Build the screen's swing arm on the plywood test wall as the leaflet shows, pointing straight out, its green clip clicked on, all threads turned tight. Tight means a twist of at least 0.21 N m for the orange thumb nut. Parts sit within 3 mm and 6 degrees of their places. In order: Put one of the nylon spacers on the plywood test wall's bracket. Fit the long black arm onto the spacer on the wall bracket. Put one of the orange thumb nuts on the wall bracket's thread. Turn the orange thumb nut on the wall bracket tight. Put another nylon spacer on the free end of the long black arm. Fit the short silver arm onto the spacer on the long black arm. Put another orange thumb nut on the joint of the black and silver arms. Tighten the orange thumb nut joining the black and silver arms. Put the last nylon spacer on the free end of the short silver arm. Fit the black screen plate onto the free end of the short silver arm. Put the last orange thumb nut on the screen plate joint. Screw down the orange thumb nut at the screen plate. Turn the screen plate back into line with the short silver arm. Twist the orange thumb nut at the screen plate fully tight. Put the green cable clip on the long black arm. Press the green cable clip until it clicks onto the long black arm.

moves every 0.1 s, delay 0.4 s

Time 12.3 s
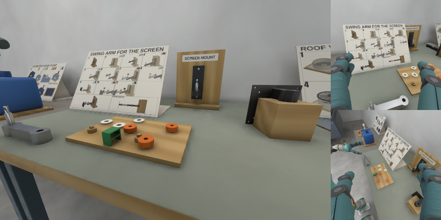C515 R535423287436552557565495576126t500425646i512574647m488574647e624446259 L415484315553512584584507446127t500575645i512426647m488426647e372496194 E512515

hold
R500497499 L500497500e501503501
R500490498501500500500e502488492 L500490500501500500500e504510504
R499482498e504479486 L500482499e505510507
R499476498501500500500e502474487 L500475499501500500500e504504509
R500472497e500472489 L500472500e502498509
R500474498e501473488 L500474500e502494508
R500476499500500500500e501474486 L500475499500500500500e501492507
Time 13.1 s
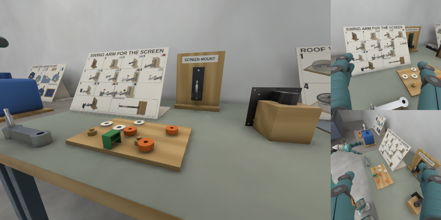C515 R535422286436551558565495576126t500425646i512574647m488574647e624447257 L415483315553511584584508446127t500575645i512426647m488426647e373500195 E512515

R500478499501500500500e501476486 L500477499e501491506
R500480499e501478486 L500480500e501490505
R500478500e500477485 L500479500500500500500e500489506
R500481502e499479485 L501482500e500490506
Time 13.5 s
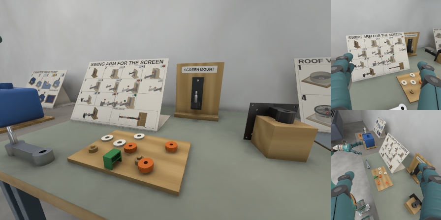C515 R534421283436551558565494576126t500425646i512574647m488574647e624446250 L414482313553510584584508446127t500575645i512426647m488426647e374511197 E512515

R501487503499501500500e499484485 L501487501e501492506
R502494505498501500500e500489485 L500493502498500501500e502495505
R502501507498500500500e500497491 L500501502e502499504
R501505505 L500505501498500500500
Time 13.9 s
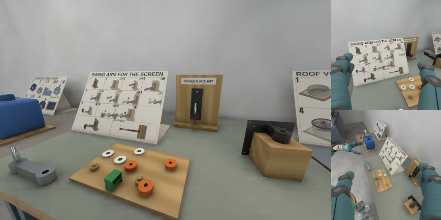C515 R534424282436551558564493576126t500425646i512574647m488574647e624448242 L414485311553510584584508446127t500575645i512426647m488426647e374519199 E512515

hold
hold
hold
L500498500 E498503
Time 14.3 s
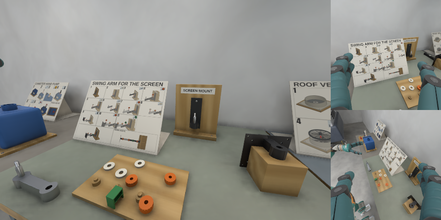C515 R534431283436552557565496576126t500425646i512574647m488574647e624452236 L414492311553512584584507446127t500575645i512426647m488426647e375526200 E512515

R500499500 E486519
E469544
E455563
E455563
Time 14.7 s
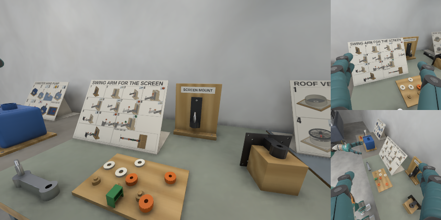C515 R534431283436552557565495576126t500425646i512574647m488574647e624452237 L414492311553512584584507446127t500575645i512426647m488426647e375526200 E512515

E469543
hold
hold
hold
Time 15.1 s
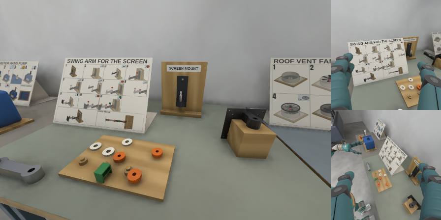C525 R527427288430552548554495584126t500425646i512574647m488574647e622448253 L404488300542512590590507457127t500575645i512426647m488426647e379522185 E505526

hold
hold
hold
hold
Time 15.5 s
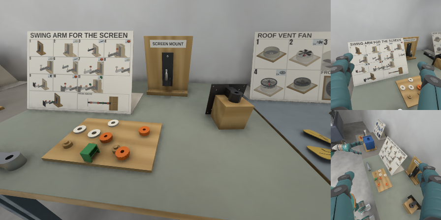C532 R522424290426552543547495588126t500425646i512574647m488574647e620446263 L399485293535512593593507464127t500575645i512426647m488426647e383520176 E500532

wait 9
R500499501
R499498504502500500500
R499497508505500501500
R499496512507499501500
R499494515509499501500e501503500
R498493519512499501500e502503499
R499491522515500500500e502503499
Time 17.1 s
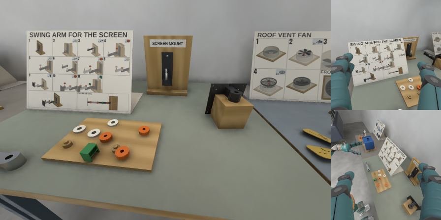C532 R522424291426551544547493588126t500425646i512574647m488574647e619445263 L399485292535512593593507465127t500575645i512426647m488426647e383520176 E500532

R499491526518500500500e501504500
R500489528520500499500e501506501
R502489531522500497500e501507502
R503488532525501496500e501507501
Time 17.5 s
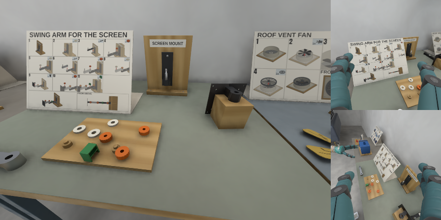C532 R521421299424542550546480587126t500425646i512574647m488574647e620447264 L399485292535512593593507465127t500575645i512426647m488426647e383519176 E500532

R505489533528502495500e502509500
R506487533531502492500e502508500
R507489533533503490500e501509501
R508489531534504488500e501510501
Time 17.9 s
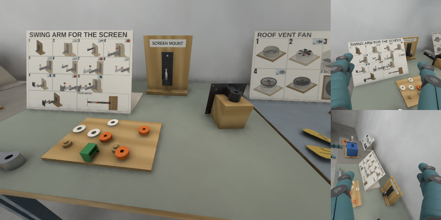C532 R521415312425527560545453576126t500425646i512574647m488574647e620449264 L398485292535512593593507465127t500575645i512426647m488426647e383519176 E500532

R508490529536505485500e501510501
R508493526538506481500e502510500
R507497523540507479500e502512500
R505499519542508476500
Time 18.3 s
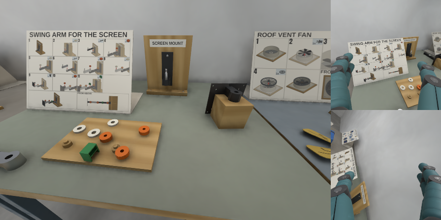C532 R523410326429504570538419544126t500425646i512574647m488574647e620453265 L398485292535512593593507465127t500575645i512426647m488426647e383519176 E500532

R502505515542508473500
R499509510543508471500
R495514506544508470500
R490518504543507470500
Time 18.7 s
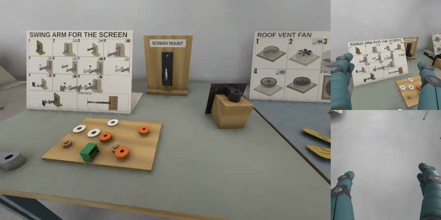C532 R526406337433481572513402487126t500425646i512574647m488574647e621457265 L399485292535512593593507465127t500575645i512426647m488426647e383520176 E500532

R486519503541506471500
R482521502538505472500
R478523502535503474500
R476526503533502474500
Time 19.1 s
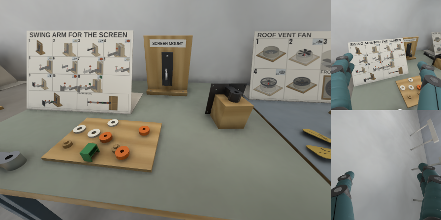C532 R525411341429466561471435430126t500425646i512574647m488574647e621462265 L399485292535512593593507465127t500575645i512426647m488426647e383520176 E500532

R475532504532501473500e488505512
R475538504530500472500e487506512
R476546505528499471500e487504512
R478550506528498470500e487502511
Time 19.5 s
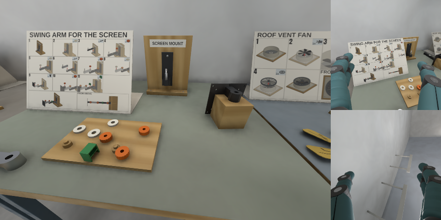C532 R516420342418465545452498412126t500425646i512574647m488574647e618466268 L399485292534512593593507465127t500575645i512426647m488426647e383520176 E500532

R481556508527497468500e487502511
R485559510525496468500e487501511
R490563512523496468500e487501510
R496561512522495467500e487500509
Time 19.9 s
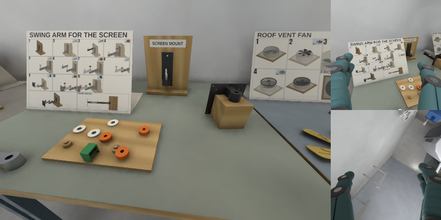C532 R505439343407484532464555425126t500425646i512574647m488574647e613468274 L399485292534512593593507465127t500575645i512426647m488426647e383520176 E500532

R502561513520494467500e487499509
R507562515518494467500e487500509
R512557516517494468500e487500508
R517552516515494469500e488499507
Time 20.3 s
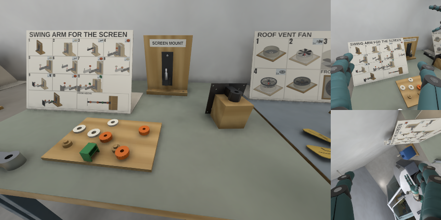C532 R499466347405518527504588453126t500425646i512574647m488574647e607470278 L399485292534512593593507465127t500575645i512426647m488426647e383519176 E500532

R521549516513494469500e488500507
R524544516512495470500e488500507
R526537516510495472500e489499506
R527531515509495473500e489499505
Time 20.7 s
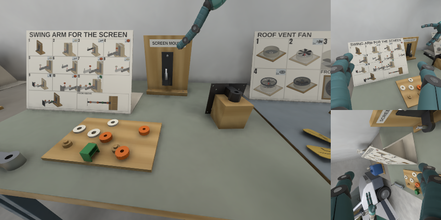C532 R503492354420553528550585481126t500425646i512574647m488574647e601470282 L399485292535512593593507465127t500575645i512426647m488426647e383520176 E500532

R527528514507496475500e490500505
R526521513507496477500e491499504
R525518511505496479500e492501504
R524512511505497481500e493500503
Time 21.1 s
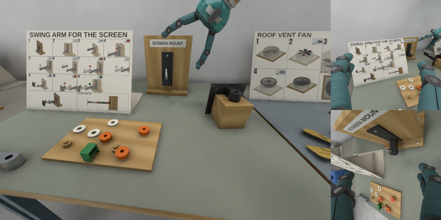C532 R515511361446577534582557499126t500425646i512574647m488574647e596470285 L399485292535512593593507465127t500575645i512426647m488426647e383519176 E500532

R521511509504498483500e493500503
R518507508503498485500e494499503
R516506506502499488500e495500502
R512504505502499491500e496500501
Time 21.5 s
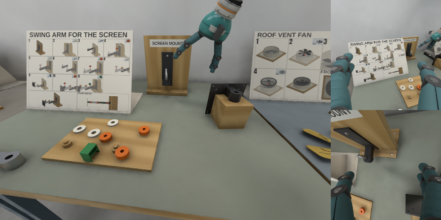C532 R527521367472587540596527509126t500425646i512574647m488574647e592471287 L398485292534512593593507465127t500575645i512426647m488426647e383519176 E500532

R509501504502499493500e497499501
R506502502501500495500
hold
hold
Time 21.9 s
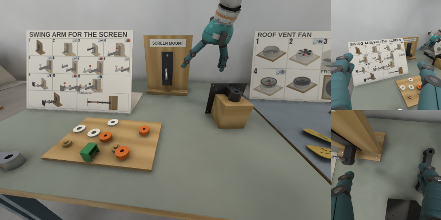C532 R535524371489589544599506513126t500425646i512574647m488574647e590471288 L399485292535512593593507465127t500575645i512426647m488426647e383519176 E500532

hold
R500501500
hold
hold
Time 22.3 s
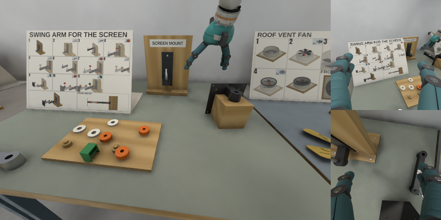C532 R537524372494589545599500513126t500425646i512574647m488574647e589470288 L398485292535512593593507465127t500575645i512426647m488426647e383519176 E500532

Rt500504500i500496500m500496500 L505500505495499495500t500496500i500504500m500504500
Rt500512500i500488500m500488500 L511500511489498488500t500488500i500512500m500512500
L516500516483496483500t500488500i500512500m500512500
Rt500510499i500489499m500489499 L518502519480494479500t500490500i500511500m500511500
Rt500507500i500489500m500489500 L519504520478491477500t500493500i500511500m500511500
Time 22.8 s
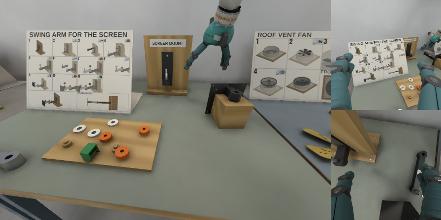C532 R537524372494589545599500513126t500425646i512574647m488574647e589471288 L399485293534512593593505465127t500575645i512426647m488426647e383519176 E500532

Rt500506500i500489500m500489500 L520505519476490476500t500494500i500511500m500511500
Rt500506500i500488500m500488500 L521507518476488475500t500495500i500511500m500511500
Rt500506500i500489500m500489500 L520510518476486475500t500494499i500511498m500511498
Rt500507500i500488500m500488500 L520513516476485476500t500493499i500511494m500511494e489479541
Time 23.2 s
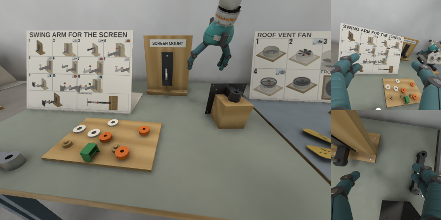C532 R537524372494589545599500513104t500439646i512559647m488559647e589470288 L406486300533527590592472475105t500561646i512440647m488440647e374512184 E500532

Rt500508500i500488500m500488500 L520515514476483477500t500492500i500512489m500512489e491477540
Rt500509500i500488500m500488500 L520518512476481478500t500491499i500513486m500513486
Rt500509500i500489500m500489500 L520521510477480479500t500491495i500511489m500511489
Rt500509500i500495500m500495500 L519523509478478480500t500491492i500503494m500503494
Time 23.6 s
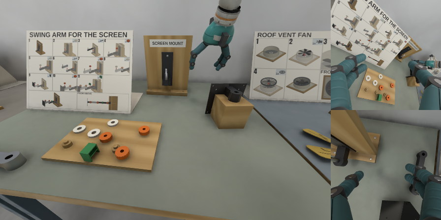C532 R537524372494589545599500513083t500446646i512546647m488546647e589470288 L414490308530547583577436508083t500554646i512454646m488454646e366504202 E500532

Rt500509500i500495500m500495500 L519524508478477481500t500491488i500503498m500503498
Rt500512500 L519525508478476482500t500488489
Rt500504499i500495499m500495499 L520526507479475484500t500490495i500503499m500503499
Rt500518495i500485496m500485496 L520526507479473485500t500489501i500510497m500510497
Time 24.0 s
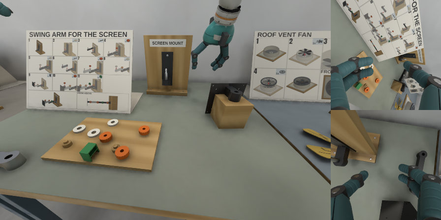C532 R537524372494589545599500513059t500456646i512532647m488532647e589470288 L423499313526565572545426550056t500543643i512470631m488470631e364496219 E500532

Rt500504499i500498499m500498499 L519526508480472486500t500504502i500501500m500501500
Rt500516496i500491498m500491498 L519526508481471488500t500502497i500498501m500498501
Rt500496502i500508502m500508502 L519526507481470489500t500500496i500497502m500497502
Rt500495502 L520527507482470491500t500498497i500498501m500498501e526509529
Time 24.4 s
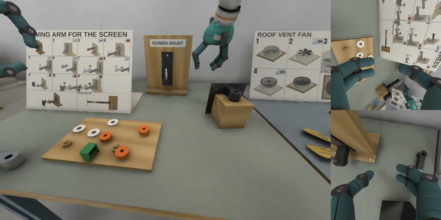C532 R537524372494589545599500513044t500466645i512528646m488528646e589470288 L431510316520579557502441581041t500530632i512472630m488472630e369497236 E500532

L520527507483469493500i500499500m500499500e523501527
L519527507483468494500e520494527
L518527508484467496500e519491526
L518527508485467498500e520492525
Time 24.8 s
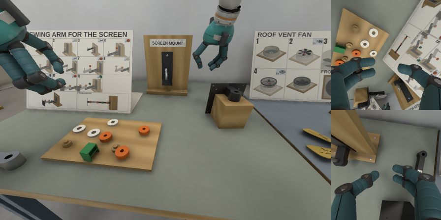C532 R537524372494589545599500513031t500476644i512523646m488523646e589470288 L440522319514591540456470585040t500529630i512473631m488473631e380504251 E500532

L518525507486468499500e522494523
L516524506488471499500e521494520
L514520506490474500500e521498516
L511516505492479501500e520502512
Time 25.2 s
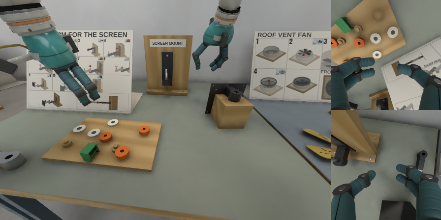C532 R537524372494589545599500513042t500470645i512529647m488529647e589471288 L448535322506598521419493558040t500529630i512472630m488472630e389503263 E500532

L508512503494485502500e514500509
L504505502e506498505
L501502501500498500500e501499501
hold
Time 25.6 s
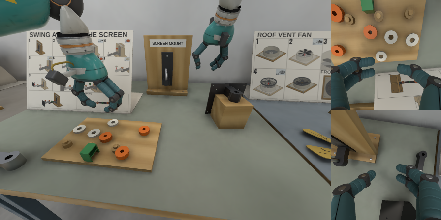C532 R537524372494589545599500513042t500470645i512529647m488529647e589470288 L455544325501600504402500520040t500529630i512472630m488472630e399501272 E500532

hold
L502507501
L504515502499499499500
L503520502
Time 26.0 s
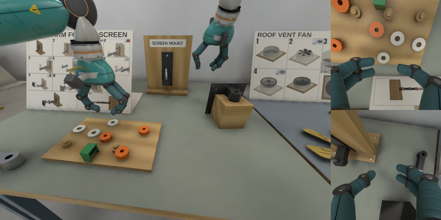C532 R537524372494589545599500513042t500470645i512529647m488529647e589471288 L456547325500600500401500510040t500529630i512472630m488472630e403501275 E500532

L501521501500500500500
L500518500
L500513500
L500507500
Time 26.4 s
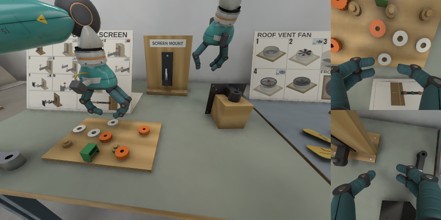C532 R537524372494589545599500513042t500470645i512529647m488529647e589471288 L457551326500600499400500509040t500529630i512472630m488472630e404502274 E500532

hold
hold
L500501500
L500502500
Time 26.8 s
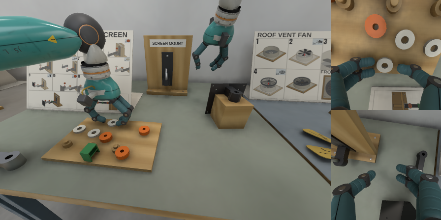C532 R537524372494589545599500513042t500470645i512529647m488529647e589471288 L457558326500600500400500509040t500529630i512472630m488472630e405505273 E500532

L500503500
L500503500
L500503500
L500500500
Li500499501
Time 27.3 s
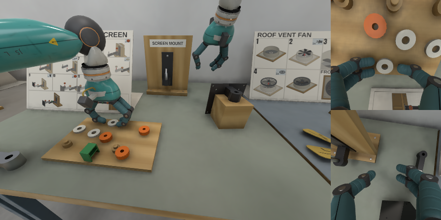C532 R537524372494589545599500513042t500470645i512529647m488529647e589470288 L457559326500600500400500509040t500529630i512472630m488472630e405505273 E500532

hold
hold
hold
Li500499501
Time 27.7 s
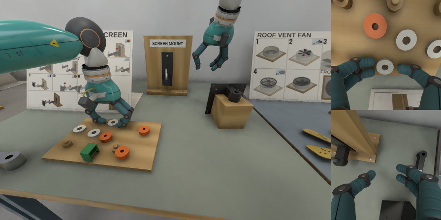C532 R537524372494589545599500513042t500470645i512529647m488529647e589471288 L457559326500600500400500509040t500529630i512473630m488473630e405506273 E500532

Lt500497500i500502501m500502500
Lt500495500i500505500m500505500
Lt500495500
Li500505500m500505500
Lt500498500i500505500m500505500
Lt500498500i500505500m500505500
Lt500497500i500505500m500505500
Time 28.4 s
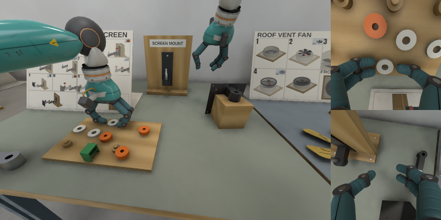C532 R537524372494589545599500513042t500470645i512529647m488529647e589471288 L457559326500600500400500509036t500527630i512474631m488474630e405505273 E500532

L500501500t500497499i500505500m500505500
Lt500501499i500501500m500500501
Lt500499498i500501499m500501499
Lt500497499i500501499m500501499
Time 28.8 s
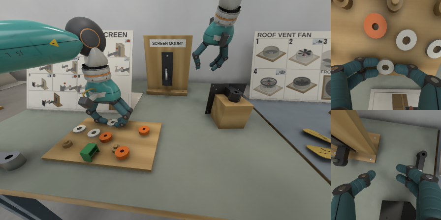C532 R537524372494589545599500513042t500470645i512529647m488529647e589471288 L457559326500600500400500509027t500523630i512480630m488480630e405506273 E500532

Lt500497499
Lt500496499i500503499m500503499
hold
hold
R500509500 L500494500
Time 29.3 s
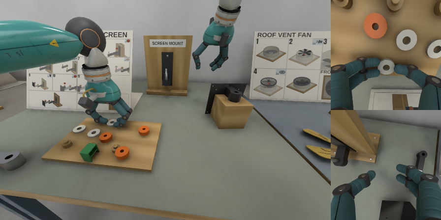C532 R537524372494589545599500513042t500470645i512529647m488529647e589471288 L457559326500600500400500509025t500523629i512482630m488482630e405506273 E500532

R500518500 L500487500
R500526500 L499477500
R500528501 L496468498
R501526500 L490462494500497500500e485479502
R500518500 L484459489500493500500e478471500
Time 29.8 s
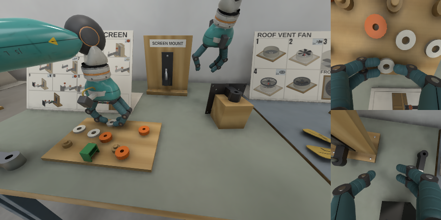C532 R537527372494589545599500513042t500470645i512529647m488529647e589471288 L457557326500600500400500509023t500522629i512482630m488483630e405505273 E500532

R500509499 L479458487499492500500e473464497
L478459486499492500500e473461494
L478460485499492500500e474461491
L478459485499492500500e475460489
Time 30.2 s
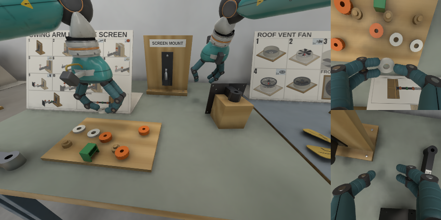C532 R537538372494589545599500513042t500470645i512529647m488529647e588477288 L454543324500600500400500506023t500522629i512482630m488483630e401499274 E500532

L478459485499491500500e478463487
L478460486499491500500e480463485
L479461487499493500500e482464483
L481466488499494500500e485467483
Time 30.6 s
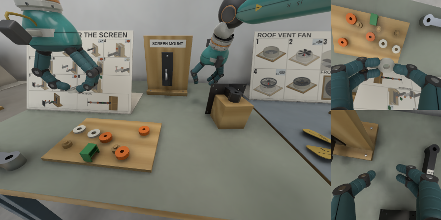C532 R537539372494589545599500513042t500470645i512529647m488529647e588478288 L445525318500600500400500494023t500522629i512482630m488483630e390483272 E500532

L486474491500495500500e490476487
L490484494500496500500
L495492497
hold
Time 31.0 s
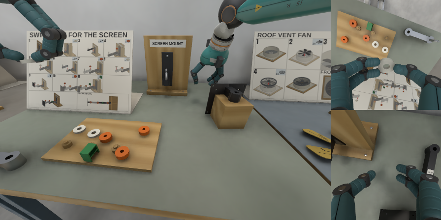C532 R537539372494589545599500513042t500470645i512529647m488529647e588478288 L436507311500600500402500483023t500522629i512482630m488483630e381467265 E500532

L500500501499500500500
hold
hold
B501500499
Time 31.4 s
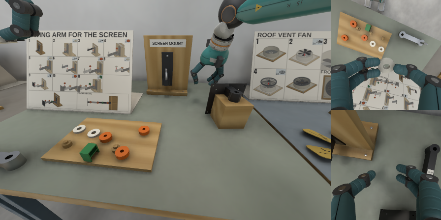C532 R537539372494589545599500513042t500470645i512529647m488529647e588478288 L432501309500600500402500478023t500522629i512482630m488483630e377459261 E500532

B505504490
B514511474
R499501502 B524518457
B531523445
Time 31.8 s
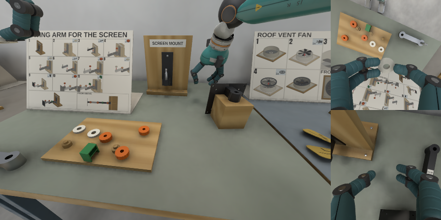C532 R537539372494589545599500513042t500470645i512529647m488529647e588478288 L432501309500600499402500478023t500522629i512482630m488483630e378460261 E500532

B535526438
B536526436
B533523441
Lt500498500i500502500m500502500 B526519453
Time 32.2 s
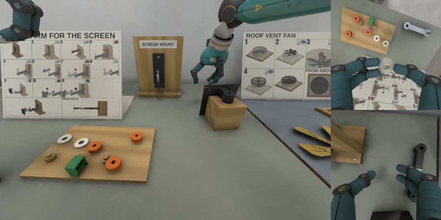C532 R537539372494589545599500513042t500470645i512529647m488529647e587478288 L432501309500600500402500478023t500522629i512482630m488483630e378460257 E500532

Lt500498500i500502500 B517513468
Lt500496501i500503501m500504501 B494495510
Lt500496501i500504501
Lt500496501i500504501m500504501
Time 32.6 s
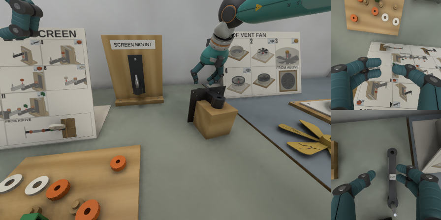C532 R537539372494589545599500513042t500470645i512529647m488529647e588478287 L432501309500600499402500478018t500519628i512484629m488485629e378459257 E500532

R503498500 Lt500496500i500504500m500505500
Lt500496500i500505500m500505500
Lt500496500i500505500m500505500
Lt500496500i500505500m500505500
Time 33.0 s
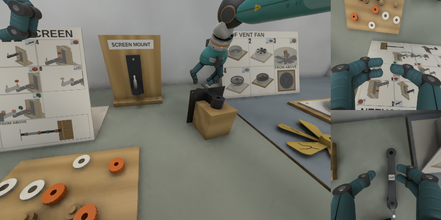C531 R537539372494589546599500513042t500470645i512529647m488529647e586478289 L432500309500600500402500478011t500516629i512488630m488488630e377460263 E500532

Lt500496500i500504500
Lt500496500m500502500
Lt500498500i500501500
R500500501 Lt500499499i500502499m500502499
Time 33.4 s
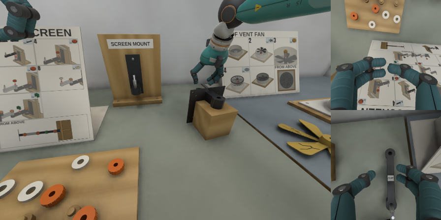C532 R537539372494589545599500513042t500470645i512529647m488529647e588478287 L432501309500600499402500478001t500511630i512493631m488493631e378460261 E500532

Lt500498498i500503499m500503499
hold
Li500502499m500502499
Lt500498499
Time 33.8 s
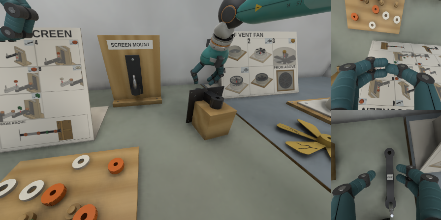C532 R537539372494589545599500513042t500470645i512529647m488529647e588478287 L432501309500600499402500478000t500507630i512496631m488496631e378460261 E500532

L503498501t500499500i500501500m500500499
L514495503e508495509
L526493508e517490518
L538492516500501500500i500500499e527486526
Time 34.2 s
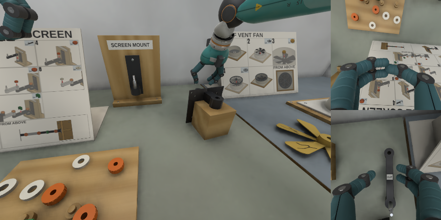C532 R537539372494589545599500513042t500470645i512529647m488529647e588478288 L432501309500600499402500478000t500507629i512497630m488497630e378460261 E500532

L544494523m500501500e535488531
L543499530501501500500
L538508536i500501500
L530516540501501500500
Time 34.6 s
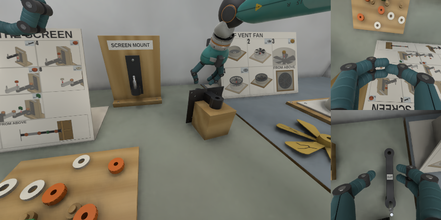C532 R537539372494589545599500513042t500470645i512529647m488529647e588478288 L440499312500600499402500478000t500507629i512497630m488497630e381458265 E500532

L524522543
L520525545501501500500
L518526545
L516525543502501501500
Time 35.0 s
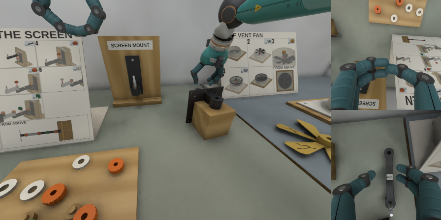C532 R537539372494589545599500513042t500470645i512529647m488529647e587478288 L458500326500600499402500480000t500507629i512497630m488497630e398456279 E500532

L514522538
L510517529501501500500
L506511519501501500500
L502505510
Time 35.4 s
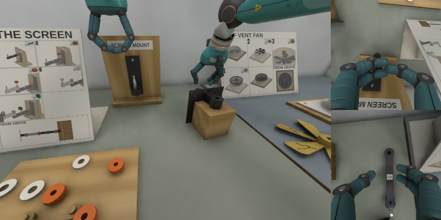C532 R537539372494589545599500513042t500470645i512529647m488529647e587478287 L467511345500600499402500480000t500507629i512497630m488497630e416461288 E500532

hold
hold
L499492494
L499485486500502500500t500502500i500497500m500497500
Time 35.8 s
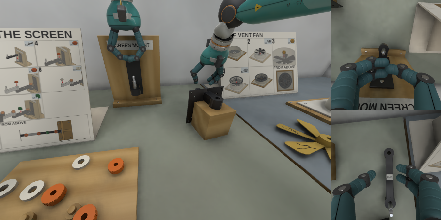C532 R537539372494589545599500513042t500470645i512529647m488529647e587478287 L471517356500600499402500482000t500507629i512497630m488497630e432464292 E500532

L497487472500505499500t500511502i500487501m500487501
L495495458499508499500t500520500i500481500m500481500
L493499451499510500500t500520501i500478500m500479500
L494500449499510500500t500513500i500485500m500485500
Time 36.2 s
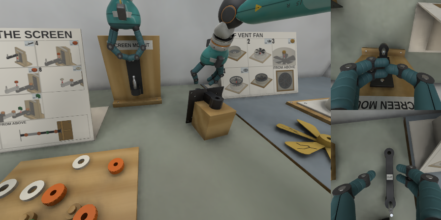C532 R537539372494589545599500513042t500470645i512529647m488529647e587478287 L471515354500600500402500482000t500507629i512497630m488497630e431463292 E500532

L494501448499510499500
L493504448498511499500
L491510450498512500500
L489517453499512500500t500500499
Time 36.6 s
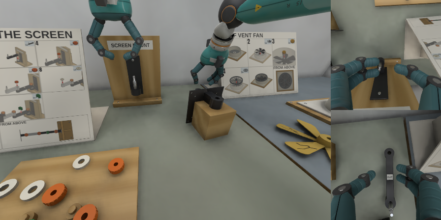C532 R537539372494589545599500513042t500470645i512529647m488529647e588478287 L469512336500600501400500495032t500526630i512477631m488478630e415462288 E500532

L488526459499512499500
L486533465499512499500
L485539472499512500500
L485541477499511500500
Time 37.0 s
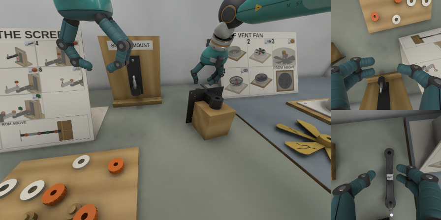C532 R537539372494589545599500513042t500470645i512529647m488529647e587478288 L465516315500600501401500512041t500530630i512472631m488472631e400464281 E500532

L486541481499510500500
L487538484499509500500
L489529488500507500500
L493519492500505500500
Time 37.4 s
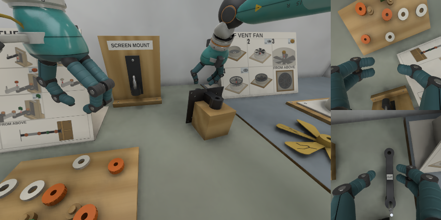C532 R537539372494589545599500513042t500470645i512529647m488529647e587478288 L459531301500600501404500529041t500530629i512472631m488472631e390470274 E500532

L497509496
hold
hold
L500507498
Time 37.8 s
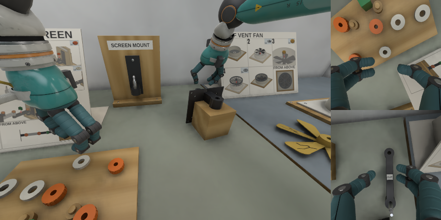C532 R537539372494589545599500513042t500470645i512529647m488529647e587478288 L454545295500600500409500540041t500530629i512472631m488472631e385477269 E500532

L501515496e500505500
L501521497
L500521499
L500518499
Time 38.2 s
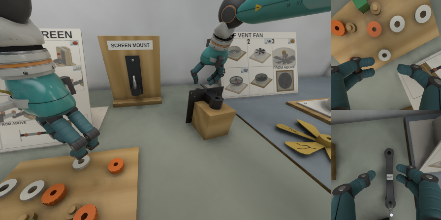C532 R537539372494589545599500513042t500470645i512529647m488529647e587478287 L453547294500600500409500541041t500530629i512472631m488472631e384478268 E500532

L500514500
L500508500
hold
hold
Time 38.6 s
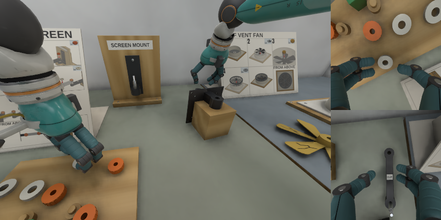C532 R537539372494589545599500513042t500470645i512529647m488529647e587478288 L453556293500600500409500541041t500530629i512472631m488472631e385482268 E500532

hold
L500501500
L500503500
L500504500
L500500500
hold
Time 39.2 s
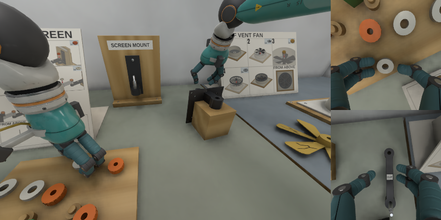C532 R537539372494589545599500513042t500470645i512529647m488529647e587478288 L453559293500600500409500541041t500530629i512472631m488472631e385484267 E500532

hold
hold
hold
hold
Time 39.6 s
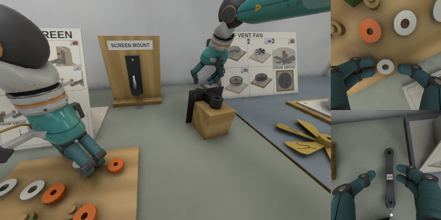C532 R537539372494589545599500513042t500470645i512529647m488529647e587478288 L453559293500600500409500541041t500530629i512472630m488472630e385485267 E500532

Lt500497500i500502500m500502500
Lt500494500i500505500m500505500
hold
Li500505500m500505500
Lt500498500i500505500m500505500
Li500505500m500505500
Lt500498500i500505500m500505500
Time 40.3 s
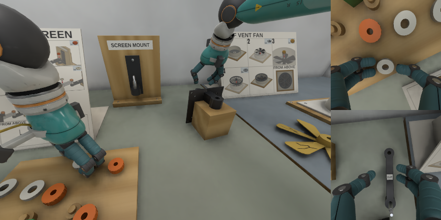C532 R537539372494589545599500513042t500470645i512529647m488529647e587478288 L453559293500600500409500541034t500526629i512475631m488475631e385484267 E500532

Lt500497500i500505500m500505500
Lt500501500i500499500m500505500
L500501500t500500499i500501500m500501500
Lt500497499i500502499m500501499
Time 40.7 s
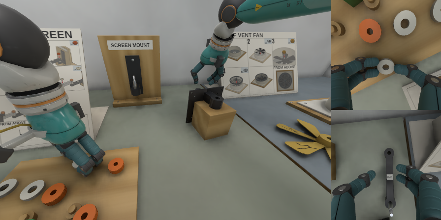C532 R537539372494589545599500513042t500470645i512529647m488529647e587478288 L453559293500600500409500541026t500523629i512480631m488481630e385484267 E500532

Lt500497499
Lt500496499i500503499m500502499
hold
Lm500503499
Lt500496499i500503499
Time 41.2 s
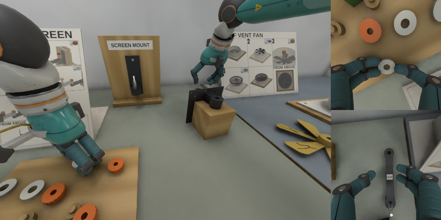C532 R537539372494589545599500513042t500470645i512529647m488529647e587478288 L453559293500600500409500541024t500523629i512482631m488483631e385485267 E500532

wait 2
L500494500
L500485500
L502471503500499500500t500497499
L505461506500497500500
L511455513500494500500
L515453519500490500500
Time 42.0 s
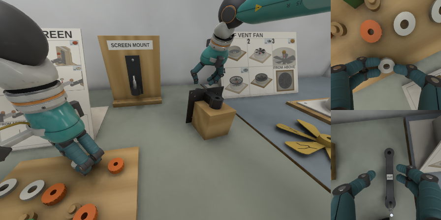C532 R537539372494589545599500513042t500470645i512529647m488529647e587478288 L453557293500600500409500541023t500522629i512482631m488483631e385484267 E500532

L518454525500488500500
L518457530500487500500e522479519
L517464536500487500500e525481519
L516471543500487500500
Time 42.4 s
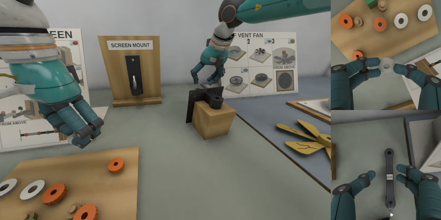C532 R537539372494589545599500513042t500470645i512529647m488529647e588478288 L457540297500600500406500535023t500522630i512482631m488483631e386477270 E500532

L513481549500487501500
L510489554501487501500
L508496555501488500500t500496498
L507499555501488500500
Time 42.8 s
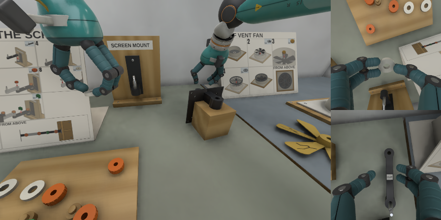C532 R537539372494589545599500513042t500470645i512529647m488529647e587478288 L464522310501600500401501516023t500522630i512482631m488483631e395468278 E500532

L506500554502489501500
L505501551502490501500
L504501540501492500500
L503500527501495500500
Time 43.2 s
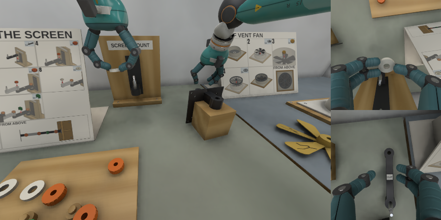C532 R537539372494589545599500513042t500470645i512529647m488529647e587478287 L469518333501600499400501497023t500522630i512482631m488483631e409466286 E500532

L501500514502498501500
hold
hold
hold
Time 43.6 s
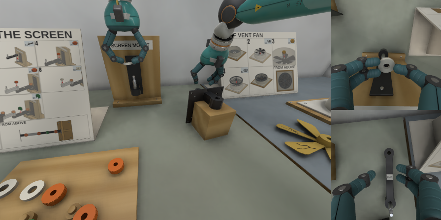C532 R537539372494589545599500513042t500470645i512529647m488529647e587478287 L471518352501600498401501484023t500522630i512482631m488483631e427465291 E500532

hold
L502509500
L503518500
L503522500
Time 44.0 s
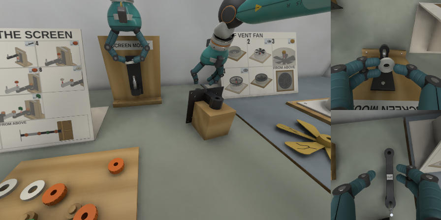C532 R537539372494589545599500513042t500470645i512529647m488529647e587478287 L471518354500600500402500483023t500522630i512482631m488483631e431465292 E500532

L502520501
L501519501
L501519500
L501517499
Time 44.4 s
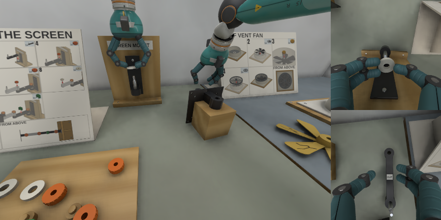C532 R537539372494589545599500513042t500470645i512529647m488529647e587478288 L472523354500600500402500483023t500522630i512482631m488483631e431467292 E500532

L500517500
L500516500
L500514500
L500511500
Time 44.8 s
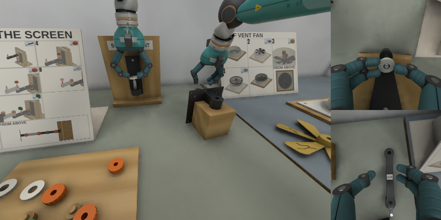C532 R537539372494589545599500513042t500470645i512529647m488529647e587478287 L473531355500600500402500482023t500522630i512482631m488483631e432471292 E500532

L500509500
L500505500
hold
hold
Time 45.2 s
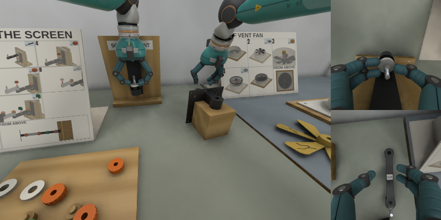C532 R537539372494589545599500513042t500470645i512529647m488529647e587478287 L473538355500600500402500482023t500522630i512482631m488483631e433475292 E500532

R505500501500501500500 Lt500498499i500502499m500501499
R510501502500503500500 Lt500501500i500501500m500501500
R511501502500503500500 Lt500502500i500498500m500498500
R509500502500502500500 L500499500t500503500i500497500m500497500
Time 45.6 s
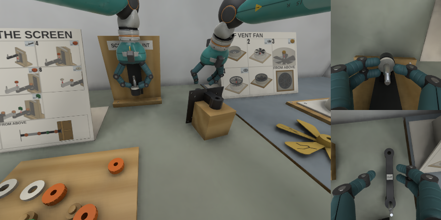C532 R537539372494589545599500513042t500470645i512529647m488529647e587478287 L473540355500600500402500482023t500522629i512482631m488483631e433476291 E500532

L500491500t500504500i500495500m500495500
R501500500 L500481500t500507500i500491500m500490500
L500468499t500505500
L500463495500501500500t500502500
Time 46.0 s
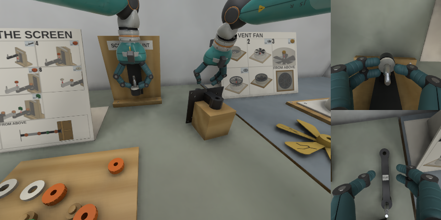C532 R541540373495589545600500510042t500470645i512529647m488529647e588478287 L473540355500600500402500482025t500523629i512481631m488483631e433476291 E500532

L500475480500507499500
L501495462499513499500
L501510452499516500500
L502516450499516500500
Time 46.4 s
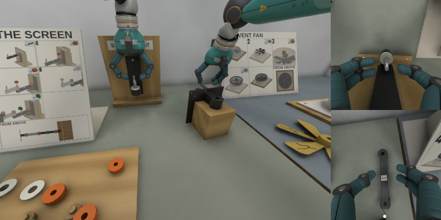C532 R541539373496589545600500509042t500470645i512529647m488529647e589478287 L473529354500600500402500483039t500529629i512473631m488474631e432472292 E500532

L502519449499517499500
L502519450499517499500
L502518450499517500500
L502518450499517500500
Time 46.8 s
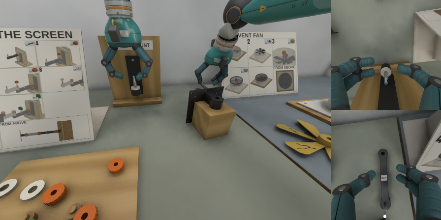C532 R541540373496589545600500509042t500470645i512529647m488529647e589478287 L473528338501600501400500502040t500529629i512472631m488472631e419470289 E500532

L501518450499517499500
L501518451499516499500
L501517454499515500500
L502515458499515500500
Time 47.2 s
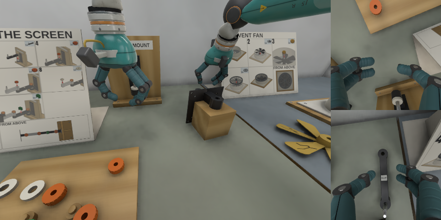C532 R541539373495589545600500509042t500470645i512529647m488529647e589478287 L474536316501600501404500527040t500529629i512472631m488472631e407475284 E500532

L501512467499511500500
L501508478499507500500
L500504489500504500500
hold
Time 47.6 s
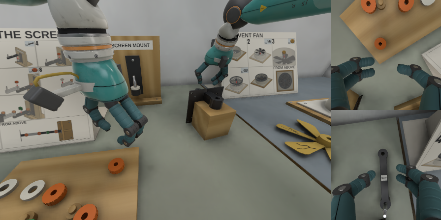C532 R541539373496589545600500509042t500470645i512529647m488529647e589478287 L475543296501600501413501549040t500529629i512472631m488472631e401479281 E500532

hold
hold
R498511499 L499508504
R496521498 L497516507
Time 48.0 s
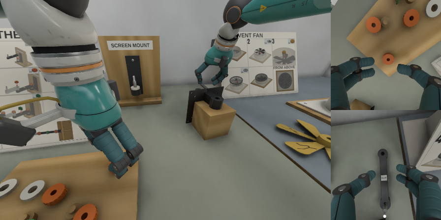C532 R541540373496589545600500509042t500470645i512529647m488529647e589478287 L475546288501600501418500558040t500529629i512472631m488472631e400482280 E500532

R496528498 L497521505499500500500e499508498
R497527499 L499522502e501509499
R498525498 L500520501
R500519499 L500516500
R500509500 L500508500
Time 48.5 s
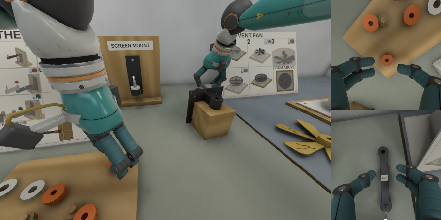C532 R540544372496589545600500509042t500470645i512529647m488529647e588481287 L474550289501600500418501557040t500529629i512472631m488472631e400484279 E500532

R500504500
hold
hold
Lt500495500i500505500m500504500
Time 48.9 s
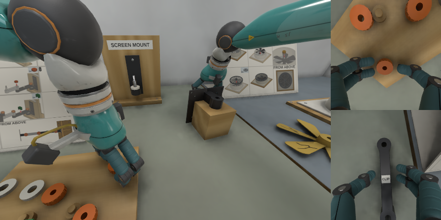C532 R539554372495589545600500509042t500470645i512529647m488529647e586486287 L474558290501600500418501557040t500529629i512472631m488472631e401488278 E500532

R500500500 Lt500494500m500505500
L500500500i500505500m500505500
Li500505500m500505500
Li500505500m500505500
Lt500498500i500505500m500505500
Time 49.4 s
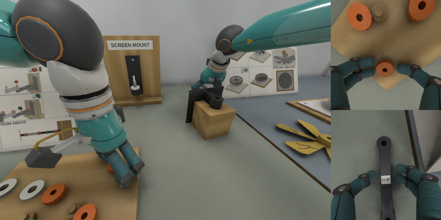C532 R539555372495589545600500509042t500470645i512529647m488529647e586486287 L474559290501600500418501557039t500528629i512472631m488473631e401488278 E500532

Lt500497500i500505500m500505500
Lt500497500i500506500m500505500
Lt500501499i500501499m500500499
Lt500497498i500503498m500502498
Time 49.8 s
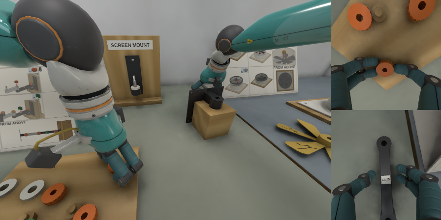C532 R539555372495589545600500509042t500470645i512529647m488529647e586486287 L474559290501600500418501557027t500523629i512479631m488479631e401488278 E500532

Lt500493496i500505496m500505497
Lt500491496i500506497m500506497
Li500506497
Lt500492497i500508498m500507498
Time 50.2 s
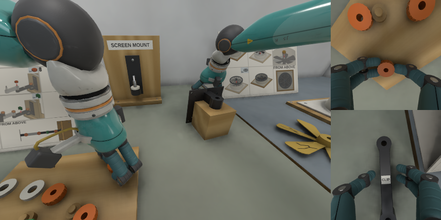C532 R539555372495589545600500509042t500470645i512529647m488529647e586486287 L474559290501600500418501557023t500522630i512483632m488483631e401488278 E500532

Li500508497
Lt500492497
Lm500507497
Rt500504500i500496500m500496500
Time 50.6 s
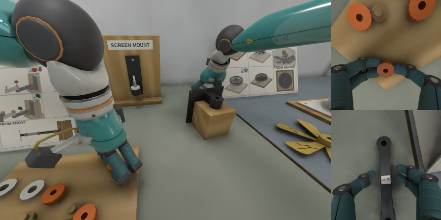C532 R540555372495589545600500509042t500470645i512529647m488529647e586486287 L474559290501600500418501557021t500520628i512483630m488483630e401488278 E500532

Rt500505500i500495500m500495500
Rt500505500i500495500m500495500
Rt500505500i500495500m500495500
Rt500505500i500495500m500495500
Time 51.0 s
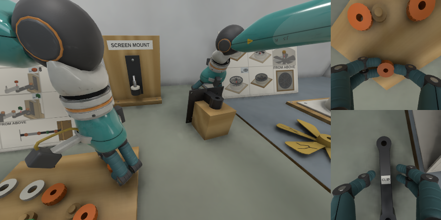C532 R540555372495589545600500509042t500470645i512529647m488529647e586486287 L474559290501600500418501557020t500521629i512484630m488484630e401488278 E500532

Rt500505500i500495500m500495500
Rt500505500i500495500m500495500
Rt500505500i500495500m500495500
Rt500499500i500495500m500495500
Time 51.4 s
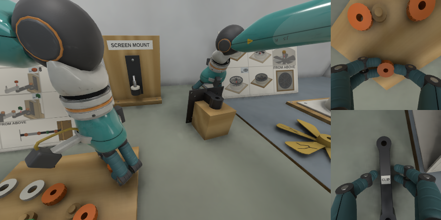C532 R540555372495589545600500509031t500476645i512524647m488524647e586486287 L474559290501600500418501557020t500521629i512484630m488484630e401488278 E500532

Rt500501500i500499500m500499500
Rt500517493i500488495m500488495
Rt500533482i500477489m500477489
Rt500541472i500469483m500468483 L500498500
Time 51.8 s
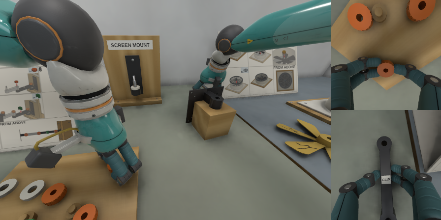C532 R539555372495589545600500509020t500481646i512518647m488518647e586486287 L474559290501600500418501557020t500521629i512484630m488484630e401488278 E500532

Rt500539473m500469483 L500489500
Ri500468483m500468483 L499478501500499500500
Rt500538475 L493468505500496500500
L485462510500492500500
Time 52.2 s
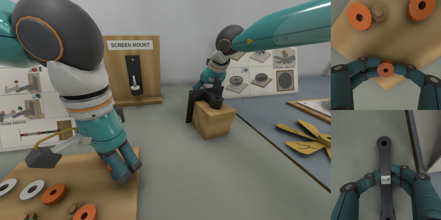C532 R539555372495589545600500509016t500483645i512516646m488516646e586486287 L474559290501600500418501557020t500521629i512484630m488484630e401488278 E500532

L477462516500487500500
L471465520499483500500
L469467521499482500500
L468467521500482501500e481474486
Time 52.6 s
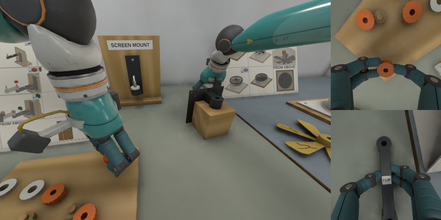C532 R539555372495589545600500509015t500484644i512516646m488516646e586486287 L473550291501600500417501555020t500521629i512484630m488484630e399483278 E500532

L468467522500482501500
R500498500 L469466523500482500500
R500488500 L469467522500482500500
R499475500 L468467521500482501500
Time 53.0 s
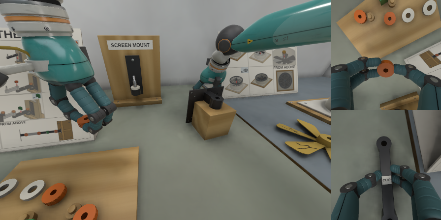C532 R539555372495589545600500509015t500484644i512516646m488516646e586486287 L461534298502600500406502535020t500521629i512484630m488484630e390473274 E500532

R494462497500499500500 L470469520500483501500
R486456492 L473473518500485500500
R477456487 L479479514500488500500
R469461482500499500500 L486486509500492501500
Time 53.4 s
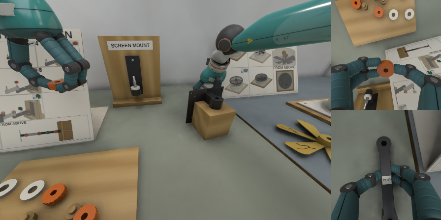C532 R540554372495589545600500509015t500484644i512516646m488516646e586485286 L447519307502600500400502508020t500521629i512484630m488484630e383463267 E500532

R466464480499498500500 L493493505500496501500
R465464479499498500500
R462468478
R460473477500499500500
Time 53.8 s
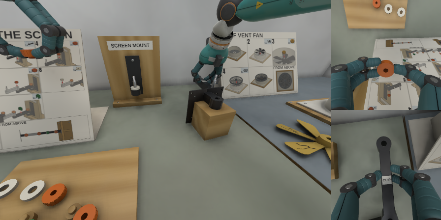C532 R534536368495589546599500510015t500484644i512516646m488516646e588476287 L436507315502600500401502486020t500521629i512484630m488484630e380458264 E500532

R457479475500498500500
R456486474500498500500
R455495473500498500500
R455502473499498500500t500537476m500467482
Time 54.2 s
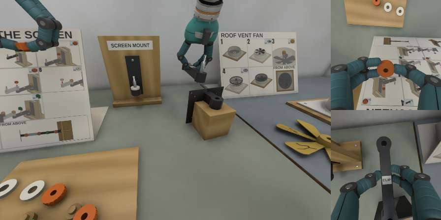C532 R519521359494589545599500513015t500484644i512516646m488516646e584469289 L434505316501600500402501482020t500521629i512484630m488484630e381457264 E500532

R456506474499498500500
R461508477
R470507482500499501500
R480505488
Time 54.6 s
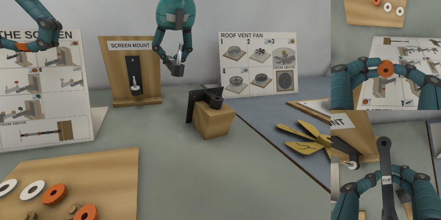C532 R500515347493589545599500515015t500484644i512516646m488516646e573466292 L434505316501600500402501482020t500521629i512484630m488484630e381457264 E500532

R490502494
hold
hold
hold
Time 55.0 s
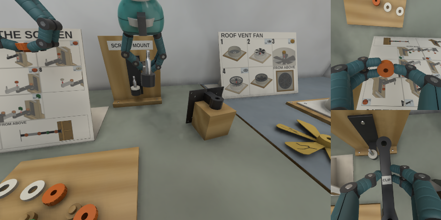C532 R484518337492589545598500517015t500484644i512516646m488516646e561467293 L434505316501600500402501482020t500521629i512484630m488484630e381457264 E500532

R490501501500500497500
R481503503501500494500
R481507502501500495500
R488511501501500497500
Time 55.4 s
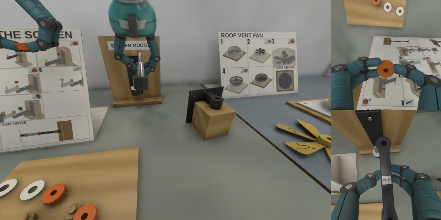C532 R481519336492589545598501518015t500484644i512516646m488516646e559467293 L434505316501600500402501483020t500521629i512484630m488484630e381457264 E500532

R495514501
R499514501
R500513500500500500500
R500511499
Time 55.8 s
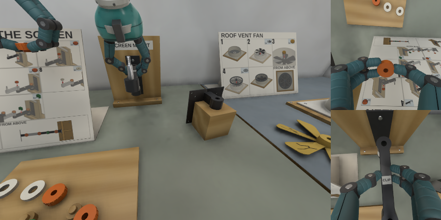C532 R475521337497589546598494517015t500484644i512516646m488516646e551467293 L434505316501600500402501482020t500521629i512484630m488484630e381457264 E500532

R500507499
hold
hold
hold
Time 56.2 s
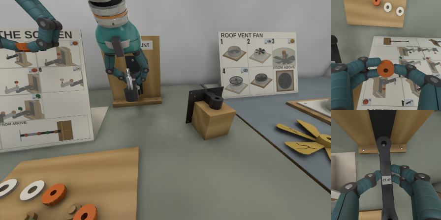C532 R474527337498589546598493518015t500484644i512516646m488516646e548470292 L434505316501600500402501482020t500521629i512484630m488484630e381457264 E500532

R500502499
R500506500
R500508500t500536477i500467482m500467481
R500508500
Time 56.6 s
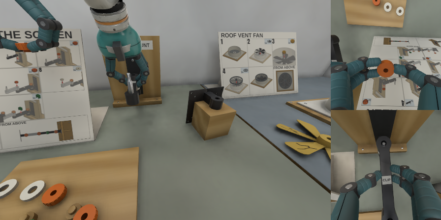C532 R474529337498589546598493518015t500484644i512516646m488516646e548471292 L434505316501600500402501482020t500521629i512484630m488484630e381457264 E500532

R500507500
R500505500
R501503500
hold
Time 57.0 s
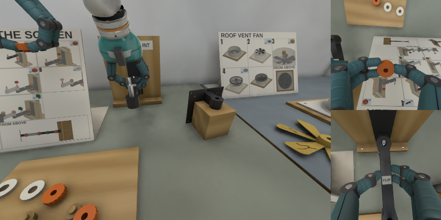C532 R474531337498589546598493518015t500484644i512516646m488516646e548472292 L434505316501600500402501482020t500521629i512484630m488484630e381457264 E500532

hold
hold
R500500500t500520491i500482493m500482492 Li500507497m500508496
Rt500500501i500499500m500499500
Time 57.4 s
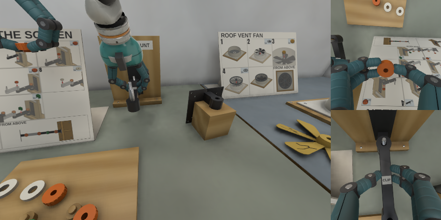C532 R474533337498589546598493518015t500484644i512516646m488516646e548474292 L434505316501600500402501482020t500521629i512484630m488484630e381457264 E500532

Rt500499500i500501500m500501500
Rt500498500i500502500m500502500
Rt500497499i500503499m500503499
Rt500492500i500508500m500508500
Rt500489501i500511500m500511500
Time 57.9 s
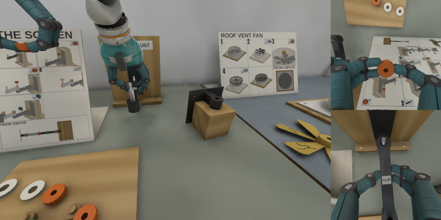C532 R474533337498589546598493518018t500483645i512517646m488518647e548474292 L434505316501600500402501482020t500521629i512484630m488484630e381457264 E500532

Ri500508500m500508500
hold
Ri500501500
L500494500
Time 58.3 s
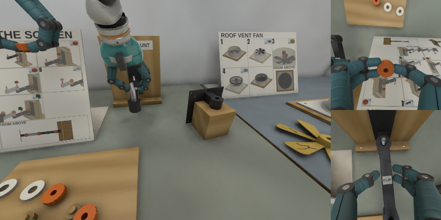C532 R474534337498589546598493518029t500477644i512523646m488523646e548474292 L434505316501600500402501482020t500521629i512484630m488484630e381457264 E500532

L500483500
L503471503
L509462509
L520467517e523485520
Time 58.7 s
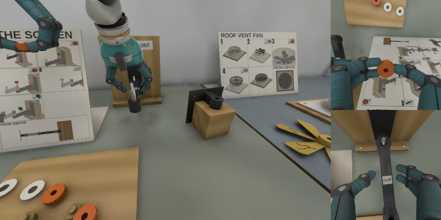C532 R474533337498589546598493518042t500470645i512529646m488529646e548474292 L434505316501600500402501483020t500521629i512484630m488484630e381457264 E500532

L532482526e533484527
R501501495502500500500 L539497532e539490530
R503501485506500502500 L540505535
R505501476509499504500 L537513534
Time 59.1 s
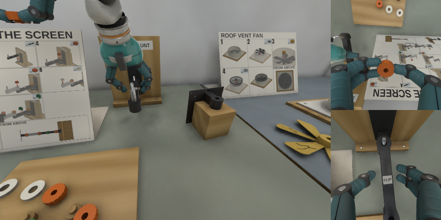C532 R474533337498589546598493518042t500470645i512529646m488529646e548474292 L437492319501600500402501483020t500521629i512484630m488484630e383453266 E500532

R506502472510499504500 L534521532501500501500
R506502471511499504500 L529529531
R506502471511499504500 L525536530
R506502474510499504500 L522538528
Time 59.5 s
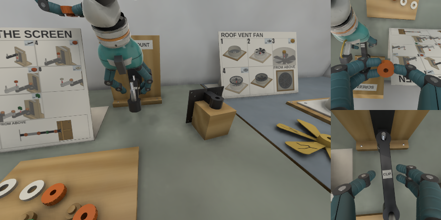C532 R475534333496586551598494517042t500470645i512529646m488529646e550474292 L453491332502600499402501483020t500521629i512484630m488484630e399448279 E500532

R504502478509500504500 L520536526
R503502485506500502500 L516529522
R501501493 L511522516
R500500498500500500500 L507513509
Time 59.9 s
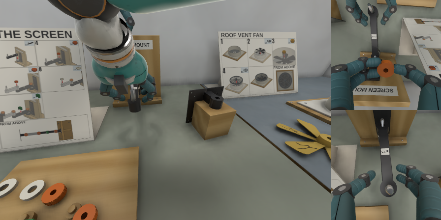C532 R477534320489576564598498519042t500470645i512529646m488529646e557476293 L465504346501600499402501482020t500521629i512484630m488484630e417454288 E500532

L503506504
L500501501501500500500
hold
hold
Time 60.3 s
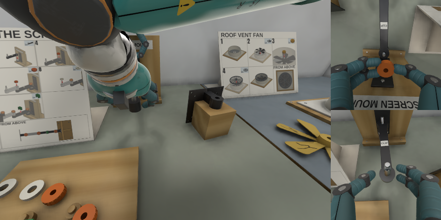C532 R479534315487571569598500519042t500470645i512529646m488529646e558478292 L472516354501600499402501482020t500521629i512484630m488484630e430461292 E500532

R498500499 L501508498
R497500498 L502516497
R497500498 L502519498
L501518499
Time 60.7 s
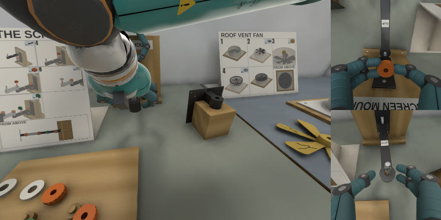C532 R479534315487571569598500519042t500470645i512529646m488529646e558478292 L472517355501600500402501482020t500521629i512484630m488484630e432462292 E500532

R501500500 L501516499
R503500501 L501513499
R504500501 L500507499
R504501500
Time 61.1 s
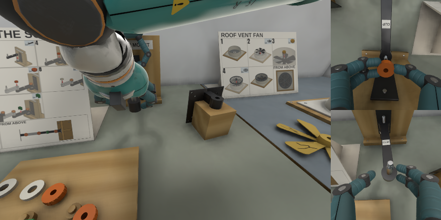C532 R478534314487571569598500519042t500470645i512529646m488529646e557479292 L473523354501600500402501482020t500521629i512484630m488484630e431464292 E500532

R504500500
R504500501
hold
R501500500
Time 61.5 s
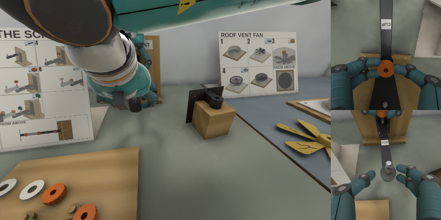C532 R479534315487571569598500519042t500470645i512529646m488529646e558478292 L473528354501600500402501482020t500521629i512484630m488484630e431467292 E500532

hold
L500500500
hold
L500503500
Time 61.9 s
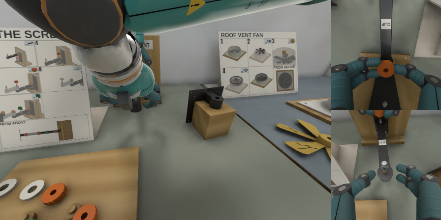C532 R480534315487571569598500519042t500470645i512529646m488529646e559478292 L473527354501600500402501482020t500521629i512484630m488484630e431467292 E500532

L500505500
L500506500
L500505500
L500506500
L501505500
L501503500
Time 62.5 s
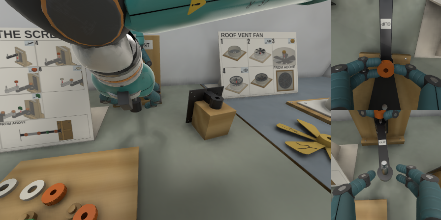C532 R480534315487571569598500519042t500470645i512529646m488529646e559478292 L473529354501600500402501482020t500521629i512484630m488484630e431468292 E500532

L500500500
hold
hold
hold
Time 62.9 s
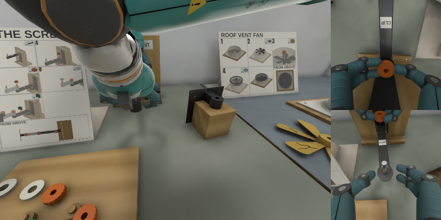C532 R480534315487571569598500519042t500470645i512529646m488529646e559478293 L473531354501600500402501482020t500521629i512485630m488484630e431469292 E500532

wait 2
Lt500493497i500505498m500506498
L501500500t500497499i500502499m500503499
Lt500501500i500499500m500499500
Lt500502500i500498500m500498500
Lt500503500i500497500m500497500
Lt500504500i500496500m500496500
Lt500504500i500493500m500494500
Lt500502500
Lt500499500
Li500499500
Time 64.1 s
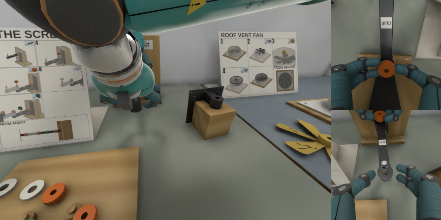C532 R480534315487571569598500519042t500470645i512529646m488529646e559478292 L473531354501600500402501482026t500524629i512482630m488482630e431469292 E500532

hold
L499500500505501501500
L498500500510501502500
L492500498509501501500
L486500496
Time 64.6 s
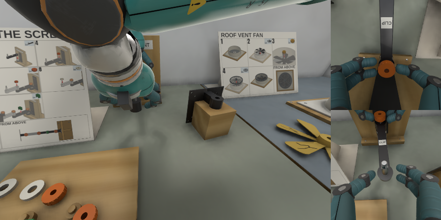C532 R480534315487571569598500519042t500470645i512529646m488529646e559478292 L473531354501600500402501482033t500526629i512476630m488476630e431469292 E500532

L489500493
L495500489
L498501485m500507499
L498501484m500509498
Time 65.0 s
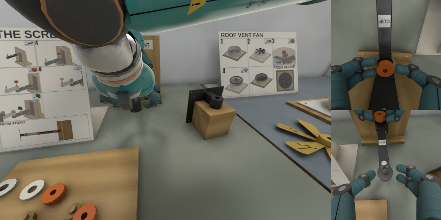C532 R480534315487571569598500519042t500470645i512529646m488529646e559478293 L471531354499599510401501483032t500525629i512476630m488476630e424468291 E500532

L510501494m500511497
L526501507m500511497
L524500513
L509499511m500499500
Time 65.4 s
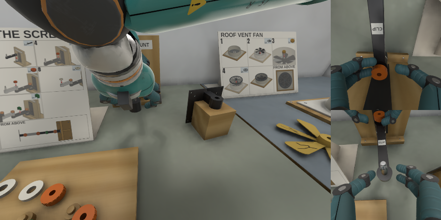C532 R480534315487571569598500519042t500470645i512529646m488529646e559478292 L470530350499599511401501483036t500525629i512476630m488469632e419468289 E500532

L499499511m500496501
L497499514
L499500517t500496499
L503500516t500493498
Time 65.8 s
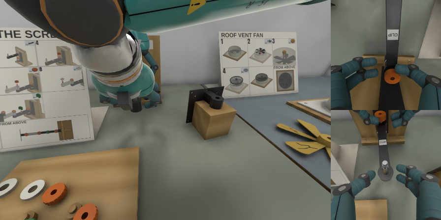C532 R480534315487571569598500519042t500470645i512529646m488529646e559478292 L477531351499599510401500483031t500526630i512476630m488480629e426468291 E500532

L506500513t500492498
L505499510t500491497
L491499504t500491497
L473499498500500500500t500492497
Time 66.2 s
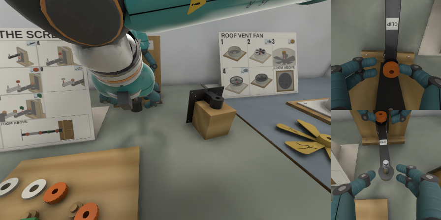C532 R480534315487571569598500519042t500470645i512529646m488529646e560478293 L475531355498599510402500482038t500531631i512476630m488476630e429468292 E500532

L474500493t500496499
L490501489t500502501
L498503487t500504501i500507498
L498503487t500504501i500510498
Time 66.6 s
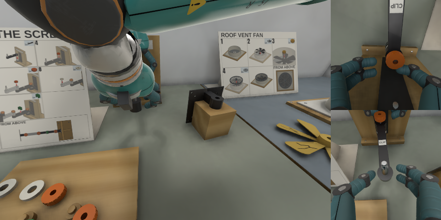C532 R480534315487571569598500519042t500470645i512529646m488529646e559478292 L474531359499599510401501483032t500524629i512476630m488476630e432469292 E500532

L498502486i500511498
L498502484i500510498
L498503483i500509497m500506499
L498503484i500501499m500509498
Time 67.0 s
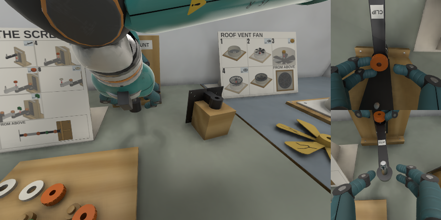C532 R480534315487571569598500519042t500470645i512529646m488529646e559478292 L469530356499599511402501483034t500523629i512469632m488476630e423468290 E500532

L510502494i500497500m500511498
L525501507i500496501m500511497
L524500513i500497501m500506498
L510500511m500499500
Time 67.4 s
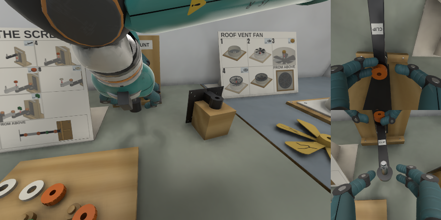C532 R480534315487571569598500519042t500470645i512529646m488529646e559478292 L470530350499599511401501483034t500525629i512479630m488469632e419468289 E500532

L499499510m500497501
L497499514
L499500517t500496499m500498501
L503500516t500494499
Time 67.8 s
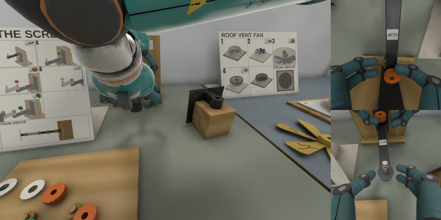C532 R480534315487571569598500519042t500470645i512529646m488529646e559478292 L477531351498599510402500483031t500526629i512477630m488480629e426468291 E500532

L505500513t500492498
L505499510t500491497
L491499504t500491497
L473500498t500492497
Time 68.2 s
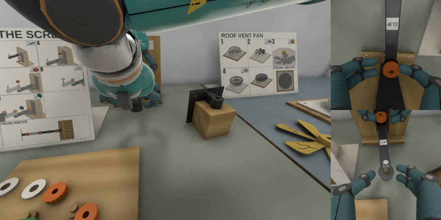C532 R480534315487571569598500519042t500470645i512529646m488529646e560478293 L475531355498599510402500482038t500531631i512476630m488477630e429469292 E500532

L474501493t500496499
L490501489t500502501
L498502487t500504501i500507498
L498502487t500504501i500510498
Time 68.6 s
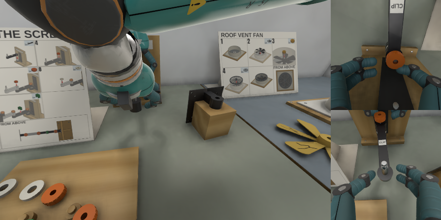C532 R480534315487571569598500519042t500470645i512529646m488529646e559478292 L474531359499599510401501483032t500525629i512476630m488476631e432469292 E500532

L498502486i500511498
L499503484i500511497
L498503483i500509497m500506498
L498503484i500501499m500509498
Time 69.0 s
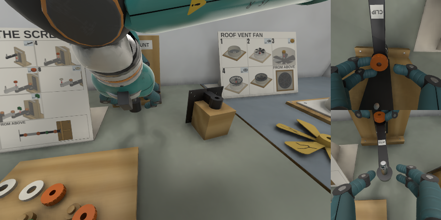C532 R480534315487571569598500519042t500470645i512529646m488529646e559478292 L469530356499599511402501483034t500523629i512469632m488476631e423468290 E500532

L510502494i500497501m500510497
L525501507m500510497
L524500513i500497501
L509500511m500500501
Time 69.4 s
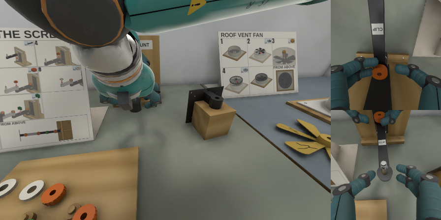C532 R480534315487571569598500519042t500470645i512529646m488529646e559478292 L470530350499599511401501483034t500525629i512480629m488469632e419468289 E500532

L499499510m500497502
L497500514
L499500517t500496499
L503500516t500493499m500499500
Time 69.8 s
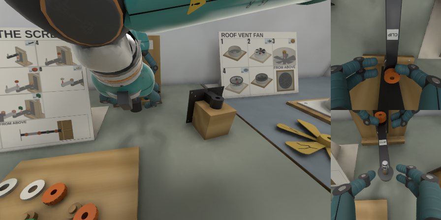C532 R480534315487571569598500519042t500470645i512529646m488529646e559478292 L477531351498599510402500483031t500526630i512477630m488479629e426469291 E500532

L505500512t500492498
L505499509t500490498
L491499504t500491497
L474500498t500492497
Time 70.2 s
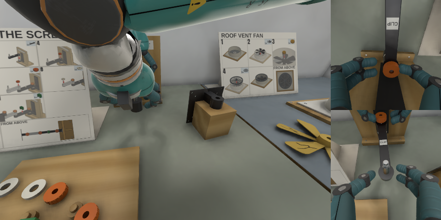C532 R480534315487571569598500519042t500470645i512529646m488529646e560478293 L475531355498599510402500482038t500531631i512476630m488477631e429469292 E500532

L475501493t500496498
L490501490t500502500
L497502487t500504502i500507499
L498502487t500504501i500510498
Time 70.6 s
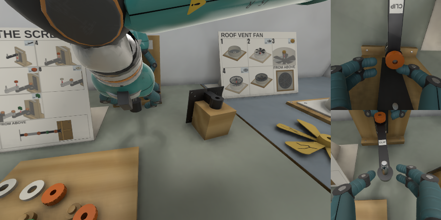C532 R480534315487571569598500519042t500470645i512529646m488529646e559478292 L474531359499599510401501483031t500524630i512476630m488476631e432469292 E500532

L498502487i500511498
L498503485i500510497
L498503483i500508497m500506498
L498503483i500502499m500509498
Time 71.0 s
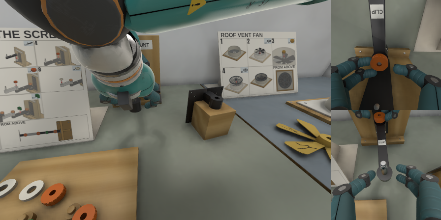C532 R480534315487571569598500519042t500470645i512529646m488529646e559478292 L469530356499599511402501483034t500523629i512469632m488476631e423469290 E500532

L502502495i500498501m500510498
L508501510i500496501m500510497
L509500513m500509497
hold
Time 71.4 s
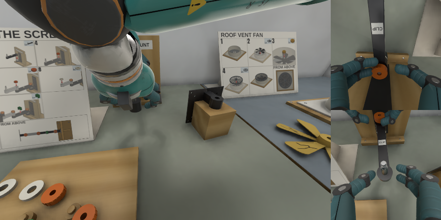C532 R480534315487571569598500519042t500470645i512529646m488529646e559478292 L470530350499599511401501483034t500525629i512479629m488469632e419468289 E500532

L500500502m500504499
hold
L498500501m500502500
L492500504m500501500
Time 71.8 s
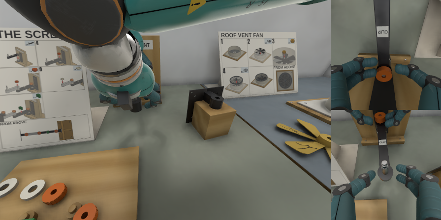C532 R480534315487571569598500519042t500470645i512529646m488529646e559478293 L473531351499599510401500483031t500525629i512477630m488478630e423469290 E500532

L484501507
L486501501
L492501492
L496503486i500501500
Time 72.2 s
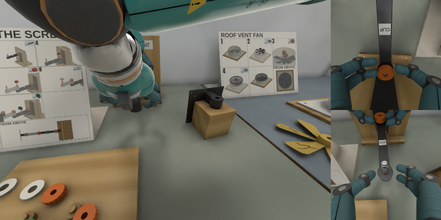C532 R480534315487571569598500519042t500470645i512529646m488529646e559478293 L473531352499599511401500483031t500525629i512476630m488479630e423469291 E500532

L498503484m500511497
L509502493m500512496
L524502507500499501500m500512496
L523501513m500509497
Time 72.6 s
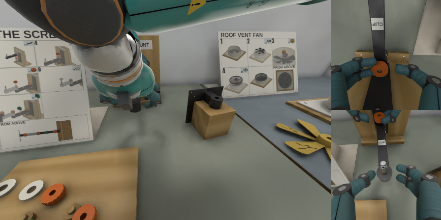C532 R480534315487571569598500519042t500470645i512529646m488529646e559478292 L469530352499599511401501483035t500525629i512476630m488470632e420468290 E500532

L509500511m500499500
L500499511t500499500m500495502
L498499514t500497500m500494502
L500500515t500495499
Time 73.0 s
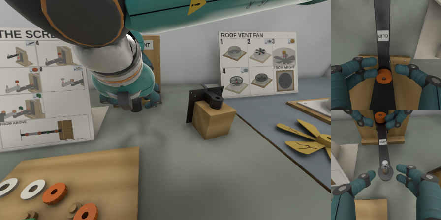C532 R480534315487571569598500519042t500470645i512529646m488529646e560478293 L475531350498599511402500482030t500525629i512476630m488480629e424469291 E500532

L504500515t500493499
L506500512t500492498
L504499509t500491497
L490500503t500492497
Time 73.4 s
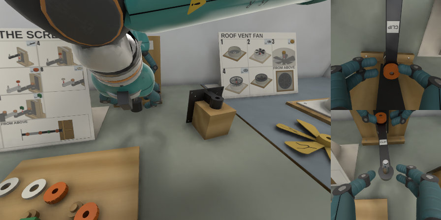C532 R480534315487571569598500519042t500470645i512529646m488529646e560478293 L475531354497599511402499481036t500530631i512476630m488478630e429469292 E500532

L473500498t500493497
L475500493t500498499
L491501490t500503501
L498503487
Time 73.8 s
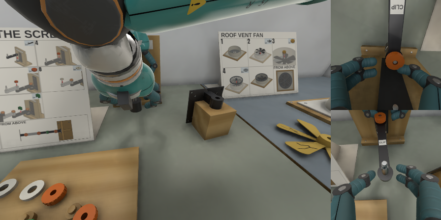C532 R480534315487571569598500519042t500470645i512529646m488529646e559478292 L475531359498599510402500482034t500527630i512476630m488476630e434469292 E500532

L498502486i500510497
L498502486i500511497
L498502485499500500500i500511497
L498502483t500501500i500510497m500506499
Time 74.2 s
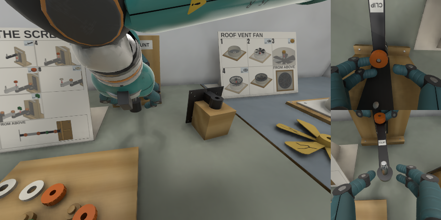C532 R480534315487571569598500519042t500470645i512529646m488529646e559478292 L468531357499599511402501482032t500522628i512468632m488476630e425469291 E500532

L498503483i500505498m500509498
L510503494i500498501m500511498
L525502507i500496501m500511497
L524500512i500496502m500508498
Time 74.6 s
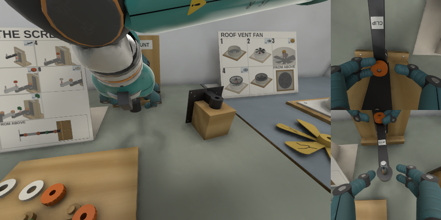C532 R480535315487571569598500519042t500470645i512529646m488529646e559478292 L469531352499599511402501482035t500524629i512476630m488469632e420468290 E500532

L509499511m500501500
L499499511t500499500m500497501
L497499514t500497500i500499500
L500499516501501500500t500495499
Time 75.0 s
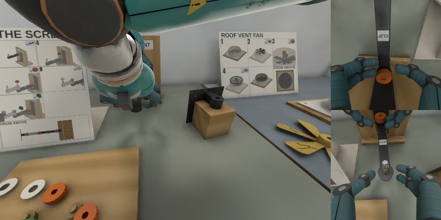C532 R480534315487571569598500519042t500470645i512529646m488529646e559478293 L475531350498599511402500482030t500525629i512479630m488477630e424469291 E500532

L503500516t500493499
L505500513t500492498
L504499509t500491497
L491499504t500492497
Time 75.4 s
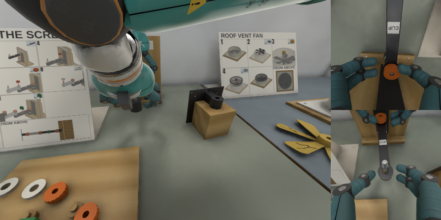C532 R480534315487571569598500519042t500470645i512529646m488529646e560478293 L475531354498599510402500481036t500530631i512477631m488478630e429469292 E500532

L473500498
L474500493t500498499
L490501490t500503501
L498502487i500508498
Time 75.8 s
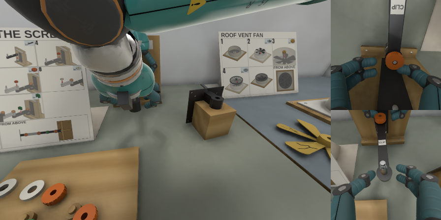C532 R480534315487571569598500519042t500470645i512529646m488529646e559478292 L475531359498599510402500482034t500527630i512476631m488477630e434469292 E500532

L498502486t500503501i500511497
L498501486i500512496
L499502484i500513496
L499502482i500512496
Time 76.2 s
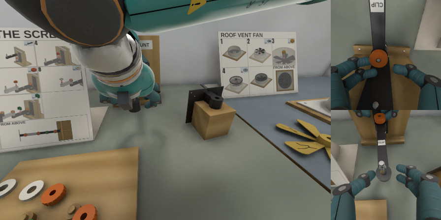C532 R480534315487571569598500519042t500470645i512529646m488529646e559478292 L468531357499599511402501482033t500522628i512468633m488477630e425469291 E500532

L498502483499500500500m500509498
L502502494i500498501m500511497
L510502509i500495502m500512497
L515501513m500511497
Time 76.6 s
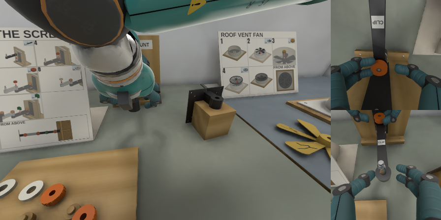C532 R480534315487571569598500519042t500470645i512529646m488529646e559478292 L469531352498599512402500482035t500525629i512476630m488469632e420469290 E500532

L514499510i500497501
L509499508m500501500
L503499510m500496501
L502500513
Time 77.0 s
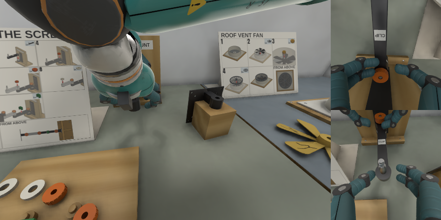C532 R480534315487571569598500519042t500470645i512529646m488529646e559478293 L472531350498599511402500482031t500525629i512479630m488475631e422469290 E500532

L503500514t500496499m500496501
L506499514
L506499512501501500500t500494498
L493499505
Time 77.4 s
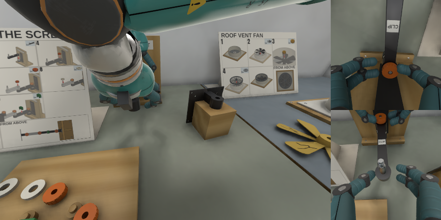C532 R480534315487571569598500519042t500470645i512529646m488529646e559478293 L475531354498599510402500482033t500528630i512477630m488480629e428469292 E500532

L477500498t500494498
L478501493t500497499
L493501490t500501500
L500502488t500502501
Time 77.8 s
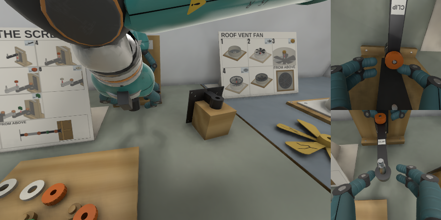C532 R480534315487571569598500519042t500470645i512529646m488529646e559478292 L475531359498599511402500482035t500528630i512477630m488476630e434469292 E500532

L500502486i500507498
L500501486499500500500t500502501i500508498
L501501486t500501500i500508497
L500501484i500507497
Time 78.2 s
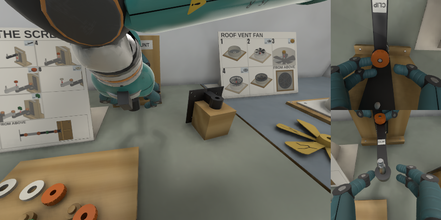C532 R480534315487571569598500519042t500470645i512529646m488529646e559478292 L469531358499599512402501482033t500523629i512471632m488476630e425469291 E500532

L500501484i500503499m500505499
L502501494i500499501m500508498
L506501508i500497501
L506500512m500508497
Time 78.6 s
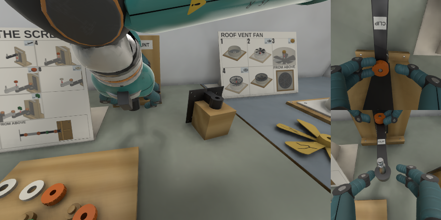C532 R480534315487571569598500519042t500470645i512529646m488529646e559478292 L470531353498599511402501482034t500525630i512476631m488472632e422469290 E500532

Lm500506498
hold
hold
L500500501500493500500t500501500i500499500m500501499
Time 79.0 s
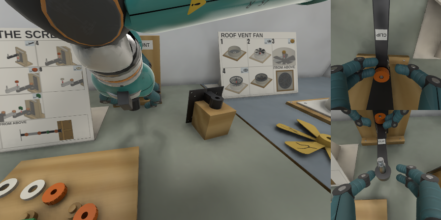C532 R480534315487571569598500519042t500470645i512529646m488529646e559478293 L472531351498599511402500482032t500525629i512478630m488474631e422469290 E500532

L500501503500485500500m500500499
L499501505500479500500m500499500
L499500505501477500500
L499500504501480500500
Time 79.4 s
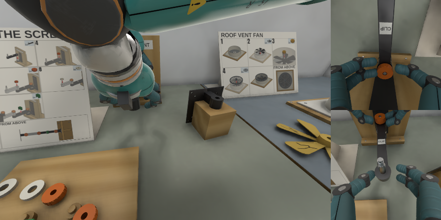C532 R480534315487571569598500519042t500470645i512529646m488529646e559478293 L472531352498599511402500482031t500525629i512476630m488478630e424469291 E500532

L500500502500486500500m500498501
L500500501500493500500
hold
hold
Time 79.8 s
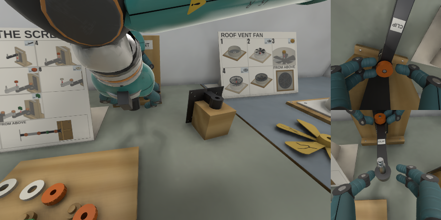C532 R480534315487571569598500519042t500470645i512529646m488529646e559478292 L472532354495599510411500455033t500526629i512475630m488477630e427469291 E500532

Lt500495500i500504500m500504500
Lm500505500
L501500500t500495500i500505500m500505500
Lt500497500i500505500m500505500
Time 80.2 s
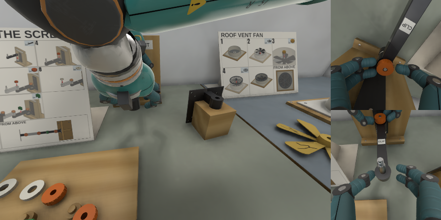C532 R480534315487571569598500519042t500470645i512529646m488529646e559478292 L472531354494599509417500444034t500526629i512475630m488476631e428469292 E500532

L502500500t500503500i500504500m500505500
Lt500503500i500505501m500501500
Lm500499500
L501501500500502500500i500505500
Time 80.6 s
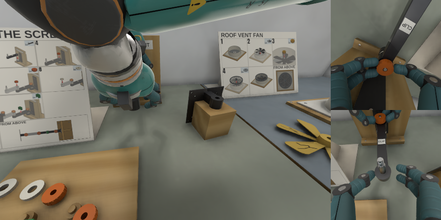C532 R480534315487571569598500519042t500470645i512529646m488529646e559478292 L472532354494599509417500444025t500522630i512480630m488480631e428469292 E500532

L501501499500513500500t500494498i500503498m500504498
L500501499499526500500t500488495i500506496m500510496
L499500499499531500500t500487494i500507495m500510495
L499500500500532500500t500488494i500508496m500509496
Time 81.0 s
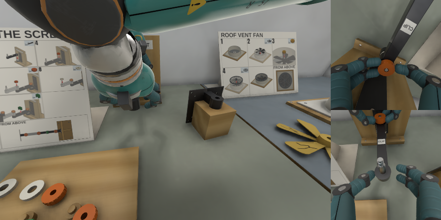C532 R480534315487571569598500519042t500470645i512529646m488529646e559478292 L473531354494599509417500444025t500524630i512484631m488481631e429469292 E500532

L500500500500532500500t500486493i500509495m500511494
L500500500499532501500t500484492i500510495m500513494
L500500501499533501500t500482490i500512494m500515492
L500500500500531500500t500481489i500513493m500517491
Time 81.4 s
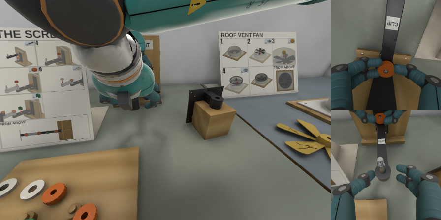C532 R480534315487571569598500519042t500470645i512529646m488529646e559478293 L473532354498599510402500478020t500521629i512486629m488483630e426470291 E500532

L501500500500519500500t500479487i500515492m500518490
hold
hold
L501499500500501500500t500484491i500512494m500514493
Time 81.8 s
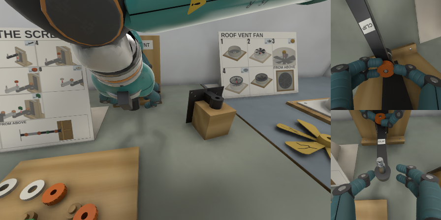C532 R480534315487571569598500519042t500470645i512529646m488529646e559478293 L472532354503599510404500526018t500520629i512486629m488484630e424470291 E500532

L501498501t500494497i500504498m500505498
L501499502t500501500i500499500m500499500
L500500502t500502500i500498500m500498500
Lt500503500i500498500m500497500
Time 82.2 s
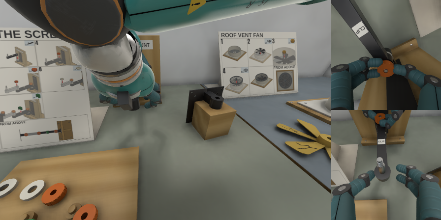C532 R480534315487571569598500519042t500470646i512529646m488529646e559478292 L472532354504599510407500536018t500520629i512486629m488484630e423470290 E500532

L499499501t500504500i500497500m500496500
L499500501t500507500i500490500m500492500
L499500501500497501500t500504500i500489500
L499501500500482500500t500501500i500490500m500496500
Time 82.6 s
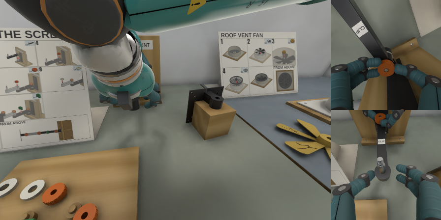C532 R480534315487571569598500519042t500470645i512529646m488529646e559478293 L472532355504599510407500537023t500522629i512484630m488482630e423470291 E500532

L499500500500465500500i500497500
L500500500500458500500i500501500
L501500500501457499500
L500500499501457499500
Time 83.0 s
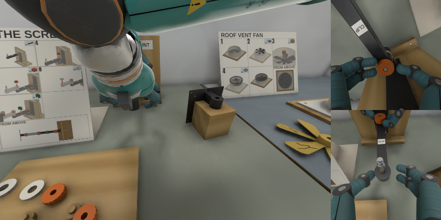C532 R480534315487571569598500519042t500470645i512529646m488529646e559478292 L472531355503599510405500533036t500528629i512475630m488475630e424470291 E500532

L500499499501460500500
L500499500501475500500
L500500500500491500500
hold
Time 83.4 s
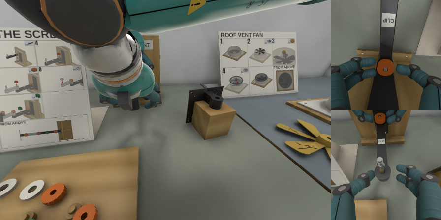C532 R480534315487571569598500519042t500470645i512529646m488529646e559478292 L472532355497599510404500471036t500527629i512474630m488475630e426470291 E500532

hold
Lt500496500i500504500m500504500
L500499501t500495500m500505500
L501500501i500504500
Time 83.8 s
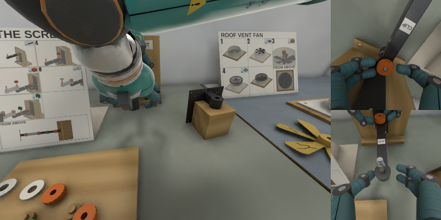C532 R480534315487571569598500519042t500470645i512529646m488529646e559478292 L472532354494599509417500444036t500527629i512474630m488475630e428469292 E500532

Lt500497500i500504500m500505500
L501500499t500498500i500504500m500505500
L501500499t500503500i500504500m500505500
Li500504501m500505500
L501501500500502500500i500504501m500499500
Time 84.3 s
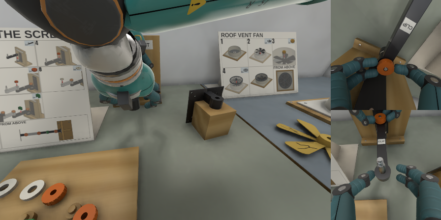C532 R480534315487571569598500519042t500470645i512529646m488529646e559478292 L472531355494599509417500444027t500523629i512478630m488479630e429469292 E500532

L501501499500513500500i500505500
L500501499500525500500t500494499i500502499m500503499
L499500499500531500500t500486495i500507496m500511496
L499500499499532500500t500481490i500512492m500516492
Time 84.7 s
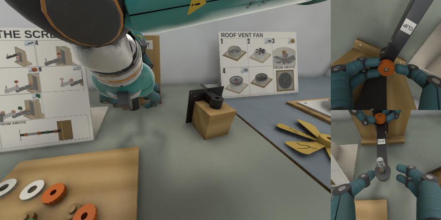C532 R480534315487571569598500519042t500470645i512529646m488529646e559478292 L472531354494599509417500444025t500525629i512482631m488484631e429469292 E500532

L500500499499533500500t500484491
L500499499500533501500t500483490i500513493m500517490
L500499499500533501500t500481489i500514492m500519489
L500500500499531501500t500480487i500515492m500520488
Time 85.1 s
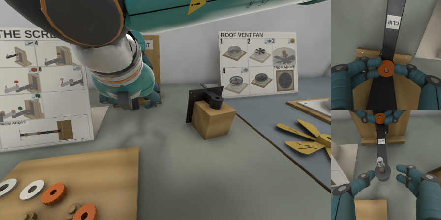C532 R480534315487571569598500519042t500470646i512529646m488529646e559478292 L473532354498599511402500478020t500521629i512486630m488483631e426470291 E500532

Rt500501500 L500500500500519500500i500514492
L500499500500507500500
hold
hold
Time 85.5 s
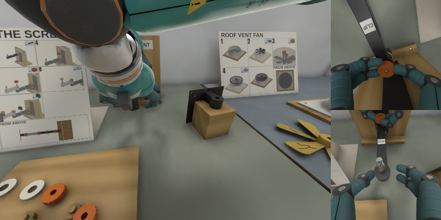C532 R480534315487571569598500519043t500469646i512529646m488529646e559478292 L472532354503599510403500526018t500520629i512487629m488484630e424470291 E500532

L501499502t500485491i500511494m500516491
L501498503t500494497i500504498m500506497
Lt500501500i500499500m500499500
L500499503t500502500i500498500m500498500
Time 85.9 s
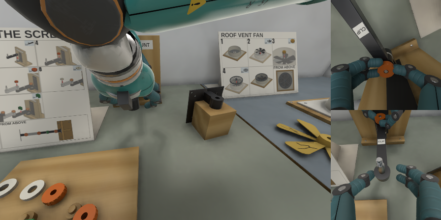C532 R480534315487571569598500519043t500469646i512529646m488529646e559478292 L472532354504599510407500536018t500520628i512487629m488484630e423470290 E500532

R499500500t500502499 Lt500503500i500498500m500497500
R498500500 Lt500503499i500497499m500497499
R497499500t500501500 L499500501t500506500i500491500m500493500
R497498500t500499500 L499501501500497500500i500490500m500494500
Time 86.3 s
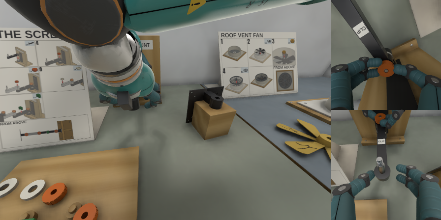C532 R480534315487571569598500519042t500469646i512529646m488529646e559478293 L472532354504599510407500536022t500522629i512485630m488482631e423470291 E500532

L499501500500477500500t500502501i500492501
R498499500 L499500499500456500500i500497501
L500499499501446499500i500500501
L500500499501448499500t500499500e509495502
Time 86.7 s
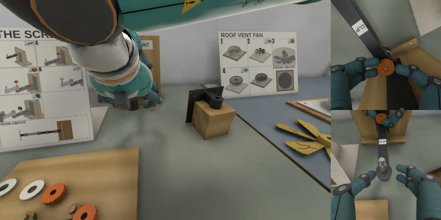C532 R479534315487571569598500519041t500471645i512529646m488529646e558478292 L472531355504599510407500536032t500526629i512479629m488477631e424470291 E500532

L500500500501468500500
L500499500500489500500
R500501499
L500500500500500500500
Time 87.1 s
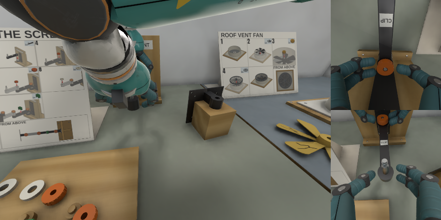C532 R478534315487571569598500519042t500470645i512529646m488529646e558478293 L472532355498599510404500474037t500527629i512474631m488474631e425470291 E500532

hold
Lt500496500i500504500m500504500
Lt500495500i500505500m500505500
Li500505500m500505500
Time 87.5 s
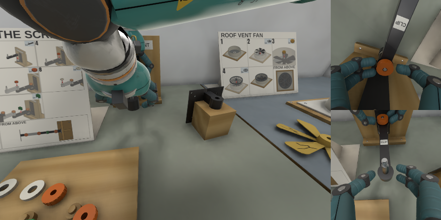C532 R478534314487571569598500519042t500470645i512529646m488529646e558478292 L472532354495599509410500456036t500527629i512474631m488474631e427468291 E500532

L501500500t500497500i500505500m500505500
L501501500i500505500m500505500
L501500500t500501500i500505500m500505500
Lt500503500i500505500m500500499
L501500500t500500499i500501500m500501500
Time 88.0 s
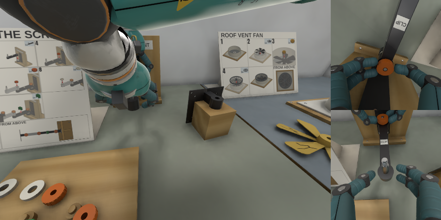C532 R478534314487571569598500519042t500470645i512529646m488529646e558478292 L472532355495599510410500456028t500523629i512478631m488478631e427468291 E500532

L501501499500502500500t500490496i500506497m500507497
L500501499500515500500t500482491i500512493m500514493
L500500499500529500500i500512493
L500500499499536500500t500484492i500512493m500514493
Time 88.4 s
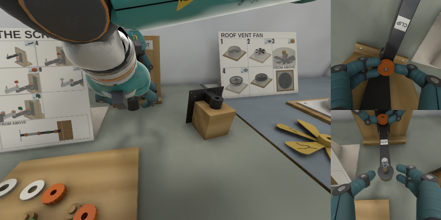C532 R478534314487571569598500519042t500470645i512529646m488529646e558478292 L472532355495599510410500456024t500523630i512483631m488482631e428468291 E500532

L500500500499538501500t500483490i500514492m500515491
L500500500500538501500t500481488i500516490m500517490
L500500500500535500500t500480487i500517490m500518490
L500500500500523500500t500480488
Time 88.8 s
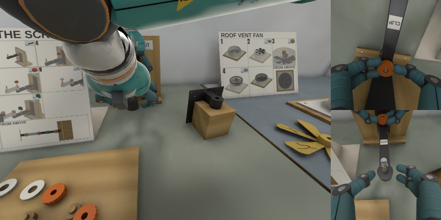C532 R478534314487571569598500519042t500470645i512529646m488529646e558478292 L472532354498599511403500477020t500520628i512485630m488483630e426469291 E500532

Li500513493
hold
hold
L502499502t500489494i500507497m500510495
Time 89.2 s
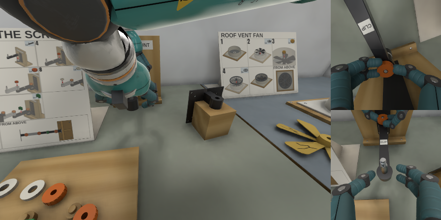C532 R478534314487571569598500519042t500470645i512529646m488529646e558478292 L472532354504599510404500530018t500520628i512487628m488483630e423469290 E500532

Lt500500499i500501500m500501500
L501499503t500501500i500499500m500499500
Lt500502500i500498500m500497500
Lt500503499i500497499m500496499
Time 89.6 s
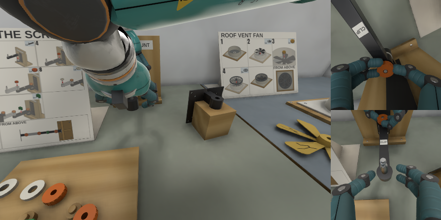C532 R478534315487571569598500519042t500470645i512529646m488529646e558478292 L472532354504599511407500536018t500520628i512487628m488483630e422469290 E500532

L500499502t500506500i500491500m500493500
L500500502i500489501m500493500
L499500502499496500500t500502501i500489501m500496500
L499501500500476500500i500495501
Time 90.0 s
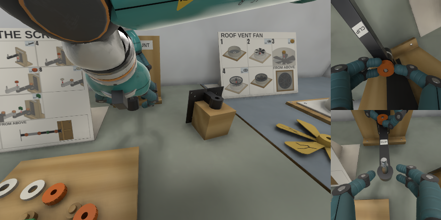C532 R478534315487571569598500519042t500470645i512529646m488529646e558478293 L472532354504599510407500538023t500523629i512485629m488481631e423469291 E500532

L500500499501455500500i500499501
L500500499501446500500
L500499500500449499500i500502500
L500499500500468499500i500501500
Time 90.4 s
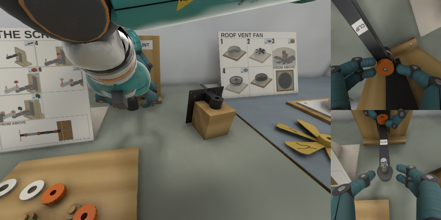C532 R478534314487571569598500519042t500470645i512529646m488529646e558478292 L472532355504599510405501531037t500528629i512474630m488475630e424469290 E500532

L500500500500488500500
hold
L500500500
Lt500496500i500504500m500504500
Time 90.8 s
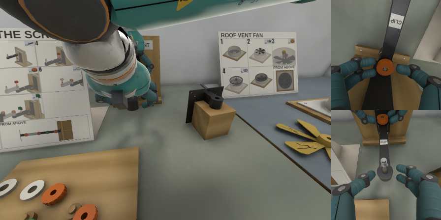C532 R478534314487571569598500519042t500470645i512529646m488529646e558478292 L472532355496599510408500460036t500527629i512474630m488475630e427469291 E500532

Lt500495500i500505500m500505500
L500499500i500505500
L501500500t500497500i500505500m500505500
L501501499t500498500i500505500m500505500
L501501499t500501500i500505500
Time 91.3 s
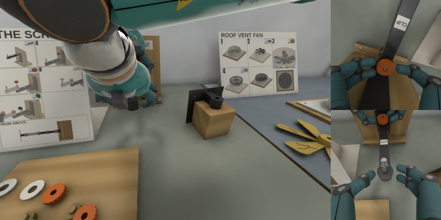C532 R478534314487571569598500519042t500470645i512529646m488529646e558478292 L472532355495599509410500456034t500526629i512475630m488475630e428469291 E500532

L501500500t500503500i500500501m500505500
Lt500493496i500506497m500506497
L501501499500503500500t500483491i500512493m500511494
L500501499500515500500t500480489i500515492m500513492
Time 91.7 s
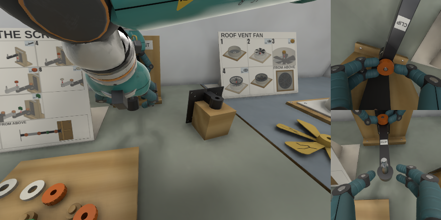C532 R478534314487571569598500519042t500470645i512529646m488529646e558478292 L472532354495599509410500456024t500522629i512481630m488481630e428469291 E500532

L501500499500529500500t500484492i500512494m500512494
L501500499500536500500t500484491i500513494m500513493
L501500498499538500500t500482489i500515492m500515491
L501500497499538501500t500481488i500516491
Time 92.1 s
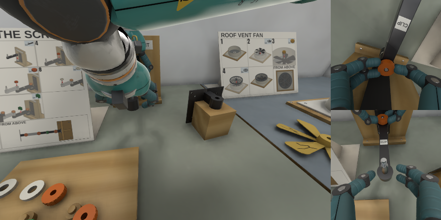C532 R478534314487571569598500519042t500470645i512529646m488529646e558478292 L472532354496599509410500457021t500521628i512484630m488484630e428469291 E500532

L501500497500536501500m500514491
L501500496500524501500i500517491
hold
L500499499500498500500
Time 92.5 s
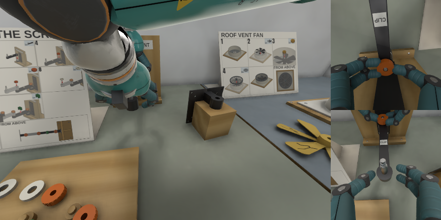C532 R478534314487571569598500519042t500470645i512529646m488529646e558478292 L472532355501599511400501503018t500519628i512483629m488486629e425469290 E500532

hold
hold
hold
hold
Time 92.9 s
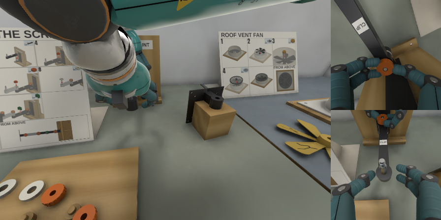C532 R478534314487571569598500519042t500470645i512529646m488529646e558478292 L472532355504599510406500535018t500519628i512483629m488486629e424469290 E500532

L500499499500497500500t500487493i500512495m500510494
L500498499501494500500t500497499i500503499m500503499
L500499499501493500500t500501500i500499500m500499500
L500500499500494500500t500502500i500498500m500498500
L500500499500496500500t500503499i500497499m500497499
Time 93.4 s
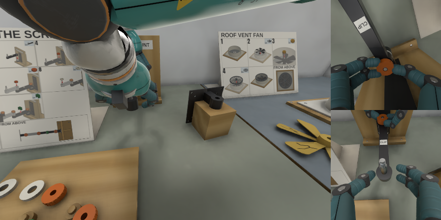C532 R478534314487571569598500519042t500470645i512529646m488529646e558478292 L472532355504599510405501530018t500519628i512483629m488486629e424469290 E500532

L500499500500497500500t500505500i500495500m500493500
Lt500509501i500490501m500488500
Lt500507501i500493501m500488500
L500500500t500503500m500493500
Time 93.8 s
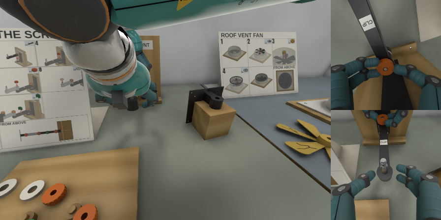C532 R478534314487571569598500519042t500470645i512529646m488529646e558478292 L472532355503599511402501520023t500521629i512481630m488483630e424469291 E500532

Lm500498500
R500498500 L500499500t500500501
R500490501 L500491500t500500501
R500479502 L499481499500502500500
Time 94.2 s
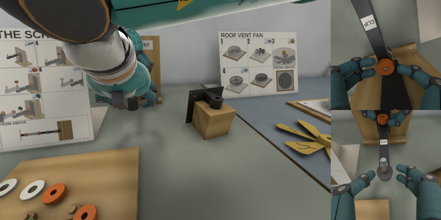C532 R478534314487571569598500519042t500470645i512529646m488529646e558478292 L472531355503599511402501518040t500529629i512473630m488472630e424469291 E500532

R499466503 L495472494500509501500
R501458505499501501500 L491468487500519503500
R513461505495506505500 L485470480499533504500
R528469503491512509500 L481475474499544505500
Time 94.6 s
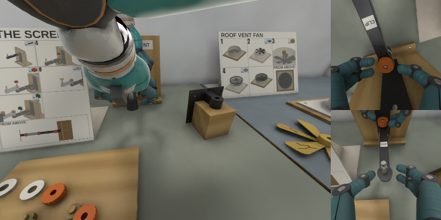C532 R478531315487571569598500519042t500470645i512529646m488529646e558477293 L472529355503599511402501519041t500529630i512472630m488471630e424468291 E500532

R541481501488517513500 L479479470499549505500
R549490500486521514500 L479479469499550505500
R552495499484523514500 L480483467498550505500
R552495499484524513500 L482486465498550505500
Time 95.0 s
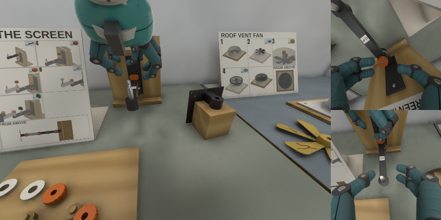C532 R482515317488574566599506512042t500470645i512529646m488529646e561468293 L467516348502599510416496554041t500529630i512472630m488471630e417461289 E500532

R552495499485526512500 L484490463498550505500
R552495499485526511500 L485494462499550505500
R552495499485526509500 L488498462499550504500
R552495500485527508500 L489501464498550504500
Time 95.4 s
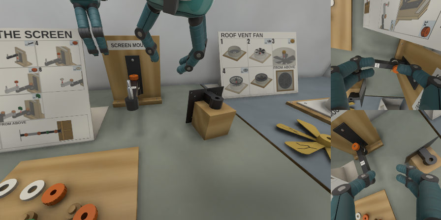C532 R503510316490585552594525478042t500470645i512529646m488529646e581469290 L458508334502600509476492597041t500529630i512472630m488471630e402456282 E500532

R552495500486528507500 L490507466498550503500
R552495500486528505500 L491512467498550503500
R552495499486528504500 L491518467498550503500
R551495499486528502500 L491523468499550503500e484505484
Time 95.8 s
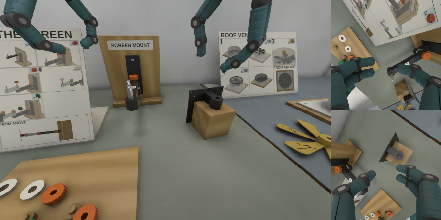C532 R526508316493594535573528438042t500470645i512529646m488529646e600471282 L452505318501600507549493587041t500529630i512472630m488471630e390454274 E500532

R549495499487527501500e519487482 L492529469499550502500
R545495499489524500500e517480482 L492533471498551502500
R534496500492519499500e511484487 L493534473498551502500
R522497500494513499500e505492493 L493534475499550501500
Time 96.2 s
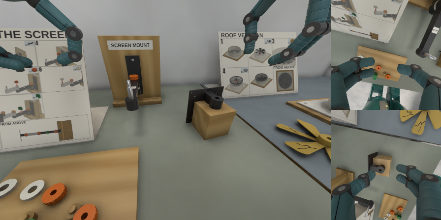C532 R549506316497599516537516409042t500470645i512529646m488529646e614469273 L448512303501600505596498529041t500529630i512472630m488471630e383456266 E500532

R511500500497506499500 L493535475499550501500
L493535475499550501500
L494533477499548501500
R500500500500500500500 L495529479499544500500
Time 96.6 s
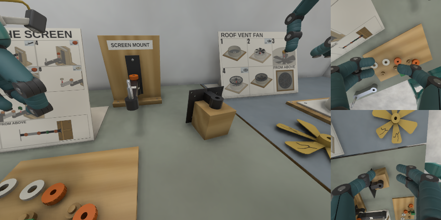C532 R567504315500600501505501400042t500470645i512529646m488529646e621462265 L445526291500600503589501455041t500529630i512472630m488471630e377461260 E500532

L496522484499534500500
L497515489500522500500
L499508495500511500500
L499502498500504500500
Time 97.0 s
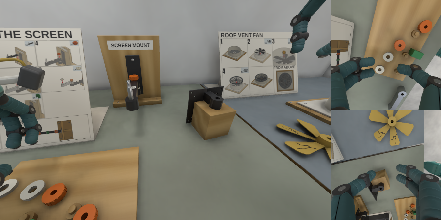C532 R568504315500600500502500400042t500470645i512529646m488529646e621462265 L442541281500600501537501407041t500529630i512472630m488471630e373467256 E500532

L500500500
hold
L500501501500499500500
L498507503500495500500
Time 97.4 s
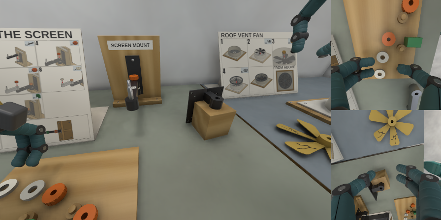C532 R568504315500600500502500400042t500470645i512529646m488529646e622462265 L441547277500600501508501400041t500529630i512472630m488471630e372470254 E500532

L496515505499491500500
L497520505499493500500
L499521503
L500519500e503508503
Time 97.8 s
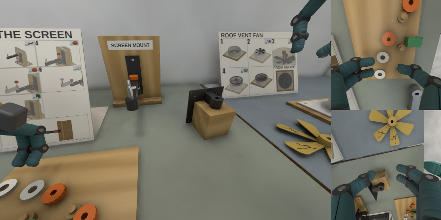C532 R568504315500600500502500400042t500470645i512529646m488529646e621462265 L441547277500600501509501400041t500529630i512472630m488471630e372470254 E500532

L500515499
L500508500
hold
hold
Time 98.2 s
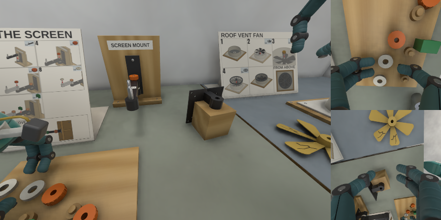C532 R568504315500600500502500400042t500470645i512529646m488529646e621462265 L440556278500600499517499402041t500529630i512472630m488471630e373475254 E500532

hold
L500500500
L500502501
L500503500
L500503500
L500500500
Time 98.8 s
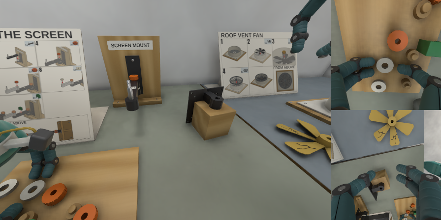C532 R568504315500600500502500400042t500470645i512529646m488529646e621462265 L440559278500600500517500402041t500529630i512472630m488471630e373476255 E500532

Li500499501m500500501
hold
hold
hold
hold
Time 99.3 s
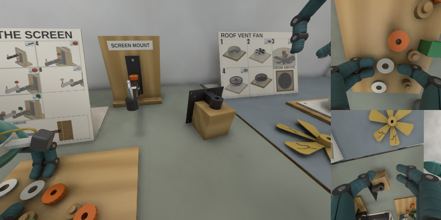C532 R568505315500600500502500400042t500470645i512529646m488529646e621462265 L440559279500600500517500402041t500529630i512473630m488472630e373476255 E500532

Lt500495500i500505500m500505500
L500500500
Li500505500m500505500
Lt500497500i500505500m500505500
Li500505500m500505500
Lt500498500i500505500m500505500
Lt500497500i500505500m500505500
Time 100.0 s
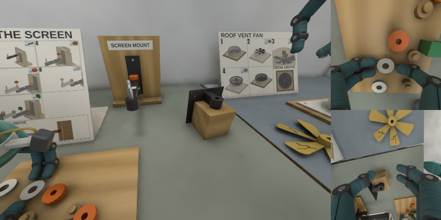C532 R568505315500600500502500400042t500470645i512529646m488529646e621462265 L440559279500600500517500402034t500526630i512475631m488475630e373476255 E500532

Lt500501500i500499500m500505500
Li500499500m500505501
Lt500499499i500501499m500499500
Lt500496498i500503499m500500499
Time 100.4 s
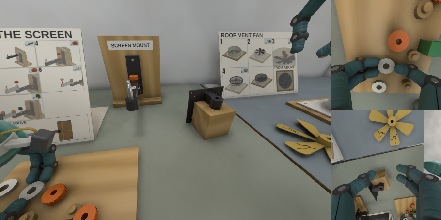C532 R568504315500600500502500400042t500470645i512529646m488529646e621462265 L440559279500600500517500402026t500523630i512480631m488480630e373476255 E500532

Lt500496499
Lm500501499
hold
Li500503499
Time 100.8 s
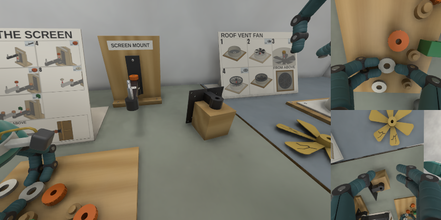C532 R568504315500600500502500400042t500470645i512529646m488529646e621462265 L440559279500600500517500402025t500524630i512480631m488484631e373476255 E500532

hold
Lm500502499
L500496500
L500490500
L501481502500497500500t500497499i500503499m500502500
L504472504500493500500
L508471508500482500500
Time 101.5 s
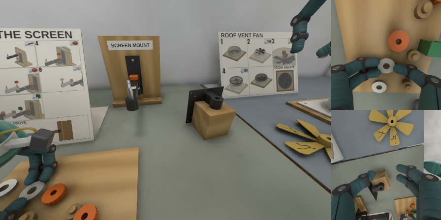C532 R568504315500600500502500400042t500470645i512529646m488529646e621462265 L440559279500600500517500402023t500522629i512481631m488483630e373476255 E500532

L510476511500464500500
L512482514500452501500
L515484516500449501500e512500517
L516485517500449500500i500504499e513499517
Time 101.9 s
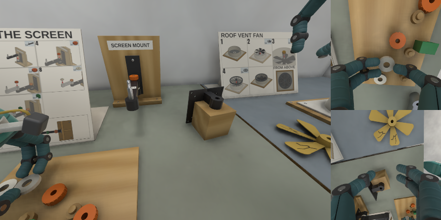C532 R568504315500600500502500400042t500470645i512529646m488529646e622462265 L441551279500600500522500402022t500522630i512482631m488485630e373472255 E500532

L516485517500449500500t500496499i500505499m500502499e513500516
L515486516500448500500e514501516
L515485517500448500500e514500515
L516485517500449500500t500496498i500505498e515499515
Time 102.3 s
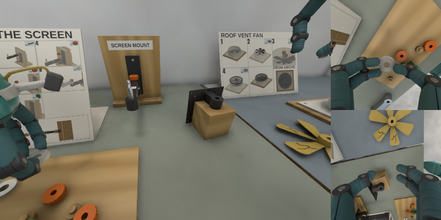C532 R568504315500600500502500400042t500470645i512529646m488529646e621462265 L446542285500600500576500435022t500522630i512482631m488485630e377471260 E500532

L516485517500449500500e515498515
L516486517500448500500e515498515
L516486517501448500500e516498514
L516484517501448500500e516496513
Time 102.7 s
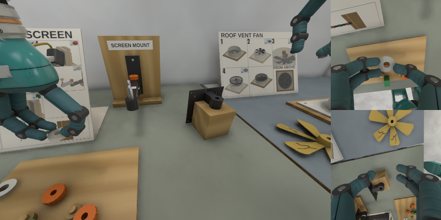C532 R568505315500600500502500400042t500470645i512529646m488529646e621462265 L453535292500600500600500507022t500522630i512482631m488485630e383471267 E500532

L515485516500448500500e516495513
L515486516500449500500
L516485517501449500500
L516484517501448500500
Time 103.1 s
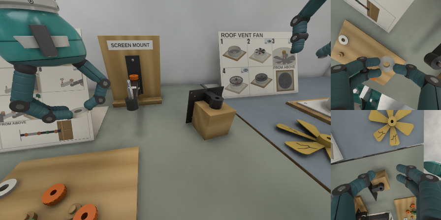C532 R568504315500600500502500400042t500470645i512529646m488529646e621462265 L460529300500600500567500575022t500522630i512482631m488485630e390470274 E500532

L516485517501448499500
L515485517501449499500
L515485517500448499500
L516485516500449500500e519489509
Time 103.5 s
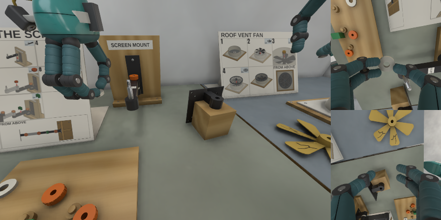C532 R568504315500600500502500400042t500470645i512529646m488529646e622462265 L466522307500600500496500600022t500522630i512482631m488485630e397468279 E500532

L515486515501452500500
L512488513501460500500
L508492510500471499500
L505496506501482499500
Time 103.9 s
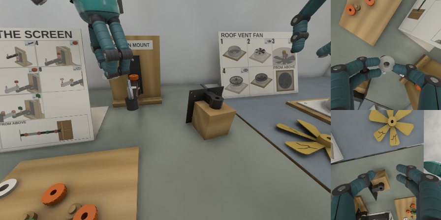C532 R568504315500600500502500400042t500470645i512529646m488529646e622462265 L473515314500600500427500568022t500522630i512482631m488485630e405466284 E500532

L502498502501492500500
hold
hold
hold
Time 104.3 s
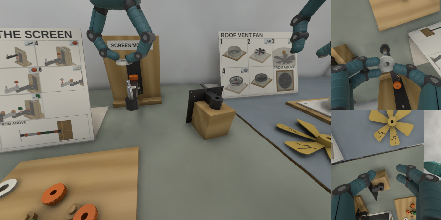C532 R568504315500600500502500400042t500470645i512529646m488529646e621462265 L479510320500600500401500515022t500522630i512482631m488485630e412462287 E500532

L499510499
L499519498
L500522498
L500520498
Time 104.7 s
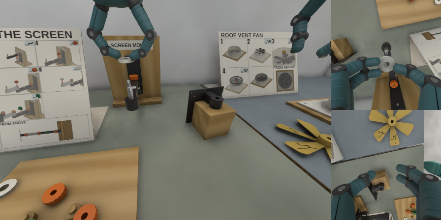C532 R568504315500600500502500400042t500470645i512529646m488529646e621462265 L479509320500600501400500508022t500522630i512482631m488485630e413462287 E500532

L500521498
L500520499
L500518499499500500500
L500516500
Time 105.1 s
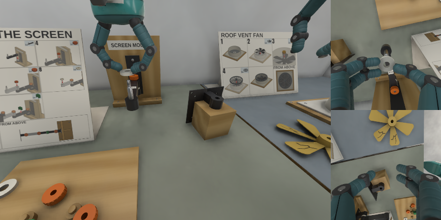C532 R568504315500600500502500400042t500470645i512529646m488529646e622462265 L479517319500600501400500508022t500522630i512482631m488485630e412465287 E500532

L500514500i500506497m500501500
L500511500
L500506500
hold
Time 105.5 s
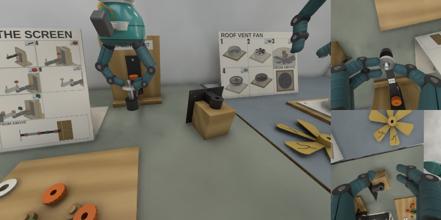C532 R568504315500600500502500400042t500470645i512529646m488529646e622462265 L479525319500600500400500508021t500522630i512482631m488486630e412469287 E500532

hold
R491504495 Lt500497499i500504497
R482510489 Lt500499500i500502499
R472515484 Lt500501500i500499500m500499500
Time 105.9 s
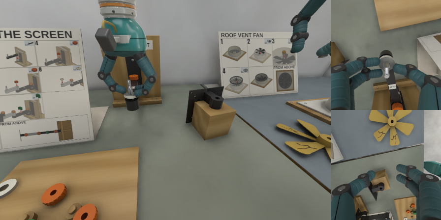C532 R568504315500600500502500400042t500470645i512529646m488529646e621462265 L479529319500600500400500508021t500522630i512482631m488487630e412472287 E500532

R465518480 L500498500t500502500i500498501m500497500
R461520477 L500491500t500504499i500496500m500496500
R460520476 L500481501t500509500i500490500m500487501
R460520477 L500471502t500506500m500488501
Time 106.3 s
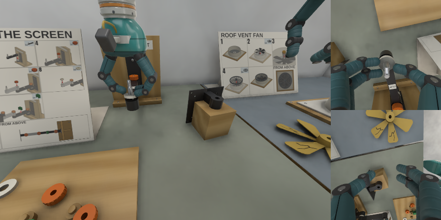C532 R563507312500600500502500400042t500470645i512529646m488529646e621463265 L479529319500600500400500508021t500522630i512482631m488487629e412472287 E500532

R461521477 L499466502t500504500m500490501
R460521477 L500469501i500498499
R460521476500500500500 L500478501t500500499
R460520476 L500489501
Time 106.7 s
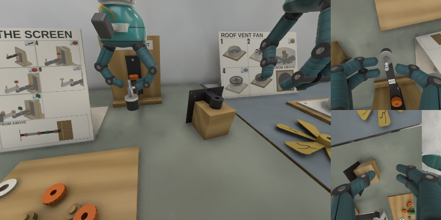C532 R547516302500600500502500400042t500470645i512529646m488529646e616468271 L479523319500600500400500508034t500528630i512476631m488479630e412470287 E500532

R460520477
R460520477
R461520477
R463520477
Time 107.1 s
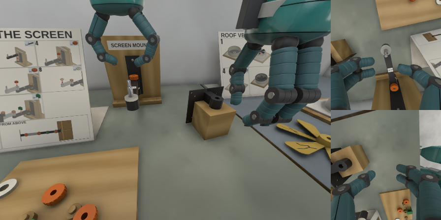C532 R529525291500600500502500400042t500470645i512529646m488529646e605475279 L479512320500600500400500508041t500530629i512472631m488473631e412463287 E500532

R466518479
R474513485
R483509490
R492505495
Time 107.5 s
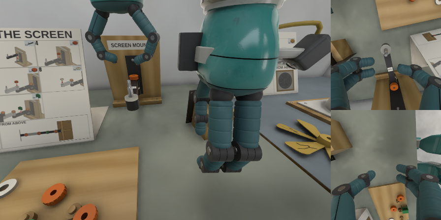C532 R512534281500600500502500400042t500470645i512529646m488529646e589483286 L479512320500600500400500508041t500529629i512472630m488472631e413463287 E500532

hold
hold
hold
B500502500
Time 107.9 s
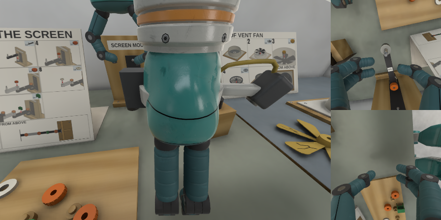C532 R502539274500600500502500400042t500470645i512529646m488529646e576489288 L479512320500600500400500508041t500529629i512472630m488472631e413463287 E500532

B499505501
B498508502
B497512503
B496516504
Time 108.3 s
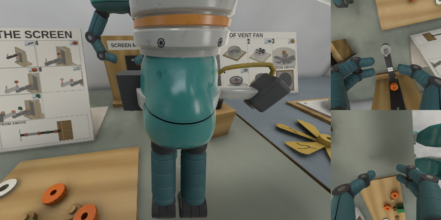C532 R502539274500600500502500400042t500470645i512529646m488529646e576489288 L479512320500600500400500508041t500529629i512472630m488472631e413463287 E500532

B495519505
B494521506
B494524506
B493527507
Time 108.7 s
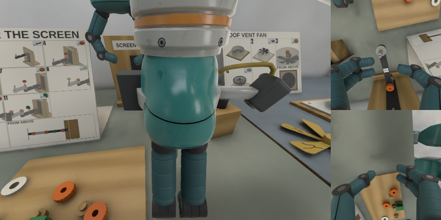C532 R502539274499600499502499400042t500470645i512529646m488529646e576489289 L479512320500600500400500508041t500529629i512472630m488472631e413463288 E500532

B492529507
B492531508
B492534508
B491535509
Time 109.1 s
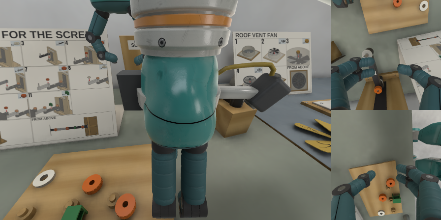C532 R502539274499600500502500400042t500470645i512529646m488529646e577489289 L479512320500600500400500508041t500529629i512472630m488472631e414463288 E500532

L499500500 B490536509
B490537510
B490538510
B490539510
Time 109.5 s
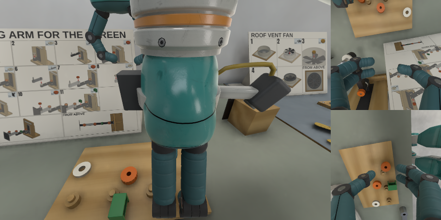C532 R502539274500600500502500400042t500470645i512529646m488529646e578489289 L479512320500600500400500508041t500529629i512472630m488472631e415463288 E500532

B490539509
B490538509
B490538510
B490537510
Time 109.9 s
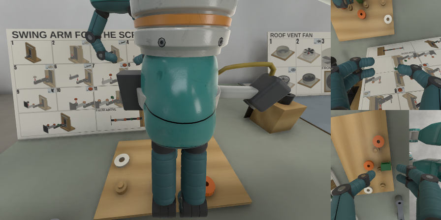C532 R502539274500600500502500400042t500470645i512529646m488529646e578489289 L479511320500600500400500508041t500529629i512472630m488472631e415463288 E500532

B491536509
B491535509
B492533508
B492530508
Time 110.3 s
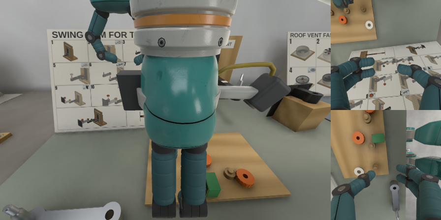C532 R502539274500600500502500400042t500470645i512529646m488529646e578489289 L479511320500600500400500508041t500529629i512472630m488472631e415463288 E500532

B493528507
B493526506
B494523506
B495520505
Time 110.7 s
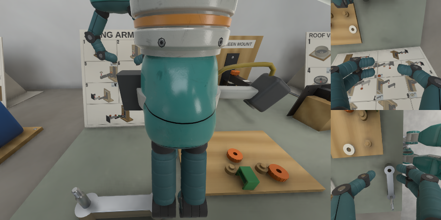C532 R502539274500600500502500400042t500470645i512529646m488529646e578489289 L479512320500600500400500508041t500529629i512472630m488472631e415463288 E500532

B496518504
B496514504
B497511503
B498507502
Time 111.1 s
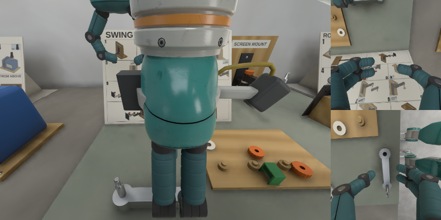C532 R502539274500600500502500400042t500470645i512529646m488529646e577489289 L479512320500600500400500508041t500529629i512472630m488472631e414463288 E500532

B499504501
hold
hold
hold
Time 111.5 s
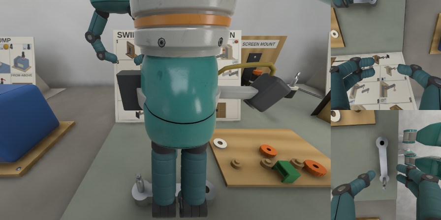C532 R502539274500600500502500400042t500470645i512529646m488529646e576489289 L479511320500600500400500508041t500529629i512472630m488472631e413463287 E500532

hold
hold
R503511502
R505522503
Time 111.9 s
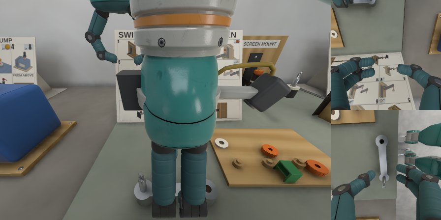C532 R502539274500600500502500400042t500470645i512529646m488529646e576489288 L479512320500600500400500508041t500529629i512472630m488472631e412463287 E500532

R506528503
R505528503
R503525502
R501520500
R500511500
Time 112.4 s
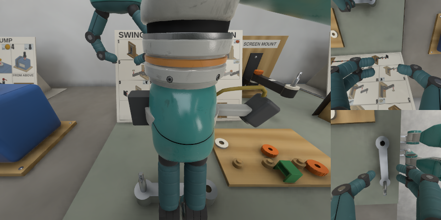C532 R503545275500600499502499400042t500470645i512529646m488529646e577491287 L479512320500600500400500508041t500529629i512472630m488472631e412463287 E500532

hold
hold
hold
Rt500504500i500496500m500495500 L491497499500499500500
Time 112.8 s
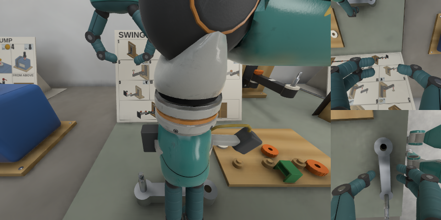C532 R504555276500600499502499400042t500470645i512529646m488529646e579497285 L479511320500600500400500508041t500529629i512472630m488472631e412463287 E500532

L480493498499498500500
Rt500504500i500496500 L468489496499496500500
Rt500504500i500496500m500496500 L461487495499495500500
Rt500504500i500496500m500496500 L457485495499495500500
Rt500504500i500496500m500496500 L456485495499496500500
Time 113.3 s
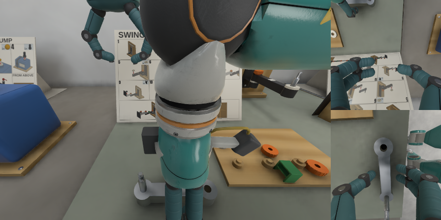C532 R504555276499600499502499400039t500472645i512527646m488527646e579497285 L476511319500600500400500507041t500529629i512472630m488472631e411463287 E500532

Rt500504500i500496500m500496500 L455485494499496501500
Rt500504500i500496500m500496500 L455487492498495501500
Rt500504500i500496500m500496500 L459490490498495500500
Rt500499500i500496500m500496500 L463493490499495501500
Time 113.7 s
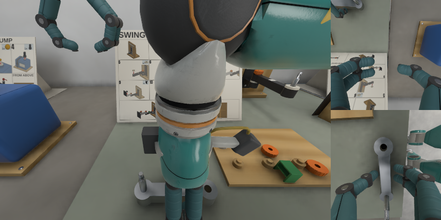C532 R504555276499600499502499400029t500476645i512522646m488522646e579497285 L459505317500600499400500500041t500529629i512472630m488472631e399460280 E500532

Ri500496500m500496500 L472495491499496501500
R500498500t500507498i500496499m500495499 L482498492
R500488500t500524490i500484493m500483493 L492500496499499500500
R499475501500499500500t500537478i500473486m500473486 L498500499
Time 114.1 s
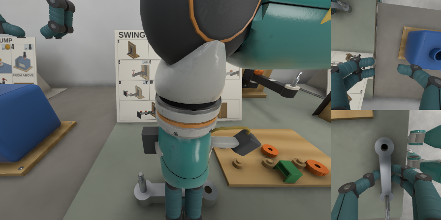C532 R504555276499600499502499400021t500480645i512518646m488518646e580497285 L441499313500600497400500493041t500529629i512472630m488472631e386456269 E500532

R499461507500495500500t500539474i500469483m500468482
R498453514500490500500i500468483m500467482 L500500500
R497452524500482500500t500537476
R496456532500474500500
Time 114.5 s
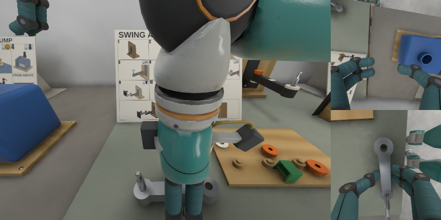C532 R504552276499600499502499400016t500482645i512516646m488516646e579496285 L434499310500600496400500490041t500529629i512472630m488472631e380455263 E500532

R495458535500470500500
R495458536499468500500
R496458536500468500500e493459505
R496458536500469500500e492459503
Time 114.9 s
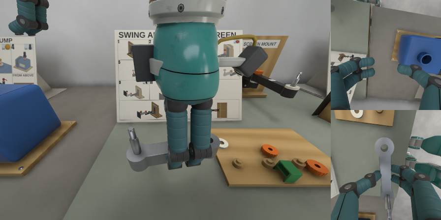C532 R503532284500600500523500403015t500484644i512516646m488516646e578485289 L434499310500600496400499490041t500529629i512472630m488472631e380455263 E500532

R496458537500469500500e489466502
R495459536500468501500e487466500
R495459536500468501500e485466499
R496457536501468501500e482463497
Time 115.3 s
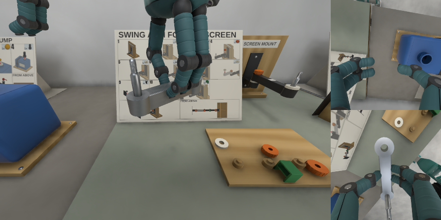C532 R501514299500600500565500424015t500484644i512516646m488516646e575469292 L434499310500600496400499490041t500529629i512472630m488472631e380455263 E500532

R496461534500470500500e479470497
R496463531500472500500e477474496
R497472524500478500500e480478495
R499480517501485500500e486484495
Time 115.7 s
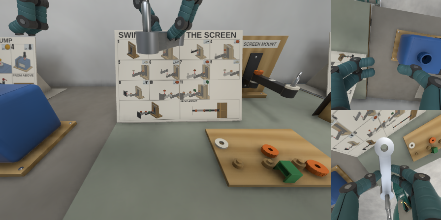C532 R499496315500600499592500461015t500484644i512516646m488516646e570454292 L434499310500600496400499490041t500529629i512472630m488472631e380455263 E500532

R500490508501492501500
R500498502
hold
hold
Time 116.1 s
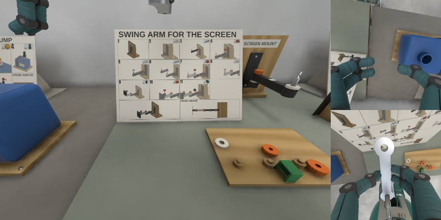C532 R497482328501600499600499497015t500484644i512516646m488516646e560442290 L434498310500600496400499490041t500529629i512472630m488472631e380455263 E500532

hold
B500498500
B500495500
B499492500
B499489500
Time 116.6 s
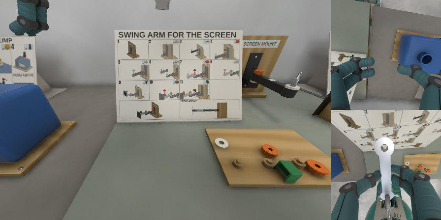C532 R497481329500600499600500502015t500484644i512516646m488516646e559440290 L434499310500600496400499490041t500529629i512472630m488472631e380455263 E500532

B499486500
B499483500
Rt500536477i500468482m500467481 B499481500
B498478500
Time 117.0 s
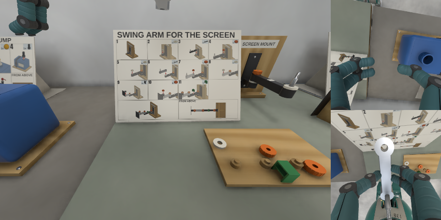C532 R497481329500600499600500502015t500484644i512516646m488516646e559440290 L434499310500600496400499490041t500529629i512472630m488472631e380455263 E500532

B498475500
B498473500
B498470500
B498468500
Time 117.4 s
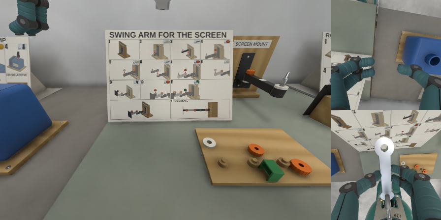C532 R497481329500600500600500502015t500484644i512516646m488516646e559440290 L434499310500600496400499490041t500529629i512472630m488472631e380455263 E500532

B497467501
B497466501
B497464500
B497462500
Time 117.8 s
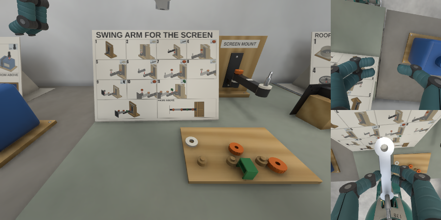C532 R497481329500600500600500502015t500484644i512516646m488516646e559440290 L434499310500600496400499490041t500529629i512472630m488472631e380455263 E500532

B497462500
B498461500
B498461500
B497461500
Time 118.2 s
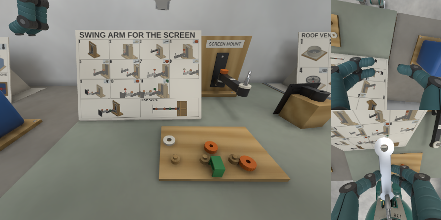C532 R497481329500600500600500502015t500484644i512516646m488516646e559440290 L434499310500600496400499490041t500529629i512472630m488472631e380455263 E500532

B497461500
B497462500
R500499500 B497463500
B497463500
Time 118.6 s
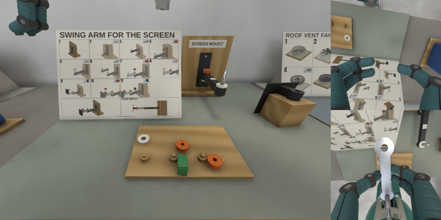C532 R497481329500600500600500502015t500484644i512516646m488516646e559440290 L434499310500600496400499490041t500529629i512472630m488472631e380455263 E500532

B497464501
B498466501
B498468500
B498470500
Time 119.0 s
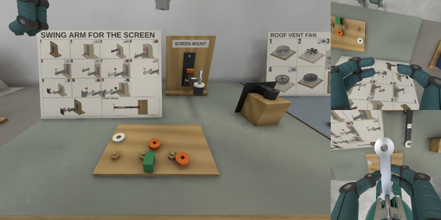C532 R497481329500600500600500502015t500484644i512516646m488516646e559440290 L434499310500600496400499490041t500529629i512472630m488472631e380455263 E500532

B498472500
B498474500
B498476500
B498479500
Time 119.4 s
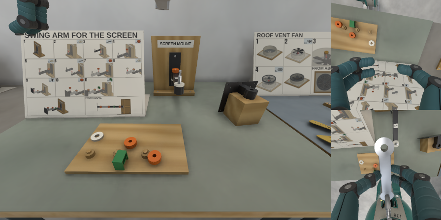C532 R497481329500600500600500502015t500484644i512516646m488516646e558440290 L434498310500600496400499490041t500529629i512472630m488472631e380455263 E500532

Rt500536478m500466480 B499482500
B499485500
B499488500
B499491500
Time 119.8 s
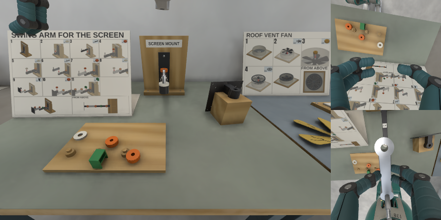C532 R497481329500600500600500502015t500484644i512516646m488516646e558440290 L434499310500600496400499490041t500529629i512472630m488472631e380455263 E500532

B499494500
hold
hold
hold
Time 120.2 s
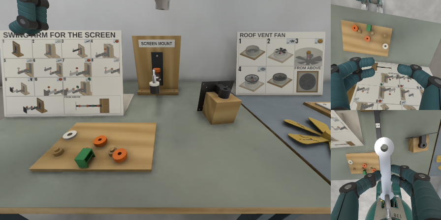C532 R497481329500600499600500502015t500483644i512516646m488515646e558440290 L434499310500600496400499490041t500529629i512472630m488472631e380455263 E500532

hold
hold
R500510500 L505509498
R499523500 L510520497
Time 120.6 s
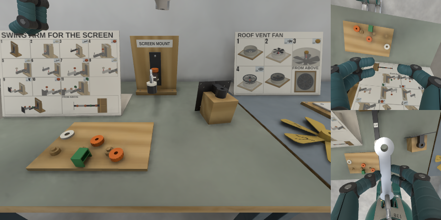C532 R497481329500600500600500502015t500483644i512516646m488515646e559440290 L434499310500600496400499490041t500529629i512472630m488472631e380455263 E500532

R498537500 L515532496
R498543501 L519538495
R498546501 L522543494
R498542500 L522544493
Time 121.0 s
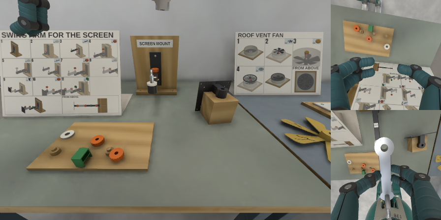C532 R497482329500600500600500502015t500483644i512516646m488515646e559441290 L435500310500600496401499490041t500529629i512472630m488472631e380456263 E500532

R498533500 L522544493
R499522500 L521544494
R499510499 L520542494
L519537494501501499500
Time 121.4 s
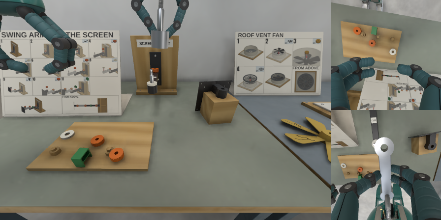C532 R496500329500600499600500502015t500483644i512516646m488515646e561450292 L442516308499600496401499490041t500529629i512472630m488472631e382463267 E500532

R500499500 L514528496
L509519497
L505509499500500500500
hold
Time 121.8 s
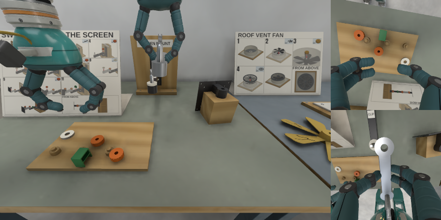C532 R496511329500600499600500502015t500483644i512516646m488515646e561456293 L452535306499600496401499489041t500529629i512472630m488472631e387474271 E500532

hold
hold
hold
R490501500499500497500 L499509503
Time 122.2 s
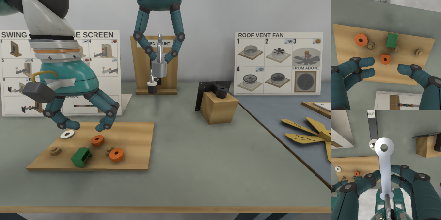C532 R496511329500600499600500502015t500483644i512516646m488515646e562456293 L456544305500600497400499490041t500529629i512472630m488472631e390480273 E500532

R481502500497499496500 L498519506
R480507500497499496500 L497524504e503509500
R487511500498500497500 L498524501e502509500
R494513500 L500521500e502510499
R499515500 L501517499e502509499
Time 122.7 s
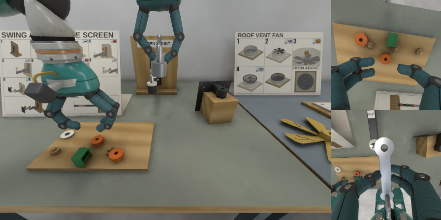C532 R494511329501600499600499502015t500483644i512516646m488515646e559456293 L456546306499600497400499490041t500529629i512472630m488472631e390480273 E500532

R500513500 L501509500
R500513499
R500507499
hold
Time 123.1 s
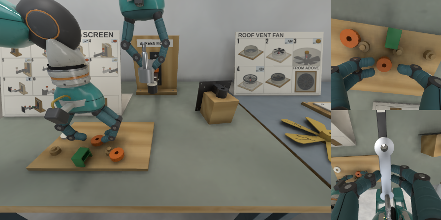C532 R488515329506600495600494502015t500483644i512516646m488515646e549458293 L455556306499600496401499490041t500529629i512472630m488472631e392485273 E500532

hold
R500503500
R500507500
R500509500
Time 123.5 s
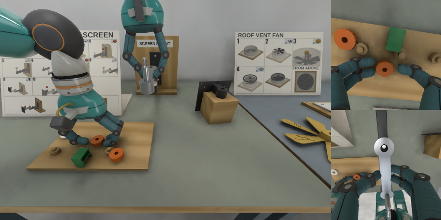C532 R488520329505600496600495502015t500483644i512515645m488515646e550461293 L456559306499600497400499490041t500529629i512472630m488472631e392486273 E500532

R500508500
R500507500t500536479i500468482m500466479
R500505500
R500503500
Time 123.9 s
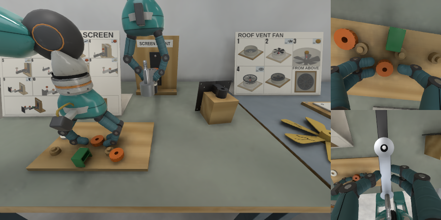C532 R488522329505600496600495502015t500483644i512515645m488515646e550462293 L456559306499600497401499490041t500529629i512472630m488472631e392486273 E500532

hold
hold
R500499500
hold
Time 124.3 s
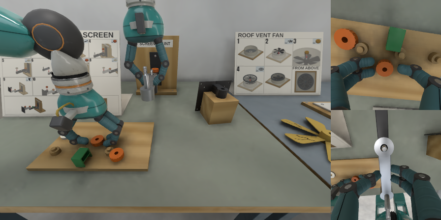C532 R488525329505600496600495502015t500483644i512515645m488515646e549463293 L456558306499600497401499490041t500529629i512472630m488472631e392486273 E500532

hold
hold
Rt500520492i500483493m500481492 Lt500494500i500505500m500505500
Rt500501500i500499500m500499500
Rt500499500i500501500m500501500 Li500505500m500505500
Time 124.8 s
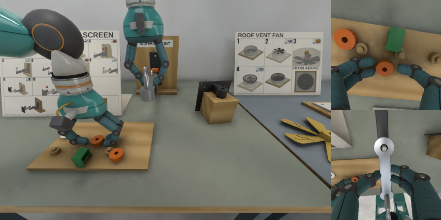C532 R488525329505600496600495502015t500483644i512515645m488515646e549463293 L456558306499600497401499490041t500529629i512472630m488472631e392486273 E500532

Rt500498500i500503500m500503500 Li500505500m500505500
Rt500497499i500503499m500503499 Lt500499500i500505500m500505500
Rt500492500i500509500m500509500 Lt500498500i500505500m500505500
Rt500490500i500510500m500511500 Lt500497500i500505500m500505500
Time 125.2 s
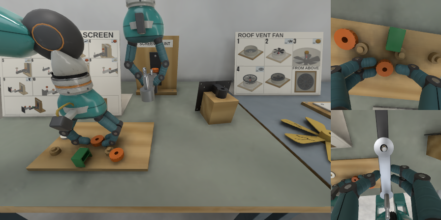C532 R488525329505600496600495502018t500481645i512516646m488516647e549463293 L456558306499600497401499490032t500525629i512476630m488476631e392486273 E500532

Rt500493501i500508501 Lt500496500i500505500m500502500
Lt500501500i500502500m500500499
Lt500498499i500502499m500503499
Rt500499500i500501500 Lt500495497i500504498m500506497
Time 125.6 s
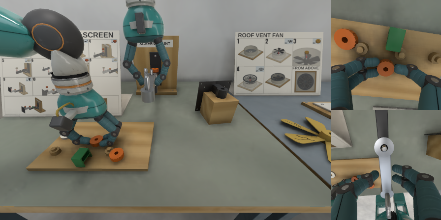C532 R488525329505600496600495502030t500476645i512522646m488522646e549463293 L456558306499600497401499490025t500523629i512481630m488481631e392486273 E500532

Ri500501500 Lt500493497
Lt500493497i500505498m500506498
hold
hold
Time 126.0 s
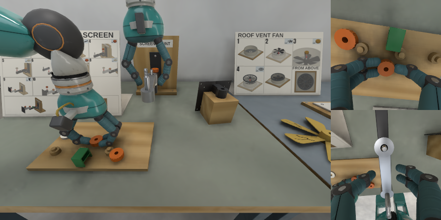C532 R488525329505600496600495502041t500470645i512528646m488529646e549463293 L456558306499600497401499490023t500523629i512483631m488482631e392486273 E500532

Lt500494498m500507498
hold
hold
R501500498504500500500
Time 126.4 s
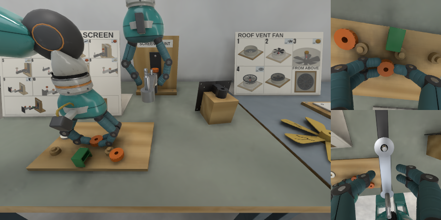C532 R488525329505600496600495502042t500470645i512528646m488529646e549463293 L456558306499600497401499490021t500521629i512484630m488483631e392486273 E500532

R501501493510500500500
R500501488518499500500 L500494500
R500501484524499501500 L500485501
R500501481528499502500 L499473504500502500500
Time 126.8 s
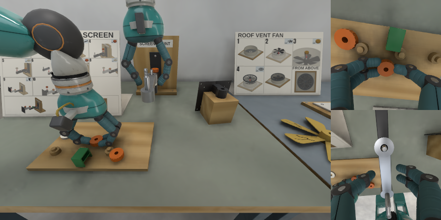C532 R488525329505600496600495502042t500470645i512528646m488529646e549463293 L456558306499600497401499490021t500521629i512484630m488483631e392486273 E500532

R500503480529499502500 L498463507500507500500
R500504479530499502500 L495456512500512500500
R500504480529500502500 L493455517499518500500
R499503483525500502500 L491455520499522500500
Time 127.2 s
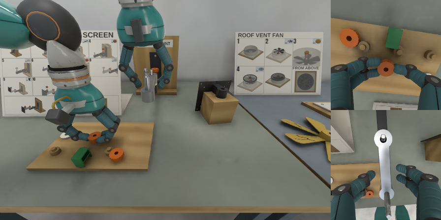C532 R489525324504597526600496502042t500470645i512528646m488529646e558460293 L455554307499600497400499490021t500521629i512484630m488483631e391484273 E500532

R499501489518500502500 L491455522500523499500
R499500493511500501500 L494456523500523499500
L498457526500524500500
L506462529499527500500
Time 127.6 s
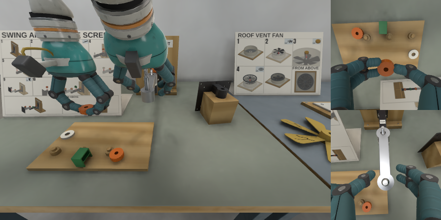C532 R489527316500577564600499502042t500470645i512529646m488529646e560457293 L453535312499600496401500512021t500521629i512484630m488483631e391475274 E500532

R501500501500500500500 L518472533499531500500t500493497i500505498m500507496
L528484533500532500500t500492497m500508496
L536494531501530500500t500491496i500506497
R500500500 L540499527501523500500
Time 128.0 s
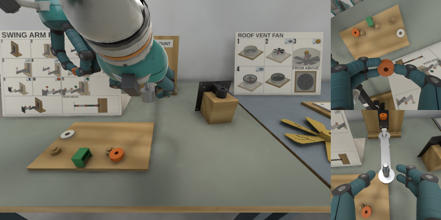C532 R489526314499567574600500502042t500470645i512529646m488529646e555459293 L451516323500600497412501547021t500521629i512484630m488483631e393466277 E500532

L544501524501514500500m500509496
L545501521501507500500
L543500517
L537500513
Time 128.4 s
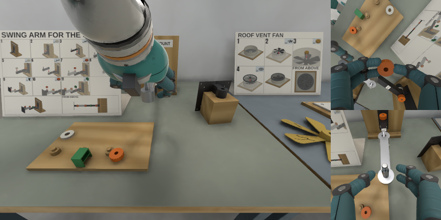C532 R489526314498567574600500502042t500470645i512529646m488529646e556459293 L464510336499600496441503581021t500521629i512484630m488483631e409462286 E500532

L527501509
L516500505
hold
hold
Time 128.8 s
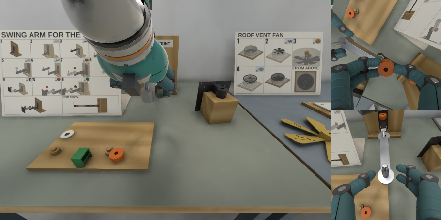C532 R489526314499567574600500502042t500470645i512529646m488529646e555459293 L483510345499600496449503586021t500521629i512484630m488483631e431461292 E500532

hold
hold
R502500499 L501507495502500499500
R503501498 L501513490503500497500
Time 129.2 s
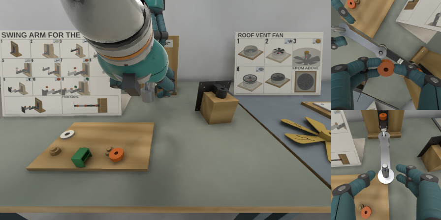C532 R489526314498567574600500502042t500470645i512529646m488529646e556459293 L489510347499600496449503586021t500521629i512484630m488483631e441461292 E500532

R503501497 L500515490502500497500
R503500497 L500515492502500498500
R503500497 L501515495
R503501498 L501512498
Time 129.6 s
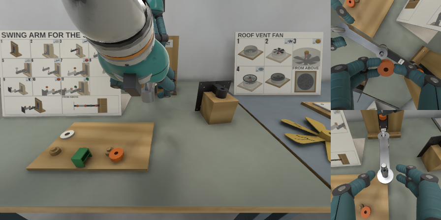C532 R489527314498567574600500502042t500470645i512529646m488529646e556459293 L489512345500600498449502586021t500521629i512484630m488483631e439462292 E500532

R502501499 L501506500
L500502500
hold
hold
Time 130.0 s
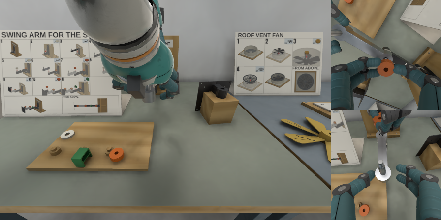C532 R491527313498567574600500502042t500470645i512529646m488529646e557459293 L489518343502600501449500586021t500521629i512484630m488483631e433466292 E500532

hold
L500502500
L500505500
L500506500
L500506500500501500500
L500499500500500500500t500493497i500505498m500508496
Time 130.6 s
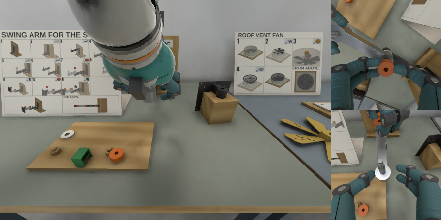C532 R491527312498567574600500502042t500470645i512529646m488529646e557459293 L490519343503600501449501586021t500521629i512484630m488483631e433467292 E500532

hold
hold
hold
hold
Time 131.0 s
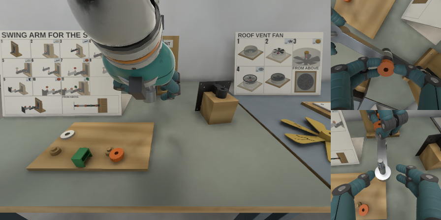C532 R491527312498567574600500502042t500470645i512529646m488529646e557459293 L489522343503600501449501586020t500521629i512484630m488483631e433468292 E500532

hold
L500495500500501500500
L500489500
L500482500
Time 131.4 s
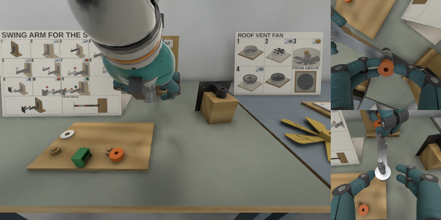C532 R491527312498567574600500502042t500470645i512529646m488529646e557459293 L489520343503600501449501586021t500521629i512484630m488483631e433467292 E500532

L500479500
L500479500
L500483501
L500490500
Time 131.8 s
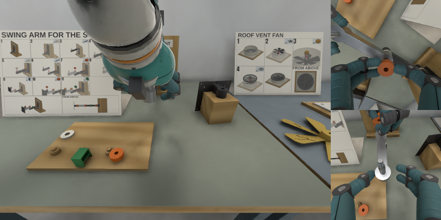C532 R491527312498567574600500502042t500470645i512529646m488529646e557459293 L489518343503600501449501586021t500521629i512484630m488483631e433466292 E500532

hold
L500500500
hold
L500502500
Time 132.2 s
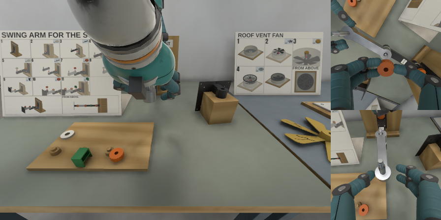C532 R491527312498567574600500502042t500470645i512529646m488529646e557459293 L489510343503600501449501586021t500521629i512484630m488483631e433462292 E500532

L499508500
L499514500
L499517500499500501500
L500518500
L500516500
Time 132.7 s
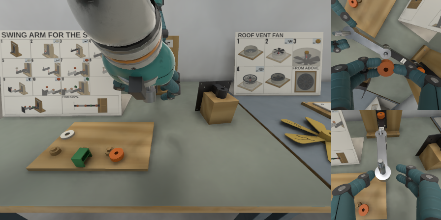C532 R491527312498567574600500502042t500470645i512529646m488529646e557459293 L489509343503600501449501586021t500521629i512484630m488483631e433461292 E500532

L500512500
L500506500
hold
L500500500
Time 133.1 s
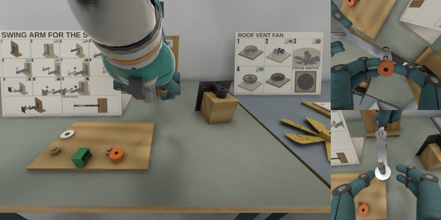C532 R491527312498567574600500502042t500470645i512529646m488529646e557459293 L489516343502600500449501586021t500521629i512484630m488483631e434465292 E500532

hold
L500501500
L500502500
L500504500
L500506500
L500506500
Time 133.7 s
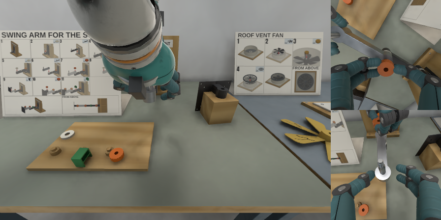C532 R491527312498567574600500502042t500470645i512529646m488529646e557459293 L489519343502600500449501586021t500521629i512484630m488483631e433466292 E500532

L500505500
L500505500
hold
hold
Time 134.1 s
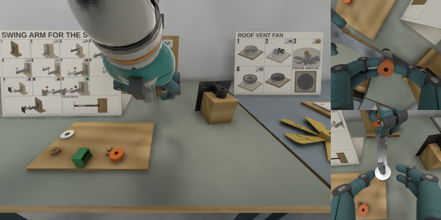C532 R491527312498567574600500502042t500470645i512529646m488529646e557459293 L489521343502600500449501586021t500521629i512484630m488483631e433467292 E500532

L500500500t500491496i500505498m500509495
hold
hold
hold
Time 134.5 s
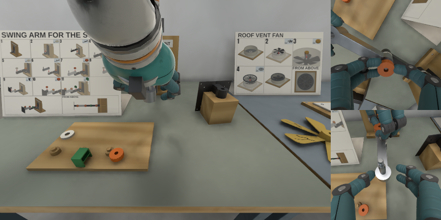C532 R491527312498567574600500502042t500470645i512529646m488529646e557459293 L489523343502600500449501586021t500521629i512485630m488483631e433468292 E500532

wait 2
L499500499501524500500t500495499i500503500m500506497
L499500498502549501500i500502500
L499500498501558501500t500495498
L499501499500559501500
L500501499500559501500t500493497i500503499
L500501499501559502500
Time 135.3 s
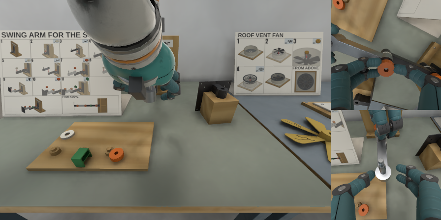C532 R491527312498567574600500502042t500470645i512529646m488529646e557459293 L489522343502600501472500596021t500522630i512484630m488484631e433468292 E500532

L500501498501558502500
L500501498500558501500
L499501498500559501500
L499501498500559502500
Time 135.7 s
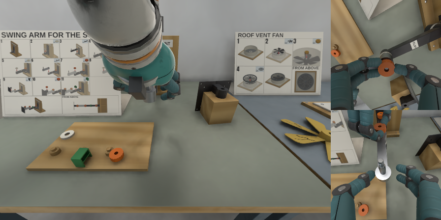C532 R491527312498567574600500502042t500470645i512529646m488529646e557459293 L489522343502600501556498583021t500522630i512485630m488484630e432467292 E500532

L499501498500559502500
L499501498500559502500
L499501498500559502500
L500500498500559501500
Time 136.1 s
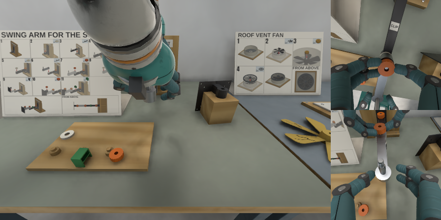C532 R491527312498567574600500502042t500470645i512529646m488529646e557459293 L489522343502600502599497510021t500522630i512485630m488484630e432467292 E500532

L500500498500559501500
L499501498501559501500
L499501498501559502500
L499501499500559502500
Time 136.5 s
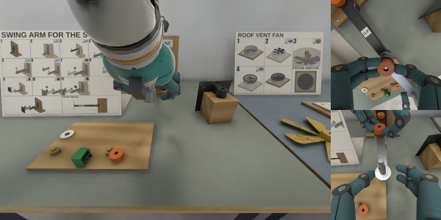C532 R491527312498567574600500502042t500470645i512529646m488529646e557459293 L489523343502600501571499430021t500521629i512484631m488483631e432466292 E500532

L500501499500558502500
L500501499500554501500
L499500499500535501500
hold
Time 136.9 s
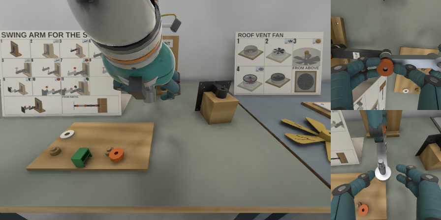C532 R491527312498567574600500502042t500470645i512529646m488529646e557459293 L489523343502600502491502400021t500520629i512483631m488482631e432466292 E500532

L500501499500502500500
hold
Lt500497498i500504498m500506497
L500500500t500499499i500501499m500502499
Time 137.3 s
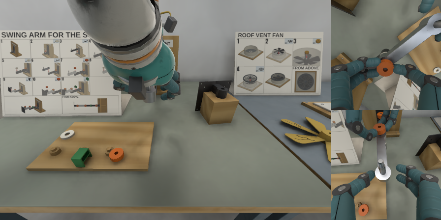C532 R491527312498567574600500502042t500470645i512529646m488529646e557459293 L489523343502600501434502425021t500520629i512483631m488482631e432466292 E500532

L500499501t500501500i500499500m500499500
Lt500502500i500498500m500498500
L500500500t500503500i500497500m500497500
Lt500504500i500495500m500496500
L499500500500496500500t500505500i500493500m500494500
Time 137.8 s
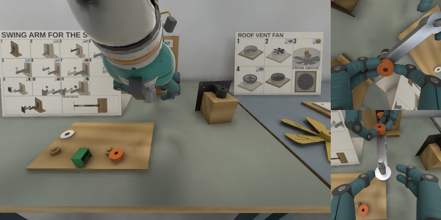C532 R491527312498567574600500502042t500470645i512529646m488529646e557459293 L489523343502600501434502425022t500521629i512483631m488482631e432466292 E500532

L500500500500477499500t500503500
L500500499500456499500
L500501499500446499500
L501500500500444499500
L501500500500445498500
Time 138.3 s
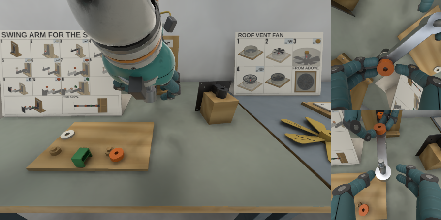C532 R491527312498567574600500502042t500470645i512529646m488529646e557459293 L489522343502600501436502424032t500526629i512478631m488477631e432466292 E500532

L501500500500445498500
L501500500499444498500
L501500501499444498500
L501500501500444499500e502504500
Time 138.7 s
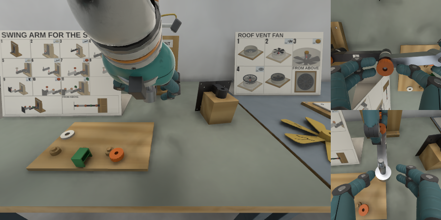C532 R491527312498567574600500502042t500470645i512529646m488529646e557459293 L489523343502600501504501400036t500527629i512474631m488474631e432466292 E500532

L500500501500444499500
L500500500499444499500
L500500501499444499500
L500500501500444498500
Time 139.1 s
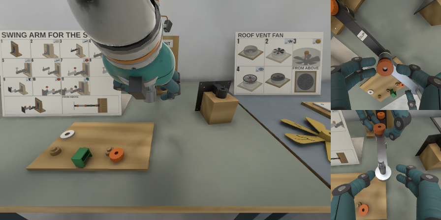C532 R491527312498567574600500502042t500470645i512529646m488529646e557459293 L489522343502600501576499436036t500527629i512474631m488474631e433466292 E500532

L499500501500445498500
L499500500500445499500
L500500500500444499500
L500500501500444499500
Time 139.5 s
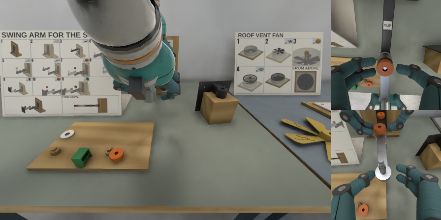C532 R491527312498567574600500502042t500470645i512529646m488529646e557459293 L490523343502600501599498514036t500527629i512474631m488474631e434467292 E500532

L499500501499444498500
L499500500499444498500
L499500500500444499500
L500500500500444499500
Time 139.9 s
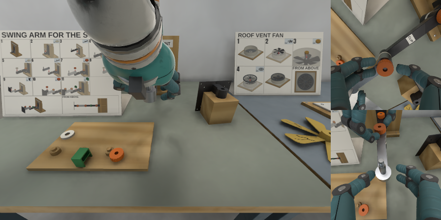C532 R491527312498567574600500502042t500470645i512529646m488529646e557459293 L489523343502600501556498583036t500527629i512474631m488474631e433467292 E500532

L500500499500445499500
L499500499499445498500
L499500500499444498500
L499500500500444499500
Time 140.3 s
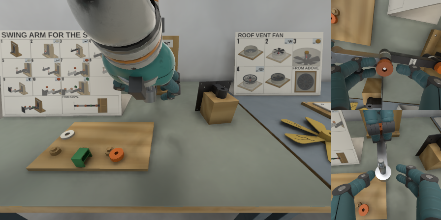C532 R491527312498567574600500502042t500470645i512529646m488529646e557459293 L489523343502600501475499597036t500527629i512474631m488474631e433468292 E500532

L500500499500445499500
L500500499500444498500
L500501499499448498500
L500501499499467499500
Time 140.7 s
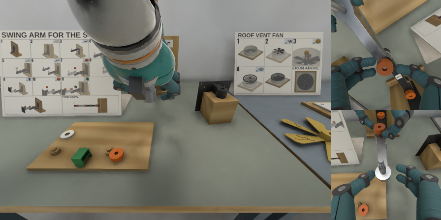C532 R491527312498567574600500502042t500470645i512529646m488529646e557459293 L489522343502600501412502547036t500527629i512474631m488474631e433468292 E500532

hold
hold
hold
L500499500t500493501i500505500m500506500
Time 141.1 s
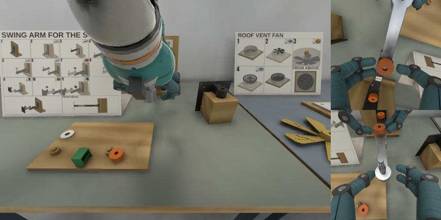C532 R491527312498567574600500502042t500470645i512529646m488529646e557459293 L489523343502600501405503468036t500527629i512474631m488474631e432469292 E500532

hold
L501499501t500494500i500505500m500506499
Li500505500m500506500
L501500500t500503500i500505500m500506500
L501501500500504500500i500505500m500505500
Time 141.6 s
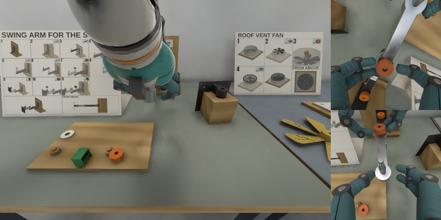C532 R491527312498567574600500502042t500470645i512529646m488529646e557459293 L489523343502600501409502458034t500526629i512475631m488475631e432469292 E500532

L501501500500523501500t500501499i500501499m500501499
L500501500500544501500t500497498i500502498m500501498
L500500500500553501500t500494498i500503498m500503498
L500500499501555501500t500496499m500502499
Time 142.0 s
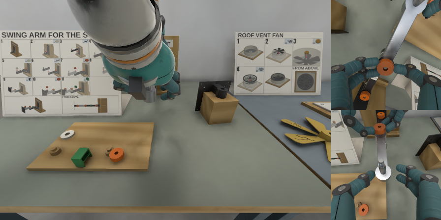C532 R491527312498567574600500502042t500470645i512529646m488529646e557459293 L489522343502600501409502458024t500522630i512481631m488482631e433469292 E500532

L500500499501556502500t500496499i500504499m500504499
L500500499501556502500t500496499
L500500499500556501500t500495498i500504499
L499500500500556501500t500494498m500504499
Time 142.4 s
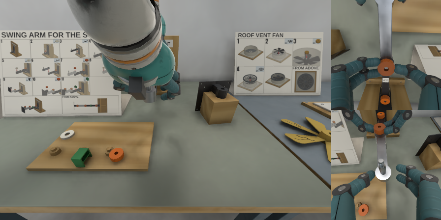C532 R491527312498567574600500502042t500470645i512529646m488529646e557459293 L489523343502600501401502511022t500522629i512482630m488484630e433469292 E500532

L499500500501556502500
L499500500501556502500t500494497i500504498m500505498
L499500500500556501500
L499500500500556501500
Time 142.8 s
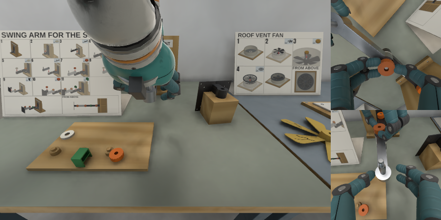C532 R491527312498567574600500502042t500470645i512529646m488529646e557459293 L489523343502600501442500582021t500522629i512483630m488485630e433468292 E500532

L499500500501556501500
L499500501501556501500
L499500501500556502500
L499500501500556502500
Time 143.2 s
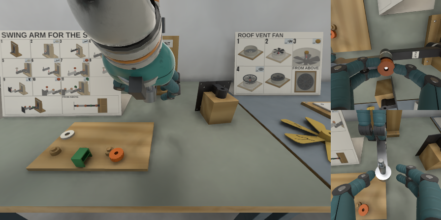C532 R491527312498567574600500502042t500470645i512529646m488529646e557459293 L489523343502600501522499598020t500521629i512483630m488485630e433467292 E500532

L499500501500556501500
L499500501501556501500
L500500501501556501500
L500500501500556501500
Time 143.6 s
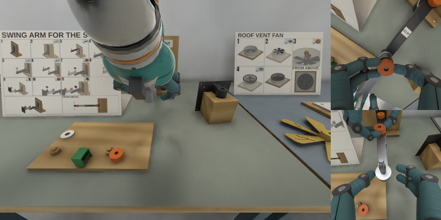C532 R491527312498567574600500502042t500470645i512529646m488529646e557459293 L489523343502600501587498549020t500521629i512483630m488485630e433467292 E500532

L500500501500555501500
L500500501500555501500
L500500501500556501500
L501500501500556501500
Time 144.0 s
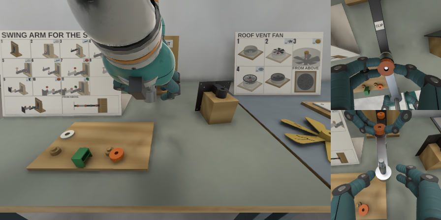C532 R491527312498567574600500502042t500470645i512529646m488529646e557459293 L489523343502600501594499467020t500521629i512483630m488485630e432466292 E500532

L501500501501556501500
L501500501501556501500
L501500500500556501500
L501500500500552502500
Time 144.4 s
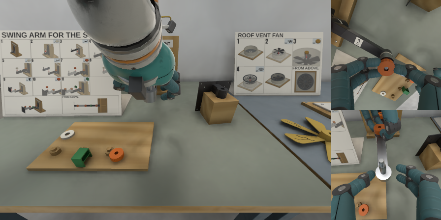C532 R491527312498567574600500502042t500470645i512529646m488529646e557459293 L489523343502600501539500408020t500521629i512483630m488485630e433466292 E500532

L501500500500533501500
L500500500500512500500
hold
hold
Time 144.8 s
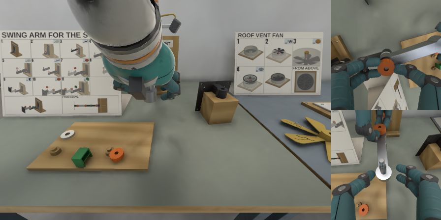C532 R491527312498567574600500502042t500470645i512529646m488529646e557459293 L489523343502600501458502409020t500521629i512483630m488485630e433466292 E500532

L501499500t500496498i500503499m500503499
Lt500499500i500501500m500501500
Lt500501500i500499500m500499500
L500500499t500502500i500498500m500498500
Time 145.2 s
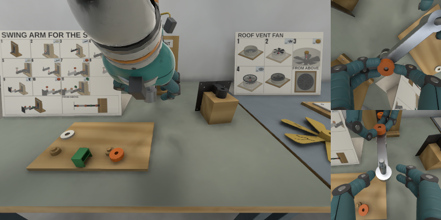C532 R491527312498567574600500502042t500470645i512529646m488529646e557459293 L489523343502600501433502425020t500521629i512483630m488485630e433466292 E500532

Lt500503500i500496500m500497500
L500499499500497500500t500504500i500496500m500496500
L500499499500477500500t500504500i500493500m500491500
L500500499500456499500t500502500i500495500m500490499
L500501499500446499500m500494500e499505500
L500501500500444499500m500498500
L501501500500444498500m500501500
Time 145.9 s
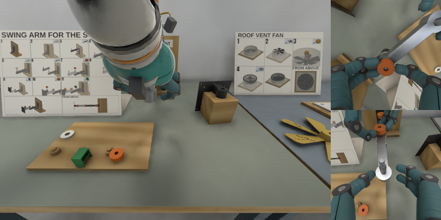C532 R491527312498567574600500502042t500470645i512529646m488529646e557459293 L489523343502600501435502424028t500525629i512480631m488481631e433466292 E500532

L501499501500444498500
L500500500499444499500
L500500500499444499500
L501500501500444499500
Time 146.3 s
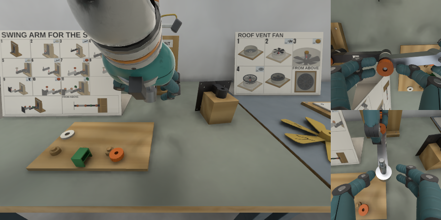C532 R491527312498567574600500502042t500470645i512529646m488529646e557459293 L489523343502600501503501400036t500527629i512475631m488473631e433467292 E500532

L500500501500444499500
L500500501500444498500
L500500501500444498500
L500500501500444499500
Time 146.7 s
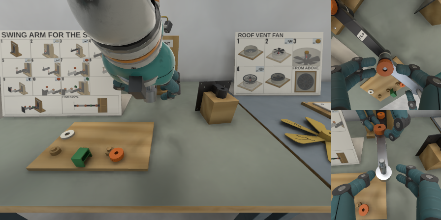C532 R491527312498567574600500502042t500470645i512529646m488529646e557459293 L489523343502600501576499436036t500527629i512475631m488474631e433467292 E500532

L500500500499444499500
L500500500500445499500
L499500501500445499500
L499500501500444498500
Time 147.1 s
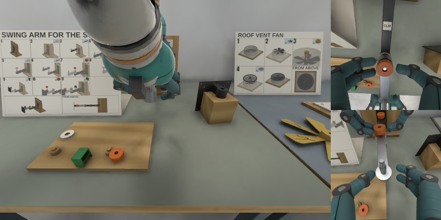C532 R491527312498567574600500502042t500470645i512529646m488529646e557459293 L490523343502600501599498514036t500527629i512475631m488474631e433467292 E500532

L499500500500444498500
L499500500499444499500
L500500500499444499500
L500500500500444498500
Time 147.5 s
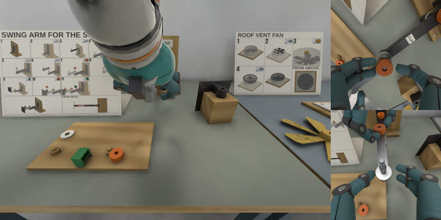C532 R491527312498567574600500502042t500470645i512529646m488529646e557459293 L489523343502600501556498583036t500527629i512475631m488474631e434467292 E500532

L499500500500444499500
L499500500500444499500
L500500499500444499500
L499500499500444498500
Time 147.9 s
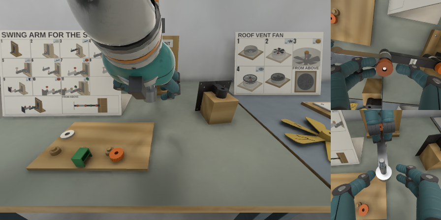C532 R491527312498567574600500502042t500470645i512529646m488529646e557459293 L489523344502600501475500597036t500527629i512475631m488474631e434468292 E500532

L499500499499444498500
L500500499499444498500
L501500499500448499500
L501500499500468500500
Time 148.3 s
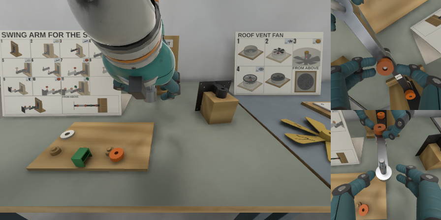C532 R491527312498567574600500502042t500470645i512529646m488529646e557459293 L489523343502600501411501546036t500527629i512475631m488474631e433468292 E500532

L500500500500488500500
hold
hold
Lt500496500i500505500m500504500
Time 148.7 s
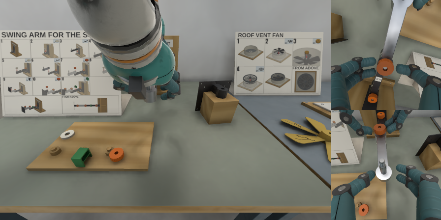C532 R491527312498567574600500502042t500470645i512529646m488529646e557459293 L489523343502600501406502467036t500527629i512475631m488474631e433469292 E500532

Lt500495500m500505500
Li500505500m500505500
L501500500t500497500i500505500m500505500
Lt500498500i500505500m500505500
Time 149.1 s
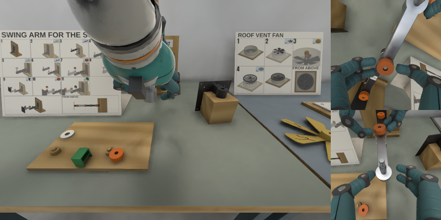C532 R491527312498567574600500502042t500470645i512529646m488529646e557459293 L489523343502600501410502457035t500527629i512475631m488474631e433469292 E500532

L501500501499504500500t500502500i500505500m500505500
L501501501500524500500i500500499m500505500
L501501500500544501500m500505500
L500501499500554501500t500501500m500505500
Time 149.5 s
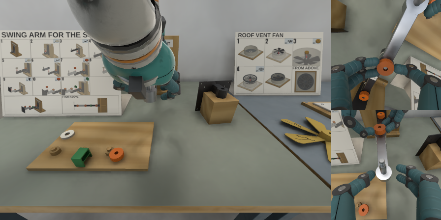C532 R491527312498567574600500502042t500470645i512529646m488529646e557459293 L489523343502600501410502457025t500522630i512481631m488480630e433469292 E500532

L500500499500556501500t500497499i500502499m500500499
L499500499501556501500t500494498i500504499m500501498
L499500499501556501500t500492498i500506499m500503498
L499500499500556502500t500494498i500505498m500504498
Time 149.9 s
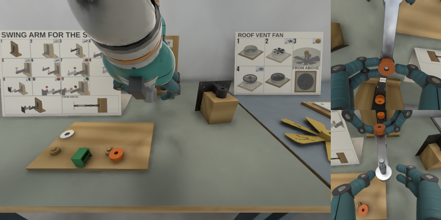C532 R491527312498567574600500502042t500470645i512529646m488529646e557459293 L489523343502600501400502500024t500524630i512481631m488486631e433469292 E500532

L499500499500556502500i500505498
L499500499501556501500
L498500500501556501500
L498500500501556501500
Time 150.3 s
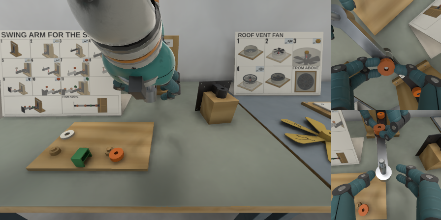C532 R491527312498567574600500502042t500470645i512529646m488529646e557459293 L489523343502600501433501575021t500521629i512483630m488486630e433468292 E500532

L498500500500556501500
L498500501500556502500
L498500501501556502500
L498500502501556501500
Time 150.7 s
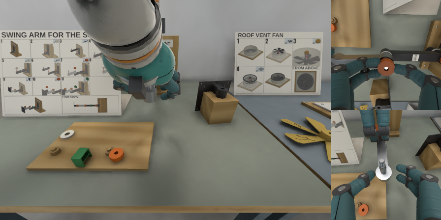C532 R491527312498567574600500502042t500470645i512529646m488529646e557459293 L489523343502600501511499599021t500521629i512483630m488486630e433468292 E500532

L498500502501556501500
L499500502501556501500
L499500502500556501500
L499500502500556501500
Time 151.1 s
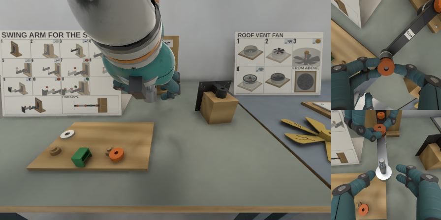C532 R491527312498567574600500502042t500470645i512529646m488529646e557459293 L489523343502600501582498558020t500521629i512483630m488486630e433467292 E500532

L500500502501556501500
L500500502501556501500
L500500502500556501500
L501500502500556501500
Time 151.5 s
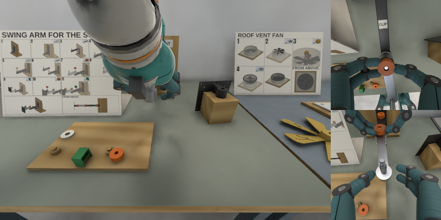C532 R491527312498567574600500502042t500470645i512529646m488529646e557459293 L489523343502600501597498477020t500521629i512483630m488486630e432467292 E500532

L501500502501556501500
L501500501501556501500
L502500501501556501500
L502500501500557501500
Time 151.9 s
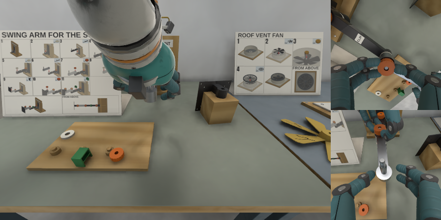C532 R491527312498567574600500502042t500470645i512529646m488529646e557459293 L489523343502600500548499412020t500522629i512483630m488486630e432466292 E500532

L502500500500553501500
L501500500501533501500
hold
hold
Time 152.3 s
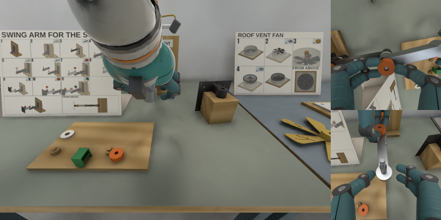C532 R491527312498567574600500502042t500470645i512529646m488529646e557459293 L489523343502600501467502406020t500522629i512483630m488486630e433466292 E500532

L501500500500500500500t500497499i500504498m500502500
hold
Li500503499m500501500
L501499499t500499500i500501500
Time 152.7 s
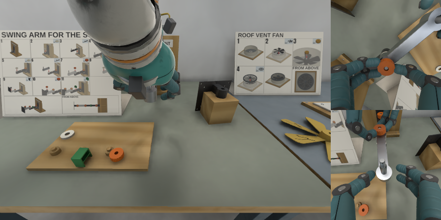C532 R491527312498567574600500502042t500470645i512529646m488529646e557459293 L489523343502600501433502426021t500522629i512483630m488486630e433466292 E500532

Lt500501500i500499500m500499500
Lt500502500i500498500m500498500
Lt500503499i500497499m500497499
L500500498t500504499i500496499m500496499
L500499498500496500500t500505500i500494500m500490500
L500500499500477500500t500502501m500489500
L500500500500456499500m500491500
L500500500499446499500t500499500m500498500
L500500500499444499500
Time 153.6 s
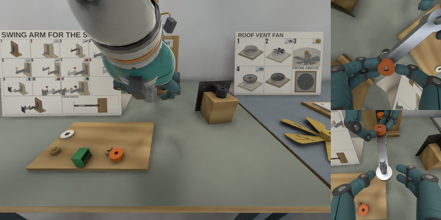C532 R491527312498567574600500502042t500470645i512529646m488529646e557459293 L489523343502600501433502426028t500525629i512480630m488482630e433466292 E500532

L501500500500444499500m500502500e501504500
L501500500500444499500
L500501500500444498500
L500500501500444499500
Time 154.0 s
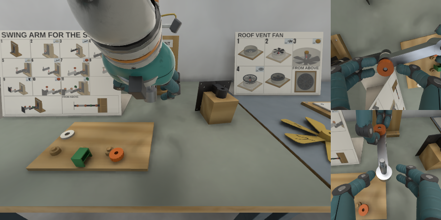C532 R491527312498567574600500502042t500470645i512529646m488529646e557459293 L489523343502600501481501402037t500527630i512475630m488472630e433466292 E500532

L500500501499444499500
L501500501500444499500
L500500501500444499500
L500500501500444499500
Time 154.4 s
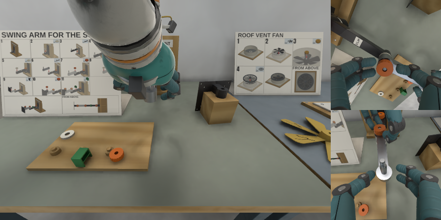C532 R491527312498567574600500502042t500470645i512529646m488529646e557459293 L489523343502600501561499421036t500527629i512475630m488474630e433467292 E500532

L500500501500444498500
L499500500500444498500
L499500500499444499500
L499500501499444499500
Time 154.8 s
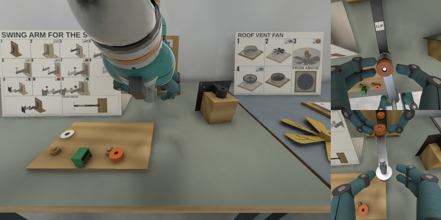C532 R491527312498567574600500502042t500470645i512529646m488529646e557459293 L490523343502600501600498492036t500527629i512475630m488474630e433467292 E500532

L500500501500444499500
L499500500500444499500
L499500500500444498500
L499500500500444498500
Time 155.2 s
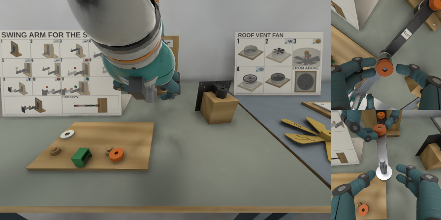C532 R491527312498567574600500502042t500470645i512529646m488529646e557459293 L489523343502600501572498570036t500527629i512475630m488474630e433467292 E500532

L500500500499445499500
L500500500499445499500
L500499499500444499500
L499500499500444499500
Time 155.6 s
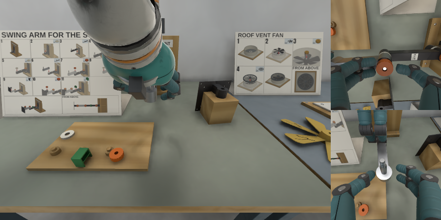C532 R491527312498567574600500502042t500470645i512529646m488529646e557459293 L489523344502600501496499600036t500527629i512475630m488474630e433468292 E500532

L499500499500444498500
L500500499499444498500
L500500500499444499500
L500501499499448499500
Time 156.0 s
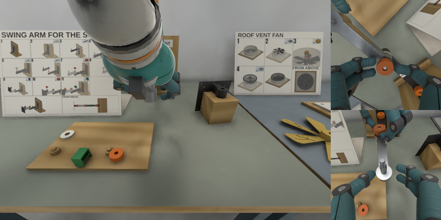C532 R491527312498567574600500502042t500470645i512529646m488529646e557459293 L489523343502600501423501564036t500527629i512475630m488474630e433468292 E500532

L500500499500467499500
L500500500
hold
hold
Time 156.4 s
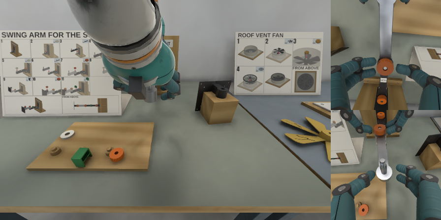C532 R491527312498567574600500502042t500470645i512529646m488529646e557459293 L489523343502600501401502485036t500527629i512475630m488474630e433469292 E500532

Lt500496500i500504500m500504500
Lt500495500i500505500m500505500
L501500500i500505500m500505500
Lt500497500i500505500m500505500
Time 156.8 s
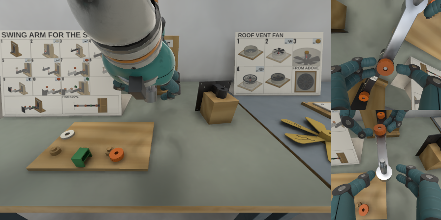C532 R491527312498567574600500502042t500470645i512529646m488529646e557459293 L489523343502600501410502457036t500527629i512475630m488474630e433469292 E500532

Lt500503500i500505500m500505500
L501501501500504500500t500503500i500505500m500505500
L501501501500523501500i500499500m500505500
L500501500500544502500i500499500m500505500
L499500499500554501500m500505500
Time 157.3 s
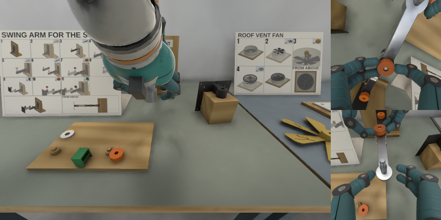C532 R491527312498567574600500502042t500470645i512529646m488529646e557459293 L489523343502600501410502457026t500523629i512480630m488479630e433469292 E500532

L500500499500555501500t500496500i500502500m500500499
L500500499501556501500t500494499i500503499m500501499
L499500499501556501500t500492498i500505498m500503498
L499500499500556501500t500494497i500505498m500504498
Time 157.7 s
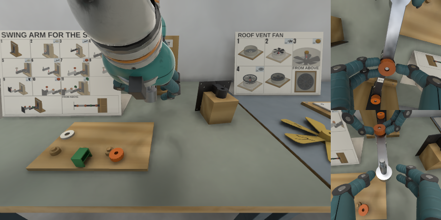C532 R491527312498567574600500502042t500470645i512529646m488529646e557459293 L489523343502600501401502490025t500525630i512482631m488485630e433469292 E500532

L499500499500556502500t500493497i500506498m500506498
L499500499501556501500
L499500500501556501500
L498500500500556501500t500495498i500505498m500504498
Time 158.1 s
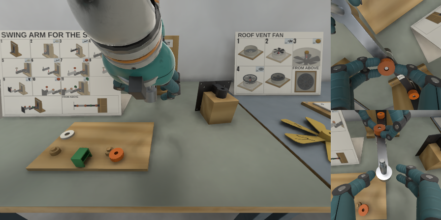C532 R491527312498567574600500502042t500470645i512529646m488529646e557459293 L489523343502600501426501567022t500522630i512483631m488485630e433468292 E500532

L498500501500556502500t500494497m500505498
L498500501501556501500
L499500501501556501500
L499500501501556501500
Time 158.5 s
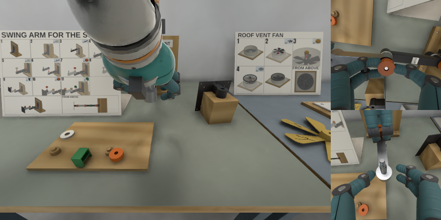C532 R491527312498567574600500502042t500470645i512529646m488529646e557459293 L489523343502600501501499600020t500522630i512483631m488486630e433468292 E500532

L499500502500556501500
L499500502500556501500
L500500502501556501500
L500500502501556501500
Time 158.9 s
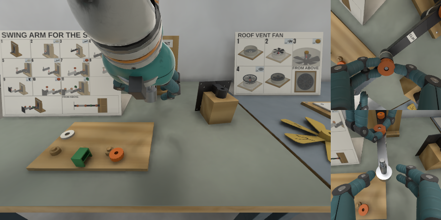C532 R491527312498567574600500502042t500470645i512529646m488529646e557459293 L489523343502600501575498566020t500522629i512483631m488486630e433467292 E500532

L500500502500556501500
L501500502500556501500
L501500502501556501500
L501500501501556501500
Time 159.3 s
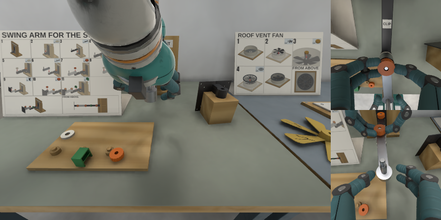C532 R491527312498567574600500502042t500470645i512529646m488529646e557459293 L489523343502600501599498488020t500521629i512483631m488486630e433467292 E500532

L501500501500556501500
L502500501500556501500t500495498m500504498
L502500501500556501500t500496498i500504498
L502500500500556501500t500495498i500505498
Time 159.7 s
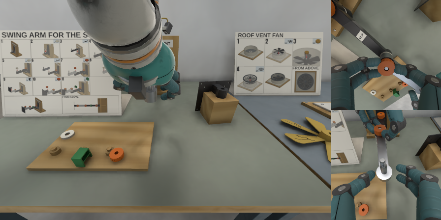C532 R491527312498567574600500502042t500470645i512529646m488529646e557459293 L489523343502600501557500418020t500522629i512483631m488486630e433466292 E500532

L502500500500552501500
L501500500500533501500t500494497i500506497m500505498
L501500499500512500500
hold
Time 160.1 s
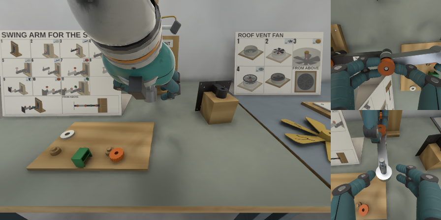C532 R491527312498567574600500502042t500470645i512529646m488529646e557459293 L489524343502600501478501403021t500522629i512483631m488486630e433466292 E500532

Lt500494498
Lt500496498i500504498m500504498
L501499499t500499500i500501500m500501500
L501498499t500501500i500499500m500499500
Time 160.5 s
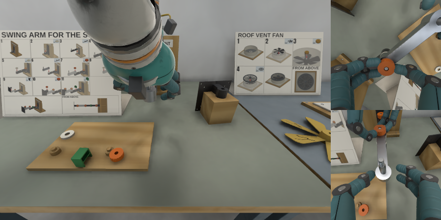C532 R491527312498567574600500502042t500470645i512529646m488529646e557459293 L489524343502600501433502425020t500522629i512483631m488486630e433466292 E500532

L501499499t500502500i500498500m500498500
Lt500503499i500497499m500497499
Lt500504500i500496500m500496500
L500499498500496500500t500505500i500493500m500489500
L500500498500477500500t500502500m500489500
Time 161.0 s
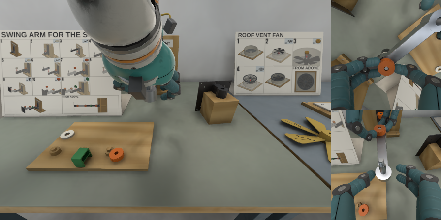C532 R491527312498567574600500502042t500470645i512529646m488529646e557459293 L489523343502600500433502425023t500523630i512482631m488485631e433466292 E500532

L500500500500456499500m500492500
L500501500500446499500t500499500m500498500e500505500
L500500500500444499500m500501500
L501500500500444499500
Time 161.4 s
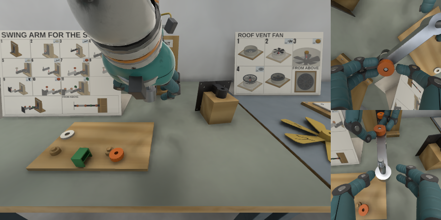C532 R491527312498567574600500502042t500470645i512529646m488529646e557459293 L489523343502600500439502421034t500527629i512477631m488478631e433466292 E500532

L501500500500444499500
L501500500500444499500m500501500
L500500500499444499500
L500500501500444499500
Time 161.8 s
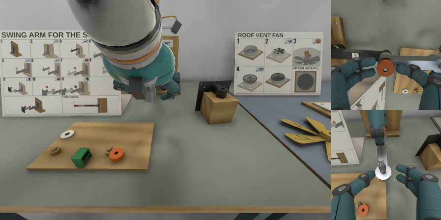C532 R491527312498567574600500502042t500470645i512529646m488529646e557459293 L489523343502600501513501401036t500527629i512474631m488473631e433467292 E500532

L500500501500444499500
L500500501500444498500
L500500501500444498500
L499500501500444499500
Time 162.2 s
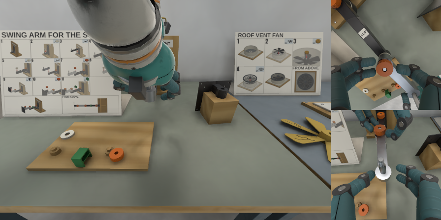C532 R491527312498567574600500502042t500470645i512529646m488529646e557459293 L490523343502600500583499444036t500527629i512474631m488474631e434467292 E500532

L500500501499444499500
L500500501499444499500
L500500500500444499500
L499500500500444499500
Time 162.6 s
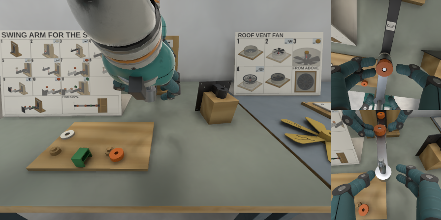C532 R491527312498567574600500502042t500470645i512529646m488529646e557459293 L490523343502600501597498525036t500527629i512474631m488475631e433468292 E500532

L499500500500444499500
L499500500500444499500
L500500500500444499500
L499500500500444498500
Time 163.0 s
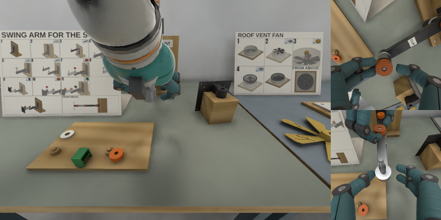C532 R491527312498567574600500502042t500470645i512529646m488529646e557459293 L490523343502600501546498589036t500527629i512474631m488475631e434468292 E500532

L499500500500444498500
L499500500499444499500
L500500499499444499500
L500500499500444499500
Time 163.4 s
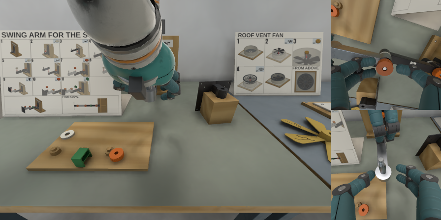C532 R491527312498567574600500502042t500470645i512529646m488529646e557459293 L489523343502600501465500594036t500527629i512474631m488475631e434468292 E500532

L499500499500444499500
L500500499500444499500
L500500499499448499500
L501500499499468499500
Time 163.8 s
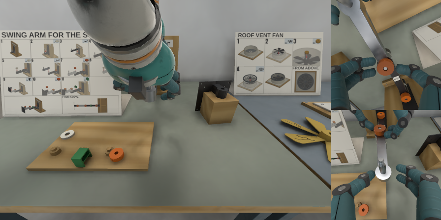C532 R491527312498567574600500502042t500470645i512529646m488529646e557459293 L489523343502600501407501536036t500527629i512474631m488475631e433469292 E500532

L500500500500489499500
hold
hold
L500500500499500501500t500496501i500505500m500504500
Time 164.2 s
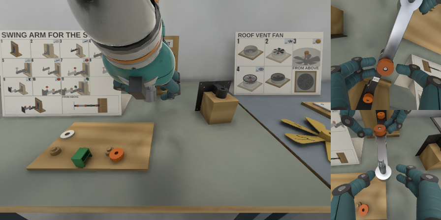C532 R491527312498567574600500502042t500470645i512529646m488529646e557459293 L489523343502600500408502460036t500527629i512474631m488475631e433469292 E500532

L500500500499500502500m500505500
L501500501499500502500t500496500i500505500m500505500
Lt500497500i500505500m500505500
Lt500497500i500505500m500505500
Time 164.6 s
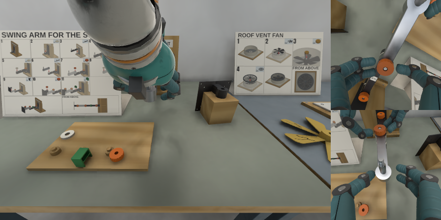C532 R491527312498567574600500502042t500470645i512529646m488529646e557459293 L489523343502600501410502457036t500527629i512474631m488475631e433469292 E500532

L501501500500504500500t500502500i500505500m500505500
L501501500500523500500i500501500m500505500
L500501500500543500500m500505500
L499500500500552501500t500498499i500501499m500500499
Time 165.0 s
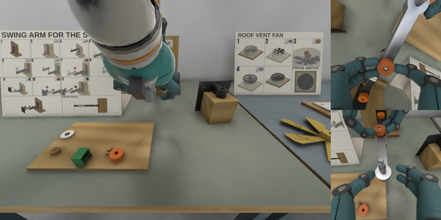C532 R491527312498567574600500502042t500470645i512529646m488529646e557459293 L489523343500600499410499457025t500522630i512481631m488481631e435469292 E500532

L500500499499554501500t500495498i500504498m500501499
L500500499499555501500t500493497i500506497m500502498
L500500499499555501500i500506497m500504498
L499499499499555501500
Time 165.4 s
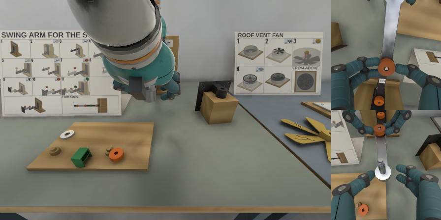C532 R491527312498567574600500502042t500470645i512529646m488529646e557459293 L489524343500600500400500498024t500524630i512482631m488486631e435469292 E500532

L499499499499555500500t500495498
L499499499499555500500
L499499500499555501500
L499499500499555501500
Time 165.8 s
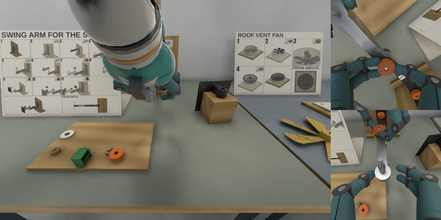C532 R491527312498567574600500502042t500470645i512529646m488529646e557459293 L489524343500600499431500572021t500522629i512483631m488486630e435468292 E500532

L498499500499555500500
L498499501499555500500
L498500501500554500500
L499500501500554500500
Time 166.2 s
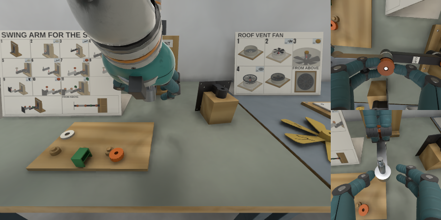C532 R491527312498567574600500502042t500470645i512529646m488529646e557459293 L489524343499600499506501600021t500521629i512482631m488485630e435467292 E500532

L498499502499555501500
L499499502499555501500
L499499502499554500500
L499499503499554500500
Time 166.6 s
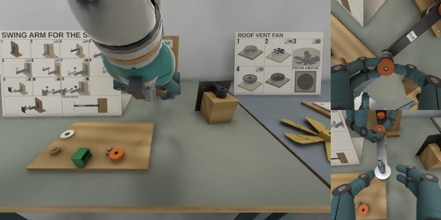C532 R491527312498567574600500502042t500470645i512529646m488529646e557459293 L489524343500600500577500564021t500521629i512482631m488485630e434467292 E500532

L499500503500555500500
L500500503500555500500
L500499502499555501500
L500499502499555501500
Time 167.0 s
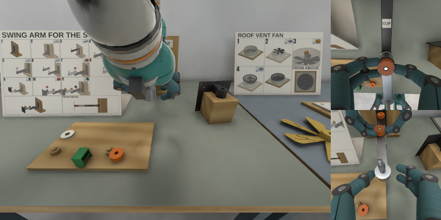C532 R491527312498567574600500502042t500470645i512529646m488529646e557459293 L489524343500600499599500487021t500521629i512483631m488485630e434467292 E500532

L501500502499551500500
L501499502500532500500
hold
L500499501500502500500
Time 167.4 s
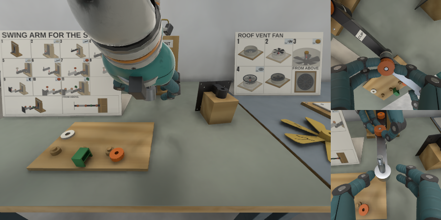C532 R491527312498567574600500502042t500470645i512529646m488529646e557459293 L489524343499600499557500418021t500521629i512483630m488486630e434466292 E500532

hold
hold
L501499501t500496499i500504499m500502499
L502498501t500499500i500501500m500501500
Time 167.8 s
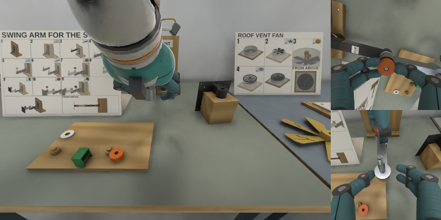C532 R491527312498567574600500502042t500470645i512529646m488529646e557459293 L489524343500600500522500403021t500522629i512483630m488486630e434466292 E500532

Lt500501500i500499500m500499500
L501500501t500502500i500498500m500498500
L501500500t500503499i500497499m500496499
L501499499500496500500t500504499i500495499m500495499
L501499500500479500500t500505500i500494500m500490500
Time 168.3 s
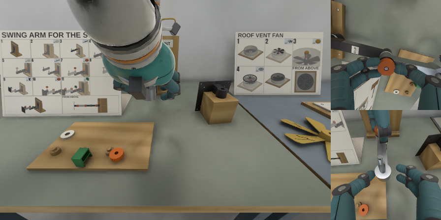C532 R491527312498567574600500502042t500470645i512529646m488529646e557459293 L489524343500600499522499402021t500522629i512483631m488486630e435466292 E500532

L501500500501461500500t500502500m500490500
L501501500501452500500t500500501m500494501
L501500500501450499500m500498500
L501500500501450499500i500499500
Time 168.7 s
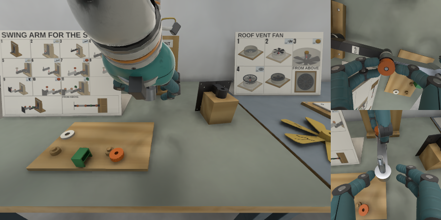C532 R491527312498567574600500502042t500470645i512529646m488529646e557459293 L489524343500600499524500403028t500526629i512480630m488482630e435466292 E500532

L500500501501450500500t500499500m500501500e501504500
L500500501501450500500
L500500501501450499500
L500500501501450499500
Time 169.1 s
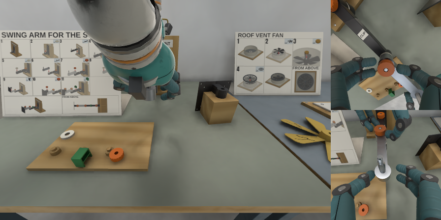C532 R491527312498567574600500502042t500470645i512529646m488529646e557459293 L490524343500600500579500438036t500527629i512475631m488474630e435466292 E500532

L499500500500454500500
L500500500500471500500
hold
hold
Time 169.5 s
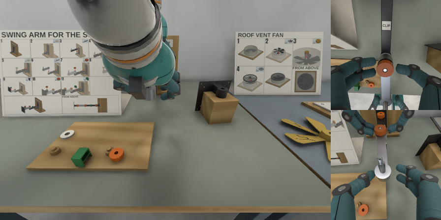C532 R491527312498567574600500502042t500470645i512529646m488529646e557459293 L490523343500600500600500509035t500527629i512475631m488475630e435467292 E500532

L500500500500500500500
hold
Lt500496500i500504500m500504500
L499500499t500495500i500505500m500505500
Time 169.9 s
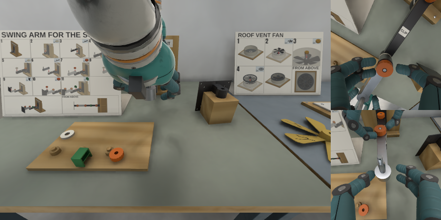C532 R491527312498567574600500502042t500470645i512529646m488529646e557459293 L490523344500600499586500551035t500527629i512475631m488475630e436467292 E500532

L498500498i500505500
L498500499t500497500i500505500m500505500
L498501500t500503500i500505500m500505500
Li500505500m500505500
L498500500i500505500m500505500
Li500505500m500499500
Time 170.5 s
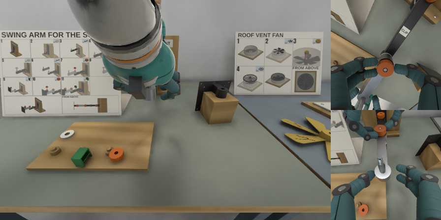C532 R491527312498567574600500502042t500470645i512529646m488529646e557459293 L489523343500600500586500551027t500523629i512479631m488479630e435467292 E500532

L500500501500502500500i500505500
L500500501500512500500i500505500
L501500501500522500500t500492498i500503498m500505499
L501500501500527500500t500484493i500508494m500512495
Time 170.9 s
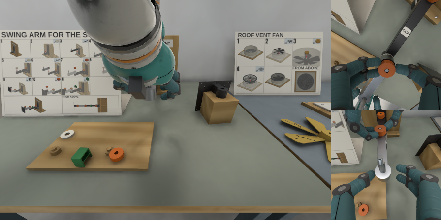C532 R491527312498567574600500502042t500470645i512529646m488529646e557459293 L489524343500600499586501551025t500525630i512484631m488484630e434467292 E500532

L501500500499528500500t500483492i500510493m500513494
L501500500499527500500t500484492i500510494m500513494
L501499499500528500500t500483491i500512493m500515493
L501499499500528500500t500481489i500514492m500516491
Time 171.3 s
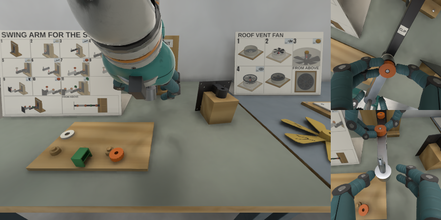C532 R491527312498567574600500502042t500470645i512529646m488529646e557459293 L488524343500600500594500535022t500525629i512489631m488482630e434467292 E500532

Rt500501500 L501500499500528501500t500480487i500515491m500518490
L501499499500528501500t500479486i500516490m500519489
L501499499499527500500
Rt500502500 L500499498499517500500
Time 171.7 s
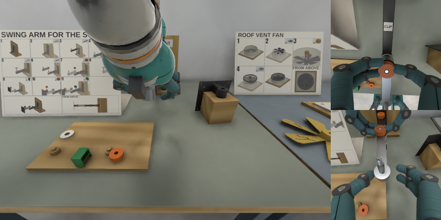C532 R491527312498567574600500502043t500469645i512529646m488529646e557459293 L489524344500600500600500495018t500521629i512489630m488484630e435467292 E500532

hold
Rt500503500
hold
Lt500484491i500512493m500515492
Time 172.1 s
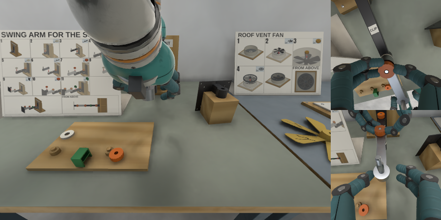C532 R491527312498567574600500502043t500469646i512529646m488529646e557459293 L489524344500600499590500456017t500520629i512489629m488484630e436467292 E500532

Rt500503499 L498499498t500494497i500505498m500506498
Rt500503499 L498498497t500501500i500499500m500499500
L498499497t500502500i500498500m500498500
L499500497t500502499i500497499m500497499
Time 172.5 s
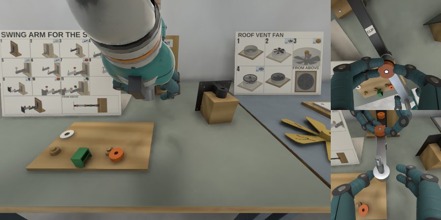C532 R491527312498567574600500502043t500469646i512529646m488529646e557459293 L489524344500600499588500452017t500520629i512489629m488484630e436467292 E500532

R499499500 Lt500503499i500497499m500496499
R497499500t500502500 Lt500507501i500488500m500492500
R496498499 Li500487500m500494500
R497498499t500499500 L500500500500497500500t500502500i500490500
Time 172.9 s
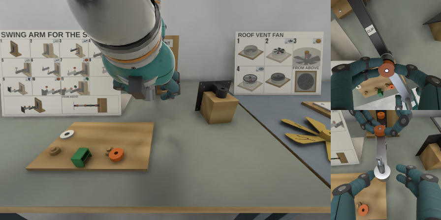C532 R491527312498567574600500502042t500470645i512529646m488529646e557459293 L489523343500600499587500451022t500523629i512487630m488482631e435467292 E500532

R498499500 L501500500501483500500t500498499i500497500
R498499500t500498500 L501500500501467500500t500497500
L500500501501460499500
L500500501501459499500
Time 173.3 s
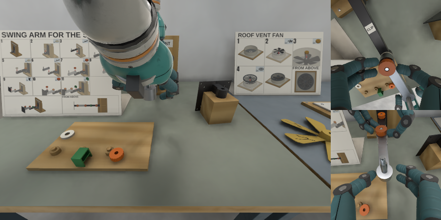C532 R490526312499567574600500502040t500472645i512529646m488529646e556459293 L489524343500600499587500451036t500529630i512477630m488476630e435467292 E500532

L500500501501458500500
L500500501500461500500
L500500500500476500500
L500500500500491500500
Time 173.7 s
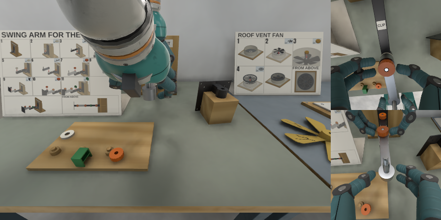C532 R489526312498567574600500502042t500470645i512529646m488529646e556459293 L489524343500600500599500490036t500527630i512474630m488475630e435467292 E500532

hold
hold
L500499499t500496500i500504501m500504501
L500498499
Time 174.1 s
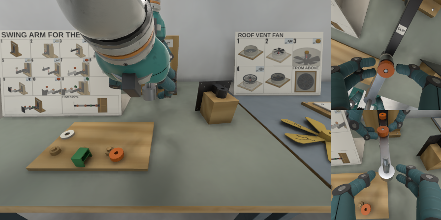C532 R489526312498567574600500502042t500470645i512529646m488529646e556459293 L489524343500600499591501541036t500527630i512474630m488475630e435467292 E500532

Li500505500m500505500
L500501500t500497500i500505500m500505500
L499501500i500505500m500505500
Lt500502500i500505500m500505500
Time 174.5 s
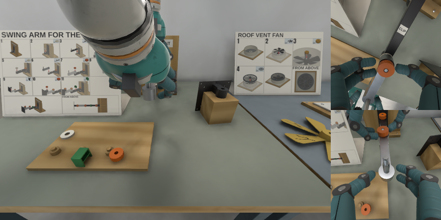C532 R489526312498567574600500502042t500470645i512529646m488529646e556459293 L489523343500600499591501542032t500525630i512476631m488476631e435467292 E500532

L498500500i500505500m500500499
L499501500500502500500t500502499i500505500m500499499
L501501501500512500500i500505500
L502500501500522500500i500505500
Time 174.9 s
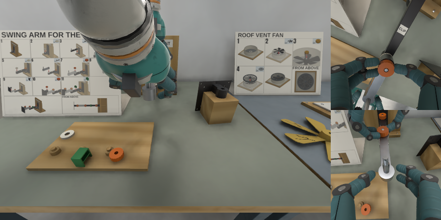C532 R489526312498567574600500502042t500470645i512529646m488529646e556459293 L489523343500600499591501542024t500522630i512481631m488481631e435467292 E500532

L502499501500527500500i500502500
L502500500500528500500t500490497i500506497m500506498
L502500500499528500500t500482492i500513492m500513494
L502500500499528500500t500476486i500519487m500518490
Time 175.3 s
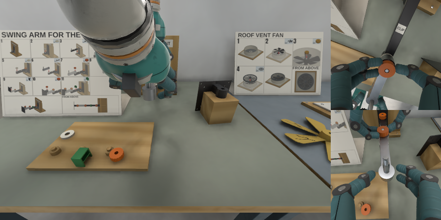C532 R489526312498567574600500502042t500470645i512529646m488529646e556459293 L489524343500600499595501530024t500525629i512486631m488481630e435467292 E500532

R500500500 L501499499500527500500
L501499499500526500500t500478487i500518489m500519490
L500499500500517500500i500519489
hold
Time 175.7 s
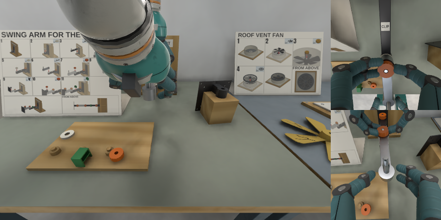C532 R489526312498567574600500502042t500470645i512529646m488529646e556459293 L489524344500600499599500489019t500521629i512488630m488483630e435467292 E500532

hold
L499499500t500483490i500515492m500514493
L498499499t500494497i500506498m500505498
Lt500501500i500499500m500499500
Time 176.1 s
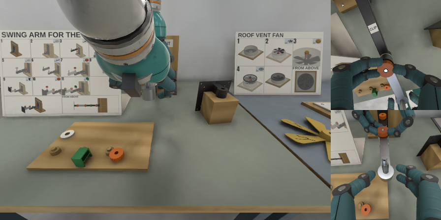C532 R489526312498567574600500502042t500470645i512529646m488529646e556459293 L489524343500600500592500461017t500520629i512488630m488484630e435467292 E500532

L499500499t500502500i500498500m500498500
Lt500502499i500497499m500497499
L500500499t500503499i500497499m500496499
Lt500507501i500488499m500491500
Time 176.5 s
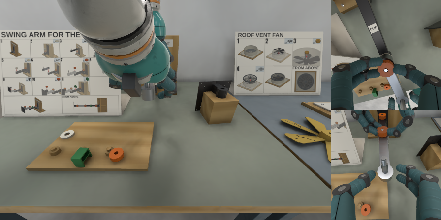C532 R489526312498567574600500502042t500470645i512529646m488529646e556459293 L489523343500600500592500461019t500521629i512487631m488484630e434466292 E500532

L500500499500497500500t500506500i500487499m500493501
L500500500500479500500t500502501i500490500m500496501
L500500501500459500500t500499500i500497500
L501500501501451500500t500498500i500501500
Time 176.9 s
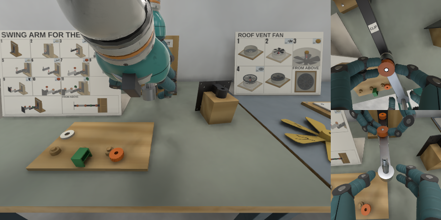C532 R489526312498567574600500502042t500470645i512529646m488529646e556459293 L489523343500600500592500461026t500524629i512483631m488480630e434466292 E500532

L501500501501453500500
L500500500501470499500
L500500500500489499500
L500500500500498500500
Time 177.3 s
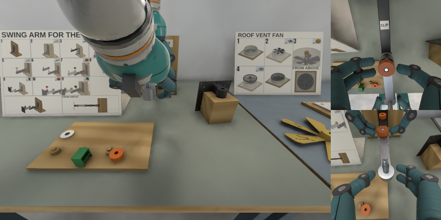C532 R489526312498567574600500502042t500470645i512529646m488529646e556459293 L489523343500600499600500500038t500528630i512473630m488474631e435466292 E500532

hold
hold
L499499500t500497500i500504500m500504500
Lt500496500i500505500m500505500
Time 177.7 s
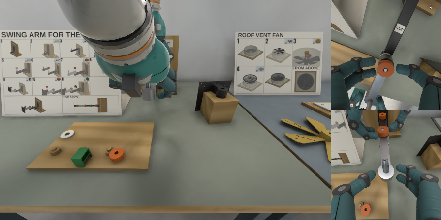C532 R489526312498567574600500502042t500470645i512529646m488529646e556459293 L489523343500600499593500536036t500527629i512474630m488474631e435467292 E500532

L499500500t500496500m500505500
Lt500497500i500505500m500505500
L499500500t500498500i500505500m500505500
Lt500502500i500505500m500505500
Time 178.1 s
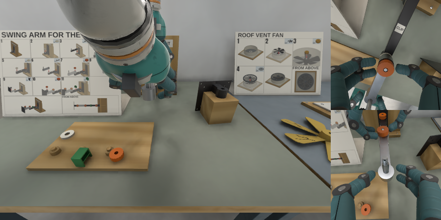C532 R489526312498567574600500502042t500470645i512529646m488529646e556459293 L489523343500600500593500536033t500525629i512476630m488476631e435467292 E500532

L498500501i500505500m500500499
L499501501500502500500i500505501m500499500
L501501501500510500500i500505500
L502500501500519500500i500505500
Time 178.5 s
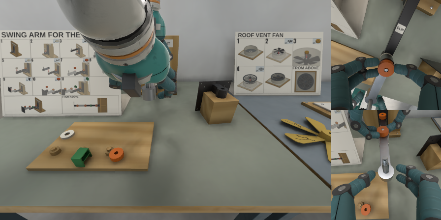C532 R489526312498567574600500502042t500470645i512529646m488529646e556459293 L489523343500600500593500536025t500523630i512481630m488481631e434466292 E500532

L502500500500523500500i500503500
L502500500499523500500t500489496i500507496m500507497
L502500500499523501500t500480490i500513491m500514492
L502500500500524501500t500476485i500519487m500519489
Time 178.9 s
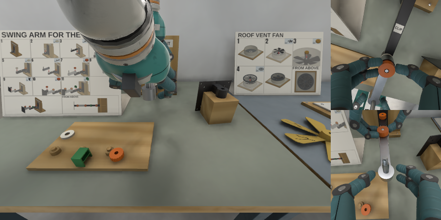C532 R489526312498567574600500502042t500470645i512529646m488529646e556459293 L489523344500600500597500526024t500525630i512487631m488481631e435467292 E500532

L501499499500524500500t500481489i500516490m500515492
L500498498500522500500t500480488i500515491m500518490
L500498499500514500500
L500499499500506500500
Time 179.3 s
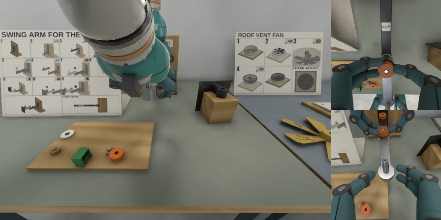C532 R489526312498567574600500502042t500470645i512529646m488529646e556459293 L489524344500600499600500491017t500520628i512489629m488483630e435466292 E500532

hold
hold
L499499499500497500500t500489494i500508496m500510496
L500498499500494500500t500500499i500501500m500501500
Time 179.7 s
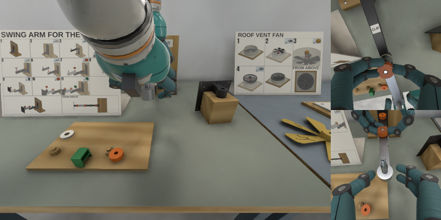C532 R489526312498567574600500502042t500470645i512529646m488529646e556459293 L490524344500600500594500467016t500519628i512490629m488483629e436466292 E500532

L500499500500493500500t500502500i500499500m500499500
L500500500500494500500t500502500i500497500m500498500
L500500500500495500500t500503499i500496499m500497499
L500499499500497500500t500507500i500487500m500493500
L500499499t500509501i500481500m500489500
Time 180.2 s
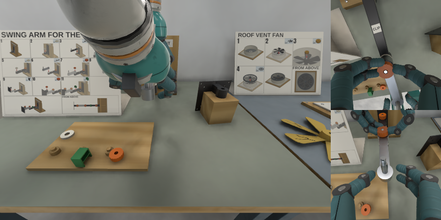C532 R489526312498567574600500502042t500470645i512529646m488529646e556459293 L489523344500600500596500472018t500520629i512489630m488482630e436466292 E500532

Lt500505501i500481500m500491500
Li500492500m500497500
Li500500501m500501500
hold
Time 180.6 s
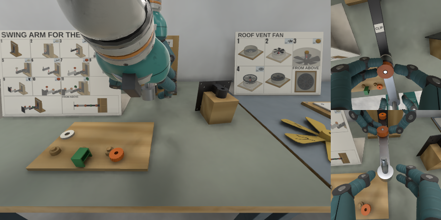C532 R489526312498567574600500502042t500470645i512529646m488529646e556459293 L490523344500600499598500479026t500524628i512484630m488478630e436466292 E500532

R500498500t500495500i500505500m500504500 L500499500
R500490501m500505500 L500491500i500501500
R500479502i500505500 L499482500500498500500
R500466503 L492477496500489500500
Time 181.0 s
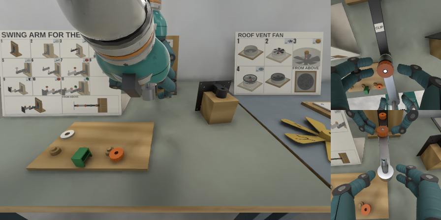C532 R489526312498567574600500502042t500470645i512529646m488529646e556459293 L490523344500600499598500479043t500529629i512469630m488471630e436466292 E500532

R501460505499501501500 L483478491500479500500
R507464508497508508500 L473485486501466499500
R514476510494516516500 L466495481500455499500e458502492
R522492511491524523500 L463502480500451500500
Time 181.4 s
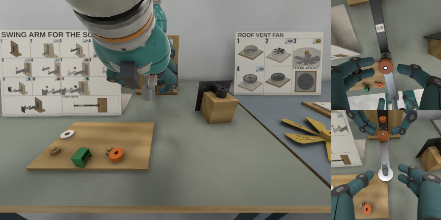C532 R489521313498567574600500502050t500466645i512533646m488533646e557456293 L489519344500600499598500480041t500529629i512472631m488472630e436464292 E500532

R527504512489530528500 L465504481500450500500
R529510512488534529500 L467508481500450499500
R529510512488536527500e533519495 L467510482500450499500
R528510512488537525500 L468513483499450500500
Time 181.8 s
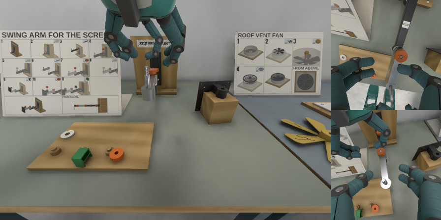C532 R492507316499570571599512490051t500465645i512534646m488534646e564450292 L479513338500600500596500528041t500529629i512472631m488472630e422462290 E500532

R528510511488538523500 L470516483499451500500
R529510511488539521500 L471521484500451500500
R529509512488540520500 L472523485500450500500
R528510512488541518500 L473526485500450500500
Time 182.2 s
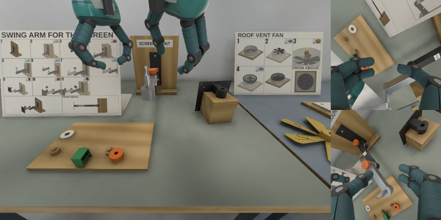C532 R504510321499582557569542441051t500465645i512534646m488534646e580458290 L463516330500600501552499586041t500529629i512472631m488472630e405463284 E500532

R528510511488542516500 L474528485500450500500
R528510511488543513500 L474529485500450499500
R528510512488543511500e509506495 L474529486500451500500e481506481
R528510512488544509500 L476528487500453500500
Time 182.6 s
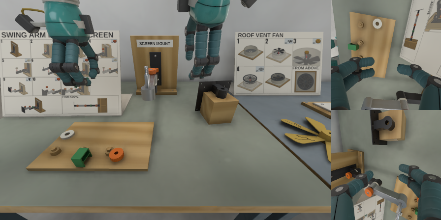C532 R517514326499591541509541409051t500465645i512534646m488534646e591466287 L451525323500600500480500598041t500529629i512472631m488472630e393467276 E500532

R528509512488544508500 L478525488500457500500
R527510511489542505500 L483520490500467500500
R525508510490538503500 L489513493500478500500
R519506507492529502500 L494506497500489500500
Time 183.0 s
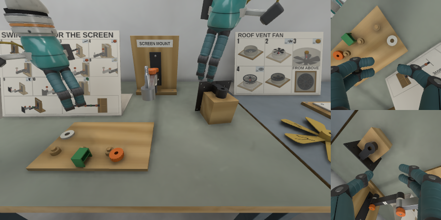C532 R529519331500597522444518419052t500465645i512534646m488534646e596471285 L439537316500600500418500558041t500529629i512472631m488472630e383471268 E500532

R512505505495520500500 L498501499500496500500
R506502502497510499500
R502501501499503500500
hold
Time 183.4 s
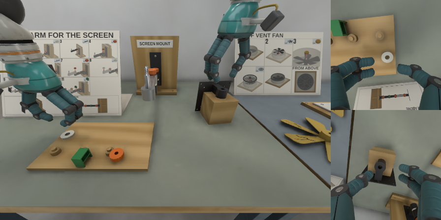C532 R540523335500600505406501467052t500465645i512534646m488534646e597473284 L432546312500600500401500511041t500529629i512472631m488472630e379474262 E500532

R500500500
L500502501
L500508502500496500500
L499515504500492500500
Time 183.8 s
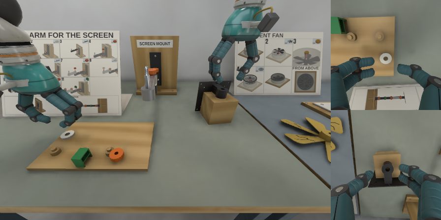C532 R544524337500600499401500485052t500465645i512534646m488534646e597474284 L431546312500600500400500507041t500529629i512472631m488472630e378474262 E500532

L499519503500494500500
L499520501
L500519500
L500515500
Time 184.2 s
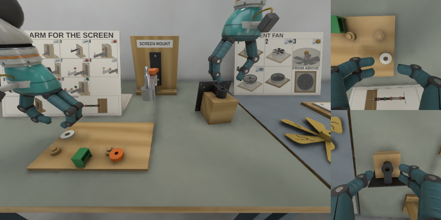C532 R544524337500600500401500485052t500465645i512534646m488534646e597474284 L431548312500600499400500505041t500529629i512472631m488472630e378475262 E500532

L500508500
hold
hold
hold
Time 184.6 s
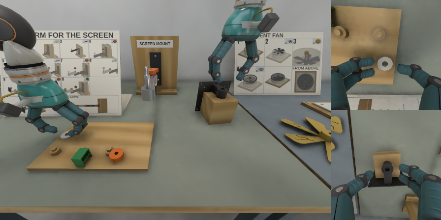C532 R544524337500600500401500485052t500465645i512534646m488534646e597474284 L431556313500600499400500499041t500529629i512472631m488472630e380479263 E500532

L500501500
L500502500
L500503500
L500504500
L500504500
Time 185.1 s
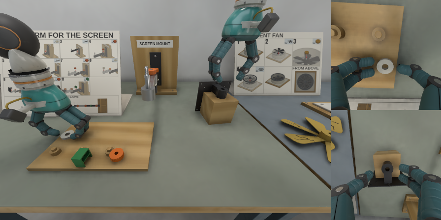C532 R544524337500600500401500485052t500465645i512534646m488534646e597474284 L431558313500600499400500499041t500529629i512472631m488472630e380480263 E500532

L499500500m500500501
L499499500
hold
hold
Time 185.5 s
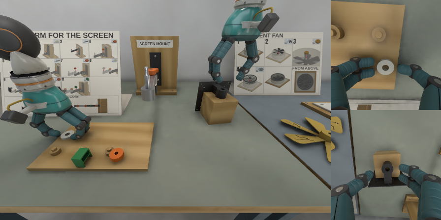C532 R544524337500600500401500485052t500465645i512534646m488534646e597474284 L431559313500600500400500499040t500529629i512472630m488472630e380481263 E500532

hold
hold
Lt500495500i500505500m500505500
hold
Li500505500m500505500
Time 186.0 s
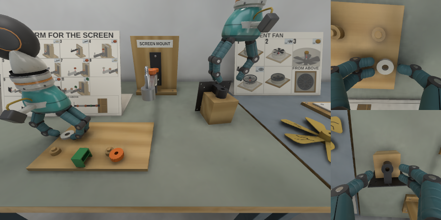C532 R544524337500600500401500485052t500465645i512534646m488534646e597474284 L431559313500600499400500499040t500529629i512472631m488472631e380481263 E500532

Lt500497500i500505500m500505500
Li500505500m500505500
Lt500498500i500505500m500505500
Lt500497500i500505500m500505500
Lt500501500i500505500m500499500
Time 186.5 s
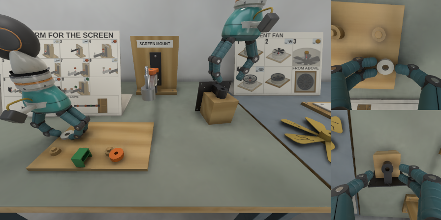C532 R544524337500600500401500485052t500465645i512534646m488534646e597474284 L431559313500600499400500499031t500525629i512477631m488477630e380481263 E500532

L500501500i500505500m500499500
Lt500499500i500500499m500501500
Lt500496499i500500499m500503499
Lt500495498i500501499m500504499
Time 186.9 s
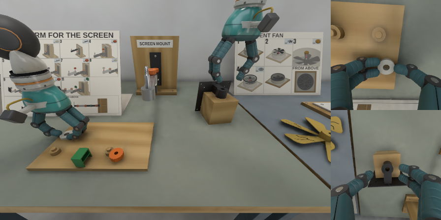C532 R544524337500600500401500485052t500465645i512534646m488534646e597474284 L431559313500600499400500499024t500523630i512482631m488481631e380481263 E500532

hold
Li500503499
hold
hold
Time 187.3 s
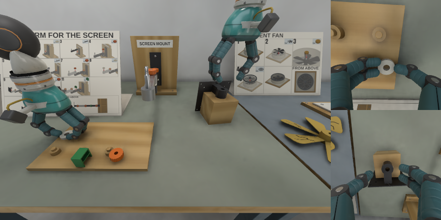C532 R544524337500600500401500485052t500465645i512534646m488534646e597474284 L431559313500600500400500499024t500523630i512483630m488481631e380481263 E500532

L500493500
L501484500
L504471501
L509462502500502500500
L520456503500507500500
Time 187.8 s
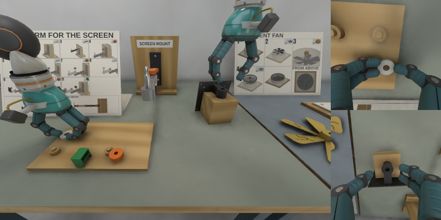C532 R544524337500600500401500485052t500465645i512534646m488534646e597474284 L431559313500600499400500499023t500522629i512483630m488482631e380481263 E500532

L529456503499510500500
L534456504500511500500
L534457504500511501500
L534457504500512501500
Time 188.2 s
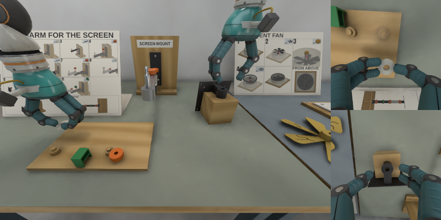C532 R544524337500600500401500485052t500465645i512534646m488534646e597474284 L433547314500600500400500501023t500522629i512484630m488482631e380475263 E500532

L535457505500512500500
L536458504499511500500
L538460504499511500500e531480520
L542467504500510500500
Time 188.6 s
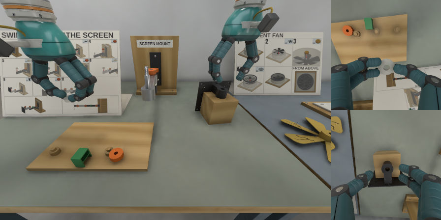C532 R544524337500600500401500485052t500465645i512534646m488534646e597474284 L446528315500600500401500517023t500522629i512484630m488482631e386469271 E500532

L547474504500507500500
L550485504500504500500
L548493503
L537498502
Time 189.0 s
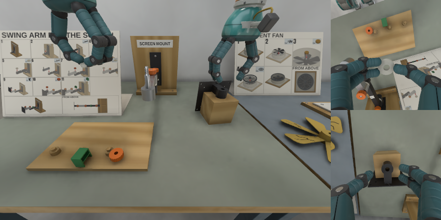C532 R544524337500600500401500485052t500465645i512534646m488534646e597474284 L462510317500600499406500534023t500522629i512484630m488482631e399461280 E500532

L525499502
L512500501
hold
hold
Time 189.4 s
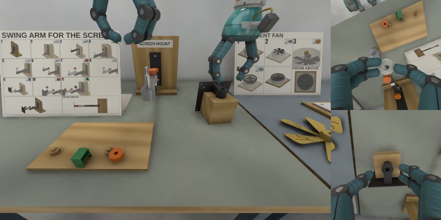C532 R544524337500600500401500485052t500465645i512534646m488534646e597474284 L483502318499600499409500541023t500522629i512484630m488482631e417457288 E500532

hold
L500500500
L500505497
L500515492
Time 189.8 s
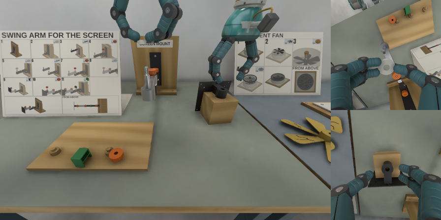C532 R544524337500600500401500485052t500465645i512534646m488534646e597474284 L490502319499600499409500541023t500522629i512484630m488482631e423457290 E500532

L500522490
L500523493
L500522496
L500521499
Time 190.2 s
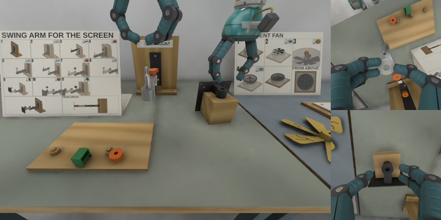C532 R544524337500600500401500485052t500465645i512534646m488534646e597474284 L490503318500600499409500541023t500522629i512484630m488482631e423457290 E500532

L500521500
L500520500
L500517499
L500513500
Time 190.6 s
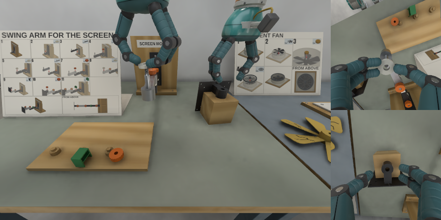C532 R544524337500600500401500485052t500465645i512534646m488534646e597474284 L490513315499600499409500541023t500522629i512484630m488482631e421463290 E500532

L500509500
hold
hold
hold
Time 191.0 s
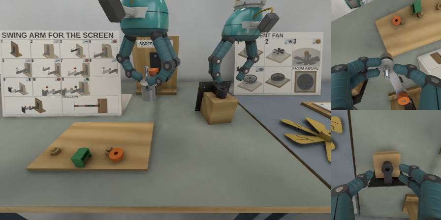C532 R544524337500600500401500485052t500465645i512534646m488534646e597474284 L490521315499600499409500541023t500522629i512484630m488482631e421467290 E500532

Lt500498499i500501499m500502499
L500500500t500500499i500501500m500501500
Lt500502500i500498500m500498500
Lt500503500i500497500m500497500
Lt500504500i500495500m500495500
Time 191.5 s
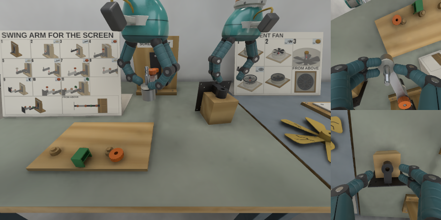C532 R544524337500600500401500485052t500465645i512534646m488534646e597474284 L490523315499600499409500541023t500522629i512484630m488482631e421468290 E500532

Lt500507500i500489500m500492500
Lt500504500m500493500
hold
hold
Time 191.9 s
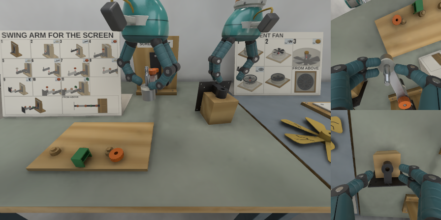C532 R544524337500600500401500485052t500465645i512534646m488534646e597474284 L490523315499600499409500541027t500524629i512482630m488480631e421468290 E500532

hold
hold
hold
hold
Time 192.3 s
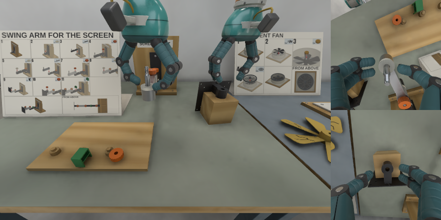C532 R544524337500600500401500485052t500465645i512534646m488534646e597474284 L490523315499600499409500541040t500529629i512472630m488472631e421468290 E500532

hold
L500496500
L500489500
L500479500
L500471500
L500465501
L500464501
L500469500
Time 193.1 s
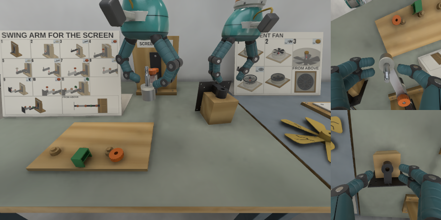C532 R544524337500600500401500485052t500465645i512534646m488534646e597474284 L490521315499600499409500541040t500529629i512472630m488472631e421467290 E500532

L500477500
L500487500
hold
L500499500
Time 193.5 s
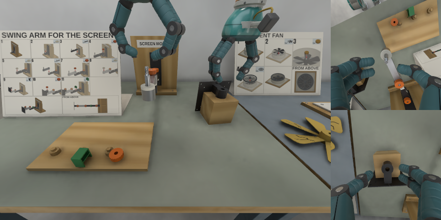C532 R544524337500600500401500485052t500465645i512534646m488534646e597474284 L490507315499600499409500541040t500529629i512472630m488472631e421460290 E500532

hold
hold
Lt500502503i500498503m500498502
Lt500511511i500489511m500488510
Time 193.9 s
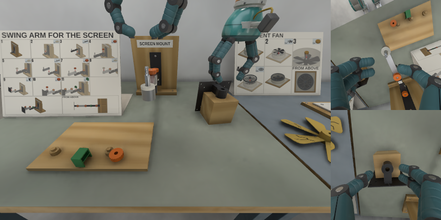C532 R544524337500600500401500485052t500465645i512534646m488534646e597474284 L490500315499600499409500541040t500529629i512472630m488472631e422456289 E500532

Lt500526516i500472516m500472516
Lt500539513i500466513m500466513
Li500471506m500471506
Lt500520500
Lt500509498i500489499m500489499
Lt500504499
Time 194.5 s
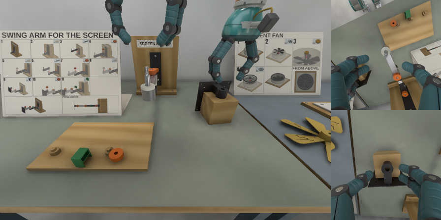C532 R544524337500600500401500485052t500465645i512534646m488534646e597474284 L490500315499600499409500541078t500547643i512453644m488453644e422456289 E500532

hold
L499502499500501500500t500489500i500510500m500510500
L498506497500504500500t500487500i500513500m500513500
L497509496500506500500t500488500i500512500m500512500
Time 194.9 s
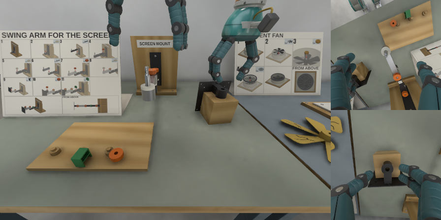C532 R544524337500600500401500485052t500465645i512534646m488534646e597474284 L490500315499600499409500541127t500574646i512428647m488428647e422456290 E500532

L496509496500506500500t500492500i500511500m500511500
L496509496500507500500t500494500i500511500m500512500
L495512494500509500500t500495500i500511500m500512500
L494515493500510500500t500495500i500511500m500512500
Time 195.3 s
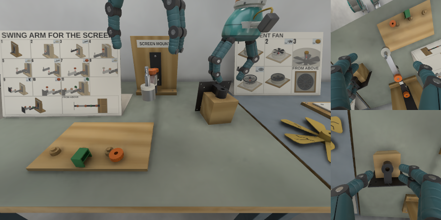C532 R544524337500600500401500485052t500465645i512534646m488534646e597474284 L489502314499600499411500545110t500564646i512437647m488437647e421457289 E500532

L494516492500511500500t500493500i500511500m500512500
L493516492500512499500t500492500i500512500m500512500
L493517492500512499500t500491500i500512500m500512500
L493517492500512500500t500491500i500512500m500512500
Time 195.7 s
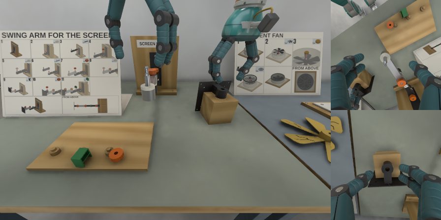C532 R544524337500600500401500485052t500465645i512534646m488534646e597474284 L487506312499600500417500555090t500556646i512449647m488450647e418459289 E500532

L493517491500513500500t500491500i500511500m500505500
L493517491500513500500t500492500i500505500m500505500
L493518492500513500500t500489500i500504500m500504500
L493518492500512500500t500489500
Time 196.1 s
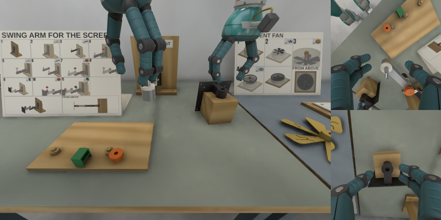C532 R544524337500600500401500485052t500465645i512534646m488534646e597474284 L485514309500600500428500569067t500547646i512463647m488464647e414464288 E500532

L493517492500512500500t500497499i500504499m500503499
L493517491500513500500t500497500i500501500m500501500
L493518491500513500500t500497500
L493518491499512500500t500496500
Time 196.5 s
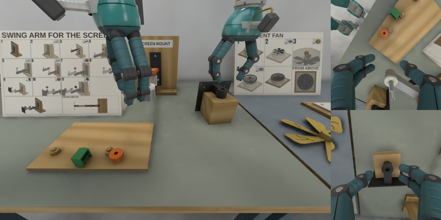C532 R544524337500600500401500485052t500465645i512534646m488534646e597474284 L482522305500600500442500582048t500536646i512471647m488471647e410468286 E500532

L493516492500512500500
L494515493500512500500
L494515493500511500500
L494514493500510500500
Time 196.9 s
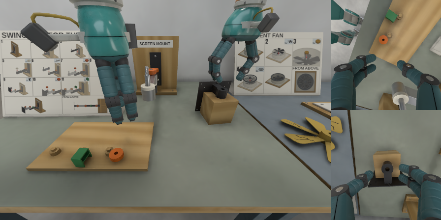C532 R544524337500600500401500485052t500465645i512534646m488534646e597474284 L478529301500600500459500591042t500531646i512472647m488472647e406472284 E500532

L495513494500509500500
L496511495500508500500
L497508496500506500500
L497506497500505500500
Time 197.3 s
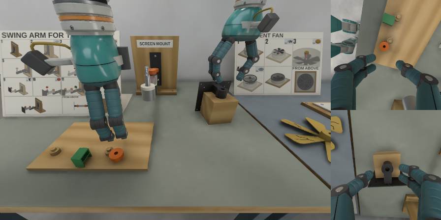C532 R544524337500600500401500485052t500465645i512534646m488534646e597474284 L476536298500600500475500597040t500529646i512472647m488472647e403476282 E500532

L497506496500504500500
L498505497500503500500
hold
hold
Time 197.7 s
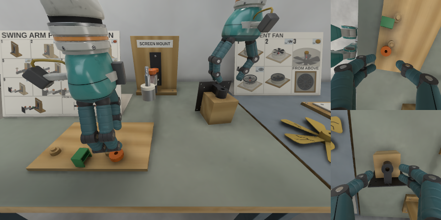C532 R544524337500600500401500485052t500465645i512534646m488534646e597474284 L474540296500600501486499599040t500529646i512472647m488472647e401478281 E500532

L500500500
hold
R499503501 L499505501500498500500
R497510502 L496512504500493500500
R496516503 L496519505500492500500
R497519502 L498522503
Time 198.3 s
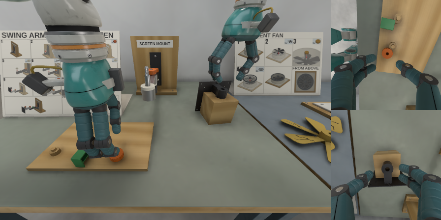C532 R544524337500600500401500485052t500465645i512534646m488534646e597474284 L473542295500600501490499599040t500529646i512472647m488472647e400479280 E500532

R498519501 L499521501
R500516500 L500518500
R500510500 L500512500
L500505500
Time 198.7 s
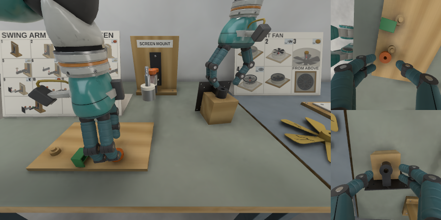C532 R542529337500600499401500485052t500465645i512534646m488534646e595476284 L472548297500600500481500598040t500529646i512472647m488472647e400481279 E500532

hold
hold
L500501500t500494500i500505500m500505500
hold
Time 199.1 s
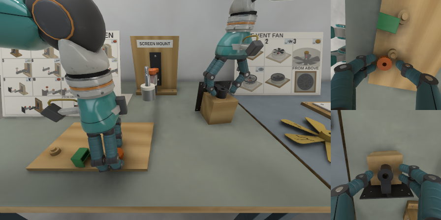C532 R542535338499600500401499485052t500465645i512534646m488534646e595479284 L472555297500600501481499598040t500529646i512472647m488472647e400486279 E500532

Lt500494500i500505500m500505500
Lt500494500i500505500m500505500
Lt500494500i500505500m500505500
Lt500494500i500505500m500505500
Lt500494500i500505500m500505500
Lt500498500i500501500m500501500
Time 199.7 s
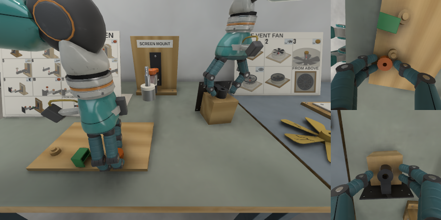C532 R542535338499600500401499485052t500465645i512534646m488534646e595479284 L472555297500600500481500598031t500524646i512475647m488476647e400486279 E500532

Lt500493497i500505498m500505498
Lt500488494i500509496m500509496
Lt500484493i500512496m500513496
Lm500512496
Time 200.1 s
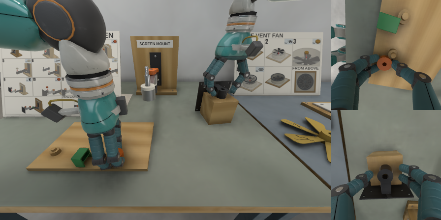C532 R542535338500600500401499485052t500465645i512534646m488534646e595479284 L472555297500600501481500598022t500518646i512479647m488480647e400486279 E500532

hold
hold
Rt500504500i500495500m500495500 Li500512496
hold
Rt500504500
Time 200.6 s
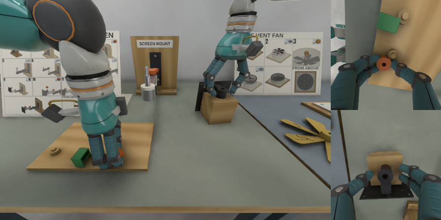C532 R542535338500600500401499485052t500465645i512534646m488534646e595479284 L472555297500600501481500598020t500517645i512480646m488481646e400486279 E500532

Rt500504500i500495500m500496500
Rt500504500i500495500m500495500
Rt500504500i500495500
Rt500504500i500495500m500496500
Rt500504500i500495500m500496500
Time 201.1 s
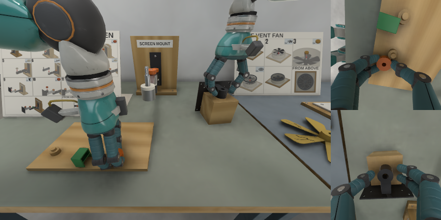C532 R542535338500600500401499485043t500469645i512530646m488530646e595479284 L472555297500600501481500598020t500517645i512480646m488481646e400486279 E500532

Rt500504500i500495500m500496500
Rt500504500i500495500m500496500
Rt500504500i500495500m500496500
Rt500499500i500495500m500496500
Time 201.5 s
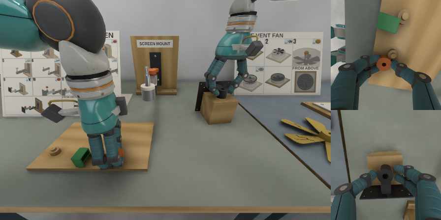C532 R542535338500600500401499485033t500474645i512524646m488525646e595479284 L472555297500600501481499598020t500517645i512480646m488481646e400486279 E500532

Ri500495500m500496500
Rt500508498i500495499m500495499
Rt500527489i500484493m500484494
Rt500540478i500474486m500474487
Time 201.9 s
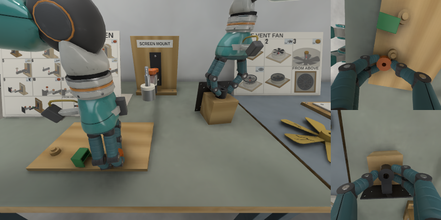C532 R542535338500600500401499485026t500477646i512518647m488520646e595479284 L472555297500600501481499598020t500517645i512480646m488481646e400486279 E500532

Rt500541474i500469483m500469484
Rt500540474i500469483m500468483
Rt500539475m500467483
Rt500539476
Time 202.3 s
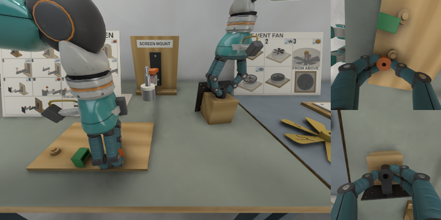C532 R542535338500600500401500485021t500479645i512516646m488518646e595479284 L472555297500600501481499598020t500517645i512480646m488481646e400486279 E500532

hold
hold
hold
R499494501 L500494500
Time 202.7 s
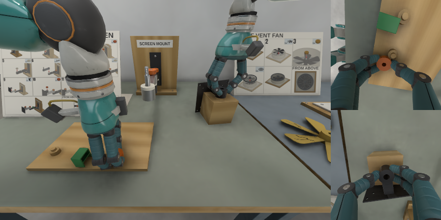C532 R542535337500600500401499485019t500481644i512515646m488518646e595479284 L472555297500600501481499598020t500517645i512480646m488481646e400486279 E500532

R499482501 L500483500
R500466500 L497470503500496500500
R500453500 L492460507500491500500e492474500
R498452497500496500500 L486455511500484500500e489470498
R494457493500490500500 L481455516500478500500
R491469489500477500500e500476501 L478457519499474500500
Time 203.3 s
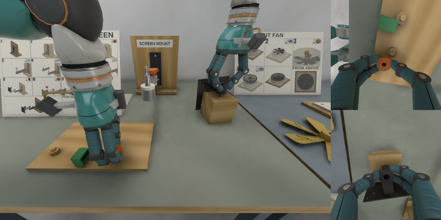C532 R542530338499600500401499485019t500481644i512515646m488519646e595478284 L472550297500600501481499598020t500517645i512480646m488481646e400484279 E500532

R488481487500461500500t500538477m500466482e501481499 L477456520500473500500
R487491485500452500500 L477456520500474500500
R487496484500449500500 L478457519500474500500
R487497484500448501500 L478458519500474500500
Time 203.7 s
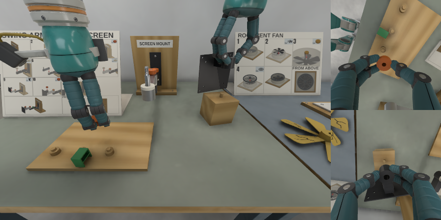C532 R541511336500600500403500474019t500481644i512515646m488519646e595468285 L465530302500600501456499590020t500517645i512480646m488481646e395473278 E500532

R487497485500448501500 L479460518500476501500
R487497485500448500500e499490500 L483466515500480501500
R486496484500448500500e498488500 L487476511500485500500
R487496484500449500500e497494501 L492486506500491500500
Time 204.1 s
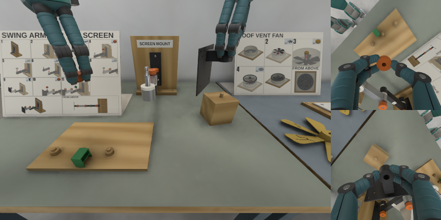C532 R535507329500600500445500417019t500481644i512515646m488519646e595463285 L455511311501600501424500565020t500517645i512480646m488481646e390462274 E500532

R486497485499448501500 L497494503
R486497487499448501500
R486497488500449500500
R485497488500448500500i500470484m500465481
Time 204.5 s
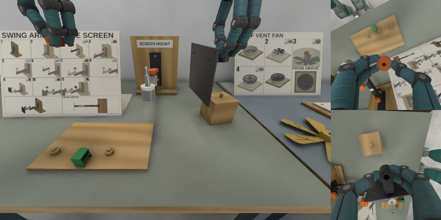C532 R530506322500600500520500402019t500481644i512515645m488519646e594460285 L448498316501600500409500542020t500517645i512480646m488481646e389455272 E500532

R484497490499448501500e491492503
R479497491499456501500e487488504
R470497491500469500500e477492508
R460498494500482500500
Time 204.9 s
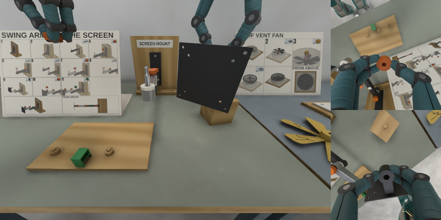C532 R524505316500600500583500444019t500481644i512515645m488519646e592460286 L448497317500600500409500541020t500517645i512480646m488481646e389454272 E500532

R454498500500493500500
R458498503
R470500503
R483500503
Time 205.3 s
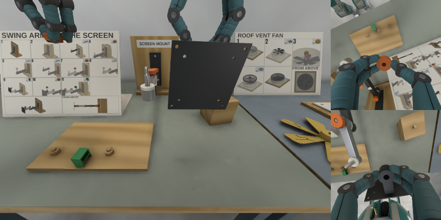C532 R512504312500600500600500498019t500481644i512515645m488519646e585457289 L448497317500600500409500541020t500517645i512480646m488481646e389454273 E500532

R493500501
R499499500
hold
hold
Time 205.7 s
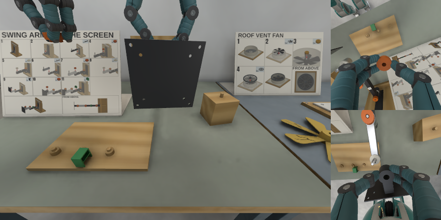C532 R497503313501600500600499502019t500481644i512515645m488519646e569457292 L448497316500600500409500541020t500517645i512480646m488481646e390454273 E500532

R491500504497501499500
R483502507495503497500
R483506507496504497500
R489510506497503498500
R495513503t500537478m500465480 Lt500487495m500512496
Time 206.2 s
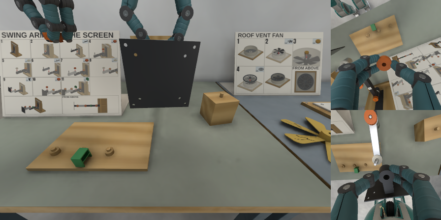C532 R496503313500600500600500501019t500481644i512515645m488519646e567456292 L448497316500600500409500541020t500517645i512480646m488481646e389454273 E500532

R499514501
R500514500
R500513499
R500513499
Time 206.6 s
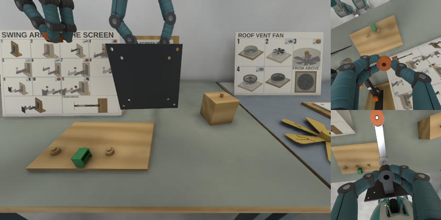C532 R490506315504600494600496497019t500481644i512515645m488519646e557457293 L448497316500600500409500541020t500517645i512480646m488481646e390454273 E500532

R500514500
R500512500
R500507500
R500503500
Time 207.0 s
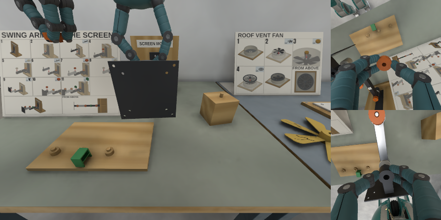C532 R489512316504600494600496497019t500481644i512515645m488519646e557461293 L448497316500600500409500541020t500517645i512480646m488481646e389454273 E500532

hold
hold
hold
hold
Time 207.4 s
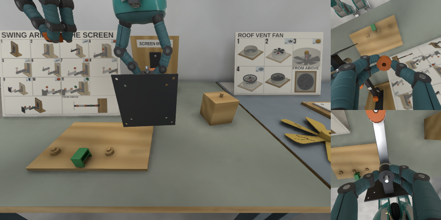C532 R489517316504600494600496497019t500481644i512515645m488519646e557463293 L448497316500600500409500541020t500517645i512480646m488481646e389454273 E500532

Rm500464479
hold
hold
hold
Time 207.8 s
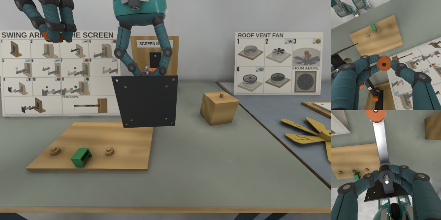C532 R489518316504600494600496497019t500481644i512515645m488519646e557464293 L448497316500600500409500541020t500517645i512480646m488481646e389454273 E500532

hold
hold
hold
hold
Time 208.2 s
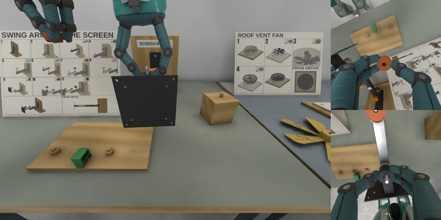C532 R489517316504600494600496497019t500481644i512515645m488519646e557464293 L448497316500600500409500541020t500517645i512480646m488481646e389454273 E500532

hold
R500500499t500526488i500480491m500475488
Rt500506498i500495498m500494498
Rt500499500i500501500m500501500
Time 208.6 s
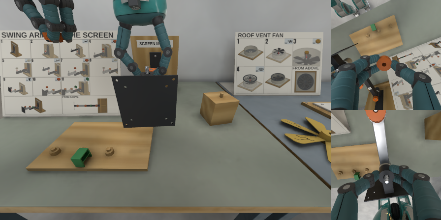C532 R489517316504600494600496497019t500481644i512515645m488519646e557464293 L448497316500600500409500541020t500517645i512480646m488481646e389454273 E500532

R500500500t500498500i500502500m500502500
Rt500497500i500503500m500503500
Rt500495500i500507500m500506500
Rt500485500i500518500m500513499
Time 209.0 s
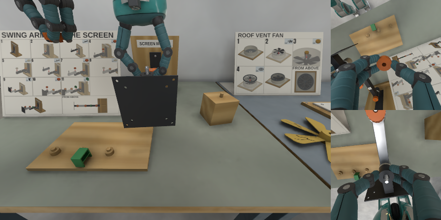C532 R489518316504600494600496497020t500480644i512515646m488519646e557464293 L448497316500600500409500541020t500517645i512480646m488481646e389454272 E500532

Rt500488501i500515501m500511500
Rt500493501
hold
hold
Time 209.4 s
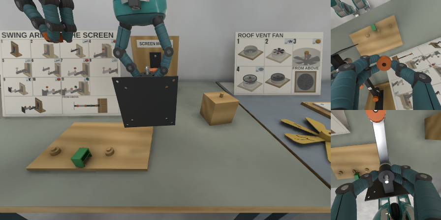C532 R489518316504600494600496497028t500476644i512519646m488523647e557464293 L448497316500600500409500541020t500517645i512480646m488481646e389454273 E500532

hold
hold
hold
hold
hold
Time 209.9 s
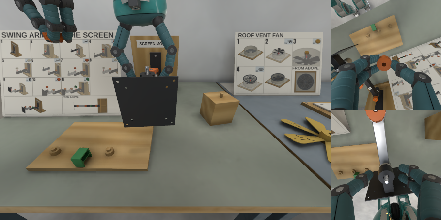C532 R489518316504600494600496497051t500465646i512534647m488533647e557464293 L448497316500600500409500541020t500517645i512480646m488481646e389454273 E500532

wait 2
R500496500
R500485500
R502472500 L503500500
R506460500501500500500 L513500500
R515459499502500500500e514469496 L526500500
R533474499507499500500e536473495 L538500500
R549492499510499501500e555487492 L546499500
R556503498511499501500 L551501500
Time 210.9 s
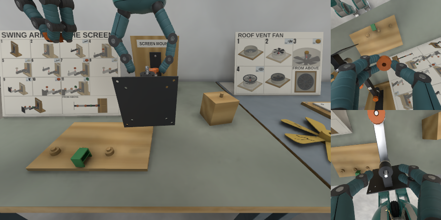C532 R490511316504600494600496497052t500465646i512534647m488533647e557460293 L448497316500600500409500541020t500517645i512480646m488481646e390454273 E500532

R556502499511499501500 L551498501501500500500
R555505498511498500500 L547500500
R555505498511498500500 L541500500
R555504499511499500500 L531500500
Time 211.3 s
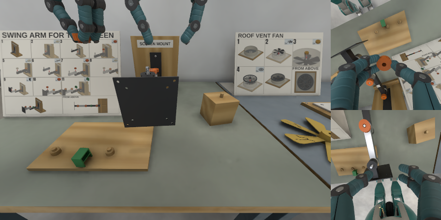C532 R503500316503600503600497497052t500465646i512534647m488534647e572451291 L463498317500600500409500541020t500517645i512480646m488481646e400455280 E500532

R555504499511499500500 L520500500
R554504498511499500500 L509499501
R554505498510499500500
R553504499510499500500 L499500500
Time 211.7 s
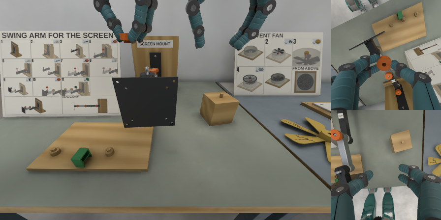C532 R527502315501598521600499499052t500465646i512534647m488534647e598451282 L484497317500600500409500541020t500517645i512480646m488481646e417454288 E500532

R547504499510499500500
R535503499507499500500
R523501500504499500500
R510501500 Lm500513495
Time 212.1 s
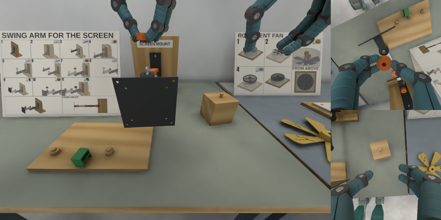C532 R551504316500593536600500501052t500465646i512534647m488534647e620452265 L489497317500600500409500541020t500517645i512480646m488481646e422454289 E500532

R502501500
hold
hold
L500507498
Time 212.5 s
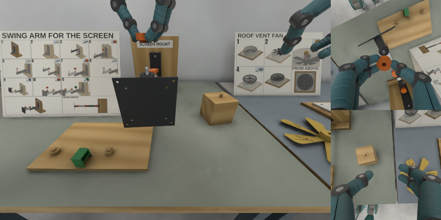C532 R567505316499589546600500502052t500465646i512534647m488534647e631451248 L489497317500600500409500541020t500517645i512480646m488481646e422454289 E500532

L501515497
R500500500 L500518498
R500500500501500500500 L500517499
L500515499
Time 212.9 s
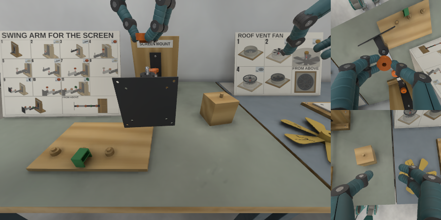C532 R567505316499588547600500502052t500465646i512534647m488534647e631451248 L489497317500600500409500541019t500517645i512480646m488482646e422454289 E500532

L501512499
L500506499
hold
L500500500
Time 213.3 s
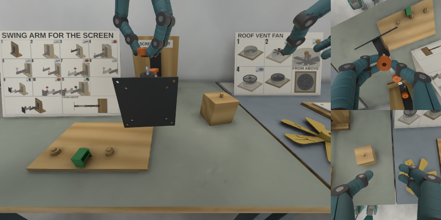C532 R567505316499588547600500502052t500465646i512534647m488534647e631451247 L489504316500600500409500541019t500517645i512480646m488482646e421458289 E500532

hold
L500501500
L500502500
L500504500
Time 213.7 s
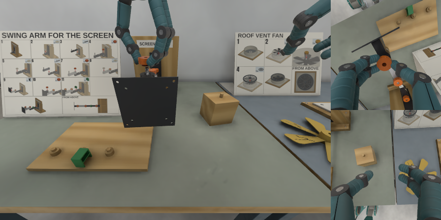C532 R567505316499588547600500502052t500465646i512534647m488534647e631451247 L490508316500600500409500541019t500517645i512480646m488482646e420459289 E500532

L500505500
L500506500
L500506500
L500505500
hold
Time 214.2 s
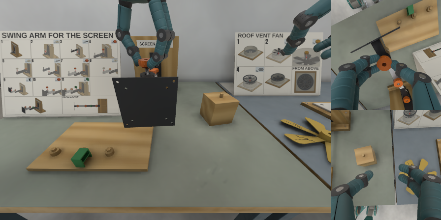C532 R567505316499588547600500502052t500465646i512534647m488534647e631451247 L490509316500600500409500541019t500517645i512480646m488482646e420460289 E500532

hold
L500501500500523500500t500487495i500510497m500511496
L501501501500546501500t500488496i500509498m500510497
L501501500500554501500t500489496i500508498
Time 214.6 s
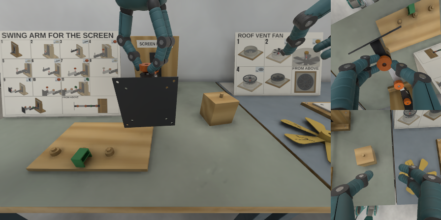C532 R567505316499588547600500502052t500465646i512534647m488534647e631451247 L490511316500600500409500541019t500517645i512480646m488482646e420461289 E500532

L501501500499555501500t500490496m500509497
L501501500499556501500
L501501500500556501500i500507498m500508497
R500499500 L501501499500555500500t500491497
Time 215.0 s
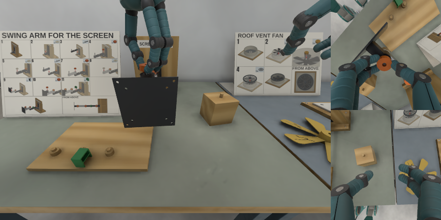C532 R567505316499588547600500502052t500465646i512534647m488534647e631451247 L490511316500600501435500576020t500517645i512480646m488482646e421461289 E500532

L501501499500555501500
L501501499500555501500
L501501499500555501500m500507498
L501501499499555501500
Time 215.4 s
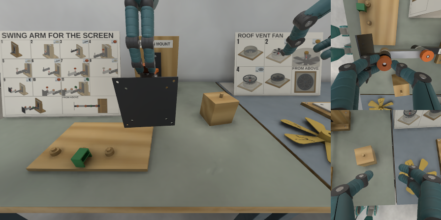C532 R567505316499588547600500502052t500465646i512534647m488534647e631451247 L490511316500600500512500599020t500518645i512480646m488482646e421462290 E500532

L501501499499555501500
L500501498500556500500
L500501498500556500500
L500501498499555501500
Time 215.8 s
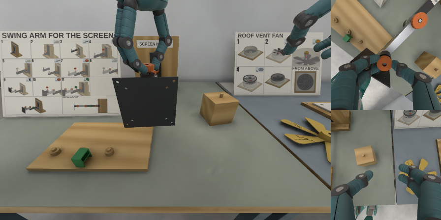C532 R567505316499588547600500502052t500465646i512534647m488534647e631451247 L491511316500600501581500559020t500518645i512480646m488482646e422462290 E500532

L499501498499555501500
L499501499500555500500
L499501499500555500500
R500500500 L499501499500556501500
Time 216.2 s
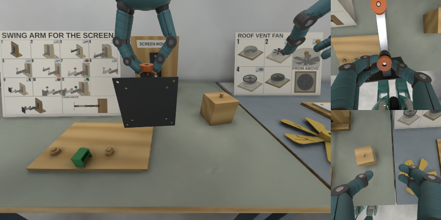C532 R567505316499588547600500502052t500465646i512534647m488534647e631451247 L491511315500600500598500479020t500518645i512480646m488482646e421463290 E500532

L499501499500556501500
L499501500500555501500
L499501500499555501500
L499501500499555501500
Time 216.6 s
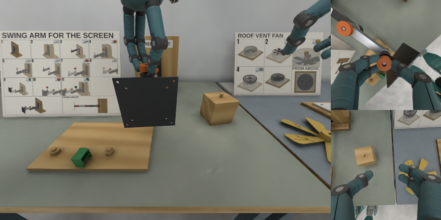C532 R567505316499588547600500502052t500465646i512534647m488534647e631451247 L490511315500600500551500414020t500517645i512480646m488481646e421463290 E500532

L499501501500556501500
L499501501500556501500
L499501501500552501500
L500501500499532500500
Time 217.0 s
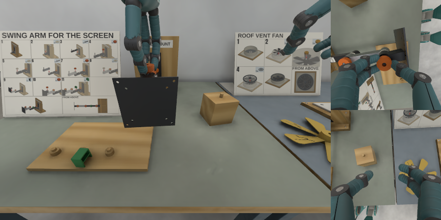C532 R567505316499588547600500502052t500465646i512534647m488534647e631451247 L490511315500600500471500404020t500517645i512480646m488481646e420463290 E500532

L500501500499512500500
L500501500500502500500
hold
Lt500493498i500505499m500506498
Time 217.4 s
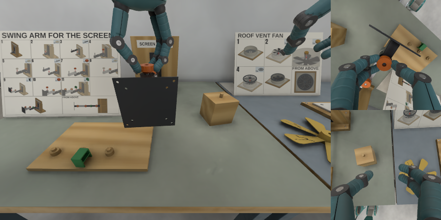C532 R567505316499588547600500502052t500465646i512534647m488534647e631451247 L489511315500600501413500451020t500517645i512480646m488481646e420464289 E500532

L502500501t500498499i500502499m500502499
L503499502t500501500i500499500m500499500
Lt500502500i500498500m500497500
Lt500502499i500496500m500496500
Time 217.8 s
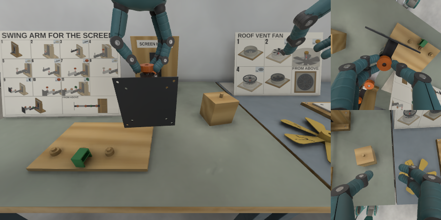C532 R567505316499588547600500502052t500465646i512534647m488534647e631451247 L489511316500600500411500455020t500517645i512480646m488481646e420464289 E500532

Lt500503499i500495500m500495500
L500499500500496500500t500506499
L499499499500477500500t500506500
L499500499500456499500t500504500m500498500
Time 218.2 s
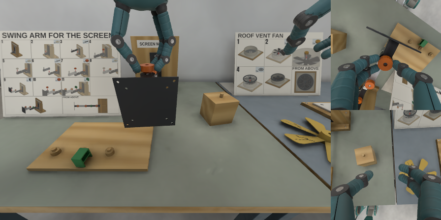C532 R567505316499588547600500502052t500465646i512534647m488534647e631451247 L490511316500600500411500455025t500521646i512479646m488480646e421464290 E500532

L500501500501446499500t500501500
L501501500500444500500
L501500499500444500500
L501500500500444499500
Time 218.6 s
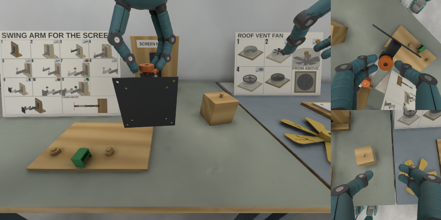C532 R567505316499588547600500502052t500465646i512534647m488534647e631451247 L490511316500600500424500435035t500527645i512475646m488476646e421463290 E500532

L501500500501444499500
L500500500501444499500
L500500500500444499500
L500500501500444499500
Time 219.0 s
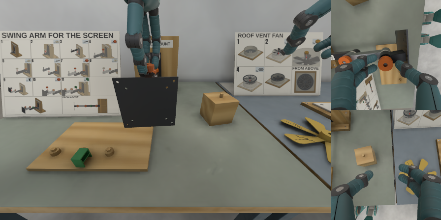C532 R567505316499588547600500502052t500465646i512534647m488534647e631451247 L490511315500600500497500400036t500527645i512474646m488475646e421463290 E500532

L501500501500444500500
L501500501500444500500
L500500501501444499500
L500500501501444499500
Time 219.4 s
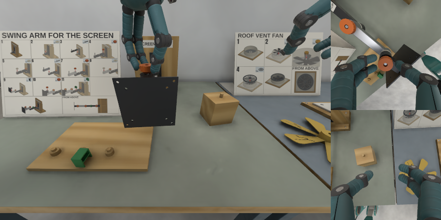C532 R567505316499588547600500502052t500465646i512534647m488534647e631451247 L490511316500600500573500431036t500527645i512474646m488475646e421463290 E500532

L500500501500444499500
L500500501500444499500
L499500500500444500500
L499500500500444500500
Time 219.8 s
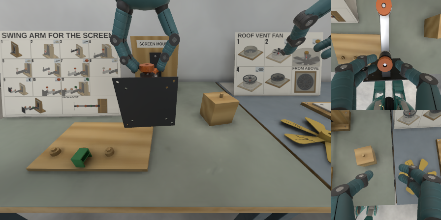C532 R567505316499588547600500502052t500465646i512534647m488534647e631451247 L491511316500600501600500508036t500527645i512474646m488475646e421463290 E500532

L500500500501444499500
L499500500501445499500
L499500500500445499500
L499500500500444499500e499495500
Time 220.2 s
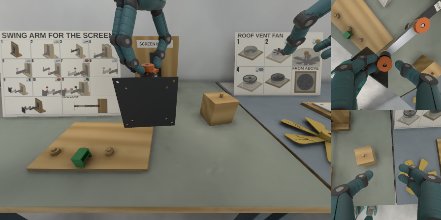C532 R567505316499588547600500502052t500465646i512534647m488534647e631451247 L490511316500600500560500580036t500527645i512474646m488475646e421463290 E500532

L499501500500444499500
L499500500500444499500
L500500500500444500500
L500500499500444500500
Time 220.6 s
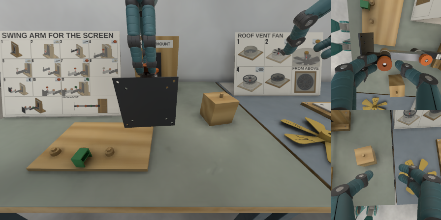C532 R567505316499588547600500502052t500465646i512534647m488534647e631451247 L490511316500600500481500598036t500527645i512474646m488475646e421462290 E500532

L500500499500444499500
L500500499501448499500
L500500500500467500500
L500500500500488500500
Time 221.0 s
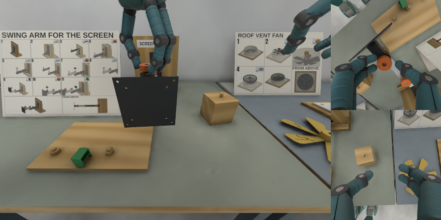C532 R567505316499588547600500502052t500465646i512534647m488534647e631451247 L490511316500600500414500551036t500527645i512474646m488475646e421461290 E500532

hold
hold
Lt500497500i500503500m500503500
L500499500t500496500i500504500m500504500
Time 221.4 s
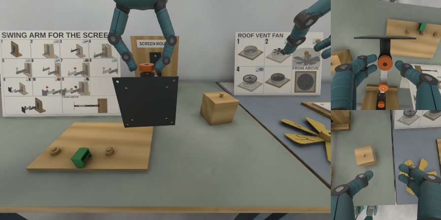C532 R567505316499588547600500502052t500465646i512534647m488534647e631451247 L490511316500600500400500493036t500527645i512474646m488475646e421460290 E500532

L501499500t500496500
L501500500t500496500i500504500m500504500
L501501500t500496500i500504500m500504500
L501501500500504500500t500496500i500504500
L501501500500523500500t500501500i500504500m500504500
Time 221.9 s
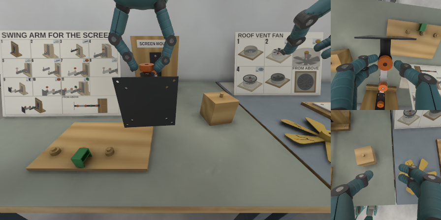C532 R567505316499588547600500502052t500465646i512534647m488534647e631451247 L490511316500600500400500493031t500524645i512477646m488477646e420460289 E500532

L501501500499544500500i500501500m500504500
L501500500499554501500i500499500
L500500500500556501500i500500501m500499500
L500500499500556500500t500496499i500503499m500501499
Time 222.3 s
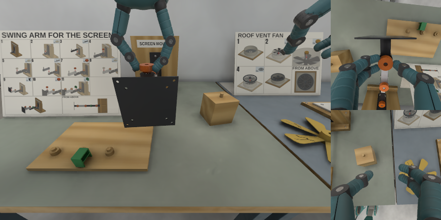C532 R567505316499588547600500502052t500465646i512534647m488534647e631451247 L490511316500600500400500500024t500522645i512481646m488481646e421460290 E500532

L499500499500556500500t500492498i500506498m500504499
L499500499500556501500t500490497i500508497m500507498
L499500500500556501500t500493498i500507498m500505499
L500500500500556501500t500495498i500506498m500503499
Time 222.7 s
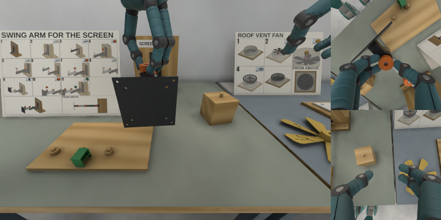C532 R567505316499588547600500502052t500465646i512534647m488534647e631451247 L491511316500600500430500572025t500523645i512480647m488483646e421461290 E500532

L499500500500556501500
L499500500500556501500
L499500500499556501500i500505499
L499500501499556501500t500493499i500506499m500504499
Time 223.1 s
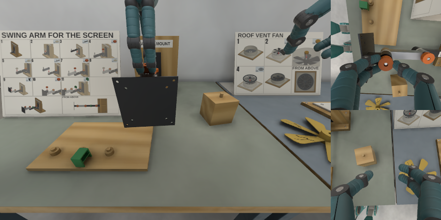C532 R567505316499588547600500502052t500465646i512534647m488534647e631451247 L490511316500600500507500600021t500521645i512482646m488484646e421462290 E500532

L499500501500556500500t500492498i500506498m500505498
L500500501500556500500t500491497i500507497
L500500501500556501500m500506498
L500500501500556501500i500507498
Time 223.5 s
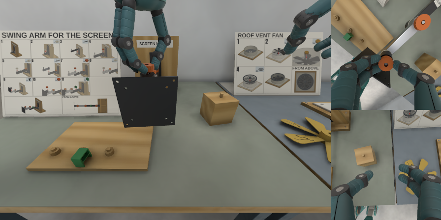C532 R567505316499588547600500502052t500465646i512534647m488534647e631451247 L490511316500600500579500561021t500521645i512482646m488484646e421462290 E500532

L500500501500556500500
L500500501500556500500
L500500502500556501500
L500500502500556501500
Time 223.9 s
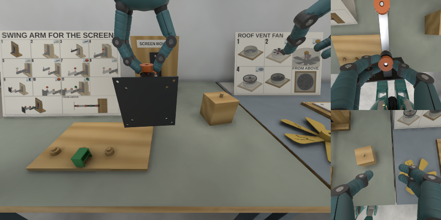C532 R567505316499588547600500502052t500465646i512534647m488534647e631451247 L490511316500600500598500482021t500520645i512482646m488484646e421463290 E500532

L501500501500556500500
L501500501500556500500
L501500501500556501500
L501500501500556501500
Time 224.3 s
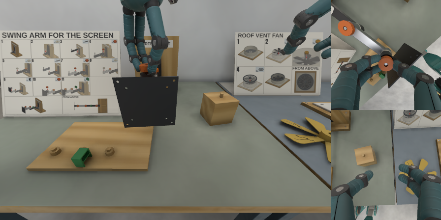C532 R567505316499588547600500502052t500465646i512534647m488534647e631451247 L490511316500600500552500415021t500521645i512482646m488485646e421463290 E500532

L501500501500557501500
L501500500500556501500
L501500500499552500500
L501500500499533500500t500493498i500505498m500504499
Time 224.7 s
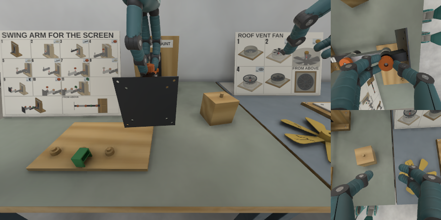C532 R567505316499588547600500502052t500465646i512534647m488534647e631451247 L490511316500600500471500404021t500521645i512482646m488485646e421463290 E500532

L501500500500512500500t500495499i500504499m500503499
hold
Lt500494498
Lt500495498i500503499m500502499
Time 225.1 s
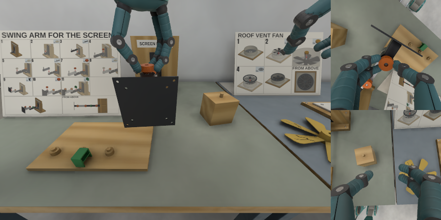C532 R567505316499588547600500502052t500465646i512534647m488534647e631451247 L490511316500600500413500452021t500521645i512482646m488485646e421464290 E500532

L500499500t500498500i500501500m500501500
Lt500501500i500499500m500499500
Lt500502500i500498500m500498500
L499500500t500503500i500497500m500496500
Lt500504500i500495500m500495500
L499500499500496500500i500495500m500493500
L499500499500477500500t500501500i500496500m500494500
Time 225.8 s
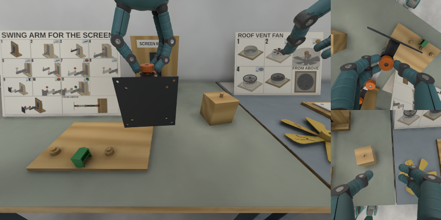C532 R567505316499588547600500502052t500465646i512534647m488534647e631451247 L490511316500600500410500456024t500523645i512481647m488484646e421464290 E500532

L500500499500456500500
L500500499500446500500
L501500500500445499500
L501500500501444499500
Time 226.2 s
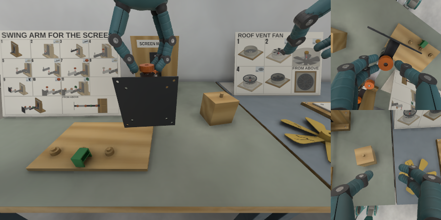C532 R567505316499588547600500502052t500465646i512534647m488534647e631451247 L490511316500600500414500449033t500527645i512476647m488478646e421463290 E500532

L501500500501444499500
L501500500500444499500
L500500500500444499500
L500500500500444500500
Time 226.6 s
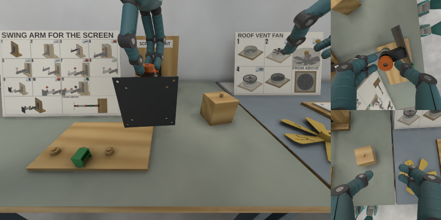C532 R567505316499588547600500502052t500465646i512534647m488534647e631451247 L490511316500600500475500403035t500526645i512475647m488475646e421463290 E500532

L501500501500444500500
L501500501500444499500
L500500501501444499500
L500500501501444500500
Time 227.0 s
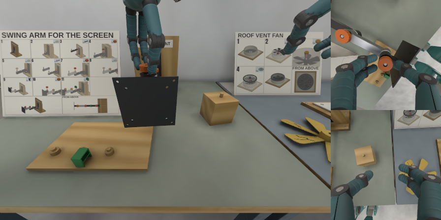C532 R567505316499588547600500502052t500465646i512534647m488534647e631451247 L490511316500600500556500417035t500526645i512475647m488475646e421463290 E500532

L500500501500444500500
L500500501500445499500
L499500501500444499500
L499500500500444499500
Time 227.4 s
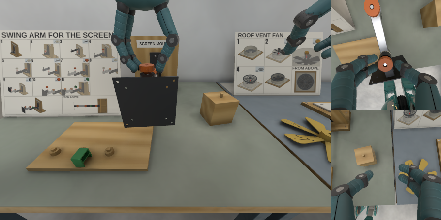C532 R567505316499588547600500502052t500465646i512534647m488534647e631451247 L490511316500600500599500487035t500526645i512475647m488475646e421463290 E500532

L500500500501444500500
L500500500501444500500
L500500500500444499500
L499500500500444499500
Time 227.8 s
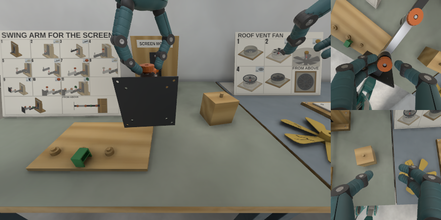C532 R567505316499588547600500502052t500465646i512534647m488534647e631451247 L490511316500600500576500565035t500526645i512475647m488475646e421463290 E500532

L499500500500444499500
L499500500500444499500e499495499
L499500500500444499500
L499500500500444500500
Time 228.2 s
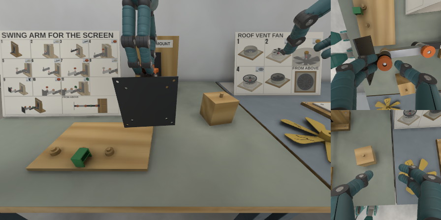C532 R567505316499588547600500502052t500465646i512534647m488534647e631451247 L490511316500600500502500600035t500526645i512475647m488475646e421462290 E500532

L499501499500445500500
L500500499501445500500
L500499499501448499500
L500500500500467499500
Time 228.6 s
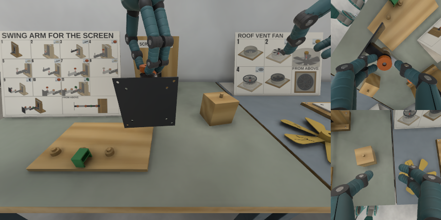C532 R567505316499588547600500502052t500465646i512534647m488534647e631451247 L490511316500600500427500568035t500526645i512475647m488475646e420461289 E500532

L500500500
L500500500500498500500
hold
L500500500
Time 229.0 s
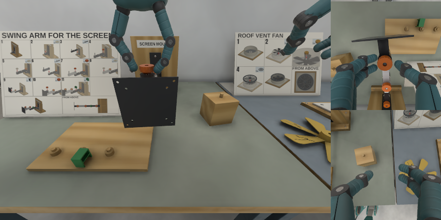C532 R567505316499588547600500502052t500465646i512534647m488534647e631451247 L490511316500600501400500498035t500526645i512475647m488475646e420460289 E500532

Lt500496500i500504500m500503501
Lt500495500i500505500m500504501
L501499500t500495500i500505500m500504500
Lt500495500i500505500m500506500
L502500500t500495500i500505500m500506500
Lt500500499i500505500m500505500
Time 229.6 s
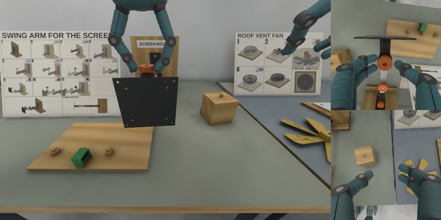C532 R567505316499588547600500502052t500465646i512534647m488534647e631451247 L490511316500600500400500494033t500526645i512476647m488475646e420460289 E500532

L501501500500504500500t500497499i500501499m500501499
L501501500500523500500t500493497i500503498m500503498
L501501500499544501500t500488497i500505498m500505498
L501501500499554501500t500487496i500507498m500506498
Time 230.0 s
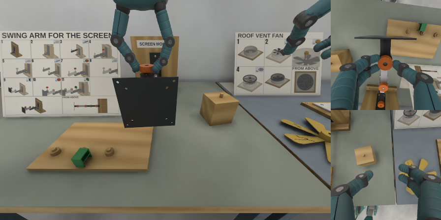C532 R567505316499588547600500502052t500465646i512534647m488534647e631451247 L490511316500600500400500494024t500521646i512481647m488481647e421460289 E500532

L501500499500556500500
L501500499500556500500t500489496
L501500499500556501500
L500500499500556501500
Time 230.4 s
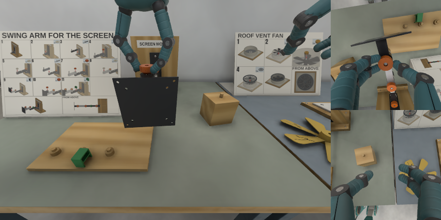C532 R567505316499588547600500502052t500465646i512534647m488534647e631451247 L490511316500600500404500527022t500521645i512482646m488482646e421461290 E500532

L500501499499556501500
L500501499499556501500
L500500499500556501500
L499500499500556500500
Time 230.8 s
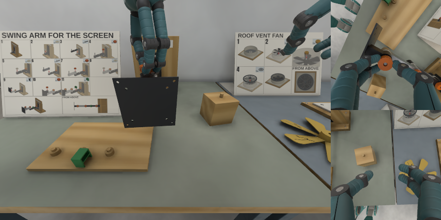C532 R567505316499588547600500502052t500465646i512534647m488534647e631451247 L490511316500600500456500590022t500520645i512482646m488482646e421461290 E500532

L499500499499556501500
L499500500500556501500
L499500500500556501500
L498500500500556500500
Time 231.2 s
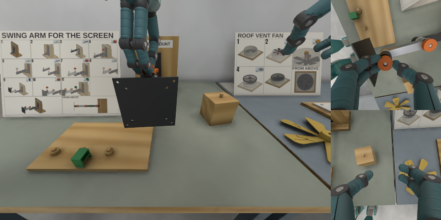C532 R567505316499588547600500502052t500465646i512534647m488534647e631451247 L491511316500600500537500593022t500520645i512482646m488482646e421462290 E500532

L499500501499556501500
L499500501500556501500
L499500501500556500500
L499500502500556500500
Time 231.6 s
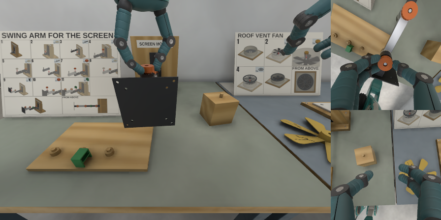C532 R567505316499588547600500502052t500465646i512534647m488534647e631451247 L490511316500600500594500534022t500520645i512482647m488482646e421463290 E500532

L499500502500556501500
L500500502500556501500
L500500502500556501500
L500500502500556500500
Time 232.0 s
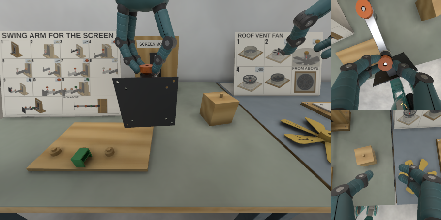C532 R567505316499588547600500502052t500465646i512534647m488534647e631451247 L490511315500600500588500452022t500520645i512482647m488482646e421463290 E500532

L500500502500556500500
L501500502500556500500
L501500502500556501500
L502500502500556501500
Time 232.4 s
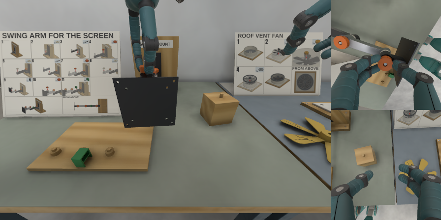C532 R567505316499588547600500502052t500465646i512534647m488534647e631451247 L490511316500600500523500403022t500520645i512482646m488482646e421463290 E500532

L502500501500552500500
L502500501500532500500
L502500501500512500500
hold
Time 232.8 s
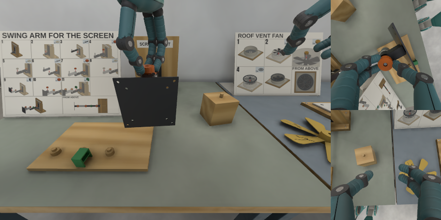C532 R567505316499588547600500502052t500465646i512534647m488534647e631451247 L490512316500600500443500418022t500520645i512482646m488482646e421464290 E500532

hold
L501500501t500492498i500505499m500504499
L501499500t500497499i500502499m500501499
L501500500t500501500i500499500m500499500
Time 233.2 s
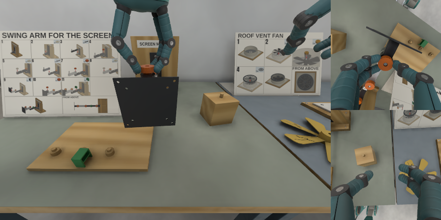C532 R567505316499588547600500502052t500465646i512534647m488534647e631451247 L490512316500600500410500456022t500521645i512482646m488482646e421464290 E500532

L500500500t500502500i500498500m500498500
Lt500503500i500496500m500497500
L499500500500496500500t500504500i500495500m500495500
L499500500500476500500t500504500i500495500m500495500
L500500499500455499500t500502500i500496500m500496500
L501500499501446499500
L501500500500445500500
L501500500500444500500m500499500
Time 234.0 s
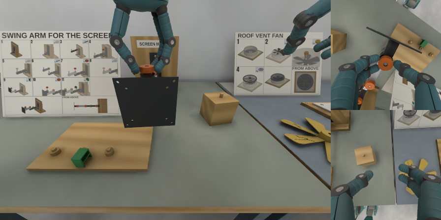C532 R567505316499588547600500502052t500465646i512534647m488534647e631451247 L490511316500600500411500454029t500525646i512479647m488479646e421464290 E500532

L501500500500444499500
L500500500501444499500
L500500500501444500500
L501500500500444500500
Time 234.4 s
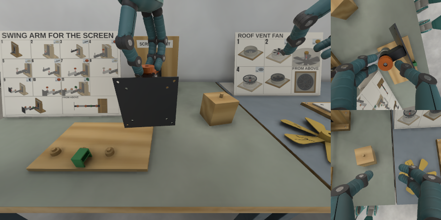C532 R567505316499588547600500502052t500465646i512534647m488534647e631451247 L490511316500600500466500406035t500527646i512475647m488475646e421464290 E500532

L501500501500444499500
L500500501501444499500
L500500501501444499500
L500500501500444499500
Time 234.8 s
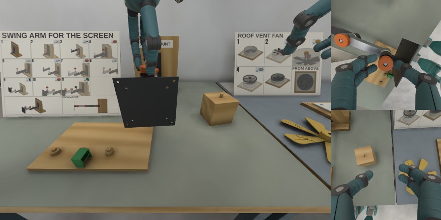C532 R567505316499588547600500502052t500465646i512534647m488534647e631451247 L490511316500600500547500412035t500527646i512475647m488475646e421463290 E500532

L500500501500444499500
L500500501500444500500
L500500501500444500500
L500500500500444499500
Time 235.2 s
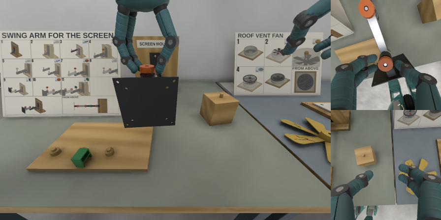C532 R567505316499588547600500502052t500465646i512534647m488534647e631451247 L491511316500600500597500477035t500527646i512475647m488475646e421463290 E500532

L499500500501444499500
L499500500500444500500
L499500501500444500500
L500500500500444499500
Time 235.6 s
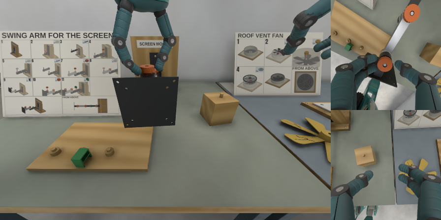C532 R567505316499588547600500502052t500465646i512534647m488534647e631451247 L490511316500600500582500557035t500527646i512475647m488475646e421463290 E500532

L499500500501444499500
L499500500500444500500e499495500
L499500500500444500500
L500500499500444499500
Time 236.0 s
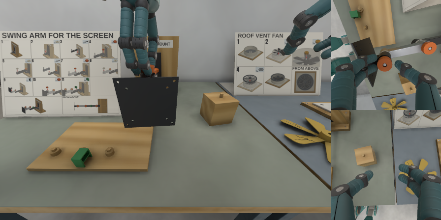C532 R567505316499588547600500502052t500465646i512534647m488534647e631451247 L490511316500600500512500599035t500527646i512475647m488475646e421463290 E500532

L500500499501444499500
L499500499500445500500
L500500499500448500500
L500500500500467499500
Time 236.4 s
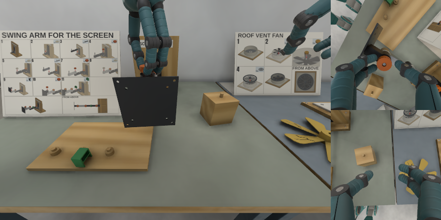C532 R567505316499588547600500502052t500465646i512534647m488534647e631451247 L490511316500600500434500575035t500527646i512475647m488475646e421461290 E500532

L500500500
L500500500500498500500
L500500500
hold
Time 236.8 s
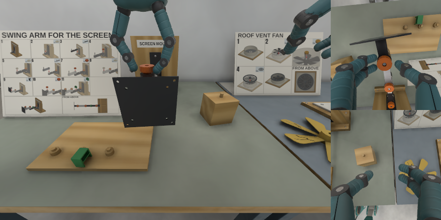C532 R567505316499588547600500502052t500465646i512534647m488534647e631451247 L490511316500600500400500503035t500527646i512475647m488475646e421460290 E500532

Lt500495500i500504500m500503500
L500500500t500494500i500505500m500504500
L501499500t500494500i500505500m500504500
L502499500t500494500i500505500m500504500
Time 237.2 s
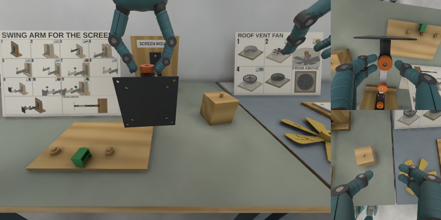C532 R567505316499588547600500502052t500465646i512534647m488534647e631451247 L490511316500600500400500493035t500527646i512475647m488475646e420460289 E500532

L502500500t500494500i500505500m500504501
Lt500499500i500505500m500504501
L501501500500504500500i500500499m500505500
L501502500500524500500m500506500
L501501500500544500500t500499499m500503500
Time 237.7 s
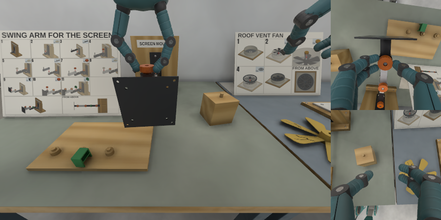C532 R567505316499588547600500502052t500465646i512534647m488534647e631451247 L490511316500600500400500493025t500521646i512479647m488479646e421460290 E500532

L501501499500554501500t500493498i500504499m500502499
L500501499500556501500t500489497i500507499m500504498
L500500499499556501500t500492498i500505500m500502499
L500500499499556501500t500492497m500503498
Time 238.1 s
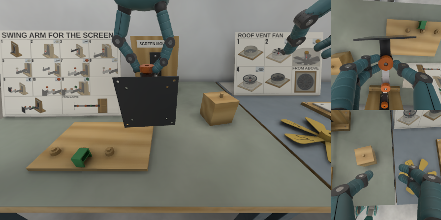C532 R567505316499588547600500502052t500465646i512534647m488534647e631451247 L490511316500600500400500508023t500522646i512480646m488483647e421461290 E500532

L500500499500557501500t500491497i500505499m500505499
L500500499500556500500i500506498m500505498
L499500499499556501500t500489496i500507497m500506498
L499500499500556501500m500507498
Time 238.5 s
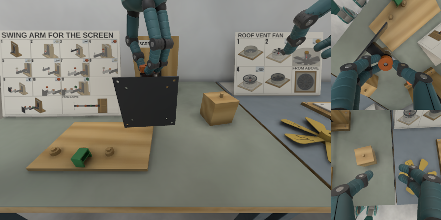C532 R567505316499588547600500502052t500465646i512534647m488534647e631451247 L490511316500600500438500578021t500520646i512482646m488484647e421461290 E500532

L499500500500556501500t500488496i500507498
L499500500500556501500
L499500500500556501500
L499500500499556500500
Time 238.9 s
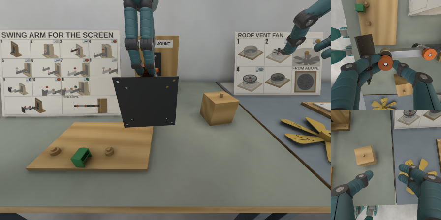C532 R567505316499588547600500502052t500465646i512534647m488534647e631451247 L491511316500600500517500599021t500520646i512482646m488484646e421462290 E500532

L499500501499556500500
L499500501500556501500
L499500501500556501500
L499500502500556500500
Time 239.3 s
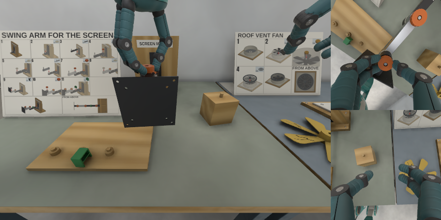C532 R567505316499588547600500502052t500465646i512534647m488534647e631451247 L490511316500600500585500553020t500520646i512482647m488484647e421462290 E500532

L500500502500556500500
L500500502500556500500
L500500502500556501500i500508497
L501500502500556501500
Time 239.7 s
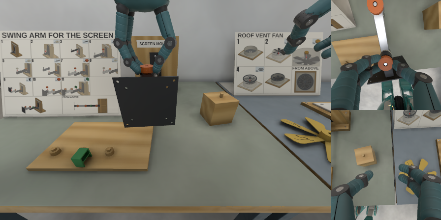C532 R567505316499588547600500502052t500465646i512534647m488534647e631451247 L490512316500600500596500472020t500520646i512482647m488484647e421463290 E500532

L501500502500556500500
L501500501500556500500
L501500501500556500500
L502500501500556500500
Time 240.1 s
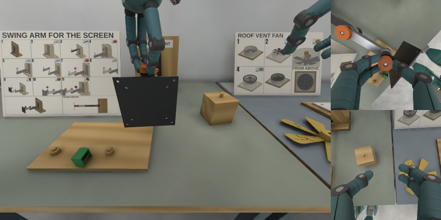C532 R567505316499588547600500502052t500465646i512534647m488534647e631451247 L490512316500600500543500410020t500520646i512482646m488484647e421463290 E500532

L502500501500556501500
L501500501500553501500
L500500500500533500500
L500500500500512500500
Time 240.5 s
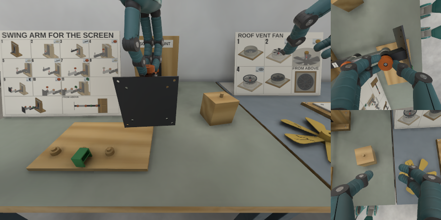C532 R567505316499588547600500502052t500465646i512534647m488534647e631451247 L490512316500600500462500408020t500520646i512482646m488484647e421464290 E500532

hold
hold
L501499500t500492497i500506498m500505498
Lt500497499i500502499m500502499
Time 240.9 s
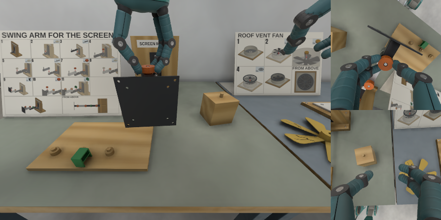C532 R567505316499588547600500502052t500465646i512534647m488534647e631451247 L490512316500600500411500454020t500520646i512482646m488484647e421464290 E500532

Lt500501500i500499500m500499500
L500500500t500502500i500498500m500498500
Lt500503500i500497500m500496500
L499500500500496500500t500504500i500495500m500495500
L499500499500477500500t500505499i500494500m500492500
L500500499500456499500t500503499m500494500
L500500499500446499500
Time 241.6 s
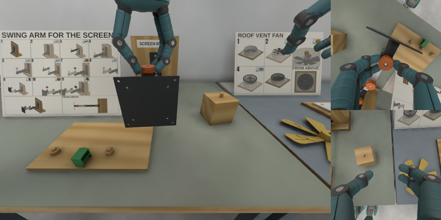C532 R567505316499588547600500502052t500465646i512534647m488534647e631451247 L491512316500600500410500456024t500522646i512481646m488483647e421464290 E500532

L500500500500444499500i500499500m500499500
L501501500500444500500
L501500500500444500500
L501500500501444499500
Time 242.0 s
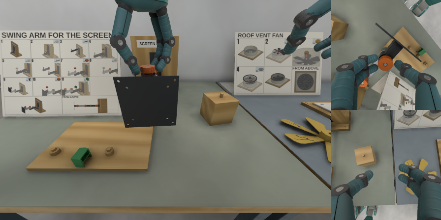C532 R567505316499588547600500502052t500465646i512534647m488534647e631451247 L490511316500600500430500428035t500527646i512475646m488476647e421464290 E500532

L501500500501444499500
L500500500500444499500
L500500501500444500500
L501500501500444500500
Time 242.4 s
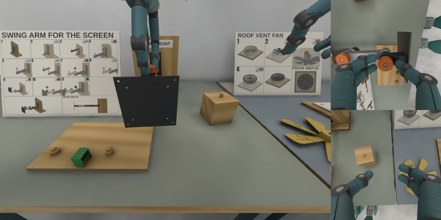C532 R567505316499588547600500502052t500465646i512534647m488534647e631451247 L491512316500600500507500400036t500527645i512475646m488474647e421464290 E500532

L501500501501444499500
L500500501501444499500
L500500501500444499500
L500500501500444500500
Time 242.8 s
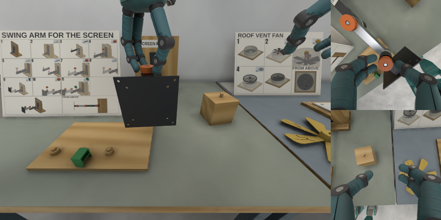C532 R567505316499588547600500502052t500465646i512534647m488534647e631451247 L491512316500600500579500439036t500527645i512475646m488474647e421463290 E500532

L500500500500444500500
L500500500500444499500
L499500501501444499500
L499500501501444500500
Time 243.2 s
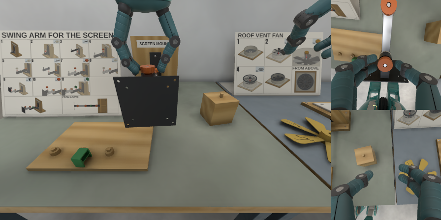C532 R567505316499588547600500502052t500465646i512534647m488534647e631451247 L491512316500600500598500518036t500527645i512475646m488474647e422463290 E500532

L499500500500445500500
L499500500500444499500e499496499
L499500500500444499500
L499500499500444499500
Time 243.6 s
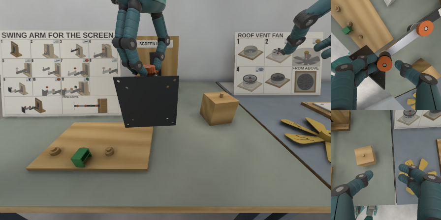C532 R567505316499588547600500502052t500465646i512534647m488534647e631451247 L491512316500600500552500585036t500527645i512475646m488474647e422463290 E500532

L499501499500444500500
L499500500500444500500
L500500499500444499500
L500500499501444499500
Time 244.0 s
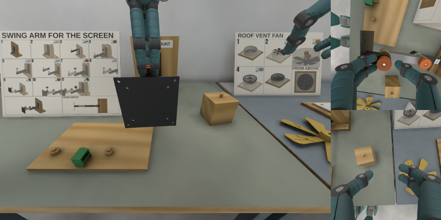C532 R567505316499588547600500502052t500465646i512534647m488534647e631451247 L490512317500600500472500596036t500527645i512475646m488474647e421462290 E500532

L500500499501448500500
L500500500500467500500
hold
hold
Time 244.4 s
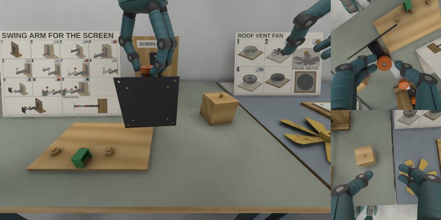C532 R567505316499588547600500502052t500465646i512534647m488534647e631451247 L490512316500600500410500543036t500527645i512475646m488474647e421462289 E500532

hold
L501499500t500495500i500505500m500505500
hold
L501499500m500505500
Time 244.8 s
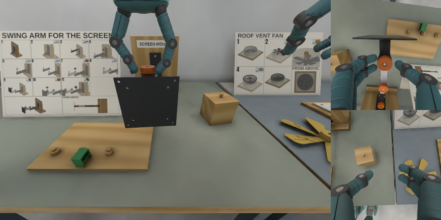C532 R567505316499588547600500502052t500465646i512534647m488534647e631451247 L490512316500600500400500494036t500527645i512475646m488474647e421461289 E500532

L501500500t500496500i500505500m500505500
L501500500t500496500i500505500m500505500
L501501500500504500500t500501500i500505500m500505500
L501501500500524501500t500501500i500499500m500506500
L501501500500545501500t500497499i500501499m500501499
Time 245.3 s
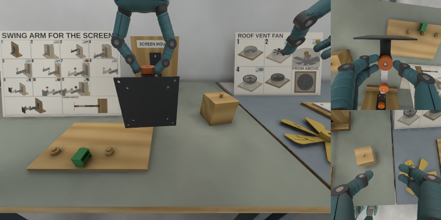C532 R567505316499588547600500502052t500465646i512534647m488534647e631451247 L490512316500600500400500494027t500522645i512479646m488479647e421461290 E500532

L500500499499555501500t500492498i500504499m500502499
L499500499499557501500t500488496i500508498m500504498
L500500499499557500500t500490497
L500500499499557500500
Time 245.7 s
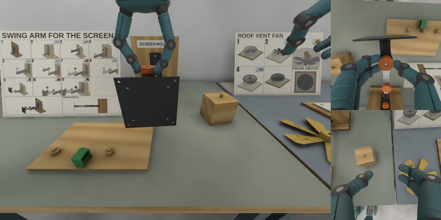C532 R567505316499588547600500502052t500465646i512534647m488534647e631451247 L491512316500600500400500509024t500523646i512481647m488484647e422461290 E500532

L500500499500557501500t500490497m500505498
L500500499500557501500i500508497
L499500500499558501500
L499500500499558500500
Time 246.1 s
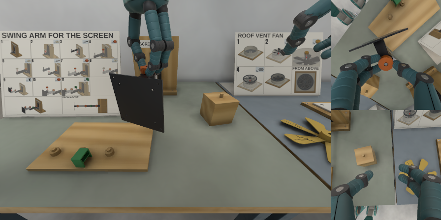C532 R567505316499588547600500502052t500465646i512534647m488534647e631451247 L491512316500600500440500580021t500521645i512482647m488484646e422462290 E500532

L500499500500557500500t500492497i500506498
L500499500500557501500t500493498i500505499m500504499
L500500500500558501500
L500500501499557500500i500506498
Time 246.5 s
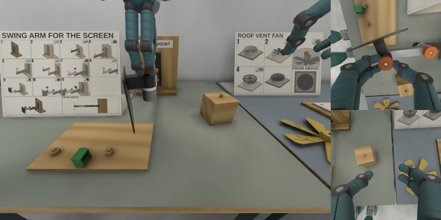C532 R567505316499588547600500502052t500465646i512534647m488534647e631451247 L491512316499600500522500598020t500520645i512482646m488484646e422462290 E500532

L499500501499557500500t500494498
L500500501500557501500t500493498i500507498m500505498
L500500502500557501500t500492497i500508497m500506497
L500500502499554500500t500491496m500507497
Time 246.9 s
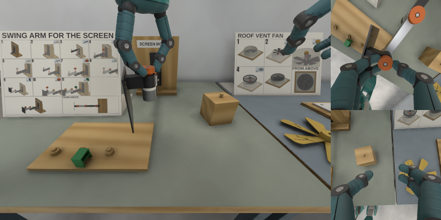C532 R567505316499588547600500502052t500465646i512534647m488534647e631451247 L491512316499600500588501547021t500520645i512481647m488484647e422463290 E500532

L500500502500534500500t500491497
L500499502500512500500m500506498
L501499502i500507498
hold
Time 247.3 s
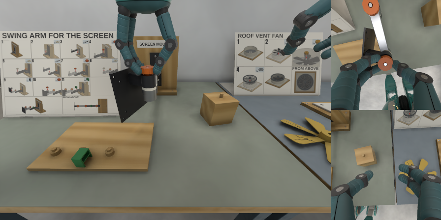C532 R567505316499588547600500502052t500465646i512534647m488534647e631451247 L491512316499600500594501465021t500520645i512482647m488484646e422463290 E500532

Lt500493498i500505499m500504499
L500499502t500498499i500502499m500502499
L499498502t500501500i500499500m500499500
Lt500502500i500498500m500498500
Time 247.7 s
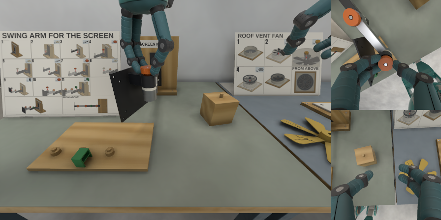C532 R567505316499588547600500502052t500465646i512534647m488534647e631451247 L490512316499600499578500438020t500520645i512482646m488484646e422463290 E500532

L500499502t500503500i500496500m500496500
Lt500503500i500495500m500495500
L501500500500496500500t500504500i500495500m500493500
L501500499501478500500i500496500
L501500500501459500500t500501500
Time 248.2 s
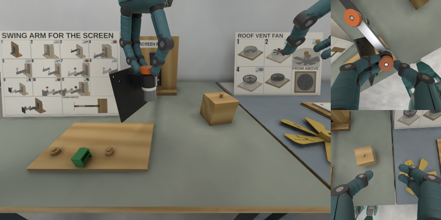C532 R567505316499588547600500502052t500465646i512534647m488534647e631451247 L490512316499600500579500438025t500523646i512481646m488482646e421463290 E500532

L500500500501450499500
L500500500500448499500m500499500
L500500501500447499500
L500500501501451500500
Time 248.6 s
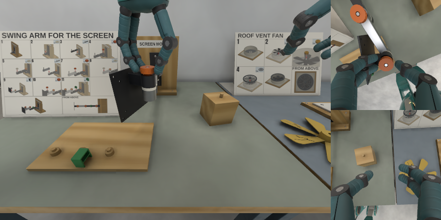C532 R567505316499588547600500502052t500465646i512534647m488534647e631451247 L491512316499600500590501457035t500527646i512476646m488476646e422463290 E500532

L500500500501470500500
L500500500500489500500
hold
hold
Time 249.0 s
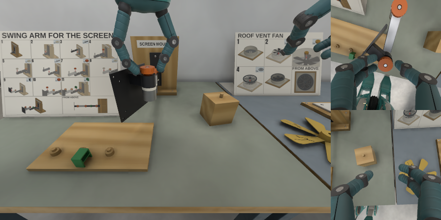C532 R567505316499588547600500502052t500465646i512534647m488534647e631451247 L491512316500600500594500533036t500527646i512475646m488475646e422463290 E500532

L500500499t500495500i500504500m500504500
L499500499t500494500m500505500
Li500504500
L499501500t500494500i500504500m500505500
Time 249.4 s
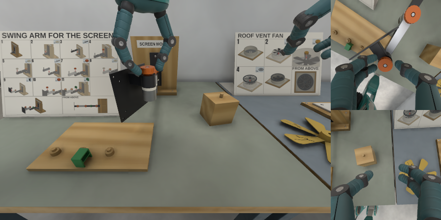C532 R567505316499588547600500502052t500465646i512534647m488534647e631451247 L490512316499600500587500550036t500527646i512475646m488475646e422463290 E500532

L499501500t500500499i500504500m500505500
L498500500i500504500m500505500
Li500504500m500499500
L498501500t500499500i500504500m500499500
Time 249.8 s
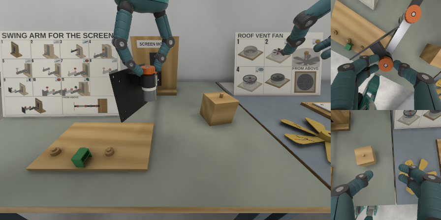C532 R567505316499588547600500502052t500465646i512534647m488534647e631451247 L490512316500600500587500549027t500523646i512479646m488479646e421463290 E500532

L497501499t500499500i500504500
L496500499500502500500i500504500
L498500500500511500500t500499500i500504500
L500501501500521500500i500504500
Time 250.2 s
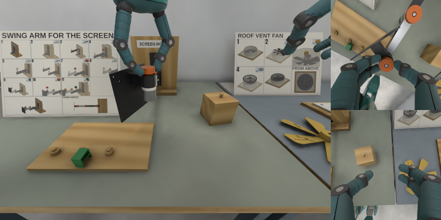C532 R567505316499588547600500502052t500465646i512534647m488534647e631451247 L490512316500600500587500549025t500524645i512483646m488482647e421463290 E500532

L501501501499526501500i500505500
L501500500499528501500t500498499i500505500
L500500500500527500500i500502500
L500500500500527500500t500484494i500510495m500511496
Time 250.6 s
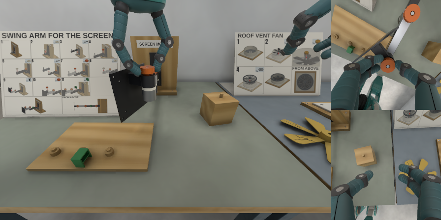C532 R567505316499588547600500502052t500465646i512534647m488534647e631451247 L489512316500600500592500539025t500526646i512488646m488481647e420463289 E500532

L501500500500527500500t500469487i500521489m500522491
L501500499499527500500t500460478i500529483m500529486
L500499498499527500500t500462479i500529483m500525488
L500499498500525500500i500530482m500526487
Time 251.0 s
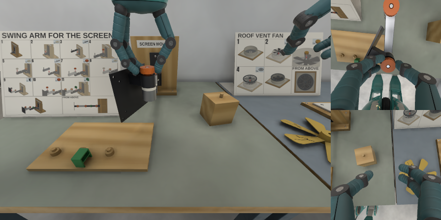C532 R567505316499588547600500502052t500465646i512534647m488534647e631451247 L489512317500600500600500500024t500526646i512490647m488481647e421463289 E500532

L499499498500516500500
Li500527484
L498499497
hold
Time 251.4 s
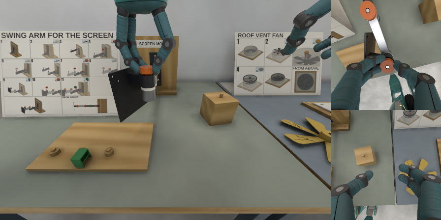C532 R567505316499588547600500502052t500465646i512534647m488534647e631451247 L490512317500600500592500461017t500522645i512492646m488486645e421463289 E500532

Lt500472487i500519490m500521491
L499498496t500490497i500507497m500507498
Lt500501500i500499500m500499500
Lt500502500i500499500m500498500
L499499495t500503499i500498499m500497499
Lt500503500i500497499m500497500
L500499496t500506500i500485499m500493500
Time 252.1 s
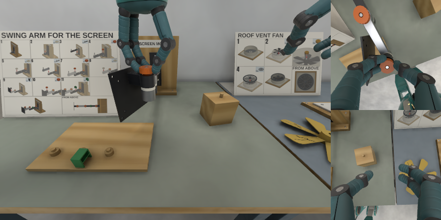C532 R567505316499588547600500502052t500465646i512534647m488534647e631451247 L490512317500600501588500453017t500523645i512492646m488485646e421463289 E500532

Lt500504501i500482500m500493501
L500500498500497501500t500501501i500482500
L500500500500483500500t500497501i500492501
L500500501500468500500t500497500i500500501
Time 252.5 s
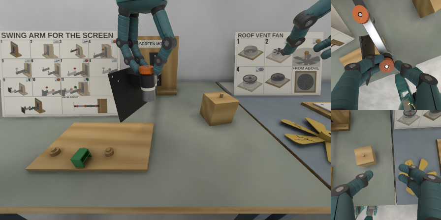C532 R567505316499588547600500502052t500465646i512534647m488534647e631451247 L490512316500600500588500452025t500526645i512488646m488481645e421463289 E500532

L500500501500460500500i500504501
L500500500501459499500
L500500500501460499500i500502500
L500500501500463500500
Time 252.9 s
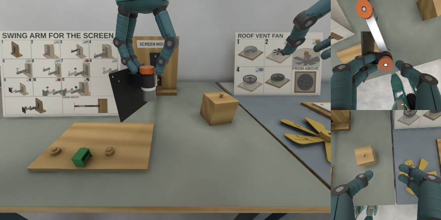C532 R567505316499588547600500502052t500465646i512534647m488534647e631451247 L490512316500600500595500468038t500528646i512471646m488475646e421463290 E500532

L500500501500477500500
L500500500500492500500
hold
L500500500500500500500
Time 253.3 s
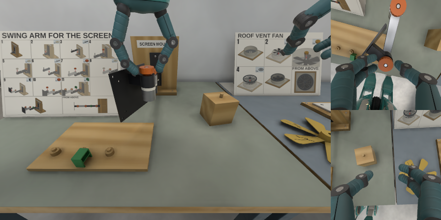C532 R567505316499588547600500502052t500465646i512534647m488534647e631451247 L490512316500600500596500527035t500526645i512474647m488475646e421463290 E500532

Lt500496500i500505499m500503500
L500499500t500495500i500506499m500504500
L499499499t500495500
Lt500495500i500504500m500504500
L499500500t500500499i500504500m500504500
Lt500500499i500504501m500504501
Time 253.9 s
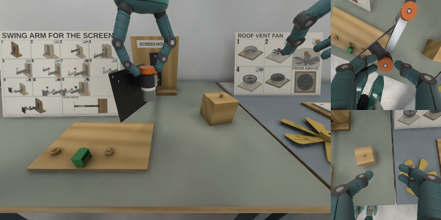C532 R567505316499588547600500502052t500465646i512534647m488534647e631451247 L490512316500600500592500540034t500526645i512475647m488475646e421463290 E500532

L498500500i500504500m500504500
Li500505500m500505500
L499500500t500501500i500505500m500505500
L498501499i500505500m500500499
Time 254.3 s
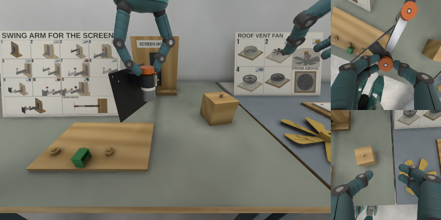C532 R567505316499588547600500502052t500465646i512534647m488534647e631451247 L490512316500600500592500540025t500522646i512481646m488480646e421463290 E500532

L498501499500502500500t500486495i500509496m500510496
L500500500500511500500t500470487i500518491m500520491
L501500502500521500500t500463481i500523487m500525488
L501500501500526500500t500462479i500525486m500527486
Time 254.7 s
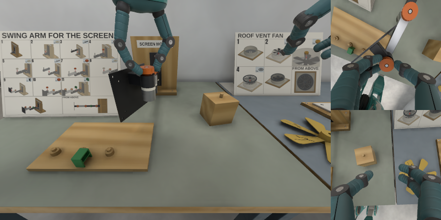C532 R567505316499588547600500502052t500465646i512534647m488534647e631451247 L489512316500600500592501540024t500525645i512485647m488484647e421463290 E500532

L500499500500528500500
L500499500500528501500t500464480i500524487
L500499500500527501500
L500499499500527500500
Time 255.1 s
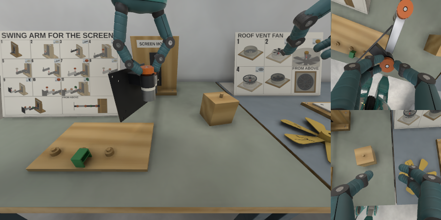C532 R567505316499588547600500502052t500465646i512534647m488534647e631451247 L489512316500600500597500525019t500522645i512488646m488486646e420463289 E500532

L500499499499526500500
L499499499499517500500
L499499499500507500500
hold
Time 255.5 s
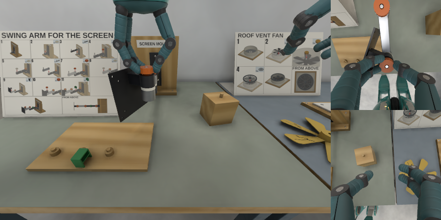C532 R567505316499588547600500502052t500465646i512534647m488534647e631451247 L490512317499600500599501485018t500522644i512490645m488486646e421463290 E500532

Li500522488m500528485
Lt500472487i500517492m500522490
L499499498t500490497i500506498m500508498
L499498497t500501500i500499500m500499500
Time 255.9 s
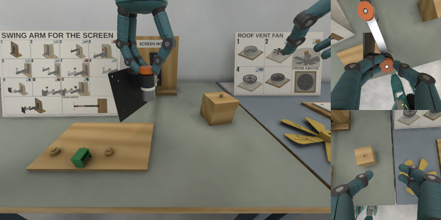C532 R567505316499588547600500502052t500465646i512534647m488534647e631451247 L490512317500600500592500462017t500522644i512490645m488485646e421463290 E500532

L499499497t500502500i500498500m500498500
L500500497t500502499i500498499m500497499
Lt500503499i500497499m500496499
L501499498t500505500i500489500m500492500
Li500488501m500493501
L501500500500496500500t500501501i500489501
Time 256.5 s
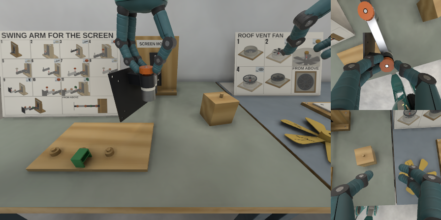C532 R567505316499588547600500502052t500465646i512534647m488534647e631451247 L490512316500600500592500461023t500525645i512487646m488483646e421463289 E500532

L500501500500481500500t500498501i500496501
L500500500500464500500
L500500501501456500500i500501500
L500500501501458499500i500501500
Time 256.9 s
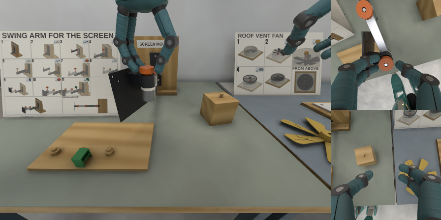C532 R567505316499588547600500502052t500465646i512534647m488534647e631451247 L490512316500600500592500461035t500529644i512478646m488477646e421463290 E500532

L500500500500474499500
L500500500500491500500
hold
hold
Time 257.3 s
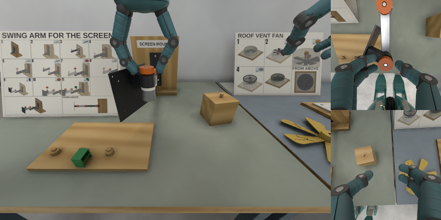C532 R567505316499588547600500502052t500465646i512534647m488534647e631451247 L490512316499600500600501505036t500527645i512474647m488475646e421463290 E500532

L499499500t500496500i500504500m500504500
Lt500495500i500505500m500505500
L499499500t500495500i500505500
L499500500t500495500i500505500m500505500
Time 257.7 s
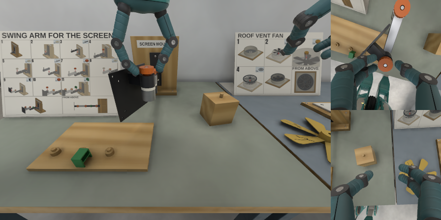C532 R567505316499588547600500502052t500465646i512534647m488534647e631451247 L490512316500600500596500528036t500527645i512474647m488475646e421463290 E500532

Lt500501500i500505500m500505500
L498500501t500501500i500505500m500505500
Li500505500m500500501
L499501500i500505500m500499500
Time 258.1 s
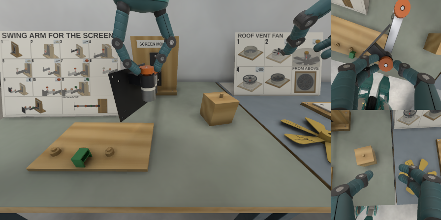C532 R567505316499588547600500502052t500465646i512534647m488534647e631451247 L490512316500600500596500528027t500523646i512479647m488480646e421463290 E500532

L499501499i500505500
L498501499500501500500i500501500m500502500
L499501500500510500500t500484495i500510496m500513496
L501500501500519500500t500469486i500520490m500523490
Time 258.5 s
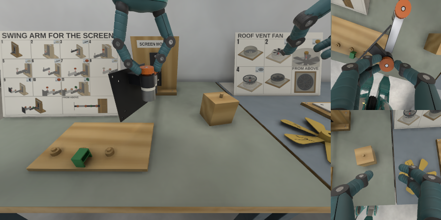C532 R567505316499588547600500502052t500465646i512534647m488534647e631451247 L489512316500600500596500528025t500525646i512484647m488482647e421463290 E500532

L501500501499523501500t500460477i500527485m500529485
L500500501499525501500
L500500501500525500500t500463479i500526486m500529485
L499499501500523500500
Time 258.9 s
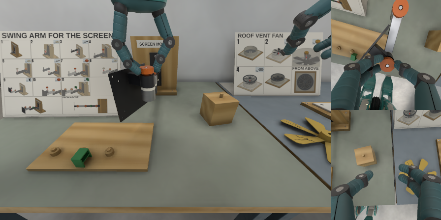C532 R567505316499588547600500502052t500465646i512534647m488534647e631451247 L489512316500600500598500518020t500523646i512488646m488485646e420463289 E500532

L499499501500515500500
hold
hold
L499499500500497500500t500471486i500521490m500523489
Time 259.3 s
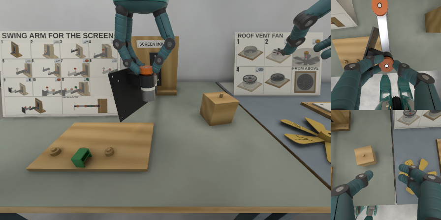C532 R567505316499588547600500502052t500465646i512534647m488534647e631451247 L490512316499600500598501483017t500521645i512489646m488485646e421463290 E500532

L500499500500494500500t500490496i500507497m500508497
L500499500501493500500t500501500i500499500m500499500
L500500500501493499500t500502500i500498500m500498500
L500500500500495499500t500503500i500497500m500497500
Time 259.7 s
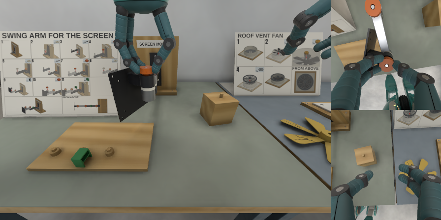C532 R567505316499588547600500502052t500465646i512534647m488534647e631451247 L490512316499600500597501476017t500521645i512489646m488485646e421463290 E500532

L500499500t500503500i500496500m500496500
L500499500500499500500t500509500i500485500m500488500
Lt500507500i500485500
Lt500502500i500490500m500493500
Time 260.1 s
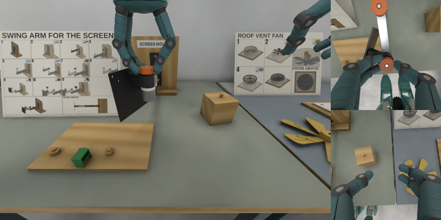C532 R567505316499588547600500502052t500465646i512534647m488534647e631451247 L490512316500600500599500486023t500524645i512486646m488483646e421463290 E500532

hold
L500500500500503500500t500497500i500502500m500502500
L501500499499520500500t500500501i500500501m500501500
L501500498498536499500t500491498i500507499m500508498
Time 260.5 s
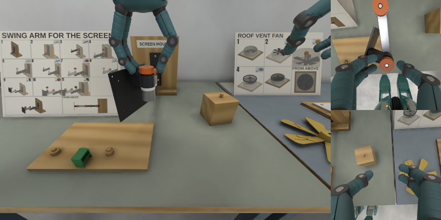C532 R567505316499588547600500502052t500465646i512534647m488534647e631451247 L490512316500600500599500488042t500531645i512473646m488473647e421463290 E500532

L501500498499527499500t500498500i500502500m500502500
L500500500500510499500t500489497i500509498m500508498
Lt500502501i500499501m500498501
hold
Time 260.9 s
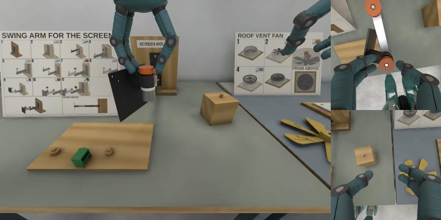C532 R567505316499588547600500502052t500465646i512534647m488534647e631451247 L490512316500600499595500468040t500529645i512473646m488473646e421463290 E500532

Li500502501m500501501
Lm500504500
L499500500i500505500
Li500505500m500504500
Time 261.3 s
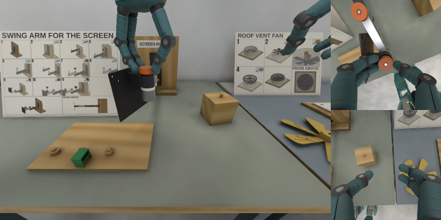C532 R567505316499588547600500502052t500465646i512534647m488534647e631451247 L490512316501600499588498452030t500524644i512478646m488478646e420464289 E500532

L499501500i500505500m500504500
Li500505500m500504500
L500500500i500505500m500504500
L500499500i500502500m500504500
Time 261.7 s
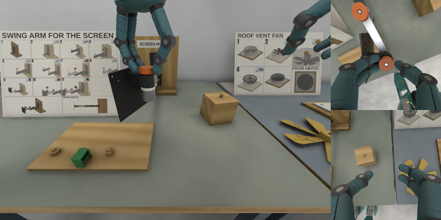C532 R567505316499588547600500502052t500465646i512534647m488534647e631451247 L490512316501600499588498453030t500527645i512480647m488480646e420464289 E500532

L500500500500498501500i500500499m500504500
L500500500499489501500t500496499i500504498m500502499
L500500499499479500500t500483494i500514494m500511495
L500500499500475500500t500470487i500523490m500521490
L500500499500474500500t500469485i500525488m500524488
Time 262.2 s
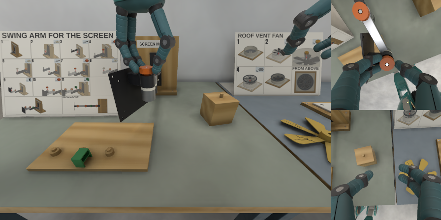C532 R567505316499588547600500502052t500465646i512534647m488534647e631451247 L489512316501600499588498453026t500527645i512485647m488484647e420464289 E500532

L500499500500473500500t500473488i500522490m500521491
L500499499500473500500t500471486i500524489m500523489
L500499499500473500500t500467483i500526487m500526487
L500499499500473500500t500466481i500527485m500528485
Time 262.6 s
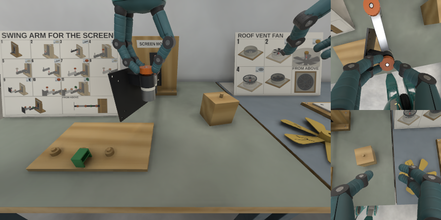C532 R567505316499588547600500502052t500465646i512534647m488534647e631451247 L489512316501600498597499477019t500523644i512488646m488487645e420464289 E500532

L500499499500473500500
L500499500500473500500m500527486
L500499500500473500500
L500499500500473500500
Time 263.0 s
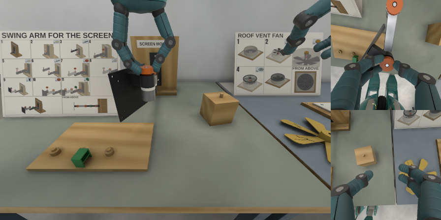C532 R567505316499588547600500502052t500465646i512534647m488534647e631451247 L489512316501600498599499516018t500522644i512489646m488487645e420463289 E500532

L500499500500473500500
L500499500500474500500
L500499501500474500500
L500499501501475500500
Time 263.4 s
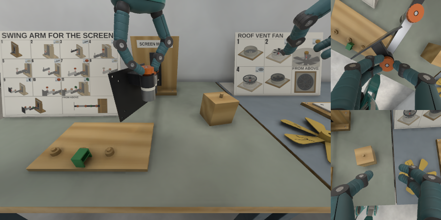C532 R567505316499588547600500502052t500465646i512534647m488534647e631451247 L489512316501600498585500553017t500522644i512489646m488487645e420463289 E500532

L500499501501484500500
hold
hold
Lt500474488i500521489m500521490
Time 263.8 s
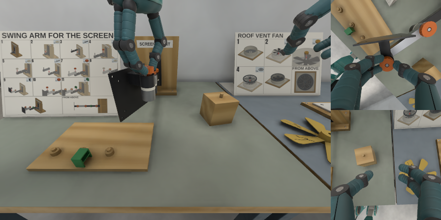C532 R567505316499588547600500502052t500465646i512534647m488534647e631451247 L489512315501600498558501582017t500522644i512489646m488487646e420463289 E500532

L500499502500500500500t500491497i500508497m500508497
Lt500501500i500499500m500499500
L500500502t500502500i500498500m500498500
L500500503t500503500i500498500m500498500
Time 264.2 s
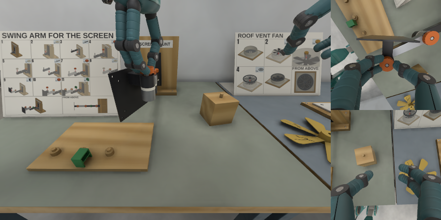C532 R567505316499588547600500502052t500465646i512534647m488534647e631451247 L489512315501600498545501589017t500522644i512489646m488487646e420463289 E500532

Lt500504500i500497500m500497500
Lt500507501i500486500m500489500
L500501501t500505501i500484500m500488500
L500505500t500501501m500488500
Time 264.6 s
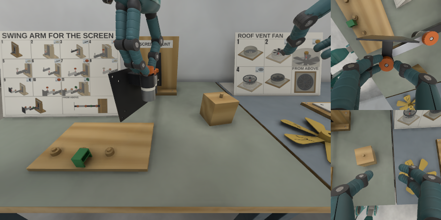C532 R567505316499588547600500502052t500465646i512534647m488534647e631451247 L489512316501600498545501589023t500524644i512485646m488483646e420463289 E500532

L500510499i500496500m500496500
L500511499t500499500i500501500m500501500
L500510500
L500508500
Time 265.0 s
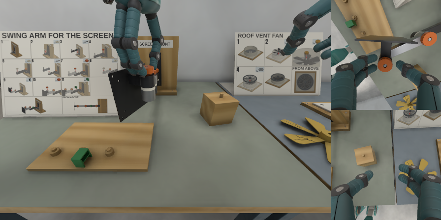C532 R567505316499588547600500502052t500465646i512534647m488534647e631451247 L490512316501600499545501589040t500530645i512473647m488473647e420463289 E500532

L500505500
hold
hold
hold
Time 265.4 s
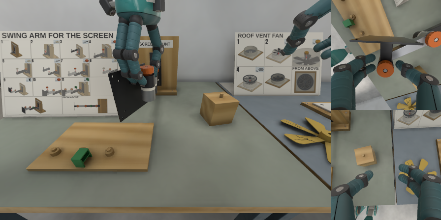C532 R567505316499588547600500502052t500465646i512534647m488534647e631451247 L490516316501600498545501589041t500529645i512471647m488471647e420465289 E500532

Lt500496500i500505500m500505500
hold
Li500505500m500505500
Lt500496500i500505500m500505500
L500500499t500496500i500505500m500505500
Li500505500m500505500
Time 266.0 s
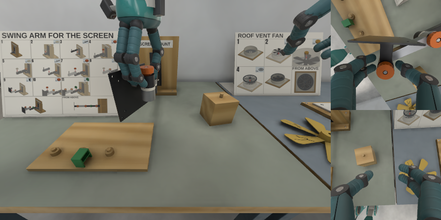C532 R567505316499588547600500502052t500465646i512534647m488534647e631451247 L490517316501600498545501589036t500527645i512474647m488474647e420466289 E500532

Lt500501500i500505500m500505500
L499500499500498500500i500505500m500501500
L499500499500487500500i500505500
L500500499500476500500t500495499i500501499m500503499
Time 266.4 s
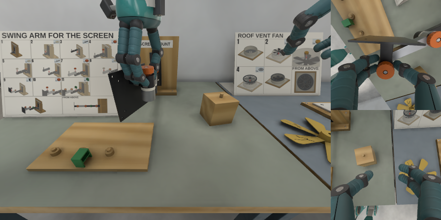C532 R567505316499588547600500502052t500465646i512534647m488534647e631451247 L490517316501600499545501589027t500523645i512480647m488480647e420466289 E500532

L501500499500471500500t500489497i500504498m500507498
L501500500500469500500t500488497i500506497m500509497
L501500500500469500500t500490497
L500500500500469500500t500490497i500507498m500511497
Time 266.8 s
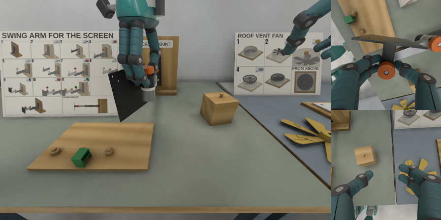C532 R567505316499588547600500502052t500465646i512534647m488534647e631451247 L489517316501600499533501594026t500525645i512484647m488481647e420466289 E500532

L500500500500470500500t500488496i500507498m500512496
L500500500500470500500t500487496i500508498e500496501
L500500500500469500500t500486495i500509497m500513495
L500500500500469500500
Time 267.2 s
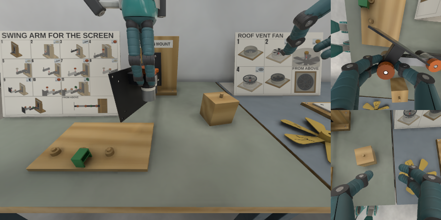C532 R567505316499588547600500502052t500465646i512534647m488534647e631451247 L490517316501600499488501599022t500522645i512485646m488481647e420466289 E500532

L500500501500469500500
L500500501500469500500
L499500501500469501500
L499500501500469501500
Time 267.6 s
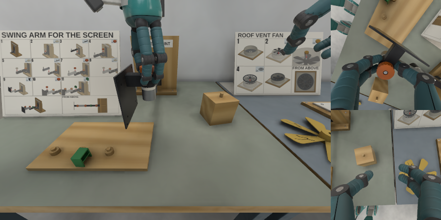C532 R567505316499588547600500502052t500465646i512534647m488534647e631451247 L490517316501600499445502584022t500522645i512485646m488482647e420465290 E500532

L499500502500469500500
L499500502500469500500
L499500502500469500500
L499500502500471500500
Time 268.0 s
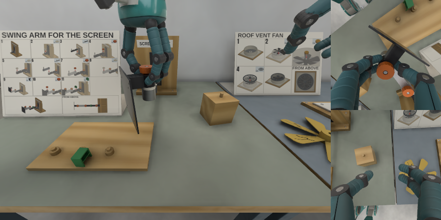C532 R567505316499588547600500502052t500465646i512534647m488534647e631450247 L490517316501600499414501551022t500522645i512485646m488482647e420465290 E500532

L499500502500481501500
hold
hold
hold
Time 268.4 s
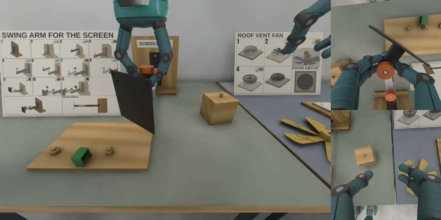C532 R567505316499588547600500502052t500465646i512534647m488534647e631450247 L490517316501600498400502508022t500522645i512485646m488482647e420465290 E500532

L499499502501500501500t500493498i500504499m500507498
L500499502502500501500t500501500i500501500m500501500
Lt500502500i500499500m500499500
Lt500502500i500497500m500497500
L498499502t500503500i500496500m500496500
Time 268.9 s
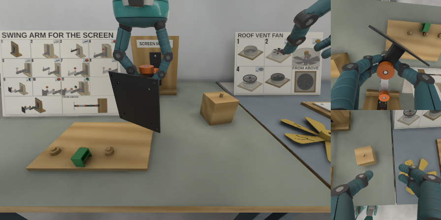C532 R567505316499588547600500502052t500465646i512534647m488534647e631451247 L490517315501600498400501496022t500522645i512485646m488482646e420464290 E500532

L498498501t500504500i500492500m500494500
L499494501t500503500i500491500
L500490501t500501500i500492500
L500486500i500497500
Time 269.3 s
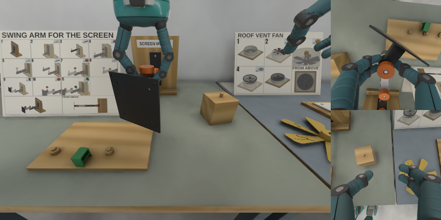C532 R567505316499588547600500502052t500465646i512534647m488534647e631450247 L490517316500600500400500496026t500524645i512483646m488480647e420464290 E500532

L500485500500504500500
L500489500500523500500i500501500
L500495501500543501500i500501500
L500499501499552501500i500501500
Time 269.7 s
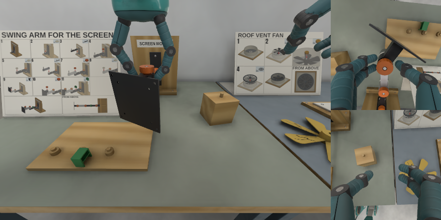C532 R567505316499588547600500502052t500465646i512534647m488534647e631450247 L490514316500600500400500496037t500528645i512474647m488474647e420463290 E500532

L501500501499553501500
L501501500500554500500
L501500500500554500500
L501500501499554501500
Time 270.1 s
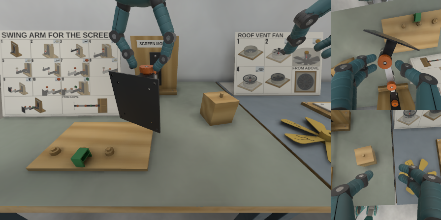C532 R567505316499588547600500502052t500465646i512534647m488534647e631451247 L490510316500600500404500529037t500527645i512473647m488474647e420461290 E500532

L501500501499554501500
L501500500500554500500
L500500499500554500500
L500500499499554501500
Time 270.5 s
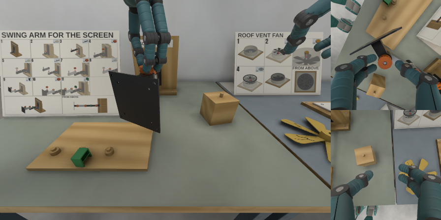C532 R567505316499588547600500502052t500465646i512534647m488534647e631450247 L490510316500600500455500589037t500527645i512474647m488474647e421461290 E500532

L501500500499554501500
L501500500500554500500
L500500499500554500500
L500500499499554501500
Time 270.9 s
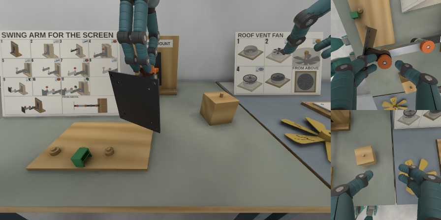C532 R567505316499588547600500502052t500465646i512534647m488534647e631450247 L490510316500600500534500594037t500527645i512474647m488474647e421462290 E500532

L500500499499554501500
L500500499500554500500
L500501499500551500500
L500507500500532500500
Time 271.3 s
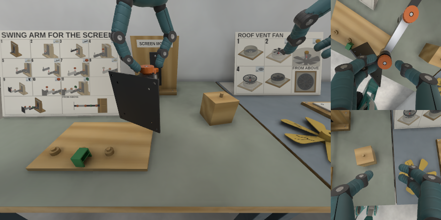C532 R567505316499588547600500502052t500465646i512534647m488534647e631450247 L490510316500600500592500540037t500527645i512474647m488474647e421462290 E500532

L500513500
L500515500
L500512500500500500500
L500509499
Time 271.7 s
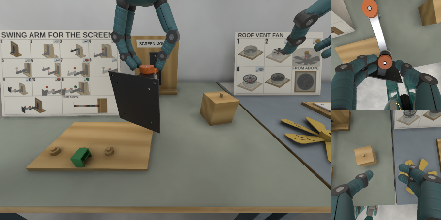C532 R567505316499588547600500502052t500465646i512534647m488534647e631450247 L490510316500600500593500463037t500527645i512474647m488474647e421463290 E500532

L500505500
hold
hold
hold
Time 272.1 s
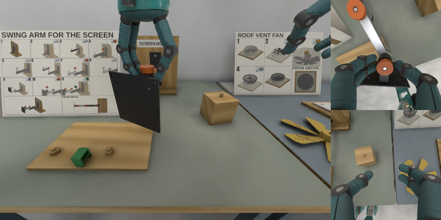C532 R567505316499588547600500502052t500465646i512534647m488534647e631450247 L490515316500600500589500454037t500527645i512474647m488474647e421466290 E500532

Lt500495500i500505500m500506500
hold
Lt500495500i500505500m500506500
Lt500495500i500505500m500506500
L499500500t500495500i500505500m500503500
Lt500501500i500505500m500501499
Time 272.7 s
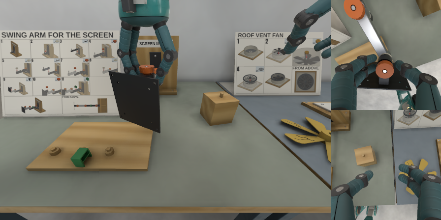C532 R567505316499588547600500502052t500465646i512534647m488534647e631450247 L490517316500600500589500454035t500526645i512475647m488475647e421466290 E500532

Lt500493497i500505498m500507497
Lt500485494i500509496m500512495
Lt500484494i500509496m500512496
L499500500500499500500t500486495m500510497
L499500500500493500500
L499500500500486500500
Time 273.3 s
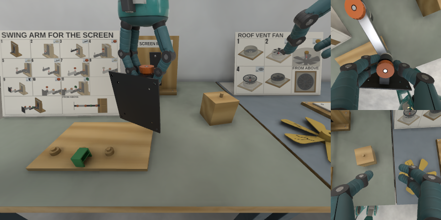C532 R567505316499588547600500502052t500465646i512534647m488534647e631450247 L490517316500600500589500454025t500522646i512481647m488480647e421466290 E500532

L499500500500483500500t500485495i500509497m500511497
L499500500500483500500t500483494i500510497m500513496
L499500500500483500500t500482493i500512496m500515495
L500500500500482500500t500481492i500513496
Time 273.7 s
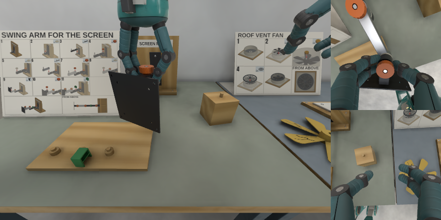C532 R567505316499588547600500502052t500465646i512534647m488534647e631450247 L490517316500600500591500458023t500521645i512481646m488481646e421466290 E500532

L500500500500482500500
L500500500500484500500i500512496
L500499499500490500500
Lt500484494i500509497m500514496
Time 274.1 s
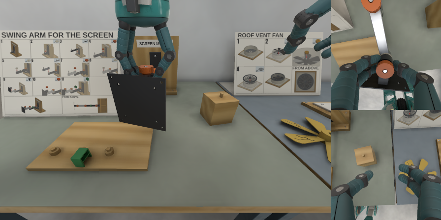C532 R567505316499588547600500502052t500465646i512534647m488534647e631450247 L490517316500600500598500482023t500521645i512482646m488481646e421467290 E500532

Lt500482493i500511496m500515495
hold
hold
L498500500500497499500
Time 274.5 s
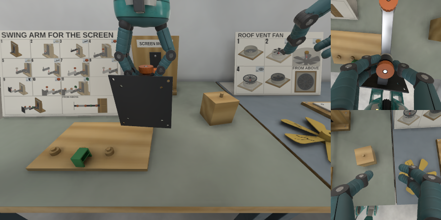C532 R567505316499588547600500502052t500465646i512534647m488534647e631450247 L490517316499600500600501504022t500520645i512483646m488481646e421467290 E500532

L497500500499493498500
L497500500499492499500
L498500500499493499500
L499500499500496500500
hold
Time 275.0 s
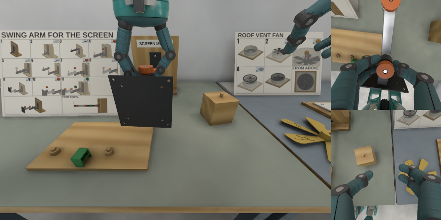C532 R567505316499588547600500502052t500465646i512534647m488534647e631450247 L490517316500600499600500508022t500520645i512483646m488481646e420467290 E500532

hold
L500500500
Lt500481492
hold
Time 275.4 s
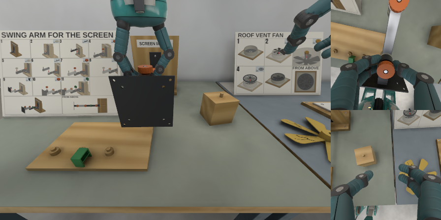C532 R567505316499588547600500502052t500465646i512534647m488534647e631450247 L489517316501600499599499516022t500521645i512483646m488481646e420467289 E500532

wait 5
Li500510496
Lt500491497i500505498m500507498
Lt500501500i500499500m500500501
Lt500502500i500498500m500498500
Lt500502500i500497500m500497500
Lt500503500i500496500m500496499
Lt500503500
hold
Lt500501500i500497500m500498500
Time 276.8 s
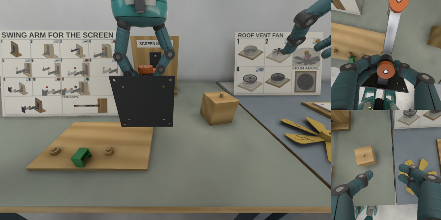C532 R567505316499588547600500502052t500465646i512534647m488534647e631451247 L489517316501600499599499516025t500523645i512482646m488480647e420467290 E500532

hold
Li500497500
L501499500m500499500
hold
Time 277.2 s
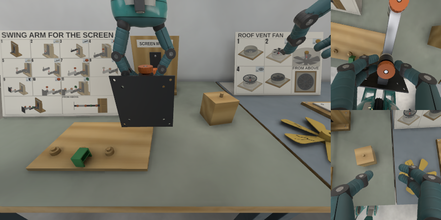C532 R567505316499588547600500502052t500465646i512534647m488534647e631450247 L489517316501600499599499516033t500526645i512477646m488476646e420467290 E500532

L501496500
L500493500
L500489501500497500500
L500487501500493500500
L500489501500484500500
L500496500500472500500
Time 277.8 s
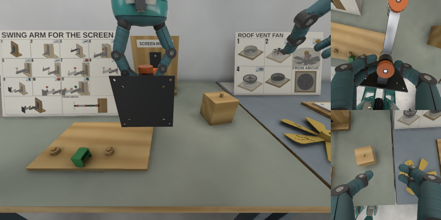C532 R567505316499588547600500502052t500465646i512534647m488534647e631450247 L490516316501600499599499516035t500526645i512475646m488475646e420467290 E500532

L500500500500475500500
L500501500500488500500
hold
hold
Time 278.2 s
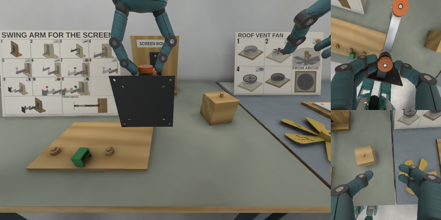C532 R567505316499588547600500502052t500465646i512534647m488534647e631450247 L490511316501600499596499528035t500526645i512475646m488475646e420464290 E500532

L499500500t500495500i500504500m500504500
L498499499
L498500499t500495500m500504500
L499501500t500495500i500504500m500504500
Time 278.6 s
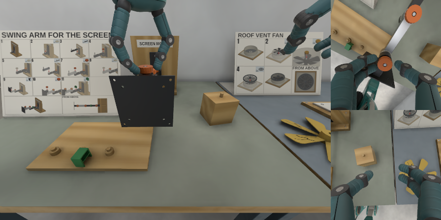C532 R567505316499588547600500502052t500465646i512534647m488534647e631450247 L490511316501600499587499549035t500526645i512475646m488475646e420464290 E500532

L499500501t500501500i500504500m500504500
Lt500501500m500504501
L498500500i500504500m500499500
L498501500i500504501m500499500
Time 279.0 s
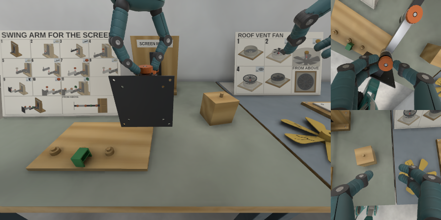C532 R567505316499588547600500502052t500465646i512534647m488534647e631450247 L489511316501600499587499549027t500522646i512478646m488479646e420464290 E500532

L498501499
L497501499500502500500i500504500
L498500500500511500500i500506500
L500500501500521500500i500506500
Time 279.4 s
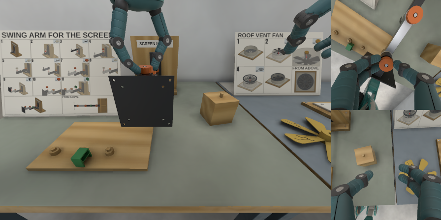C532 R567505316499588547600500502052t500465646i512534647m488534647e631450247 L489511316501600499587499549025t500523646i512483646m488481647e419464290 E500532

L500500501500526500500i500505500
L500500500500527500500
L501500500500527500500t500484494i500511495m500511496
L501500499500527500500t500469486i500521489m500522491
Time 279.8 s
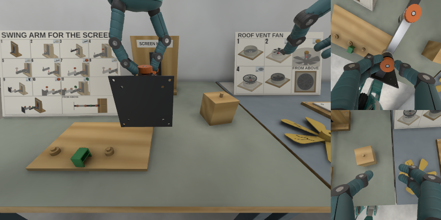C532 R567505316499588547600500502052t500465646i512534647m488534647e631450247 L488511316501600499592499539024t500525646i512488647m488480647e419464289 E500532

L500500499500527500500t500460477i500529482m500529486
L500500499500528500500t500462478m500525488
L500499498500528500500i500529483
L499499497500525500500i500528484m500525488
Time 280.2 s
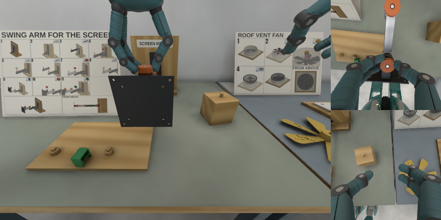C532 R567505316499588547600500502052t500465646i512534647m488534647e631450247 L488511317501600499600499500019t500523645i512490647m488484645e419464289 E500532

L498499497500516500500i500523487m500526487
hold
hold
L498498496t500471486i500518491m500520491
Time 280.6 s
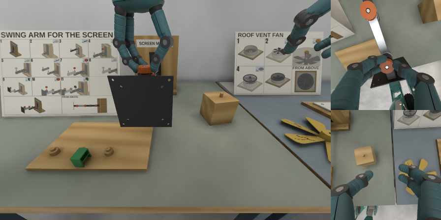C532 R567505316499588547600500502052t500465646i512534647m488534647e631450247 L489512317502600499592498461015t500521645i512494645m488485645e419464289 E500532

Lt500490497i500506498m500507498
Lt500501500i500499500m500499500
L499499495t500502500i500499499m500498500
Lt500503500i500498499m500497500
L499499496t500503500i500497499m500497500
L499499496t500506500i500485500m500493500
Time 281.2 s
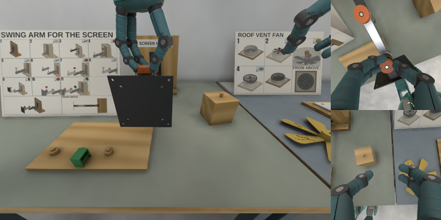C532 R567505316499588547600500502052t500465646i512534647m488534647e631450247 L489511317502600499588498453016t500521645i512493646m488484645e420464289 E500532

L499500496499496501500t500504500i500482500m500494501
L500500497499475501500t500501500i500482500
L501499500500453500500t500498501i500492501
L501499502500443500500i500500501
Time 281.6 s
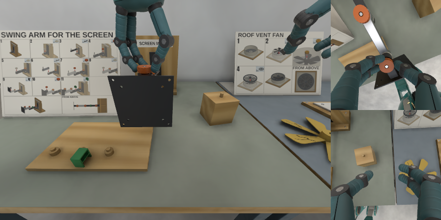C532 R567505316499588547600500502052t500465646i512534647m488534647e631450247 L489511317502600499588498452023t500525645i512489646m488481645e420464289 E500532

L500500502500445500500t500499500
L500500500500465500500i500503500m500499500
hold
L500500500
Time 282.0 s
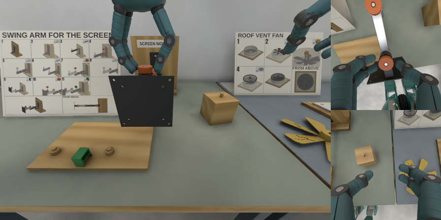C532 R567505316499588547600500502052t500465646i512534647m488534647e631451247 L489511316501600499599499486038t500528645i512471646m488475646e420464290 E500532

L500500501500500500500
Lt500496500i500504500m500504500
L499500499t500495500i500505500
L499499499m500504500
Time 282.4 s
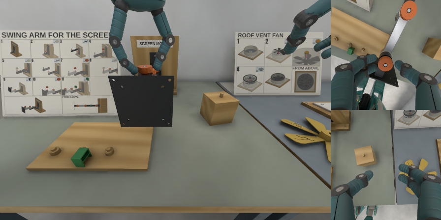C532 R567505316499588547600500502052t500465646i512534647m488534647e631450247 L489511316501600499592499538036t500527645i512474647m488475646e420464290 E500532

L499500500t500495500i500505500m500504500
Lt500501500i500505500m500504500
L499500500t500501500i500505500m500504500
L498500500t500501500i500505500m500504500
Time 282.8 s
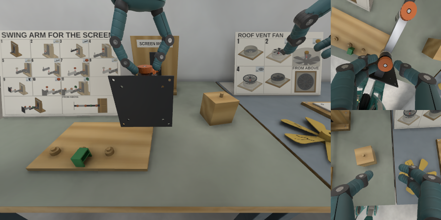C532 R567505316499588547600500502052t500465646i512534647m488534647e631450247 L489511316501600499592499538031t500524645i512477646m488477646e420464290 E500532

Li500505500m500505500
L499501500i500505500m500505500
L498501499i500505500m500499500
L498500499500502500500t500491497i500505498m500505498
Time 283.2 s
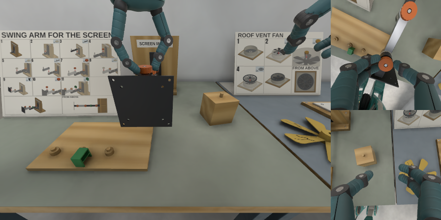C532 R567505316499588547600500502052t500465646i512534647m488534647e631450247 L489511316501600499592499538025t500523646i512482646m488481646e419464289 E500532

L499500500500511500500t500475490i500514493m500516493
L500500501500520500500t500463480i500524487m500526487
L501500501500525500500t500461477i500526486m500527486
L500500500500526500500t500462478m500528486
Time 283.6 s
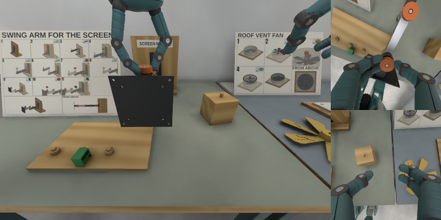C532 R567505316499588547600500502052t500465646i512534647m488534647e631450247 L488511316501600499592499538023t500525646i512487647m488484647e419464289 E500532

L500499499500526500500t500463479i500523488
L500499499500526500500m500529485
L500499499500527500500
L499499499500525500500
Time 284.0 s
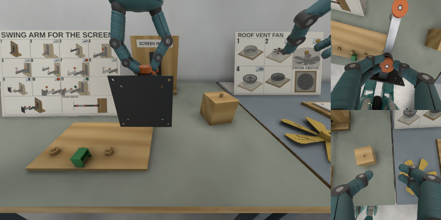C532 R567505316499588547600500502052t500465646i512534647m488534647e631450247 L488511317501600499599499514017t500521645i512490645m488485646e419464289 E500532

L499499499500516500500
hold
hold
L499499498t500471486i500517492m500523490
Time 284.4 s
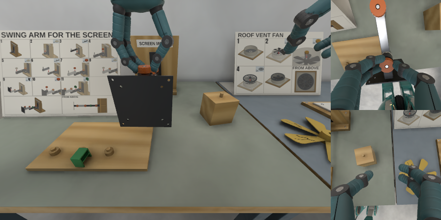C532 R567505316499588547600500502052t500465646i512534647m488534647e631450247 L489511317501600499597499477017t500521645i512491645m488485646e420464289 E500532

L499498497t500490497i500506498m500508498
L499499497t500501500i500499500m500499500
Lt500502500i500498500m500498500
L500500497t500502499i500498499m500497499
Lt500503500i500497500m500496500
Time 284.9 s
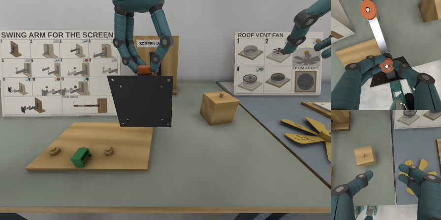C532 R567505316499588547600500502052t500465646i512534647m488534647e631450247 L489511317501600499593499464017t500522645i512490645m488485646e420464289 E500532

Lt500505500i500487500m500492500
L500500497500498500500i500485501
L501500499500482500500t500501500i500485500
L501500501500465500500t500498500i500495500
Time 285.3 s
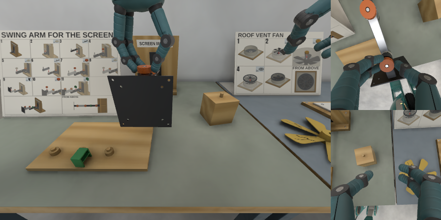C532 R567505316499588547600500502052t500465646i512534647m488534647e631450247 L489511317501600499593499464024t500525645i512487645m488482646e420464289 E500532

L501500501500457500500i500500501
L500499501500459500500i500503501
L500499500500475500500
L500500500500491500500
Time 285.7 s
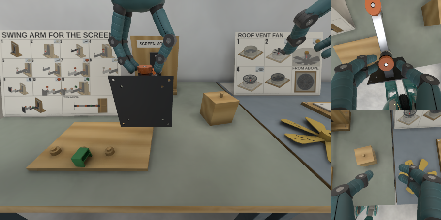C532 R567505316499588547600500502052t500465646i512534647m488534647e631451247 L489511316501600499598499481039t500529645i512472646m488475646e420464290 E500532

hold
hold
L499499500t500497501i500505500m500503501
L499499499t500496501i500506500m500504501
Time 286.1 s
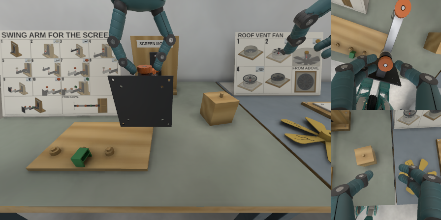C532 R567505316499588547600500502052t500465646i512534647m488534647e631450247 L489511316501600499596499528036t500527645i512474647m488475646e420464290 E500532

Lt500496500m500505500
L499501500t500495500i500506500m500506500
L499501501t500494500i500506500m500506500
L499500501t500499500i500506500m500505500
Li500506500m500503500
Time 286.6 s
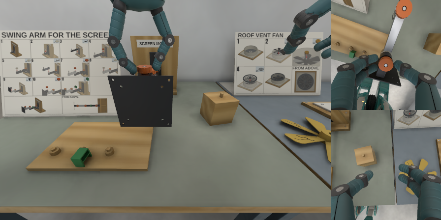C532 R567505316499588547600500502052t500465646i512534647m488534647e631450247 L489511316501600499596499528031t500525646i512478647m488476647e420464289 E500532

L498501500t500484494i500511496m500511496
L498501500t500469485i500520490m500521490
L498501499500502500500t500459476i500528485m500529485
L498500500500510500500i500526486
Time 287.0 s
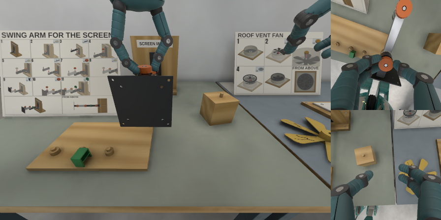C532 R567505316499588547600500502052t500465646i512534647m488534647e631450247 L489511316501600499596499528023t500522646i512483647m488482647e419464289 E500532

L499499501500519500500
L499499501500524500500
L499499501500525500500t500462478i500526486
L499499502500526500500
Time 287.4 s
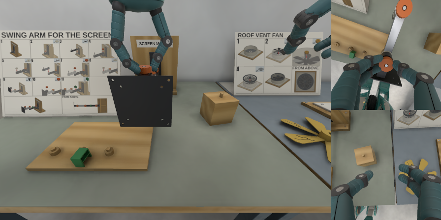C532 R567505316499588547600500502052t500465646i512534647m488534647e631450247 L488511316502600499596499527018t500521645i512487646m488485646e419464289 E500532

L499499501501524500500
L499499501501515500500
L499499502500507500500
hold
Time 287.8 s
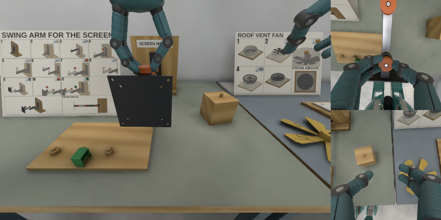C532 R567505316499588547600500502052t500465646i512534647m488534647e631450247 L489512316502600498600498496017t500520645i512487646m488485646e419464290 E500532

hold
L499499501501497500500t500470485i500521490m500521490
L499499501501494500500t500489496i500507497m500507497
L500499501500493500500t500501500i500499500m500499500
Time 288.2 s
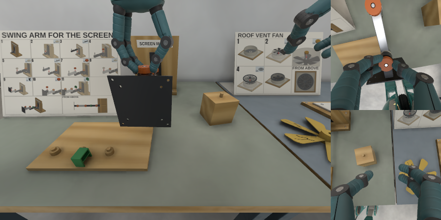C532 R567505316499588547600500502052t500465646i512534647m488534647e631450247 L489512316501600498597498474017t500520645i512487646m488485646e420465290 E500532

L500500500500494500500t500502500i500498500m500498500
L500500500500496500500t500503500i500497500m500497500
L500500500500497500500t500503500i500496500m500497500
Lt500509500i500487500m500489500
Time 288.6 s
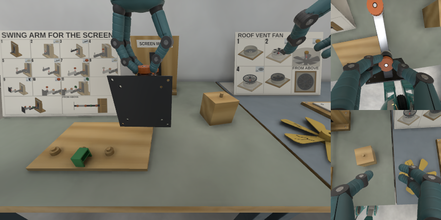C532 R567505316499588547600500502052t500465646i512534647m488534647e631450247 L489511316501600499598499479018t500520645i512486646m488485646e419464290 E500532

Li500488500
Lt500503500i500492500m500493500
hold
L500498500
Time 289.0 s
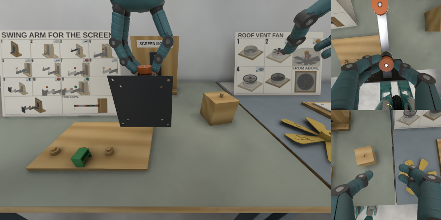C532 R567505316499588547600500502052t500465646i512534647m488534647e631450247 L489511316501600499599499486026t500524645i512483646m488481646e420464289 E500532

L500490500
L498482500500498500500
L488477496500491502500
L474478491500483504500e481478492
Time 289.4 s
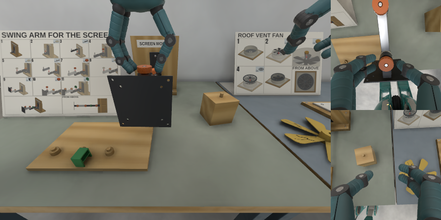C532 R567505316499588547600500502052t500465646i512534647m488534647e631450247 L489511316501600499599499487041t500530645i512472646m488472646e420464290 E500532

L462487485501474505500e470476487
L455498482502468507500e465484484
L455510479503463508500e467494485
L459518478504459508500
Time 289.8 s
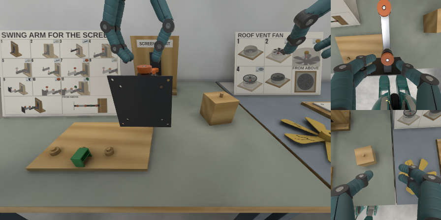C532 R567505316499588547600500502052t500465646i512534647m488534647e631450247 L487505315500600499600500492041t500529645i512472646m488472646e418461289 E500532

L467530478506458509500
L476538479507459509500
L486545481508461508500
L493548483509464507500
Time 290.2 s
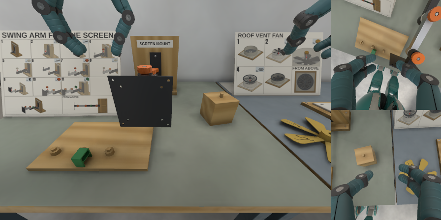C532 R567505316499588547600500502052t500465646i512534647m488534647e631451247 L469503308490600500592509538041t500529645i512472646m488472646e405453283 E500532

L497547484509468506500
L498543486509471506500
L499533489507478504500
L499522492505485503500e506511502
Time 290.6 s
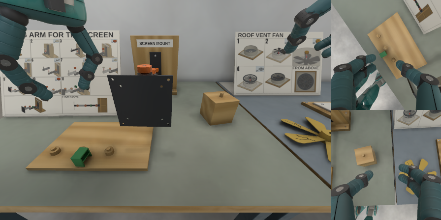C532 R567504316499588547600500502052t500465646i512534647m488534647e631450247 L457519299477597500552512585041t500529645i512472646m488472646e398459280 E500532

L499510496
L500503499501498500500
hold
hold
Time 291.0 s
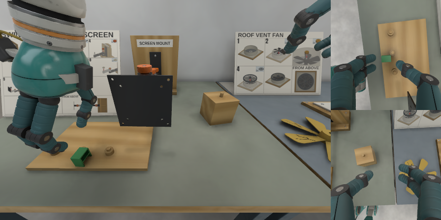C532 R567504316499588547600500502052t500465646i512534647m488534647e631450247 L456537293468595501511503599041t500529645i512472646m488472646e401469282 E500532

L499507503
L498516504
L499522503
L500522501500500500500
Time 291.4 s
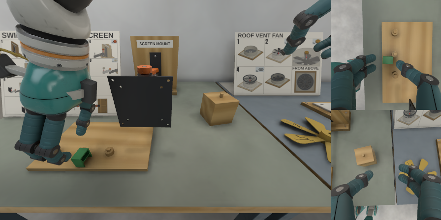C532 R567505316499588547600500502052t500465646i512534647m488534647e631451247 L456540292467594501505501600041t500529645i512472646m488472646e402471282 E500532

L500519500
L500515500
L500508500
hold
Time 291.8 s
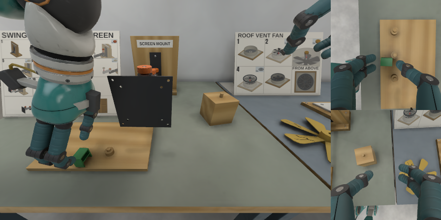C532 R567505316499588547600500502052t500465646i512534647m488534647e631451247 L455546293467594501505501600041t500529645i512472646m488472646e403474282 E500532

hold
Lt500495500i500505500m500504500
hold
Lt500495500m500504500
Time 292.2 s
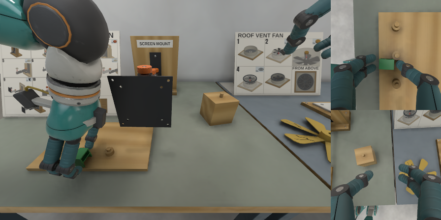C532 R567505316499588547600500502052t500465646i512534647m488534647e631451247 L455553293467594500504501600041t500529645i512472646m488472646e403478282 E500532

Lt500495500i500505500m500504500
Lt500495500i500505500m500504500
Lt500495500m500504500
Lt500501500i500499500m500504500
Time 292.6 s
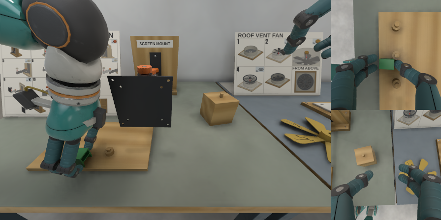C532 R567505316499588547600500502052t500465646i512534647m488534647e631451247 L455553293467594501504501600033t500525645i512476646m488475646e403478282 E500532

L500501500t500498499i500502499m500501499
Lt500494498i500505499m500503499
Lt500490497i500507498m500505498
hold
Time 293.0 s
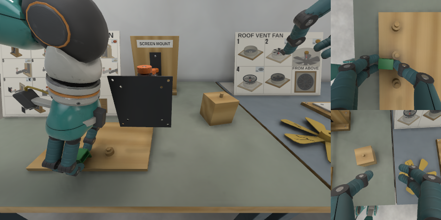C532 R567505316499588547600500502052t500465646i512534647m488534647e631451247 L455553293467594501504501600027t500522646i512479647m488478647e403478282 E500532

Li500507498m500506498
hold
hold
hold
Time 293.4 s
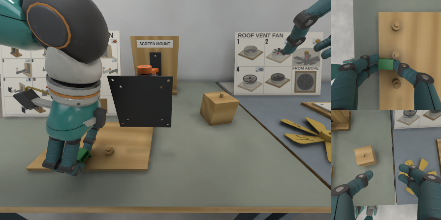C532 R567505316499588547600500502052t500465646i512534647m488534647e631451247 L455553293467594501504501600025t500521645i512479646m488479646e403478282 E500532

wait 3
L500493500
L500481501
L502470509499504499500
L505464521498512498500
L509463532498519497500
L512468541499525496500
L513472545499528496500
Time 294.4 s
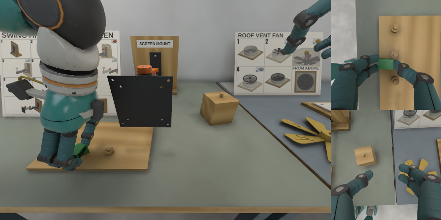C532 R567505316499588547600500502052t500465646i512534647m488534647e631451247 L455547294467595501505501600025t500521645i512479646m488479646e403476282 E500532

L513473547499529497500
L514473546500529498500
L514473546501529498500
L515474546502529498500
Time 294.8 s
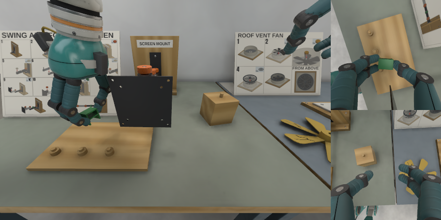C532 R567505316499588547600500502052t500465646i512534647m488534647e631451247 L460532309474596507536503593025t500521645i512479646m488479646e404466283 E500532

L517476547502529499500
L521479546503530500500
L525483545504530501500
L528488543505529501500
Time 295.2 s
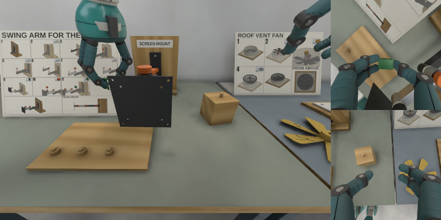C532 R567505316499588547600500502052t500465646i512534647m488534647e631451247 L466521329483597516572501570025t500521645i512479646m488479646e408461285 E500532

L531492541505528502500
L528497533505524502500
L521499523504517501500
L513500513503510501500
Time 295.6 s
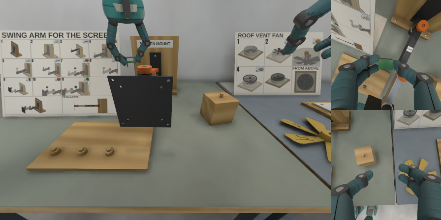C532 R567505316499588547600500502052t500465646i512534647m488534647e631451247 L476512349493596525595498532025t500521645i512479646m488479646e418458289 E500532

L506500505
L501501501501501500500
hold
hold
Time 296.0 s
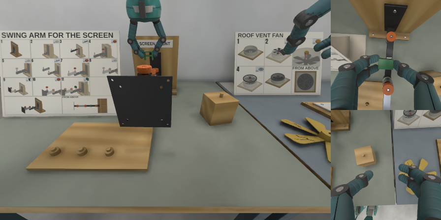C532 R567505316499588547600500502052t500465646i512534647m488534647e631451247 L486510362501595532600499502025t500521645i512479646m488479646e431458291 E500532

hold
L504510499500499507500
L508520497501499514500
L511525497501498517500
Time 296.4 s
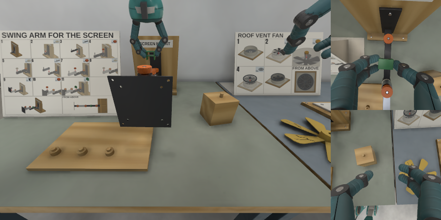C532 R567505316499588547600500502052t500465646i512534647m488534647e631451247 L487511363501594533600499500025t500521645i512479646m488479646e433459292 E500532

L510524497501498518500
L507521497500499512500
L503516498500499505500
L500510500
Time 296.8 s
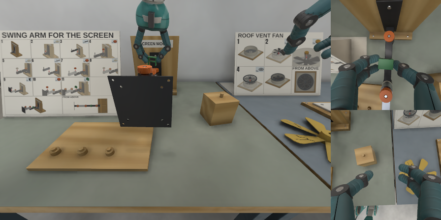C532 R567505316499588547600500502052t500465646i512534647m488534647e631451247 L489516362488594533599512501025t500521645i512479646m488479646e439460292 E500532

hold
hold
hold
hold
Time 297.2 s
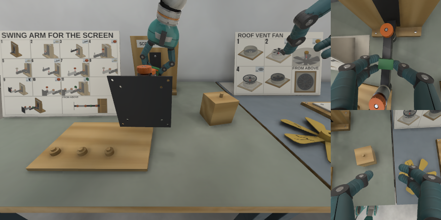C532 R567505316499588547600500502052t500465646i512534647m488534647e631451247 L491525361474591532596527503025t500521645i512479646m488479646e451464292 E500532

L500502500
L500504499500499500500
L500505499
L500504500
L498503500499500499500
L497502500499500498500
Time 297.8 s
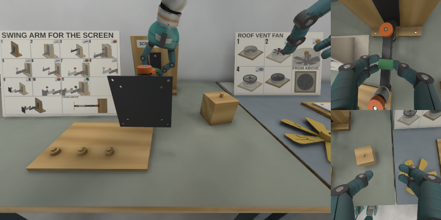C532 R567505316499588547600500502052t500465646i512534647m488534647e631451247 L491526361474591533596527503025t500521645i512479646m488479646e452464292 E500532

L496501500500500494500
L496501499500500490500
L495501499500500487500
L496502500500500487500
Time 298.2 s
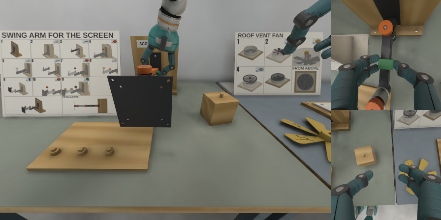C532 R567505316499588547600500502052t500465646i512534647m488534647e631451247 L491527361474591532596526504025t500521645i512479646m488479646e451465292 E500532

L497502500500500488500
L498502499500500490500
hold
hold
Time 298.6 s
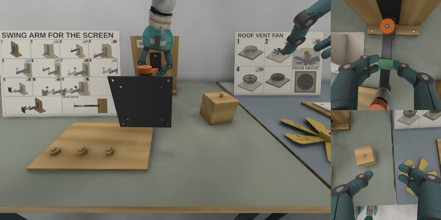C532 R567505316499588547600500502052t500465646i512534647m488534647e631451247 L489528361486594532599513504025t500521645i512479646m488479646e442466292 E500532

L500500500499500500500t500494498i500505499m500502500
hold
Lm500503500
Lt500496499i500504499m500503500
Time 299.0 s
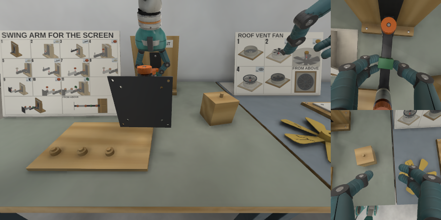C532 R567505316499588547600500502052t500465646i512534647m488534647e631451247 L489528361499594533600500504024t500521645i512480646m488480646e434467292 E500532

L500502500t500499500i500501500m500501500
L501503500t500501500i500499500m500499500
L501503500t500502500i500498500m500498500
L500502500t500503500i500497500m500496500
L500500500t500504500i500496500m500496500
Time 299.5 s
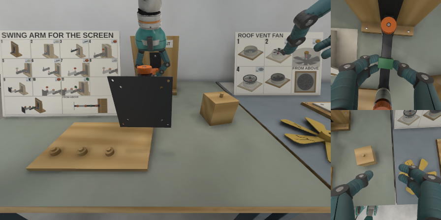C532 R567505316499588547600500502052t500465646i512534647m488534647e631451247 L489528361499595532600500504025t500521645i512479647m488479646e434467292 E500532

L500497500t500504500
L500492501
L499486501
L499484500t500501500m500499500
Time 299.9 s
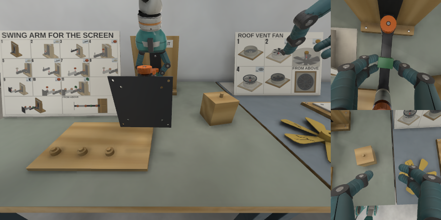C532 R567505316499588547600500502052t500465646i512534647m488534647e631451247 L489529361499595532600500504029t500523646i512477647m488477646e434468292 E500532

L500486500
L500492500
hold
hold
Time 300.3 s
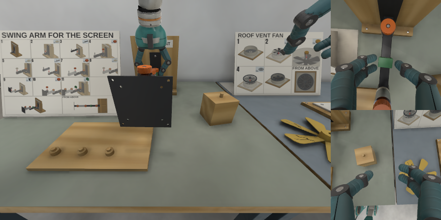C532 R567505316499588547600500502052t500465646i512534647m488534647e631451247 L489526361499595532600500504036t500527646i512474647m488474646e434466292 E500532

hold
L501500501t500495500i500506500m500505500
L501501501
L500501501501501500500t500495500i500506500m500505500
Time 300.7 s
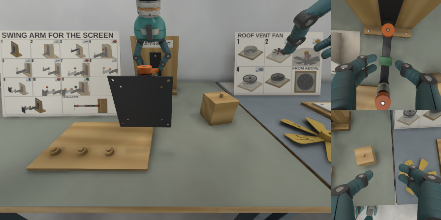C532 R567505316499588547600500502052t500465646i512534647m488534647e631451247 L489522361499595532600500504037t500527646i512474647m488474646e434464292 E500532

L499501502t500495500i500506500m500505500
Lt500495500i500506500m500505500
L501501501t500495500i500506500m500505500
L501500501500501500500t500495500i500506500m500505500
L500500501t500495500i500506500m500505500
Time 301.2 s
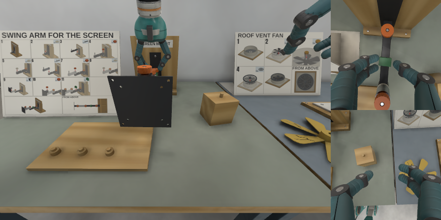C532 R567505316499588547600500502052t500465646i512534647m488534647e631451247 L489522361499595532600499504028t500523646i512479647m488478646e434464292 E500532

L499500501t500495500i500506500m500505500
L500501502t500495500i500506500m500505500
L500501502500501499500t500495500i500506500m500505500
L500501501t500495500i500505499m500505500
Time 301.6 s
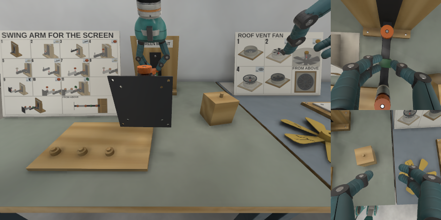C532 R567505316499588547600500502052t500465646i512534647m488534647e631451247 L489522362500594533600500503016t500517646i512486647m488484647e434464292 E500532

L500505500t500495500m500505500
L500510500t500496500m500505500
L498516499t500498499i500502499m500501500
L498521499t500495497i500505498m500502499
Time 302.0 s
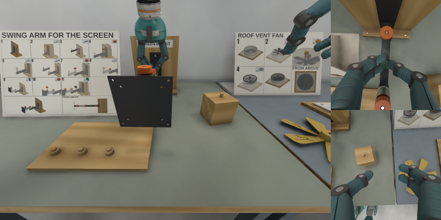C532 R567505316499588547600500502052t500465646i512534647m488534647e631451247 L489523362500594533600499502003t500511646i512492647m488489647e434465292 E500532

L498522499t500491496i500508497m500503500
L498522499t500490495i500508497m500504500
L499515500m500503501
L501508500
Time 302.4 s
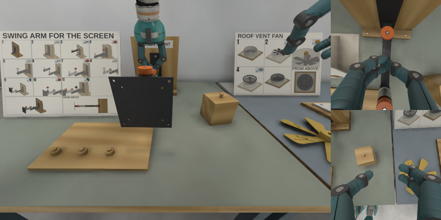C532 R567505316499588547600500502052t500465646i512534647m488534647e631451248 L488524363501594534600498502000t500507646i512495646m488497644e434466292 E500532

L503499500
L503491500
L503491500
hold
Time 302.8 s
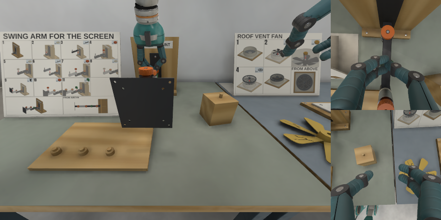C532 R567506316499588547600500502052t500465646i512534647m488534647e631451248 L488525363502594534600498501000t500505644i512498645m488498642e433466292 E500532

hold
hold
hold
L500500500
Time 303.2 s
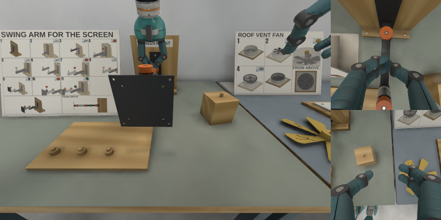C532 R567504316499588547600500502052t500465646i512534647m488534647e631450247 L489522362501595533600498501000t500505644i512498646m488497644e434464292 E500532

Lt500494497i500503498m500501499
Lt500505500i500492500m500491501
Lt500518501i500480501m500480502
Lt500522501i500477501m500478502
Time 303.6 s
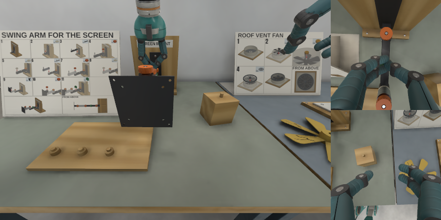C532 R567505316499588547600500502052t500465646i512534647m488534647e631450247 L489522363501594533600499501000t500505644i512498646m488497644e434464292 E500532

Lt500517501
Li500491500
hold
hold
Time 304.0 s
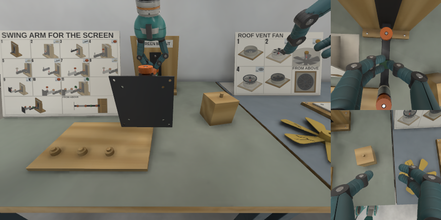C532 R567505316499588547600500502052t500465646i512534647m488534647e631450247 L489521362501594533600499501011t500515645i512487646m488486646e434464292 E500532

hold
hold
hold
hold
hold
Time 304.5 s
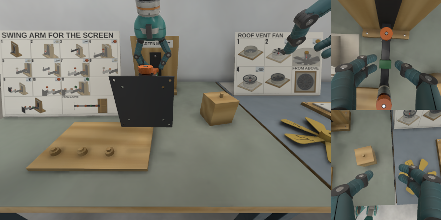C532 R567505316499588547600500502052t500465646i512534647m488534647e631451247 L489521363501594533600499501036t500527645i512474646m488474646e434464292 E500532

hold
L500496500
L500486500
L498473500
L497462498
L491464492499489497500
L482476484498471491500
L475489477497459486500
L470496474496454484500
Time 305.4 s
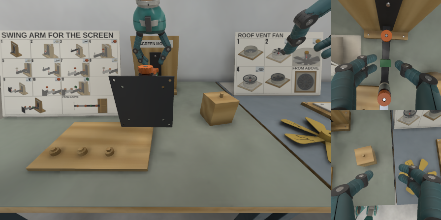C532 R567505316499588547600500502052t500465646i512534647m488534647e631451247 L489515362501594533600499501036t500527645i512474646m488474646e434461292 E500532

L468498472495452485500
L468499470495451486500
L469499470496451486500e464497485
L469500470496450487500e465496484
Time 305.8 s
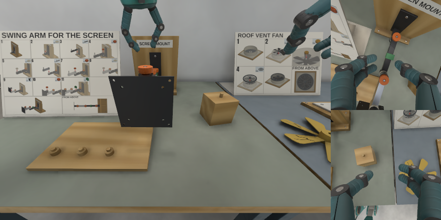C532 R567505316499588547600500502052t500465646i512534647m488534647e631451247 L482504356500595531592488537036t500527645i512474646m488474646e425455290 E500532

L469499471495450488500
L469500471495450488500
L469497471496450489500
L468499471495450490500
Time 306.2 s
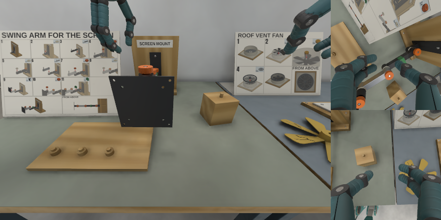C532 R567505316499588547600500502052t500465646i512534647m488534647e631451247 L468503343501597525540477589036t500527645i512474646m488474646e408455284 E500532

L468499471495450491500
L468499471495450492500
L470499472496451493500e475491472
L471499473496453494500
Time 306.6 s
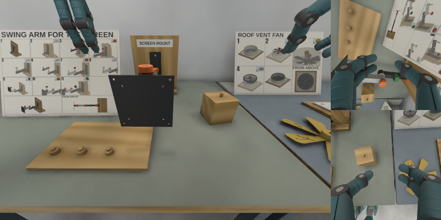C532 R567504316499588547600500502052t500465646i512534647m488534647e631450247 L454502330501598520465482592036t500527645i512474646m488474646e393454276 E500532

L475499477496460495500
L482500484497471496500
L490499491498483498500
hold
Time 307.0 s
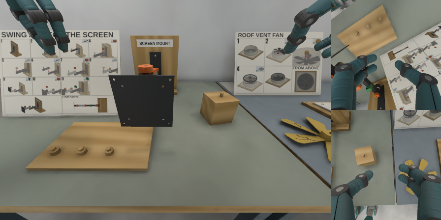C532 R567504316499588547600500502052t500465646i512534647m488534647e631450247 L441502317500599514410494544036t500527645i512474646m488474646e381451264 E500532

hold
L500500500500500500500
hold
hold
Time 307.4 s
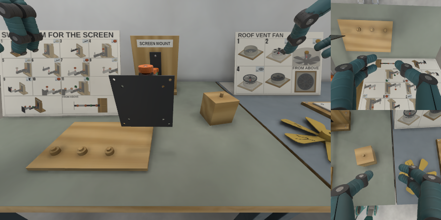C532 R567504316499588547600500502052t500465646i512534647m488534647e631450247 L432501309501599510400501500036t500527645i512474646m488474646e375449255 E500532

B504499500
B516497500
B532495500
B544493500
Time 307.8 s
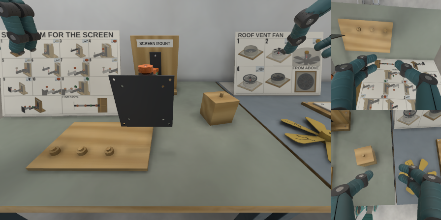C532 R567504316499588547600500502052t500465646i512534647m488534647e631450247 L432501309501600510400501499036t500527645i512474646m488474646e375449255 E500532

B548493500
B543493500
B531495500
B514498500
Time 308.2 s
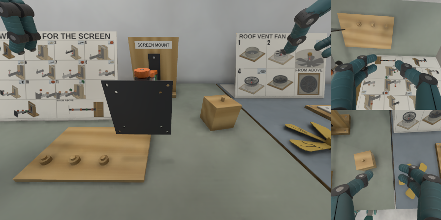C532 R567504316499588548600500502052t500465646i512534647m488534647e631451246 L432501309501599510400501499036t500527645i512474646m488474646e375450254 E500532

hold
L499499496
hold
hold
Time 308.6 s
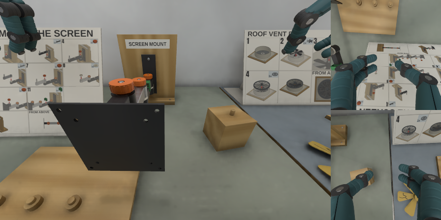C532 R567505316499588547600500502052t500465646i512534647m488534647e631450246 L432501309501600509400501499036t500527645i512474646m488474646e375449253 E500532

hold
hold
hold
hold
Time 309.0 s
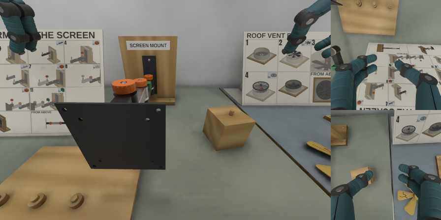C532 R567504316499588547600500502052t500465646i512534647m488534647e631450248 L432501309501600510400501499036t500527645i512474646m488474646e375449256 E500532

hold
L510494503
L522486505
L534479508
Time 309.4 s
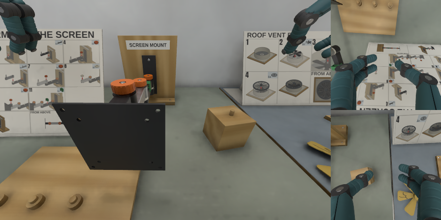C532 R567504316499588547600500502052t500465646i512534647m488534647e631450248 L432501309501600510400501499036t500527645i512474646m488474646e375449255 E500532

L542477513
L547482519
L547491525
L542504531
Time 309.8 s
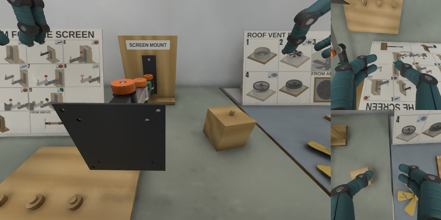C532 R567504316499588547600500502052t500465646i512534647m488534647e631450247 L439497311501600510400501499036t500527645i512474646m488474646e378449259 E500532

L537515535501500500500
L531524538
L526529539
L524531539501500500500
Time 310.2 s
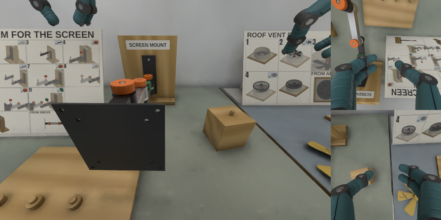C532 R567504316499588547600500502052t500465646i512534647m488534647e631450247 L458491320501600509400501499036t500527645i512474646m488474646e393447274 E500532

L524531539
L523530538
L521527535
L516521528502500501500
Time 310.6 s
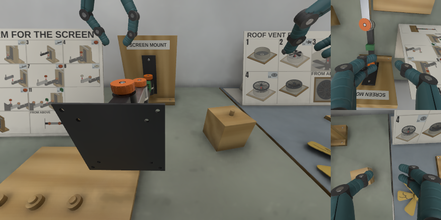C532 R567504316499588547600500502052t500465646i512534647m488534647e631450247 L472502336501600509400501499036t500527645i512474646m488474646e410453285 E500532

L510515519
L505507509
L501502503
L499500501
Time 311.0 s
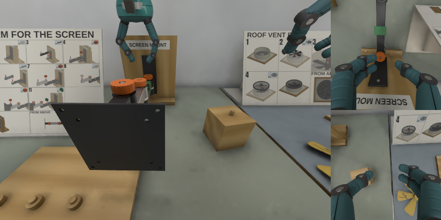C532 R567504316499588547600500502052t500465646i512534647m488534647e631450247 L482514352501600508400501498036t500527645i512474646m488474646e429460291 E500532

hold
L500501500500499499500
L500503500500491499500
L501506499500482500500
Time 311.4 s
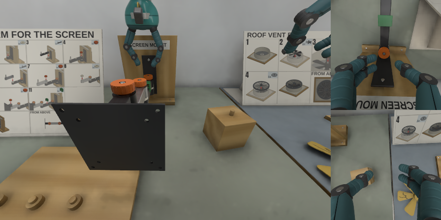C532 R567504316499588547600500502052t500465646i512534647m488534647e631450247 L484517355500600510400500498036t500527645i512474646m488474646e436462292 E500532

L502509498499475500500
L503511498499474499500
L502514499500482499500
L500516499501492500500
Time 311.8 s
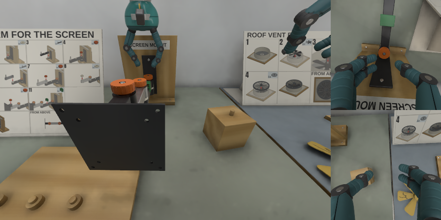C532 R567504316499588547600500502052t500465646i512534647m488534647e631450247 L484517355500600510401501489036t500527645i512474646m488474646e436462292 E500532

L500516499
L501514500
L501509500
hold
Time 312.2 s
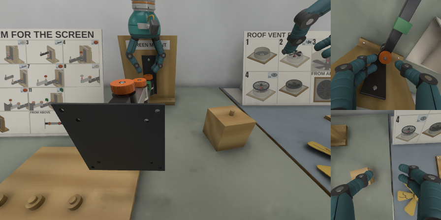C532 R567504316499588547600500502052t500465646i512534647m488534647e631450247 L484523355497600508409501459036t500527645i512474646m488474646e438464293 E500532

hold
L500499500t500496500i500504500m500503500
L500498500m500504500
L501499500t500496500i500504500m500504500
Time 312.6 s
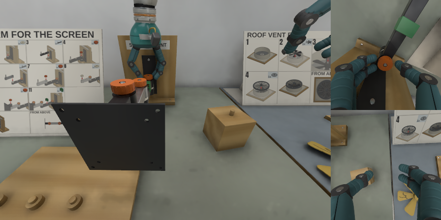C532 R567504316499588547600500502052t500465646i512534647m488534647e631450247 L485528355497600509409501459036t500527645i512474646m488474646e438467293 E500532

Lt500496500i500505500m500504500
L501501499t500496500m500504500
L501500499t500501500i500504500m500504500
Lt500501500i500505500m500504500
L501500500499502500500m500499500
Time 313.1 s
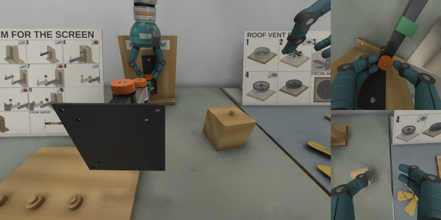C532 R567504316499588547600500502052t500465646i512534647m488534647e631450247 L485527355497600509409501459028t500523645i512478646m488478646e438467293 E500532

L501501500499512500500i500505500
L500501499500523500500t500499500i500501500m500501500
L499500499500528500500t500487496i500508497m500510497
L498500500500527500500t500478492i500514494m500517495
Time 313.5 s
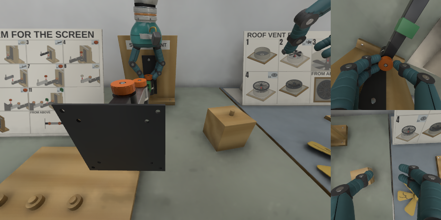C532 R567504316499588547600500502052t500465646i512534647m488534647e631450247 L485528354497600508409501459024t500523645i512483646m488481646e438467293 E500532

L499500501500517499500t500473488i500519491m500520492
Lt500472486i500519491m500523490
Lt500469483i500522489m500525488
Lt500466481i500525487m500528487
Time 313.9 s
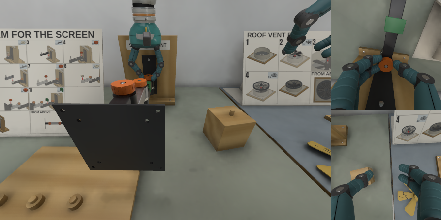C532 R567504316499588547600500502052t500465646i512534647m488534647e631450247 L485528354500600509400501491021t500522645i512486646m488482646e437467293 E500532

Lt500473486i500520490m500522490
L501499501t500490497i500507498m500508498
L500499502t500501500i500499500m500499500
Lt500502500i500498500m500498500
Lt500503500i500497500m500497500
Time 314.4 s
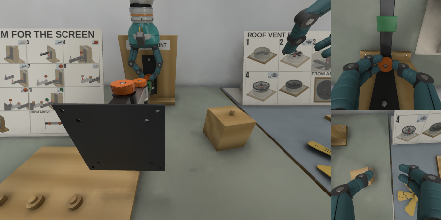C532 R567504316499588547600500502052t500465646i512534647m488534647e631450247 L485528354502600509400502501018t500520645i512487646m488483646e435468292 E500532

L499500502t500504500i500496500m500496500
Lt500505500i500490500m500494500
Lt500503500i500489500
L499500500500496501500t500501500i500490500
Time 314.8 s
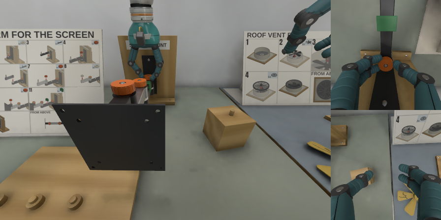C532 R567504316499588547600500502052t500465646i512534647m488534647e631450247 L485528354502600509400502501023t500523645i512485646m488481646e435468292 E500532

L500500499500476501500i500497500
L501500500500458500500i500501500
L501500500500468500500
hold
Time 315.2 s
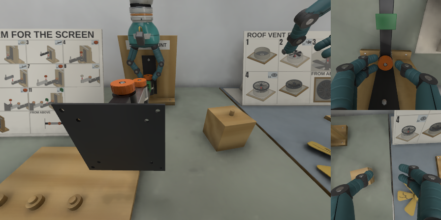C532 R567504316499588547600500502052t500465646i512534647m488534647e631450247 L485528355502600509400502500035t500527645i512475646m488475646e435467292 E500532

hold
hold
L499499500t500496500i500504500m500505500
L500499500501500500500
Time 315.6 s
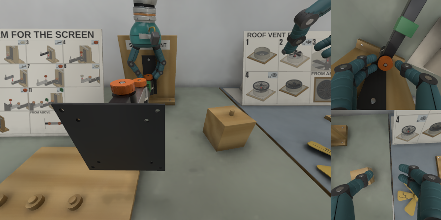C532 R567505316499588547600500502052t500465646i512534647m488534647e631450247 L485528354497600508409501459036t500527645i512474646m488475646e438467293 E500532

L501500500t500496500i500504500
L501501500500500500500t500496500i500504500m500505500
L501501499t500496500i500504500m500505500
L501500499t500496500i500504500m500505500
Lt500501500i500504500m500499500
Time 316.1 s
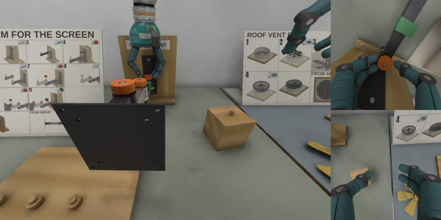C532 R567504316499588547600500502052t500465646i512534647m488534647e631450247 L485527354497600508409501459030t500524645i512477646m488478647e438467293 E500532

L501501500500503500500i500504501
L501501499500515500500i500501501
L500501499500529500500t500484495i500509497m500513496
L499500499500536500500t500472488i500517492m500522492
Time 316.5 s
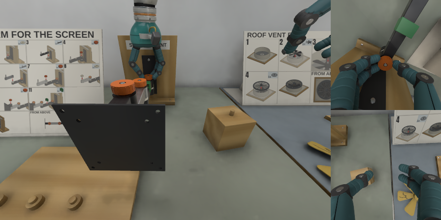C532 R567504316499588547600500502052t500465646i512534647m488534647e631450247 L485527354497600508409501459023t500521646i512481646m488481647e438467293 E500532

L499500500500537500500t500474489m500519493
L500500501500537500500t500473486i500516492m500523490
L500500499500535500500t500470484i500521490m500524489
L500500497499523500500t500467482i500527487m500525488
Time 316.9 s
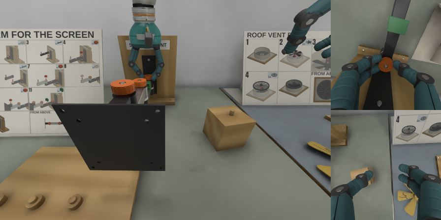C532 R567504316499588547600500502052t500465646i512534647m488534647e631450247 L485528354500600509401501487021t500521645i512485646m488482646e436467293 E500532

L500500496t500465479i500532484m500526487
Li500534483
hold
L500500495500502501500t500472486i500526488m500519491
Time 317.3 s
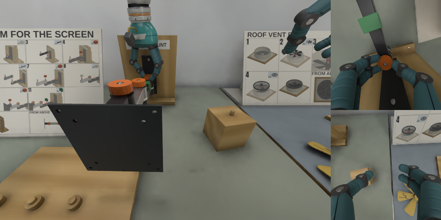C532 R567505316499588547600500502052t500465646i512534647m488534647e631450247 L485528355506599509407502536020t500519645i512480647m488485646e433468292 E500532

L500500496500499501500t500490496i500509497m500507497
L500499498500495501500t500501500i500499500m500499500
L500499499500494501500t500502500i500498500m500498500
L500499501500494501500t500503500i500496500m500498500
L500499501500495501500t500504500i500495500m500497500
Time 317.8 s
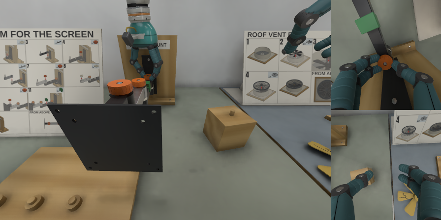C532 R567505316499588547600500502052t500465646i512534647m488534647e631450247 L485528355507599509407503537020t500519645i512480647m488485646e433468292 E500532

L500499500500497500500t500508500i500492500m500489499
Lt500506501i500495500m500489500
Lm500492500
hold
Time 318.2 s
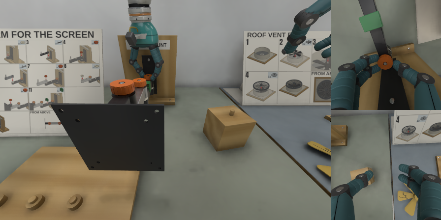C532 R567504316499588547600500502052t500465646i512534647m488534647e631450247 L485527356505599509404502529026t500522645i512478647m488482647e434468292 E500532

hold
L499491500t500497499i500503499m500502500
L499481500500501501500t500490497i500507498m500507498
L500476495500510502500t500496499i500503499m500502500
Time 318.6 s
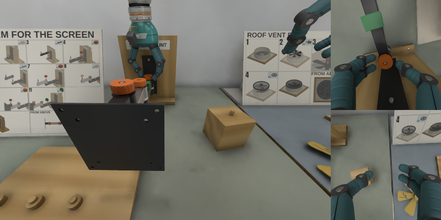C532 R567504316499588547600500502052t500465646i512534647m488534647e631450247 L485527355505599509404502527040t500529646i512472647m488472646e435467292 E500532

L500477488500521502500t500502501i500499501
L500482481499533503500
L501489478499543504500t500503501i500498501
L501493476499548505500
L501494475499549505500
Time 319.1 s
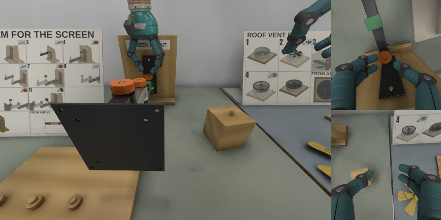C532 R567504316499588547600500502052t500465646i512534647m488534647e631450247 L485521355504600509406501533030t500523644i512477645m488476645e434464292 E500532

L501494474498549504500
L501494474498549503500
L500494475498548503500
L501494475498549503500
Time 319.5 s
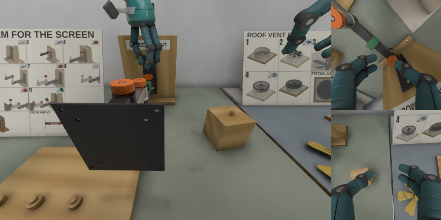C532 R567505316499588547600500502052t500465646i512534647m488534647e631450247 L485515345503600507441496581036t500527646i512474647m488475646e428461291 E500532

L501494475498549502500
L501494475498548502500
L500494476498546501500
L501495478498542501500
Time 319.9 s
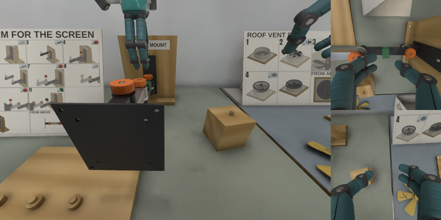C532 R567504316499588547600500502052t500465646i512534647m488534647e631450247 L485512334502600504511496599036t500527646i512474647m488475646e422459290 E500532

L501497483498532501500
L501497489499522500500
L500499495499511500500
hold
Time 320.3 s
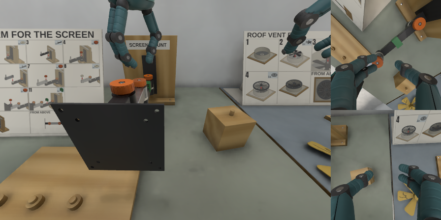C532 R567504316499588547600500502052t500465646i512534647m488534647e631450247 L485509323502600501574498567036t500527646i512474647m488475646e418458289 E500532

L500500500500500500500
hold
L500500500
L500502500
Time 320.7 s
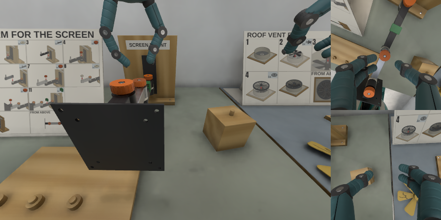C532 R567504316499588547600500502052t500465646i512534647m488534647e631450247 L486508318501600499593499537036t500527646i512474647m488475646e417458288 E500532

L499508500
L498515500
L498518500
L499518500
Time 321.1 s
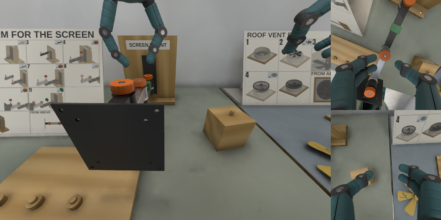C532 R567504316499588547600500502052t500465646i512534647m488534647e631450247 L486508318501600499593499537036t500527646i512474647m488475646e417458288 E500532

L501516500
L501514500
L500508500
hold
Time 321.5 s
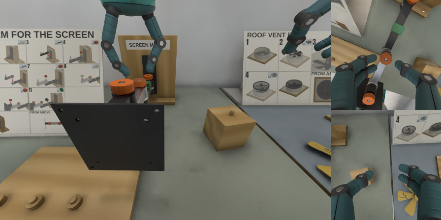C532 R567504316499588547600500502052t500465646i512534647m488534647e631450247 L485513318501600499593499537036t500527646i512474647m488475646e416461288 E500532

hold
Lt500496500i500505500m500504500
L499500500t500495500
Lt500495500i500505500m500504500
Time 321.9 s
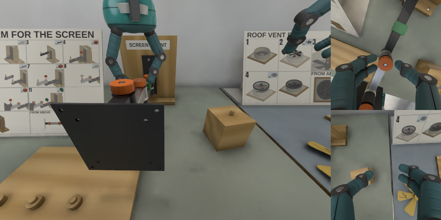C532 R567504316499588547600500502052t500465646i512534647m488534647e631450247 L485519318501600499593499537036t500527646i512474647m488475646e416464289 E500532

L499501500t500495500i500506500m500504500
L499500501t500499500i500505500m500504500
Li500506500m500504501
L498500500t500501500i500506500m500504501
L498501500500502500500i500506500m500499500
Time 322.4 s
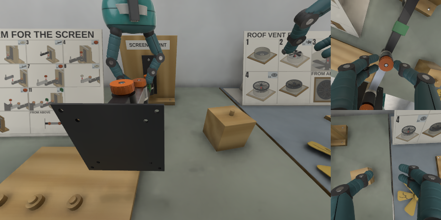C532 R567504316499588547600500502052t500465646i512534647m488534647e631450247 L485519318501600499593499537028t500523646i512479647m488478646e416464288 E500532

L499501501500511500500i500506499m500499499
L500501501500519500500t500498499i500501499m500502499
L501500500500523500500t500483494i500510496m500514496
L501500500500524500500t500470486i500520490m500524491
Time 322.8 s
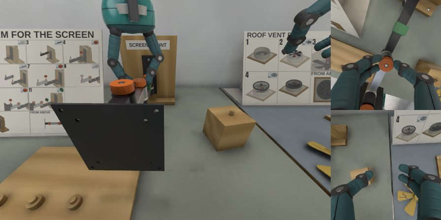C532 R567504316499588547600500502052t500465646i512534647m488534647e631450247 L484519318501600499593499537024t500523646i512485647m488482647e416464288 E500532

L501500500500525500500t500469485i500522489m500523490
L500500499500525500500t500467482i500524487m500525488
L500499498500525500500t500465480i500522488m500528486
L500499497500523500500t500463479m500530485
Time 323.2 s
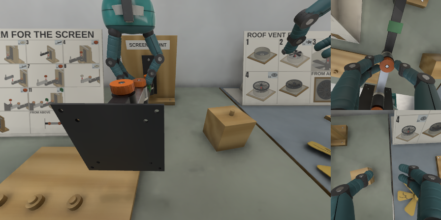C532 R567505316499588547600500502052t500465646i512534647m488534647e631450247 L484519318501600499599499514021t500523646i512488646m488484646e416464288 E500532

L499499497500515500500
Lt500464479m500530484
hold
hold
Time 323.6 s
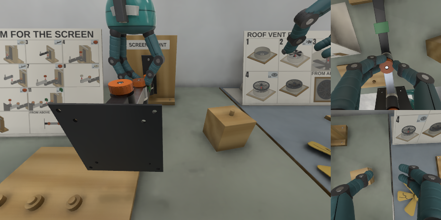C532 R567505316499588547600500502052t500465646i512534647m488534647e631450247 L485520319501600499598499478015t500521645i512493644m488484646e416464288 E500532

L499499498500498500500t500480492i500510496m500516494
L499498499500494500500t500500501i500501500m500501500
L500499499500493500500t500502500i500499500m500499500
L500500500500494500500t500502500i500498500m500498500
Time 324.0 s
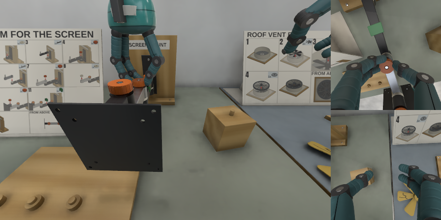C532 R567504316499588547600500502052t500465646i512534647m488534647e631450247 L485520319501600499594499467015t500520645i512493644m488484646e416464288 E500532

L500500500499496500500t500503499i500497499m500497499
L500499500499497500500t500508500i500486501m500491500
L500499499500498500500t500509500i500479501m500489500
L500499499t500504500i500478501m500492500
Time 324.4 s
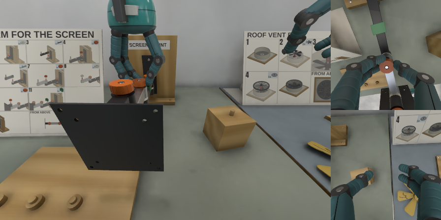C532 R567504316499588547600500502052t500465646i512534647m488534647e631450247 L485519319501600500597499475019t500523645i512492645m488482647e417464289 E500532

Lt500499500i500490501m500497500
Lt500498500i500498501
L500499501t500501500i500500501m500498500
L500492501
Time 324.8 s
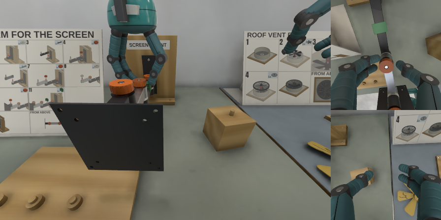C532 R567504316499588547600500502052t500465646i512534647m488534647e631450247 L485519319501600499598499478039t500530645i512477646m488473647e417464289 E500532

L500484501501500500500
L500477504503499500500
L500474509507497500500
L500478514514493499500
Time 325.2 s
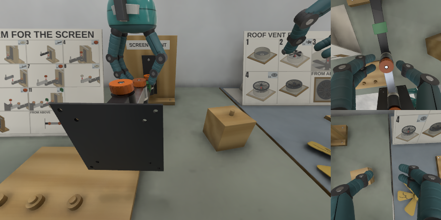C532 R567505316499588547600500502052t500465646i512534647m488534647e631450247 L485519319501600499598499479042t500530645i512471647m488471646e417464289 E500532

L499483517521490498500
L499488519523489497500
L500490519521490497500
L500493514516493497500
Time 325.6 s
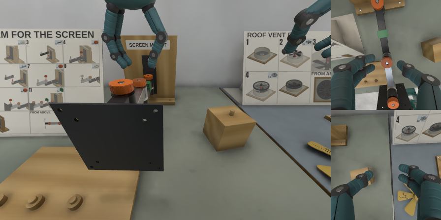C532 R567504316499588547600500502052t500465646i512534647m488534647e631450247 L485509322501600507598500482044t500531645i512470647m488470646e417459288 E500532

L500496509511496498500
L500499505505498499500
hold
L500500500
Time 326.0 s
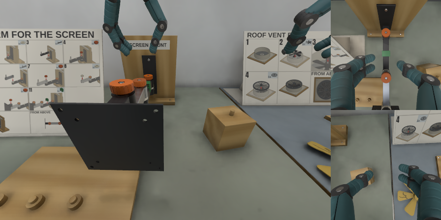C532 R567504316499588547600500502052t500465646i512534647m488534647e631450247 L484504331501592538600500498044t500531645i512470647m488470646e413455287 E500532

hold
L498500499t500503500i500497500m500497500
L490499494
L480498489i500497500
L468497483e468493484
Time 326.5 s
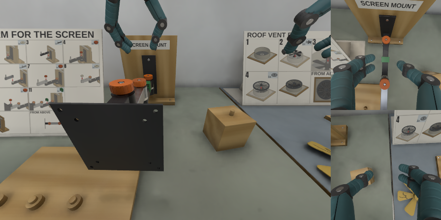C532 R567504316499588547600500502052t500465646i512534647m488534647e631450247 L484503333501590544600499501044t500531645i512470647m488470646e412455287 E500532

L460497478
L456496475500500500500
L455496475
L454496476500500500500
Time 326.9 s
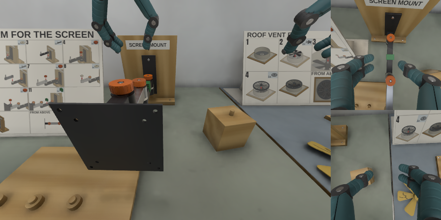C532 R567504316499588547600500502052t500465646i512534647m488534647e631450247 L478502330501589545600499501049t500534645i512468647m488467646e408455284 E500532

L454497476
L455497475500500501500
L456496475
L457496477500500500500
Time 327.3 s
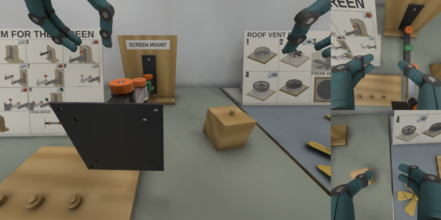C532 R567504316499588547600500502052t500465646i512534647m488534647e631450247 L459501319501589546600499501050t500534645i512467647m488467646e390452272 E500532

L460497479
L470498484
L481498489
L491499495
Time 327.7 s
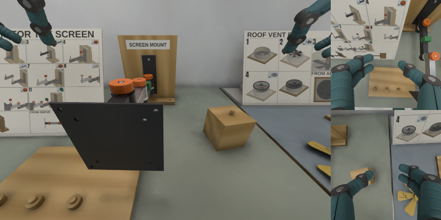C532 R567504316499588547600500502052t500465646i512534647m488534647e631450247 L439499308500589547600500501050t500534645i512467647m488467646e373449252 E500532

L497500499
hold
hold
hold
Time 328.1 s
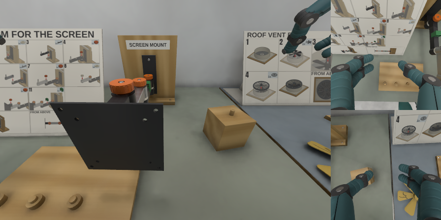C532 R567504316499588547600500502052t500465646i512534647m488534647e631450247 L428498302500588547600500500050t500534645i512467647m488467646e366444233 E500532

hold
hold
hold
hold
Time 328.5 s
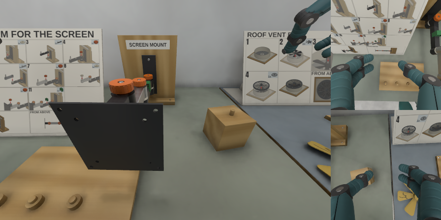C532 R567504316499588547600500502052t500465646i512534647m488534647e631450247 L427498302500589546600500501050t500534645i512467647m488467646e366444232 E500532

hold
hold
hold
hold
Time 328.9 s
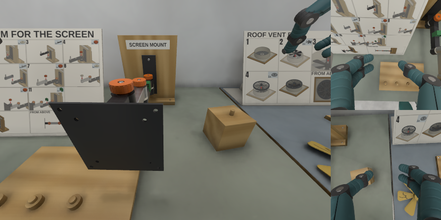C532 R567504316499588547600500502052t500465646i512534647m488534647e631450247 L427498302500589546600500501050t500534645i512467647m488467646e366444232 E500532

done
